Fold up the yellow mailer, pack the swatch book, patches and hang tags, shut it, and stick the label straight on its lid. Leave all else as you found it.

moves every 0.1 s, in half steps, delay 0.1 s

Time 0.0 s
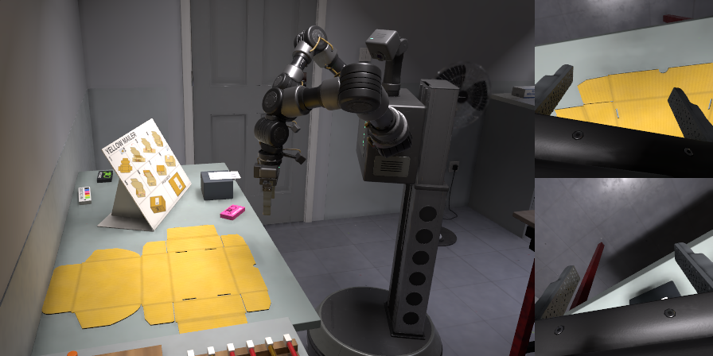C520 R509643673500600500491500400110e541535716 L506638560500600500491500400110e558547533

hold
R500498500 L500498500
R500492500e500492500 L500492500e500492500
R500482500e500482500 L500482500e500482500
R502474501e500472500 L500472500e500472500
R502466501e500466500 L502466501e500466500
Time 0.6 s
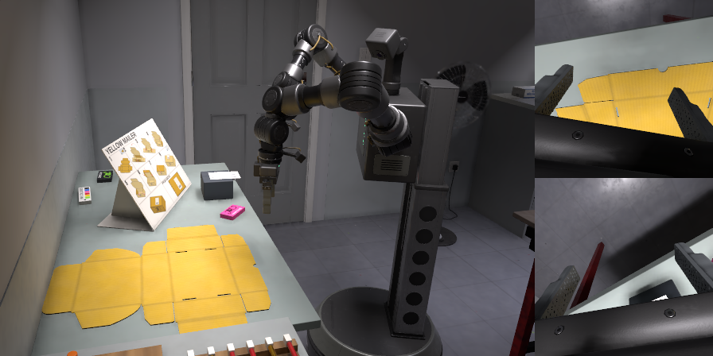C520 R509641673500600500491500400110e541531716 L506635560500600500491500400110e558544533

R500458500e500460500 L502458501e500460500
R500452500e502456501 L500452500e502456501
R500448500e503452502 L500448500e503452502
R502450501e503452502 L500450500e502452501
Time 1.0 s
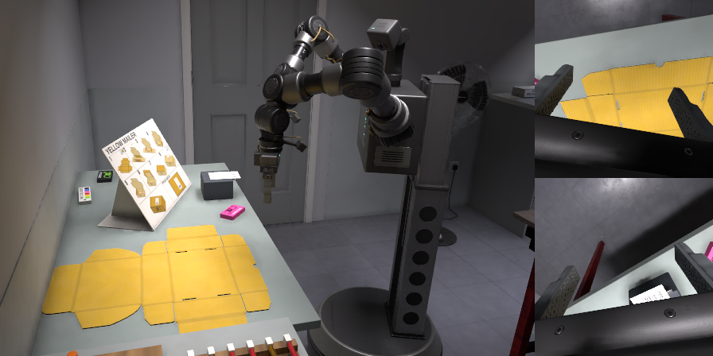C520 R509632673500600500491500400110e542522716 L506626560500600500491500400110e559535533

R502456501e500456500 L502456501e500456500
R500456500e500456500 L499454502e500456500
R500458500e500458500 L499458502e500458500
R500458500e500458500 L500458500e500458500
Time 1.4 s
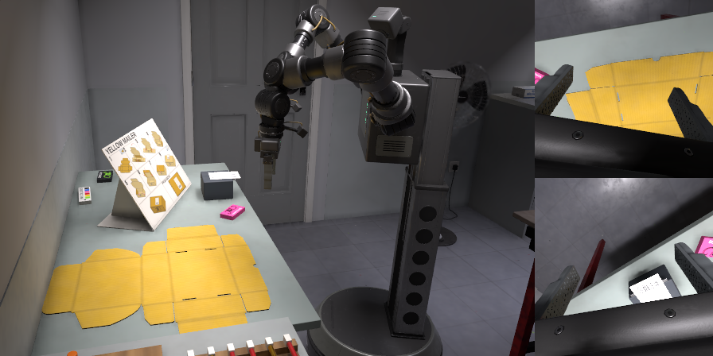C520 R509622673500600500491500400110e542513716 L506616560500600500491500400110e559526534

R502460501e500458500 L502460501e500458500
R500456500e500458500 L502456501e500458500
R500458500e500458500 L500458500e500458500
R500460500e500458500 L500460500e500460500
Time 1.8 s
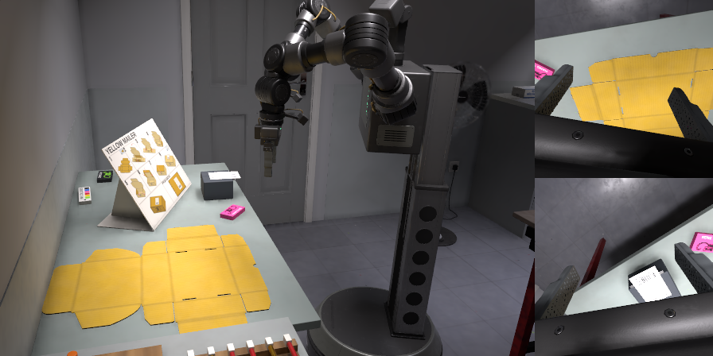C520 R509613673500600500491500400110e542504716 L506607560500600500491500400110e559517534

R499460502e500460500 L500460500e500460500
R500460500e500460500 L500460500e500460500
R500460500e500460500 L500460500e500460500
R502460501e500460500 L500460500e500460500
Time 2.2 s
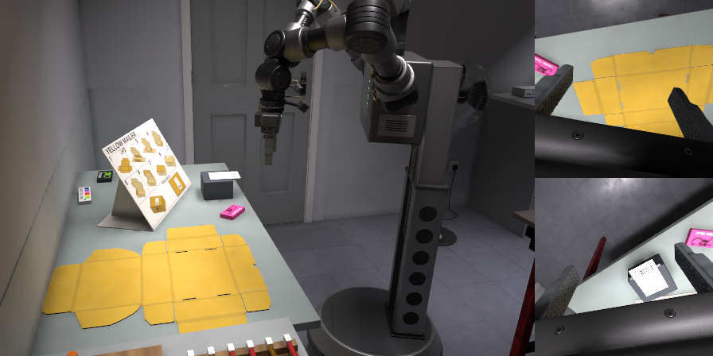C520 R509604673500600500491500400110e542495716 L506599560500600500491500400110e559508534

R502462501e500460500 L502460501e500462500
R500458500e500458500 L502458501e500460500
R500458500e500458500 L500458500e500458500
R500456500e499458502 L500456500e500458500
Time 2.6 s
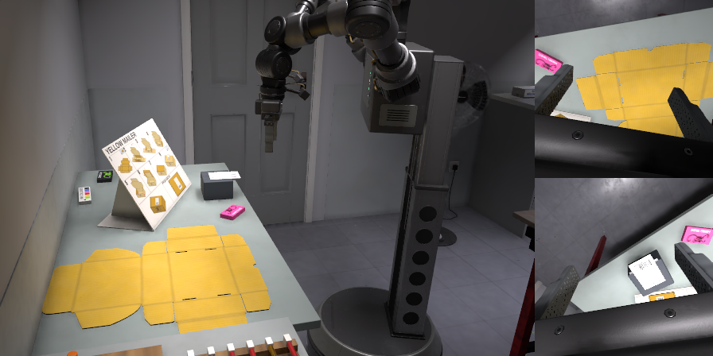C520 R509596673500600500491500400110e542487716 L506590560500600500491500400110e559500534

R502458501e499458502 L500458500e500458500
R500458500e500458500 L500458500e500458500
R499460502e500458500 L500458500e500458500
R499460502e498460499 L502460501e500460500
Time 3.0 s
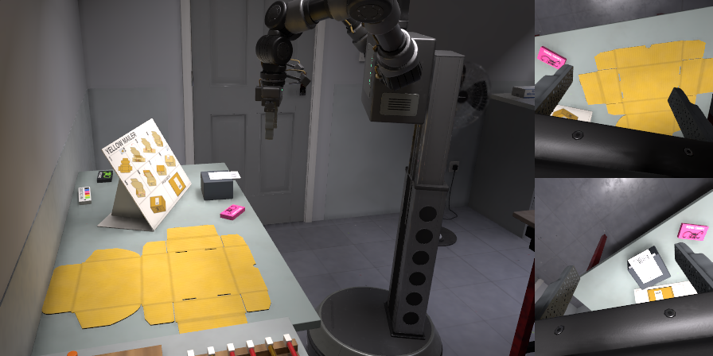C520 R509587673500600500491500400110e542478716 L506582560500600500491500400110e559491533

R502458501e500458500 L501458503e500458500
R502460501e500458500 L499460502e498460499
R500458500e500458500 L500458500e500458500
R500458500e500460500 L500458500e500458500
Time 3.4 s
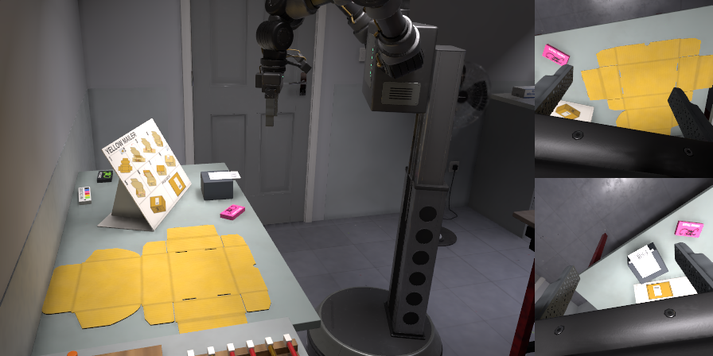C520 R509578674500600500491500400110e542469716 L506573560500600500491500400110e559482533

R500460500e498460499 L502460501e500460500
R500466500e497462498 L502466501e497462498
R500474500e495468497 L500474500e497468498
R502484501e497480498 L500484500e498478499
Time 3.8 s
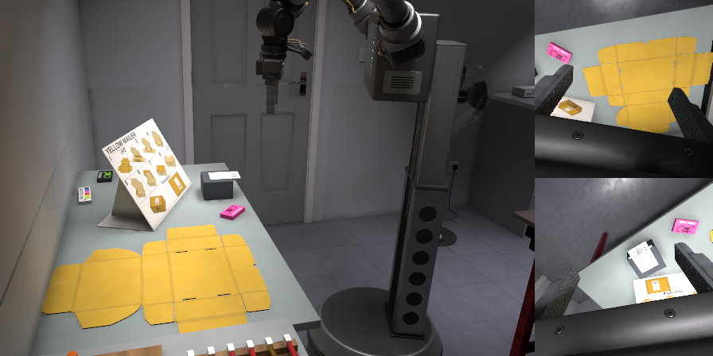C520 R509571673500600500491500400110e541462716 L506565560500600500491500400110e558474533

L500492500e500492500
R500498500
hold
hold
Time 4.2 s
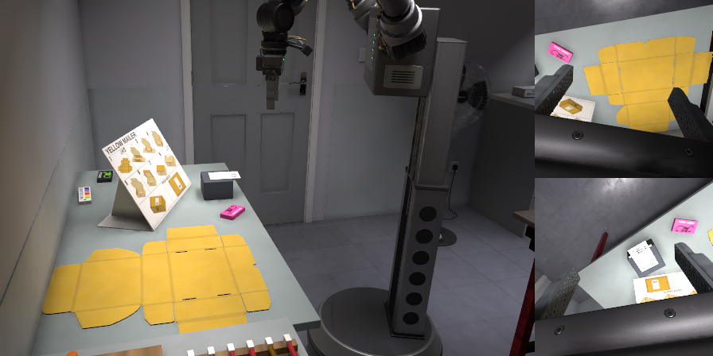C520 R509570673500600500491500400110e541461716 L506564560500600500491500400110e558473533

hold
B500500501
B500500506
B500500515
B499500525
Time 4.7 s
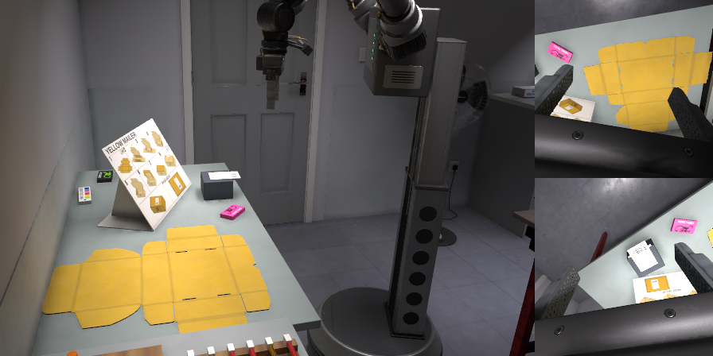C520 R509569672500600500492500400110e540461714 L507564559500600500492500400110e561473532

R502498497 L502500497 B499500533
B499500541
R502498497 B499500548
L503498499 B498500556
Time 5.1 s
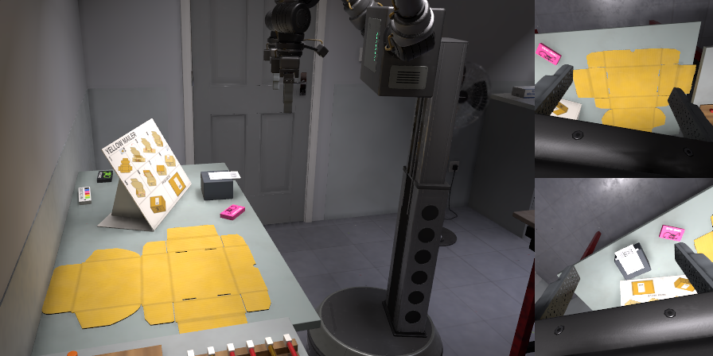C520 R509569659500600500503500400110e536461704 L520564546500600500503500400110e579473525

L503498499 B498500560
B498500567
R503498499 B498500572
B498500575
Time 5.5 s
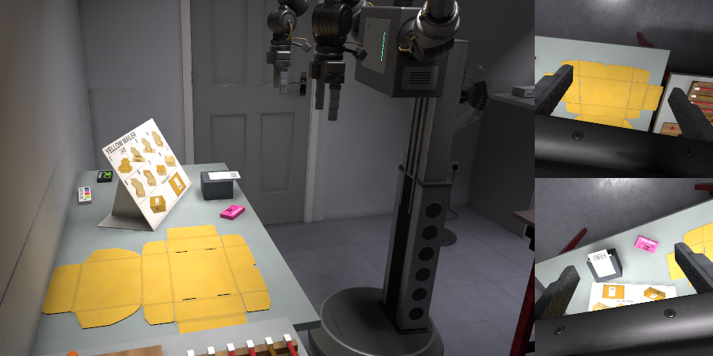C520 R514569638500600500523500403110e531461686 L547564529500600500522500403110e609473519

L503500499 B498500578
B498500579
B498500580
B498500581
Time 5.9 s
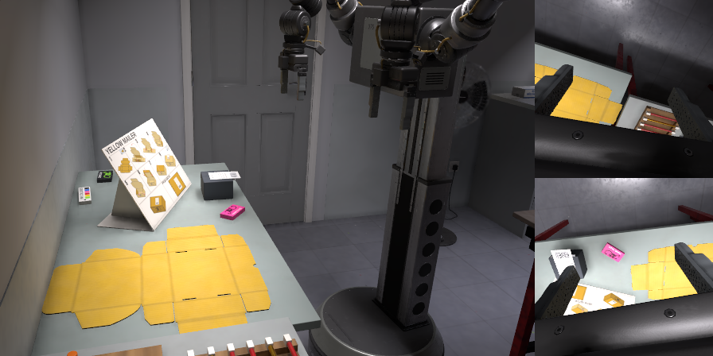C520 R525569612500600500545500411110e530461663 L583564514500600500545500411110e646474520

R502500501 B498500579
B498500578
B498500574
B498500569
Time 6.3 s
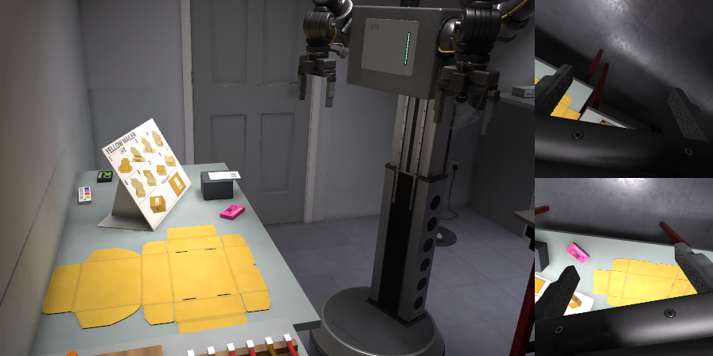C520 R542569590500600500565500424110e535461640 L622564509500600500565500424110e681474530

B498500564
B498500559
B499500553
R496498502 L497498501 B499500546
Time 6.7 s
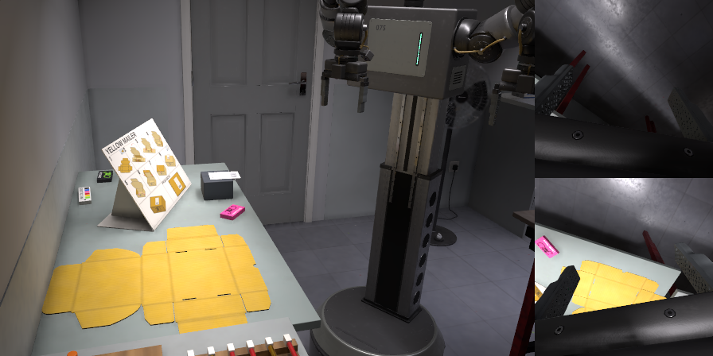C520 R559569576500600500579500438110e542461625 L653564512500600500579500438110e706474543

B499500539
L496500500 B499500530
B499500522
R496500502 B499500513
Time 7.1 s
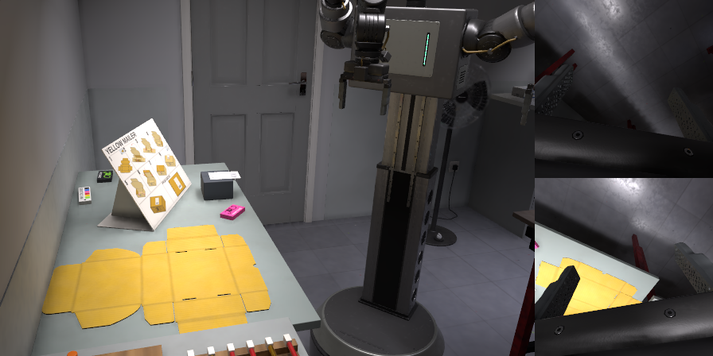C520 R570569569500600500585500447110e546461617 L670564516500600500585500447110e718474552

L494498501 B501500505
B506500502
B515500503
B526500506
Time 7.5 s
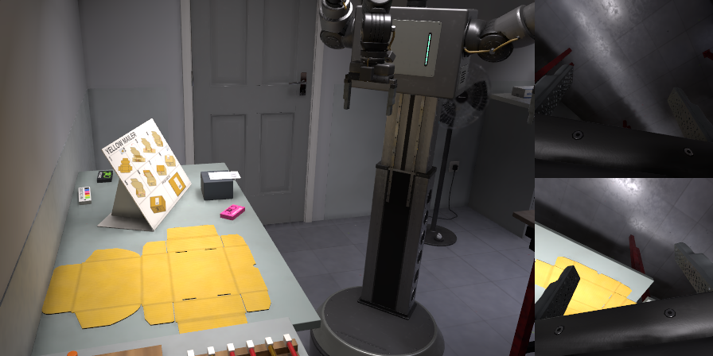C520 R571569568500600500586500449110e545461613 L672563516500600500586500449110e718473550

B535500508
B543500511
B551500513
B557501515
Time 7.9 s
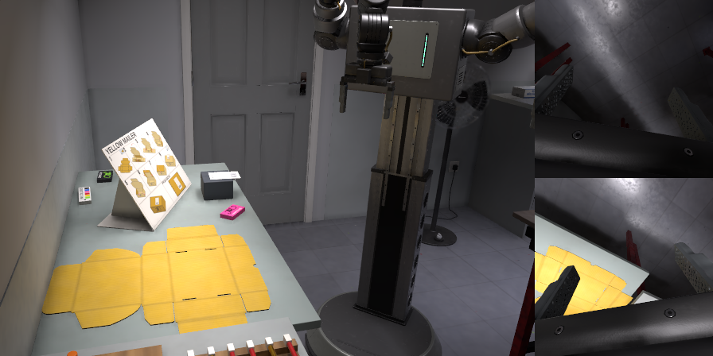C520 R565569551500600500587500452110e538461595 L668564503500600500587500451110e712473537

B562501516
B564501516
B566501516
L501500498 B568501517
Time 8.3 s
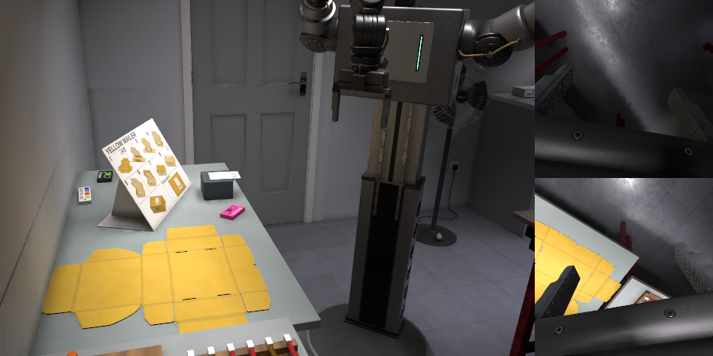C520 R557569525500600500590500456110e528461566 L662564481500600500590500456110e705473517

B565501516
B563501516
B557501514
B552500512
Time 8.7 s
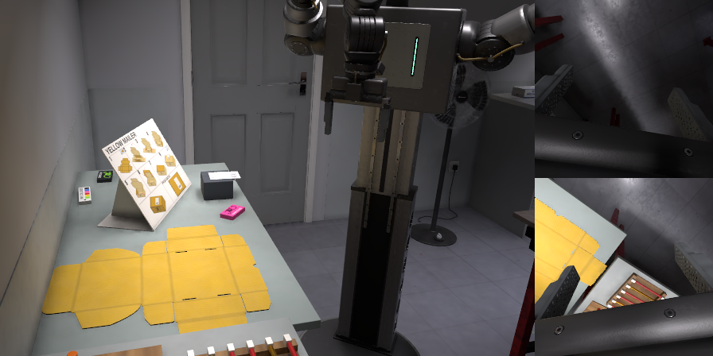C520 R550569496500600500592500460110e519461537 L657564457500600500592500460110e699473497

B544500511
B536500510
B528500508
B517500505
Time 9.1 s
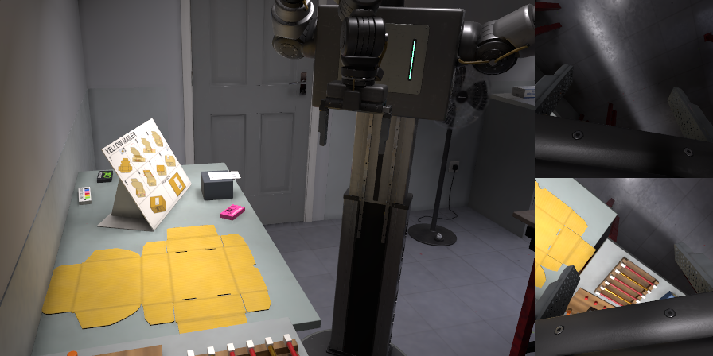C520 R547569477500600500593500463110e515461520 L655564442500600500593500463110e695473485

B507500502
B502500496
B502500487
B504500476
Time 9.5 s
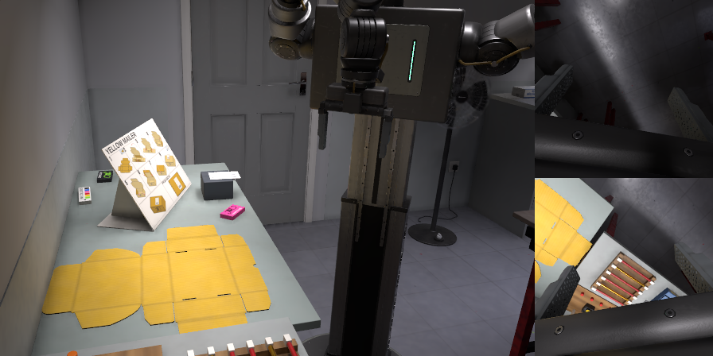C520 R546569475500600500593500463110e513461518 L654564440500600500593500463110e693473482

R492502497 L493500496 B506500466
L491502492 B507500457
L492502495 B509500449
B511500442
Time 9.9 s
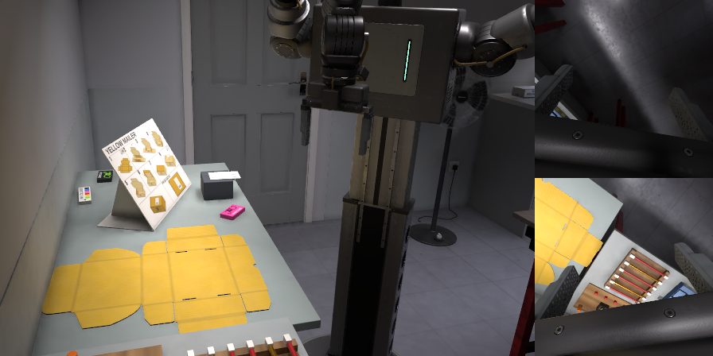C520 R532569477500600500588500453110e504460525 L636564430500600500588500453110e678473466

B512499436
B512499430
L496498500 B513499427
B514499424
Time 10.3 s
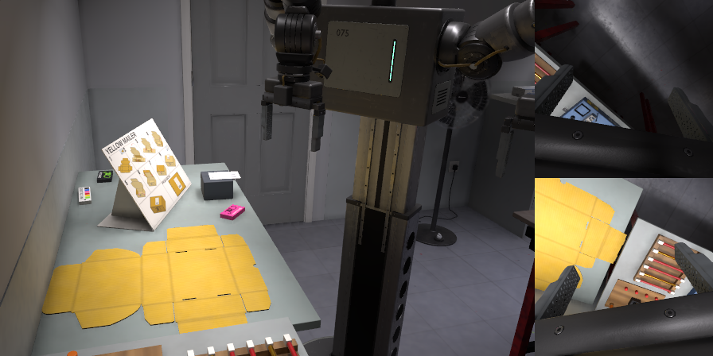C520 R510569486500600500577500436110e491460538 L602564419500600500577500436110e649473444

R497502501 B514499422
B514499422
B515499421
B514499423
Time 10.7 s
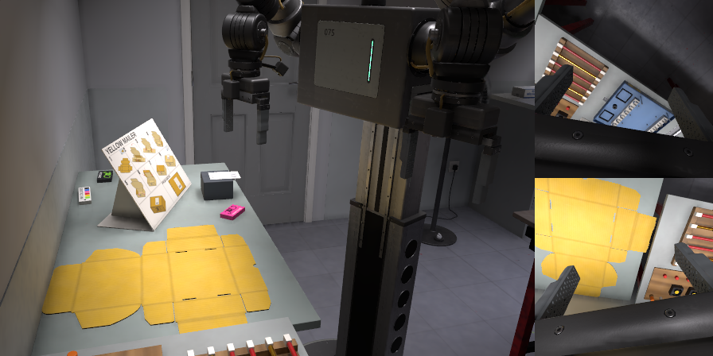C520 R486569501500600500559500420110e480461557 L558564413500600500559500419110e610473427

B513499427
B512499432
R502498501 B511499438
B510499445
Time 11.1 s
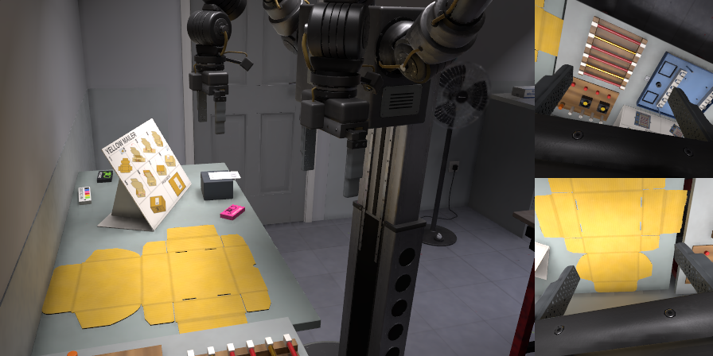C520 R467570519500600500540500409110e475461574 L519564418500600500540500408110e574473420

L506500502 B509499451
B508499461
R503500499 B506500469
B504500480
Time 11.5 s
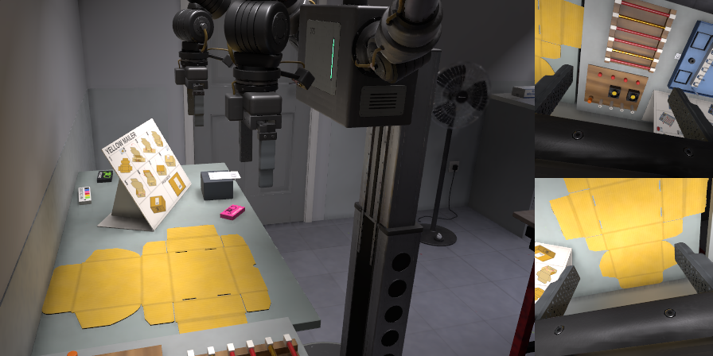C520 R458569533500600500527500404110e473460585 L495564426500600500527500404110e552473420

R504498498 L504498498 B502500489
R505498496 L507498497
hold
hold
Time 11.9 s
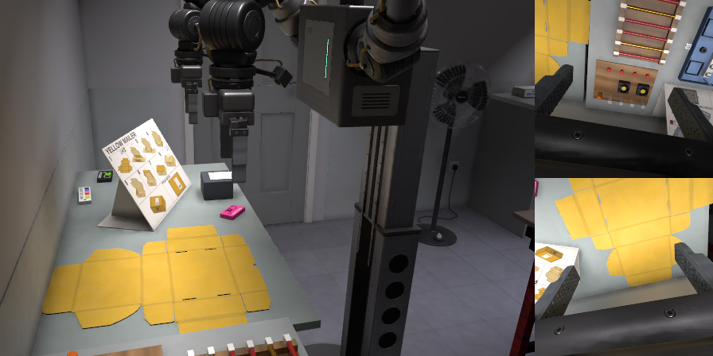C520 R456569536500600500524500403110e473461587 L491564428500600500524500403110e549473420

hold
hold
L508536503503506514500
L519570503507512526500
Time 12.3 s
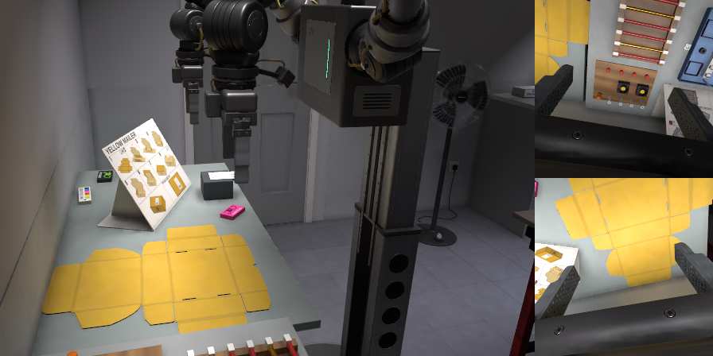C520 R456569536500600500525500403110e473461586 L491564428499600500524500403110e552476418

L528592504508514533500
L525592506504512538500
L519594514500510538500
L513594525496506536500
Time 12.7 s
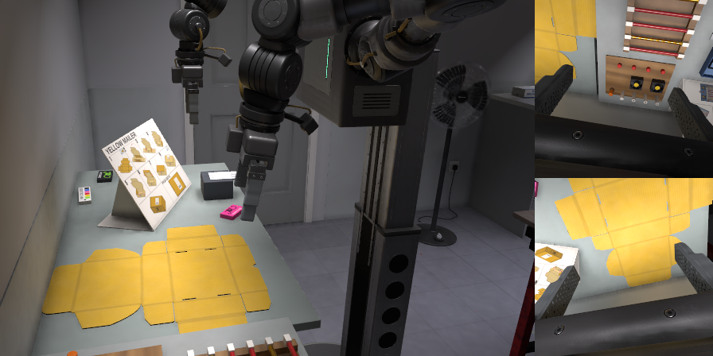C520 R457569535500600500525500403110e473461586 L496583429475597506514509401110e571502407

L505594534494504536500e586706495
L503594537491502537500e589728523
L502594539489496536500e584712551
L502594539487492532500e580694576
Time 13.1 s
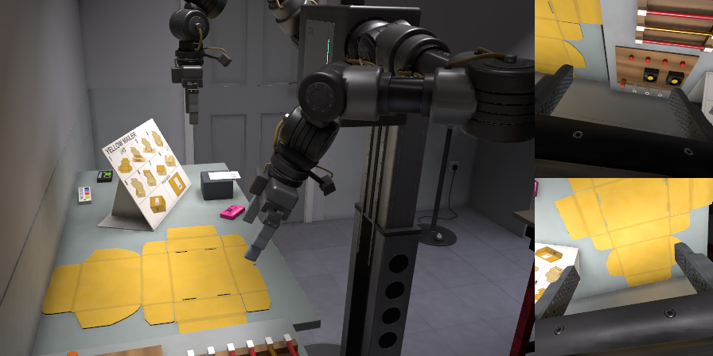C520 R456569536500600500524500403110e473461587 L497603435451587502508507401110e589545410

L495588546486492529500
L489586552487490525500e570680629
L484576551488490519500e558662648
L482566550490488515500e539648671
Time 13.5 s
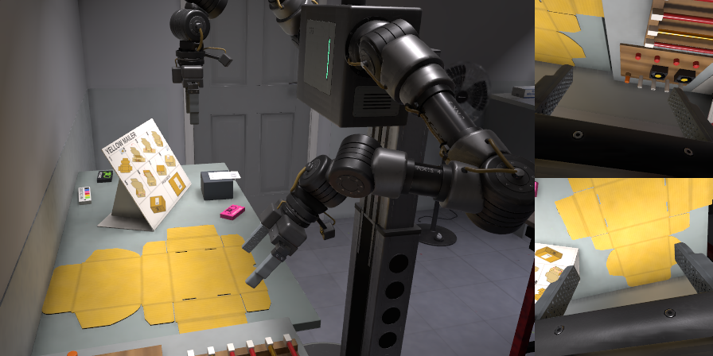C520 R457569535500600500525500403110e473461586 L496621445435575492514501401110e602581435

L479560553492488509500
L476558553494488506500
L467556560497490498500
L460554567499490490500
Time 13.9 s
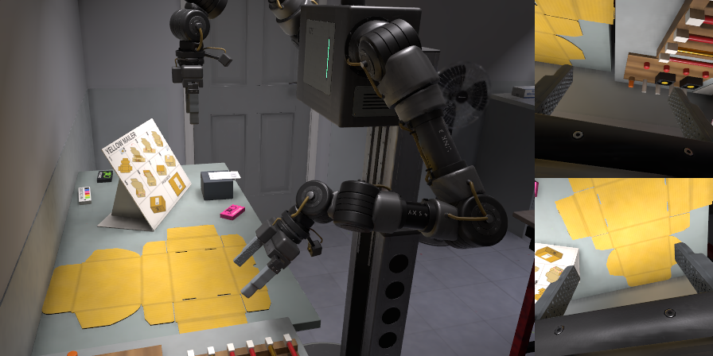C520 R457569535500600500525500403110e473461586 L491634456432571483522497402110e602605472

L451546573505492482500
L449538574510492473500e406542597
L452526564513496468500
L460518555516500467500
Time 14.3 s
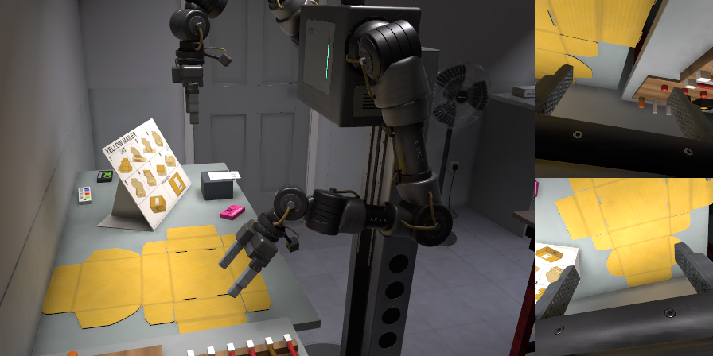C520 R457569536500600500524500403110e473461586 L481643471444581482527497404110e583615496

L476506530510500480500
hold
hold
L503500499500500500500
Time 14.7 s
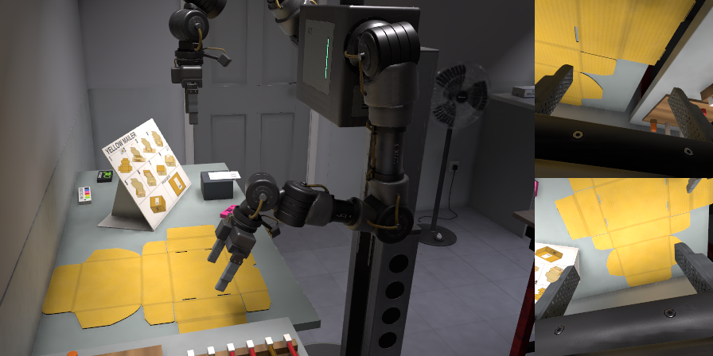C520 R456569536500600500525500403110e473461586 L477644477455588487527500404110e575617500

hold
hold
hold
R501504498498502499500
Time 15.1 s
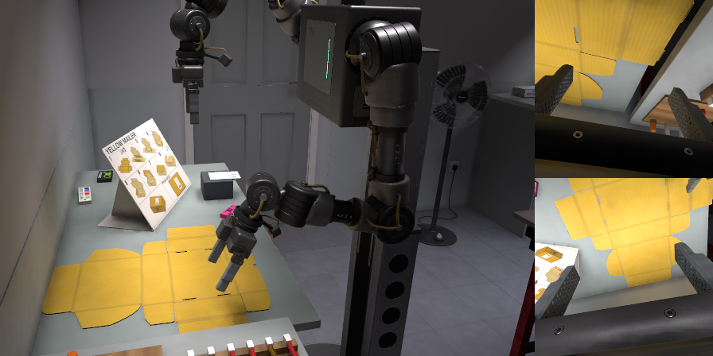C520 R457569536500600500525500403110e473461586 L477644477455588487527500404110e575617500

R504508493496506500500
R506516487493510500500
R507522481491514499500
R508528476489520498500
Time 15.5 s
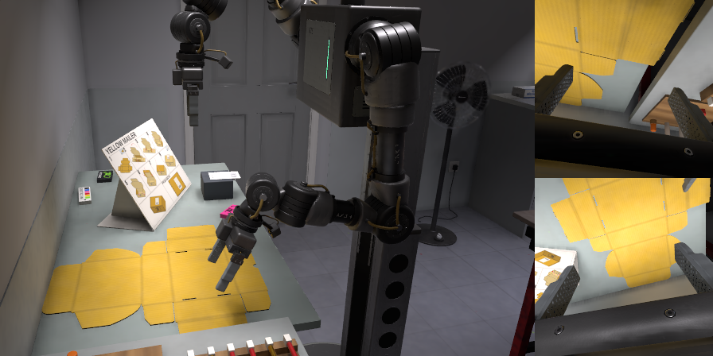C520 R458572534500600497519497402110e470463587 L477644477455588487527500404110e575617500

R511534471487526499500
R514538466483530497500e464540505
R519540462480536494500e456550510
R520542461478540491500e454556509
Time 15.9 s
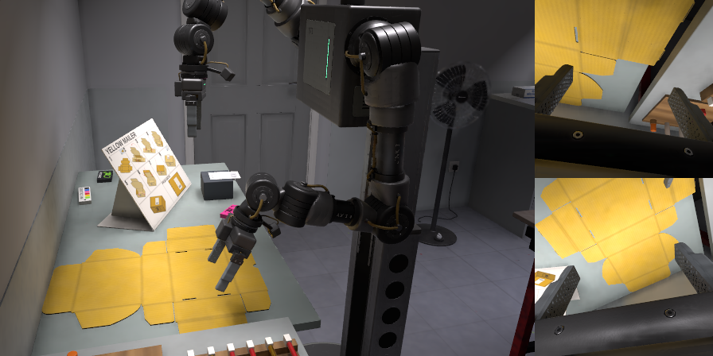C520 R460579527501599486500486401110e463471587 L477644477455588487527500404110e575617500

R523544456474546488500e455562507 L500500500
R525542452472552487500e457568508
R529540450471558482500e456578510
R530536448469562478500e456584513
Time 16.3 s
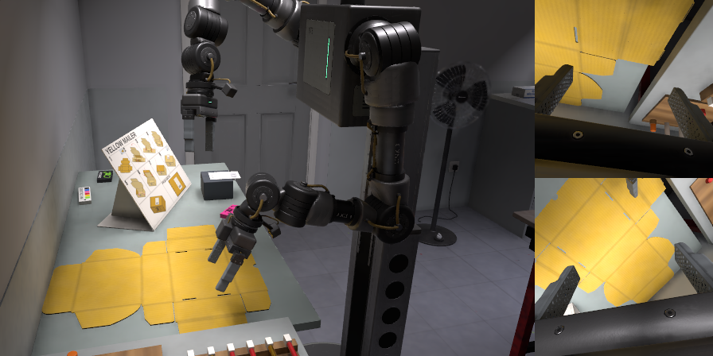C520 R465588518501595468464470411110e454486589 L477645477455588487527500404110e575617500

R528532449467568474500e457592516
R524528451464574468500e462602516
R521522456462578462500e467606519
R515516462463580458500e472614522
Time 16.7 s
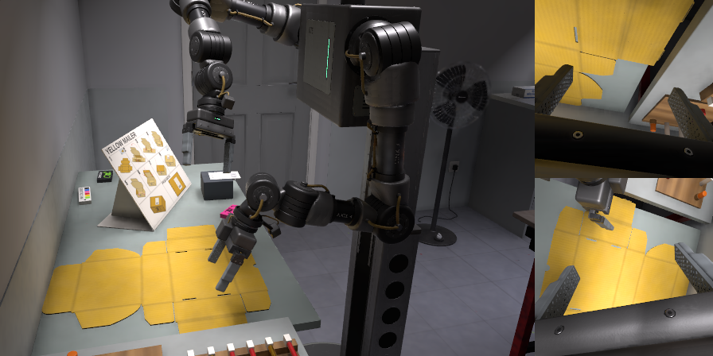C520 R470595507497584446421465450110e446506592 L477644477455588487527500404110e575616500

R509512468461586454500e478622527
R501508477459590448500e486622529
R493506489457592445500e497622531
R504504498457588437500e502632539
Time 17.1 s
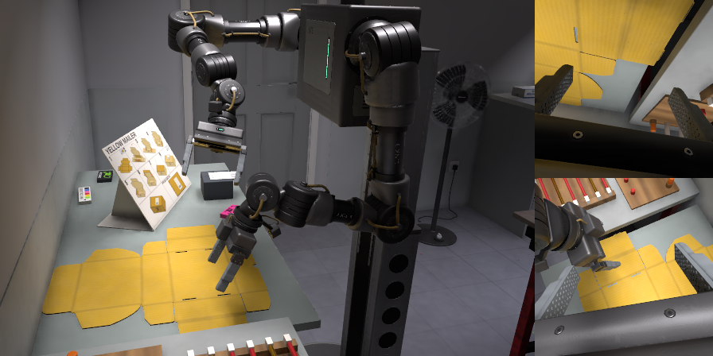C520 R472597501484569429401493515110e443531598 L477645477455588487527500404110e575617500

R524500508456578427500e512634548
R533496516457574418500e522636554
R526496523459574415500e532636558
R514500535461574416500e543628563
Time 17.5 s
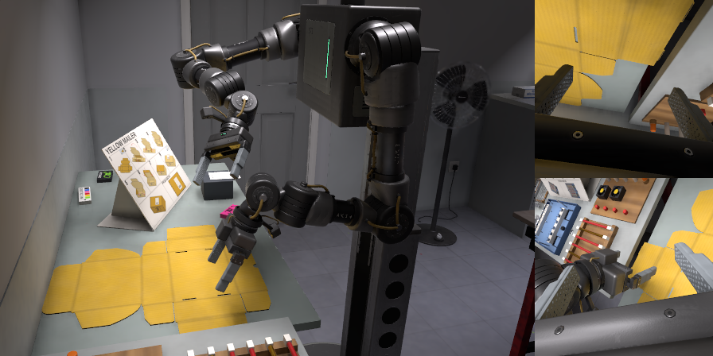C520 R476597503475557422437551558110e448559608 L477644477455588487527500404110e575616500

R502506546463574420500e553620566
R493512557464578418500e562616570
R489518566466578422500e571606568
R487526577469580426500e578594571
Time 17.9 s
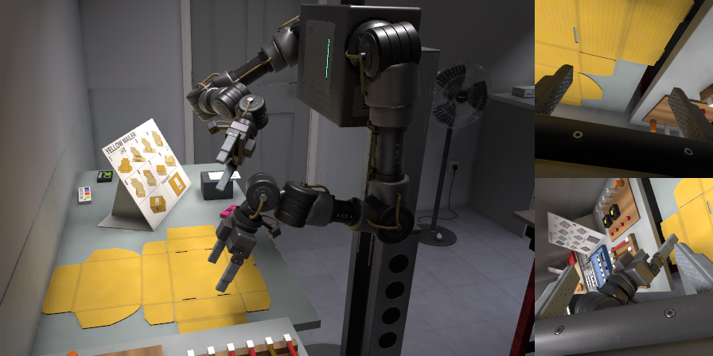C520 R476599513465554424512583554110e460582622 L477645477455588487527500404110e575617500

R484532585472580428500e583584571
R475538588473580431500e584572569
R463542588474578436500e582560568
R461550591475576442500e583550571
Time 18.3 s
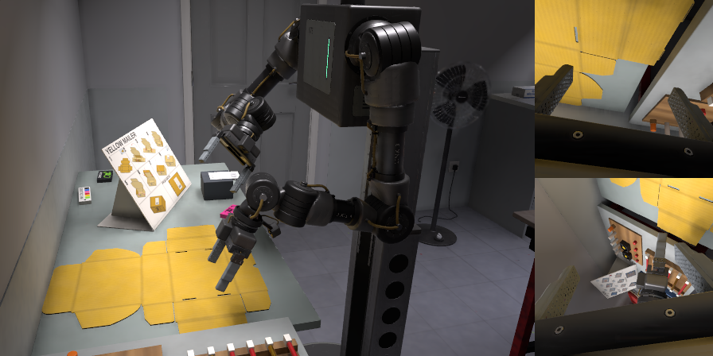C520 R471606531453561436573567510110e479599637 L477644477455588487527500404110e575616500

R464552595478574448500e579538569
R470552600479572454500e577528565
R477552604482570458500e574520563
R483550603485566464500e570512561
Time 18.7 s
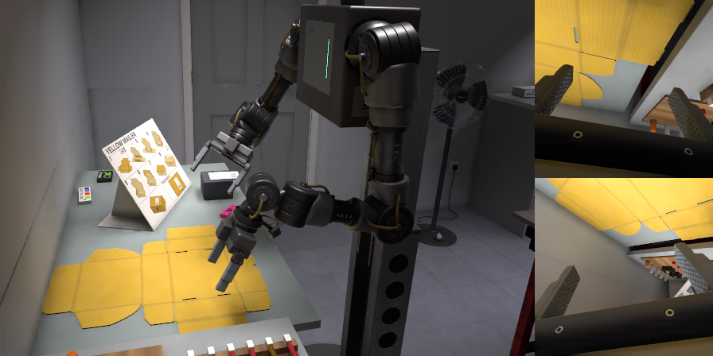C520 R465618551448570452584533458110e496605652 L477644477455588487527500404110e575617500

R488548601487562468500e569508555
R493542597490556475500e562502551
R499538592492552479500e556498547
R502532584495548482500e550496541
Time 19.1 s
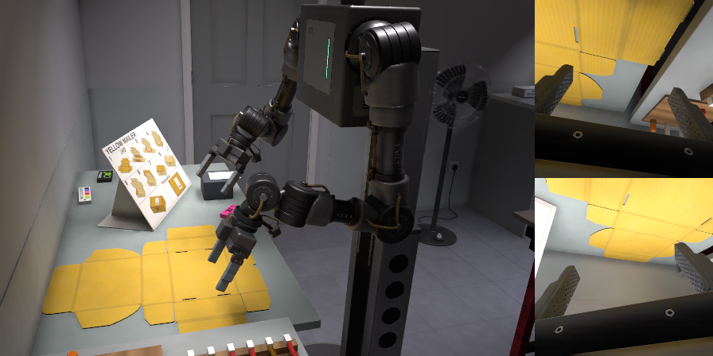C520 R463628572447578468563511423110e510606663 L477644477455588487527500404110e575617500

R504528576495542485500
R505524567496536488500
R504518557497530489500e536494525
R503514547498524492500e533498516
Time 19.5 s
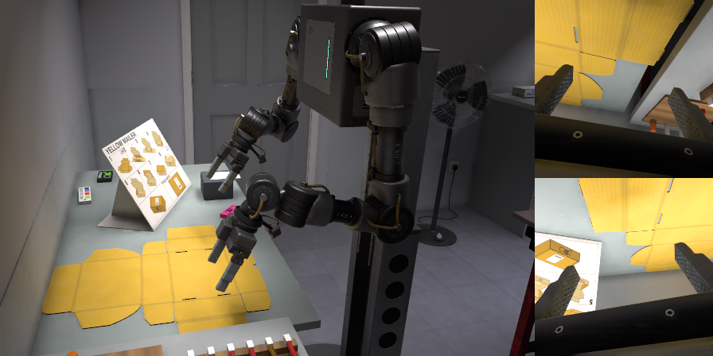C520 R464633588448583480539502408110e518605670 L477644477455588487527500404110e575617500

R504510535499518494500e520498513
R501506524501512498500e508496510
R501504513501508498500
hold
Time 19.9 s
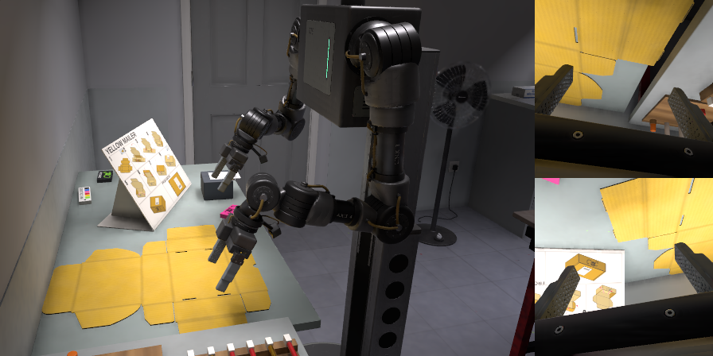C520 R465635595449585486527500404110e522604672 L477644477455588487527500404110e575617500

R500500500500500500500
hold
hold
R474518477502500494493 L471520501504500490490
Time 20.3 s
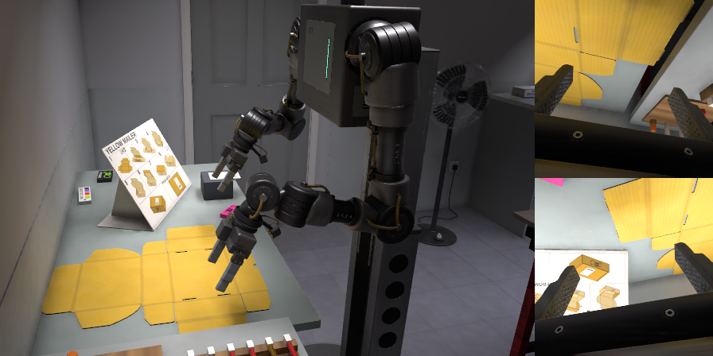C520 R465636595449585486526500404110e522604672 L477644477455588487527500404110e575617500

R448538455502500485487 L441542503509500482480
R435550445503500481500 L421552502511502479500
R435550442503498481485 L422554500509502478487
R434546444503498483500 L425552502509502478500
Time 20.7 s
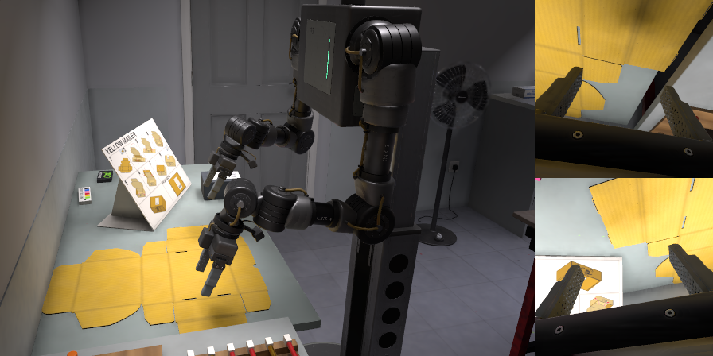C520 R455643586458590487527499404091e530615644 L465653477465594493526502403084e555617498

R435548445503500481494 L426550505509500478490
R433548448503500481500 L425548507509500478500
R433548446503500481493 L427548504508502479500
R432548443503500483500 L452532501506502487500
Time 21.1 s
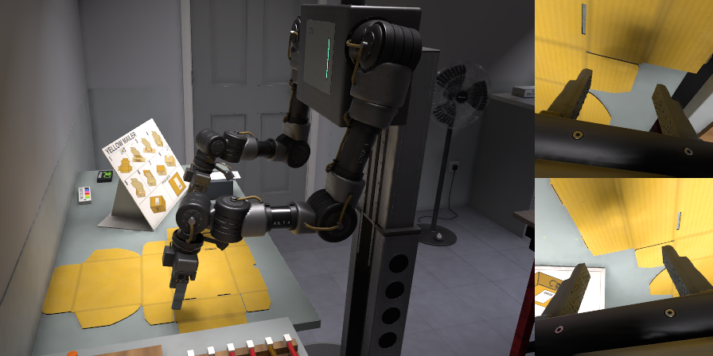C520 R441654575471595489527497404078e518616622 L449664478481598499526504403070e533611494

R435546442503498483493 L483512501503500495500
R438544444502498482500
R442544449502500482500 L503500502
R460546466502500489500 L502518501
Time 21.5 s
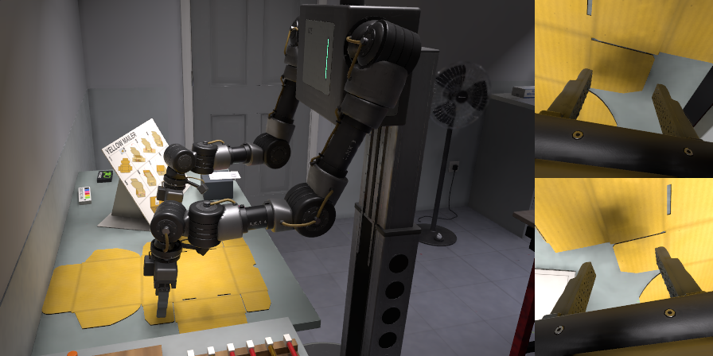C520 R427664563484598490528495404070e500609607 L445666478486599501526505404070e529610493

R482548487500500496500 L498540499
R498542499 L501540498
R502526501 L503526499
R502512501 L502512501
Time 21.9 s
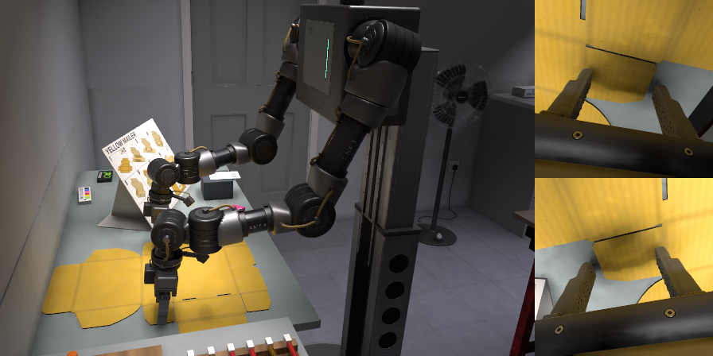C520 R423673560488599491527495404070e496607604 L445673478486599501526505404070e529609492

hold
hold
hold
hold
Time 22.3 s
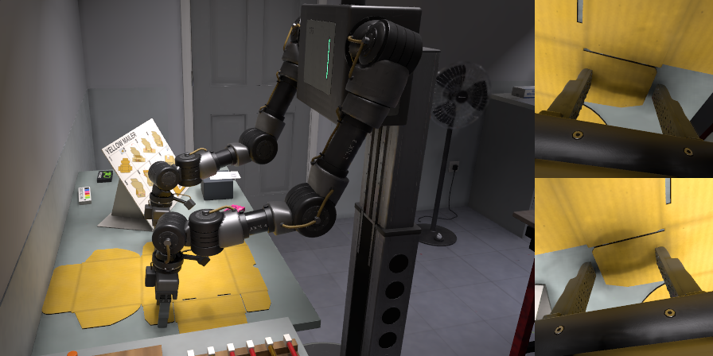C520 R423673560488599491527495404070e496607604 L445674478486599501526505403070e529609492

R500502493 L500502507
R501502487 L499502513
R502502489 L499502516
R500502500 L499502513
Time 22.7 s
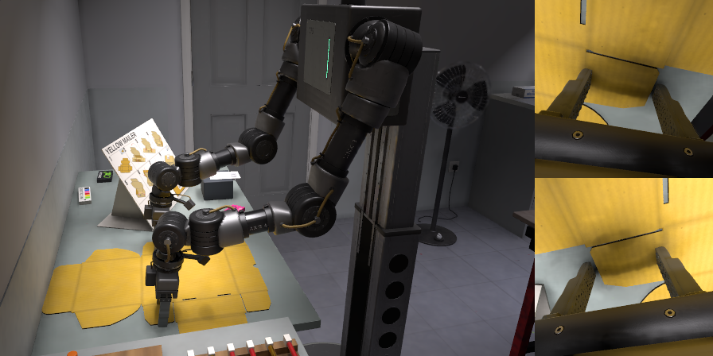C520 R423673559488599491527495404070e495606604 L445674480485599501526504403071e529609492

R499502513 L499502521
R498502525 L498502529
R498502529 L496502536
R498502529 L498502534
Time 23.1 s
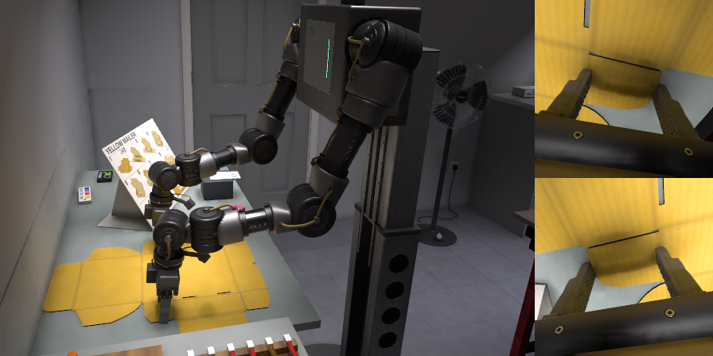C520 R423673562488599491527495404070e496607606 L445674483486599500526504403071e529610493

R498502522 L497500527
R499500513 L497500519
R501500503 L497500512
R502500497 L496500510
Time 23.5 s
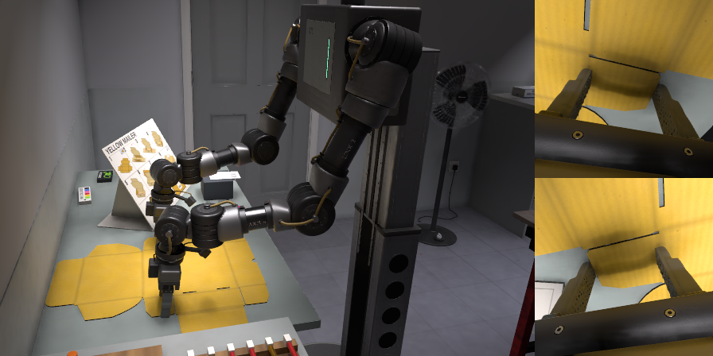C520 R423673566488599491527495404070e497608608 L445674488486599500526504404071e529610495

R502496494 L497494508
R502490494500500500500 L497488508
R503478492506500502500 L495480508496500500500
R502470489512502503500 L495472511488498497500
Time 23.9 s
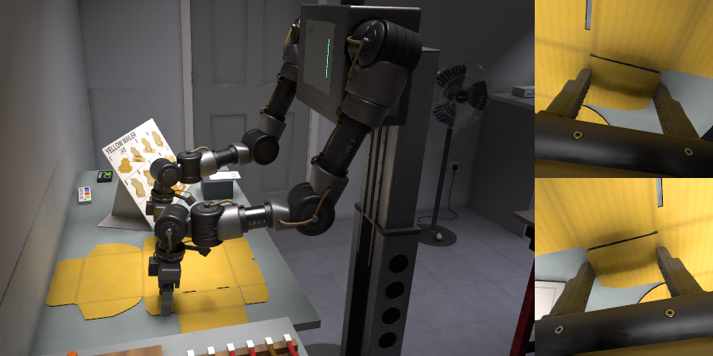C520 R423672566488599493527496404071e497608608 L445672488486599500526504404072e529610494

R503464483516502505500 L493464515483498497500
R505464482516502505500 L494462517486498496500
R502478494503500502500 L496476507498500499500
R497498508490498496500 L501496491510502504500
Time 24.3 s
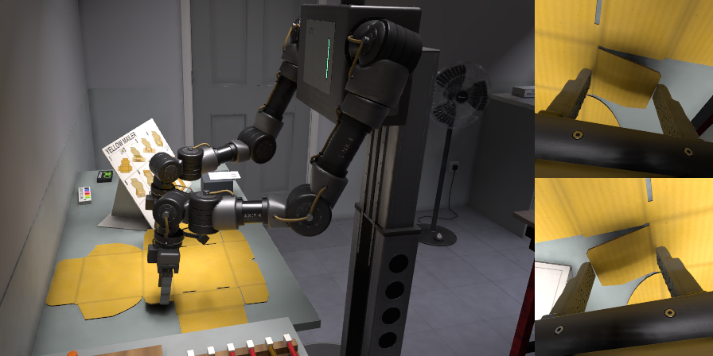C520 R423665564484599504526508404071e494607609 L444666490489599489527492404071e527609491

R494530517483498494500 L505530482517502506500
R495556518480498494500 L506556483520502506500
R501546506485498498500 L505546496
R504518490 L498518511
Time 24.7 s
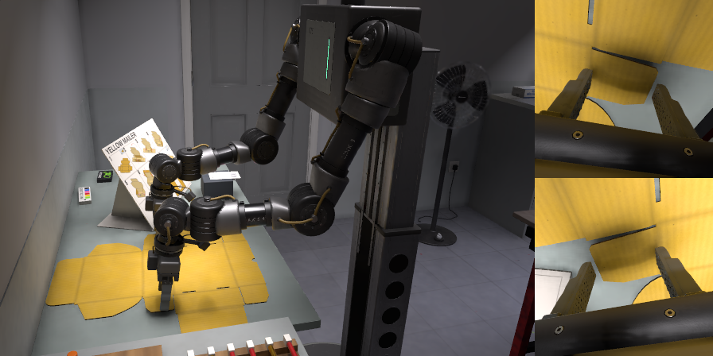C520 R423673568488599492527496404070e498608608 L445673487486599501526504404070e529610495

R502492489 L495492511502500501500
R503482492 L498482506
R504470490500500500500 L496470510
R504462486 L496462514
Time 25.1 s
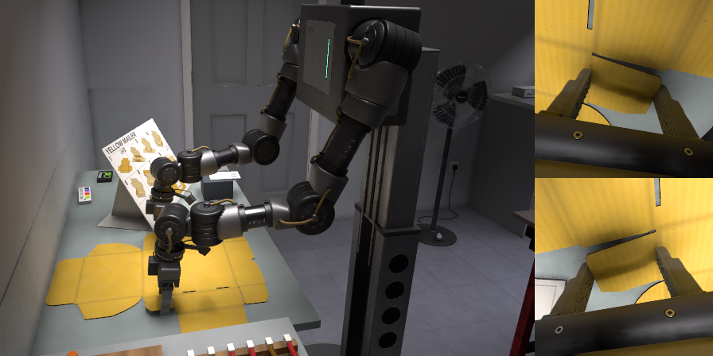C520 R423671566488599491527495404071e498608607 L444671488486599501526505404071e529610496

R506460480 L493458519
R506460475 L492460524
R508462472 L491462530
R508466469 L492466531
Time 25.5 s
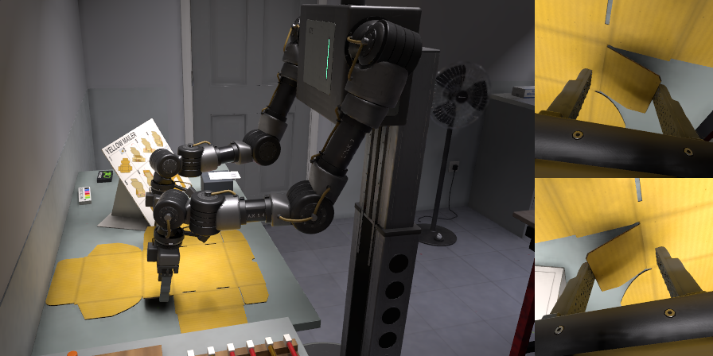C520 R424663562488599491527495404070e498608605 L443663492486599501526505404071e528610498

R507480478 L494478520
L497492508
hold
hold
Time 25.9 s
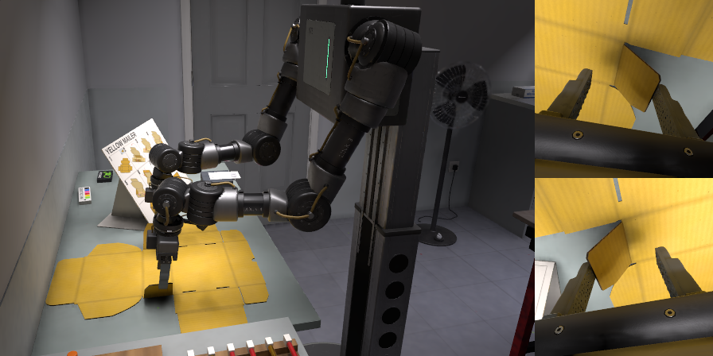C520 R425659559488599491527495404070e498607604 L442660496486599502526505404071e528609499

R504500486497500508486 L495500516497500508486
R509500468496500514482 L491500532495500516482
R514508459495500518500 L489508543495500518500
R514516455495500518500 L487516546495500518500
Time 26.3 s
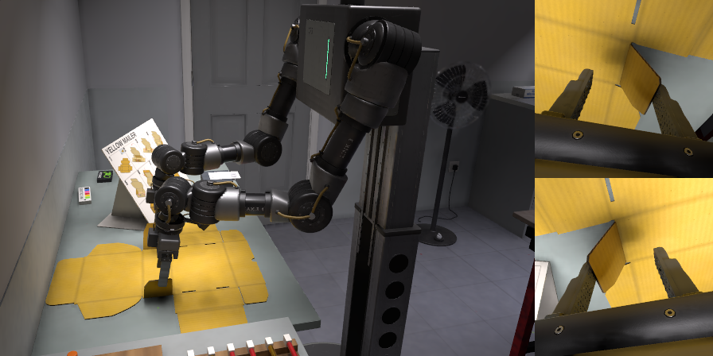C520 R426660554481598490527495404053e500609606 L441660500479598499526505403054e531611498

R513528456495500516500 L487528546495500516500
R509536459494500513500 L488536542496500514500
R509540468496500510500 L491538532498500511500
R508536476497500508500 L495536523499502509500
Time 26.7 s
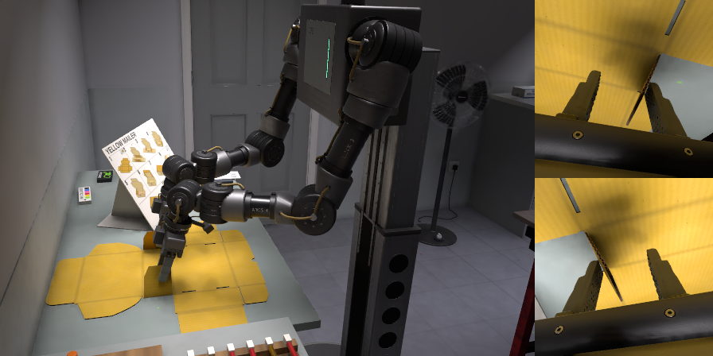C520 R428666546471595487528495404052e501609606 L439666509468595496525504403053e533611497

R504530486 L497530512
R502524494 L498524506
R499514497 L498514503
R500500500 L500500500
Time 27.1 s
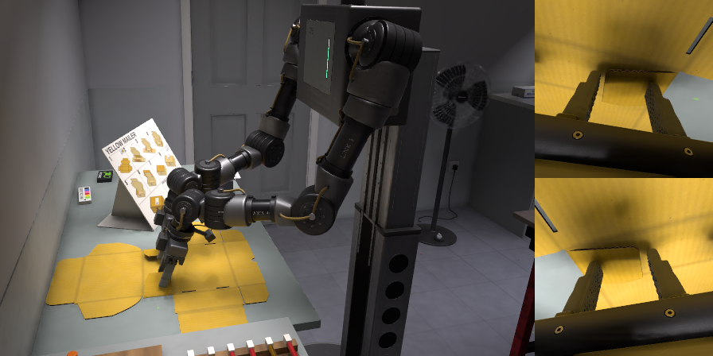C520 R429671543468594486528495404052e501609605 L438672511465594496524505403052e533611497

R499472502 L499470497498498499500
R500442507503500499500 L503442495
R513420520 L521422492
R531418534498500499505 L546420487503500499505
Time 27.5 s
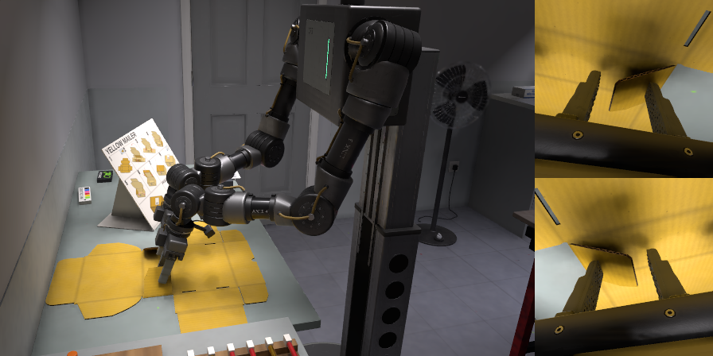C520 R429664544468594487528496404052e501610608 L439664511466594495525504403053e534612495

R554446553499500497500 L574446483502500497500
R571478568500500496512 L594478479500500496511
R578502575503500495500 L605502476499500494500
R578510575504500493503 L605510476500500493515
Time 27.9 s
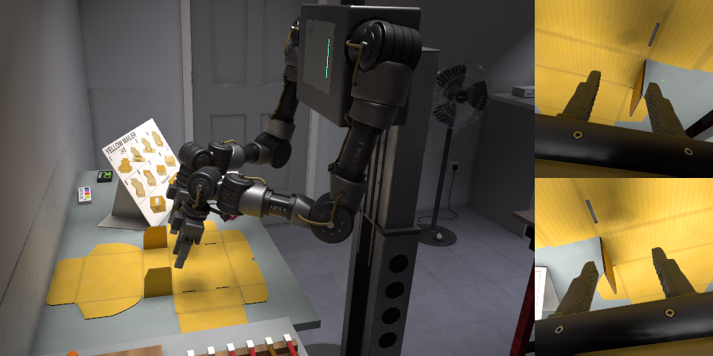C520 R441654556470594487528495404064e512614620 L455654507468594496525504403053e550616492

R579516573504500493500 L605516479501500491500
R581518570503500492500 L606518482503500492504
R585522568501500491500 L607522487503500492500
R585524563501500491503 L605526491504500490500
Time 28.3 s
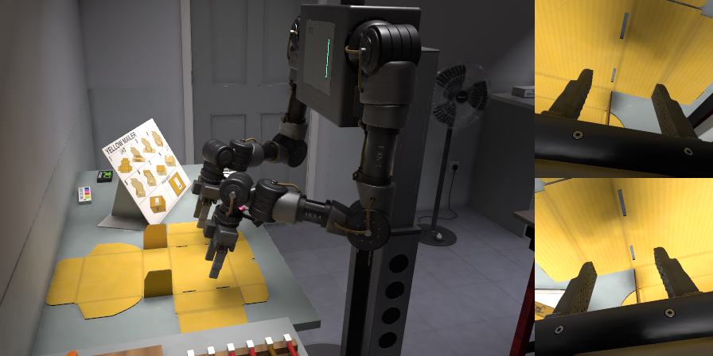C520 R458657570475596489528496404067e528617633 L477658502473596497525504403069e570617492

R583532559502500489500 L602532491504500490500
R575542554503500488500 L591540494505500489500
R553554536506500480500 L563554497506500480500
R527560517508500472500 L532562501508500472500
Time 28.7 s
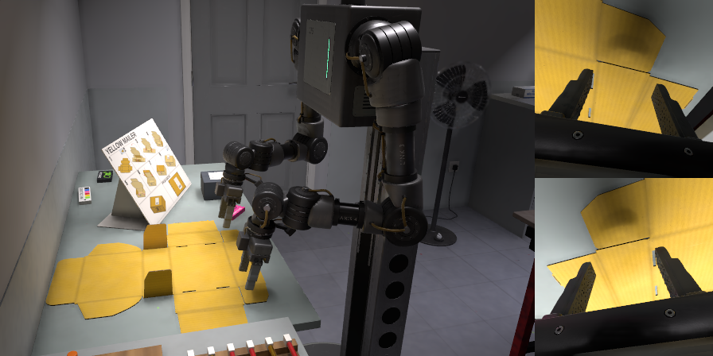C520 R474665582483598490528495404070e544616637 L497665501480598500525505403069e585615500

R510552504507500478500 L509552501507500478500
R501534498 L500534500
R500516500 L500516500
hold
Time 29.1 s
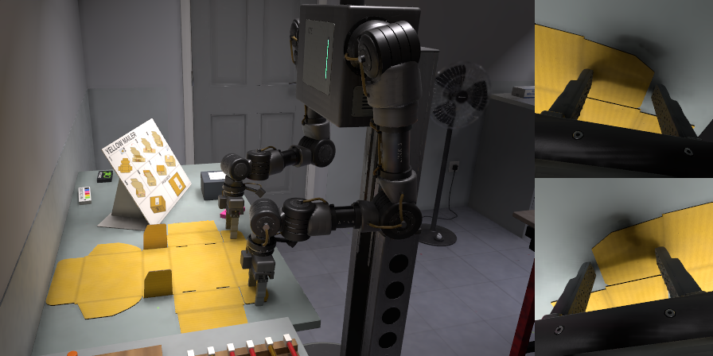C520 R476674583495600493527495404070e544616630 L499674501492600503526505404069e581615504

L502504501500500500500
hold
hold
R502502494 L497502508
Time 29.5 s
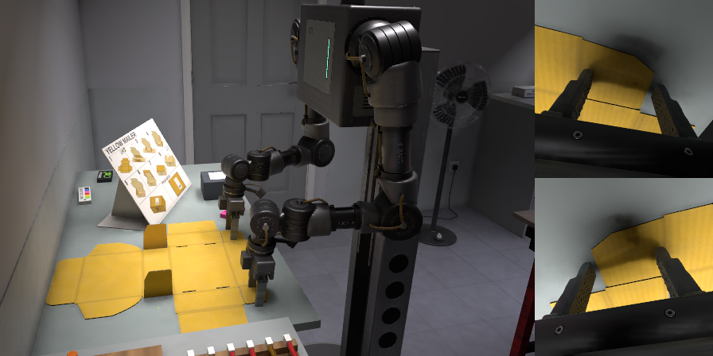C520 R477674583494600493527495404070e544616631 L499674501492600503526505403069e581616503

R503500488498502499500 L495500516
R502500485 L494500517
R503500488 L494500510
R501496491 L496496507
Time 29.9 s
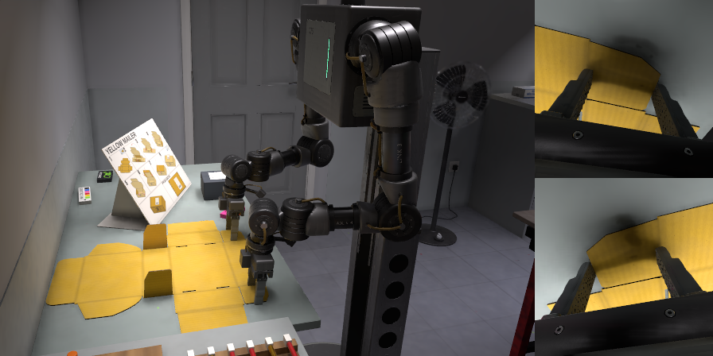C520 R477674582494600494526495404072e543616631 L499674503492600502526504404070e580616502

R501490491500500500500 L496488507500502500500
R502478489506500502500 L496478510494502498500
R504470486511500505500 L495472511488500497500
R503464481514500504500 L492464516485500498500
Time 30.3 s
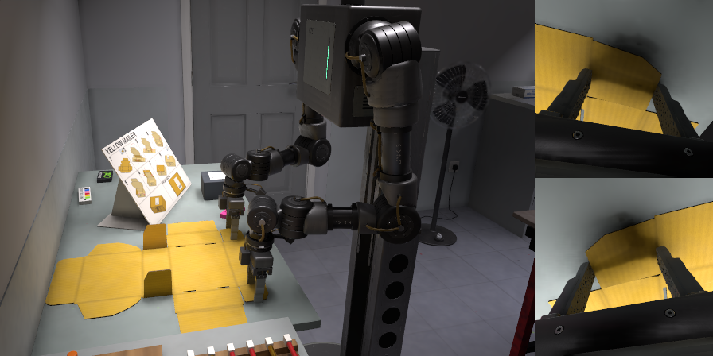C520 R477671581493600498526500403072e536616636 L498671503494600498526500403071e578616493

R503464481514502504500 L493464519488500497500
R501476491502500501500 L496476510498500499500
R498496506490500496500 L502496494511500502500
R497530517480500494500 L507530485518500505500
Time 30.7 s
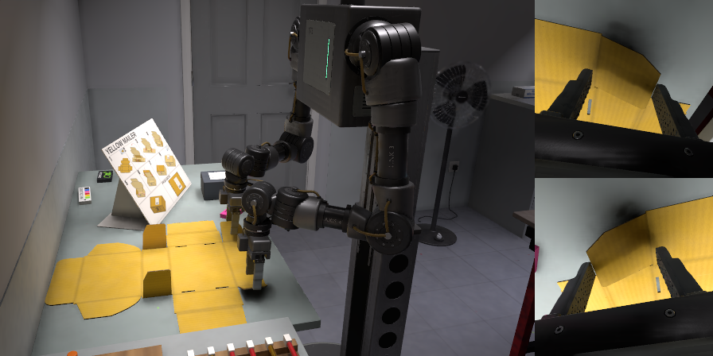C520 R477665579492600504526506404070e531616638 L497666504495600492526494404069e576616488

R499554521479498496500 L509556482519500507500
R502546508488498497500 L506546494513500506500
R503520492496500500500 L499520509
R500496488 L494496510
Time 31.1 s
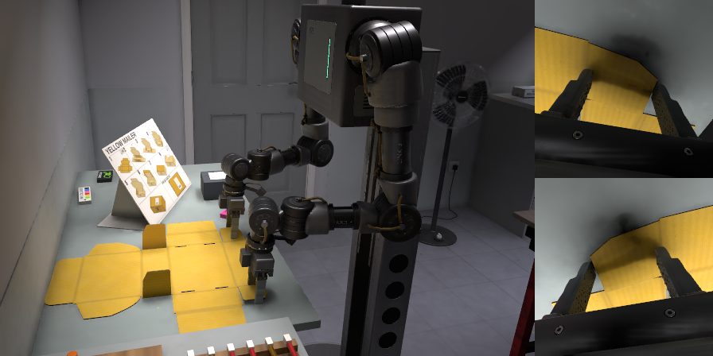C520 R477674582495600493527495404070e543616630 L499674503492600504526506404069e580616503

R501482491 L496484507
R503470488 L498470511
R505462484 L498460515
R506460480 L494458520
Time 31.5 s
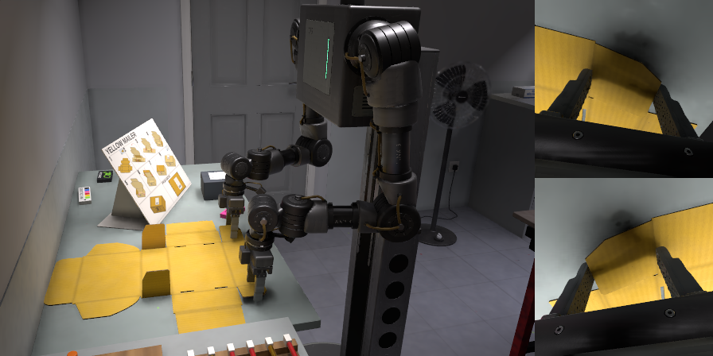C520 R477669580494600494526495404071e541617632 L498669504492600503526505404070e580616501

R506460475 L492460524e488502500
R506462471 L489464529
R509466468497500501486 L489468533502500501487
R509480463497500508500 L489480536497502508500
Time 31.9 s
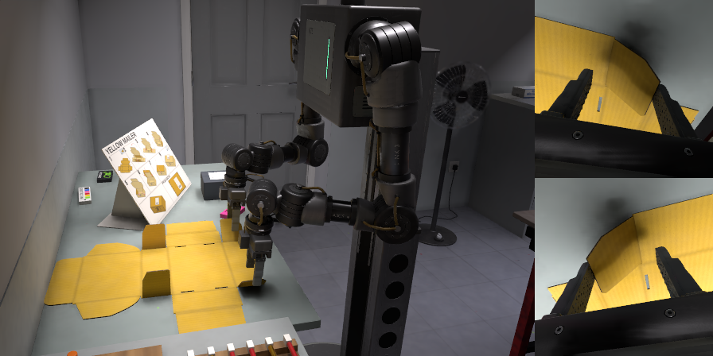C520 R479661575494600493526495404070e538617632 L497661509492600503526505404069e578616499

R510494461496500514485 L488492537496502514486
R512506458494500517500 L488506542495500518500
R513516454494500517500 L486516548497500519500
R513528454495498516500 L487528546497500517500
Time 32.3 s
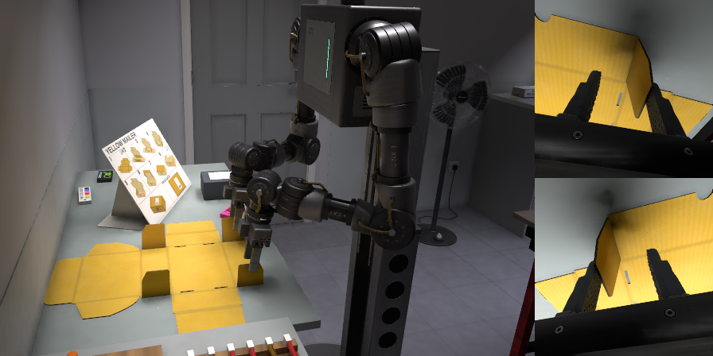C520 R481660567484598491526495404052e528616639 L494661517482598499525504403052e575616485

R511536460494498513500 L488536542499500513500
R509538468496500510500 L491540532499500509500
R507536478497500505500 L495538523500500507500
R506530487 L498530515
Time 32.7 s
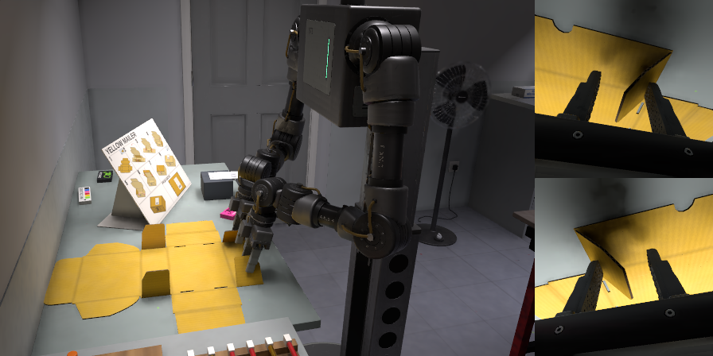C520 R483668559475596489527496404052e516614641 L492668525473596497525504403052e564613473

R505524492 L500522507
L500512504
R500500500500500500500 L502500501
R500472504502500501500 L501470498498500499500
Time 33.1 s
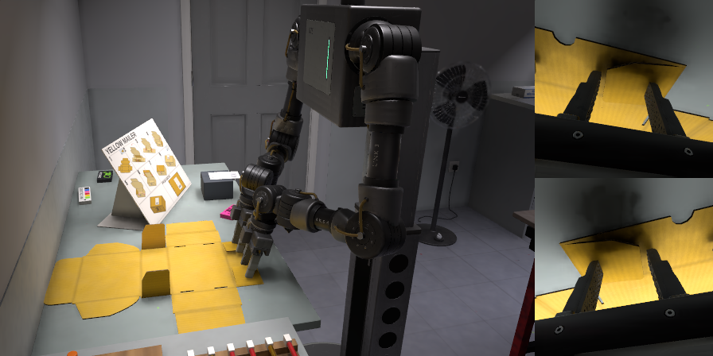C520 R483671558475596488528495404052e517615640 L492672526472596498525505403052e563613473

R496440507 L500440493
R481416512 L488416481
R465410518498500499508 L479410466503500499508
R439434533499500497500 L465434440
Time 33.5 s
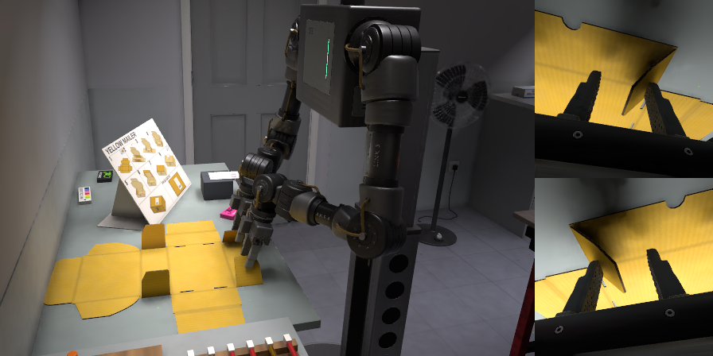C520 R481659560474596488528496404052e516614641 L491658524472596497525504403052e566614477

R418468548500500496515 L453470416502500497510
R409496558502500494500 L451498401502500494500
R410512568502500494500 L457512395500500493500
R419526576504500493500 L471524392500500493500
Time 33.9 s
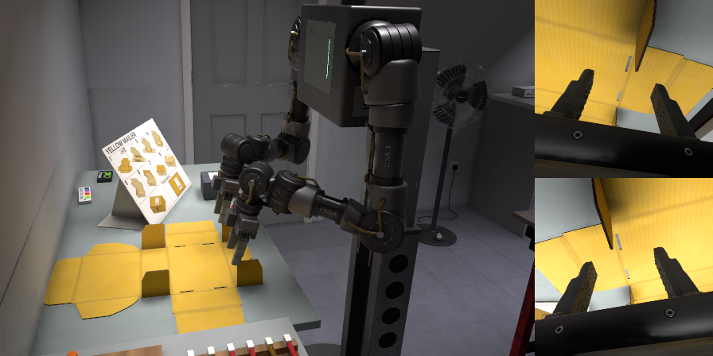C520 R465652570478597488528494404067e528617631 L482653506475597500525506403067e569617495

R428532585504502493503 L482532389500500493503
R434536586504502493500 L488538391501500491500
R438544586503500492500 L490544397501500491500
R450566568505500489500 L493564418500498488500
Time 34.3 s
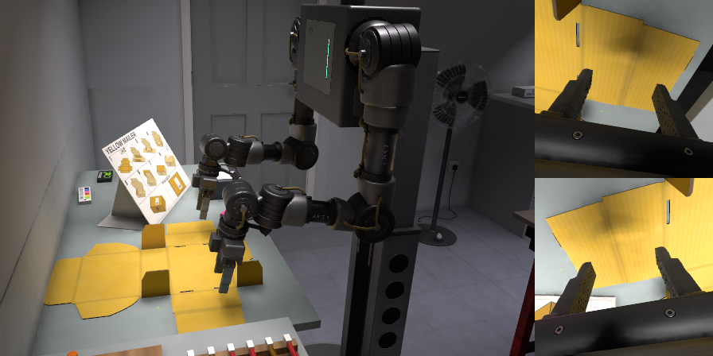C520 R450659587484598490527494404070e529617621 L478659484481598501525506403070e561617504

R467582545506500487500 L493580444501498487500
R481568523505500492500 L496568469502500489500
R495542508502500497500 L499540490
L503516499
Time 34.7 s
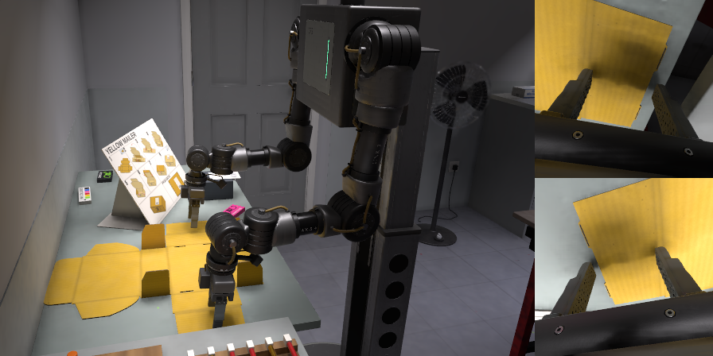C520 R444673595491599492527495404070e524616618 L476673474489599503525506403070e555616502

R503504502
hold
hold
R500504493 L493502507
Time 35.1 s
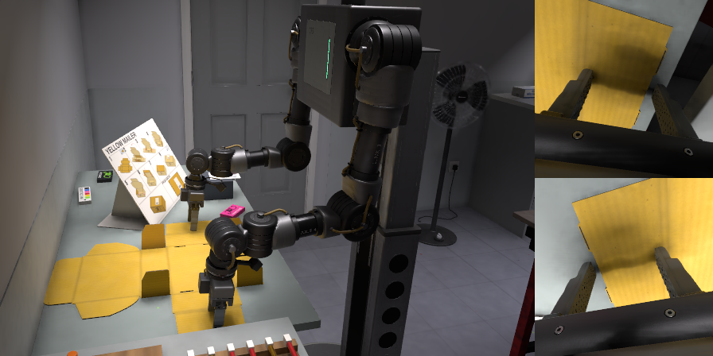C520 R444674595491599492527495404069e524616618 L477674474489599502525505403069e555616502

R498502485 L485502512
R497502482 L484500514
R497500489 L489500510
R500496493 L496496507
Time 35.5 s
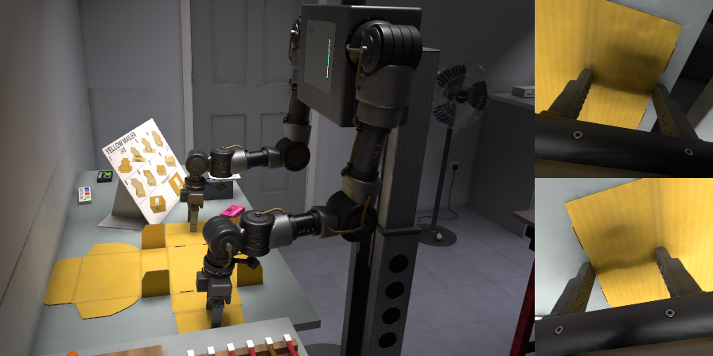C520 R443674594491599493526496404071e523616618 L475674475489599502526505403071e554616501

R502490494500500500500 L496490507499500502500
R501480491510502504500 L496480507488500497500
R500474488522502507500 L494472510477500495500
R502468482530502509500 L492468516471498494500
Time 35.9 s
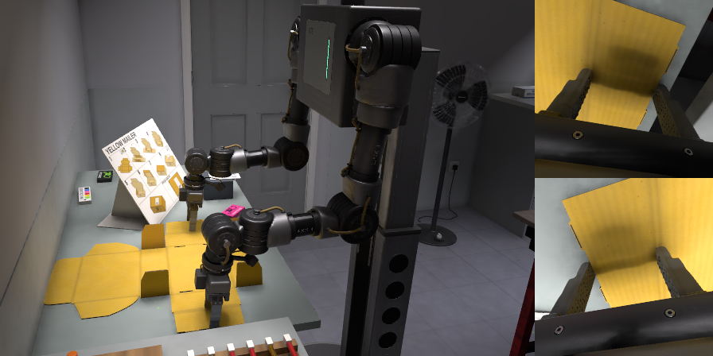C520 R443671593489599499525502403072e519616626 L474671476491599495526498404072e556616492

R503466476531502508500 L491466522469498492500
R506466468531502508500 L489468529470498491500
R506470468526502507500 L491470530474498493500
R503474483507500504500 L495474516494500498500
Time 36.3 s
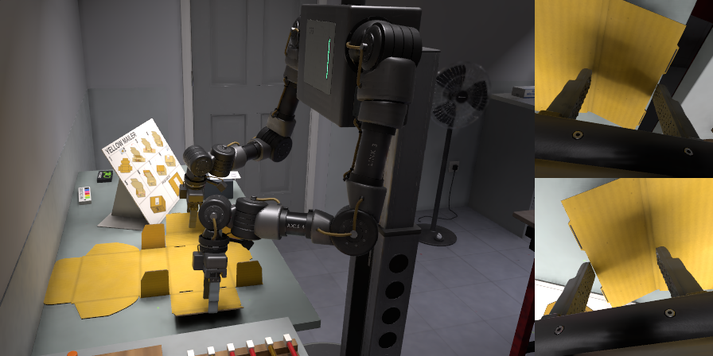C520 R444664589484596523522526406071e501611635 L473664479497596472527474408071e547611472

R498484503483498497500 L499484497516502505500
R496508526470496491500 L509510478530502509500
R494536536466496490500 L514536466534504510500
R494558532463496491500 L513558468534504510500
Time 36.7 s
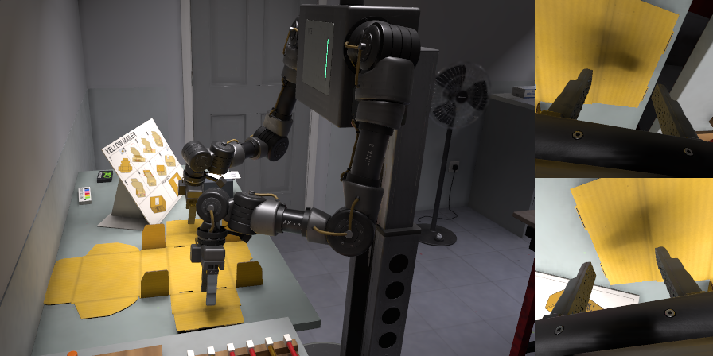C520 R443663591487598512524515404070e513615631 L473663477494598483527485405070e555615485

R495564518465496492500 L507564481534504510500
R503546499479498496500 L502546501522502507500
R504516486493500500486 L496516514507500504486
R502482489498500506500 L495482511498500506500
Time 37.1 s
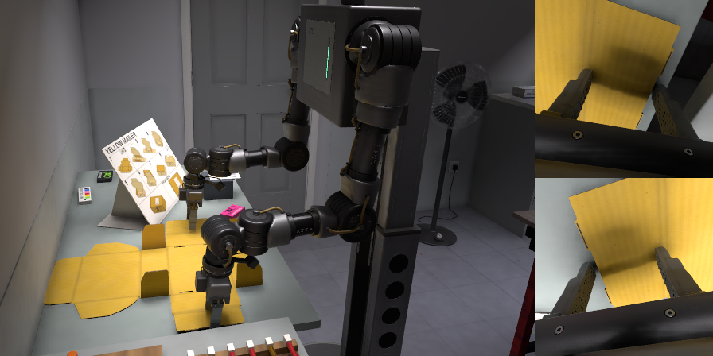C520 R443674594491599492526494404070e523616617 L475674475489599503526506403070e553616502

R502462494497500512468 L498462506495500511468
R505452489495500516500 L497450512495500516500
R510454473494498517465 L492452528495502518469
R513464456497498517500 L488466542497502517500
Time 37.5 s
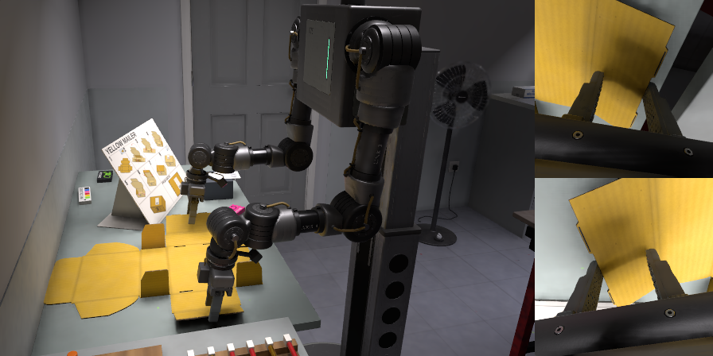C520 R443665594482598491526496404035e528617620 L475665475480598498525504403034e559617502

R509472456498500518489 L485474543494500517490
R508480453498502518500 L484478544490498515500
R512488455500502514500 L487486544491498514500
R509494470501500510500 L494494529495498508500
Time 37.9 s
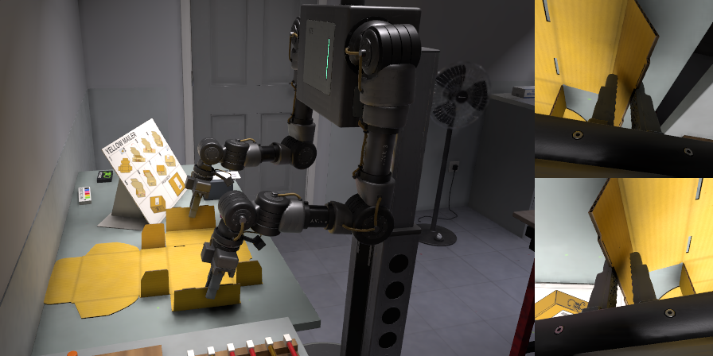C520 R445660585469595490526498403016e527617631 L472660484469595492526501403016e566617494

hold
R502500497500500500500
R501500498500500500484 L499500502500500500484
hold
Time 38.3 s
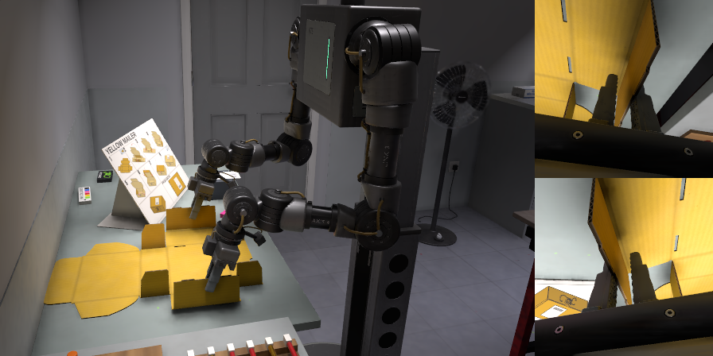C520 R446659583467594492526500403016e525616634 L472659486467594491526500404016e566617491

hold
hold
hold
hold
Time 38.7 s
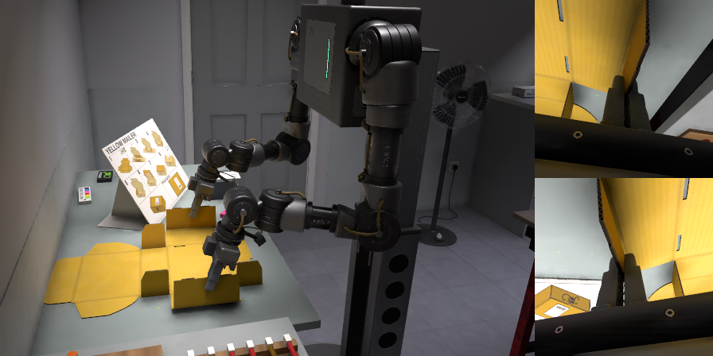C520 R446659584466594493525502403003e523616636 L472659486467594490526498404003e566617489

hold
hold
R503466488 L495468511
R505432482 L494434517
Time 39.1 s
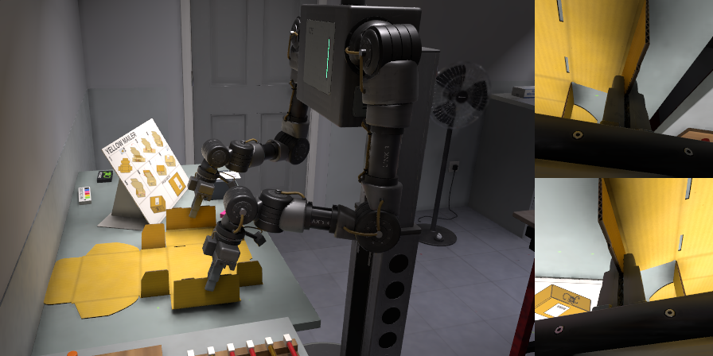C520 R446659584466594493525502403002e522616637 L472659486467594489526498404003e566616487

R508418460496498500500 L487420536503502502500
R517426440496500502500 L482426559501500506500
R521444418497498505500 L476444579
R522464412497498505520 L473462587501500506520
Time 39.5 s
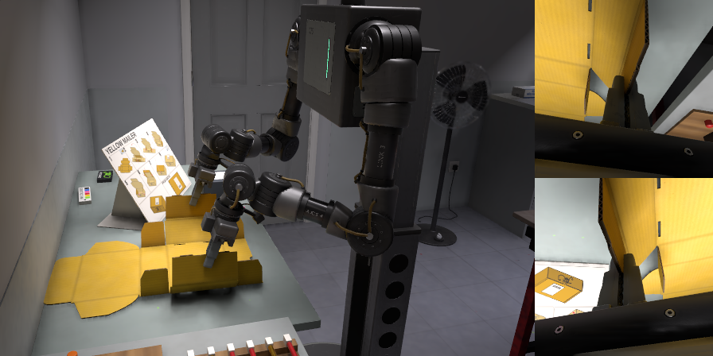C520 R448644575465594492525501403002e508613639 L470644495466594490526499403002e556614477

R515482439 L480480561501502506500
R506492475
L497498505
hold
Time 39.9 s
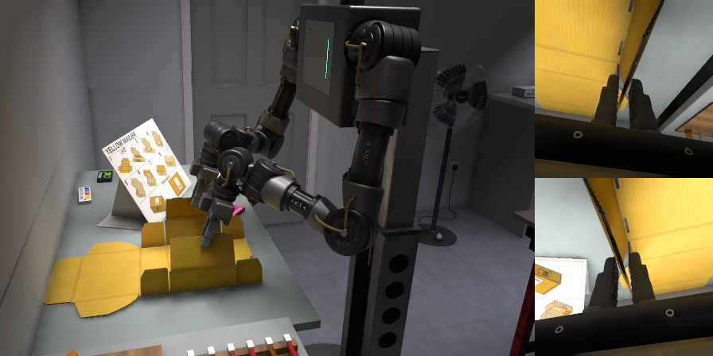C520 R451640564464593491525501403022e503611636 L466641504465593490525499403023e551613475

hold
R498498506499500502500 L502498494501500503500
R487490539498500506500 L509488459498500506500
R483484565497500508491 L525480431498500511500
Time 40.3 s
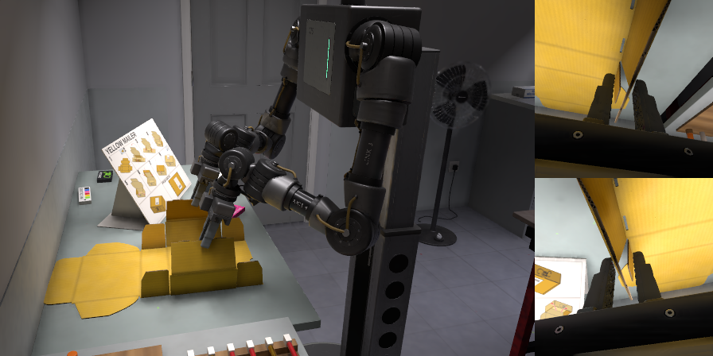C520 R451640566463592490526500403022e504611639 L467640504463592490525500403023e553613474

R497502519496498502500 L551486464498500511503
R517530447497498493490 L574500521497500508505
R526550403499498487500 L583514548497500505500
R524558395500498486492 L582524550
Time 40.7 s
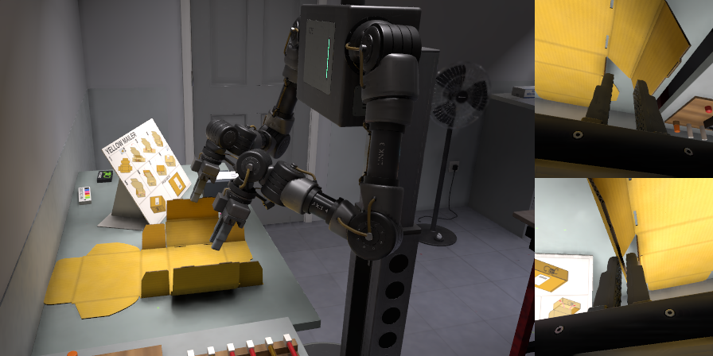C520 R451642565464592488527497404010e507613633 L479638501457590488525500403028e561607458

R522562401500498486500 L581528551
R521566407498498485500 L584532555502500497503
R516572418498498485500 L581546548504500490500
R509580430501500484500 L573558539504500486500
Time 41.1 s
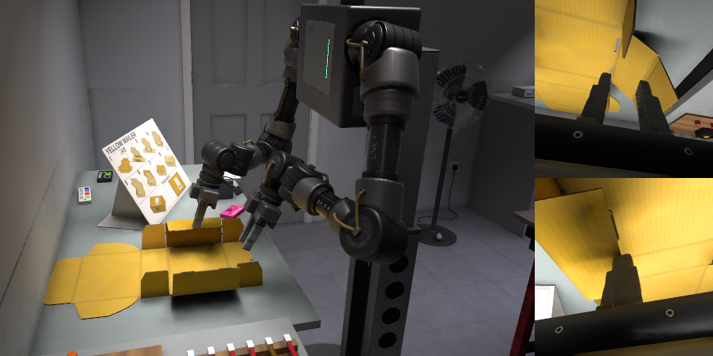C520 R455655544474596487527495404000e511614614 L495644510457590488526500403031e555602448

R502576456 L547544523
R500568481
R497562501498500499500 L501504503501500498500
R498552506 L500500504
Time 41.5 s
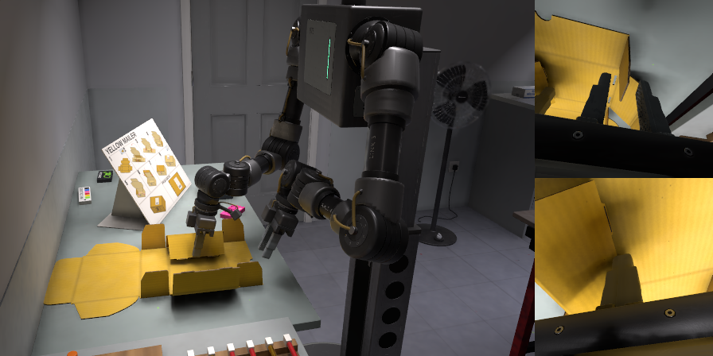C520 R456671536480597488527494404000e515612604 L503651514462592490526500403031e556602449

R499540509
hold
hold
hold
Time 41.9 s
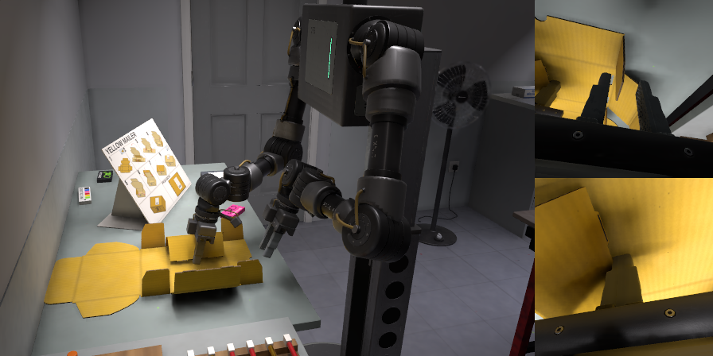C520 R456673536480597487527493404000e515612603 L504651514462592490526500403031e556602449

R498526506
hold
hold
L492502497
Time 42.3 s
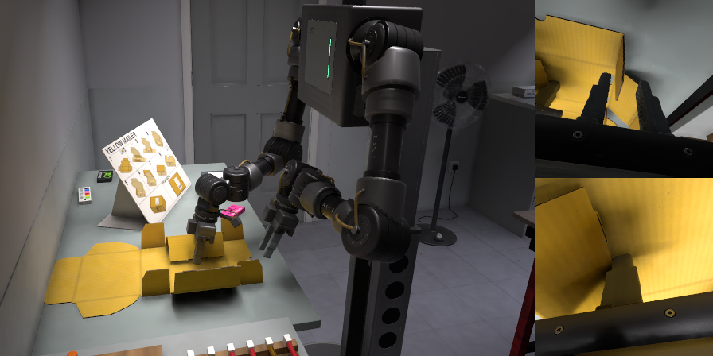C520 R456673536480597487527493404000e515613603 L504651514462592490526500403031e556602449

hold
hold
hold
L491504504
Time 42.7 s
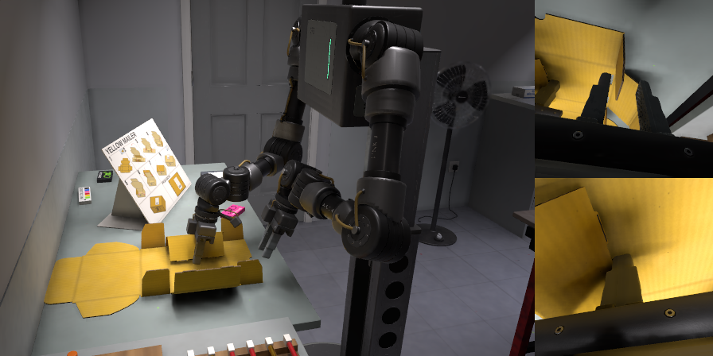C520 R456673536480597487527493404000e515613603 L503651514462592490526500403031e556602450

L487512509500498500492
L480530506
L477544499501500498489
L479542496
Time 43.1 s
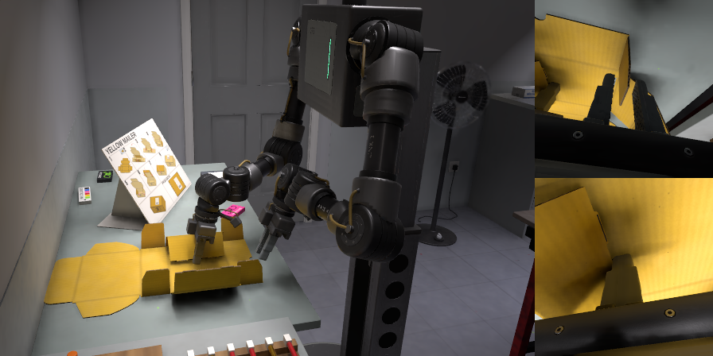C520 R456673536480597487527493404000e515612603 L500656516462592489526500404017e553603451

L484534495
L483534497501500498483
hold
hold
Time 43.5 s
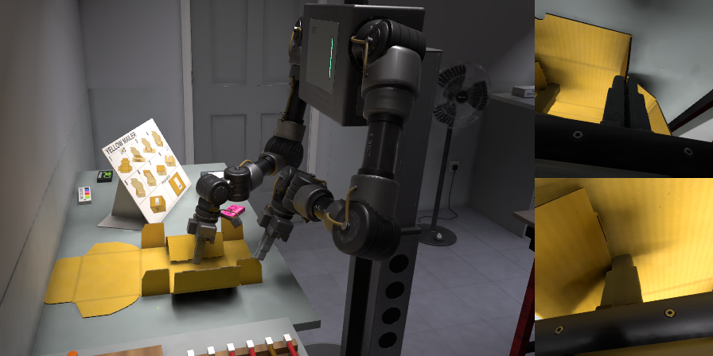C520 R456673536479597486527492404000e515612603 L500656517461591489527500404001e550602451

hold
L485534486
L482532484
L466522483500500493500
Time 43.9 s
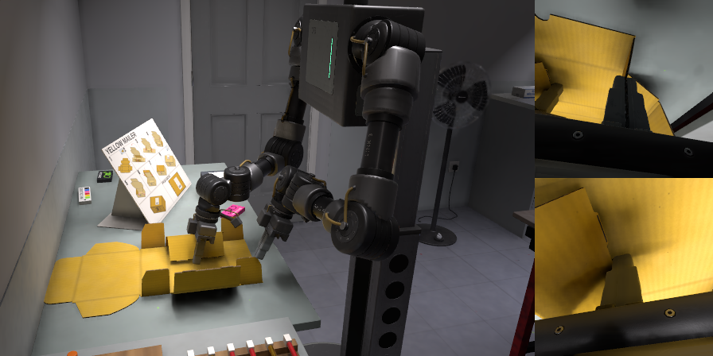C520 R456673536479597486527492404000e515613603 L500656517461591490526501403001e551602451

L442510480501500491500
L419502470502498489500
L404510461501498487500
L402528457501498484500
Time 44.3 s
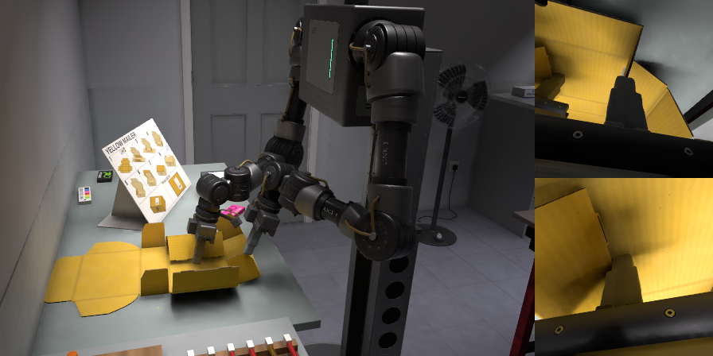C520 R456673536478597486527492404000e515612603 L491651515467594492525501403000e567613472

R490506496501500498500 L490506496500500500510
L503512502500500504505
hold
hold
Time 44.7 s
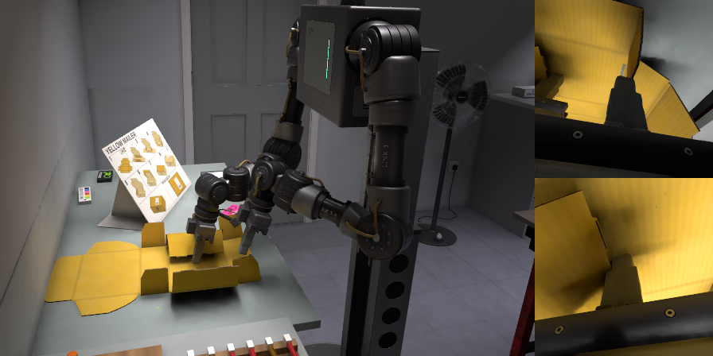C520 R455673536480597487527493404000e515613604 L488652514470595493525501403000e568614474

hold
hold
hold
R497480501
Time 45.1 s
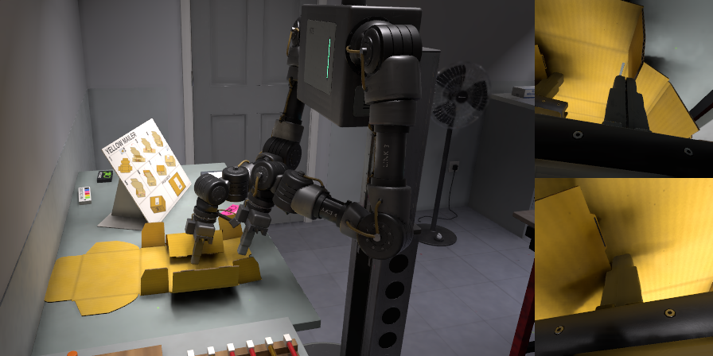C520 R455673536479597487527493404000e515612603 L489652515469595492525501403000e568614474

R497452501
R500426500
R501418506
R501418522500500504500
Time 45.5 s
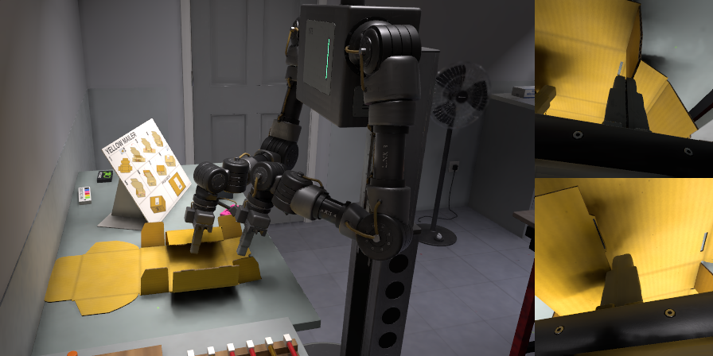C520 R455660536479597486527493404000e512612606 L489652514469595493525501403000e568613474

R500420540501502510510 L495500504
R503424556501502513507 L467494519504502498500
R502428565501502513510 L436488538508502495500
R501434574501500513500 L419498546509502494500
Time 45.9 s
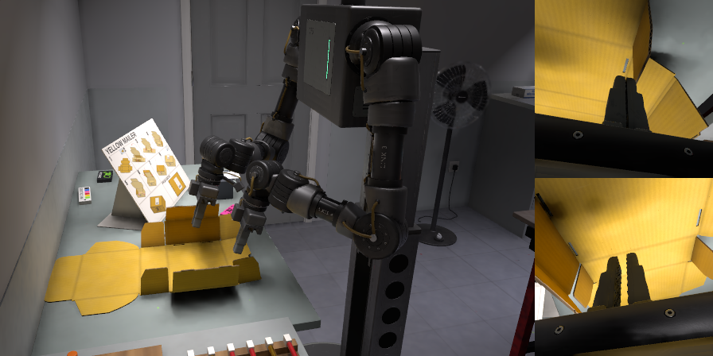C520 R456643546470595487526495404005e503612620 L483651518470595496524503403000e564616483

R502440579501500513519 L413512544508502495500
R507454582501502513500 L416532544507502497500
R511466580501502513500 L426544543504500498500
R509482553502502508500 L432554544502500497500
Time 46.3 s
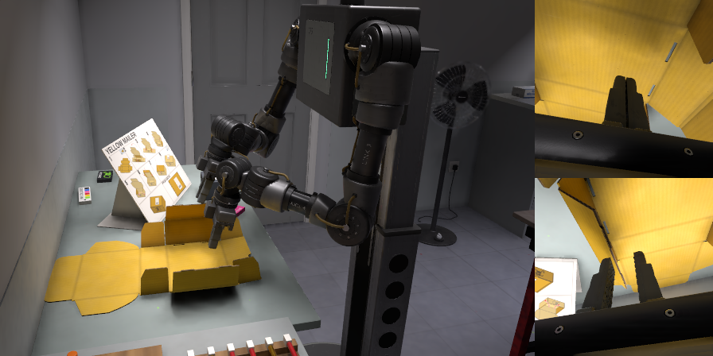C520 R457633563461591488526498403024e497609640 L465656528474597500524507403000e550616496

R503494521 L440558543500500496500
R501500503 L461562528
L486562508
L501560498
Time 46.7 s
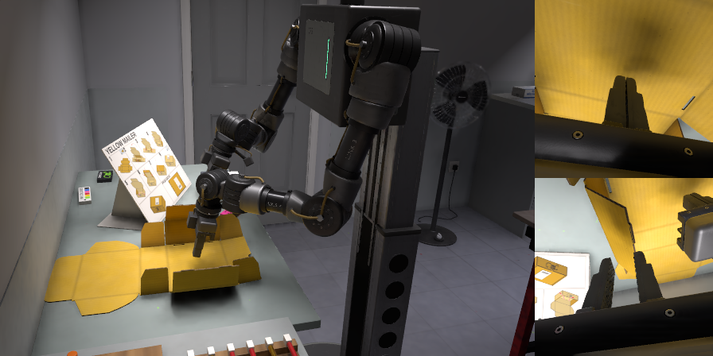C520 R457632566460591489525499403024e496608642 L457669534476597500524506403000e540614500

L504554498
L503532499
hold
hold
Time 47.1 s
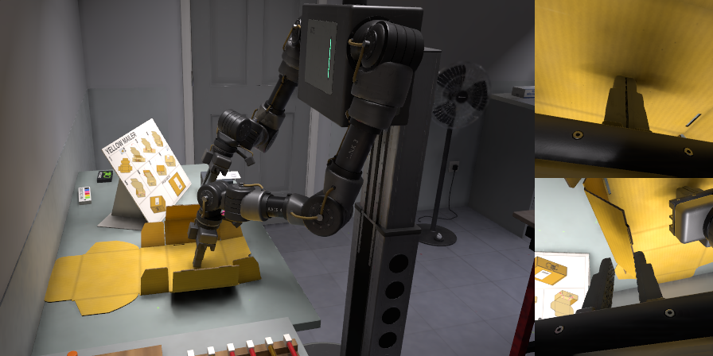C520 R458632566460591489525499403024e496608642 L457673534475597500524506403000e540613499

hold
hold
hold
hold
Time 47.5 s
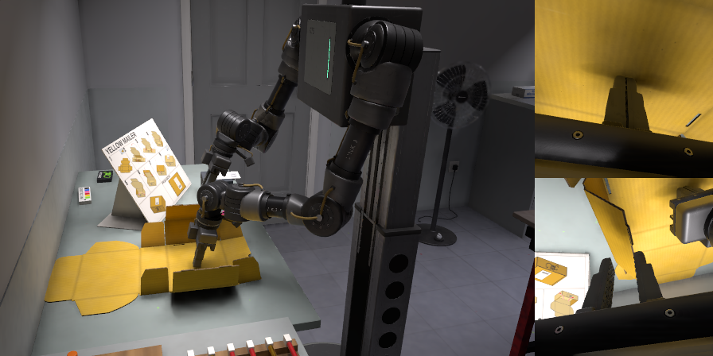C520 R458632566460591489525499403024e496608642 L457673534475597500524506403000e540614499

R494502498
hold
hold
hold
R532502520502500497515
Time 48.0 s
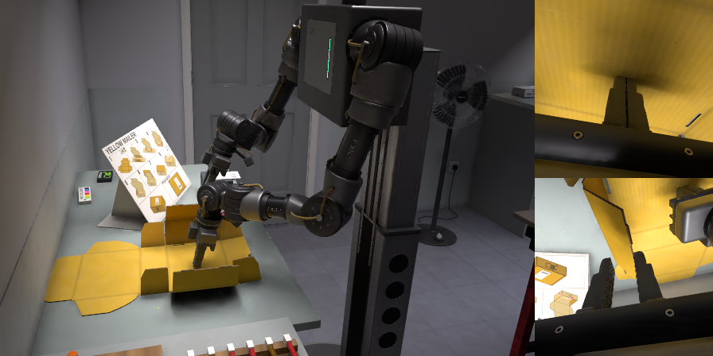C520 R458632565460591489525499403024e496608642 L457673534475597500524506403000e540614499

R568506538502500494534
R583520548504500490500
R579538547507500485540
R565562539512502481531
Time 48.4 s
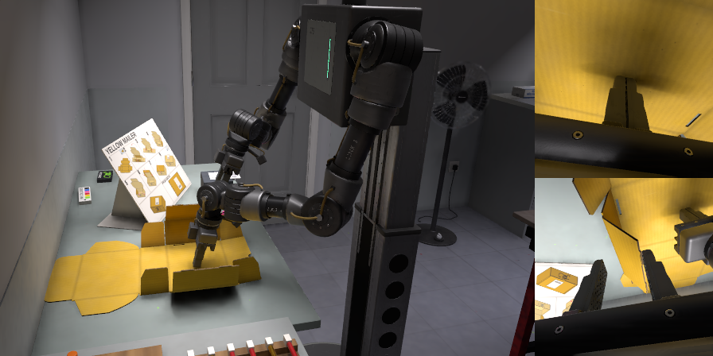C520 R471635573464593491525500403057e501607652 L457673534475597500524506403000e540614499

R547580530514502481500
R525596516509502486500
R507606507
R499608502
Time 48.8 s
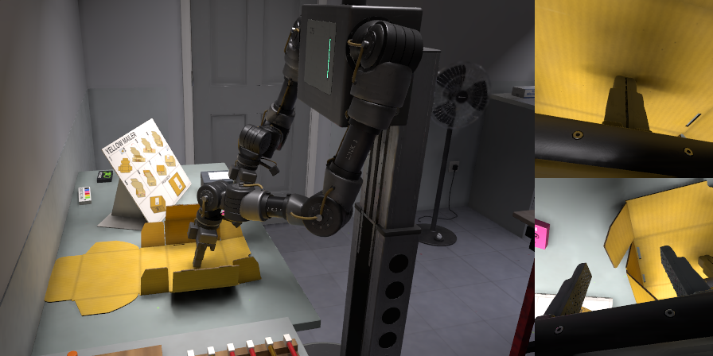C520 R480652578475597498524504403080e512610654 L457673534475597500524506403000e540614499

R497602501
R497582501
R496556500
R496528500
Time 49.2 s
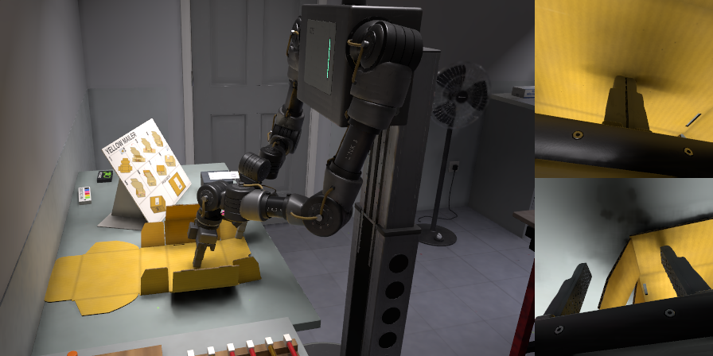C520 R481671578475597498524504403080e521613651 L457673534475597500524506403000e540614499

hold
R496508500
hold
hold
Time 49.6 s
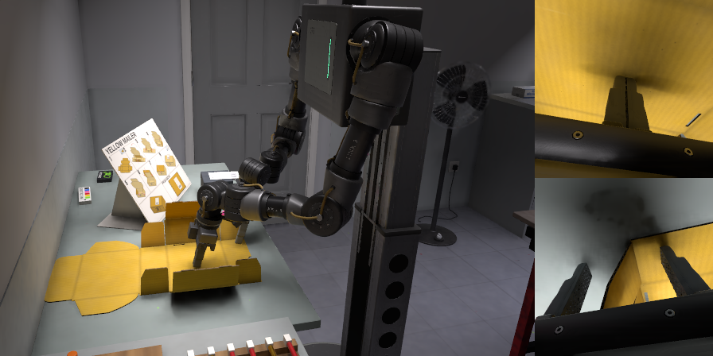C520 R481673578475597497524503403080e522613651 L457673534475597500524506403000e539614499

R499508487500498500474
R502508475497498498460
R503508469492498497460
R501504472492498497479
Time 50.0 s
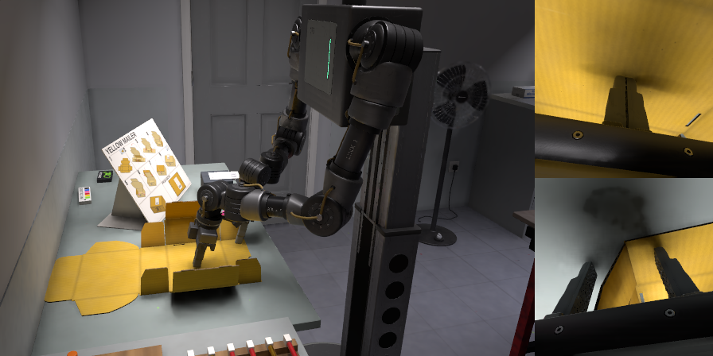C520 R481673575475597494525500403053e525614649 L457673534475597500524506403000e540614499

R498482477491496499500
R496458481488496500514
R495444478486496500500
R499450476486496500500
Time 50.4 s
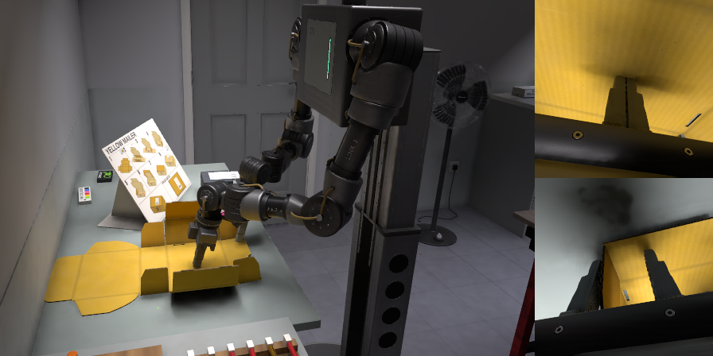C520 R482667570476596486528492404052e531615646 L457673534475597500524506403000e540614499

R503482469486498503500
R506514464487498506500
R506532468490498505500
R503534476491498504500
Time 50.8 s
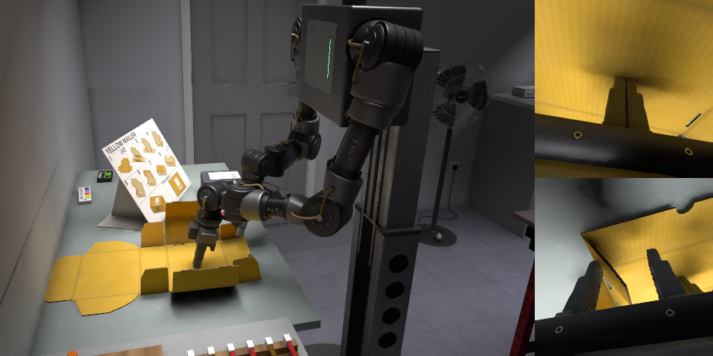C520 R483665564474593476530484406052e535615644 L457673534475597500524506403000e540614499

R502530485
R500524493
R497514498
R496502500
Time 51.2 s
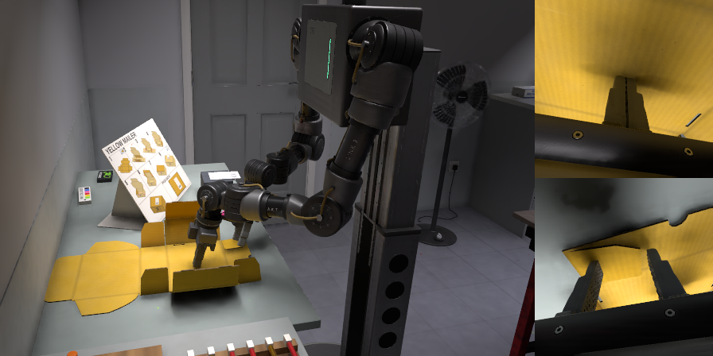C520 R484670561473592473531482407052e538615643 L457673534475597500524506403000e540614499

R494474501503500499500
R492444505506502502500
R491420511508502503500
R490412520511504502491
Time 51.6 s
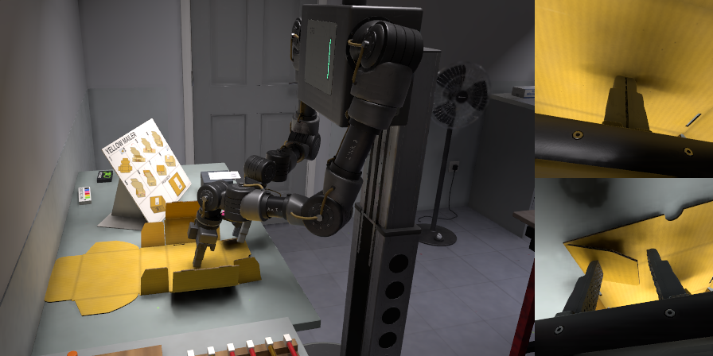C520 R483662562472593476530485406052e524614647 L457673534475597500524506403000e540614499

R483408527512504503500
R472410530512504503483
R462414526512504503500
R452420524512504503494
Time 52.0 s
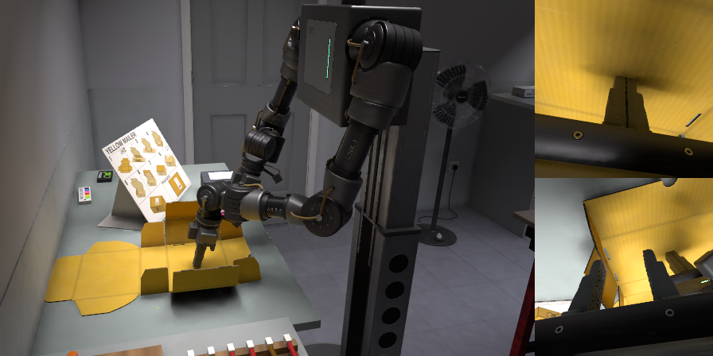C520 R479644567468593484528493404035e498607651 L457673534475597500524506403000e540614499

R430442513508504503500
R411466498504502500497
R401486488504502500500
R406494484
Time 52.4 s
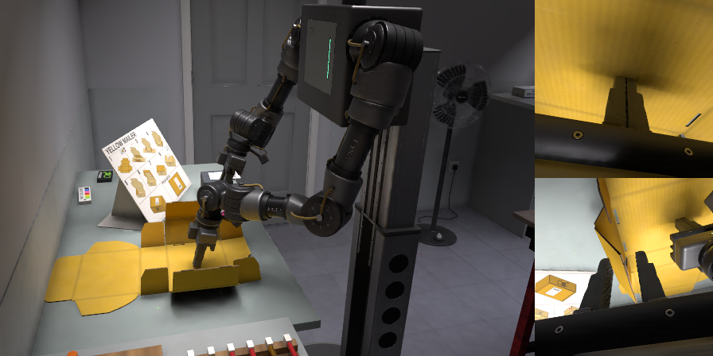C520 R465633569467594489526498404028e495607644 L457673534475597500524506403000e540614499

R438498489
R472500496
hold
hold
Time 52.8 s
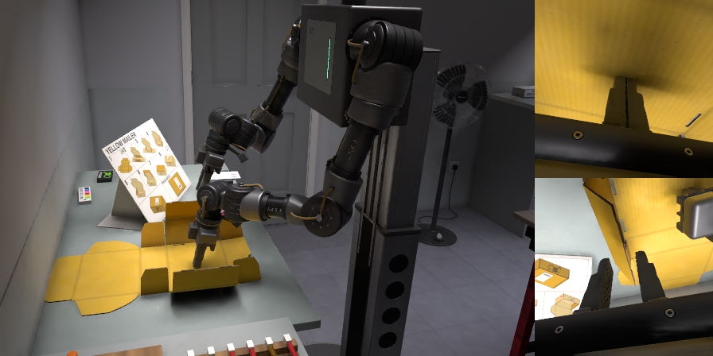C520 R455632567467594490526499403028e494607640 L457673534475597500524506403000e540614499

hold
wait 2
R497502498
hold
hold
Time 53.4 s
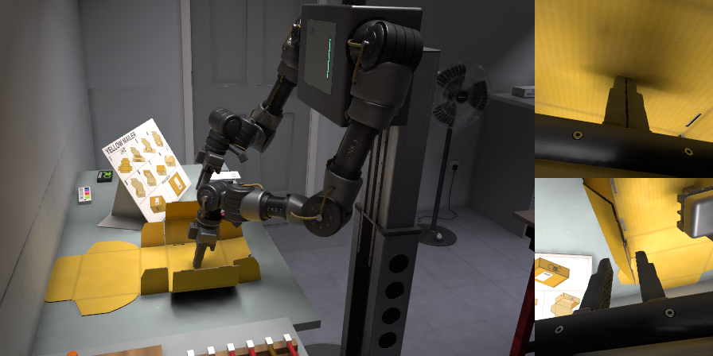C520 R455632567466594490526499403028e494607640 L457673534475597500524506403000e540614499

R496504500
hold
hold
R492522497504502500500
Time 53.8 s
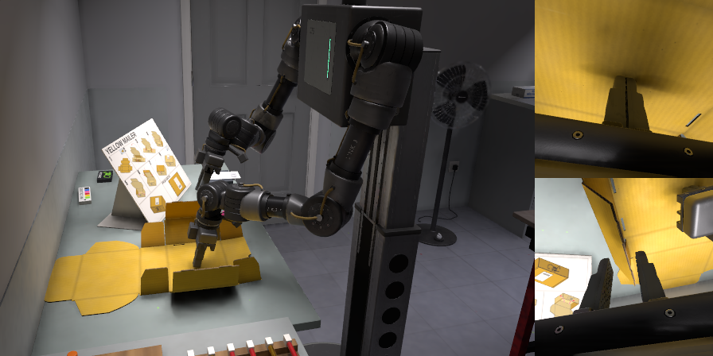C520 R455632567466594490526499403028e494607640 L457673534475597500524506403000e540614499

R486544496508502503491
R484552499508502503500
R486546508506504502486
R482530529504502500500
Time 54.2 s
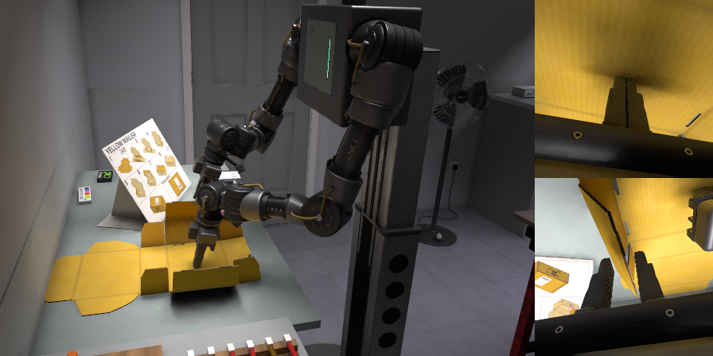C520 R452641567465593496524505403014e495608639 L457673534475597500524506403000e540614499

R476516549
R469512556494498498500
R467514552488496497500
R479512534490496496500
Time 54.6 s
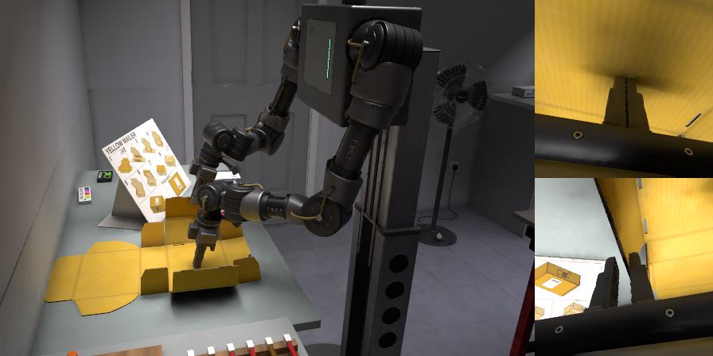C520 R447644578466594492525501403014e508612641 L457673534475597500524506403000e540614499

R490508512
hold
R496502500500500500486
hold
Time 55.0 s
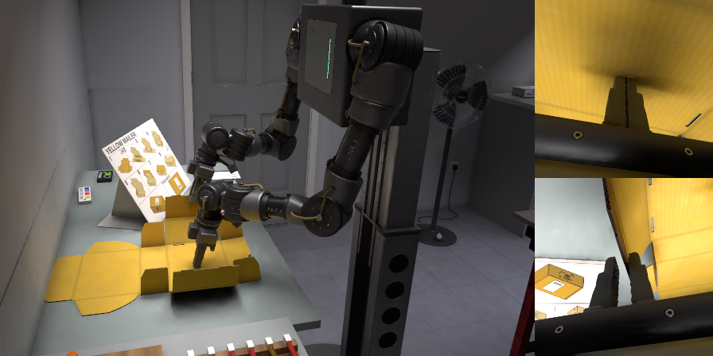C520 R446645579466594490526499403014e512614639 L457673534475597500524506403000e540614499

R497502501
hold
hold
R497502498500500500500
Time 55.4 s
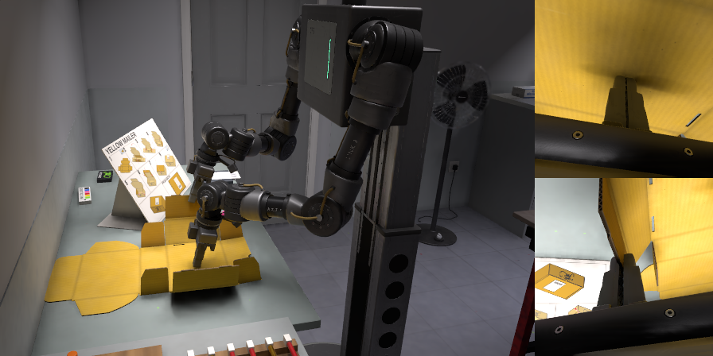C520 R446645580466594490526499403002e512614639 L457673534475597500524506403000e540614499

R496504500
R494516510
R491528522
R490536524
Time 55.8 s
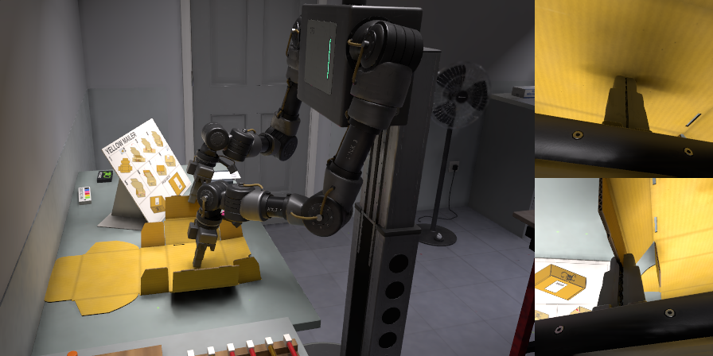C520 R446647582466594491526500403002e515614638 L457673534475597500524506403000e540614499

R490538520
R494526510
R496512502500500500520
hold
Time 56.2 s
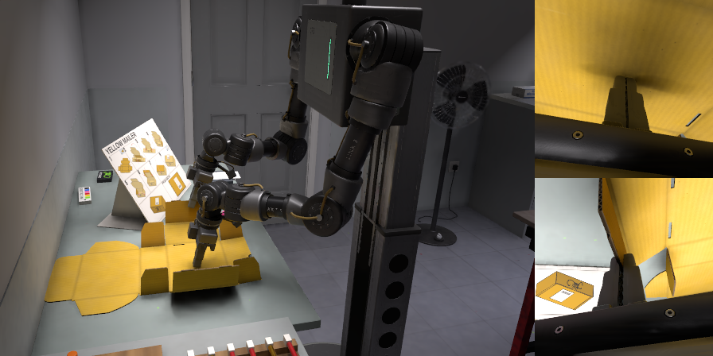C520 R445652585466594491526500403002e521616636 L457673534475597500524506403000e540614499

hold
hold
R499496502
R514464511499500502500
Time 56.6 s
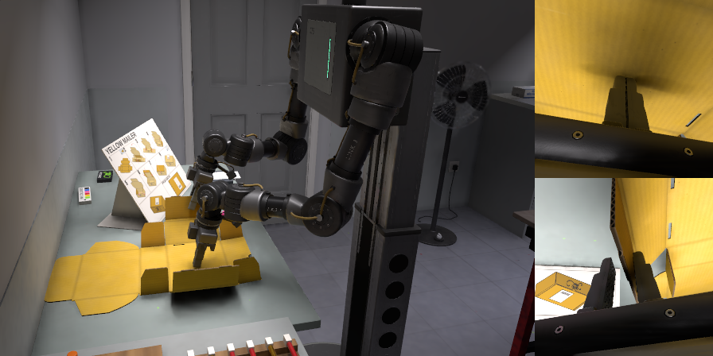C520 R445652585466594491526500403022e521616636 L457673534475597500524506403000e540614499

R536432522497500505504
R563432528e453462624
R585450523498500503500e454452625
R600474511e458448608
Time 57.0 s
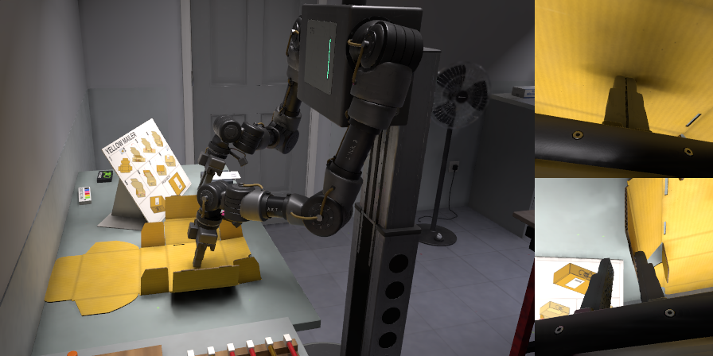C520 R457639589463592490526499403026e512609659 L457673534475597500524506403000e540614499

R606494493499500502503e457452579
R598514468e456472529
R586532446
R567554436
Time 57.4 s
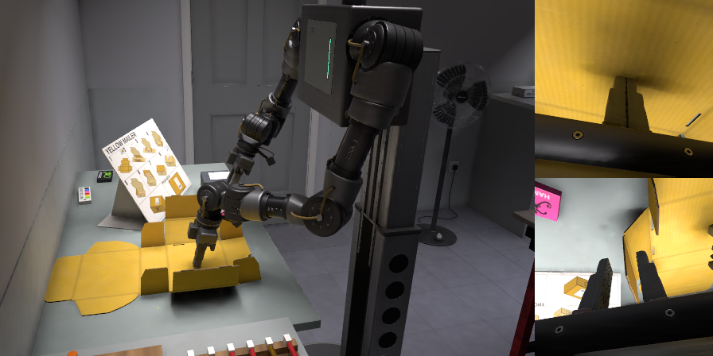C520 R478641584461591489525500403029e502602667 L457673534475597500524506403000e540614499

R547568440
R525548464
R510520485
hold
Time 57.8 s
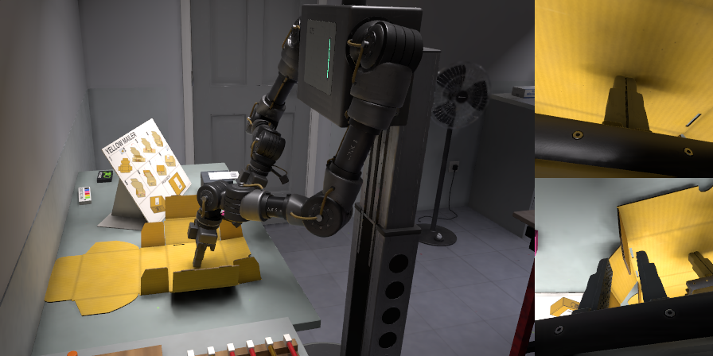C520 R484650576461592489526500403029e498603659 L457673534475597500524506403000e540614499

hold
hold
R484530495500500500495
R475556491500500500487
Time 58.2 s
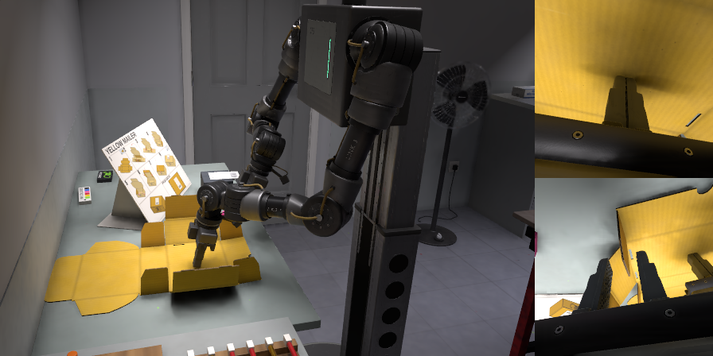C520 R484652576461592489526499403027e498603659 L457673534475597500524506403000e540614499

R475550494
R485530498
hold
R496504500
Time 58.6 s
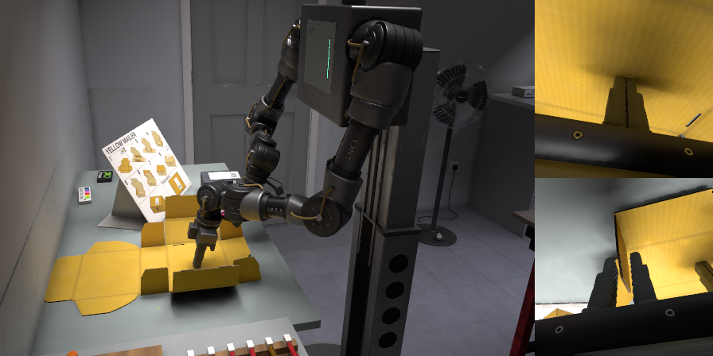C520 R481659575461592489526499403016e496603658 L457673534475597500524506403000e540614499

hold
R497502501500500500484
hold
hold
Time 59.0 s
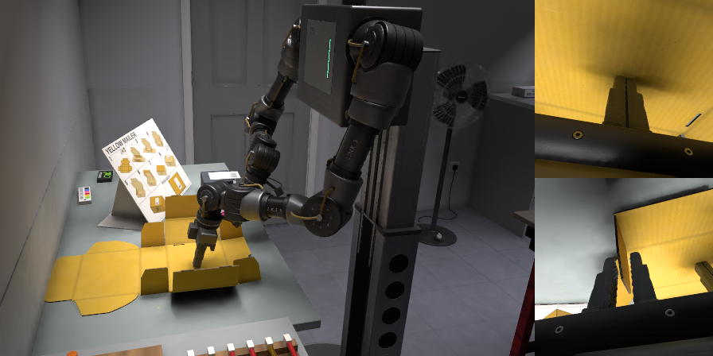C520 R481659575461592489526499403016e496603658 L457673534475597500524506403000e540614499

hold
hold
hold
hold
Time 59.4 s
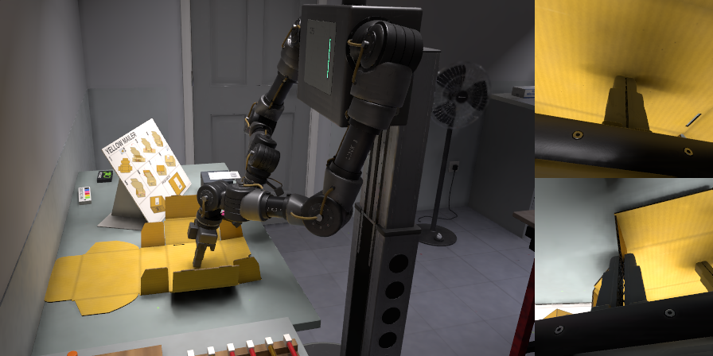C520 R480659575461592489526499403002e496603658 L457673534475597500524506403000e540614499

hold
R494500498
R492498497
R479492492501500498500
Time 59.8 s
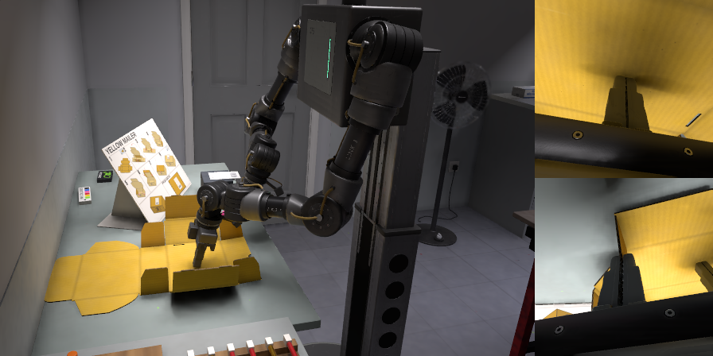C520 R480659575462592489525499403002e498604658 L457673534475597500524506403000e540614499

R456482484505498496500
R436480478506500494500
R417486474506502494500
R408500473507502493500
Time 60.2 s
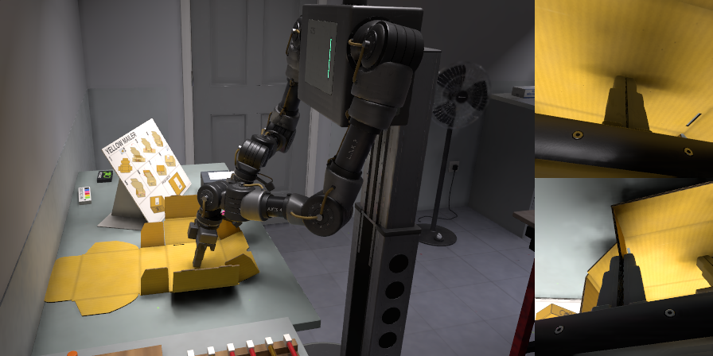C520 R471655572468594494527504404003e515613647 L457673534475597500524506403000e539614499

R408518473505504492500 L503522499
R418534477505504492500
R427546480504504493500
R447544483502504497513
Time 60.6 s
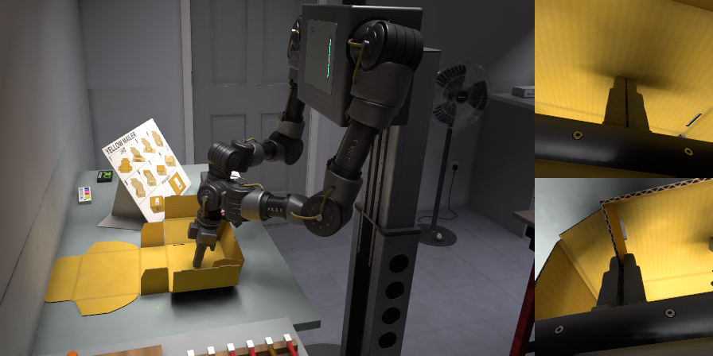C520 R455660568476597498527504404004e517615629 L457673534475597500524506403000e539614499

R471528489
hold
hold
R501482503 L503506499
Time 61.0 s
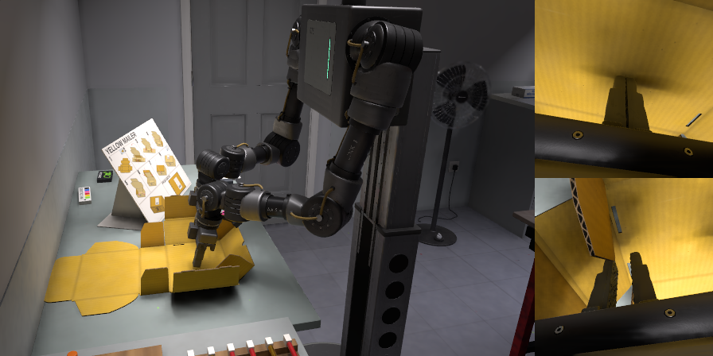C520 R452664567476597499526505404016e514615628 L457673534475597500524506403000e540614499

R511452505500500504500 L503476499
R518440486495500504493 L503454476501500498507
R521454452487500501500 L508452434499500497500
R515482420482498498487 L511464403497498493510
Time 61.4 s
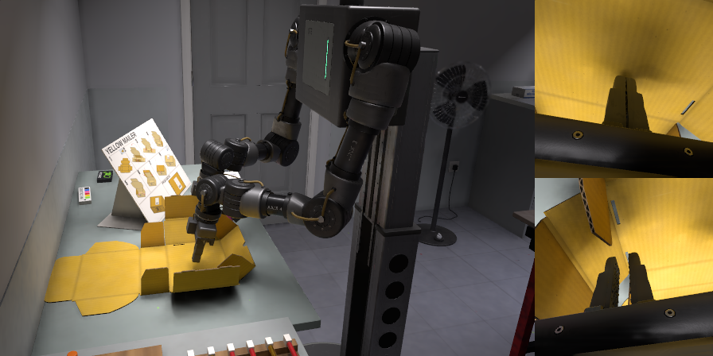C520 R455654563474597494526501403009e515615627 L457666528477597500524506403002e543615499

R506512400483498497500 L506466393497498493500
R495542400490498494500 L491454405497498493510
R487564412495498492500 L473438424496498491500
R489570439499500494500 L447434441495498490506
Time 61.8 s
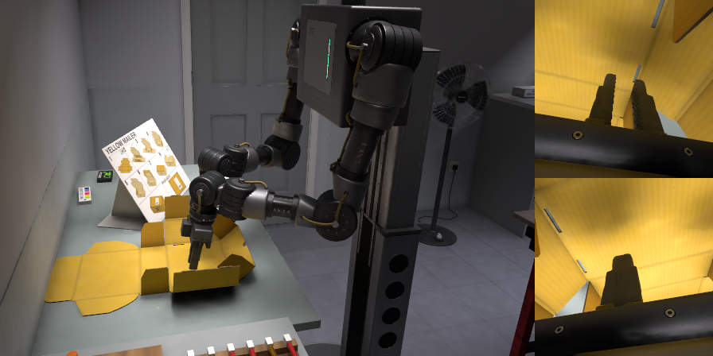C520 R455661543478597486527493404000e513614613 L456657508482598498525503403020e542614500

R495568473 L426446453496500491500
R499564494500500500500 L411468458498500492504
R500560500 L402492464500500493500
R500544500 L420504473
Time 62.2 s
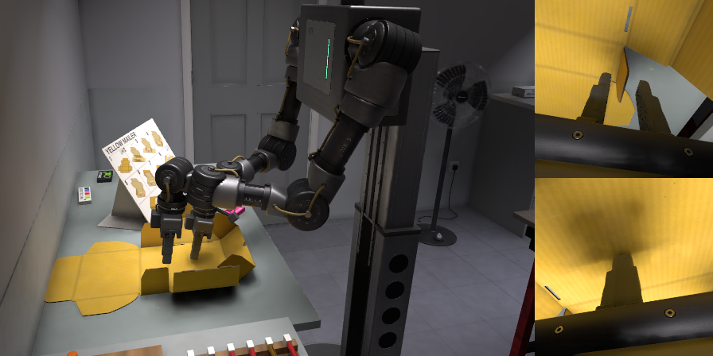C520 R454673539479597487527493404000e511613609 L439649499488599497525500403030e522607499

R501530503 L457504485499500497500
hold
hold
hold
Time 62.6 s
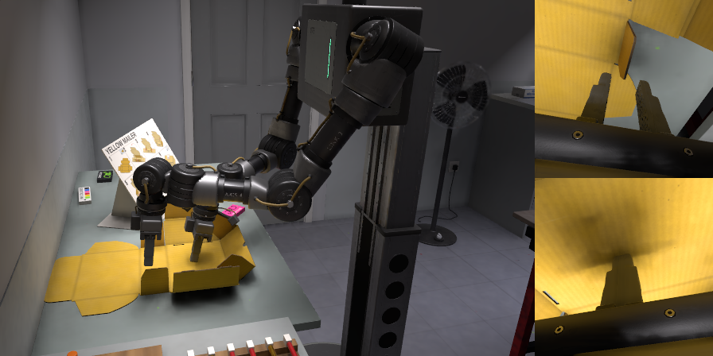C520 R454673539479597486527492404000e511613609 L434650498489599497525500403030e516603497

hold
hold
L497506498
hold
L495506497
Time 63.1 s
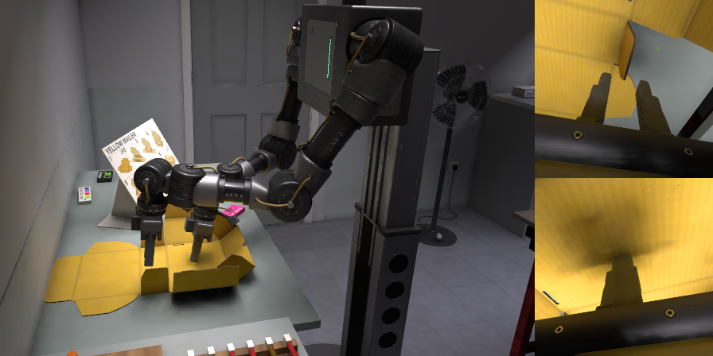C520 R454673539479597486527492404000e511613609 L434650498489599497525499403030e517604497

L494504498
hold
hold
L489534498500500500494
L483562497500500500486
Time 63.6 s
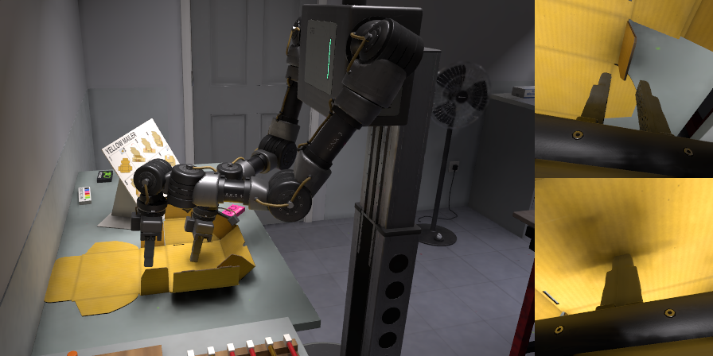C520 R454673539479597486527492404000e511613609 L434651498489599497525500403030e516603497

L485558498
L487534501
L492516502
hold
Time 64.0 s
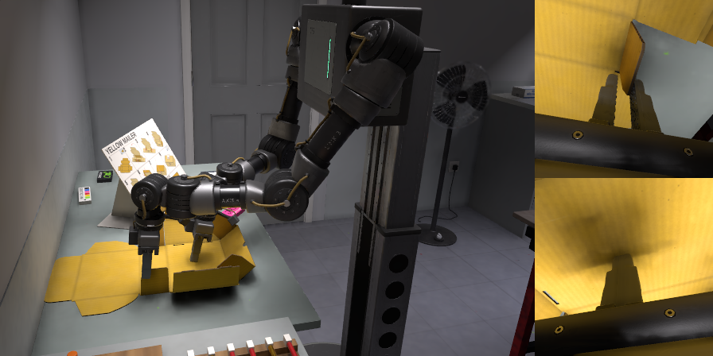C520 R454673539479597486527492404000e511613609 L432660498489599496525499403016e514602496

hold
L497502498500500500484
hold
hold
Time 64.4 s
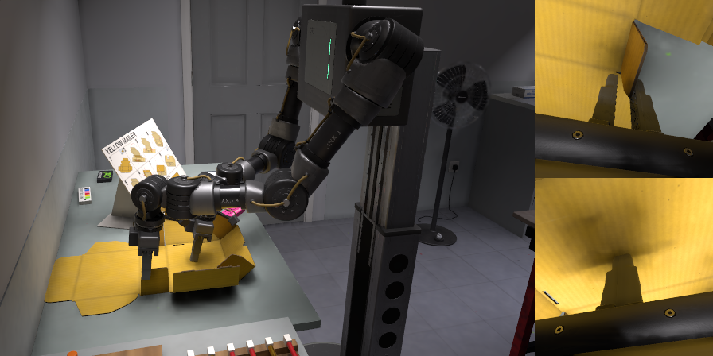C520 R454673539479597486527492404000e511613609 L432660498489599496525499403004e515602496

L497504498
L498504496501500498500
L499502497
L506496502499500502500
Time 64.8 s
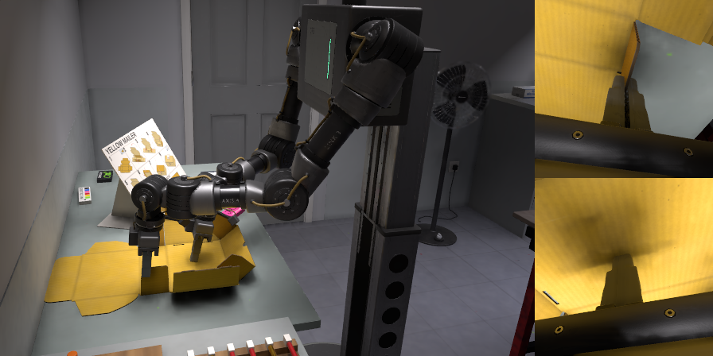C520 R454673539479597486527492404000e511613609 L432660499488599497525500403002e515603496

L525484506495500511500
L547474511493500522500
L568476517492500528500
L580486520491500530500
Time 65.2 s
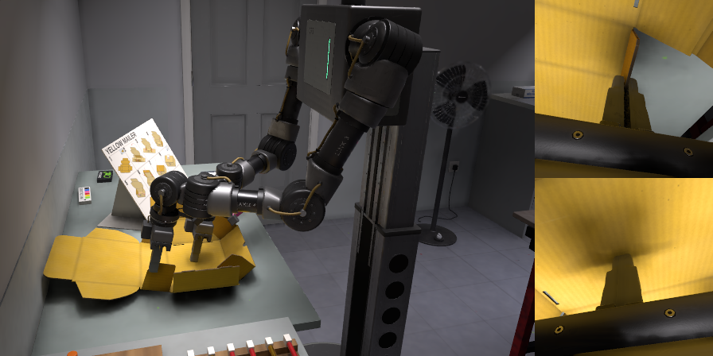C520 R454673539479597486527492404000e511613609 L440656501472596492526500403003e531611492

L580504522492500528500
L575520524493502526500
L571538523494502517500e536478386
R498528503 L565552520496502510500
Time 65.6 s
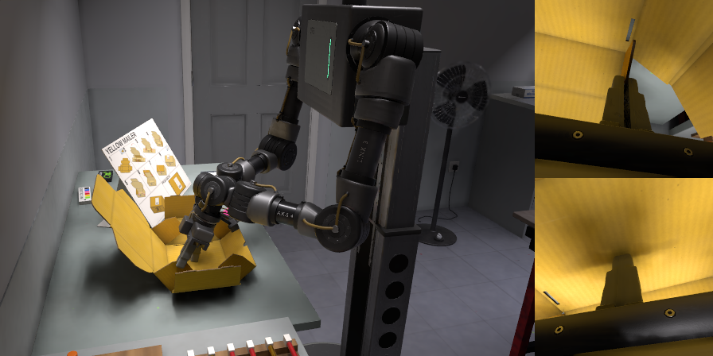C520 R454673539479597486527492404000e511613609 L455657505452586487527500404003e545610469

R499506502 L545546514
R498476503 L522530507
R501456510497512501500
R506448520491526504500
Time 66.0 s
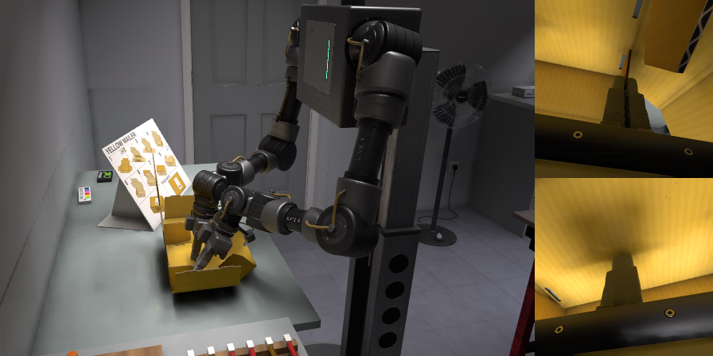C520 R454668540479597486524492403000e512613611 L461662506450586486526500403002e546608463

R512456526488534504500
R512460526487534506500
R510462525489534507500
R509462527490536505500
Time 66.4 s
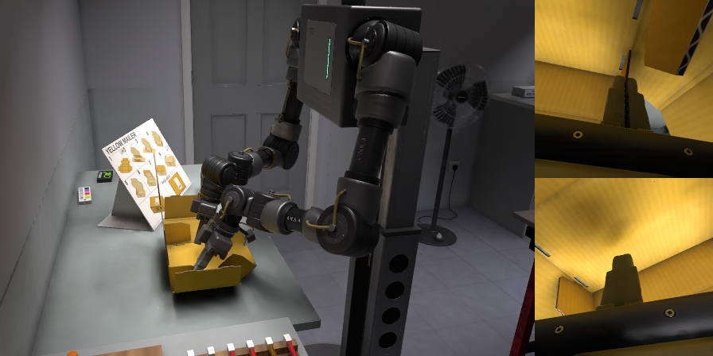C520 R457659545471594484501484401000e513615620 L461662506450586486526500403002e546608463

R509462527488536504500
R511462528488536504500
R511470528489534503500
R506478528488534500510
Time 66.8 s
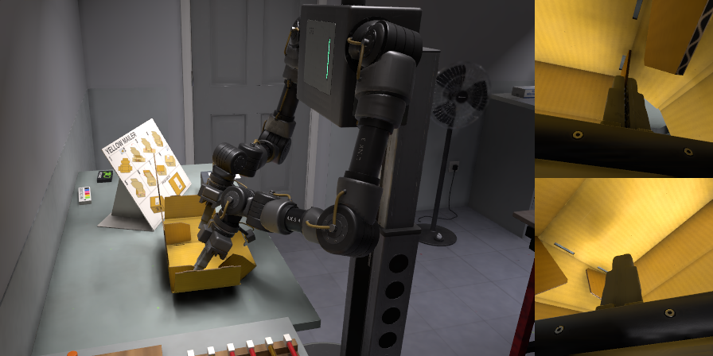C520 R459651551464592484476475406000e506613631 L461662506450586486526500403002e546608463

R507484526487534499508
R506486525488536497509
R506490525489536495500
R506492525489534495504
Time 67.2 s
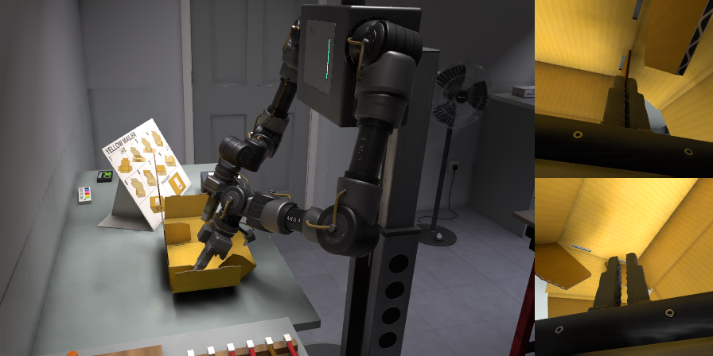C520 R461648557462591486453467418008e500610637 L461662506450586486526500403002e546608463

R507494526489534495500
R506492525489534495503
R506492525489534495500
R506492525489536495504
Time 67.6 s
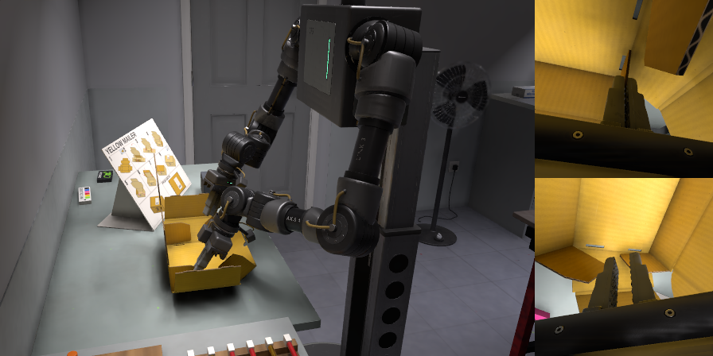C520 R463646562461591487433463436015e496607643 L461662506450586486526500403002e546608463

R506492528489536495500
R507492530489536495503
R507494530489534495500
R505498527489534495500
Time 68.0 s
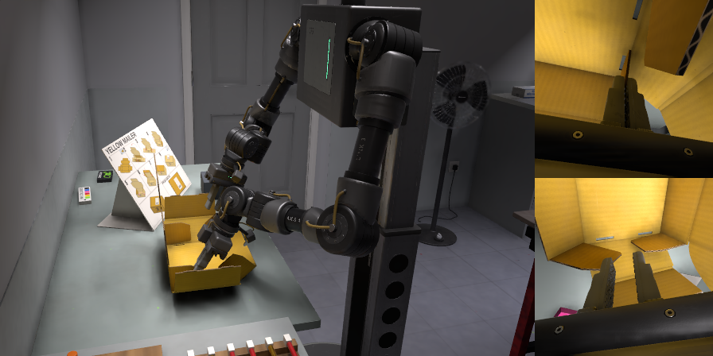C520 R464645568461591490418460458022e491604648 L461662506450586486526500403002e546608463

R504508519491530492500
R503518514494524487500
R503518507497514489500
R501510503500506496503
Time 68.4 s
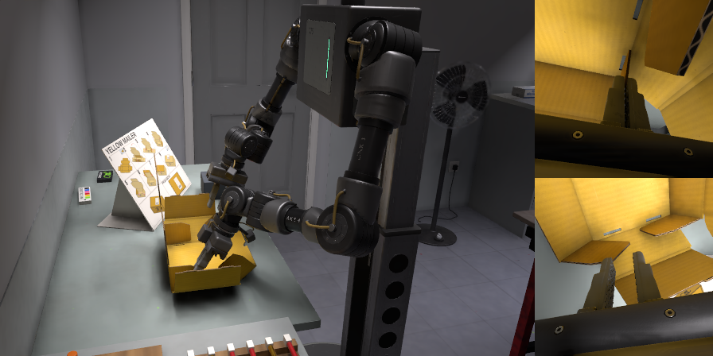C520 R465647572466594491410465475022e496606648 L461662506450586486526500403002e546608463

hold
R497500501500500500500
hold
hold
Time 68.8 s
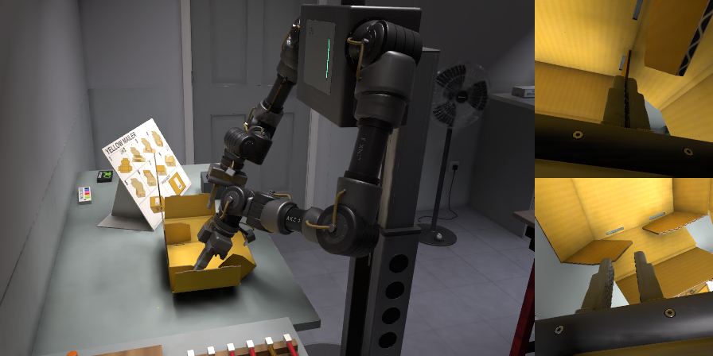C520 R465647572466594492409465476025e496606648 L461662506450586486526500403002e546608463

hold
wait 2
R500500500
hold
R501500498
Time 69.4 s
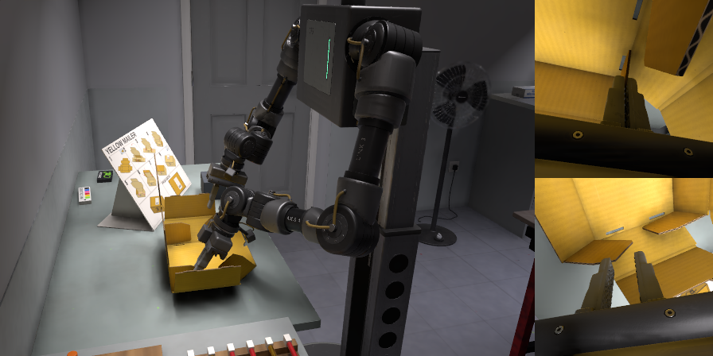C520 R465647572466594492409465476025e496606648 L461662506450586486526500403002e546608463

hold
hold
hold
R497512501500498500500 L502510501501500498500
R496524500 L504514500501498498500
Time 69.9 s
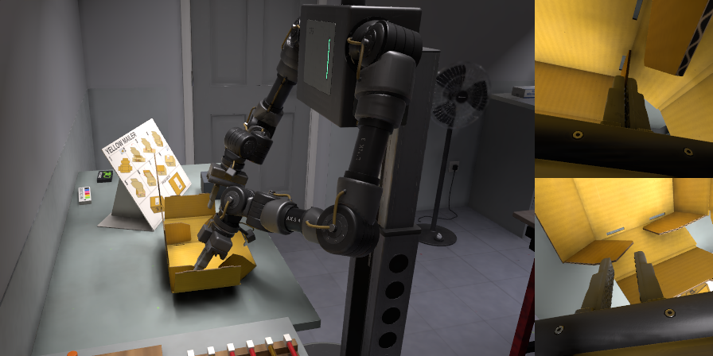C520 R465647572466594492410465476025e496607648 L461662506450586486526500403002e546608463

R488520497501498498500
R476508492502498497500
R458512488504500490500
R444520484505500484500
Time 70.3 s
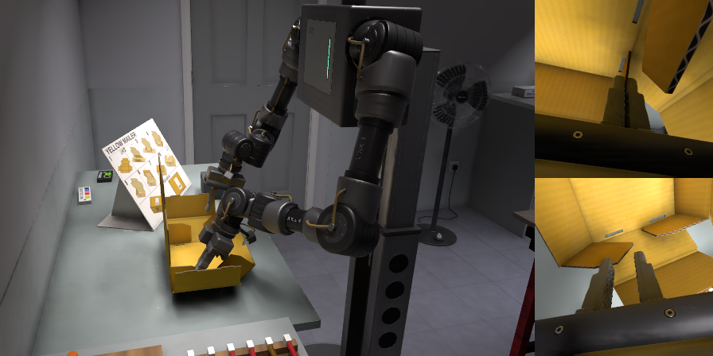C520 R462650571468594492409467474025e502610642 L461663506449585486527500404002e546607462

R440530483506500480500
R446536485506500483500
R457542489505500484500
R467544496504500486500 L500508500500498496514
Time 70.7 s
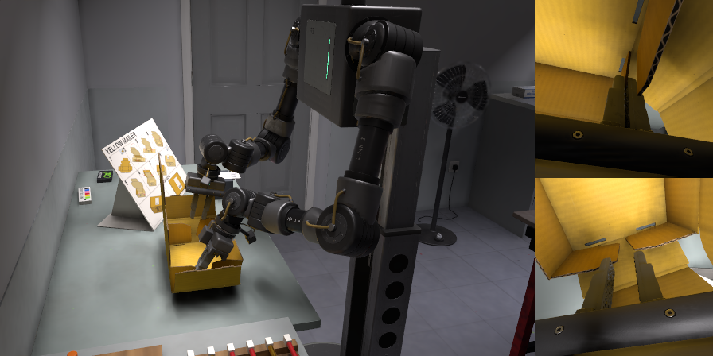C520 R450655567480598495406480473024e508614624 L461663506450585486527500404002e546607462

R484532499
R495520504502500497500
L500508500
L496498502
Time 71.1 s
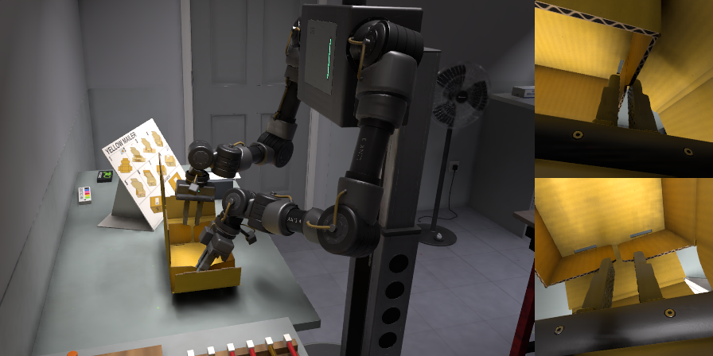C520 R448658567486599496405485473024e508613619 L462664506451586486527500404016e546608463

L497472501
L500446500503500499505
L516430493512492500500
L535428486523482501505
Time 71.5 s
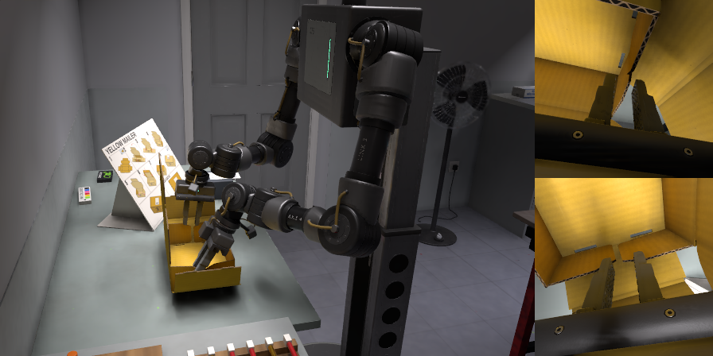C520 R448658567486599496405485473024e508613619 L462656506451586487528501404021e550609463

L544430478528476501500
L544436476525474502506
L536444473522470502500
L530450471519468503506
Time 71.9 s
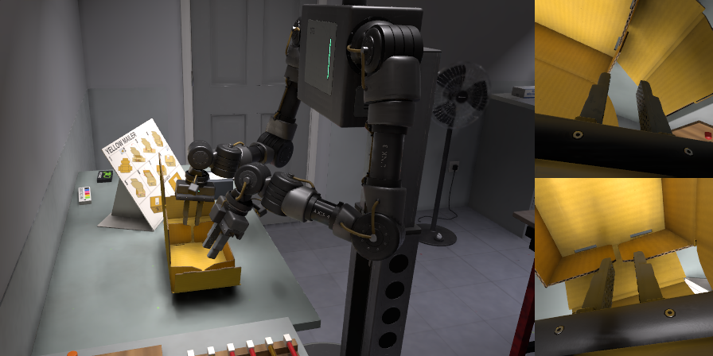C520 R448658567485599496405485473024e508614619 L472642502452587495543519412032e568614477

L525460471514466504500
L523468472511464505506
L516478470510464504500
L513486472510464504506
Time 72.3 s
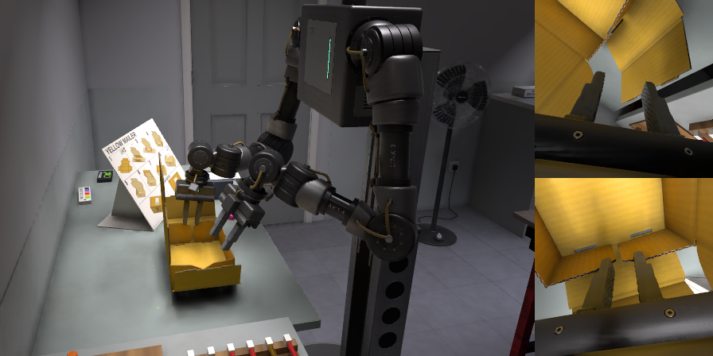C520 R448658567486599496405485473024e508614619 L478634496450586492563530428044e570611466

L506494475507464504500
L504502474507464504506
L501510472508464505500
L498518473510464504504
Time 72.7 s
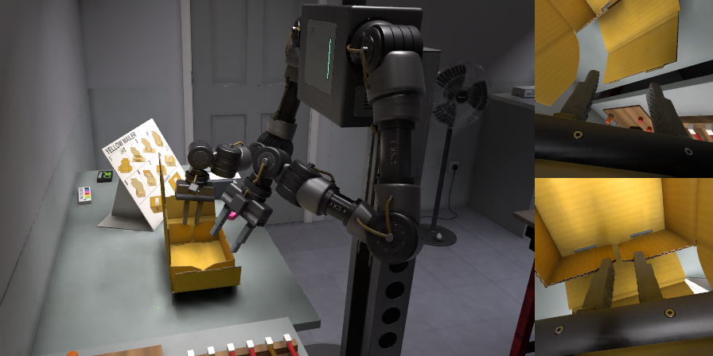C520 R448658567486599496405485473024e508614619 L480632490450585484578535448056e567605453

L497526472511464505500
L494530472513466506500
L493536470515466507500
L492542471516468508500
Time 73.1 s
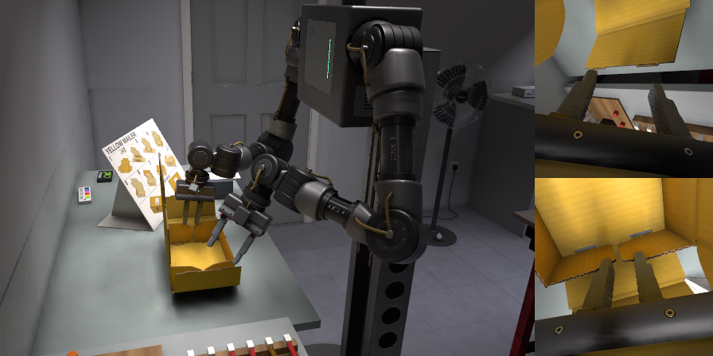C520 R448658567486599496405485473024e508614619 L480638484452585478586542472060e567602448

L490546470518470509500
L488548471521474511500
L486550470525476513500e568538576
L489546472523480512500e564536583
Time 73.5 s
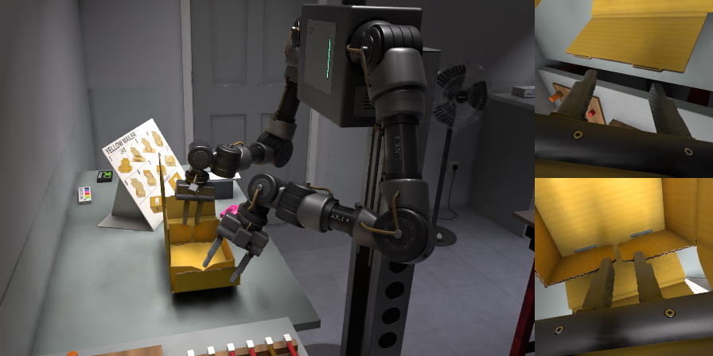C520 R448658567486599496405485473024e508613620 L478647477450584480586551497060e576605454

L494530480516486508500e536520551
Le513506517
hold
hold
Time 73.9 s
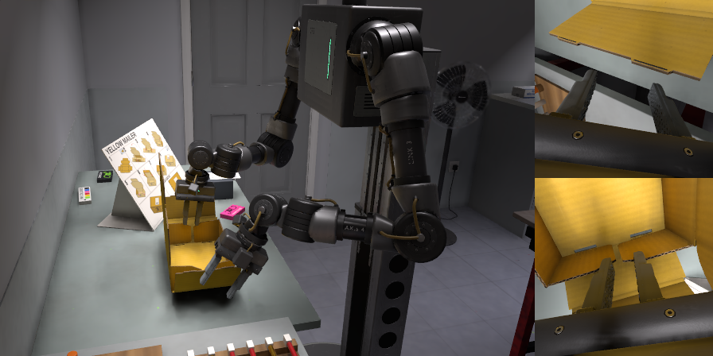C520 R448658567486599496405485473024e508613619 L477652474447584484583554510060e580608461

hold
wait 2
L498500503
hold
hold
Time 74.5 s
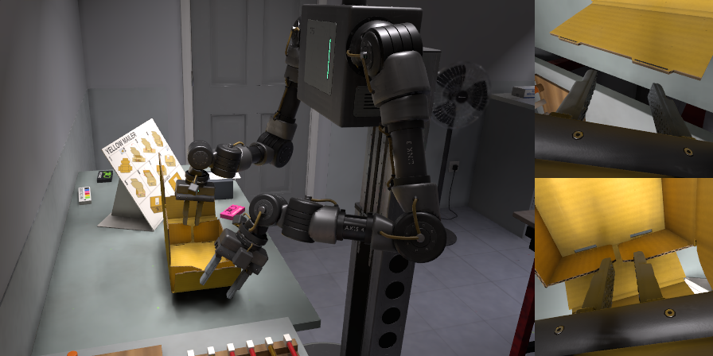C520 R448658567486599496405485473024e508613619 L477652474447584484583554509060e580608461

hold
L493544507500500500512
L492582516500500500514
R498520503 L487560532498502499500
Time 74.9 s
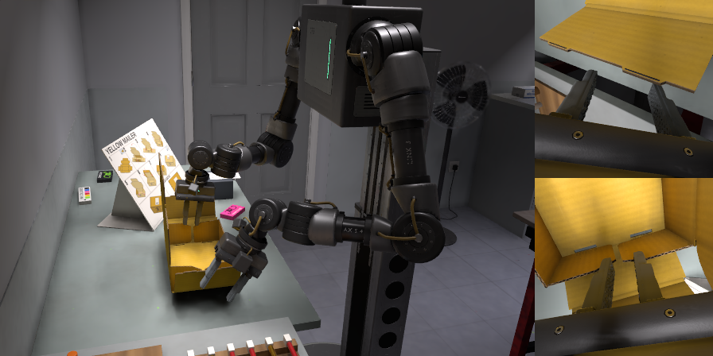C520 R448658567485599496405485473024e508613619 L477660476447584484583554510068e579608460

R497522505 L481512552497504498508
R497526505 L479486563497504498500
R497528505 L476484568497506498500e443504500
L471472572490516496500
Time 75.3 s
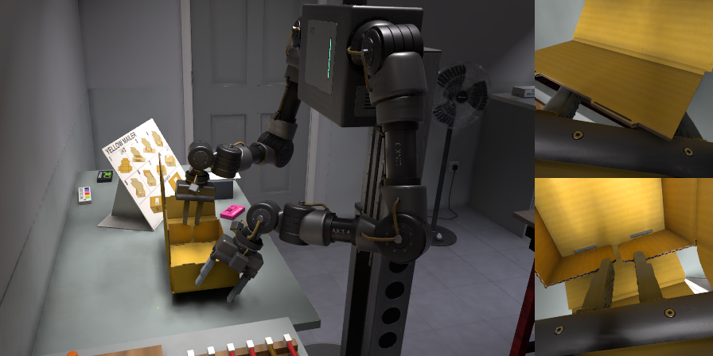C520 R448658567485599496405485473024e509613619 L474660488447584485584554506076e570609462

L467462571483526494500
L469466568479532492500
L472476560479534492500
L476488553480534490500
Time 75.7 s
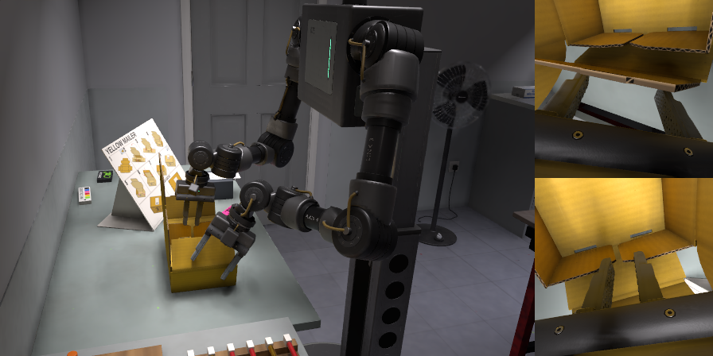C520 R448658567485599496405485473024e509613619 L469653501447584484585550481076e547605457

L478496550480534490496
L481502538480534490500
L484506525479536492493
L488510516479536492500
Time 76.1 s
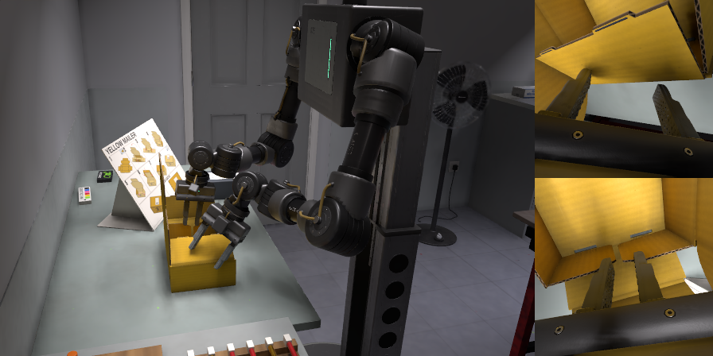C520 R448658567485599496405485473024e509613619 L466653509449584484579540454068e538603459

L488512511482534491496
L489516510482534491500
L490522508480534490493
L491526504479536492500
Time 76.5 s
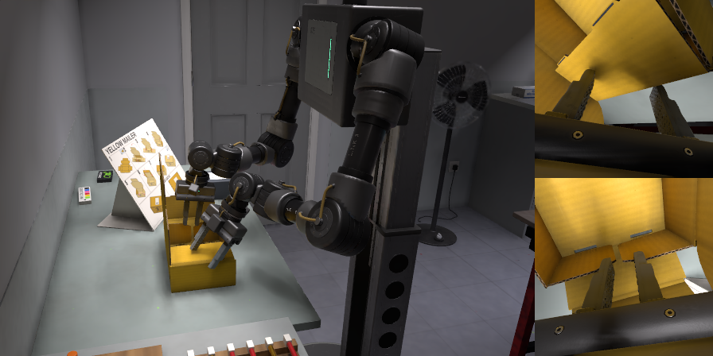C520 R448658567485599496405485473024e509613619 L464655511449585485567527431058e539605461

L492532502481536493490
L492538497482534491500
L492544497482534491488
R497528505 L493546496480534490500
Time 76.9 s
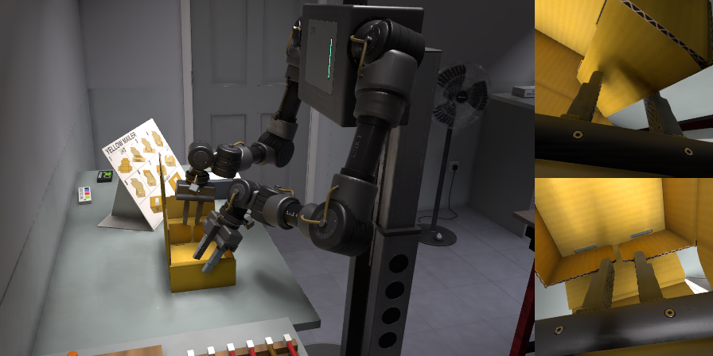C520 R448658567485599496405485473025e509613619 L463661510450585485548513413040e542606462

L492546497482534491490e495498497
L492540495485528493493e493496493
L492530495489522495487e493496496
L496518488493512496500
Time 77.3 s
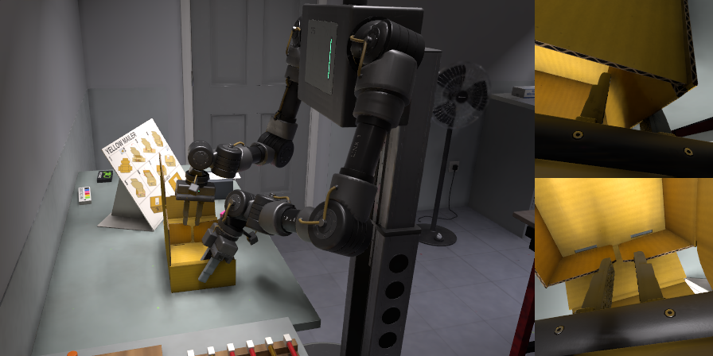C520 R448658567486599496405485473024e508613619 L463668510451586486529501404028e540605461

L498508485
L497504489500500500500
hold
hold
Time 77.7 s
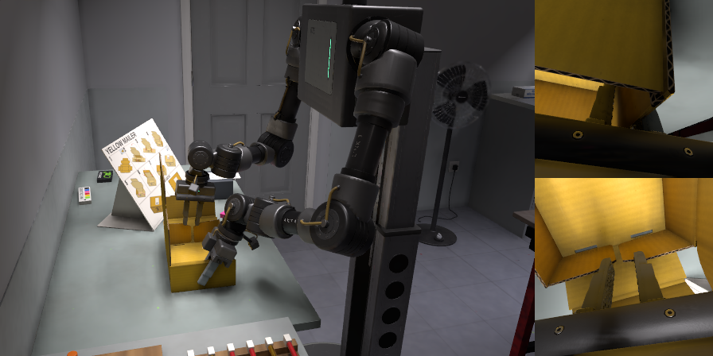C520 R448658567486599496405485473024e509613619 L463669508451586487526500404020e542605460

L496502495500498500489
hold
hold
hold
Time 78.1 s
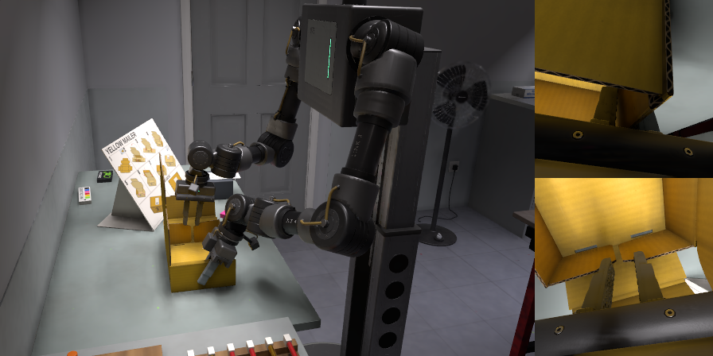C520 R448658567486599496405485473024e509613619 L463669508450586487527500404013e542605460

hold
L495500497
hold
hold
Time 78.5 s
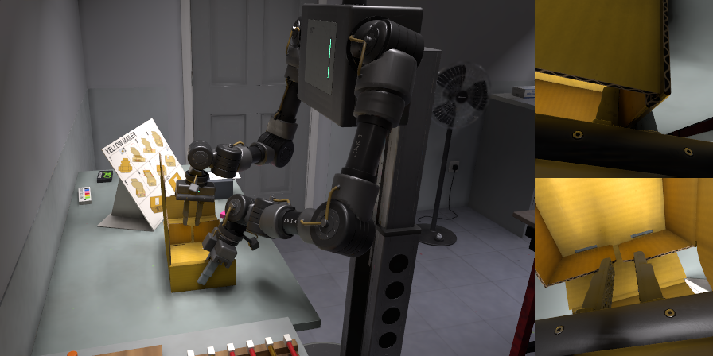C520 R448658567486599496405485473024e509613619 L464669508451586486527500404011e542605460

hold
L495502497
hold
hold
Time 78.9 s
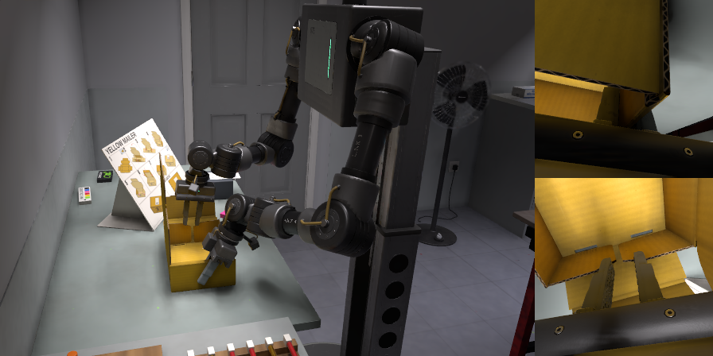C520 R448658567486599496405485473024e509613619 L464669508451586486527500404011e542605460

hold
hold
hold
L495502497498500499496
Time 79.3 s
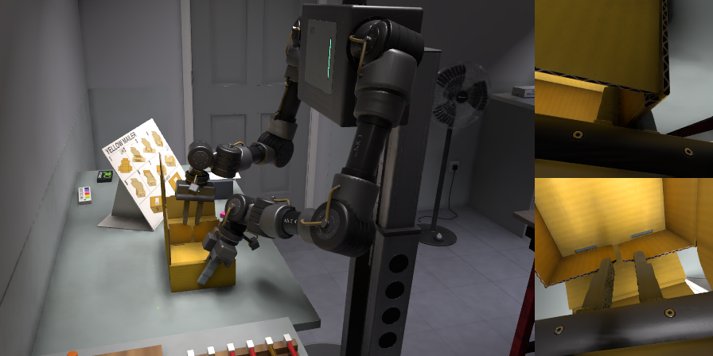C520 R448658567486599496405485473024e509613619 L464669507451586486527500404010e542605460

hold
hold
L494502498501500498504
hold
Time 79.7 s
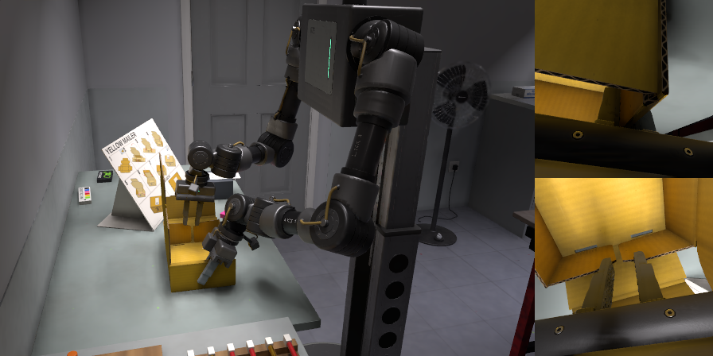C520 R448658567486599496405485473024e509613619 L464669507451586486527500404009e542605460

hold
hold
hold
hold
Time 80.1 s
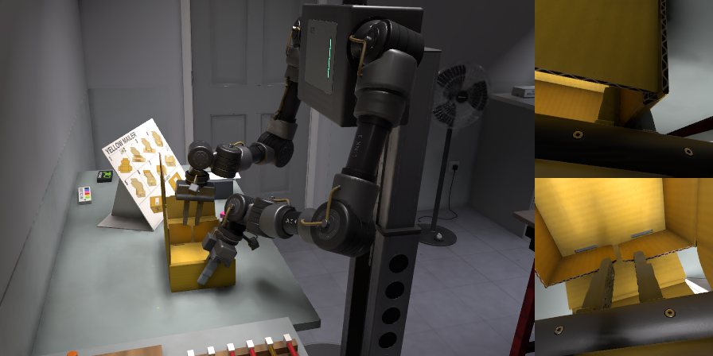C520 R448658567486599496405485473024e509613619 L463669507451586486527500404009e542605460

L496506500500500500508
L496514500
L496530500
L496546500
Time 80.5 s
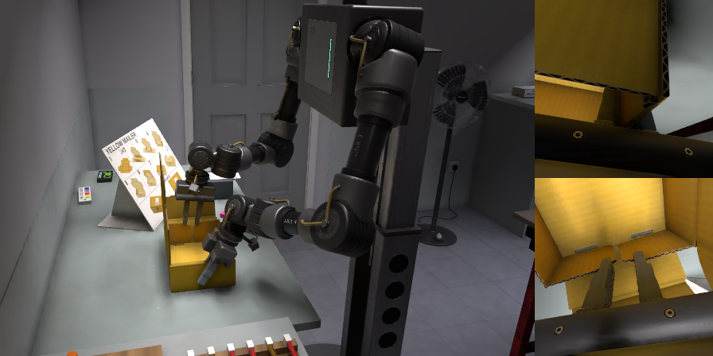C520 R448658567485599496405485473024e509613619 L463670507450586486527500404010e542605460

L496548500
L494546498
L494530498
L492518497498500506510
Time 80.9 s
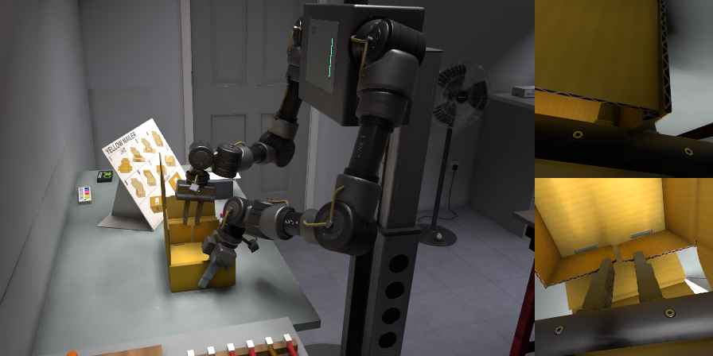C520 R448658567485599496405484473024e509613619 L464671507453587487527500404010e543606462

L491512499498500506506
L491506499
L491494499
L491484499
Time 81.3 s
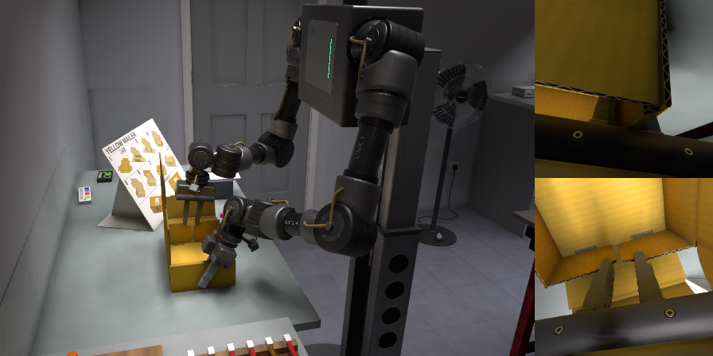C520 R448658567486599496405485473024e509613619 L464670507453587487527500404016e543606462

L493484500
hold
L496500500
hold
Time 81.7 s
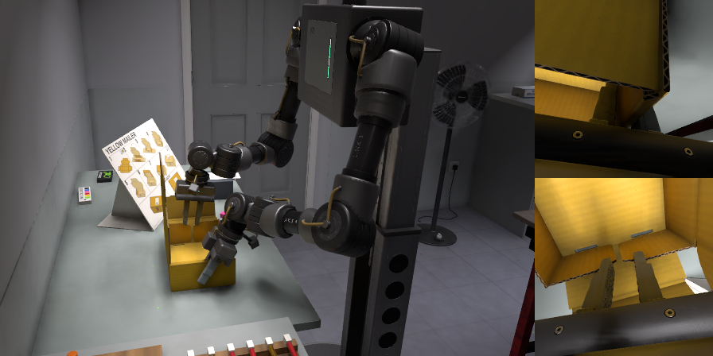C520 R448658567486599496405485473024e509613619 L464668507451586486527500404016e542605460

hold
hold
hold
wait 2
L494504498
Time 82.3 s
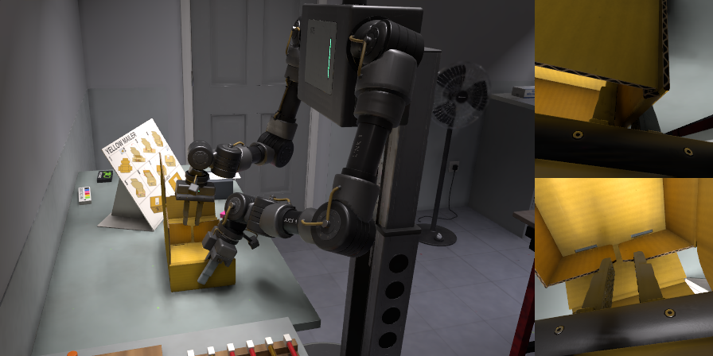C520 R448658567486599496405485473024e508613619 L464668507451586486527500404016e542605460

hold
hold
hold
L496502500500500500491
hold
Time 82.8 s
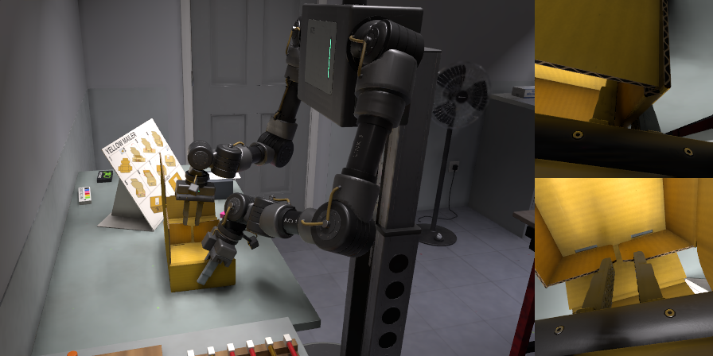C520 R448658567486599496405485473024e508613619 L463668507451586486527500404016e542605460

hold
L496502500
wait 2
L496512500
L496524500
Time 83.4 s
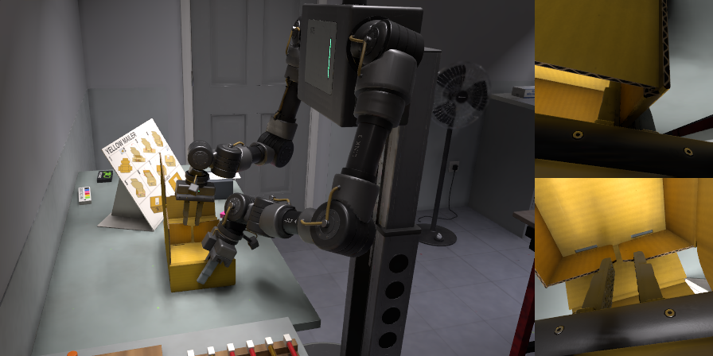C520 R448658567486599496405485473024e509613619 L463668507451586486527500404009e542605460

L496538500
L497552498
L497552498
hold
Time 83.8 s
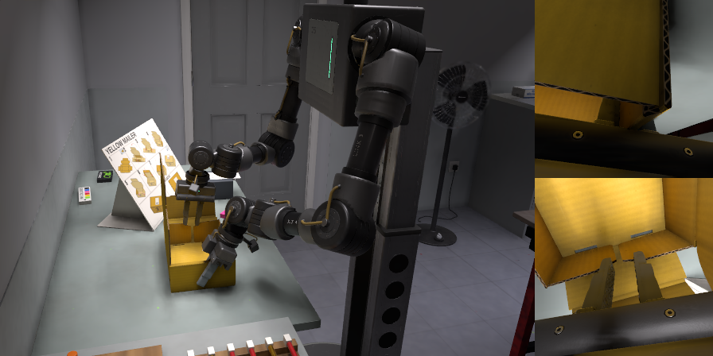C520 R448658567485599496405484473024e509613618 L463670507450586486527500404010e542605461

L497530498e494500498
L495514497
L494510498
L494508498
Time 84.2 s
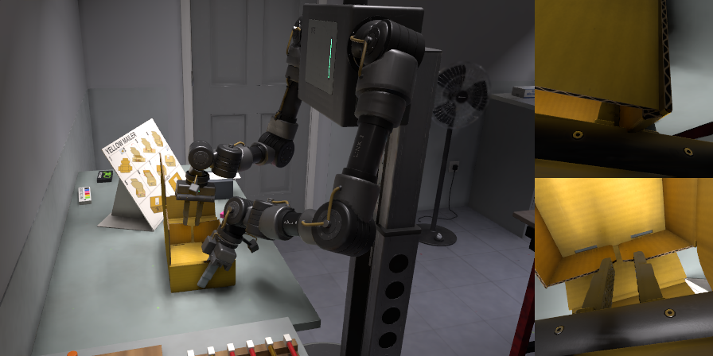C520 R448658567486599496405485473024e509613619 L464671507452587487527500404009e542606461

hold
hold
L494522498
L494534498
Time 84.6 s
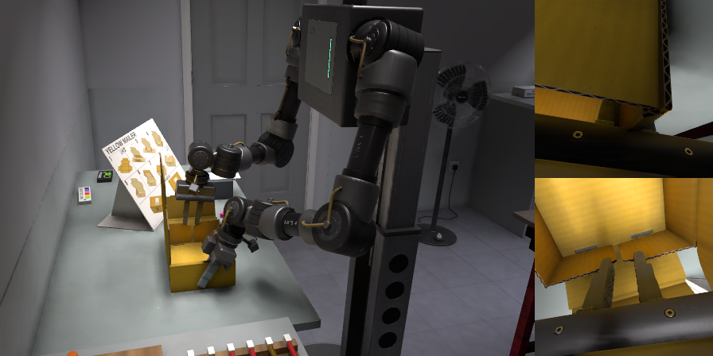C520 R448658567485599496405485473024e509613619 L464671507452587487527500404009e543606461

L494544498
L495552497
L495554497
R489506498501500498500 L491506499501500498500
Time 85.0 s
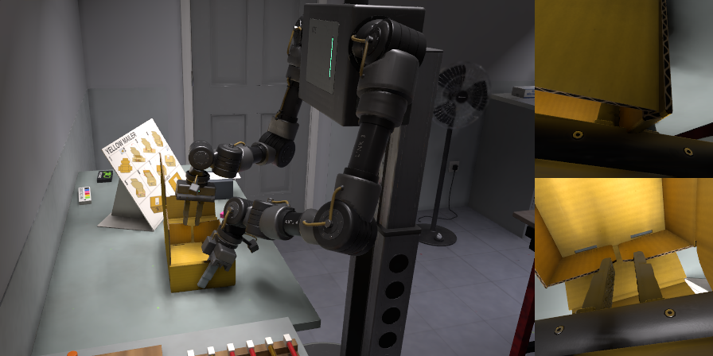C520 R448658567485599496405484473024e509613618 L464671507452587487527500404010e543606462

hold
hold
hold
hold
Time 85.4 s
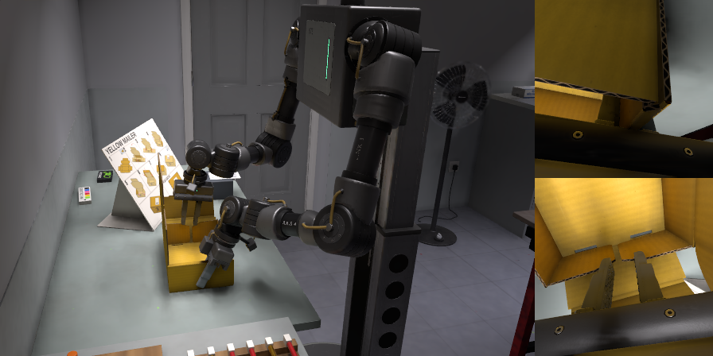C520 R447658566485599496405485473025e508613619 L463671507455588488527500404009e544607463

R500510500 L490512496496500514500
R500512500 L486516496494500520500
R500514500 L489522495494500517497
R501516503 L490530496
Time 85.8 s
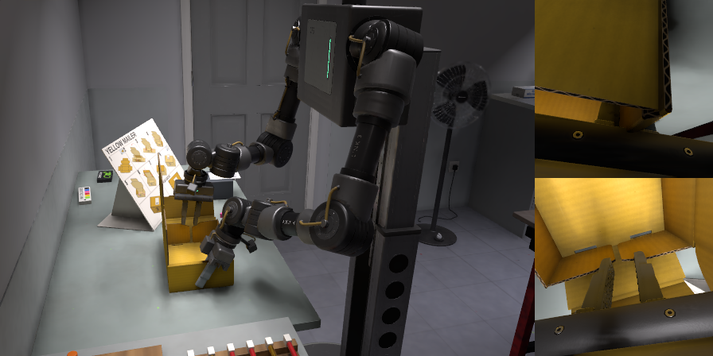C520 R447658566485599496405484473025e508613618 L462671507450586486527500404009e541605460

hold
hold
hold
L493544496
L493556496
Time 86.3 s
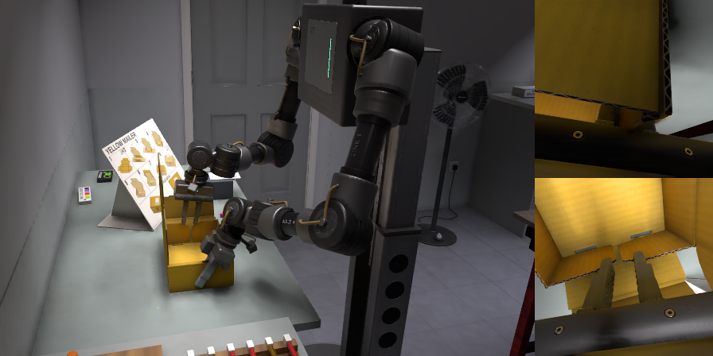C520 R447658566485599496405484473024e508613618 L462671507450585486527500404009e541605460

L493564496
R492504497501500498500 L492504497501500498500
L492502497500500500508
hold
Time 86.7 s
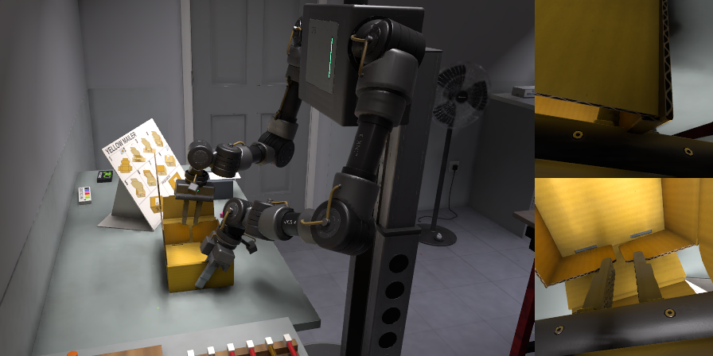C520 R446657566485599496405484473024e507613619 L462671507452587487527500404010e542606461

hold
L498506499
L499506497499500502504
hold
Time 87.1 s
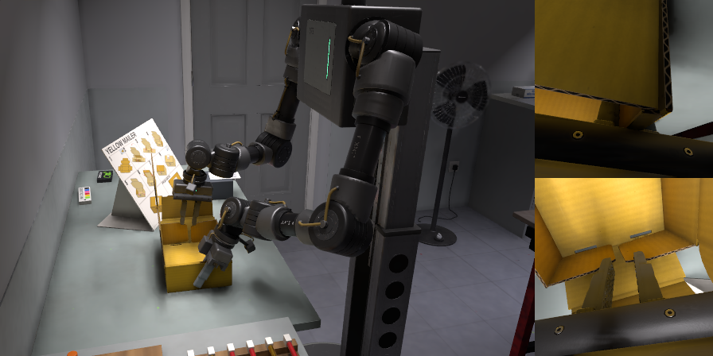C520 R446657566485599496405484473024e508613618 L461671507451586487527501404010e542606461

L498508499
hold
hold
R502486501
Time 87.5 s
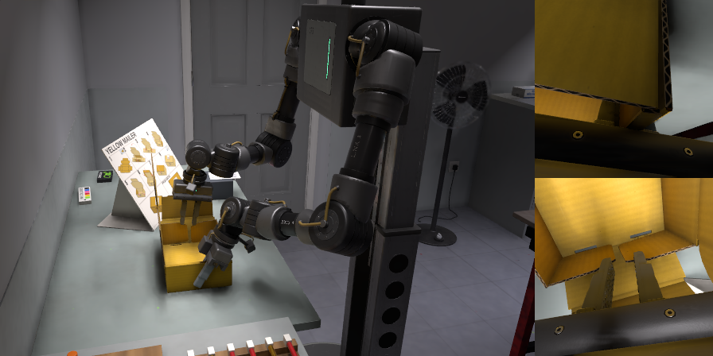C520 R446657566485599496405484473024e508613618 L461671507451586487527500404009e542606461

R502458501500500500505
R519440512492496502500
R547442527480492502511
R566448542475492506500
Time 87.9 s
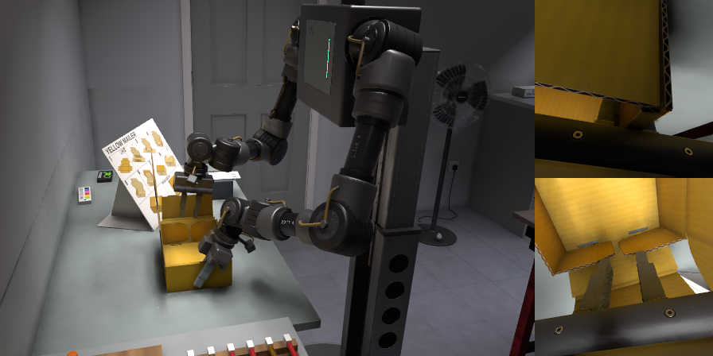C520 R449649568484598492406482472035e508613627 L461671507451586487527500404009e542606461

R565450550479494511510
R549458561488496519500
R531470571498498525509
R507486568508502529500
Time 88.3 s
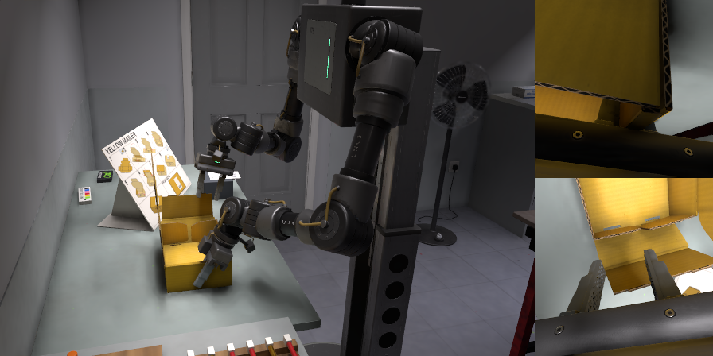C520 R461639579474594479410469471053e518613647 L461671507451586487527501404009e542606461

R482502559514504530505
R457522546515504528500
R436538533513502527500
R434542515508498521500
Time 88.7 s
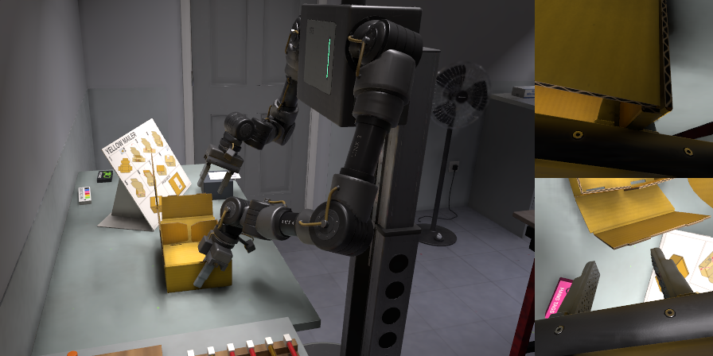C520 R456640591454588489417453469060e506603667 L461671507451586487527500404009e542606461

R438538501501494513500
R453532492497492505500
R465528495496492502500e628556401
R477522499496494502500e579528431
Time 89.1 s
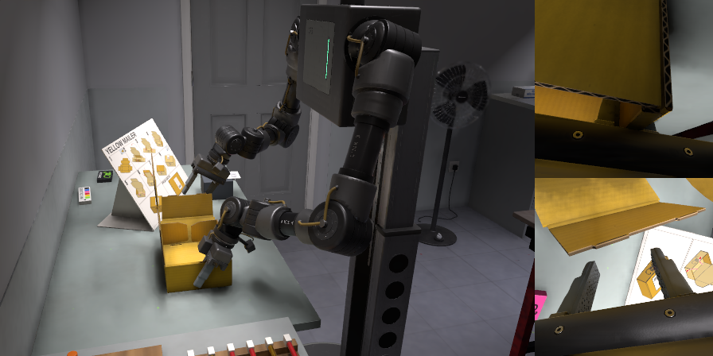C520 R444648591447584488423447465060e525612653 L461671507451586487527500404009e542606461

Re534510472
hold
hold
hold
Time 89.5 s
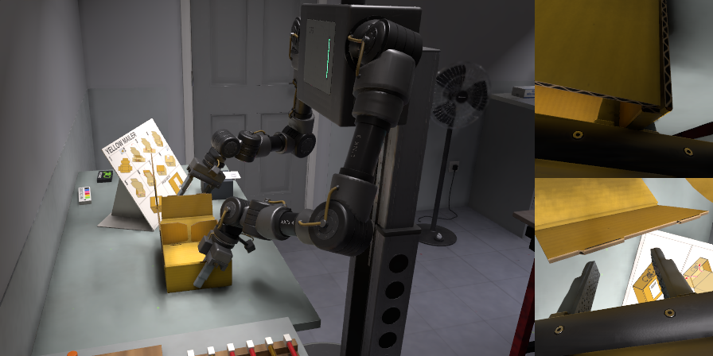C520 R442650591447583485424445465060e529614649 L461671507451586487527500404009e542605461

R502546494500500500512e504500498
R501580487501500498516e503502492
R506554471503496499500e488502493
R511500453504492500513e464498496
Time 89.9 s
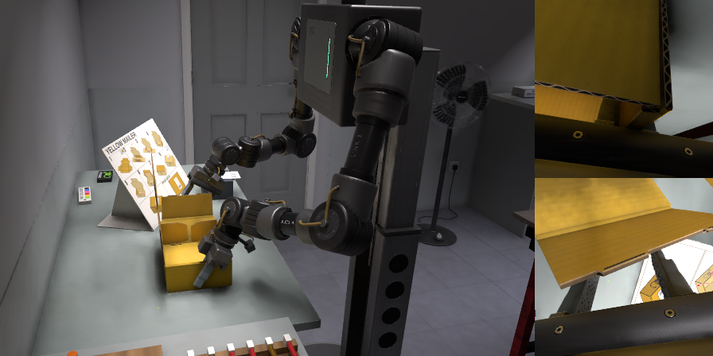C520 R442659589447584486424446464073e529614648 L461671507451586487527500404009e542606461

R513470438511482502500
R514466429517474503500
R513474435521468504500
R511486445521466504500
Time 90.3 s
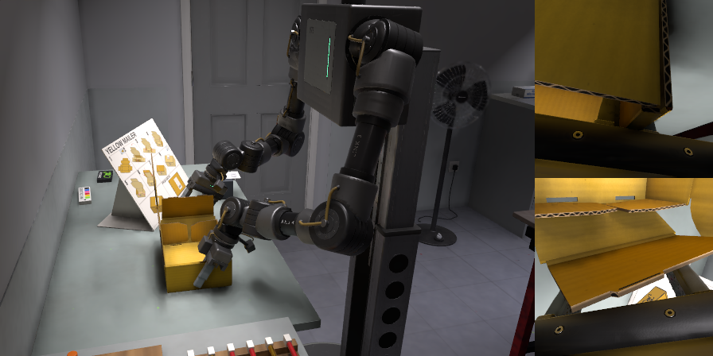C520 R445654576447584485431448449078e511611648 L461671507451586487527500404009e542605461

R509494451521466504500
R509500456522466502494
R505502465522464502500
R503506473519464503490
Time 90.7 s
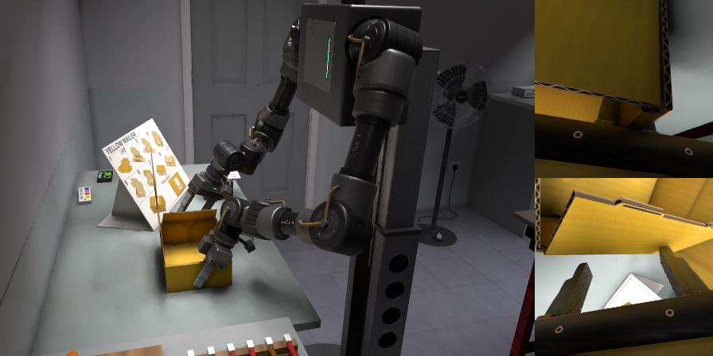C520 R447653567448585486448457426074e500608645 L461671507451586487527500404009e542605461

R502508482519466503500
R501510487521466504496
R499514487521466504500
R496520491521464504493
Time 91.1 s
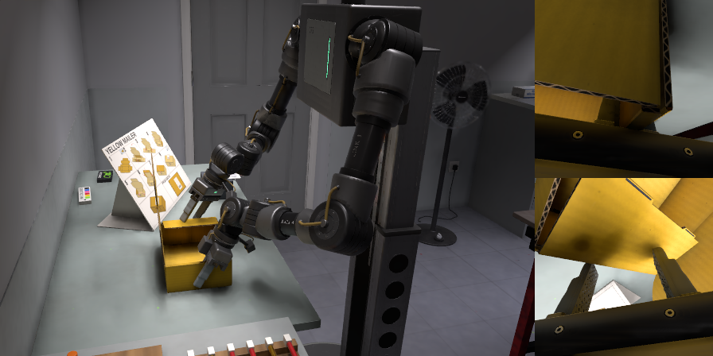C520 R447654564449585487470468410064e498608643 L461671507451586487527500404009e542605461

R497524493519466503500
R497530498521466501490
R496534500519466503500
R494540501521464504490
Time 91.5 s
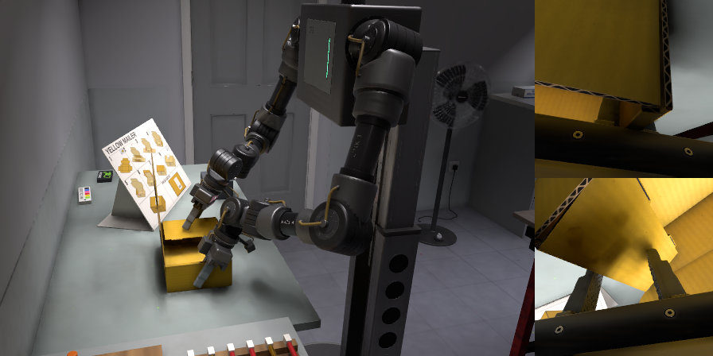C520 R446659562451586486494481402048e499609643 L461671507451586487527500404009e542605461

R492540505521466504500e488494504
R493540503519466503491e487496501
R492532505518472502494e489496503
R495526504513478501489e492496502
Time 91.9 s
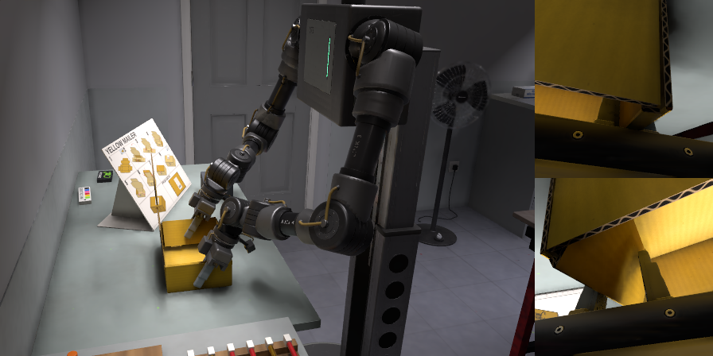C520 R445667563451586487519496402030e497608643 L461671507451586487527500404010e542606461

R493514512506488502500
R493506519
hold
R493500512500502500490
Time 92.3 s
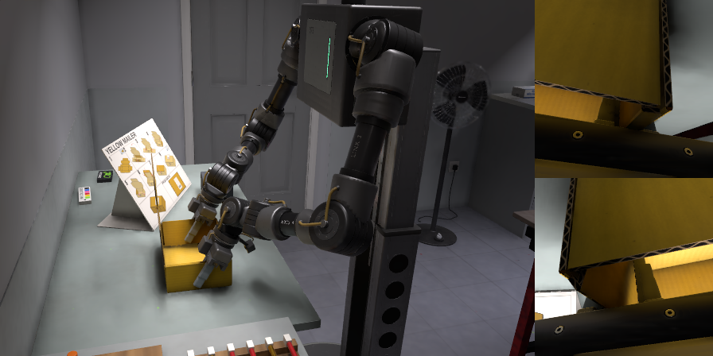C520 R445669565452587486527500404022e497607645 L461671507451586487527501404010e542606462

R494500510502502501490
R495500504502500501492
hold
hold
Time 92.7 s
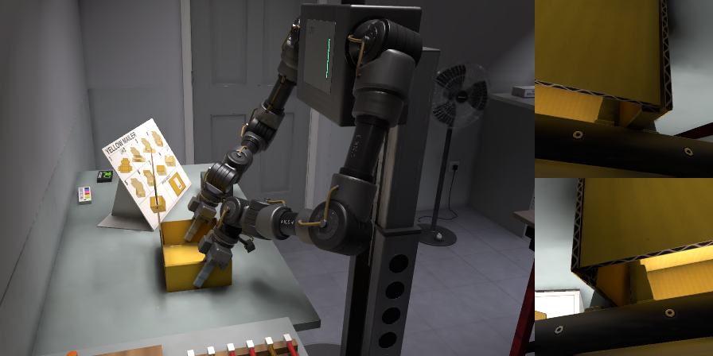C520 R444669566452587486527500404012e497607645 L461671507451586487527501404009e542606461

hold
R499500502500502500495
hold
hold
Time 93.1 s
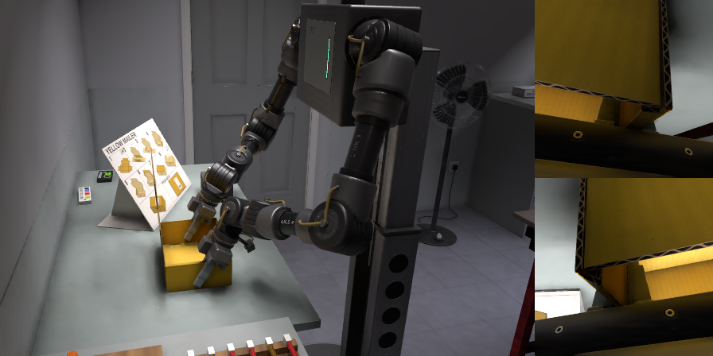C520 R444669566452587487527500404009e497607645 L461671507451586487527501404009e542606461

hold
hold
R498500499
hold
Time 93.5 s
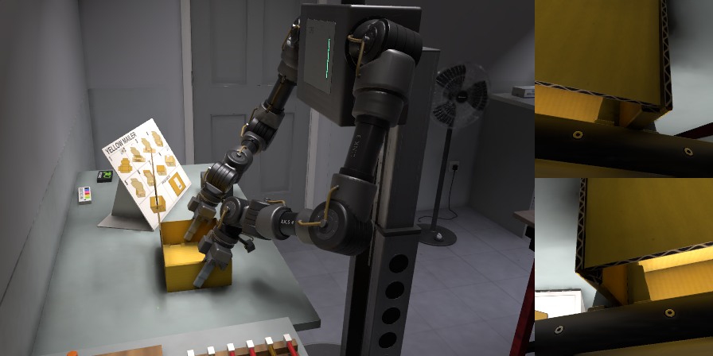C520 R444669566452587487527500404009e497607645 L461671507451586487527501404009e542606461

hold
hold
R498512499499500502500
R498522499498500506500
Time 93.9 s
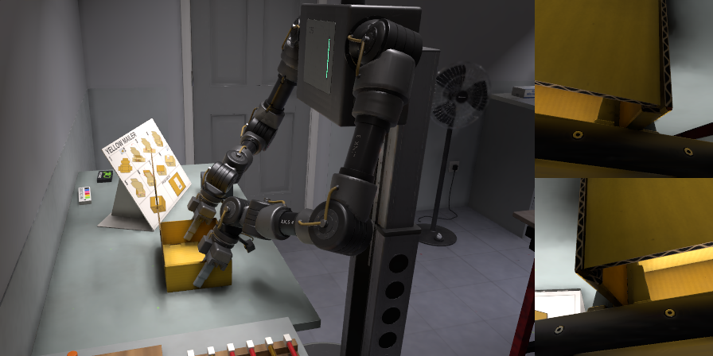C520 R444669566452586487527500404009e496607645 L461671507451586487527501404009e542605461

R498528499
R500534500501500503504
R500534500
R500534500501500503509
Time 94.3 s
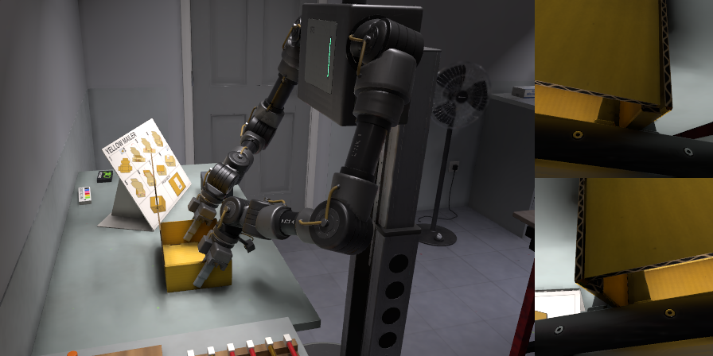C520 R444670566450585486527500404009e496606645 L461671507451586487527500404009e542606462

L500506496
R497528501
R497538501 L499506497
R496548502
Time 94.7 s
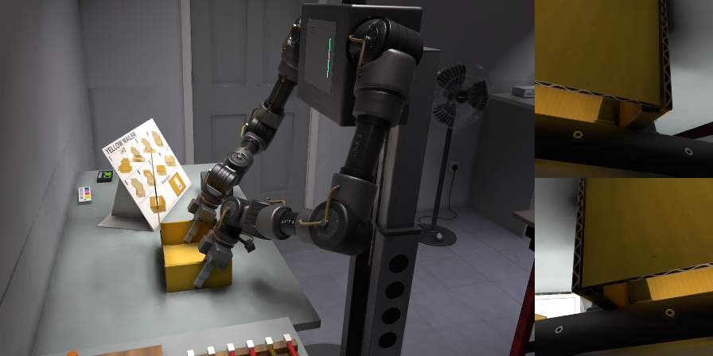C520 R444671566451586487526500404010e496607645 L461671507451586487527500404009e542606462

R496554502
R494504498500500500500 L494504498500500500500
R494504498500500500500
hold
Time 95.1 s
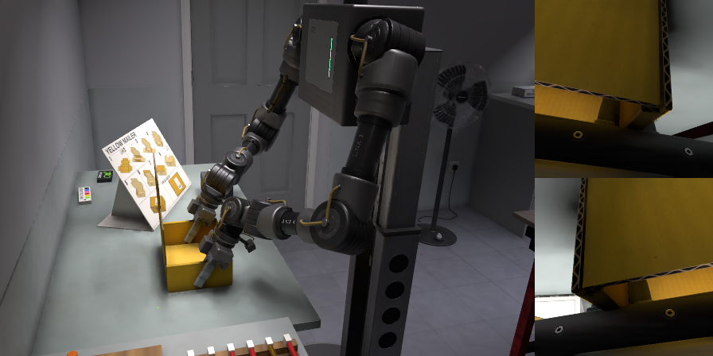C520 R445671566454588487527500404010e498608644 L461671507452586486527500404010e542606462

hold
L500504500500500500500
R497506501499500502516
R497492501
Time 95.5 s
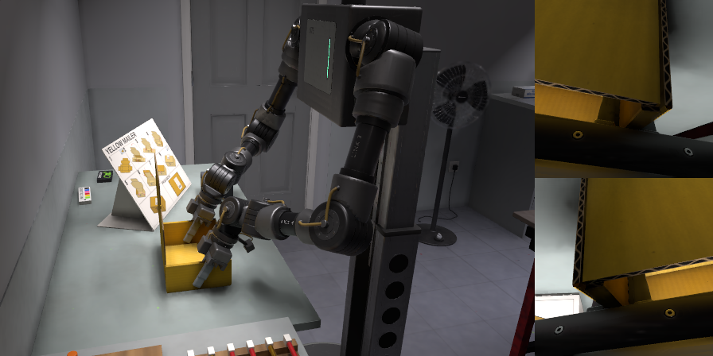C520 R444671565453587487527500404010e498608644 L461671507452587487527500404009e542606462

R496468500500498504500
R500434500
R510410504500500504496
R502406504492496505500
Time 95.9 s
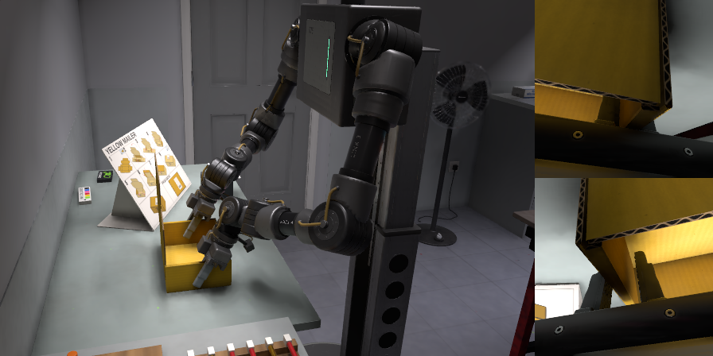C520 R444661566452586486527500404026e497607647 L461671507452587487527500404009e542606462

R483416501484486511491e524500529
R472424499478482517500e520496536
R473424495477480518495e507490542
R478422491477482521500e494484543
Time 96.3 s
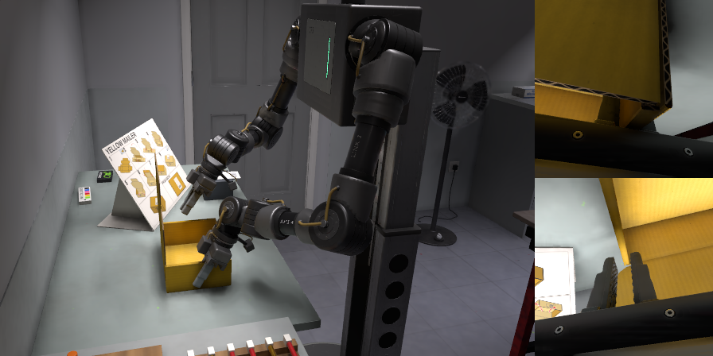C520 R441644566446579472537492407012e501606654 L461671507452587487527500404009e542606462

R483422489478484524497e488478545
R488422485478486527500
R490422482479488529500
R492422479481490530500
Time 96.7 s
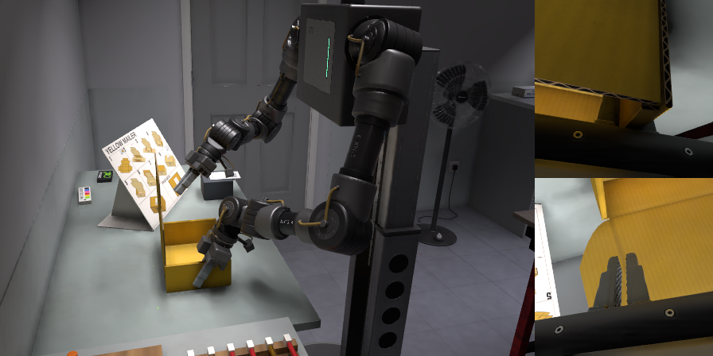C520 R438627563438563454549485414008e500603661 L461671507452587487527500404009e542606462

R494424475482490532492
R496426469484492533500
R495430466484496533500
R492432464484498533500
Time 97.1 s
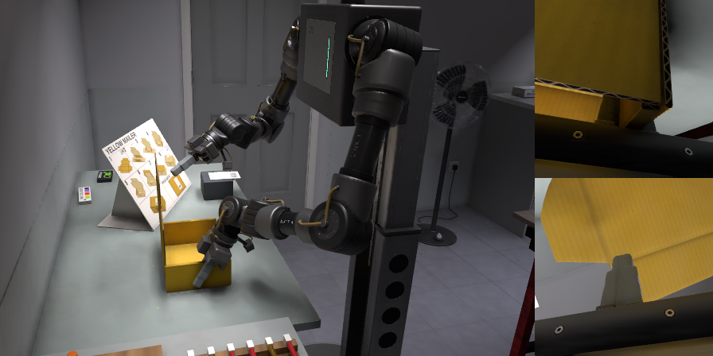C520 R437611557429542443558488419000e504606657 L461671507452587487527500404009e542606462

R490434460486498534500
R486436455486498534500
R482440451486500534500
R458460454488500526500
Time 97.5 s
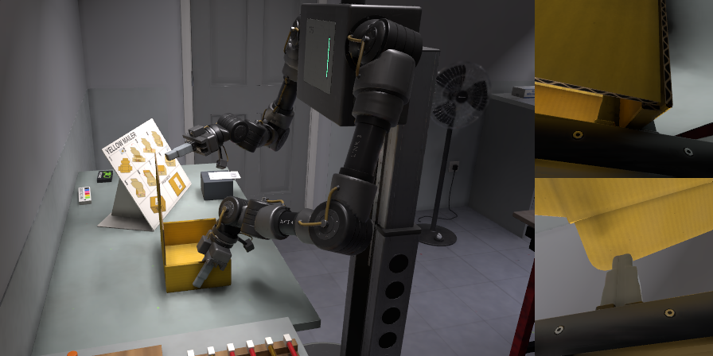C520 R435597549423518439561494421000e507610647 L461671507452587487527500404009e542606462

R426490460494500513500e445488468
R428516476e445484482
R460526492e475492494
R501522503e505502503
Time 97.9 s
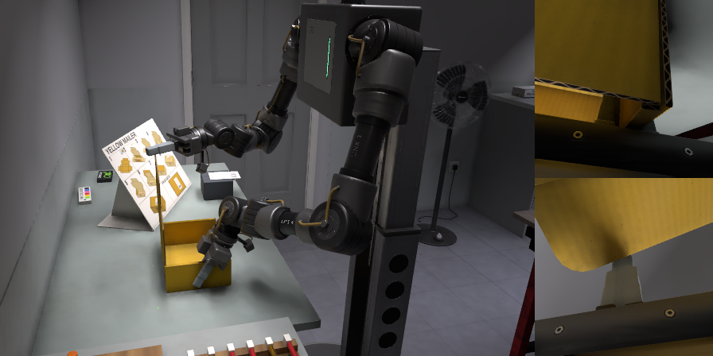C520 R423596542421509439561496421000e499608643 L461671507452587487527500404009e542606462

R525514509e518506509
R537516512e529510514
R544518513e538510515
R553524517e550512518
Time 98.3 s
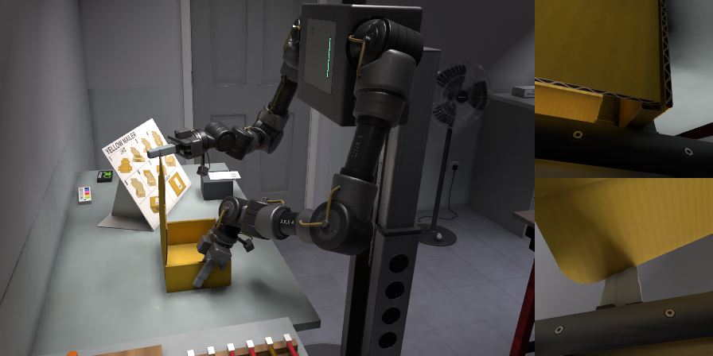C520 R428596543421508439561496421000e504610645 L461671507452587487527500404009e542606462

R564532519e560512521
R558542517502500501500e557510522
R537548512501500503500
R517556506498500506500
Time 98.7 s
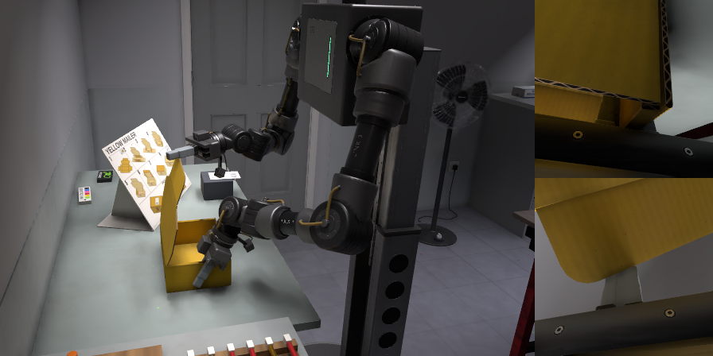C520 R440599547421506439561497421000e514612648 L461671507452587487527500404009e542606463

R503556502496500510500
R497552501497500512500
R494550498497500512500
R489546498497500512500
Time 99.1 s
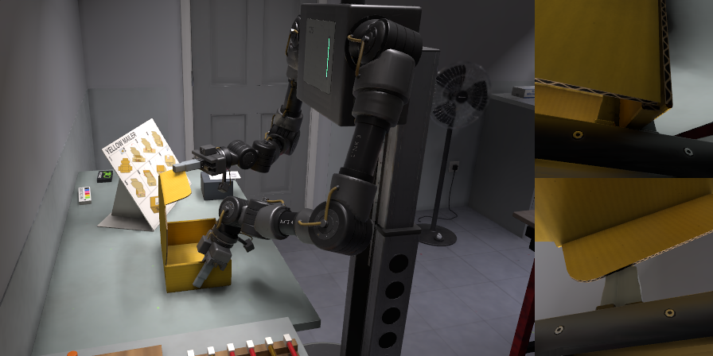C520 R441609547421499439561500421000e517612649 L461671507452587487527500404009e542606462

R486538496496500510500
R486506496499500502500
R489466498504500490500 L500504500499500502517
R483434497506500483500
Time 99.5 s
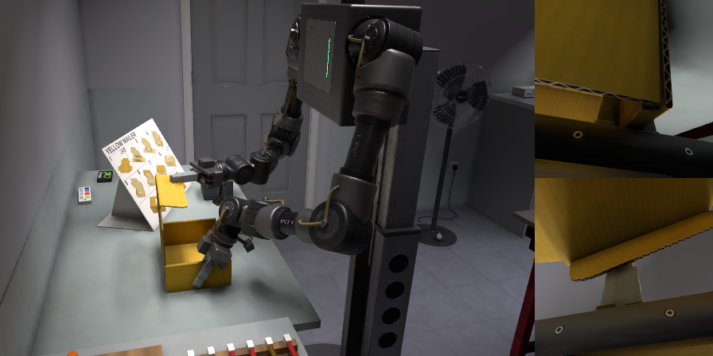C520 R439613546421494439561502421000e516612647 L461671507452587487527500404009e542606462

R473422495506500480500e455492496
R475440494504500486500e458492492
R486470496
R497494498501500498500
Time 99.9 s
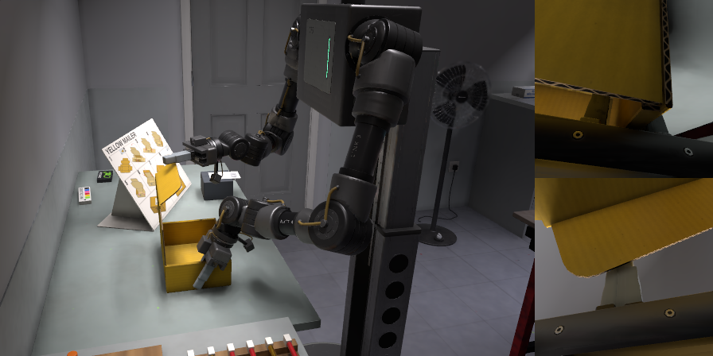C520 R434599546421505439561498421000e509611647 L461671507452587487527500404026e542606462

hold
hold
R532500520 L498480499
R562500544501500498512 L498454499
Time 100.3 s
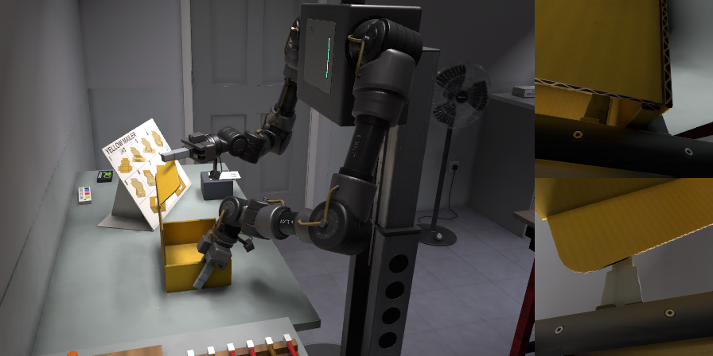C520 R435599546421506439561498421000e511611648 L461670507452587487527500404026e542606462

R555508575511494493500 L505422503
R525520599523486486524 L514406500
R502528613530484483500 L506416464498504511500
R497532614531484481517 L492438422497508524500
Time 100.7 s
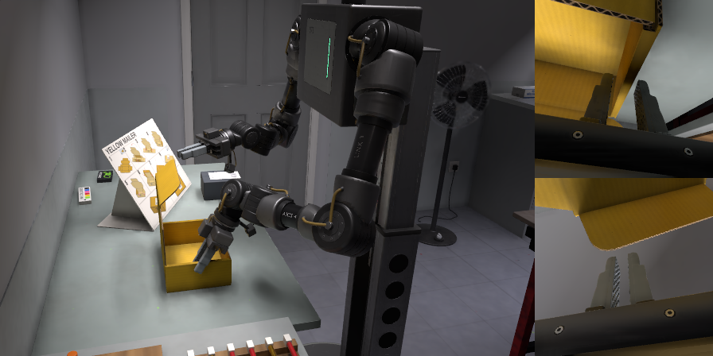C520 R444602562426518435566502425024e511602672 L462654507451586487527501404026e545604458

R498532608531484481500e438370640 L491446398496510528500e502414366
R501532607532484483512 L497442392495510527500e504406377
R503530611531484481500 L504438401492508524500
R505530616531484481512 L505434409489506521500
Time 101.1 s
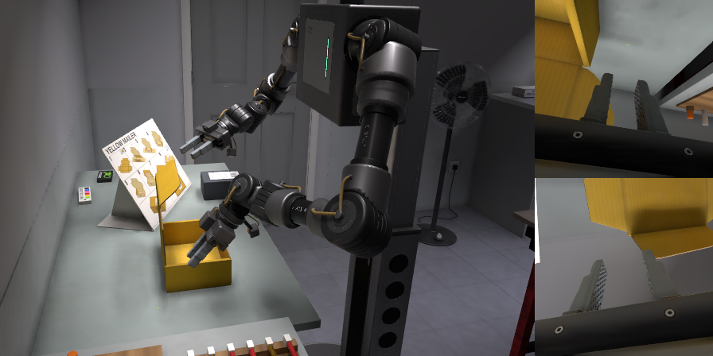C520 R444608585437541434575509434048e501573698 L461642486435575488520502402026e547587433

R503530620531484481500 L504430411487506520500
R501530619531484481511 L506428412487506518500
R502530617532486480500 L508426408488506516500e542428444
R505528612532486480511 L509428411486504515500e540426447
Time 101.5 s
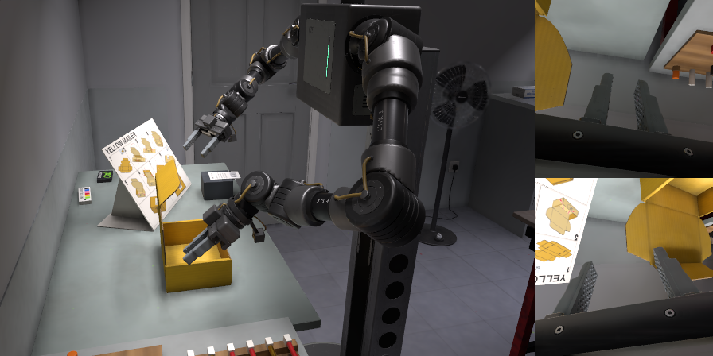C520 R445615610451562439583511445071e499547710 L462627468425564485516495401026e556573420

R506528615530484479500 L511424412484504514500
R505528619529484480500 L513422416484504514500
R505526619529484480500 L512422418484502511500
R505526619531484481500 L513420416484502511500
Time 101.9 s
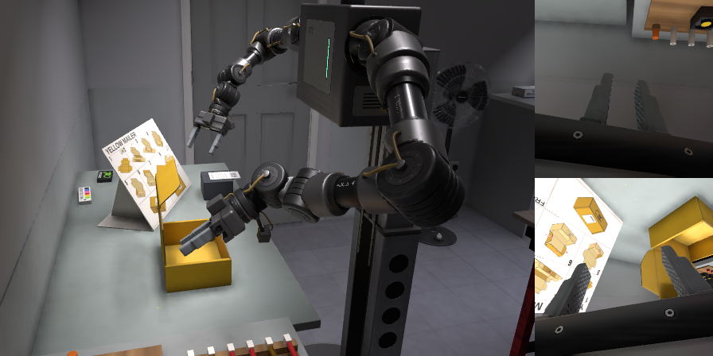C520 R447620634468580450590509457082e502534714 L465611449418554481514486402026e566556411

R506524615529484480500 L513422416484502511500
R507524616529484480500 L514424414484502511500
R507522616529484480500 L511424415485502509500
R506522610528486482500 L511426419486502510500
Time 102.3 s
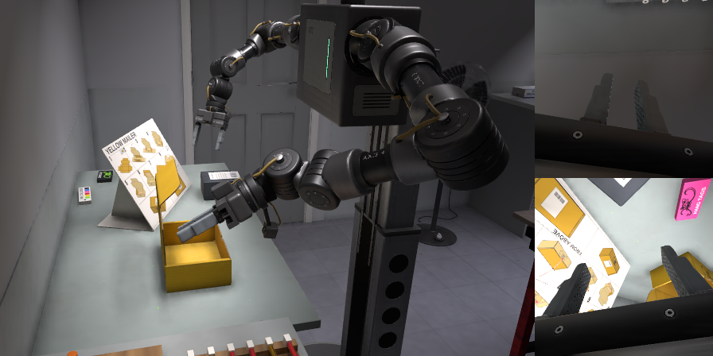C520 R448625659485592465595504469082e502530715 L467595432414545476514476404026e575538407

R504514569516490489500 L508454450491502506500
R501506524
R499502502503498499500 L499498497
L498502499
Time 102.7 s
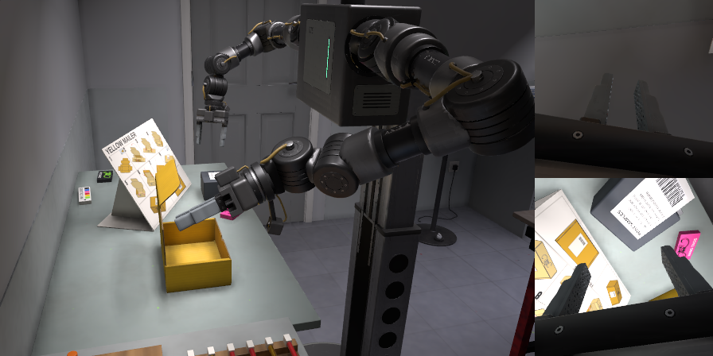C520 R449627671493596473597500475082e501531715 L468587423412541475514471405026e579532406

hold
B499500498
B497500490
B494500479
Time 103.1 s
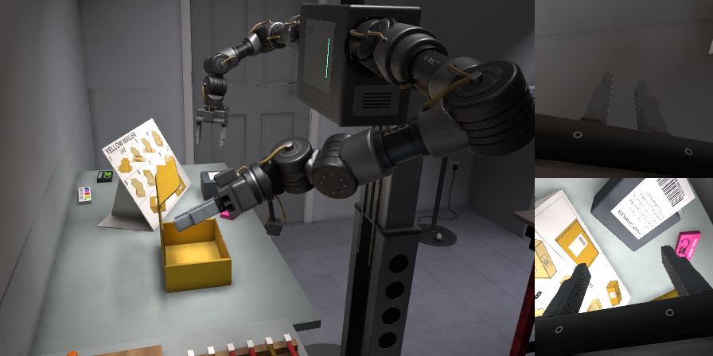C520 R450628671493596474597500474082e503531715 L468587423412541475513471405026e578532406

R503500502 L501498503 B491500468
B488500458
L501498503 B486501450
R503500502 L501500503 B484501442
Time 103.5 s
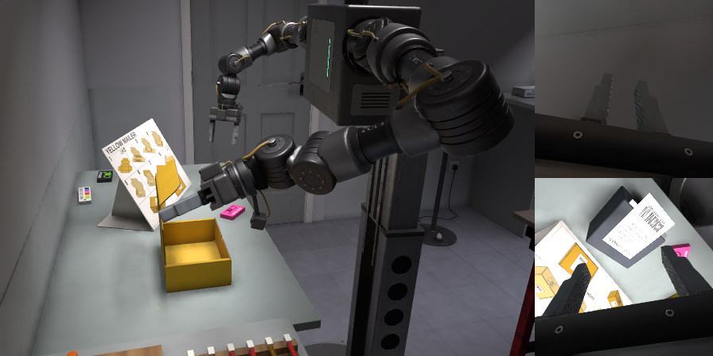C520 R466628684491596475593500464082e527531723 L457587436410541485503471404026e563532407

B482501435
R502500501500502500500 B480501430
L502498501 B479502426
L502498501 B478502423
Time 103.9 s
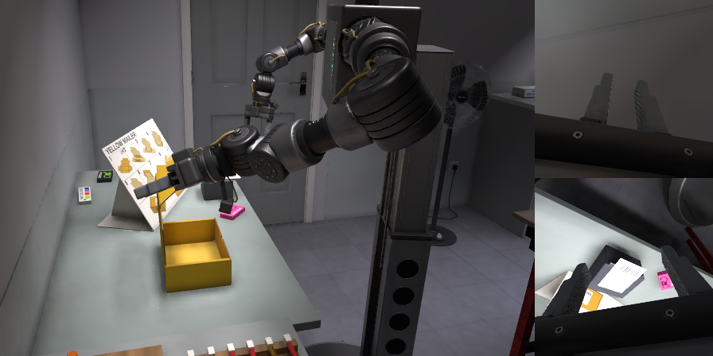C520 R500628703486596478584500445082e570531729 L441587462409541504484471406026e537532413

B478502423
B478502425
B478502425
B479502428
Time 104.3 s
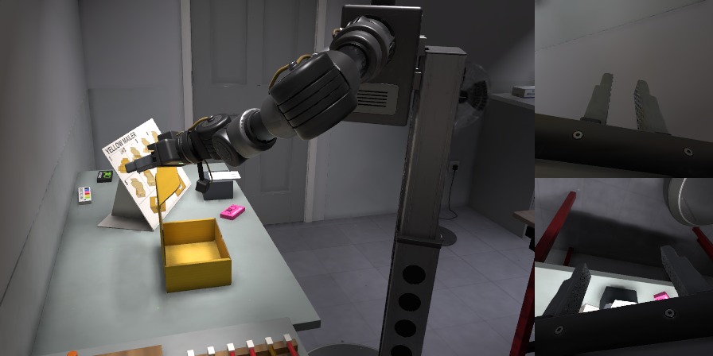C520 R545628717481596482568500427082e618531725 L429587497412541525462471412026e511532425

B481501434
B483501440
B485501448
B487501456
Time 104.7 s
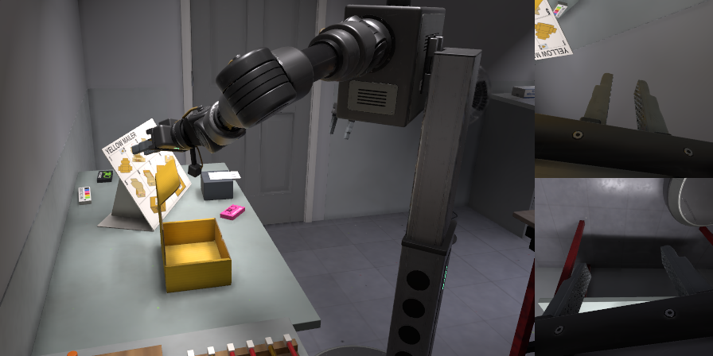C520 R583628719477596486552500415082e654531713 L426587526419541542445471422026e493532439

L498502496 B490501465
R498500499 B493500476
R496500500 B496500486
R493500500500498500500 L499502497 B501500492
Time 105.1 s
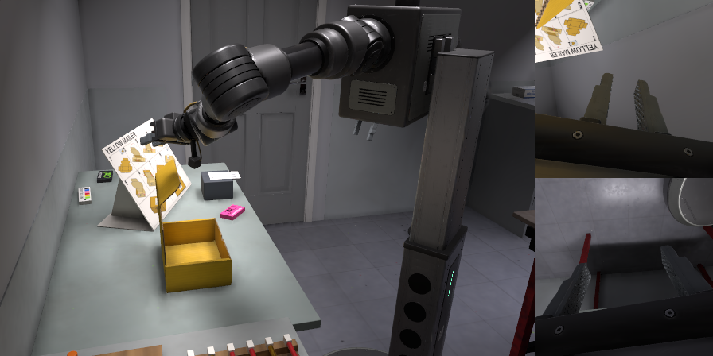C520 R601628717476596488544500410082e669531707 L427587540423541549438471427026e487532446

B508500489
B518500476
R501502503 L495502508 B528499461
B538499449
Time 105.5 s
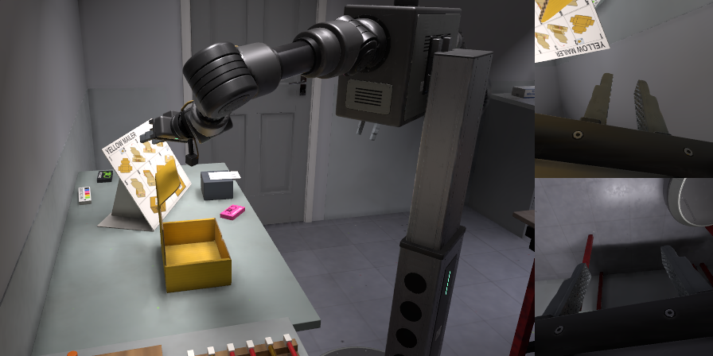C520 R604627719475596490541501409082e672531706 L423587550426541553434471430026e474532457

B545498440
B551497432
R501502503 L500500504 B554496427
R503502502500502500500 B556496427
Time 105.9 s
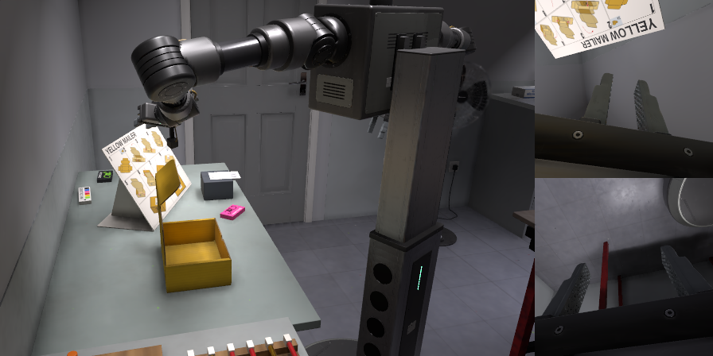C520 R618628730474596494523500403082e683531703 L407587599437541566422472444026e439532499

R504500500 L503498502 B556496427
B553496431
B550497435
B543497446
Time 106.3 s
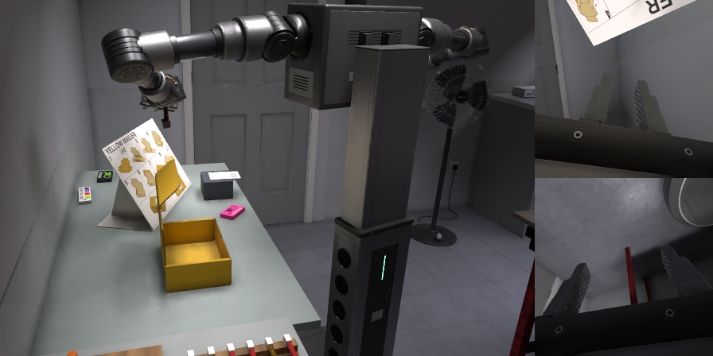C520 R637628737474596500500500400082e694530697 L402587657453541578412472462026e412532550

L502498494 B535498456
R500498496 B525499467
B514499482
L500496488 B507499495
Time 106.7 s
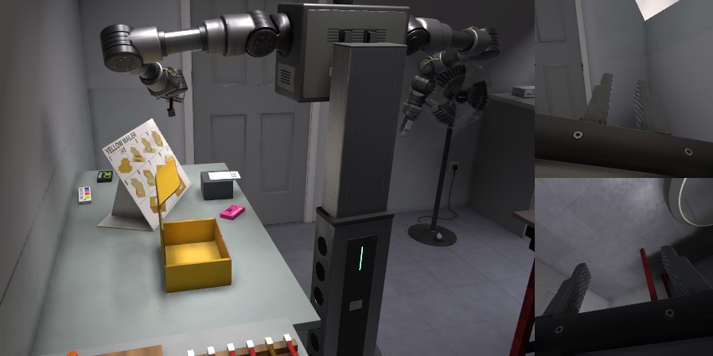C520 R648628741474596503487500401082e698531694 L405587689463541583408471474026e403532577

R499496494500498500500 B508499509
B518500524
R494502506 L496502502 B530500538
B541501551
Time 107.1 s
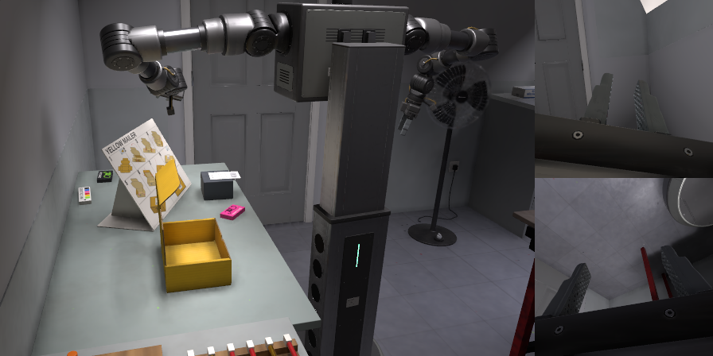C520 R641627748473596503492500400082e690531710 L400586685460540582409471470026e402532574

L493508512 B549502561
R494500506 B555503569
L497502493 B559504573
R498496496 B560504574
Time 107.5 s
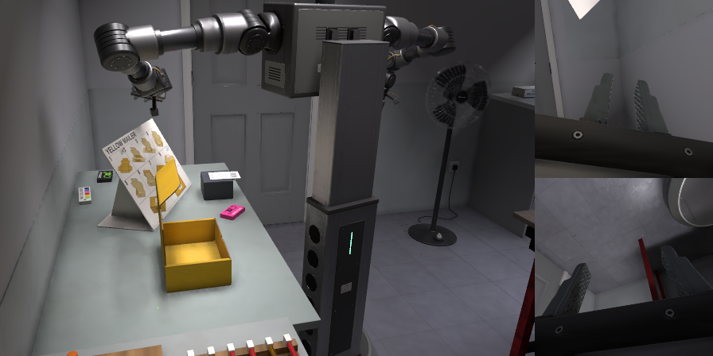C520 R603628782473596497511499401082e657531754 L378587676445541573416471454026e402531565

B560504573
B556504568
B550503561
B543502551
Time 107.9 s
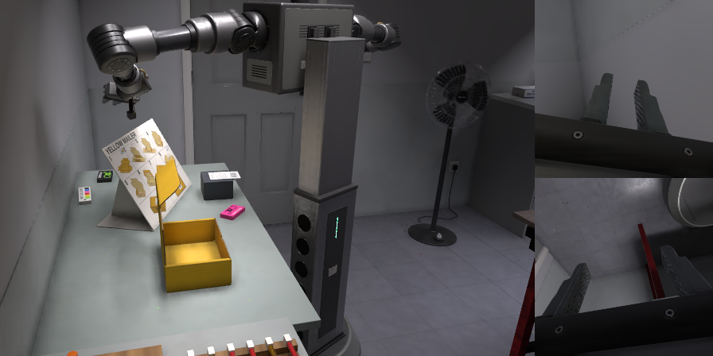C520 R553628810475596491532499405082e614532793 L356587658431541560428471437026e404531555

R506496494 L505496496 B533502539
B521501527
L506494499 B510501512
R511498497 L506494502
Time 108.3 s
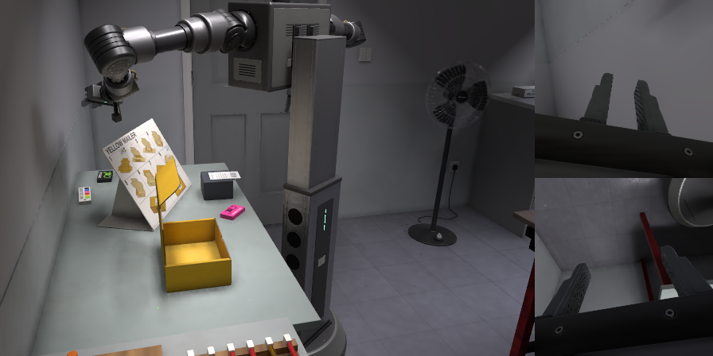C520 R526628819477597488542499409082e593532807 L347588647425541552435472429026e405532551

hold
hold
hold
hold
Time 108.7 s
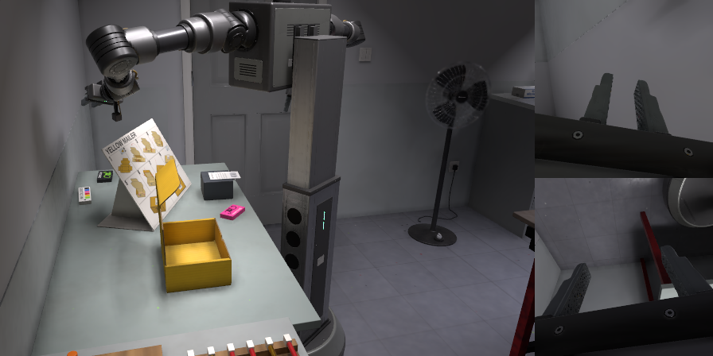C520 R528628819476596489542500409082e594531806 L348587648425541552435471429026e404532551

L498502499
hold
hold
hold
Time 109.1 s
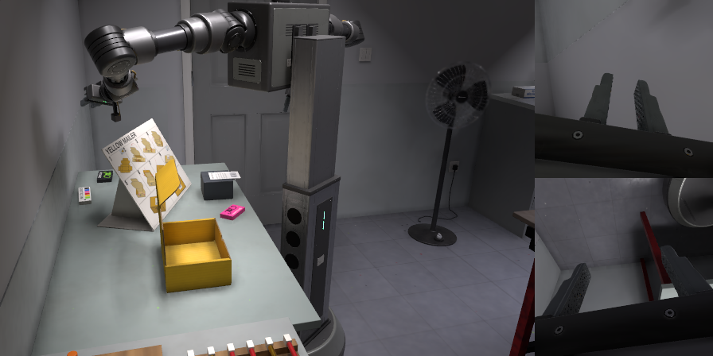C520 R527628819476596489542500409082e594531806 L347587648425541552435471429026e404532551

hold
R503516521 L486530510493512493509
R507532542 L477558521485524483520
R509542553500502500500 L475578524482526477500
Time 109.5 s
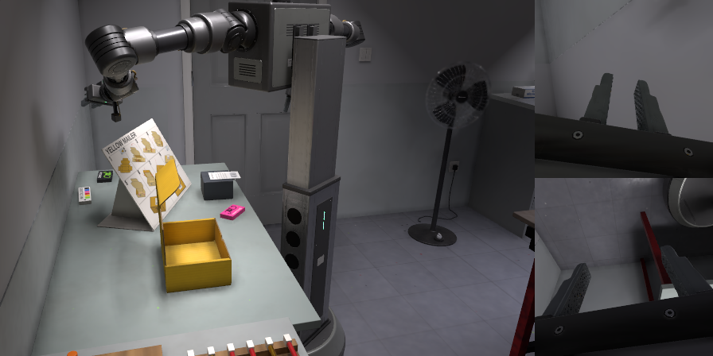C520 R528630822476596489542500409082e593534807 L346591649429545555430471434037e403533552

R508542555 L481584523479524473514
R509540553501502498500 L487594520478520472500
R508538550 L492598516475514472512
R508540550 L498606511473510471500
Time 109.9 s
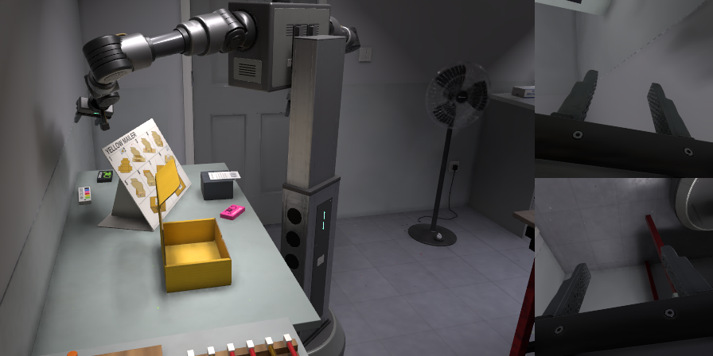C520 R530638833476596489541499409082e588541808 L342609654449565557416477450065e398542560

R510540551502502501500 L500610507471506470510
R509540553 L503612502471502470500
R508536550501502498500 L502614497470500472500e464544579
R504524531 L499614490468500473500e467544586
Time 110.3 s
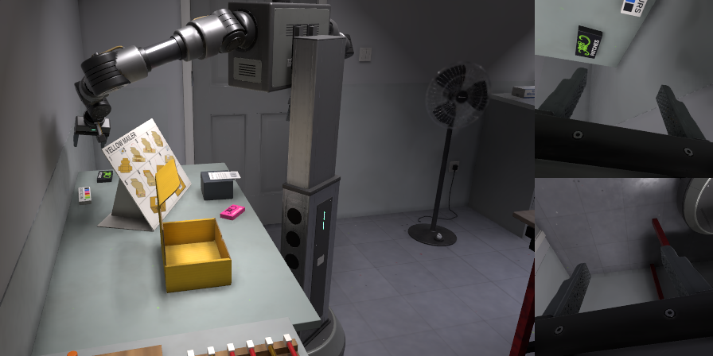C520 R532647843476596489540500408082e580549809 L342632655467584543411486457081e391552575

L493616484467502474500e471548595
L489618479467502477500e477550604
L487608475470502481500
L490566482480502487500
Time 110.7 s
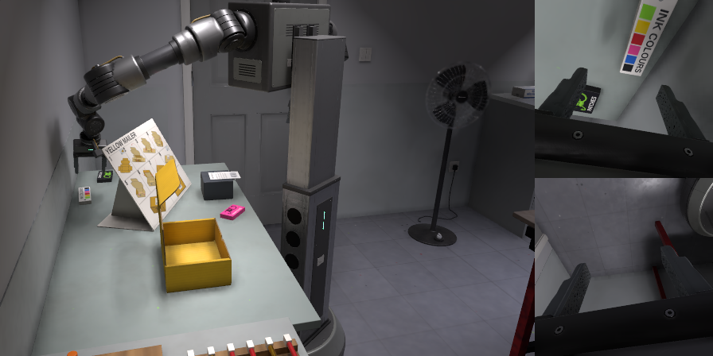C520 R532649846476597489540500408082e579550809 L341657652483596523408493461081e386562596

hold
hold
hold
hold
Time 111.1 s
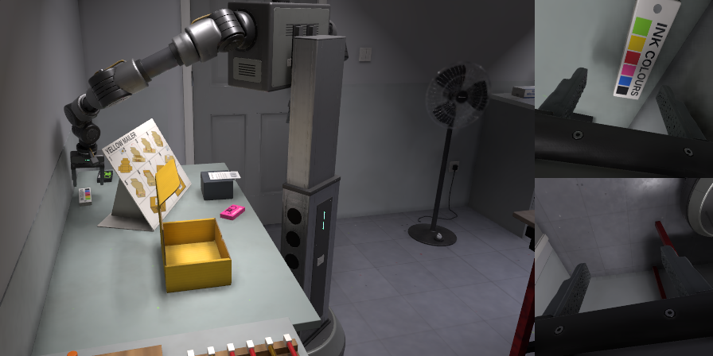C520 R532649846476597489540500408082e579550809 L340662650487598517408494462081e385563600

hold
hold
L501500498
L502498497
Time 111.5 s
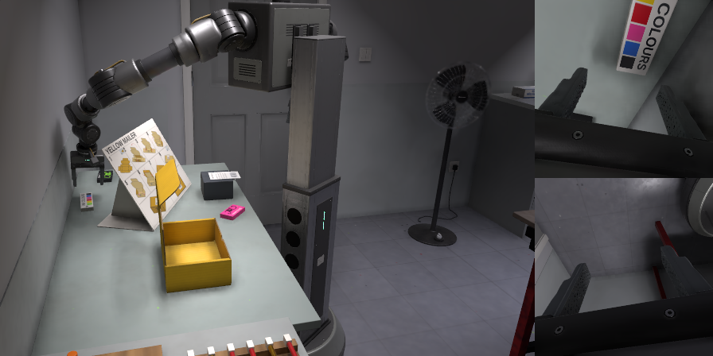C520 R532649846476597490540500408082e579550809 L340662650487598517408494462081e385563599

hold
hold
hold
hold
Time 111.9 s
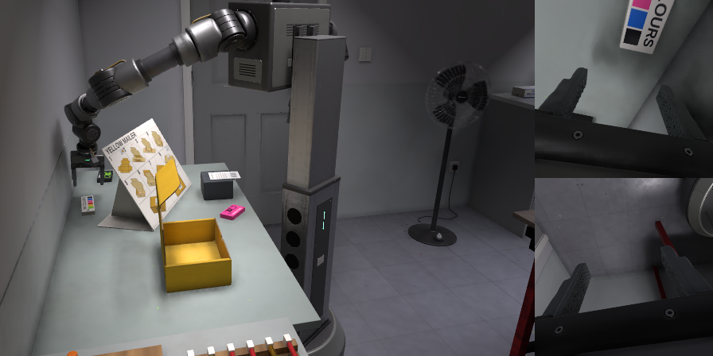C520 R532649846476597490540500408082e579550809 L340662650487598517408494462081e386563599

L517504459500500500494
L533506414500498500487
L540508391
L539506397
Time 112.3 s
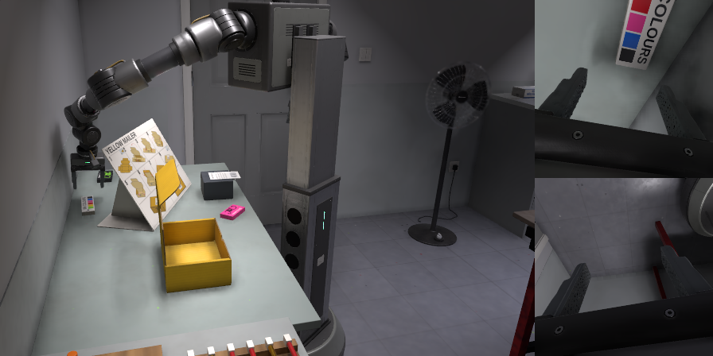C520 R532649846476597489540500408082e579550809 L344663639487598517408494461074e389561586

L525504438
L508502479
hold
hold
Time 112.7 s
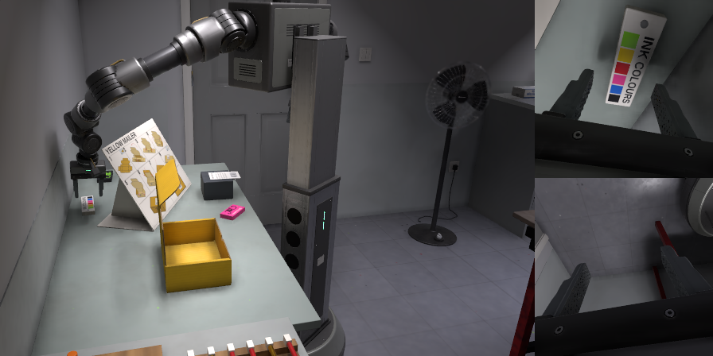C520 R532649846476597490540500408082e579550809 L348664628487598517408494461068e392560579

hold
hold
hold
hold
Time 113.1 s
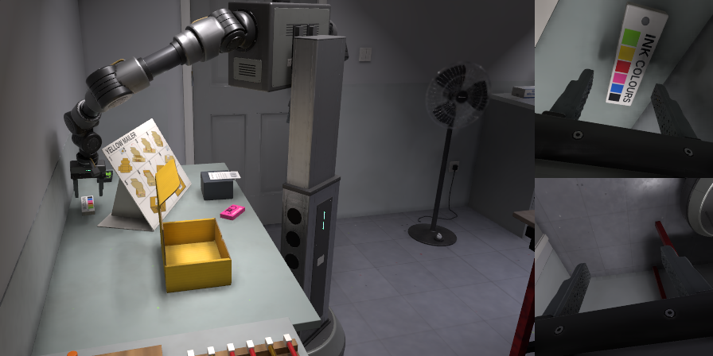C520 R532649846476597490539500408082e579550809 L348664628487598517408494461068e392560579

hold
hold
L496522500
L494544498500502500491
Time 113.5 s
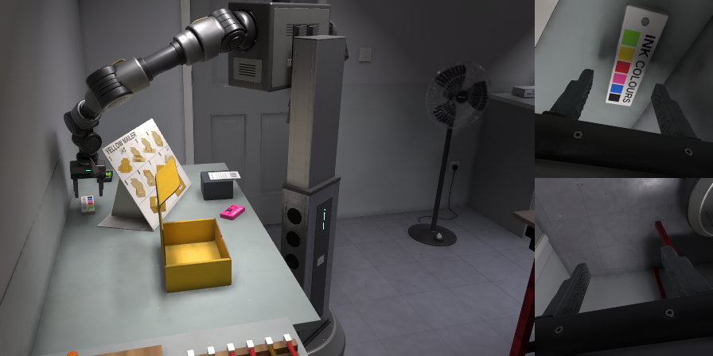C520 R532649846476597489540500408082e579550809 L348664628487598517408494461068e392561580

L496546500
L498534499499502502469
L500518500
L501508498500500500500
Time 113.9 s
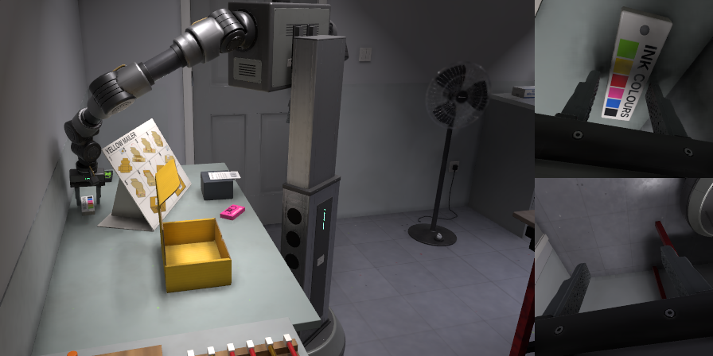C520 R532649846477597490540500408082e579550809 L347673628487598517408494462042e392565584

hold
hold
L501504498500500500494
hold
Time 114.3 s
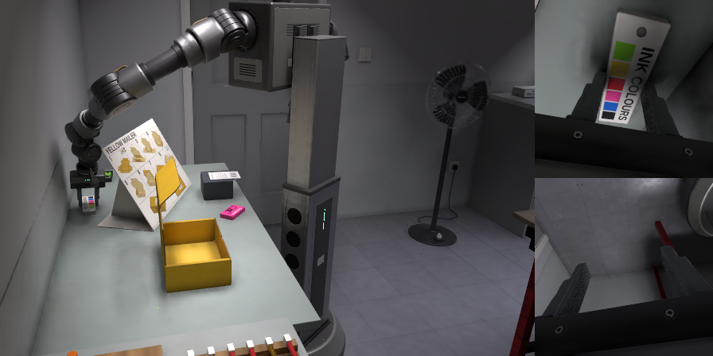C520 R532649846476597490540500408082e579550809 L347673628487598517408494462042e392565584

hold
L501496498
L503486499
L502466501
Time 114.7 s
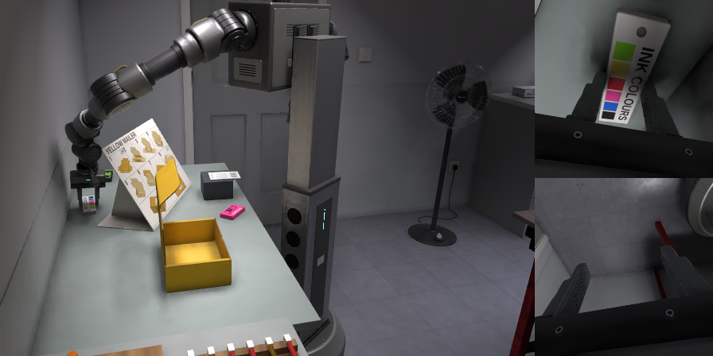C520 R532649846476597490540500408082e579550809 L347672628487598517408494462042e392565583

L503450507
L502426523505500503500e492454471
L500408540510500506500
L499400551514500509500
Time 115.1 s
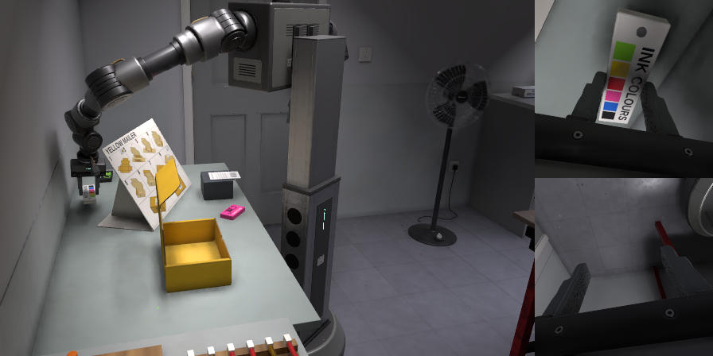C520 R532649846476597490540500408082e579550809 L348657632484597520408493462042e391556577

L499402554514500509500
L499400551514500509500
L497398553514500509500
L500400552514500509500
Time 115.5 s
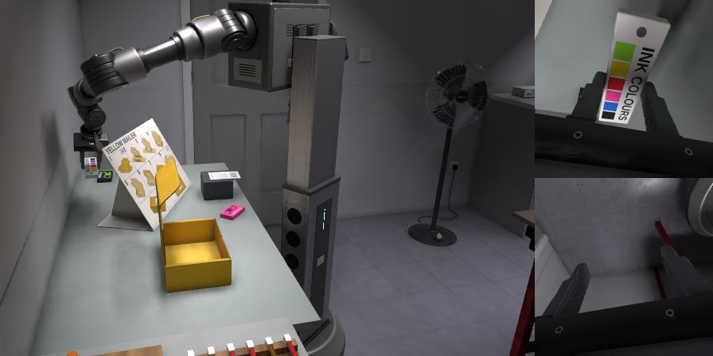C520 R532649846476597490540500408082e579550809 L348636643478593529408490461042e391549573

L499400551512500510500
L497400553514500511500
L500400552512500510500
L500400552514500509500
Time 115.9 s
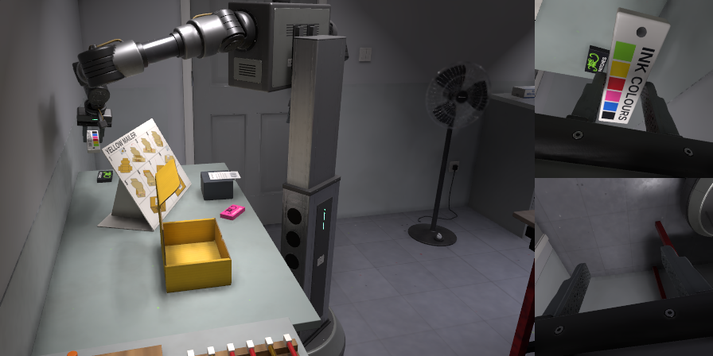C520 R532649846476597490540500408082e579550809 L348615654471588538409487460042e390543571

L499400551514500509500
L499400551512500510500e486472510
L499398551514500511500
L500398552514500511500
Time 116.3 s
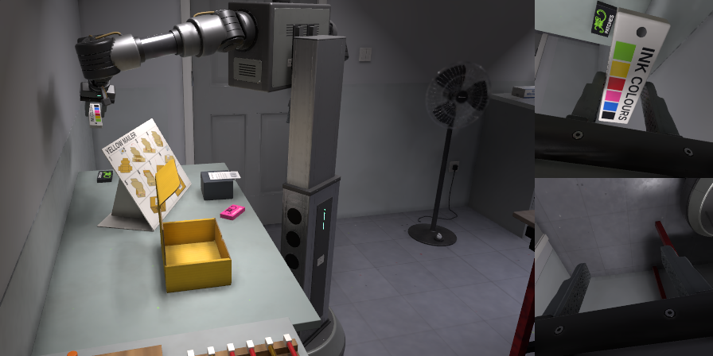C520 R532649846476597490540500408082e579550809 L347594665464581546411484458042e387538574

L501408548512500510500
L500440531
L500478512
hold
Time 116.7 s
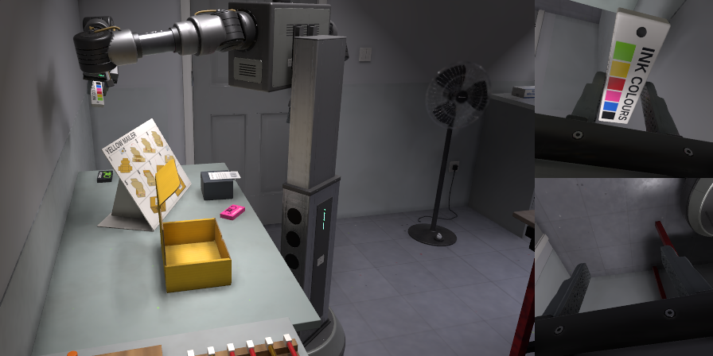C520 R532649846476597489540500408082e579550809 L348581672461577550411483457042e385535577

hold
hold
hold
hold
B500500504
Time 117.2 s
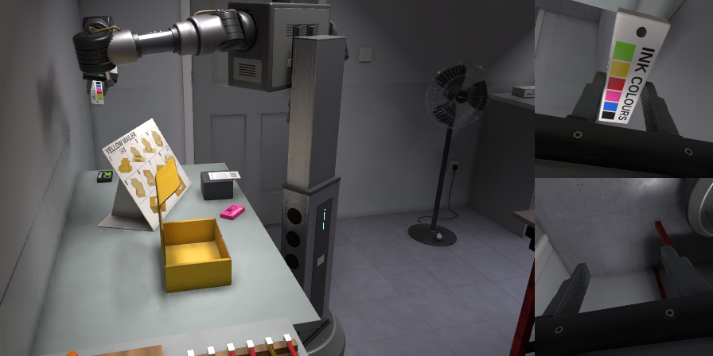C520 R532649846476597490540500408082e579550809 L348581671461577550411483457042e385535577

B501500510
B501500518
B501500525
L499500497 B500500532
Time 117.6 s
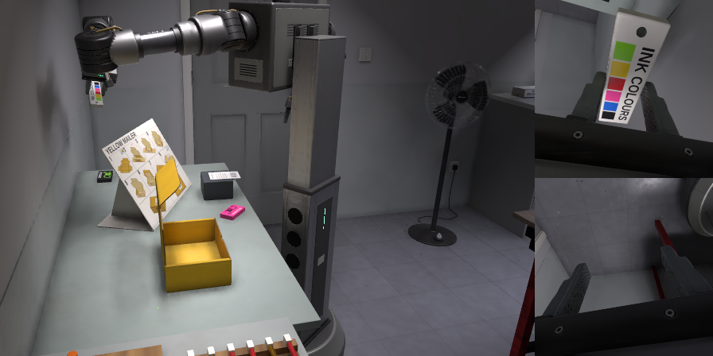C520 R525649847477597489543500410082e571550812 L347581665459577549413483454042e389535571

R498498499 L500500496 B500500539
R498498499 L500498496502500501500 B501500544
B501500551
B500500556
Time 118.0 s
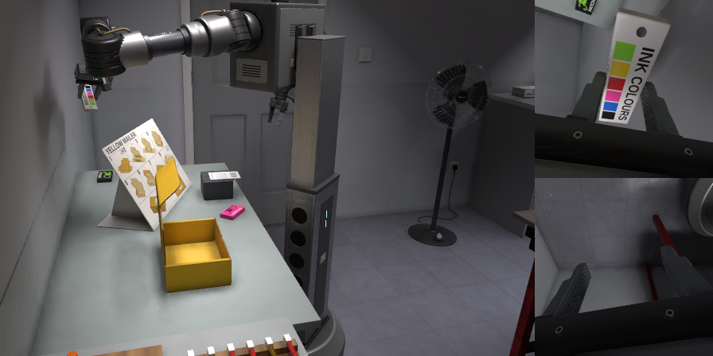C520 R501649846478597486554500416082e550550818 L348581643453577543420483443042e403535553

R498500499 B500500561
L501500498 B501500567
L502500497 B501500571
B500500573
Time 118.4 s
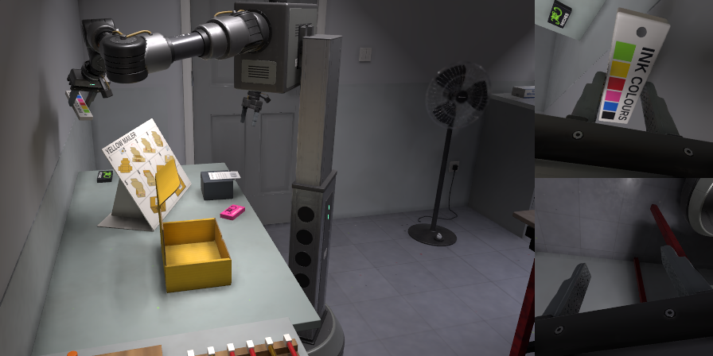C520 R465649839482597482569500428082e517551821 L354581610445577534432483429042e427535532

B500500576
B501500579
R500500500 B501500582
B500501582
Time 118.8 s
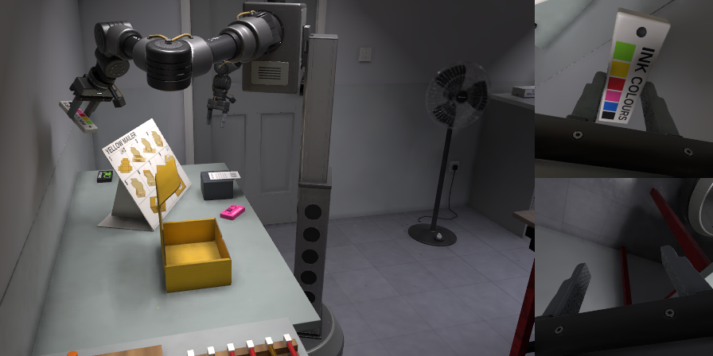C520 R425649821486597478584500446082e479551816 L371581572439577520451483415042e461535513

B500501583
B501501582
L503498499 B501501580
B500501580
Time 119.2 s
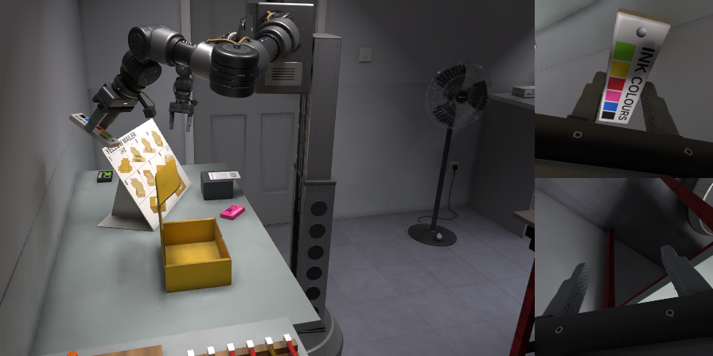C520 R387649792492597475595500469082e441551800 L398581537436577504474483405042e499535503

B500501578
B500501575
B500501573
B500501569
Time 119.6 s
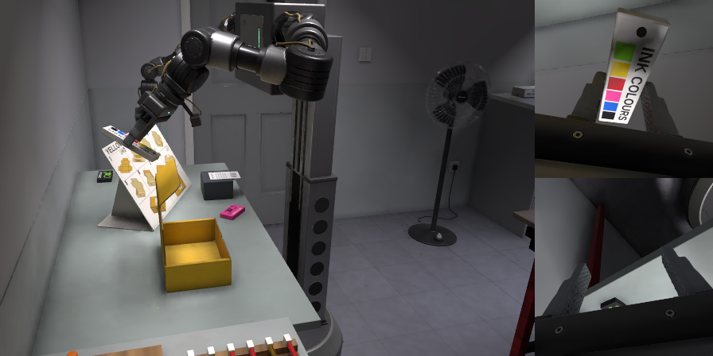C520 R360649757499597474600500493082e410551778 L431581513437577488497483402042e537535503

B501501563
R502500501 L499500502 B500501558
B500501552
B500501547
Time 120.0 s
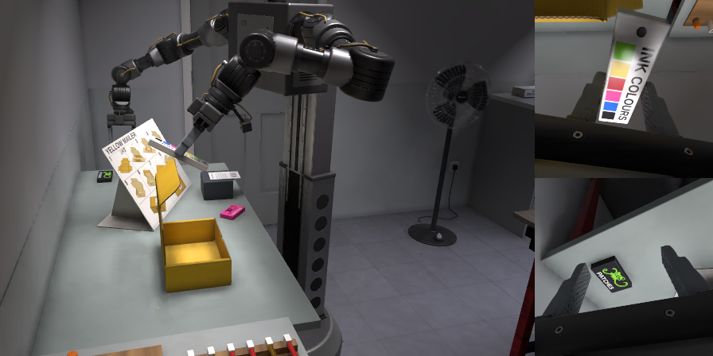C520 R345649725504597475599500512082e391551757 L460582498440577477516483403042e565535509

B500501542
R501500503 L499498502 B500501535
B500501528
B500501521
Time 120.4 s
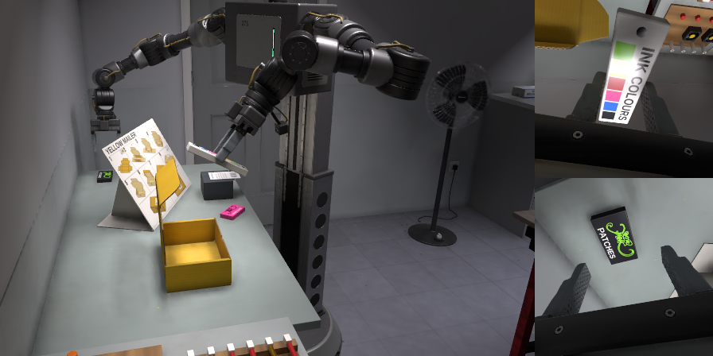C520 R338649703506597475597500524082e381551742 L480581493443577470528483405042e581535515

B499501514
R500500504 L497498501
hold
hold
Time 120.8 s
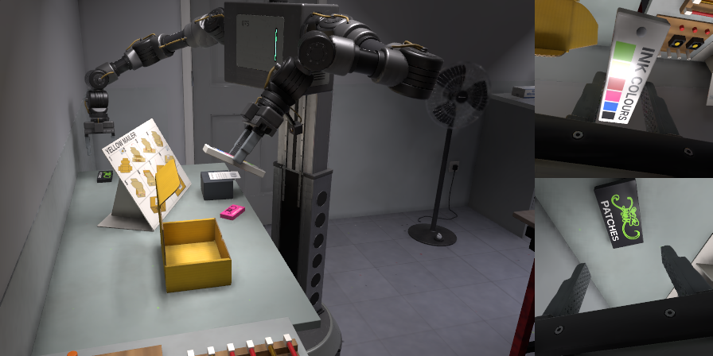C520 R337649698507597475596500527082e379550739 L486581492444577468531483406042e585535517

L500500500
hold
hold
hold
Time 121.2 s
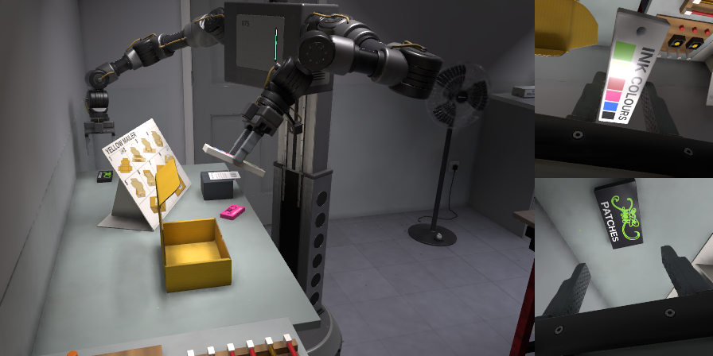C520 R337649698507597475596500527082e379550739 L486581492445577468531483406042e585535517

R501518503 L486538515503502495500 B500500500
R502536504500502500500 L472576530506504490500
R502548501 L463596536509502486500
R501548503500502500500 L461596535510502485500
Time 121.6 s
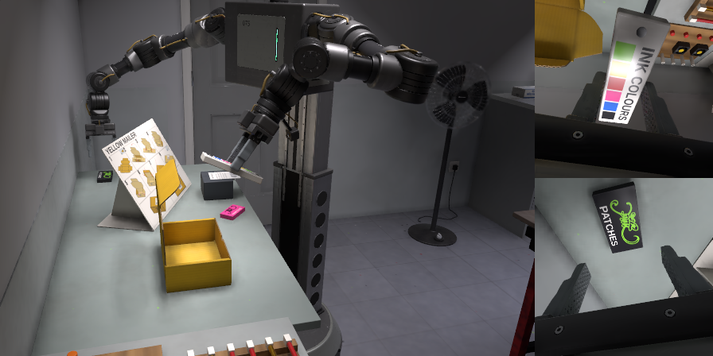C520 R337653698507597475596500526082e380554737 L482591496448580471529484405042e578541515

R502546504 L462596538511502486500
R504540505 L464592539513500487500
R502524504 L466590540513500487500
R501510503 L463592540513500487500
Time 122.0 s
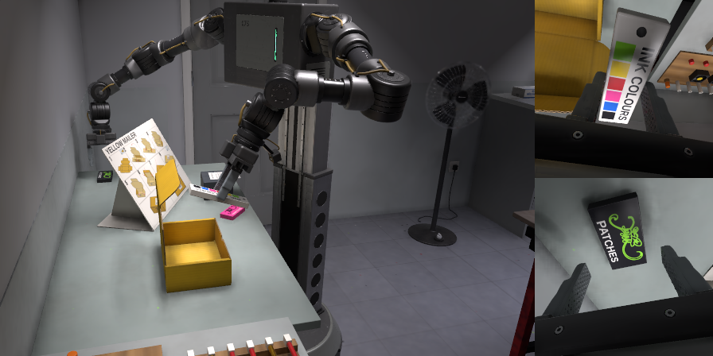C520 R338662699507597475597500526082e380559734 L474611503456587478527490404042e564551515

L463592540512500489500e438542508
L464592539511498490500
L467592538511498490500
R500498500 L466592540510498492500
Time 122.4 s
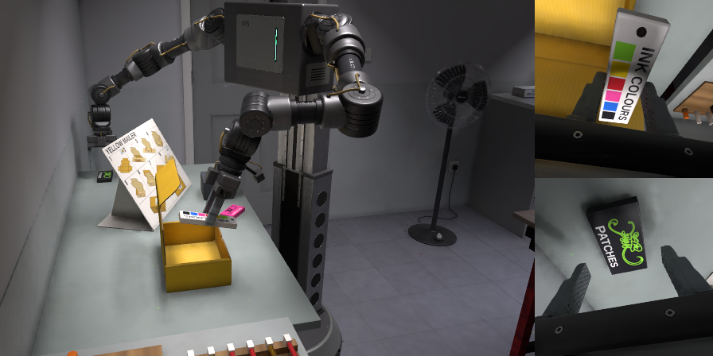C520 R338663699507597475597500526082e380559734 L467631511464592486527496404042e551561518

L467590541509498494500
L471584538506498494500
L482554524
L495518508
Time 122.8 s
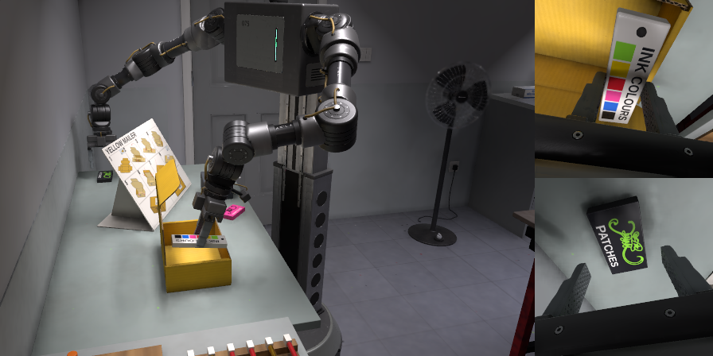C520 R338663699507597475597500526082e380559734 L460649519469595491528500404042e542570523

hold
hold
hold
hold
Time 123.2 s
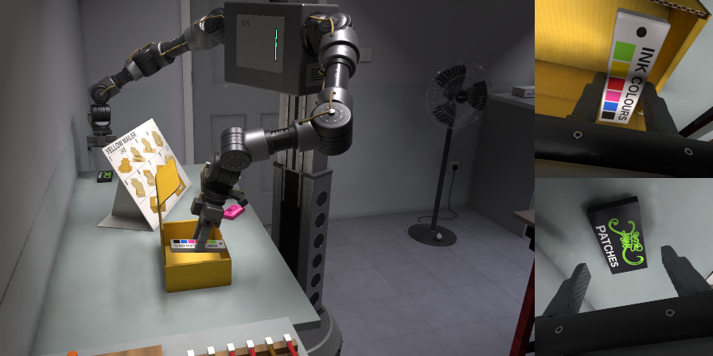C520 R338663699507597475597500526082e380559734 L460650520469595491528500404042e542570523

hold
L499498502
hold
hold
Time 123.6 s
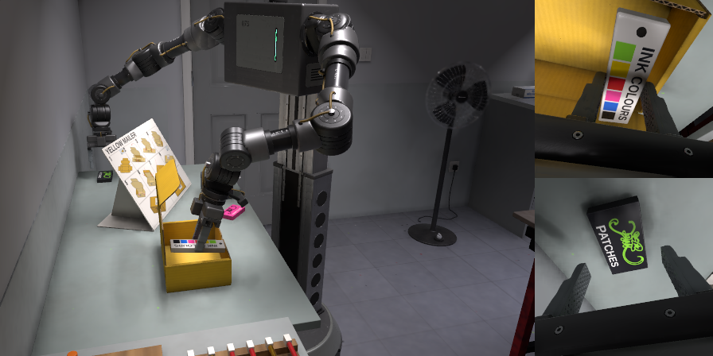C520 R338663699507597475597500526082e380559734 L460650520469595491528500404042e542570523

hold
L498532499504500486500
L498566499508500476500
L496590500506500480500
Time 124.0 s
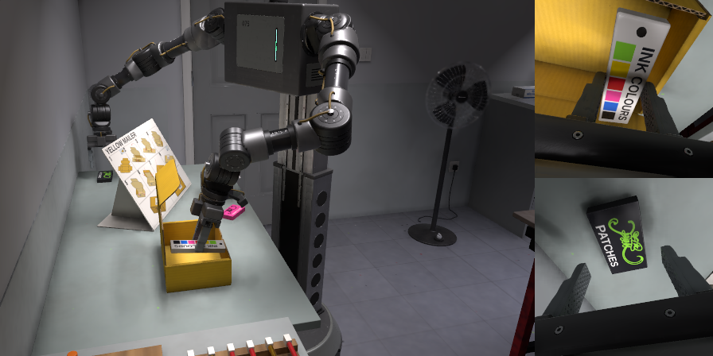C520 R338663699507597475597500526082e380559734 L460654520474596493527500404042e535572525

R498506499500502500497 L496592500
R501526498 L498570499e478524524
R504546498500500500493 L501538498e491510511
R503546499 L501516498
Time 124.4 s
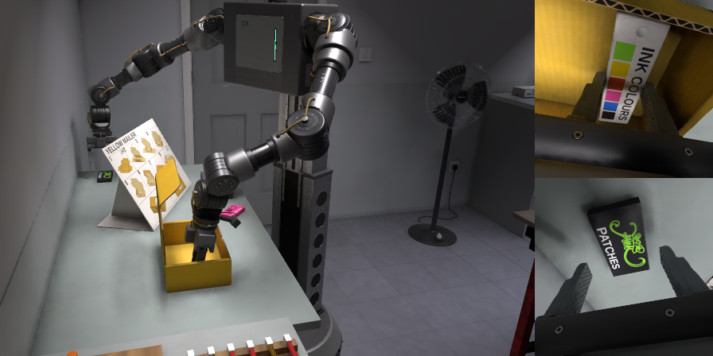C520 R338667699507597475597500525073e380563730 L459671520481598494527500404042e528576530

R500534500 L500506500
R499518502
hold
hold
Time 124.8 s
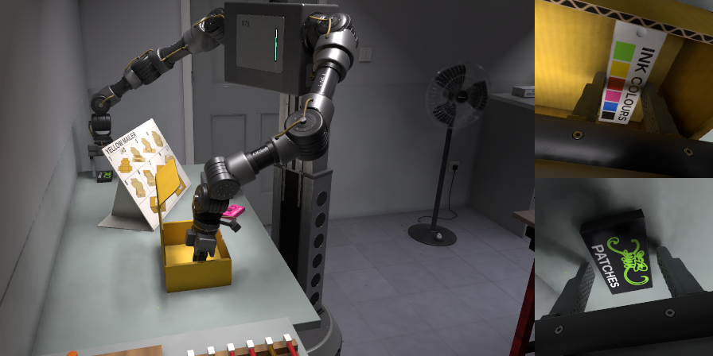C520 R338673699507597475597500525072e381566726 L459672519480598494528499404042e528577531

R500498500499500502479 L502502501502500501510
R500500500
R500502500500500500500
hold
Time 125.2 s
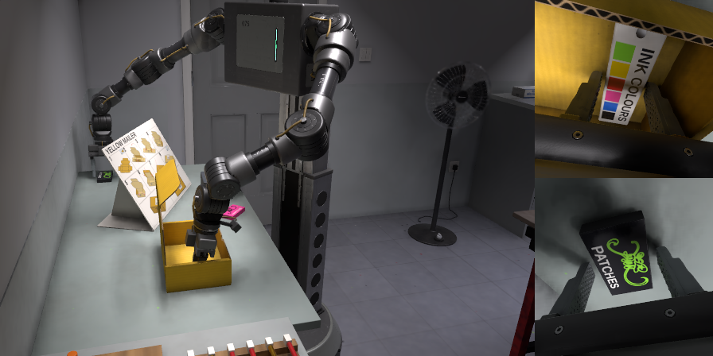C520 R338673699506597475597500525063e381566727 L459672520480598494528500404052e528577531

hold
hold
R500500500500500500495
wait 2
R500492500 L500476500
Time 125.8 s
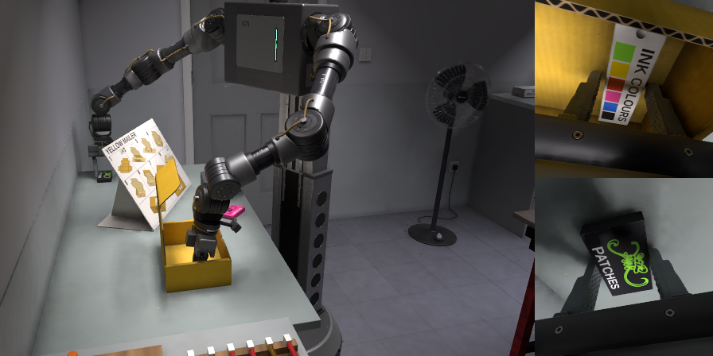C520 R338673699507597475597500525055e381566726 L459672520480598494528500404052e528577531

R500482500 L502452501
R502466501 L504430500
R505450496498502499500 L508422503499500502503
R513426480491508499500 L513420501496500514500
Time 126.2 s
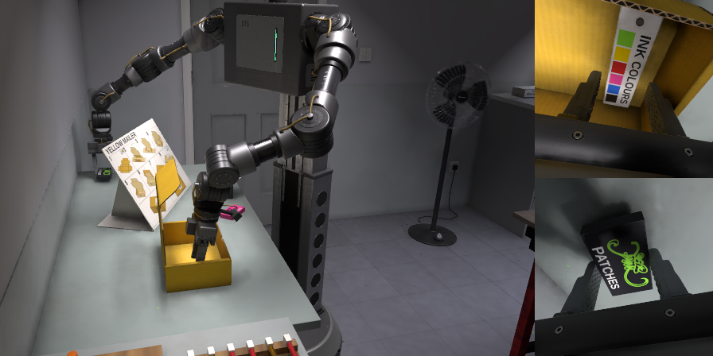C520 R338667699506596475597500525055e381562732 L460659520479598494528500404052e533572526

R523406460483514501500 L521428508494502525500
R529392450480518502500 L527438524496510528500
R534390446479520503500 L528446541501520529500
R533394448482520505500 L526454549502524527500e593486495
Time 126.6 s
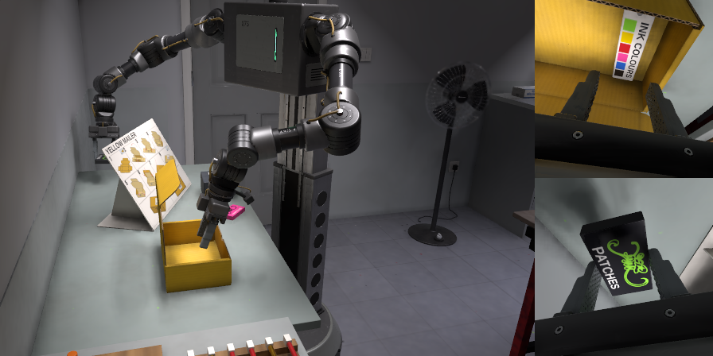C520 R343646690501593463599504513055e384548748 L464646524461592494521502402055e552569522

R533394448484520507500 L524454553501526529500e591484498
R534396450486522508500 L524452553502526530500
R535394451487522509500 L526454549502524527500
R534394453489520510500 L517470530501514517500
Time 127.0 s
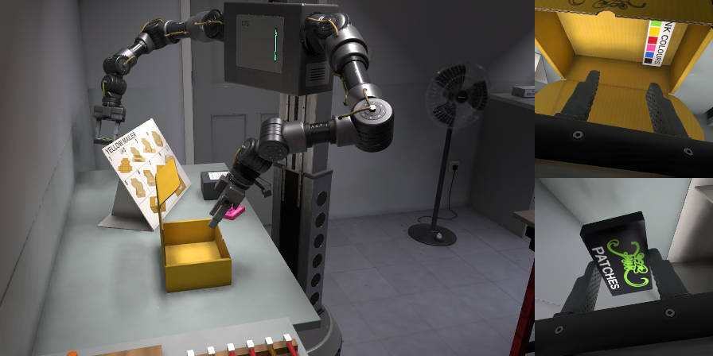C520 R350624679489589455599511496055e386530756 L470636535444583503502505400055e570566523

R534394453488520511500 L507488511
R533398452490520512500
R531398451490520512500
R532398454490520512500
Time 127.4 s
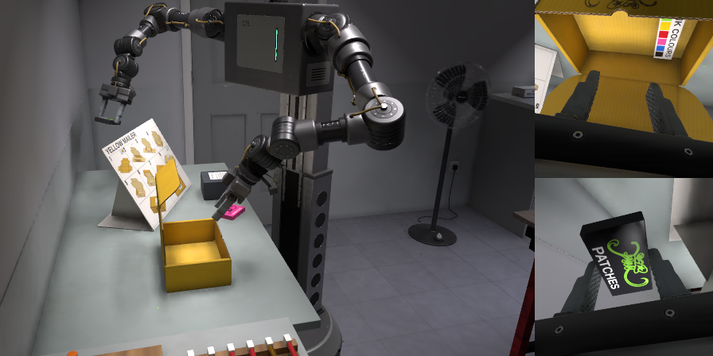C520 R357602669474584452596519481055e388517758 L470634537441581504500505400055e572566523

R532402456490518512500
R520438472493512507500
R506476490
hold
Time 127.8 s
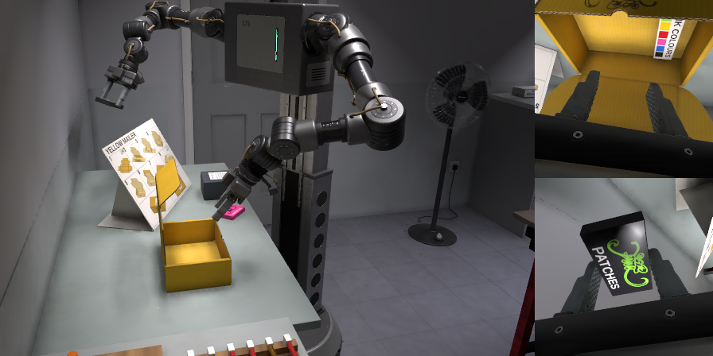C520 R361589663465579451593523471055e388516758 L471634537441581504500506400055e572566523

hold
hold
hold
hold
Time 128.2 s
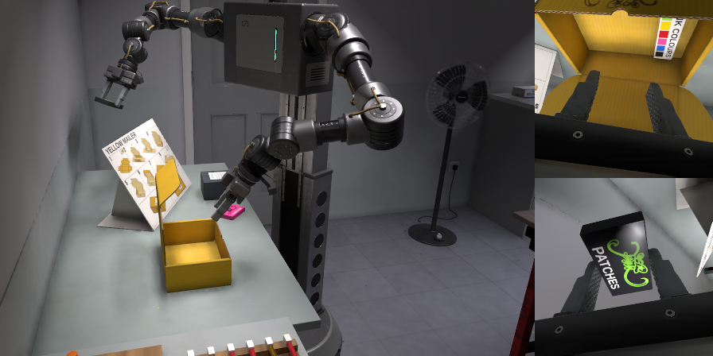C520 R361589664465580450593523471055e388516758 L470634537441581504500505400055e572566523

R504498500 L503502499
hold
hold
hold
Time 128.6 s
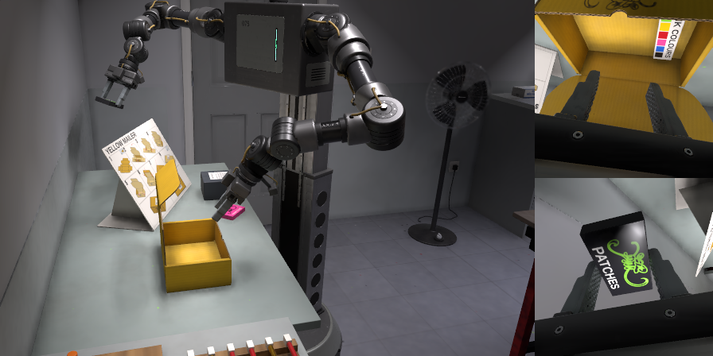C520 R361589664465580451593523471055e388516758 L471635537441581504500505400055e572566523

B500500502
B499500508
B497500518
B495500528
R504498498 L504500500 B494500537
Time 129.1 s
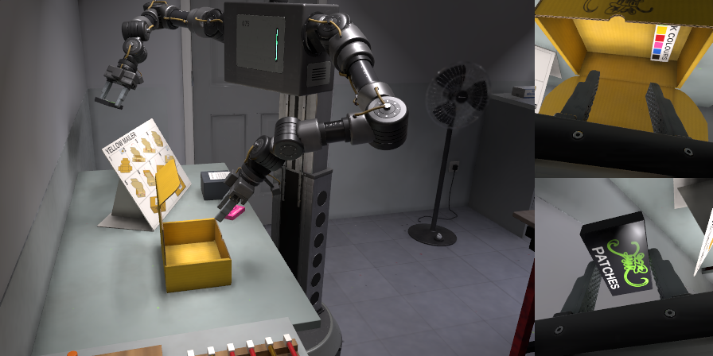C520 R362589659467580449594523474055e384516753 L475635536441581502503505400055e580566527

R504498498 B492500545
B491500553
L503500499 B490499560
R501500498 B489499565
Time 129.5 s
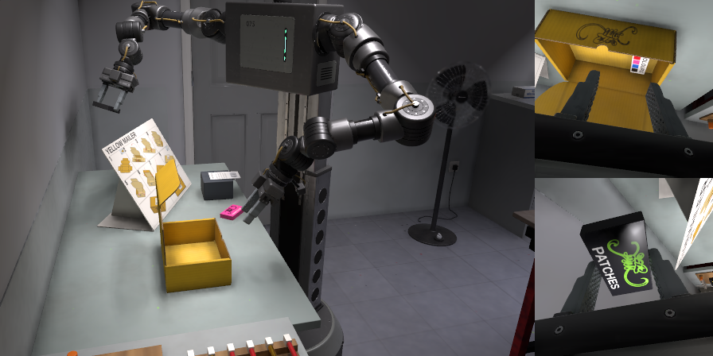C520 R367589639474580445597523488055e374516733 L497635534442581494518505402055e603566541

B488499570
B487499574
B487499578
R500498500500498500500 B486499581
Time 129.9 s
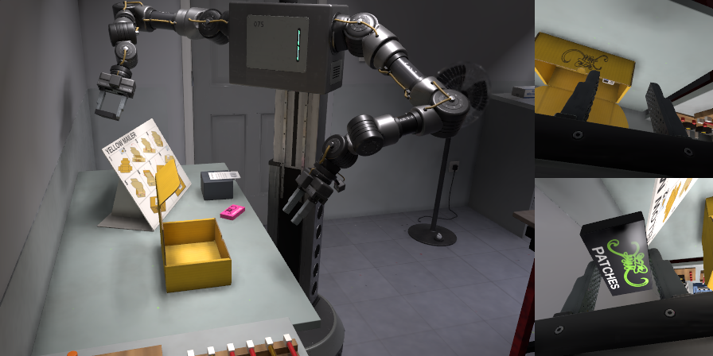C520 R379589611487580441597523509055e365517704 L529635536444581482538506408055e631566567

B486499582
B486499581
B487499580
B487499577
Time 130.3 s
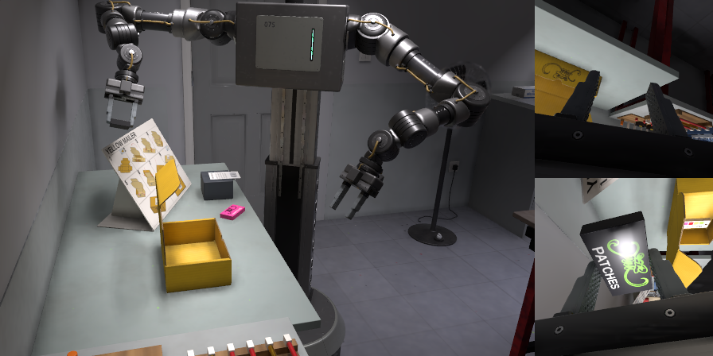C520 R399589583502580440591523534055e363517670 L563635548450581468560506420055e655566603

B487499574
B488499569
B489499565
R499500502 B490499557
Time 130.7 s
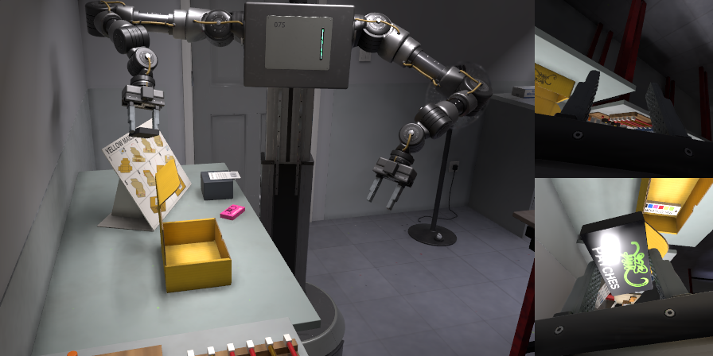C520 R423589563516580442582523553055e368517641 L591635565459581458576506435055e668566638

B492499550
B493499542
R497500501 L498500499 B494499534
B495499526
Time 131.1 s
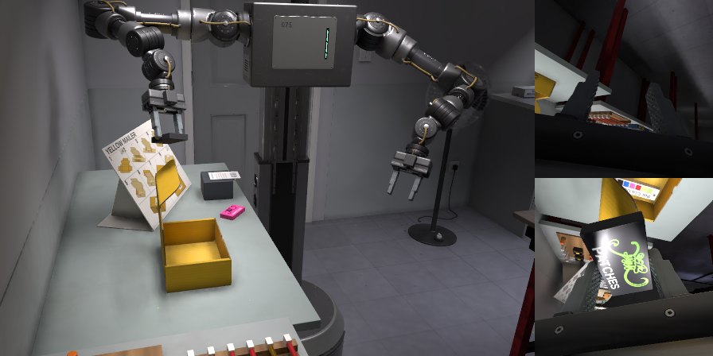C520 R441589553524580445573523564055e375516624 L607635580465581452585506447055e672566661

L498498499 B497500516
R499500502500502500500 L497498498 B499500507
B503500501
R498502499500500500500 B510500500
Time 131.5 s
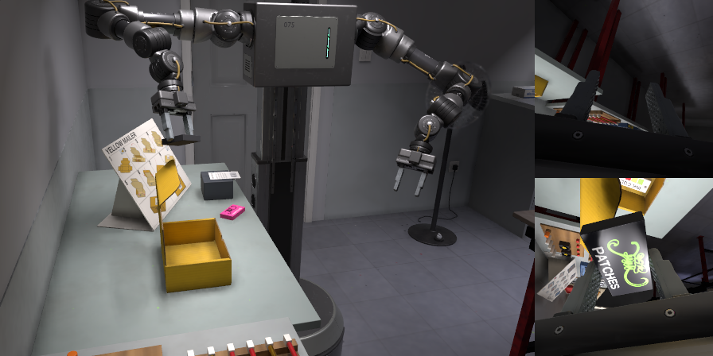C520 R446589551526580445571523567055e377516620 L610634584467581451587505451055e672566665

B519500500
B527500501
B534500501
B542500502
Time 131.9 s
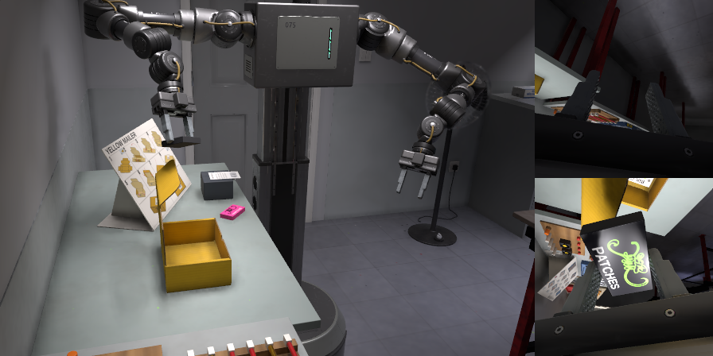C520 R448589543526579445571523567055e380516609 L613634575467581451587505451055e675566655

B548500502
L501502498 B555500502
B559500502
B563500502
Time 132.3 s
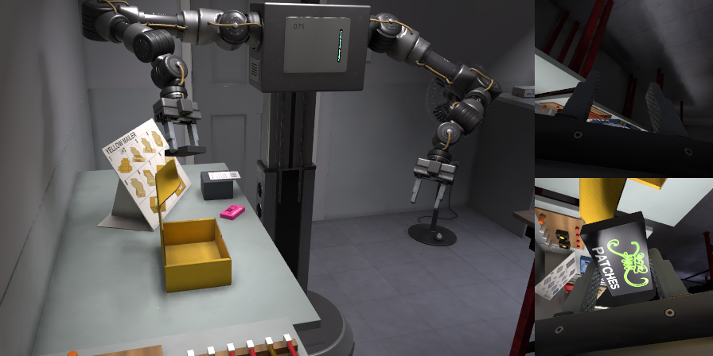C520 R455589521526580445570523567055e387516586 L619634554468581451587505451055e682566633

B565500501
R500498500 B569500501
B569500502
B570500502
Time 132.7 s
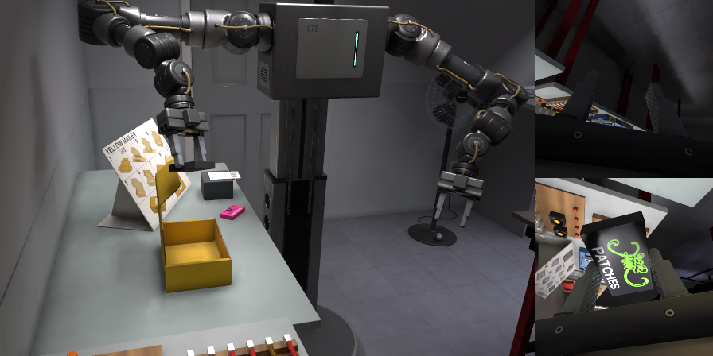C520 R464589492526580446570523568055e396516556 L628635526468581451587505452055e691566605

B568500502
B566500502
B564500502
B560500501
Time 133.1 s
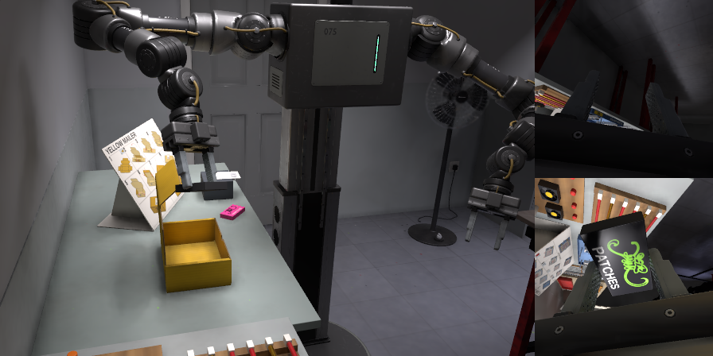C520 R474589462527580446570523568055e404516528 L638635498468581451588506452055e699566577

B556500501
B550500501
B543500501
B536500501
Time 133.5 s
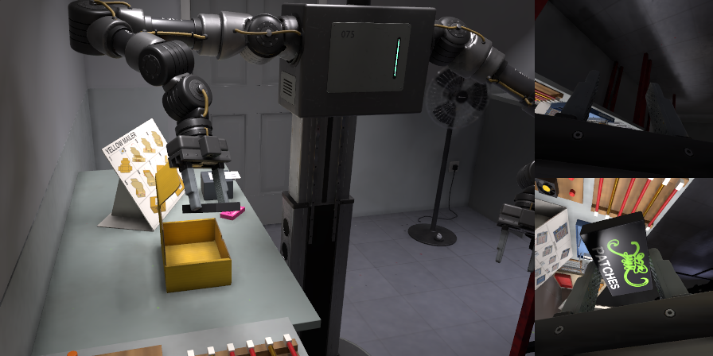C520 R481589439527580446569523568055e411516506 L645635475468581451588506452055e706566556

B529500501
B521500500
B512500500
hold
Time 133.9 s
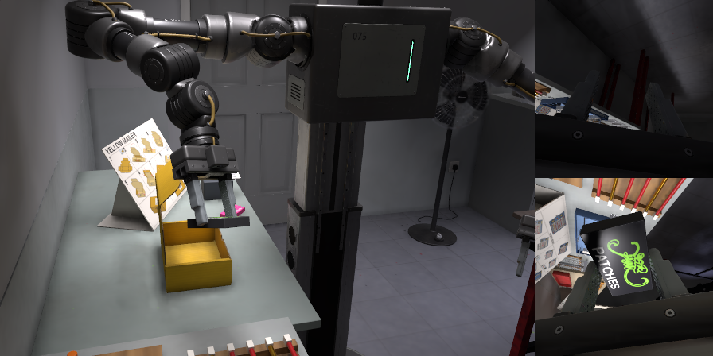C520 R485589428527580446569523568055e414516496 L649635464468581451588506453055e709566547

B500500496
B500500489
B500500481
B499500475
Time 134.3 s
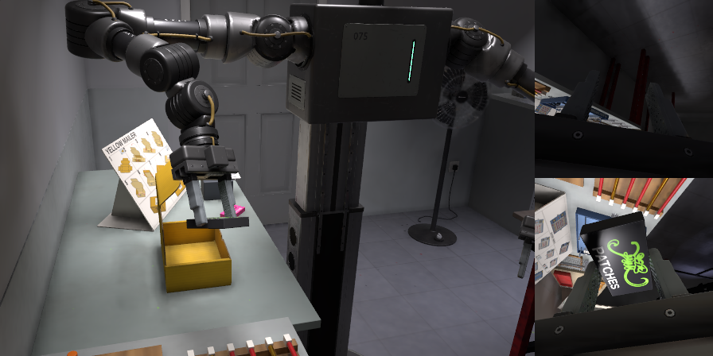C520 R483589430526580445570523567055e413516500 L647634463467581451587505451055e708566543

R498502499 L498500496 B499500469
B500500464
R498498503 B500500457
B499500452
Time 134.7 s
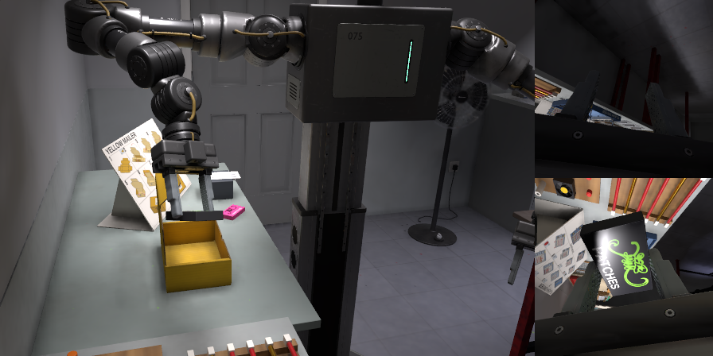C520 R469589438520580443577523560055e406515517 L636635454463581455582506443055e705566527

B498500447
L498500499 B498500443
R499500502 B499500437
B499500432
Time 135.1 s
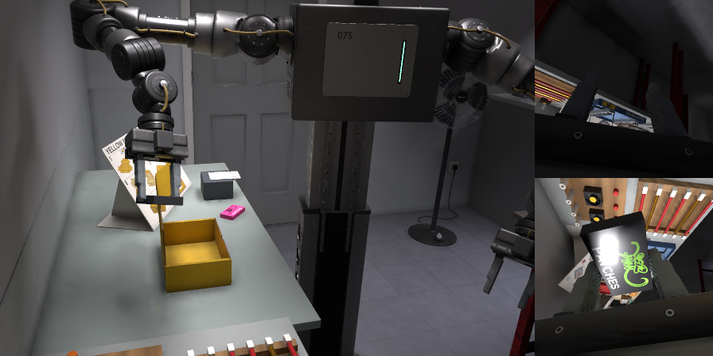C520 R449589456511580441586523546055e400515545 L616635444456581461571506430055e696566503

R499500502 B499500429
B498500427
B498500422
B498500421
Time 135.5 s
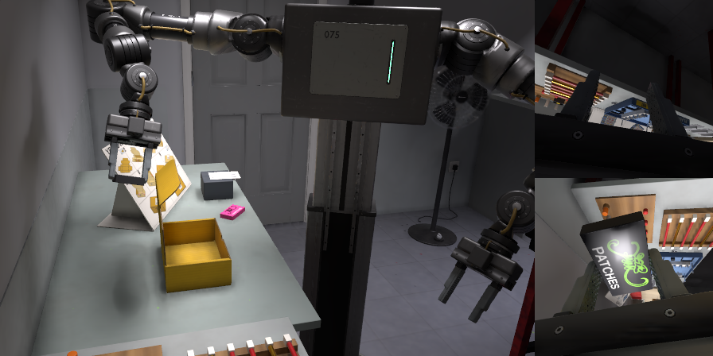C520 R428589484497580440594523526055e400515582 L588635435448581472554506416055e678566475

B499500418
B499500418
B498500417
L500500500 B498500416
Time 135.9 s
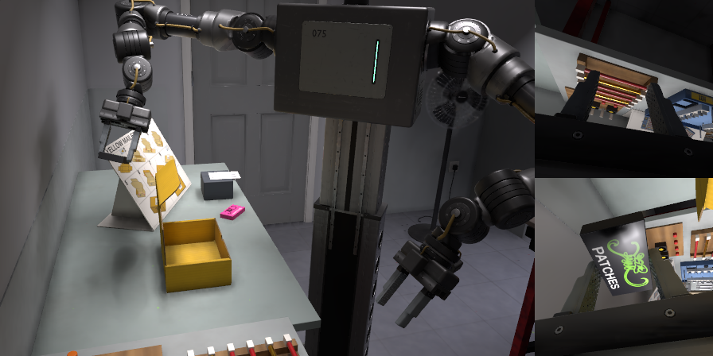C520 R411589520482580442597523502055e409515623 L554635433443581486531506405055e652566448

R501498503 L501500503500502500500 B498500417
B498500417
L500500500500500500500 B498500420
B499500421
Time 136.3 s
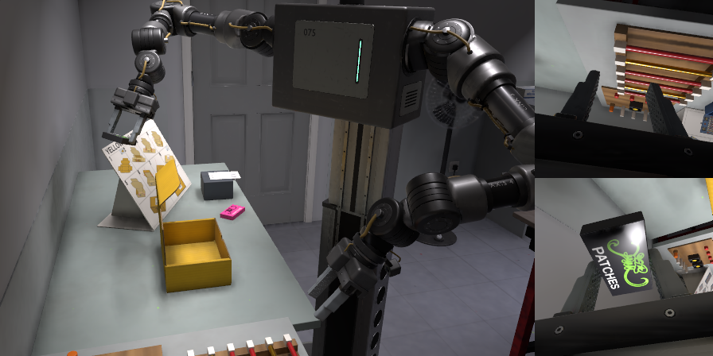C520 R405589560468580448595523477055e428514660 L521635440441581502505506400055e619566430

B499500422
B498500425
L502498501 B498500430
B499500434
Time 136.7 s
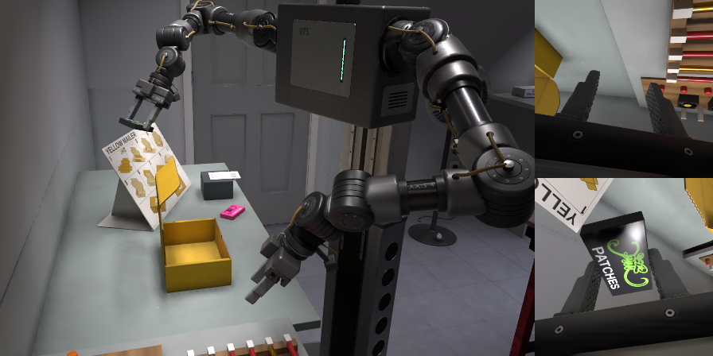C520 R407589597457580457587523456055e453514688 L493635452443581515482506402055e587566421

B499500436
B499500442
R499500497 B499500447
L501500498 B499500453
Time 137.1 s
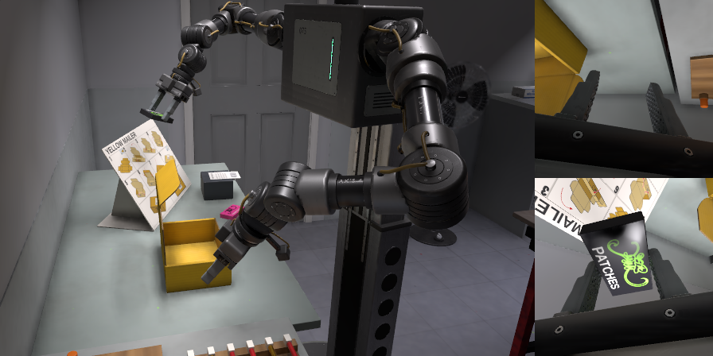C520 R416589625450580466577523440055e477515705 L473635468447581525464506407055e560566419

B499500458
R501498498 B499500464
L501500498 B499500470
B499500477
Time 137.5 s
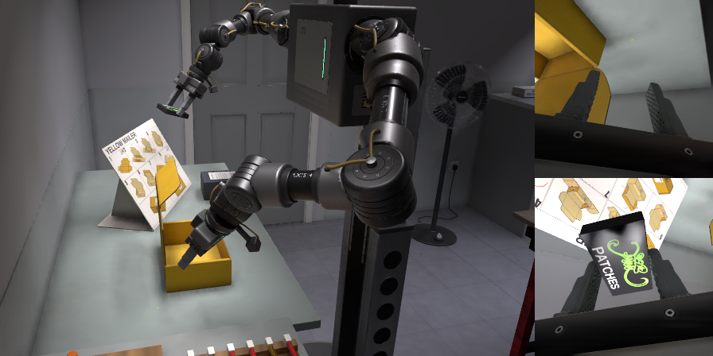C520 R425589643446580472569523431055e493515714 L461635479450581532453506412055e543566420

R499500497 B500500484
R498500496 L502500497 B500500490
hold
hold
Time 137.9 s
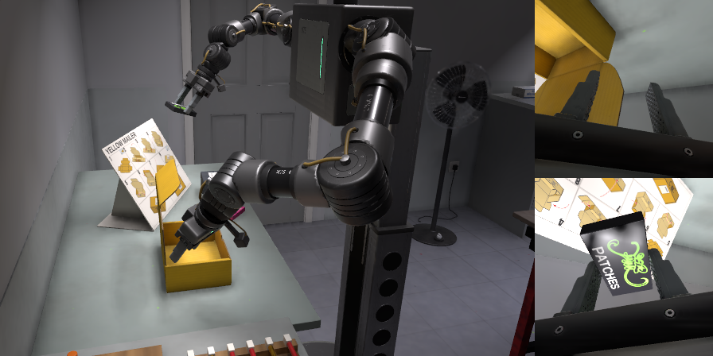C520 R428589648445580475566523428055e498516717 L458635484452581534449506414055e539566420

R500504493499500502500 L504496505499498502500 B500500500
R495528464496498514500 L517472530490490505500
R489556431494496525500 L531446555480482509500
R492568415495498527500 L540432575475480517500
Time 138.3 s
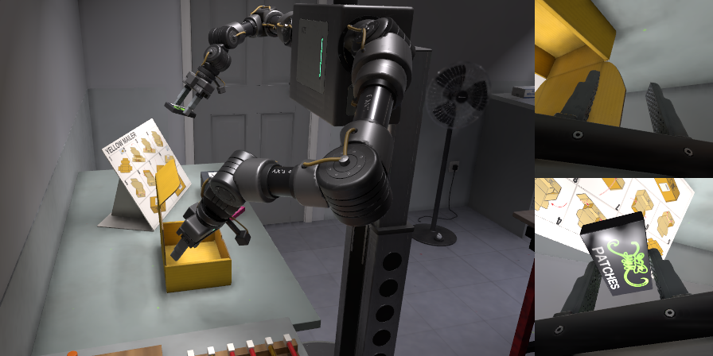C520 R427593643440576473565526429055e496525716 L460631487449581528453500412055e537567421

R497568411498502522500 L539434577478484524500
R507562407499508516500 L534448566486490526500
R514556403501512510500 L524464553491498525500e516564538
R523552399503514502500 L517480541498504518500e583598545
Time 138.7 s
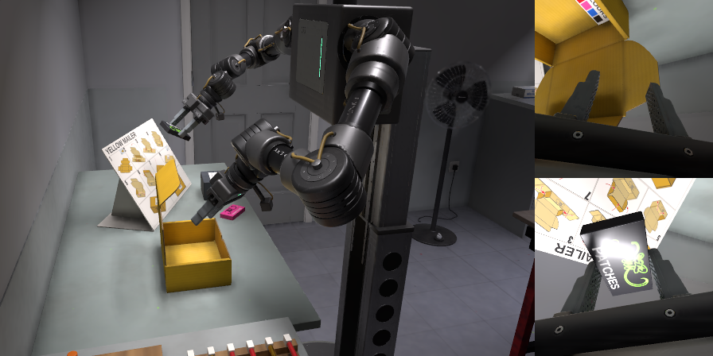C520 R426606625430566474559533426055e492558707 L468619502434574512463482409055e531575429

R528548399504516498500e471636404 L509490515501506513500e631606552
R525534419503514495500e448568422 L500494496502506508500e619584544
R520526442503512495500e446528443 L494496491502508508500
R515524453504512493500e466532448 L488496497505510508500
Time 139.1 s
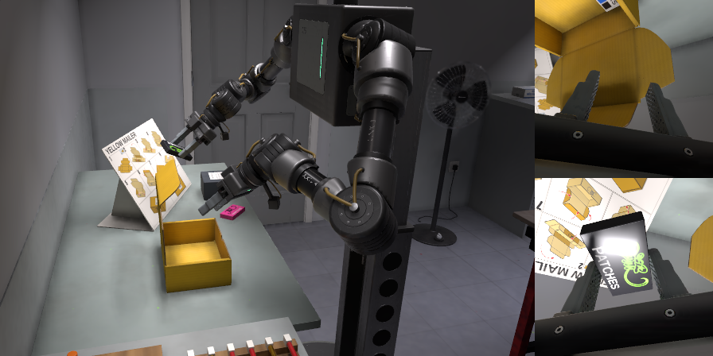C520 R431615606428568483551535422055e483577690 L469617504429568515461479410055e553591437

R517526454503510492500e488554440 L487498499506512509500
R526528436502514489500e496574412 L475500487512518507500
R533534414502520485500e496586382 L463504469517526503500
R541540398504522479500e501584363 L451506455521532497500
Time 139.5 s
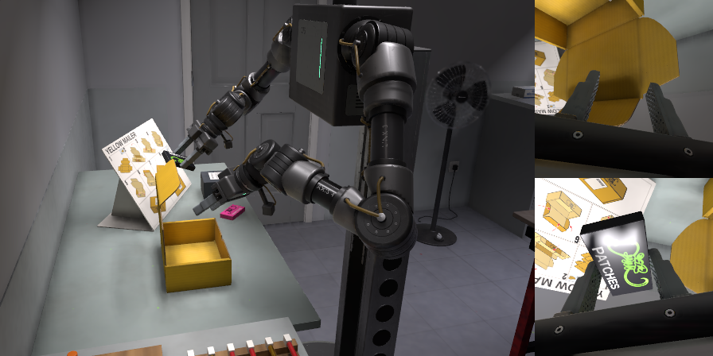C520 R436621595432573491546533417055e481591672 L465617503428564527452483414055e557588433

R541542398502522478500e506572362 L445510449523534493500
R541542401499522476500e514558369 L441508447523534491500
R542542403496520476500e520548375 L445506449519532488500
R540544402494518475500 L465500466513520491500
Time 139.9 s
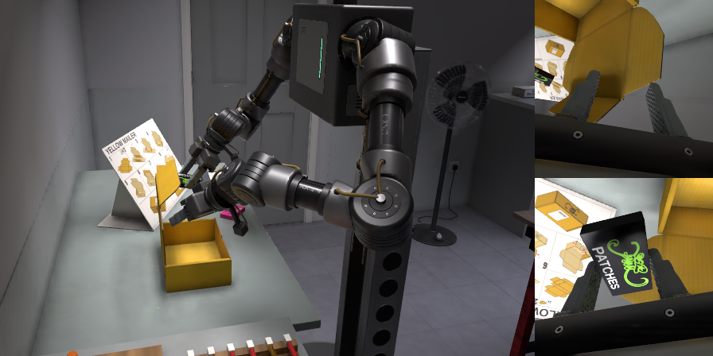C520 R444630573445583501537526411055e484604644 L453619492440561553433498426055e548579426

R539548401492516476500
R536550398488514478500
R533552398485512479500
R528556399481508481500
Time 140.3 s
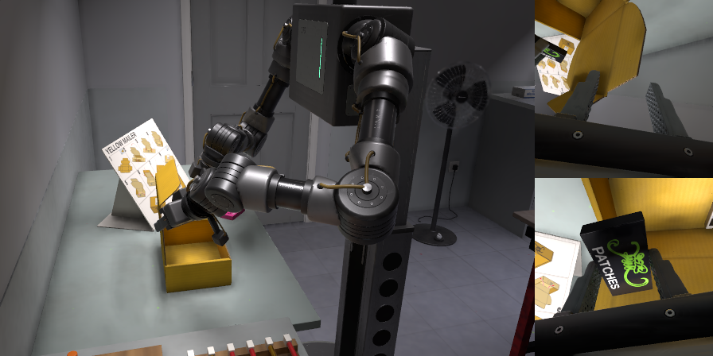C520 R452640552460592501530515406055e491609623 L450619489446560559428503430055e546578426

R522558405478504486500 L500500500
R512542436482502491500
hold
hold
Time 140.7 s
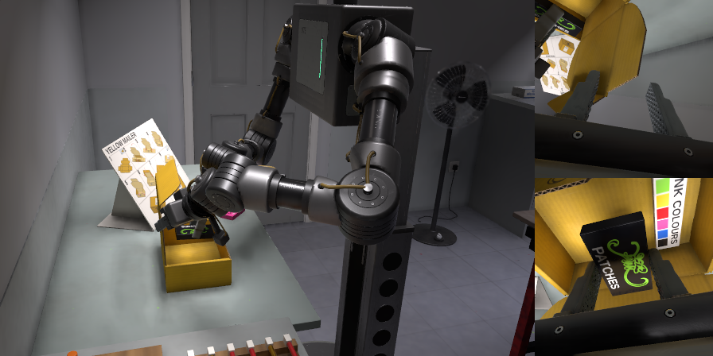C520 R455650535469595491528500404055e497611613 L450619489446560559428503430055e546577426

hold
R499500502
R500500500
hold
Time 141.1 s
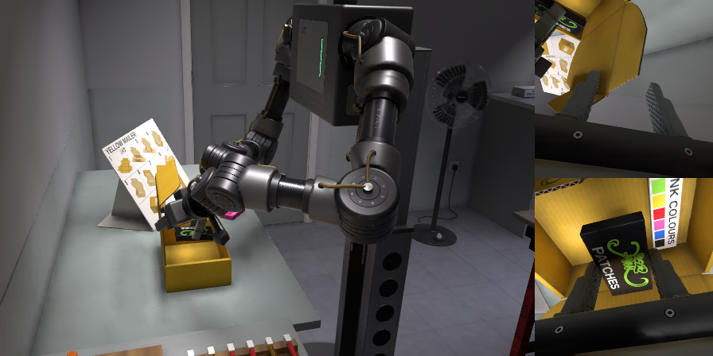C520 R455650536469595491528500404055e497611614 L450619489446560558428503430055e546577426

hold
R497500501
hold
hold
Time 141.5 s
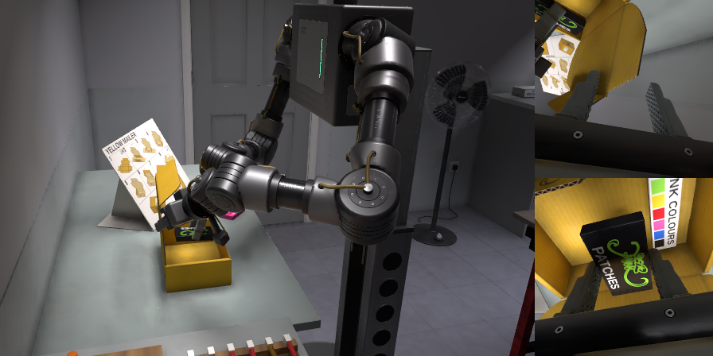C520 R455650536469595491528500404055e497611614 L450619489445560558428503430055e546577426

hold
R498538499503500492500
R496576500504500486500
R494596498
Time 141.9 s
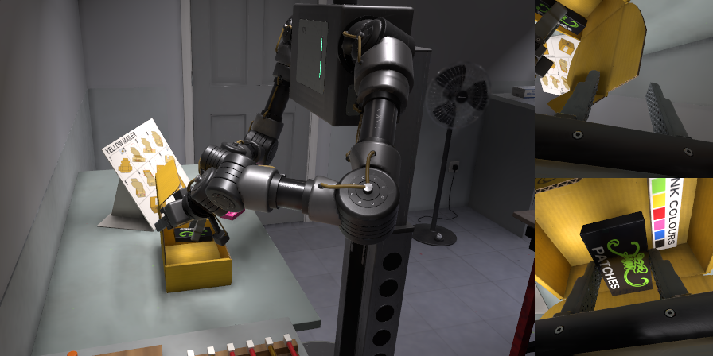C520 R455655536472596492528500404055e500611611 L450619489445560558428503430055e546577426

R489590498502500497500
R491564499
R496536500
R498516499
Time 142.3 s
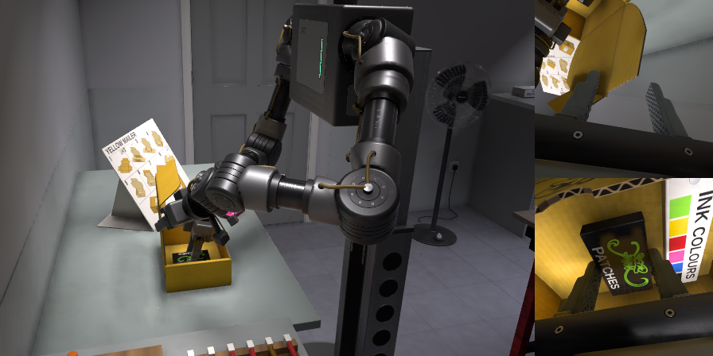C520 R453671535475597493528501404055e500611609 L450619489446560558428503430055e546577426

R500506500500500500511
hold
hold
hold
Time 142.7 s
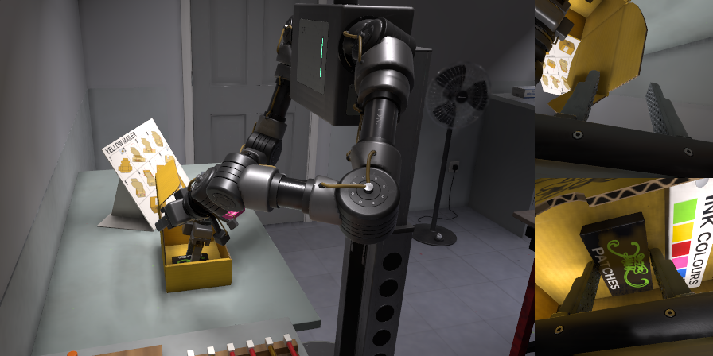C520 R453672535475597493528501404066e500611608 L450619489445560558428503430055e546578426

hold
hold
hold
hold
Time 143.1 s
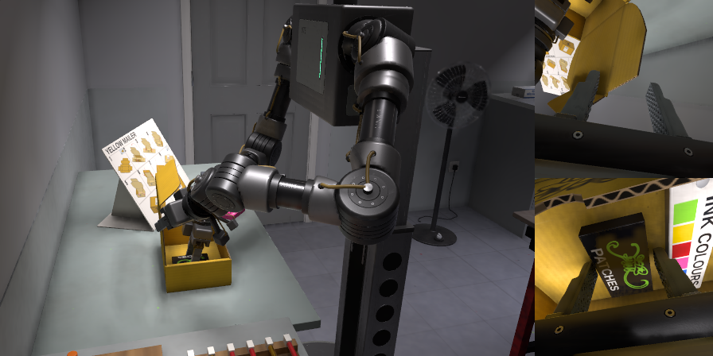C520 R453672535475597493528501404066e500611608 L450619489445560558428503430055e546577426

R499498502
hold
hold
hold
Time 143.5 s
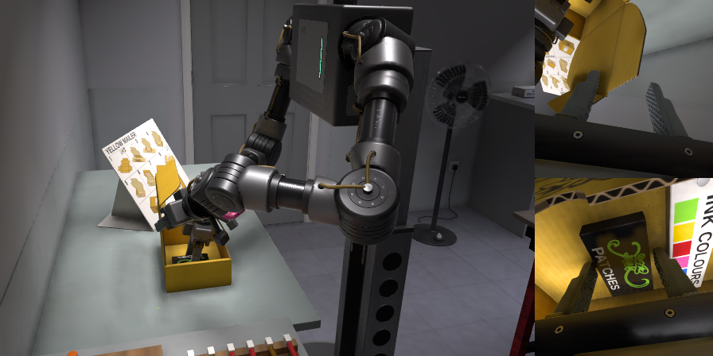C520 R453672535475597493528501404066e500611609 L450619489446560559428503430055e546577426

R508478503
R514452504
R512432503
R510422504499500502503
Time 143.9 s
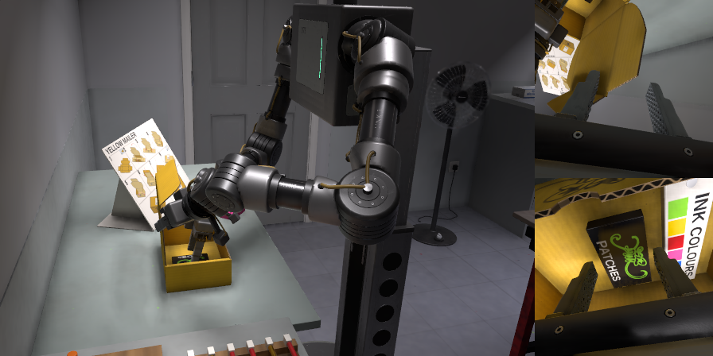C520 R455664536475597493528500404066e501611611 L450619489446560559428503430055e546577426

R511420505497500508500
R517430511496498514504
R513454539488490519500
R508480569483482520500
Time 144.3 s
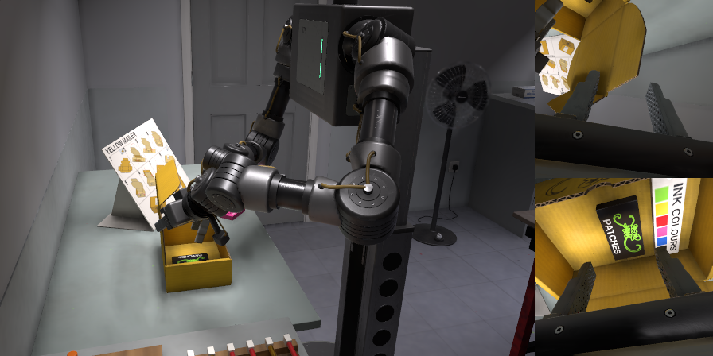C520 R457650539467594488531499405070e497612620 L450619489446560559428503430055e546577426

R509496591483474520500
R512500597486470519503
R514504601489466517500
R517508601491466514500e559480634
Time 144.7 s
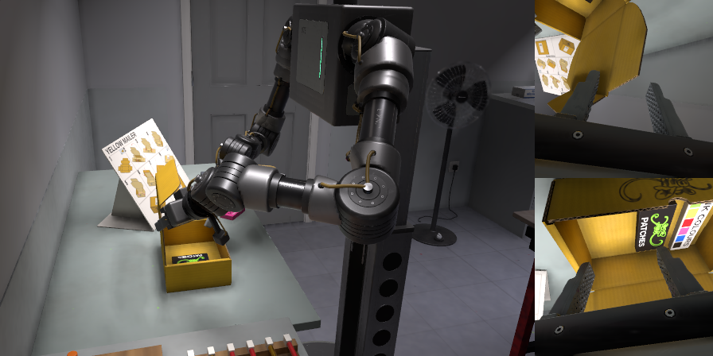C520 R460649559459586471550494414073e502610650 L450619489446560559428503430055e546577426

R520512603496466510500e564474620
R521514605502466508503e537458613
R524518608505466503500
R524522608510466499500
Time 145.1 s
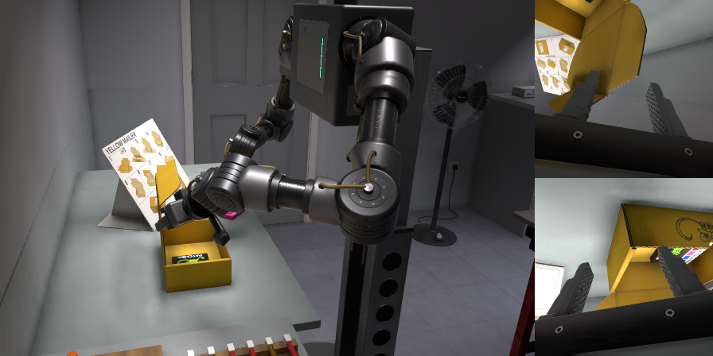C520 R465652581463584461570498429076e510602675 L451619489445560559428503430055e546577426

R524524608513468494500
R526526609517470492500
R528528610521472489500
R529530608522472488500
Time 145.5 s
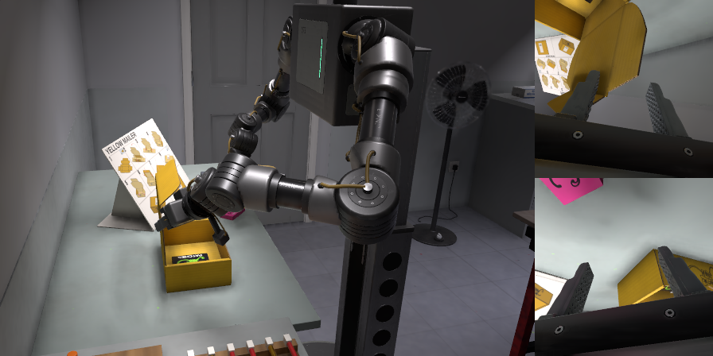C520 R470657603475590464584501446076e506588692 L450619489446560559428503430055e546577426

R527528607526476485500
R525526596527480484500
R514518563519488488500
hold
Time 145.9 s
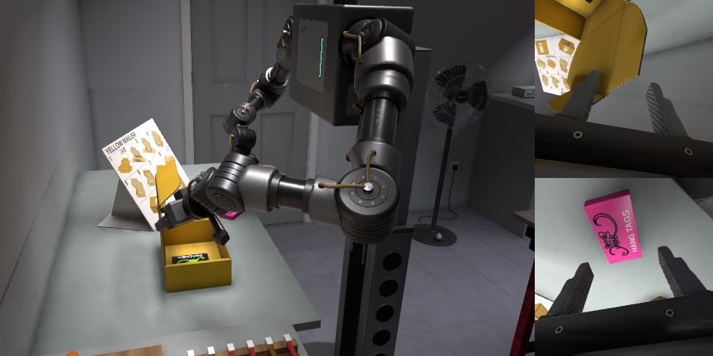C520 R475662622489596476591500459076e502579698 L450619489446560558428503430055e546577426

hold
hold
hold
hold
hold
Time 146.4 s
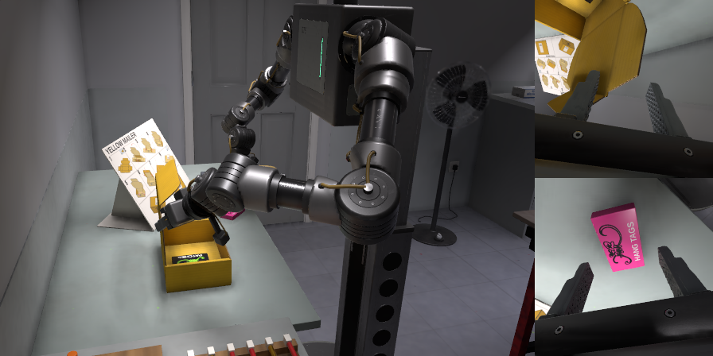C520 R475662622489597477591500459076e501579698 L450619489445560558428503430055e546577426

R498500499
R499500497
hold
hold
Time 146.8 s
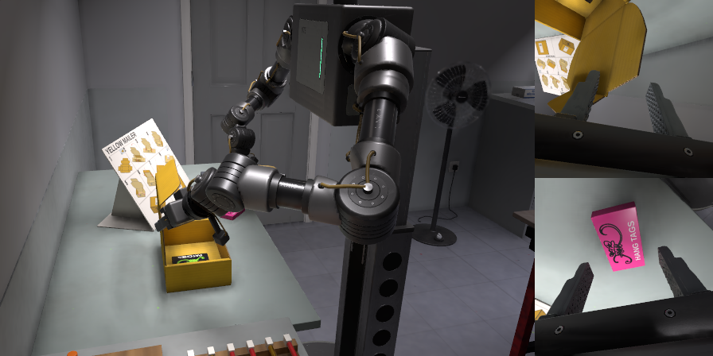C520 R475662622489597477591500459076e501579698 L450619489445560558428503430055e546577426

hold
R498528499
R497554501500500500490
R498552499
R499536502
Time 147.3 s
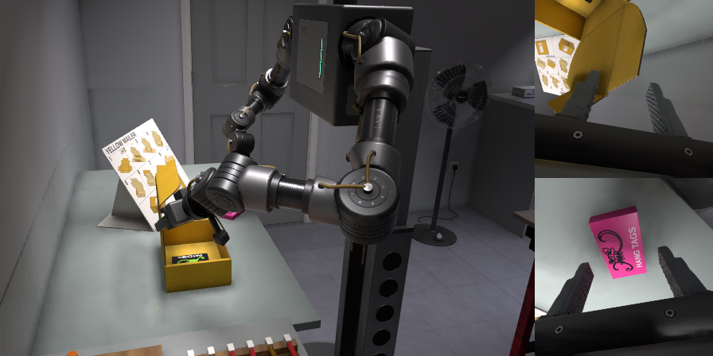C520 R475669622489597477591500459076e504583695 L450619489446560558428503430055e546577426

R500518500
hold
hold
R500500500500500500479
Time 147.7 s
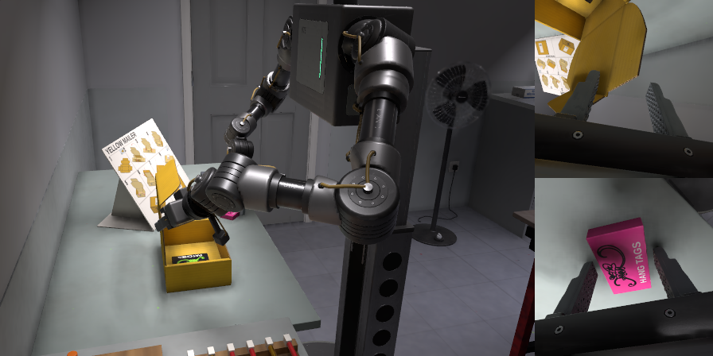C520 R475673622489597477591500459066e505584695 L450619489445560558428503430055e546577426

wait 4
R500500500500500500495
hold
hold
R500492500
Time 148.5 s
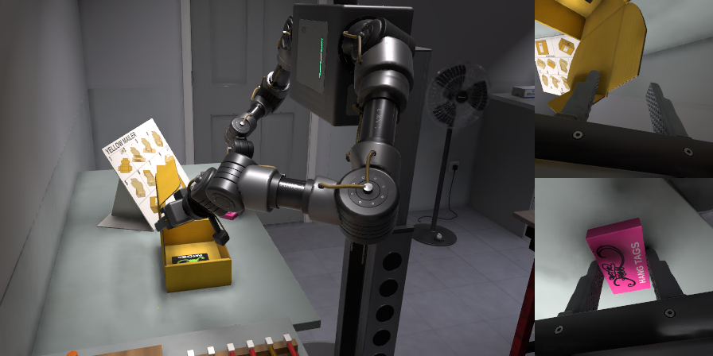C520 R475673622489597477591500459049e505584695 L450619489446560558428503430055e546577426

R500482500
R500466500
R499454497498500503500
R503440483491504514500
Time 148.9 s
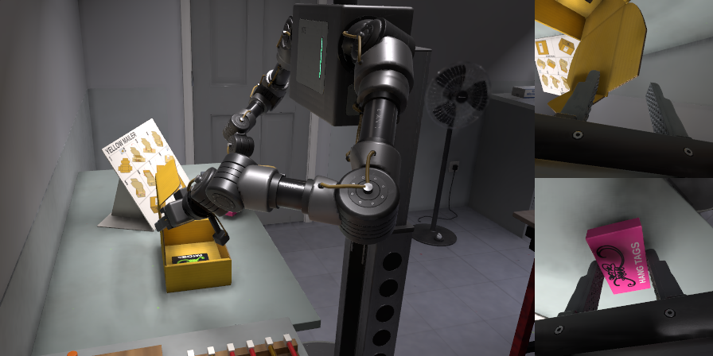C520 R474666622488596476591501459049e503581697 L450619489446560558428503430055e546577426

R507432467488510523500
R504424448486518529500
R499422438489524529500
R492428426496530521500
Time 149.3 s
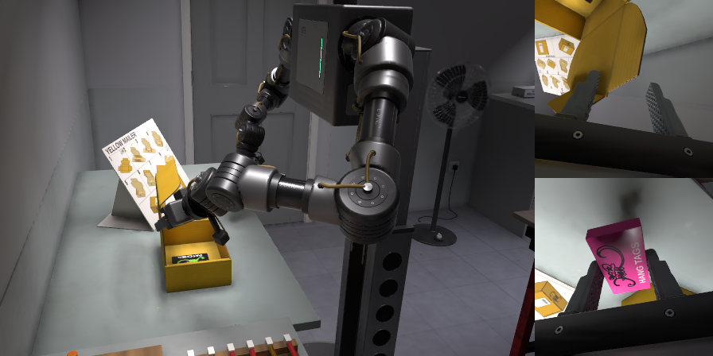C520 R475651612468590471584513448049e513582699 L450619489445560558428503430055e546577426

R483436414500534514500 L498500499
R475452409503536507500e493594394
R471466411506534499500e470584382
R468478411506534494500e469580365
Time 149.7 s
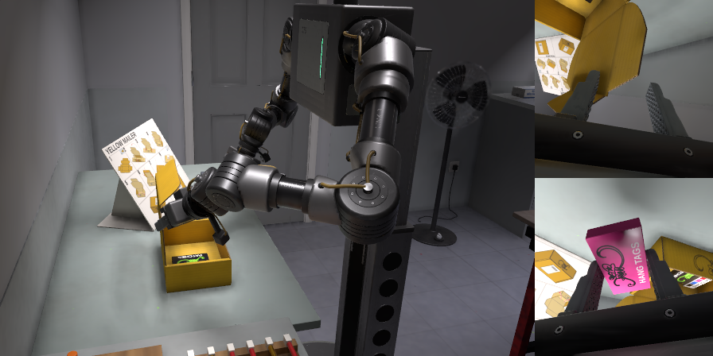C520 R471641594457589482568519429049e513600679 L450619489445560558428503430055e546577426

R465488409505536492500e473572351
R460498406504536490500e469554350
R458508405501534487500e468536359
R454518405495534485500
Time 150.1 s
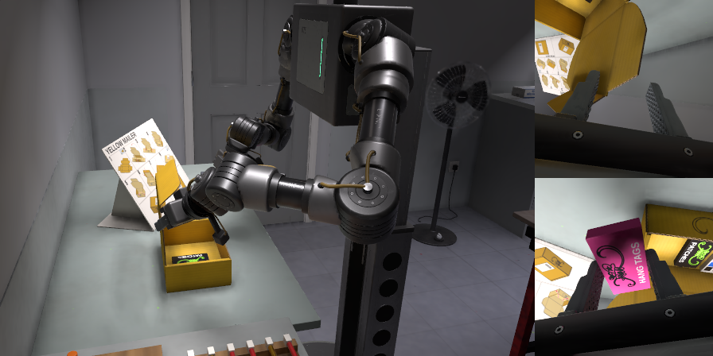C520 R463640575462592495550516415049e507612648 L450619489445560558428503430055e546577426

R450528407490532486500
R449540411485530490500
R450548419480526494500
R465534447483516497500
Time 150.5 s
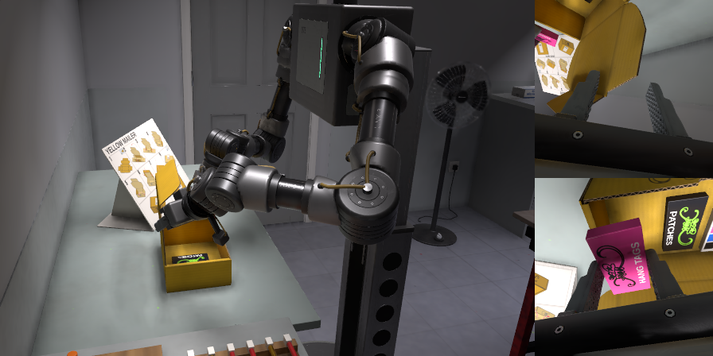C520 R452648556469595494531504405049e502613628 L450619489445560558428503430055e546577426

R485516479
R497502498
R500500504499500502500
hold
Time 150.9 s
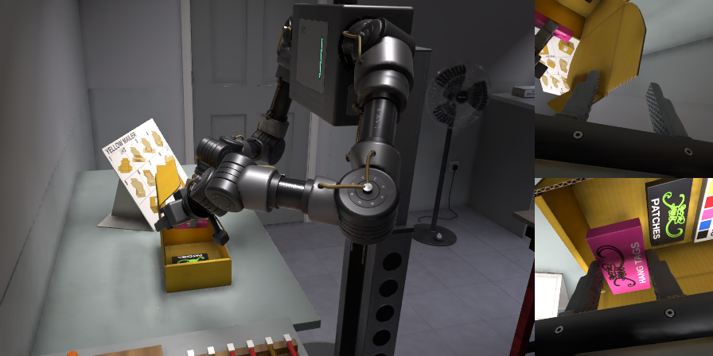C520 R450650553469595491528500404049e503613626 L450619489445560558428503430055e546577426

hold
R498540499503500492500
R494578498504500486500
R492596497
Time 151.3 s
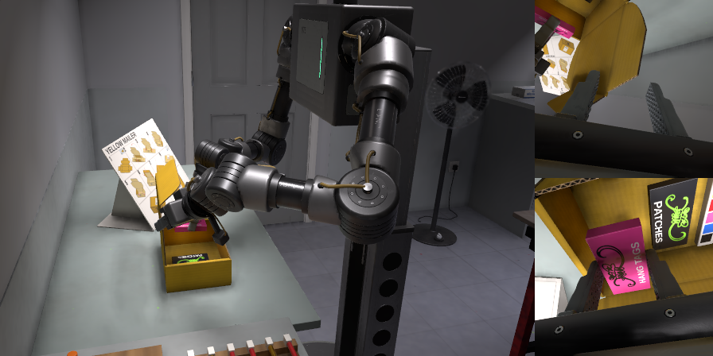C520 R449658553474596493528500404049e505614623 L450619489445560558428503430055e546577426

R489588498
R491564499500500500500
R494538501
R498516499
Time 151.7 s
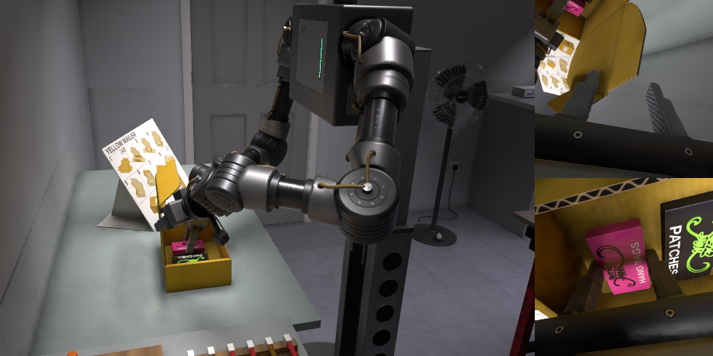C520 R447672553475597493528500404049e504614621 L450619489446560558428503430055e546577426

R500506500500500500510
hold
hold
hold
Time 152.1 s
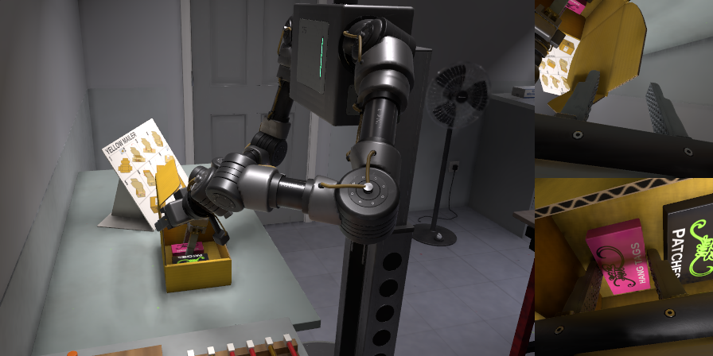C520 R447672552475597493528500404059e504614621 L450619489445560558428503430055e546577426

hold
hold
hold
hold
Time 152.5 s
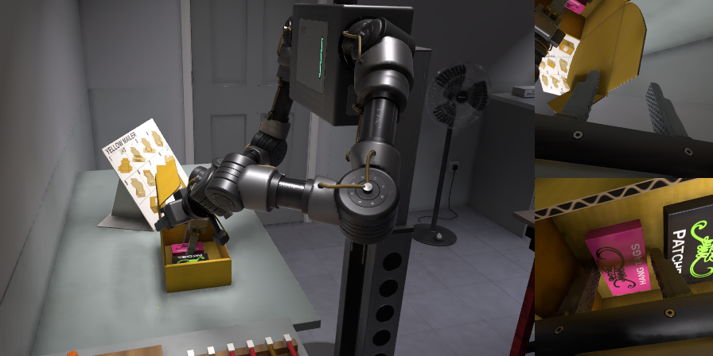C520 R447672553475597493528500404059e504614621 L450619489445560558428503430055e546577426

R500498500
hold
hold
R502500501
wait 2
R506478502
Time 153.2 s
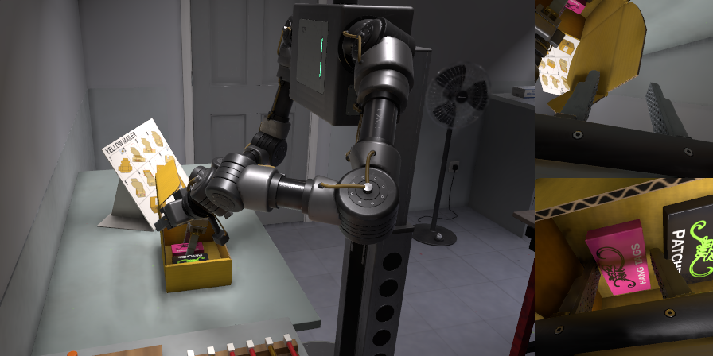C520 R448672553475597493528500404059e504614621 L450619489445560558428503430055e546577426

R512452503
R514430504
R511422505499500502503
R511422505497500508500
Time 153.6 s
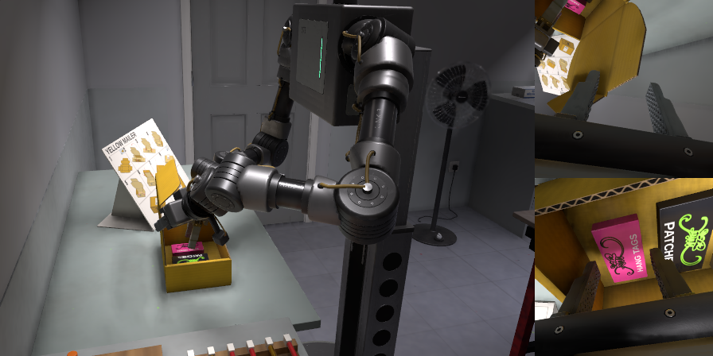C520 R450662553475597493528500404059e506614623 L450619489446560559428503430055e546577426

R515430507496498514500
R501458513492490521500
R484484521490482524500
R476494527487474525500
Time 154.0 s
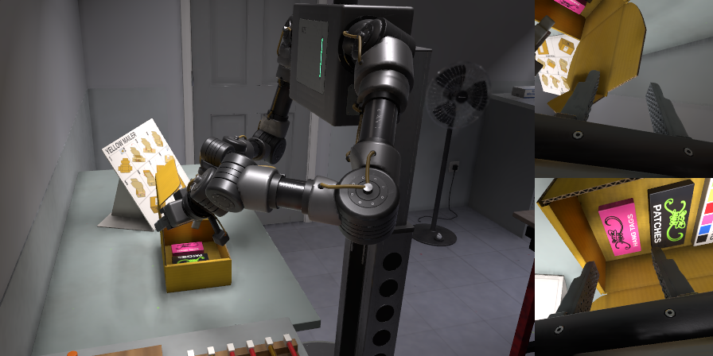C520 R451650555464593487532499405062e502613634 L450619489445560559428503430055e546577426

R474492531486472522496
R473488532486472522500
R471484531486470522496e531496560
R470480533486470519500e538498548
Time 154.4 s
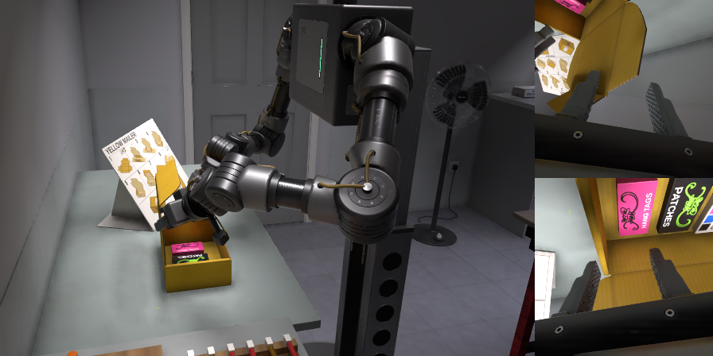C520 R445648561454584471551498414057e505611649 L450619489446560559428503430055e546577426

R469476537487468518500
R468472539488468516500
R469470537488466511497
R468464532488466511500
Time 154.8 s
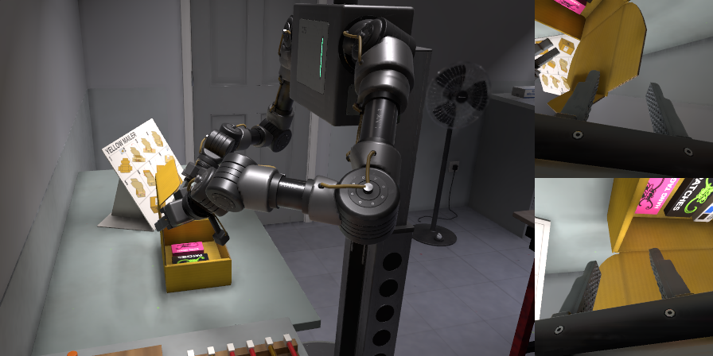C520 R439642569453574452569498428054e506608660 L450619489445560559428503430055e546577426

R467460529487464509500
R469456523489464507500
R470452521490464505500
R471448512490464505500
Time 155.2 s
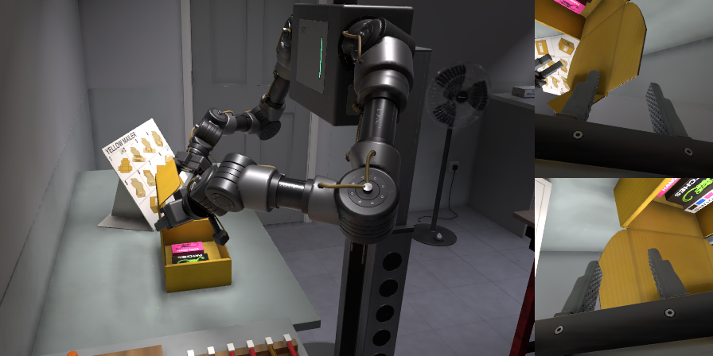C520 R433634575463567436586498448054e495599670 L450619489445560558428503430055e546577426

R471444505491462504500
R472440496492462502500
R474440493492464502500
R484462492494478501500
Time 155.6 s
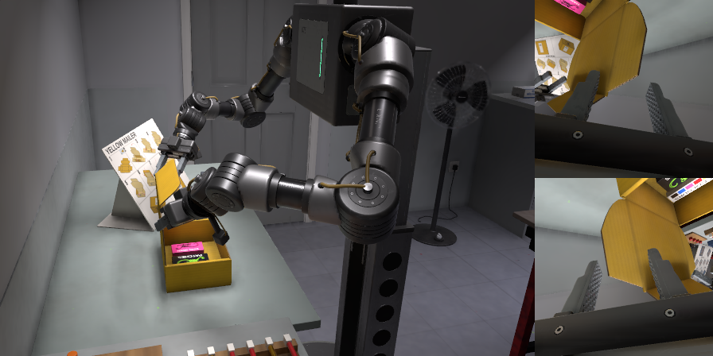C520 R427622576480561424596498473054e480590672 L450619489445560558428503430055e546577426

R495486497498492499500
hold
hold
hold
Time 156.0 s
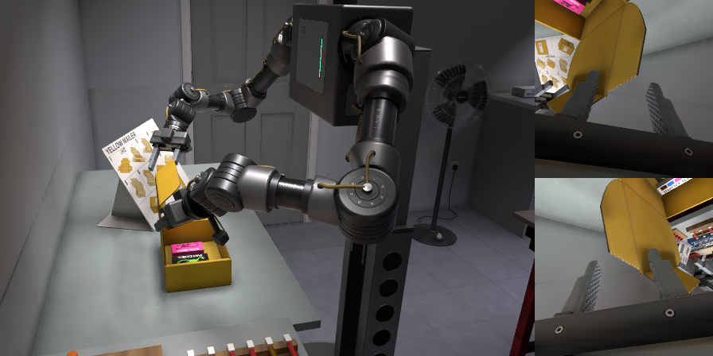C520 R426619575485560421598497480054e478589672 L450619489446560558428503430055e546577426

hold
hold
R499502497
hold
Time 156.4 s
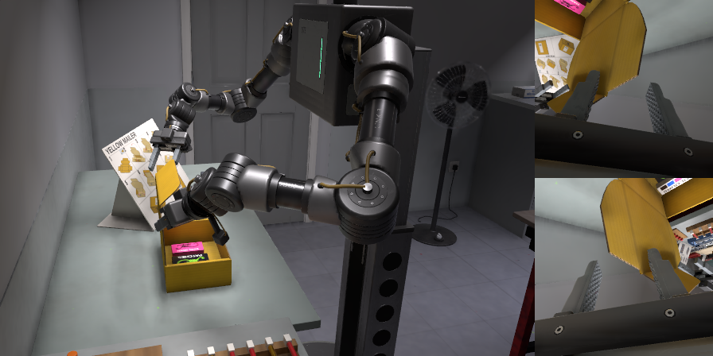C520 R425619575485560421598497479054e478589672 L450619489446560558428503430055e546577426

hold
hold
R493524470 L478524524
R487548438 L456548548
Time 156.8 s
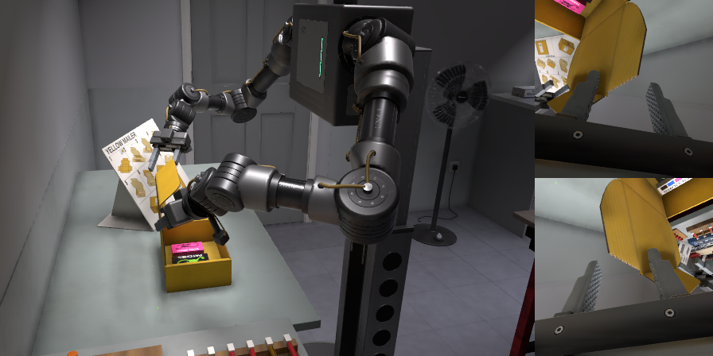C520 R425620573485560421598497479054e477590670 L449621491445560558428503430055e544579427

R485560422 L445558557
R485554429500502500493 L447554550500500500492
R495534459502506501500 L474532531500494500500
R505510492502512501488 L500510512500488500487
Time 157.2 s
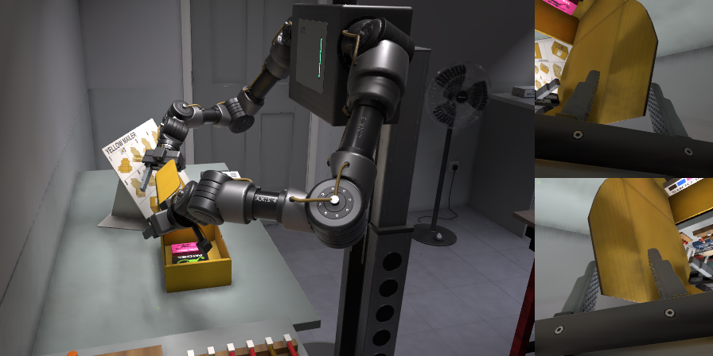C520 R422631559484560422598497478047e476596657 L439631501445560558429503430055e535587437

R512498507501520503500 L513496501499480502500
R512496507499528502497 L514496500497474501497
R510500504500532500500 L512500500498468499500
R505500503500534500496 L506500502500466500497
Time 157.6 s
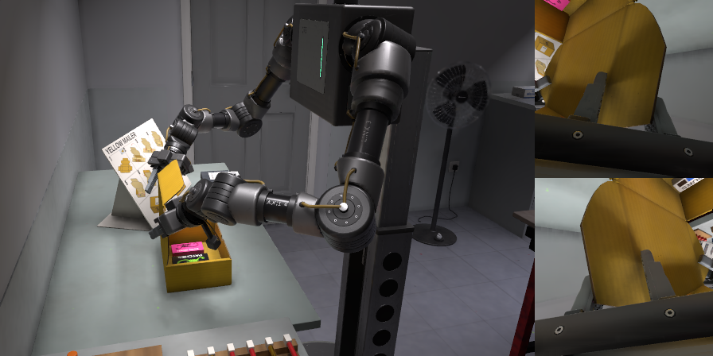C520 R424631560470560426592498461040e485600659 L442631501436561547443503418039e542591439

R506500502502536501500 L506500502499464502500
R509500501502538501496 L507500504499462502495
R510498499502538501500 L507500507500462500500
R508498498500538500496 L506498506498462499497
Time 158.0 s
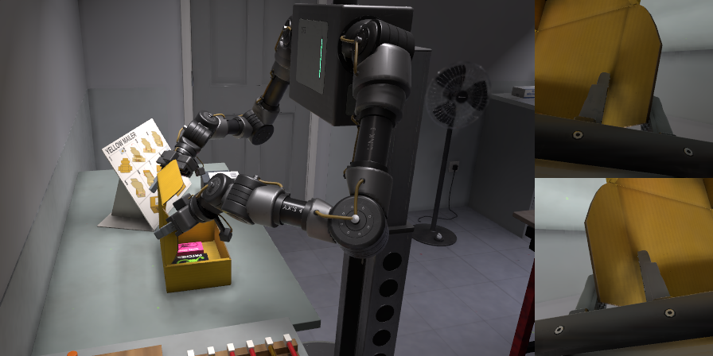C520 R426631561452561437579498438033e496606656 L443631501426561528466502406033e549597445

R507498497499538502500 L506498506497462501500
R507500497501540503494 L505498508499460502494
R508500498502540501500 L505498508500460500500
R508500498502538501495e564528425 L505498508498462499494
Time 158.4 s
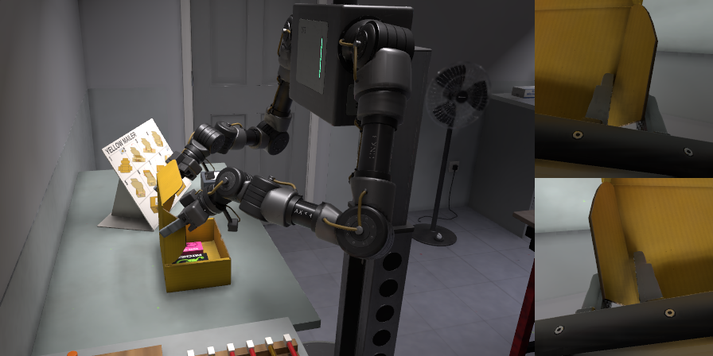C520 R427631561436561452559499419024e509613647 L444631502421561507493502400025e554606459

R508500495502536501500 L503500507497464501500e492540599
R508502495502536501495 L503502507497464501495
R506502494502536501500 L502502508498464499500
R506502494504534500500 L502502508498466499500
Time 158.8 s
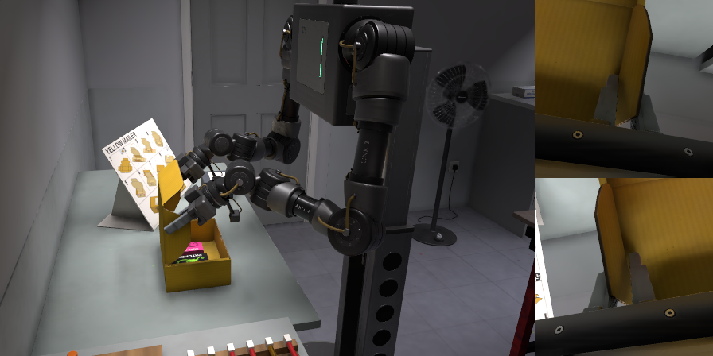C520 R429630560427561469537498407015e516616630 L445630503422561487517501402015e550613478

R503502495504524500500 L500504507498476499500
R502500494 L498502503
R499500497
hold
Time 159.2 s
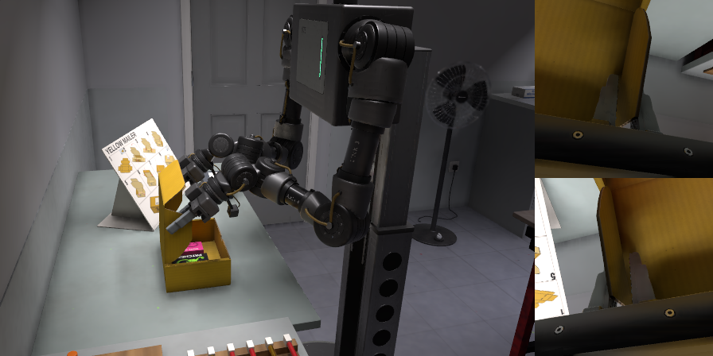C520 R429631559424561478528500404015e518616620 L445631504424562479528501404015e547615488

hold
R500500500500500500485 L499500502497500501486
hold
hold
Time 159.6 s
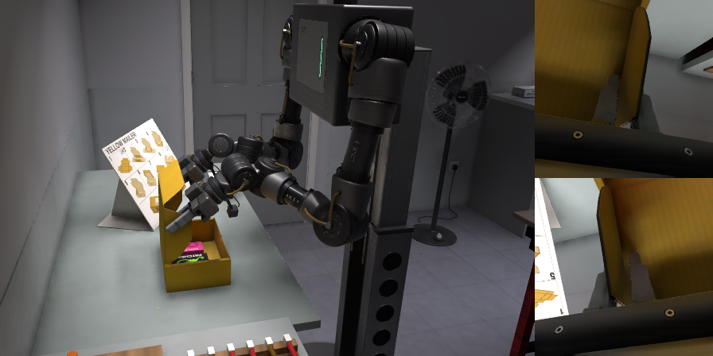C520 R429631559424561478528500404010e518616620 L445631505424561478527500404011e547615488

hold
hold
hold
R511502502496500514500 L511502502497500512500
R520504506493500526500 L521504504493498526500e547504478
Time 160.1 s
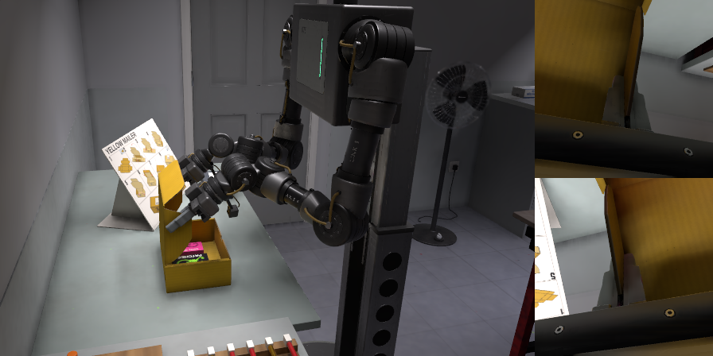C520 R429631559424561478528500404002e519616622 L445631505423560478528500404003e548615488

R530506509490500534500 L531506508490498534500
R530508509490500534500 L531508508489500533500
R530510509489500536500 L530510509489500533500
R528514508489500536500 L528514508490500534500
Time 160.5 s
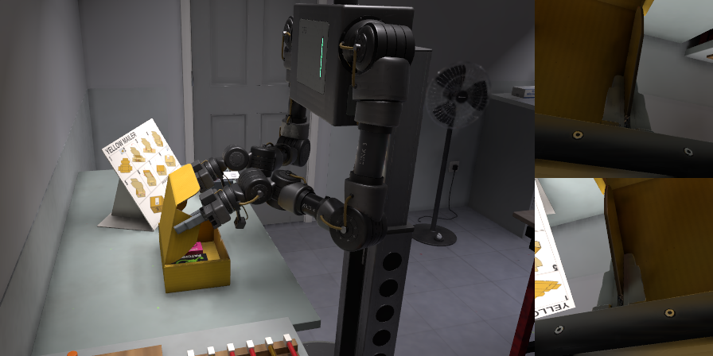C520 R435632561412539474528500404003e528617633 L451632506411539475528500404003e559615484

R526514507489500536500 L526514507490500534500
R526516507491500537500 L526516507490500534500
R525518509490502534500 L525518509490498534500
R525518509490502534500 L524518508490498534500
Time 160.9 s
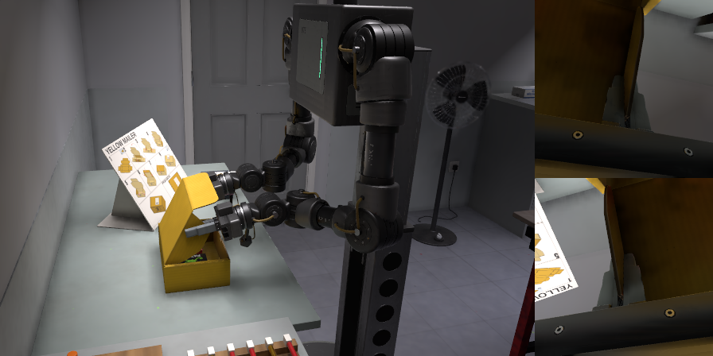C520 R440635562405514472528500404003e533616637 L457635508405514473528500404003e565615485

R522520507489502536500 L522520507489500536500
R520520506490500534500 L520520506489500533500
R512512503494500520500 L514512504493500519500
hold
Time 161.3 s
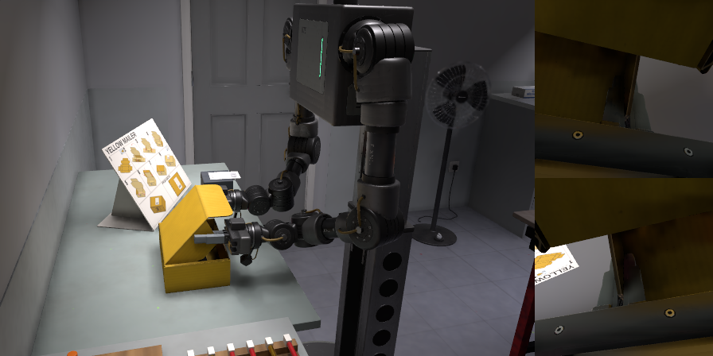C520 R445639564405489472528500404003e535616632 L461639509404489473527500404003e566616492

hold
hold
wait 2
R502498501e494500501
hold
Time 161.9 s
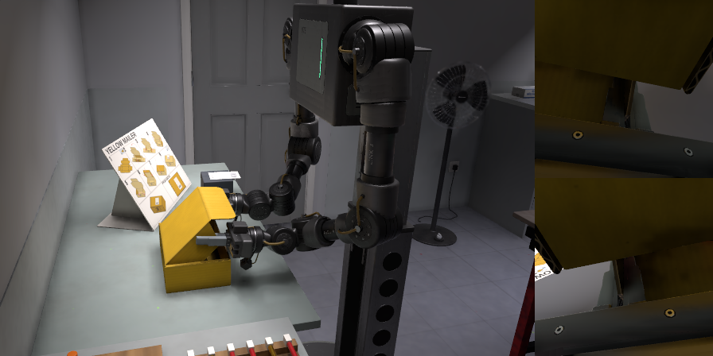C520 R445639564405488472528500404002e535616633 L461640509404488473527500404003e566616492

hold
hold
L500500500502500501520
hold
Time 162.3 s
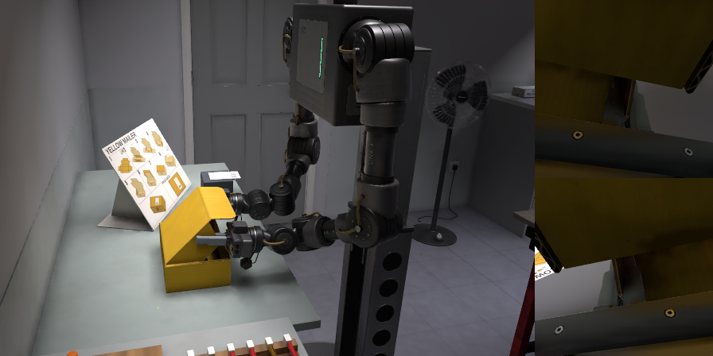C520 R445639564405488472528500404002e534616633 L461639509404488473527500404006e566616492

hold
hold
L518500505
L550498515e543498511
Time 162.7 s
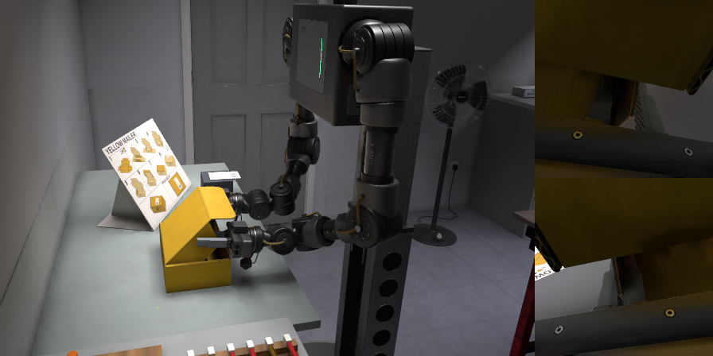C520 R445639564405489472528500404002e534616633 L462639509405488473527501404023e567616492

L576496522e564496512
L585490523e576492515
L574486518494504498504e573488494
L553482514485516493500e555484454
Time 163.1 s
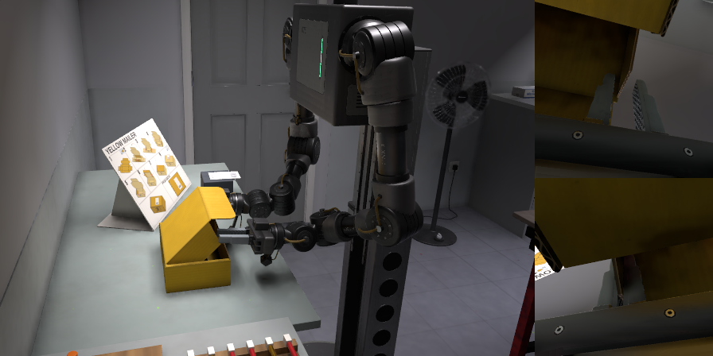C520 R445639564405488472528500404002e534616633 L478638514404489474527499404023e581615493

L536478511480524487509e535480418
L525478509479526484500
L520476513479528484504
L516476515479528484500
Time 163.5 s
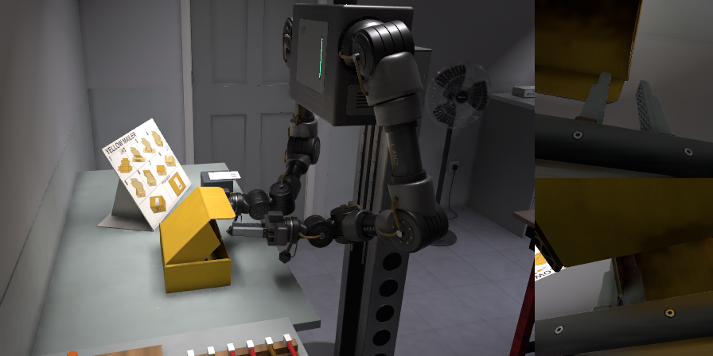C520 R445639564405489472528500404002e534616633 L485633516400496493508483402036e587610476

L511474516481528486505
L505476518482528484500
L503476518482528484505
L497476519482528484500
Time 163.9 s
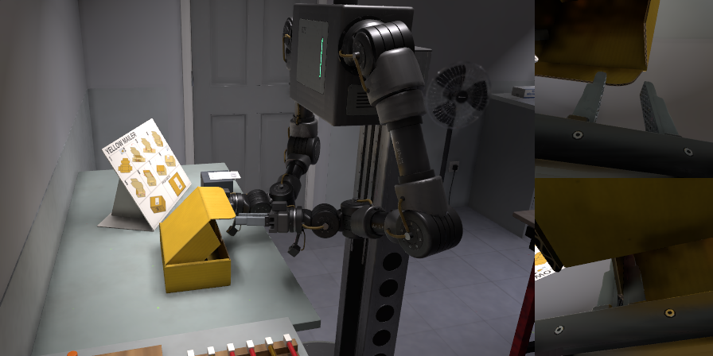C520 R445639564405489472528500404002e534616633 L486628520401509512486470406046e586605461

L492476521482530484505
L487476520482528484500
L484478521482528484505
L482478524482528484500
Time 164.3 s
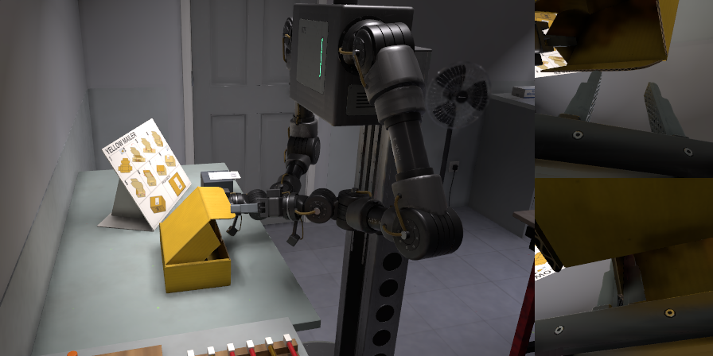C520 R445639564405489472528500404002e534616633 L484623524407523530463461416056e579600450

L478478524479528484506
L475480524479528484500
L472482525478528486500
L471484527478528486500
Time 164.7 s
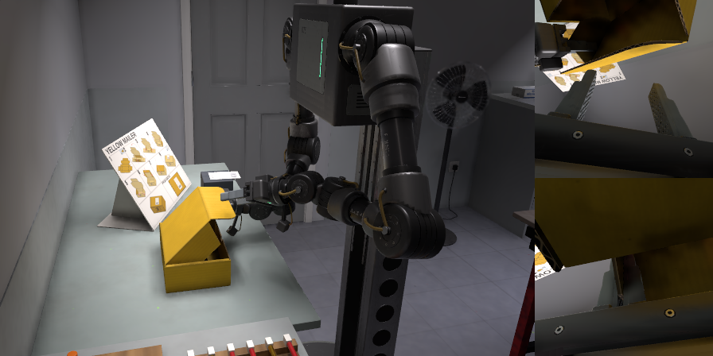C520 R445639564405489472528500404002e534616633 L479619529418538543443454432062e566597443

L471486527478528486500e394468466
L471490527477526488500e383458469
L471492527476526490503e374450475
L470494529473526490500
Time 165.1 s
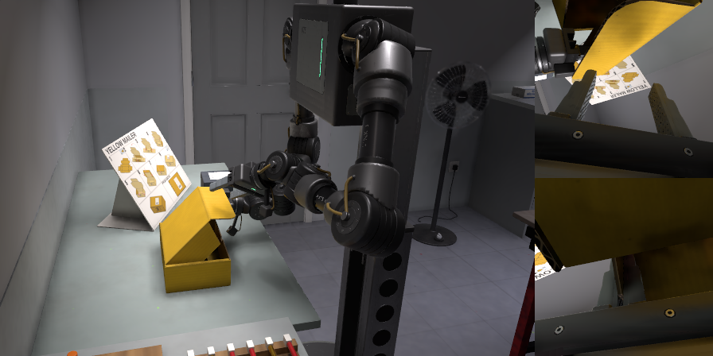C520 R445639564405489472528500404002e534616633 L473617535430552549428449452064e543589437

L470500529472526492500
L470502529473526495500
L478516519477520495500
L490536508
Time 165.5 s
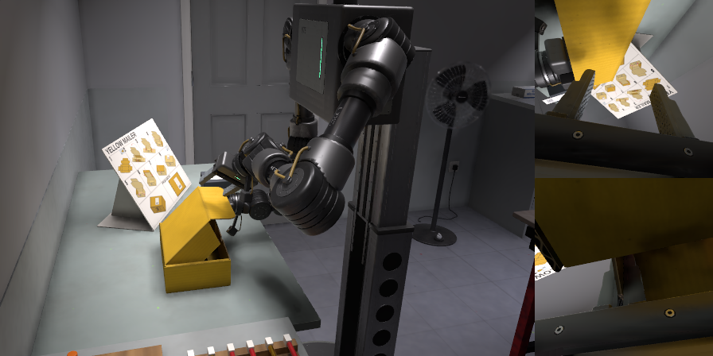C520 R445639564405489472528500404002e534616633 L467618540441564549420445475065e518577438

R500500500499500502520 L499538502
L503522499
hold
R500500500
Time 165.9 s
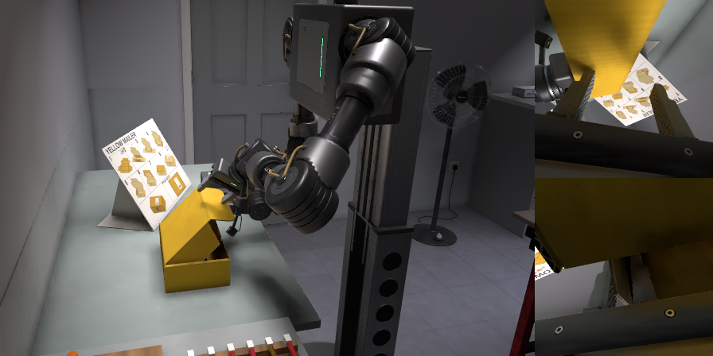C520 R445639564405488472528500404022e534616632 L467623540442565549420445476064e520580439

hold
hold
R520498506
R550498515
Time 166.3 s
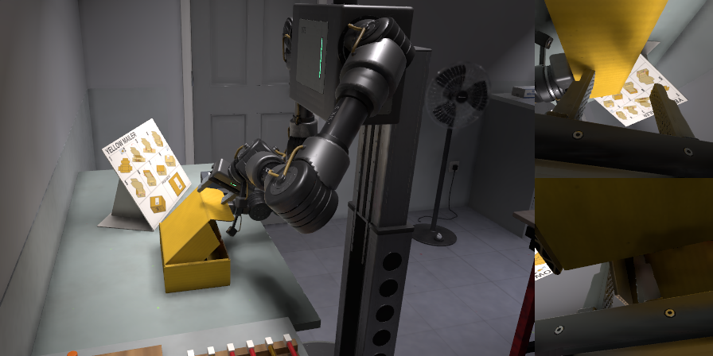C520 R446639564405488473528500404022e535616633 L467623540442565549419446476065e520580439

R575494524
R583492529
R568494524502494497494
R537506512508484491500
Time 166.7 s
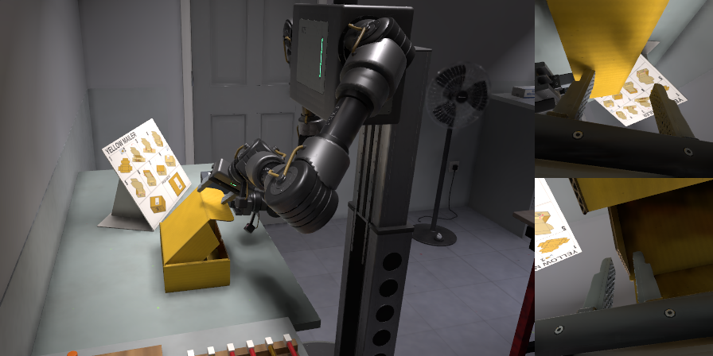C520 R462638569405489471529500404020e545614641 L467623540442565549420446476064e520580439

R515516502512478484491
R506518502513474482500
R503516502512474481497e459486573
R501516503513474480500
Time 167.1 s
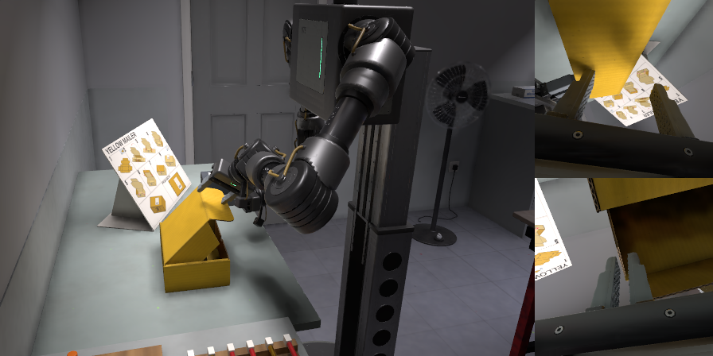C520 R464641569411504455545504411007e540612655 L467623540442565549419446477065e520580439

R499516502513474480493
R498516503513474480500
R494516506513474480500
R493516507513476480500
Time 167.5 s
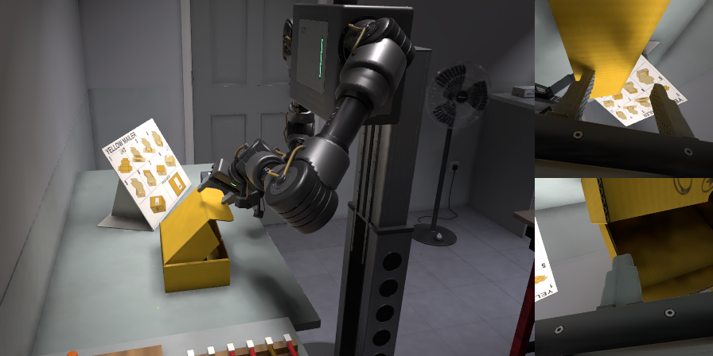C520 R464645570423521440562503421000e530607668 L467623540442565549419446476065e520580439

R493518507513476480500
R495520508513476480500
R495524508511480483500
R497528505
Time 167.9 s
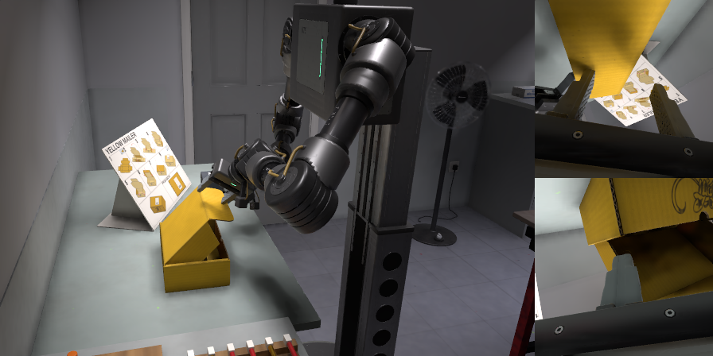C520 R462649572437536432574500432000e519602677 L467623540442565549419446476065e520580439

R500530500
R501524498
R501516498
R500512500
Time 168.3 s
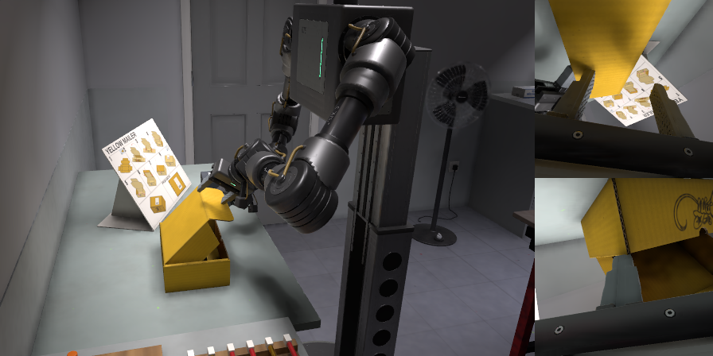C520 R462653572438536431574500433000e519602676 L467623540442565549420445476064e520580439

hold
hold
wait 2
L494500501
hold
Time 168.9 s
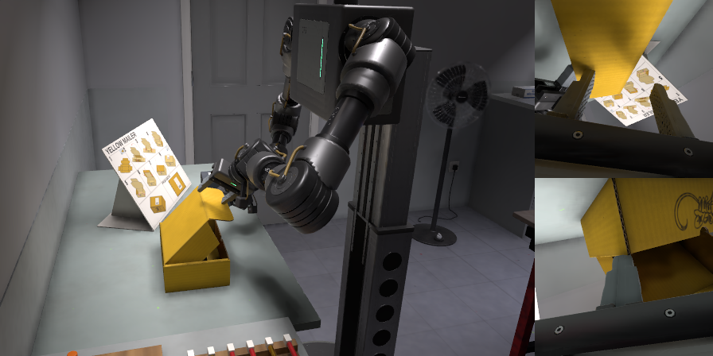C520 R462653572437536431574500433000e519603676 L467623540442565549420446476065e520580439

L494500501
hold
hold
hold
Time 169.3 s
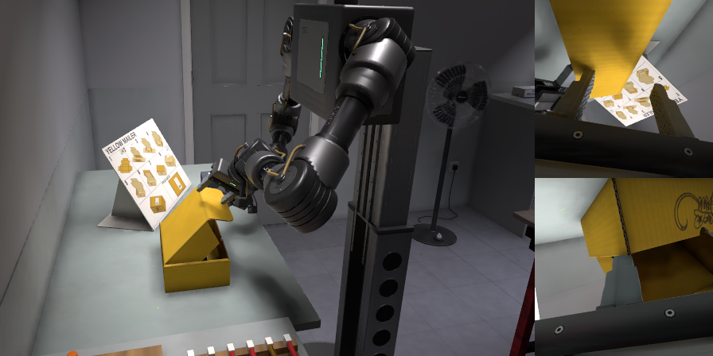C520 R462653572437536431574500433000e519603676 L467623540442565549419446477065e519580439

L505518503500502500500
L510536506498504499500
L511546505494500498500
L505546503489494498500
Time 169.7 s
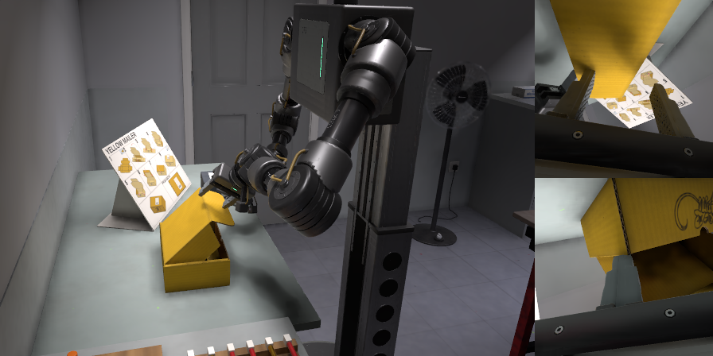C520 R462653572437536431574500433000e519603676 L468628541443566548419446478064e522583441

L497546501490494496500
L489542498494496498500
L480538494495496497500e491506514
L474538493493494493500e476498516
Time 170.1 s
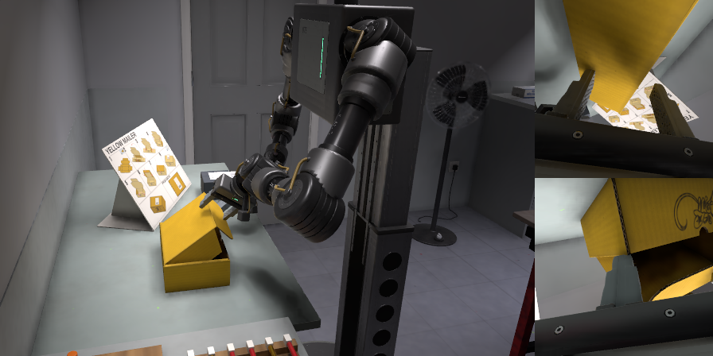C520 R462653572437536431574500433000e519603676 L467637541442570543419446478065e523587445

L469532492492494490500e463492517
L469530492493494489495
L482530495493494496500
L497532501494496506500
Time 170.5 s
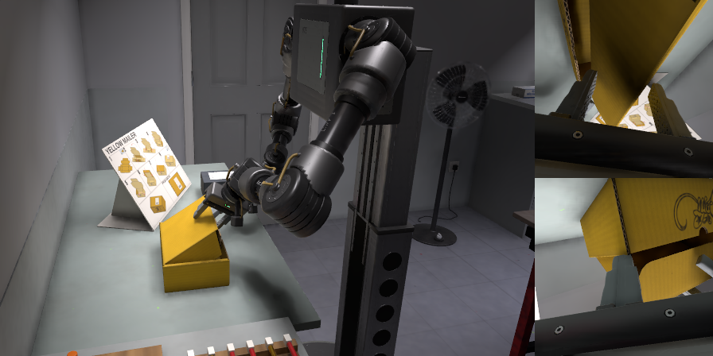C520 R462653572437535430574500433000e519603676 L463643540445575537416450478060e518587448

L508528503497498501500
L509520501501500491500
L503510499
R500512500 L500506500500500496500
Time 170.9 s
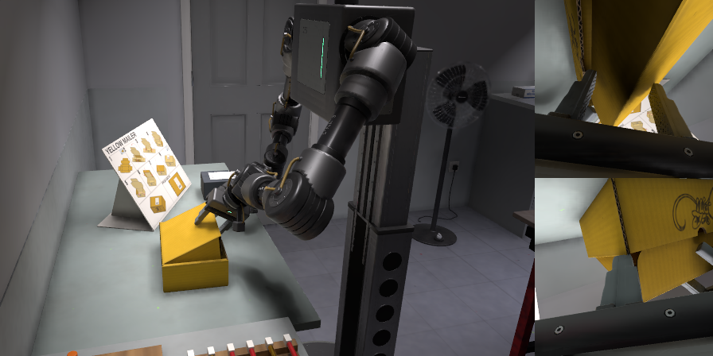C520 R462653572437536430574500433000e519603676 L465647540446576536416451478061e519589449

hold
hold
L500504500502500489504
R502510501 L503506502506502480507
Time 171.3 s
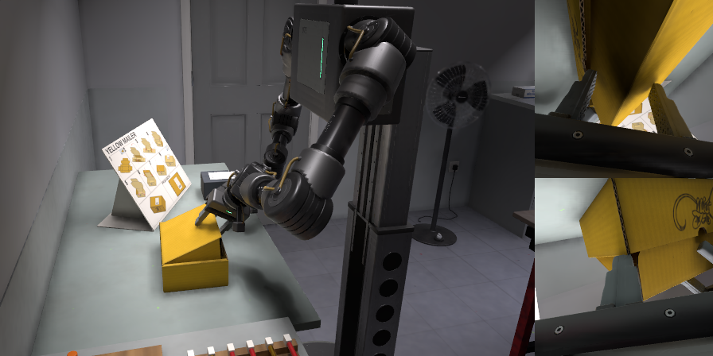C520 R462653572437535431574500433000e519603676 L465648540448578536414454477061e518588449

R502496508 L504508500506502475500
R505480522 L504508500506502475515
R507466552 L512510503507502474500
R511464573e495448568 L517512506507502474500
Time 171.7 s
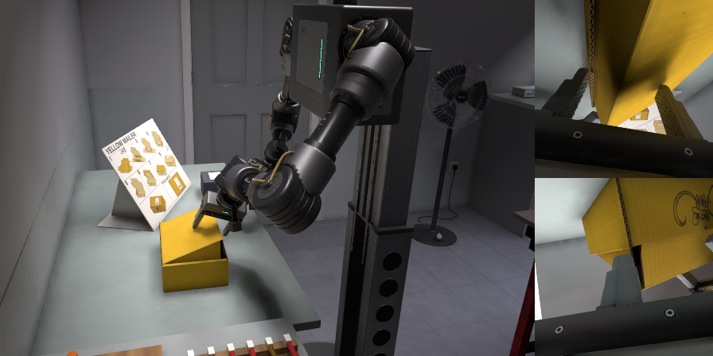C520 R463649577438537431574500433000e519599682 L466649541462583541408470477078e513585450

R510476556 L520522506
L514528504500500496500
L509530501
L506530499500500500503
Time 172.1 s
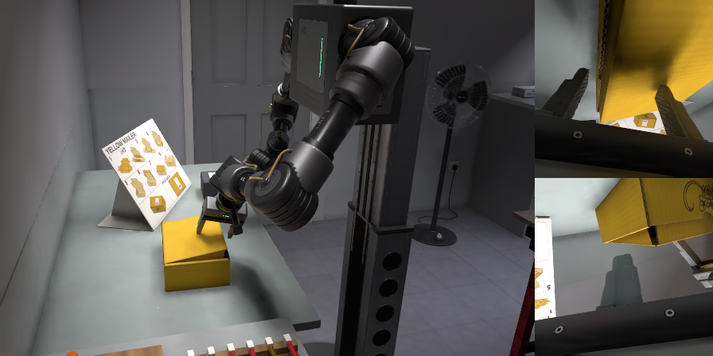C520 R465646584438537431574500433000e519594688 L469654542468585542406476476077e513587452

L504528498
L503524499
L502514501
hold
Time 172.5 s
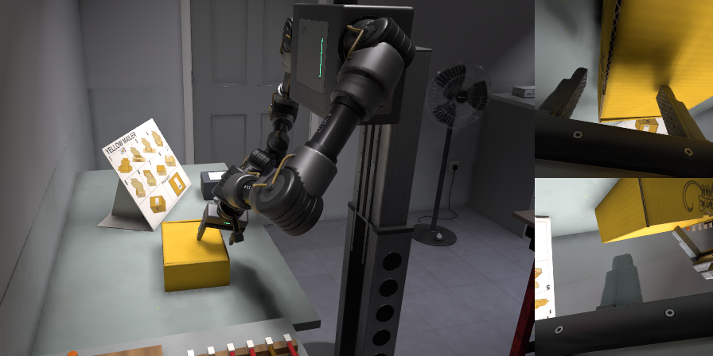C520 R465646584438537431574500433000e519594688 L469657541467584542406475476081e515588452

hold
L501508498
hold
hold
R507506530489504491510 L503484499
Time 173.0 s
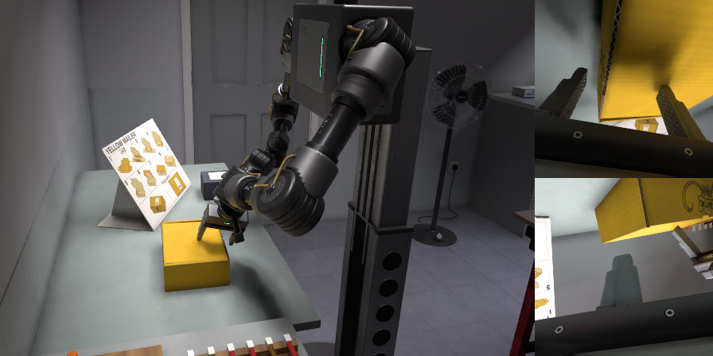C520 R465646584438537431574500433000e519594688 L469657541467584542406475476081e516589452

R515510559476508482509 L500462496500500496473
R520512574471510479500 L492450483502494494500e473466483
R521510572470510481503 L488458466502490489460
R521512572470512481500 L478466453502486485460
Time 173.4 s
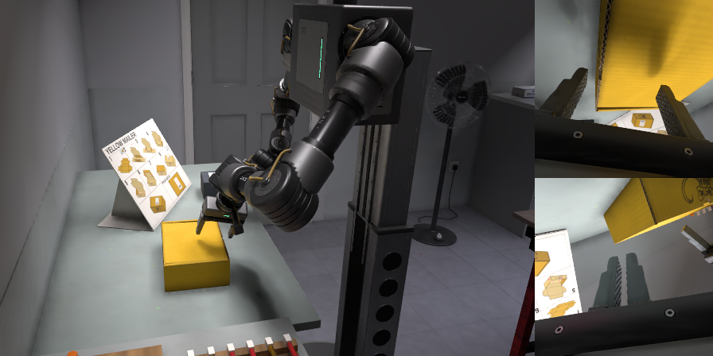C520 R468649598438532428568477431008e522587695 L468649538469586541406479473065e512583449

R522512570469512478506 L465472447501484484460
R520510569469512478500 L457478445498484485460
R519510571471510479504 L451480446497484486464
R521512572471510479500 L445478441496480483500
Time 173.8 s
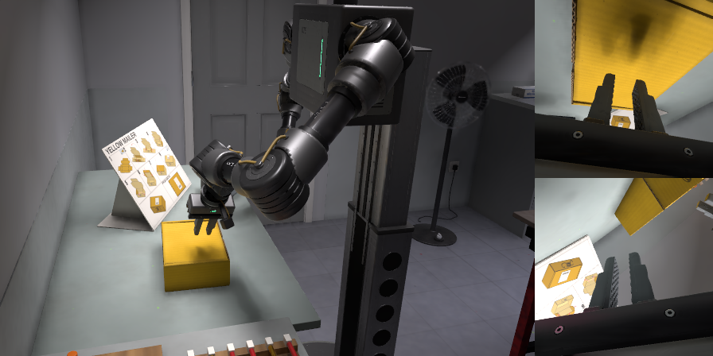C520 R473651612437526427557452433018e527582700 L460644526474589538408489462008e507575445

R521510572471512479503 L444476439496480481500
R520508574471512479500 L463482458497486486500
R518508573471512479504 L485494483
R517508570471512479500
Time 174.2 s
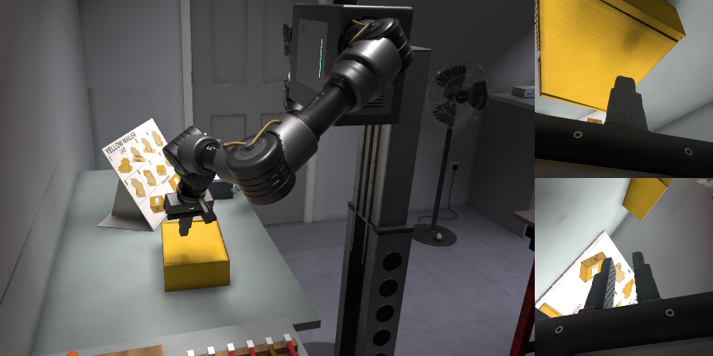C520 R477653628434520427543431442025e533579702 L451641518478592533412497453000e502569445

R516508572471512479504
R515506573471512479500
R514506575471512479500
R511504573471512479500 L500500500
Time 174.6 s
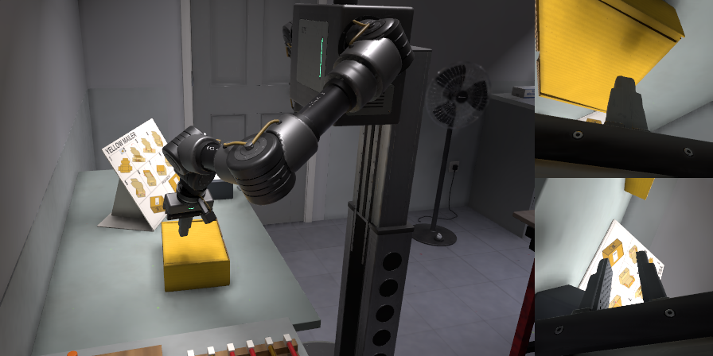C520 R480654644431515429527414456029e541579702 L452641518478592533412496453000e502569445

R511502573471512479500
R509500576471512479500
R506500577471512479500
R501498577471512479500
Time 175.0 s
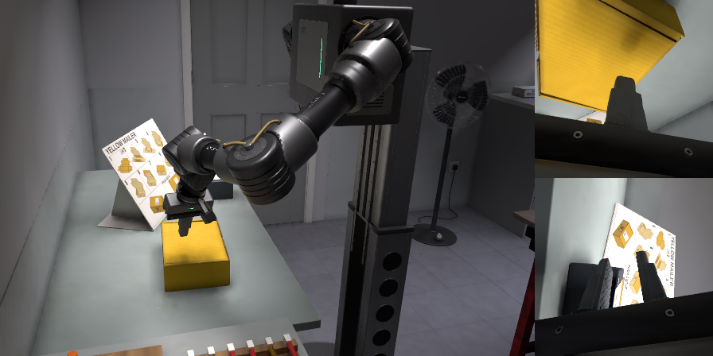C520 R482654659427511432510404474029e549580699 L452641518478592533412496453000e502569445

R499498577471514479500
R497496576471514479500
R497494572472512480500e510514485
R496496547482506487500
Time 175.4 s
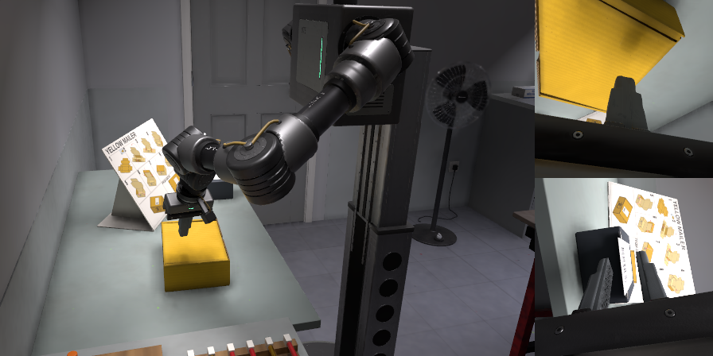C520 R482654675423508437494400495029e553582696 L452641518478592533412496453000e502569445

hold
hold
R499498497
hold
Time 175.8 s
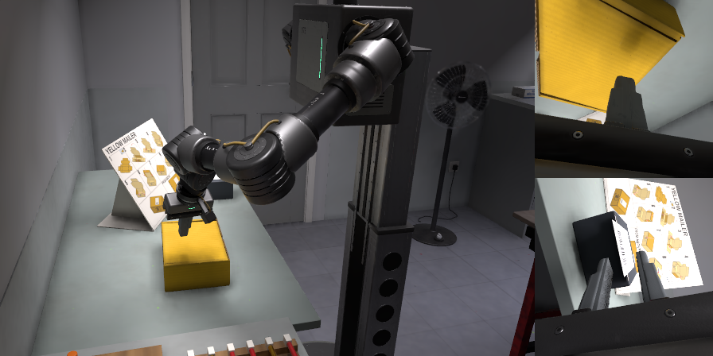C520 R482654678423508437492400498029e553583695 L451641518478592533412496453000e502569445

hold
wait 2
L501500498
R500500500
hold
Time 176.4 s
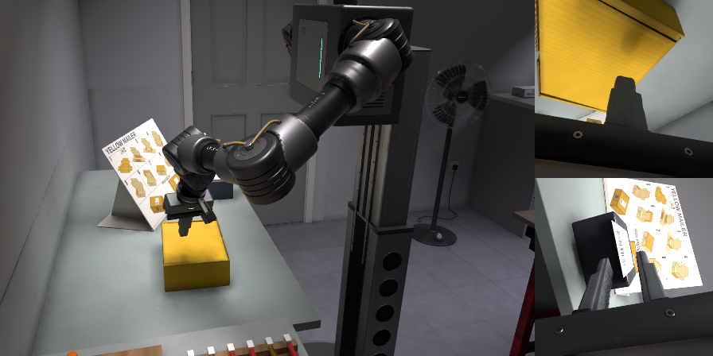C520 R482653678423508437492400498029e553583695 L452641518478592533412496453000e502569445

L502500501
hold
hold
R479506484500502500497
R459512472500502500491
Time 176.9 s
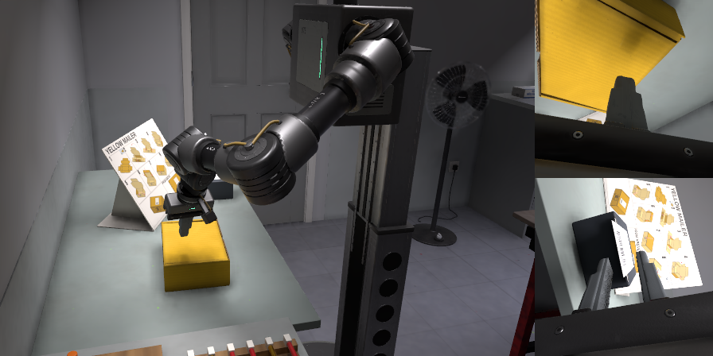C520 R481654677422508437492400498029e552583695 L452641518478592533412496453000e502570445

R458512469
R470506476
R485502486
hold
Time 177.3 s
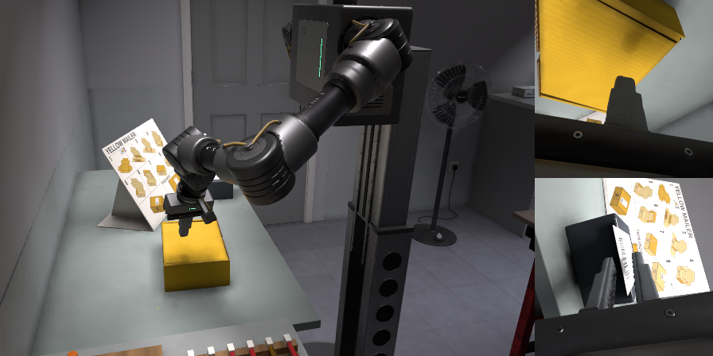C520 R474655672422508438492400498020e548585695 L452641518478592533412496453000e502570445

hold
R502500501500500500480
hold
hold
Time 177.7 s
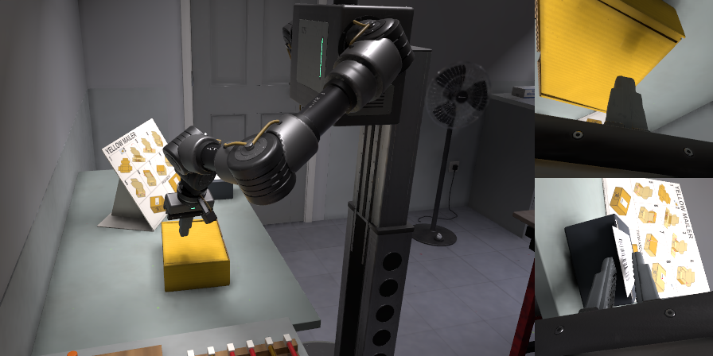C520 R474655672422508438492400498011e548585695 L452641518478592533412496453000e502570445

hold
hold
R500502500
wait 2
R500496500
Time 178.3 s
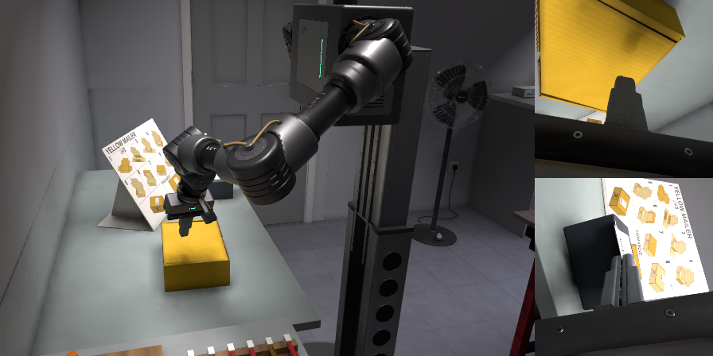C520 R474655672422507438492400498000e548585695 L452641518478592533412496453000e502570445

R503486499
R506474502
R511462502
R512444503
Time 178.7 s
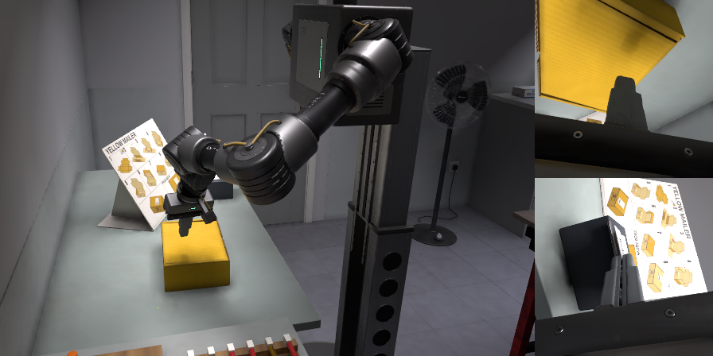C520 R474652672422508438492400498000e550580699 L452641518478592533412496453000e502570445

R512434496
R503448457499498502500
R490468415497498505500
R483480392498498506500e476504504
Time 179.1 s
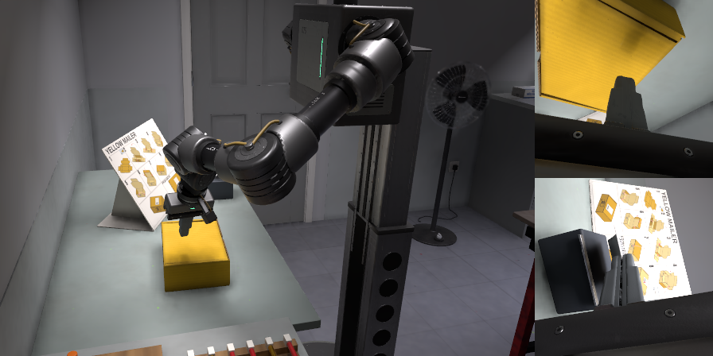C520 R476641666422507437492400498000e550570705 L452641518478592533412496453000e502570445

R483484388500498504500
R483486388
R485488389499498502500
R485490389
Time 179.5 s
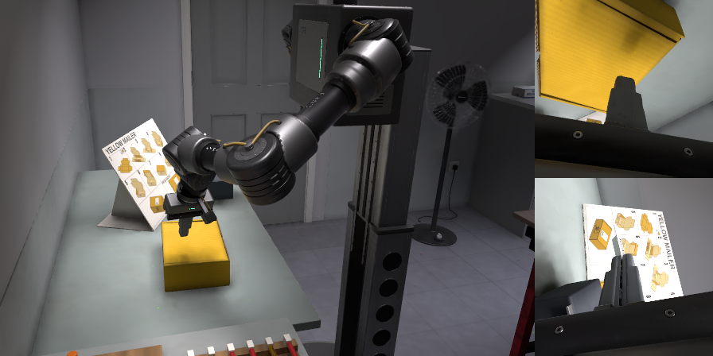C520 R472637643423505437495400499000e546574704 L452641518478592533412496453000e502570445

R486492387
R485494389
R486496387501500498500e486548463
R486498387502500497500
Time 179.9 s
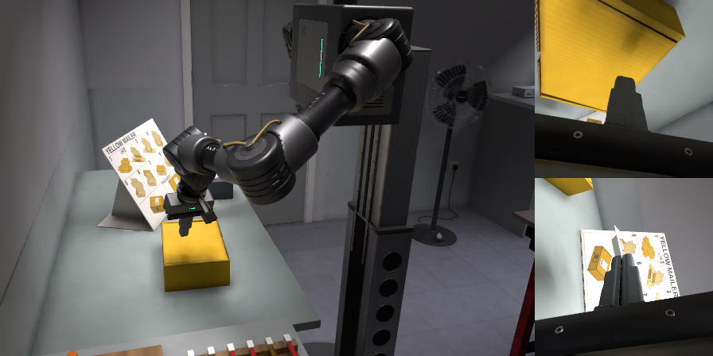C520 R468636620423504437495400499000e544583697 L452641518478592533412496453000e502569445

R488500388500498496500
R489502389500498496500
R489502387
R489504387502500497500
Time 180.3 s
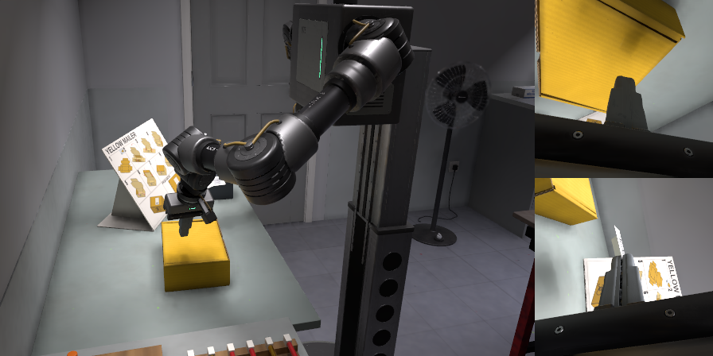C520 R466636597423507436493400498000e543595685 L452641518478592533412496453000e502569445

R490508388503500495500
R492510389502500494500
R491512390500500496500e489550413
R492514389500500496500e486546406
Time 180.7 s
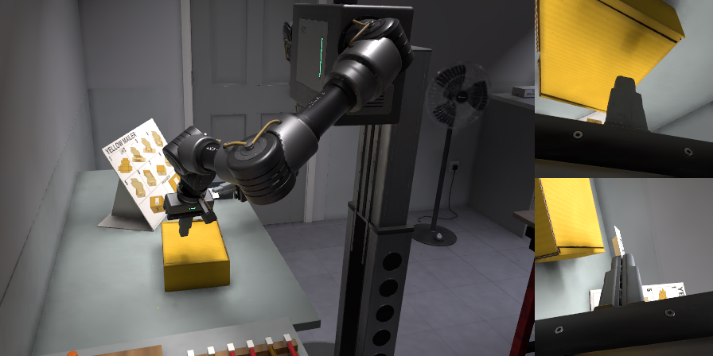C520 R463637573423510437490401497000e542607667 L452641518478592533412496453000e502569445

R494516390502500497500e490540404
R495518388502500497500e491534398
R495518395500500496500
R497510434
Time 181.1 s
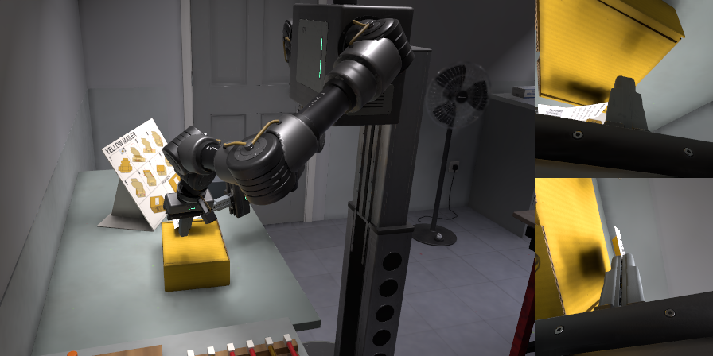C520 R461641550423511437488401497000e540614646 L452641518478592533412496453000e502569445

hold
hold
hold
hold
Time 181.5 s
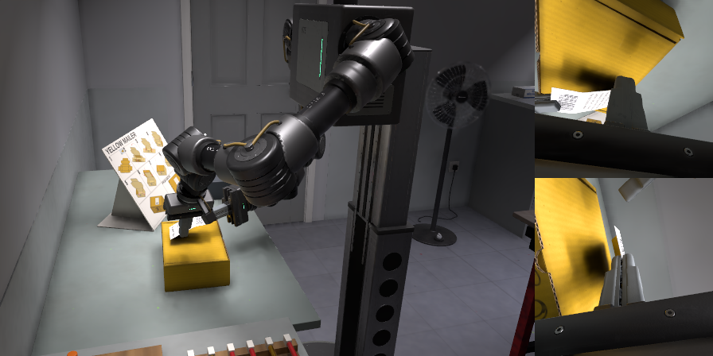C520 R461641544423512437487401497000e539615643 L452641518478592533412496453000e502569445

hold
hold
hold
R501500503
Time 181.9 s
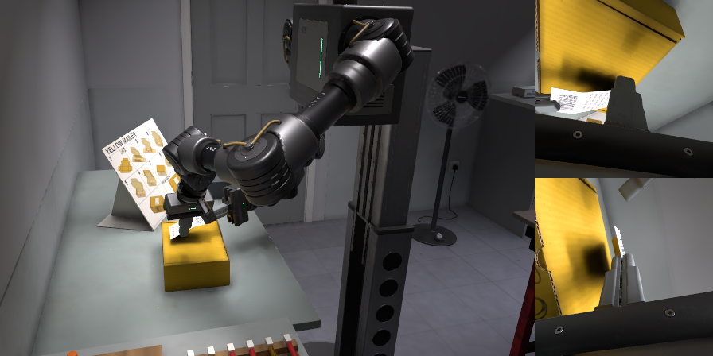C520 R461642544423512437487401497000e539615643 L452641518478592533412496453000e502569445

hold
hold
hold
R500514500 L485506535
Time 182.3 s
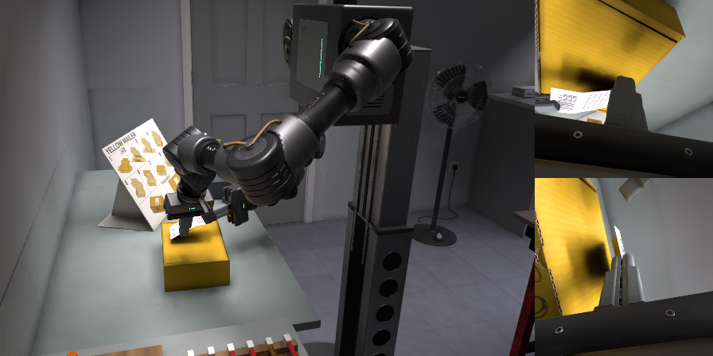C520 R461642544423512437487401497000e539615643 L452641518478592533412496453000e502569445

R500526500 L470510573
R502528501 L461514596
R504522505 L463518593
R508522503 L471538576
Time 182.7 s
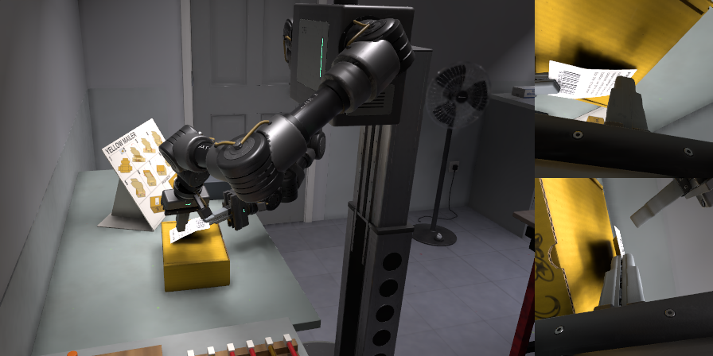C520 R462646544423512437487401497000e540615642 L446643532479592533412496453000e493573460

R509522501 L482552550e485522557
R510518499 L492540524e495514530
R507518500 L498518506
L500518500
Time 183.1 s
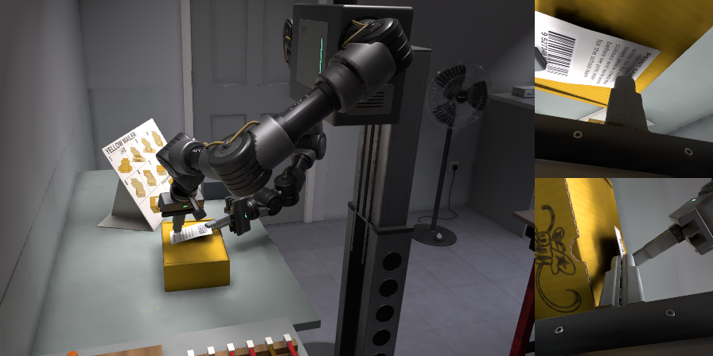C520 R463650545423512437487401497000e540615641 L442651542478592533412496453000e491576468

L500528500
L500522500
R500500500500500500513
R500496500
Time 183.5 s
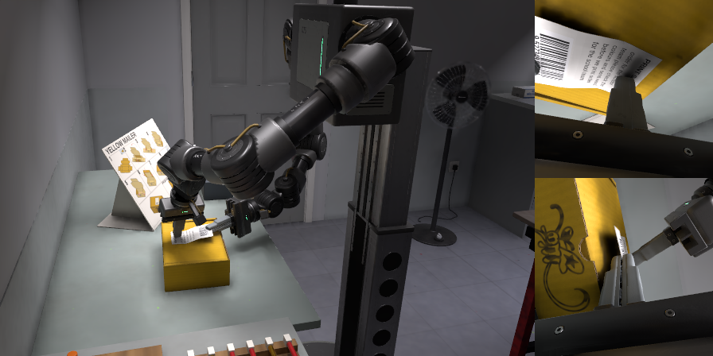C520 R463651545423512437487401497000e540615641 L443654542478592534412496453000e492577469

R500492500
R500494500
R503498502
R516496515
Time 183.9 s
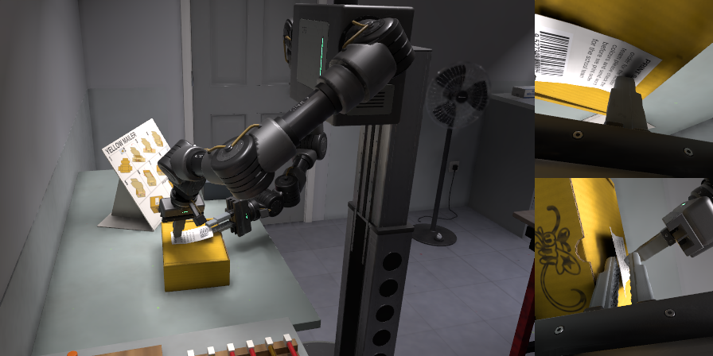C520 R464650545423512437487401497013e541615641 L443654542478592534412496453000e492577469

R533492530 L503506499
R551488544 L509494501
R557484552500500500512e535478560 L521480504
R541478566 L539478510
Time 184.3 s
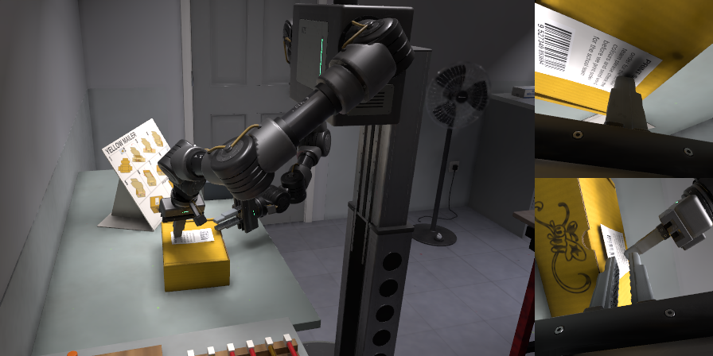C520 R471648552423513437486401497013e547612650 L444654542478592533412496453000e493577468

R516470579500500500526 L551494513
R500464583 L540518511
R494460581500500500518 L520528506
R491458577 L504522500
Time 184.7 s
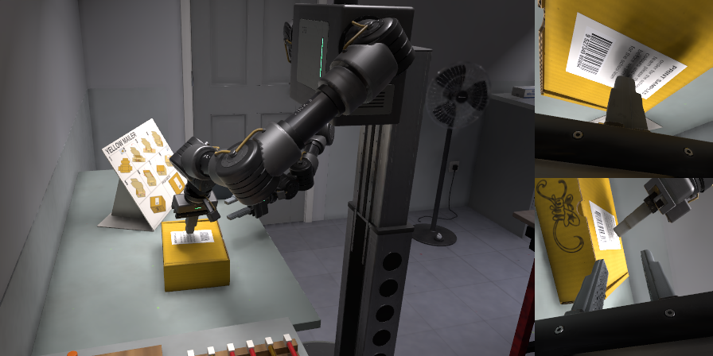C520 R475642568424513437486401496046e549605667 L452654544478592533412496453000e496580467

R491456575499500502517 L502506501
R489454574 L508492503
R488456571 L518478505
R493472545 L534478510
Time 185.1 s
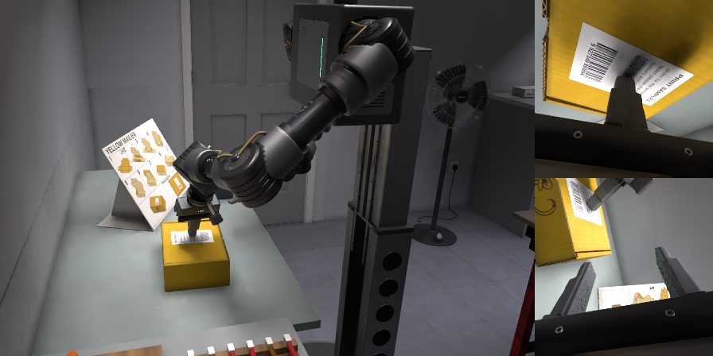C520 R473633584424513437486401496070e548596683 L453653545478592533412496453000e496580466

L549496512
L541518509
L519530503
L504524500e503506502
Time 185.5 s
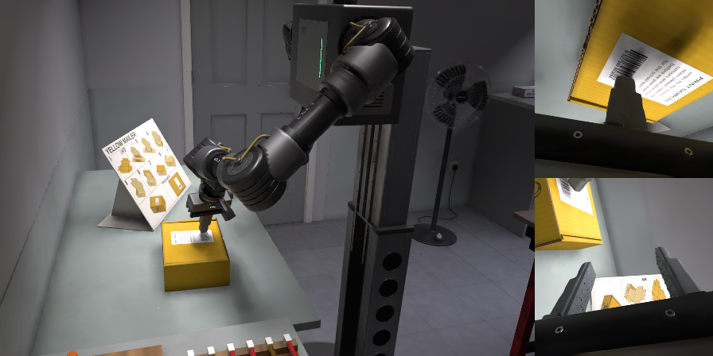C520 R473630587424512437487401497070e548595684 L461654547478592533412496453000e500584466

hold
hold
hold
hold
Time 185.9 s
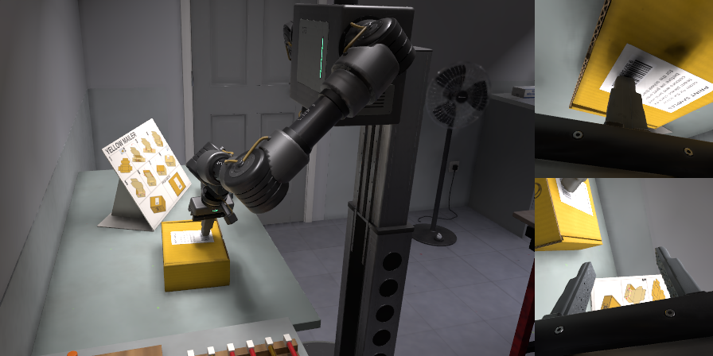C520 R473630587423512437487401497070e548595684 L461655547478592533412496453000e499583465

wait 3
R497500501
hold
hold
L501474491500500500510
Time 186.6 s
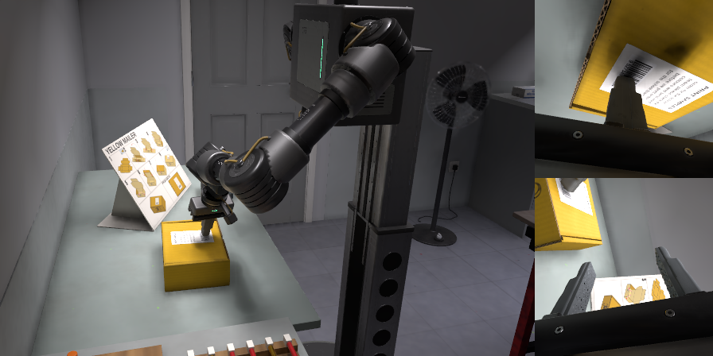C520 R473630587423512437487401497070e548595684 L461655547478592533412496453000e499583465

L505442482503500499524
R498500499 L505424465511502502500
L511432448518502505537
L514442436522504507500
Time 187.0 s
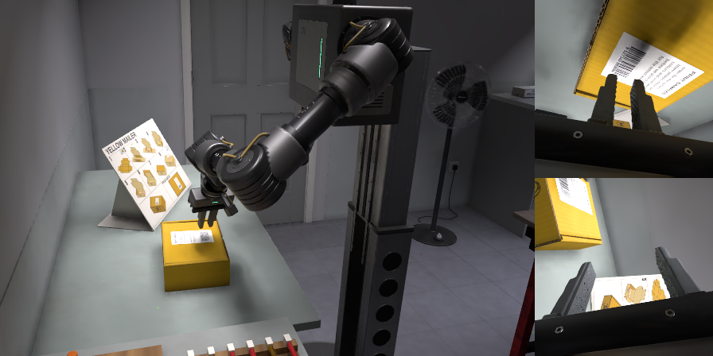C520 R472630588424512437487401497070e548595684 L462644542478590538412497453030e501578454

L515448431525504506532
L514448429526504507500
L513450435525504506500
L508468460516502505500
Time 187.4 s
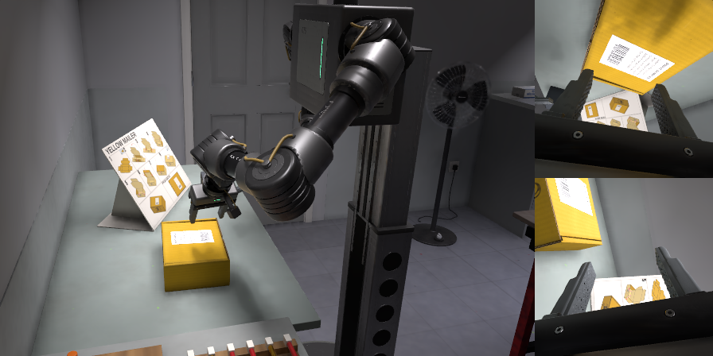C520 R473630587424512437487401497070e548595684 L465633527475581553411501455070e516573436

L504488486
hold
hold
hold
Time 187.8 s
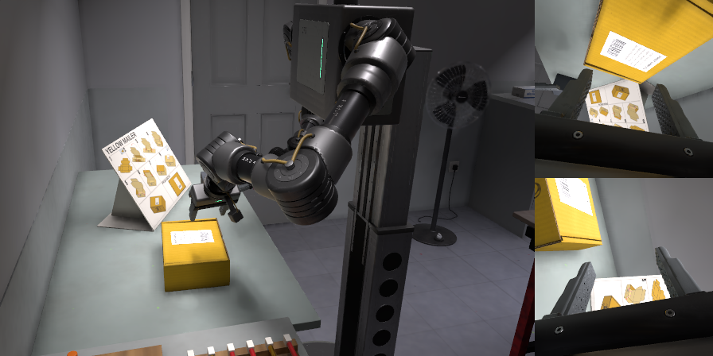C520 R473630587424512437487401497070e548595684 L466630524474578557410502456070e519573433

hold
hold
hold
hold
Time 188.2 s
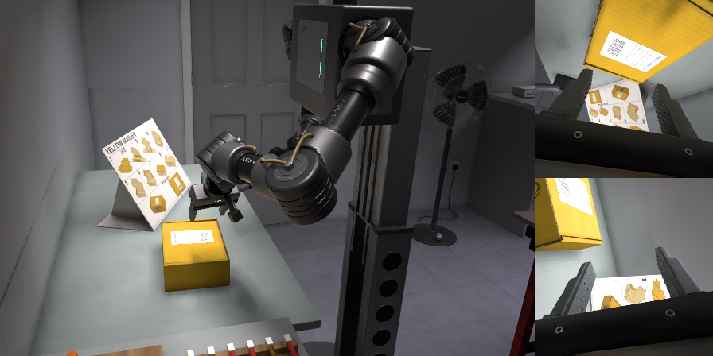C520 R473630587424512437487401497070e548595684 L466630524474578557410502456070e519573433

hold
hold
hold
hold
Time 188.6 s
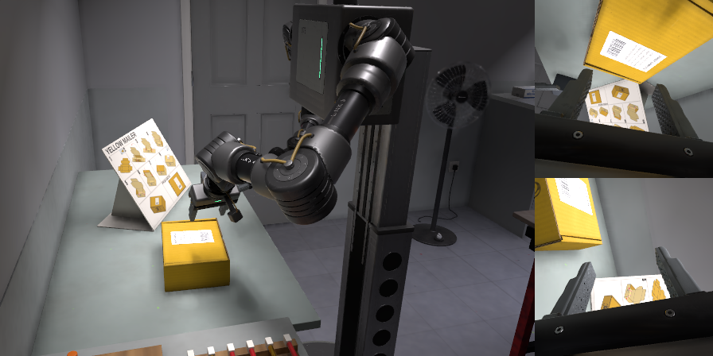C520 R473630587424512437487401497070e548595684 L466630524474578557410502456070e519573433

hold
hold
hold
hold
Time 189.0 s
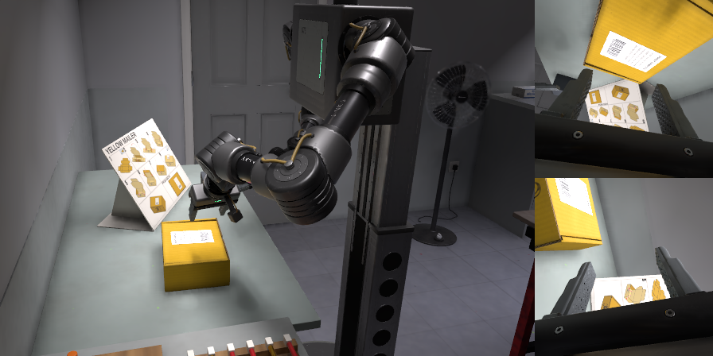C520 R473630587424512437487401497070e548595684 L466630524474578557410502456070e519573433

done
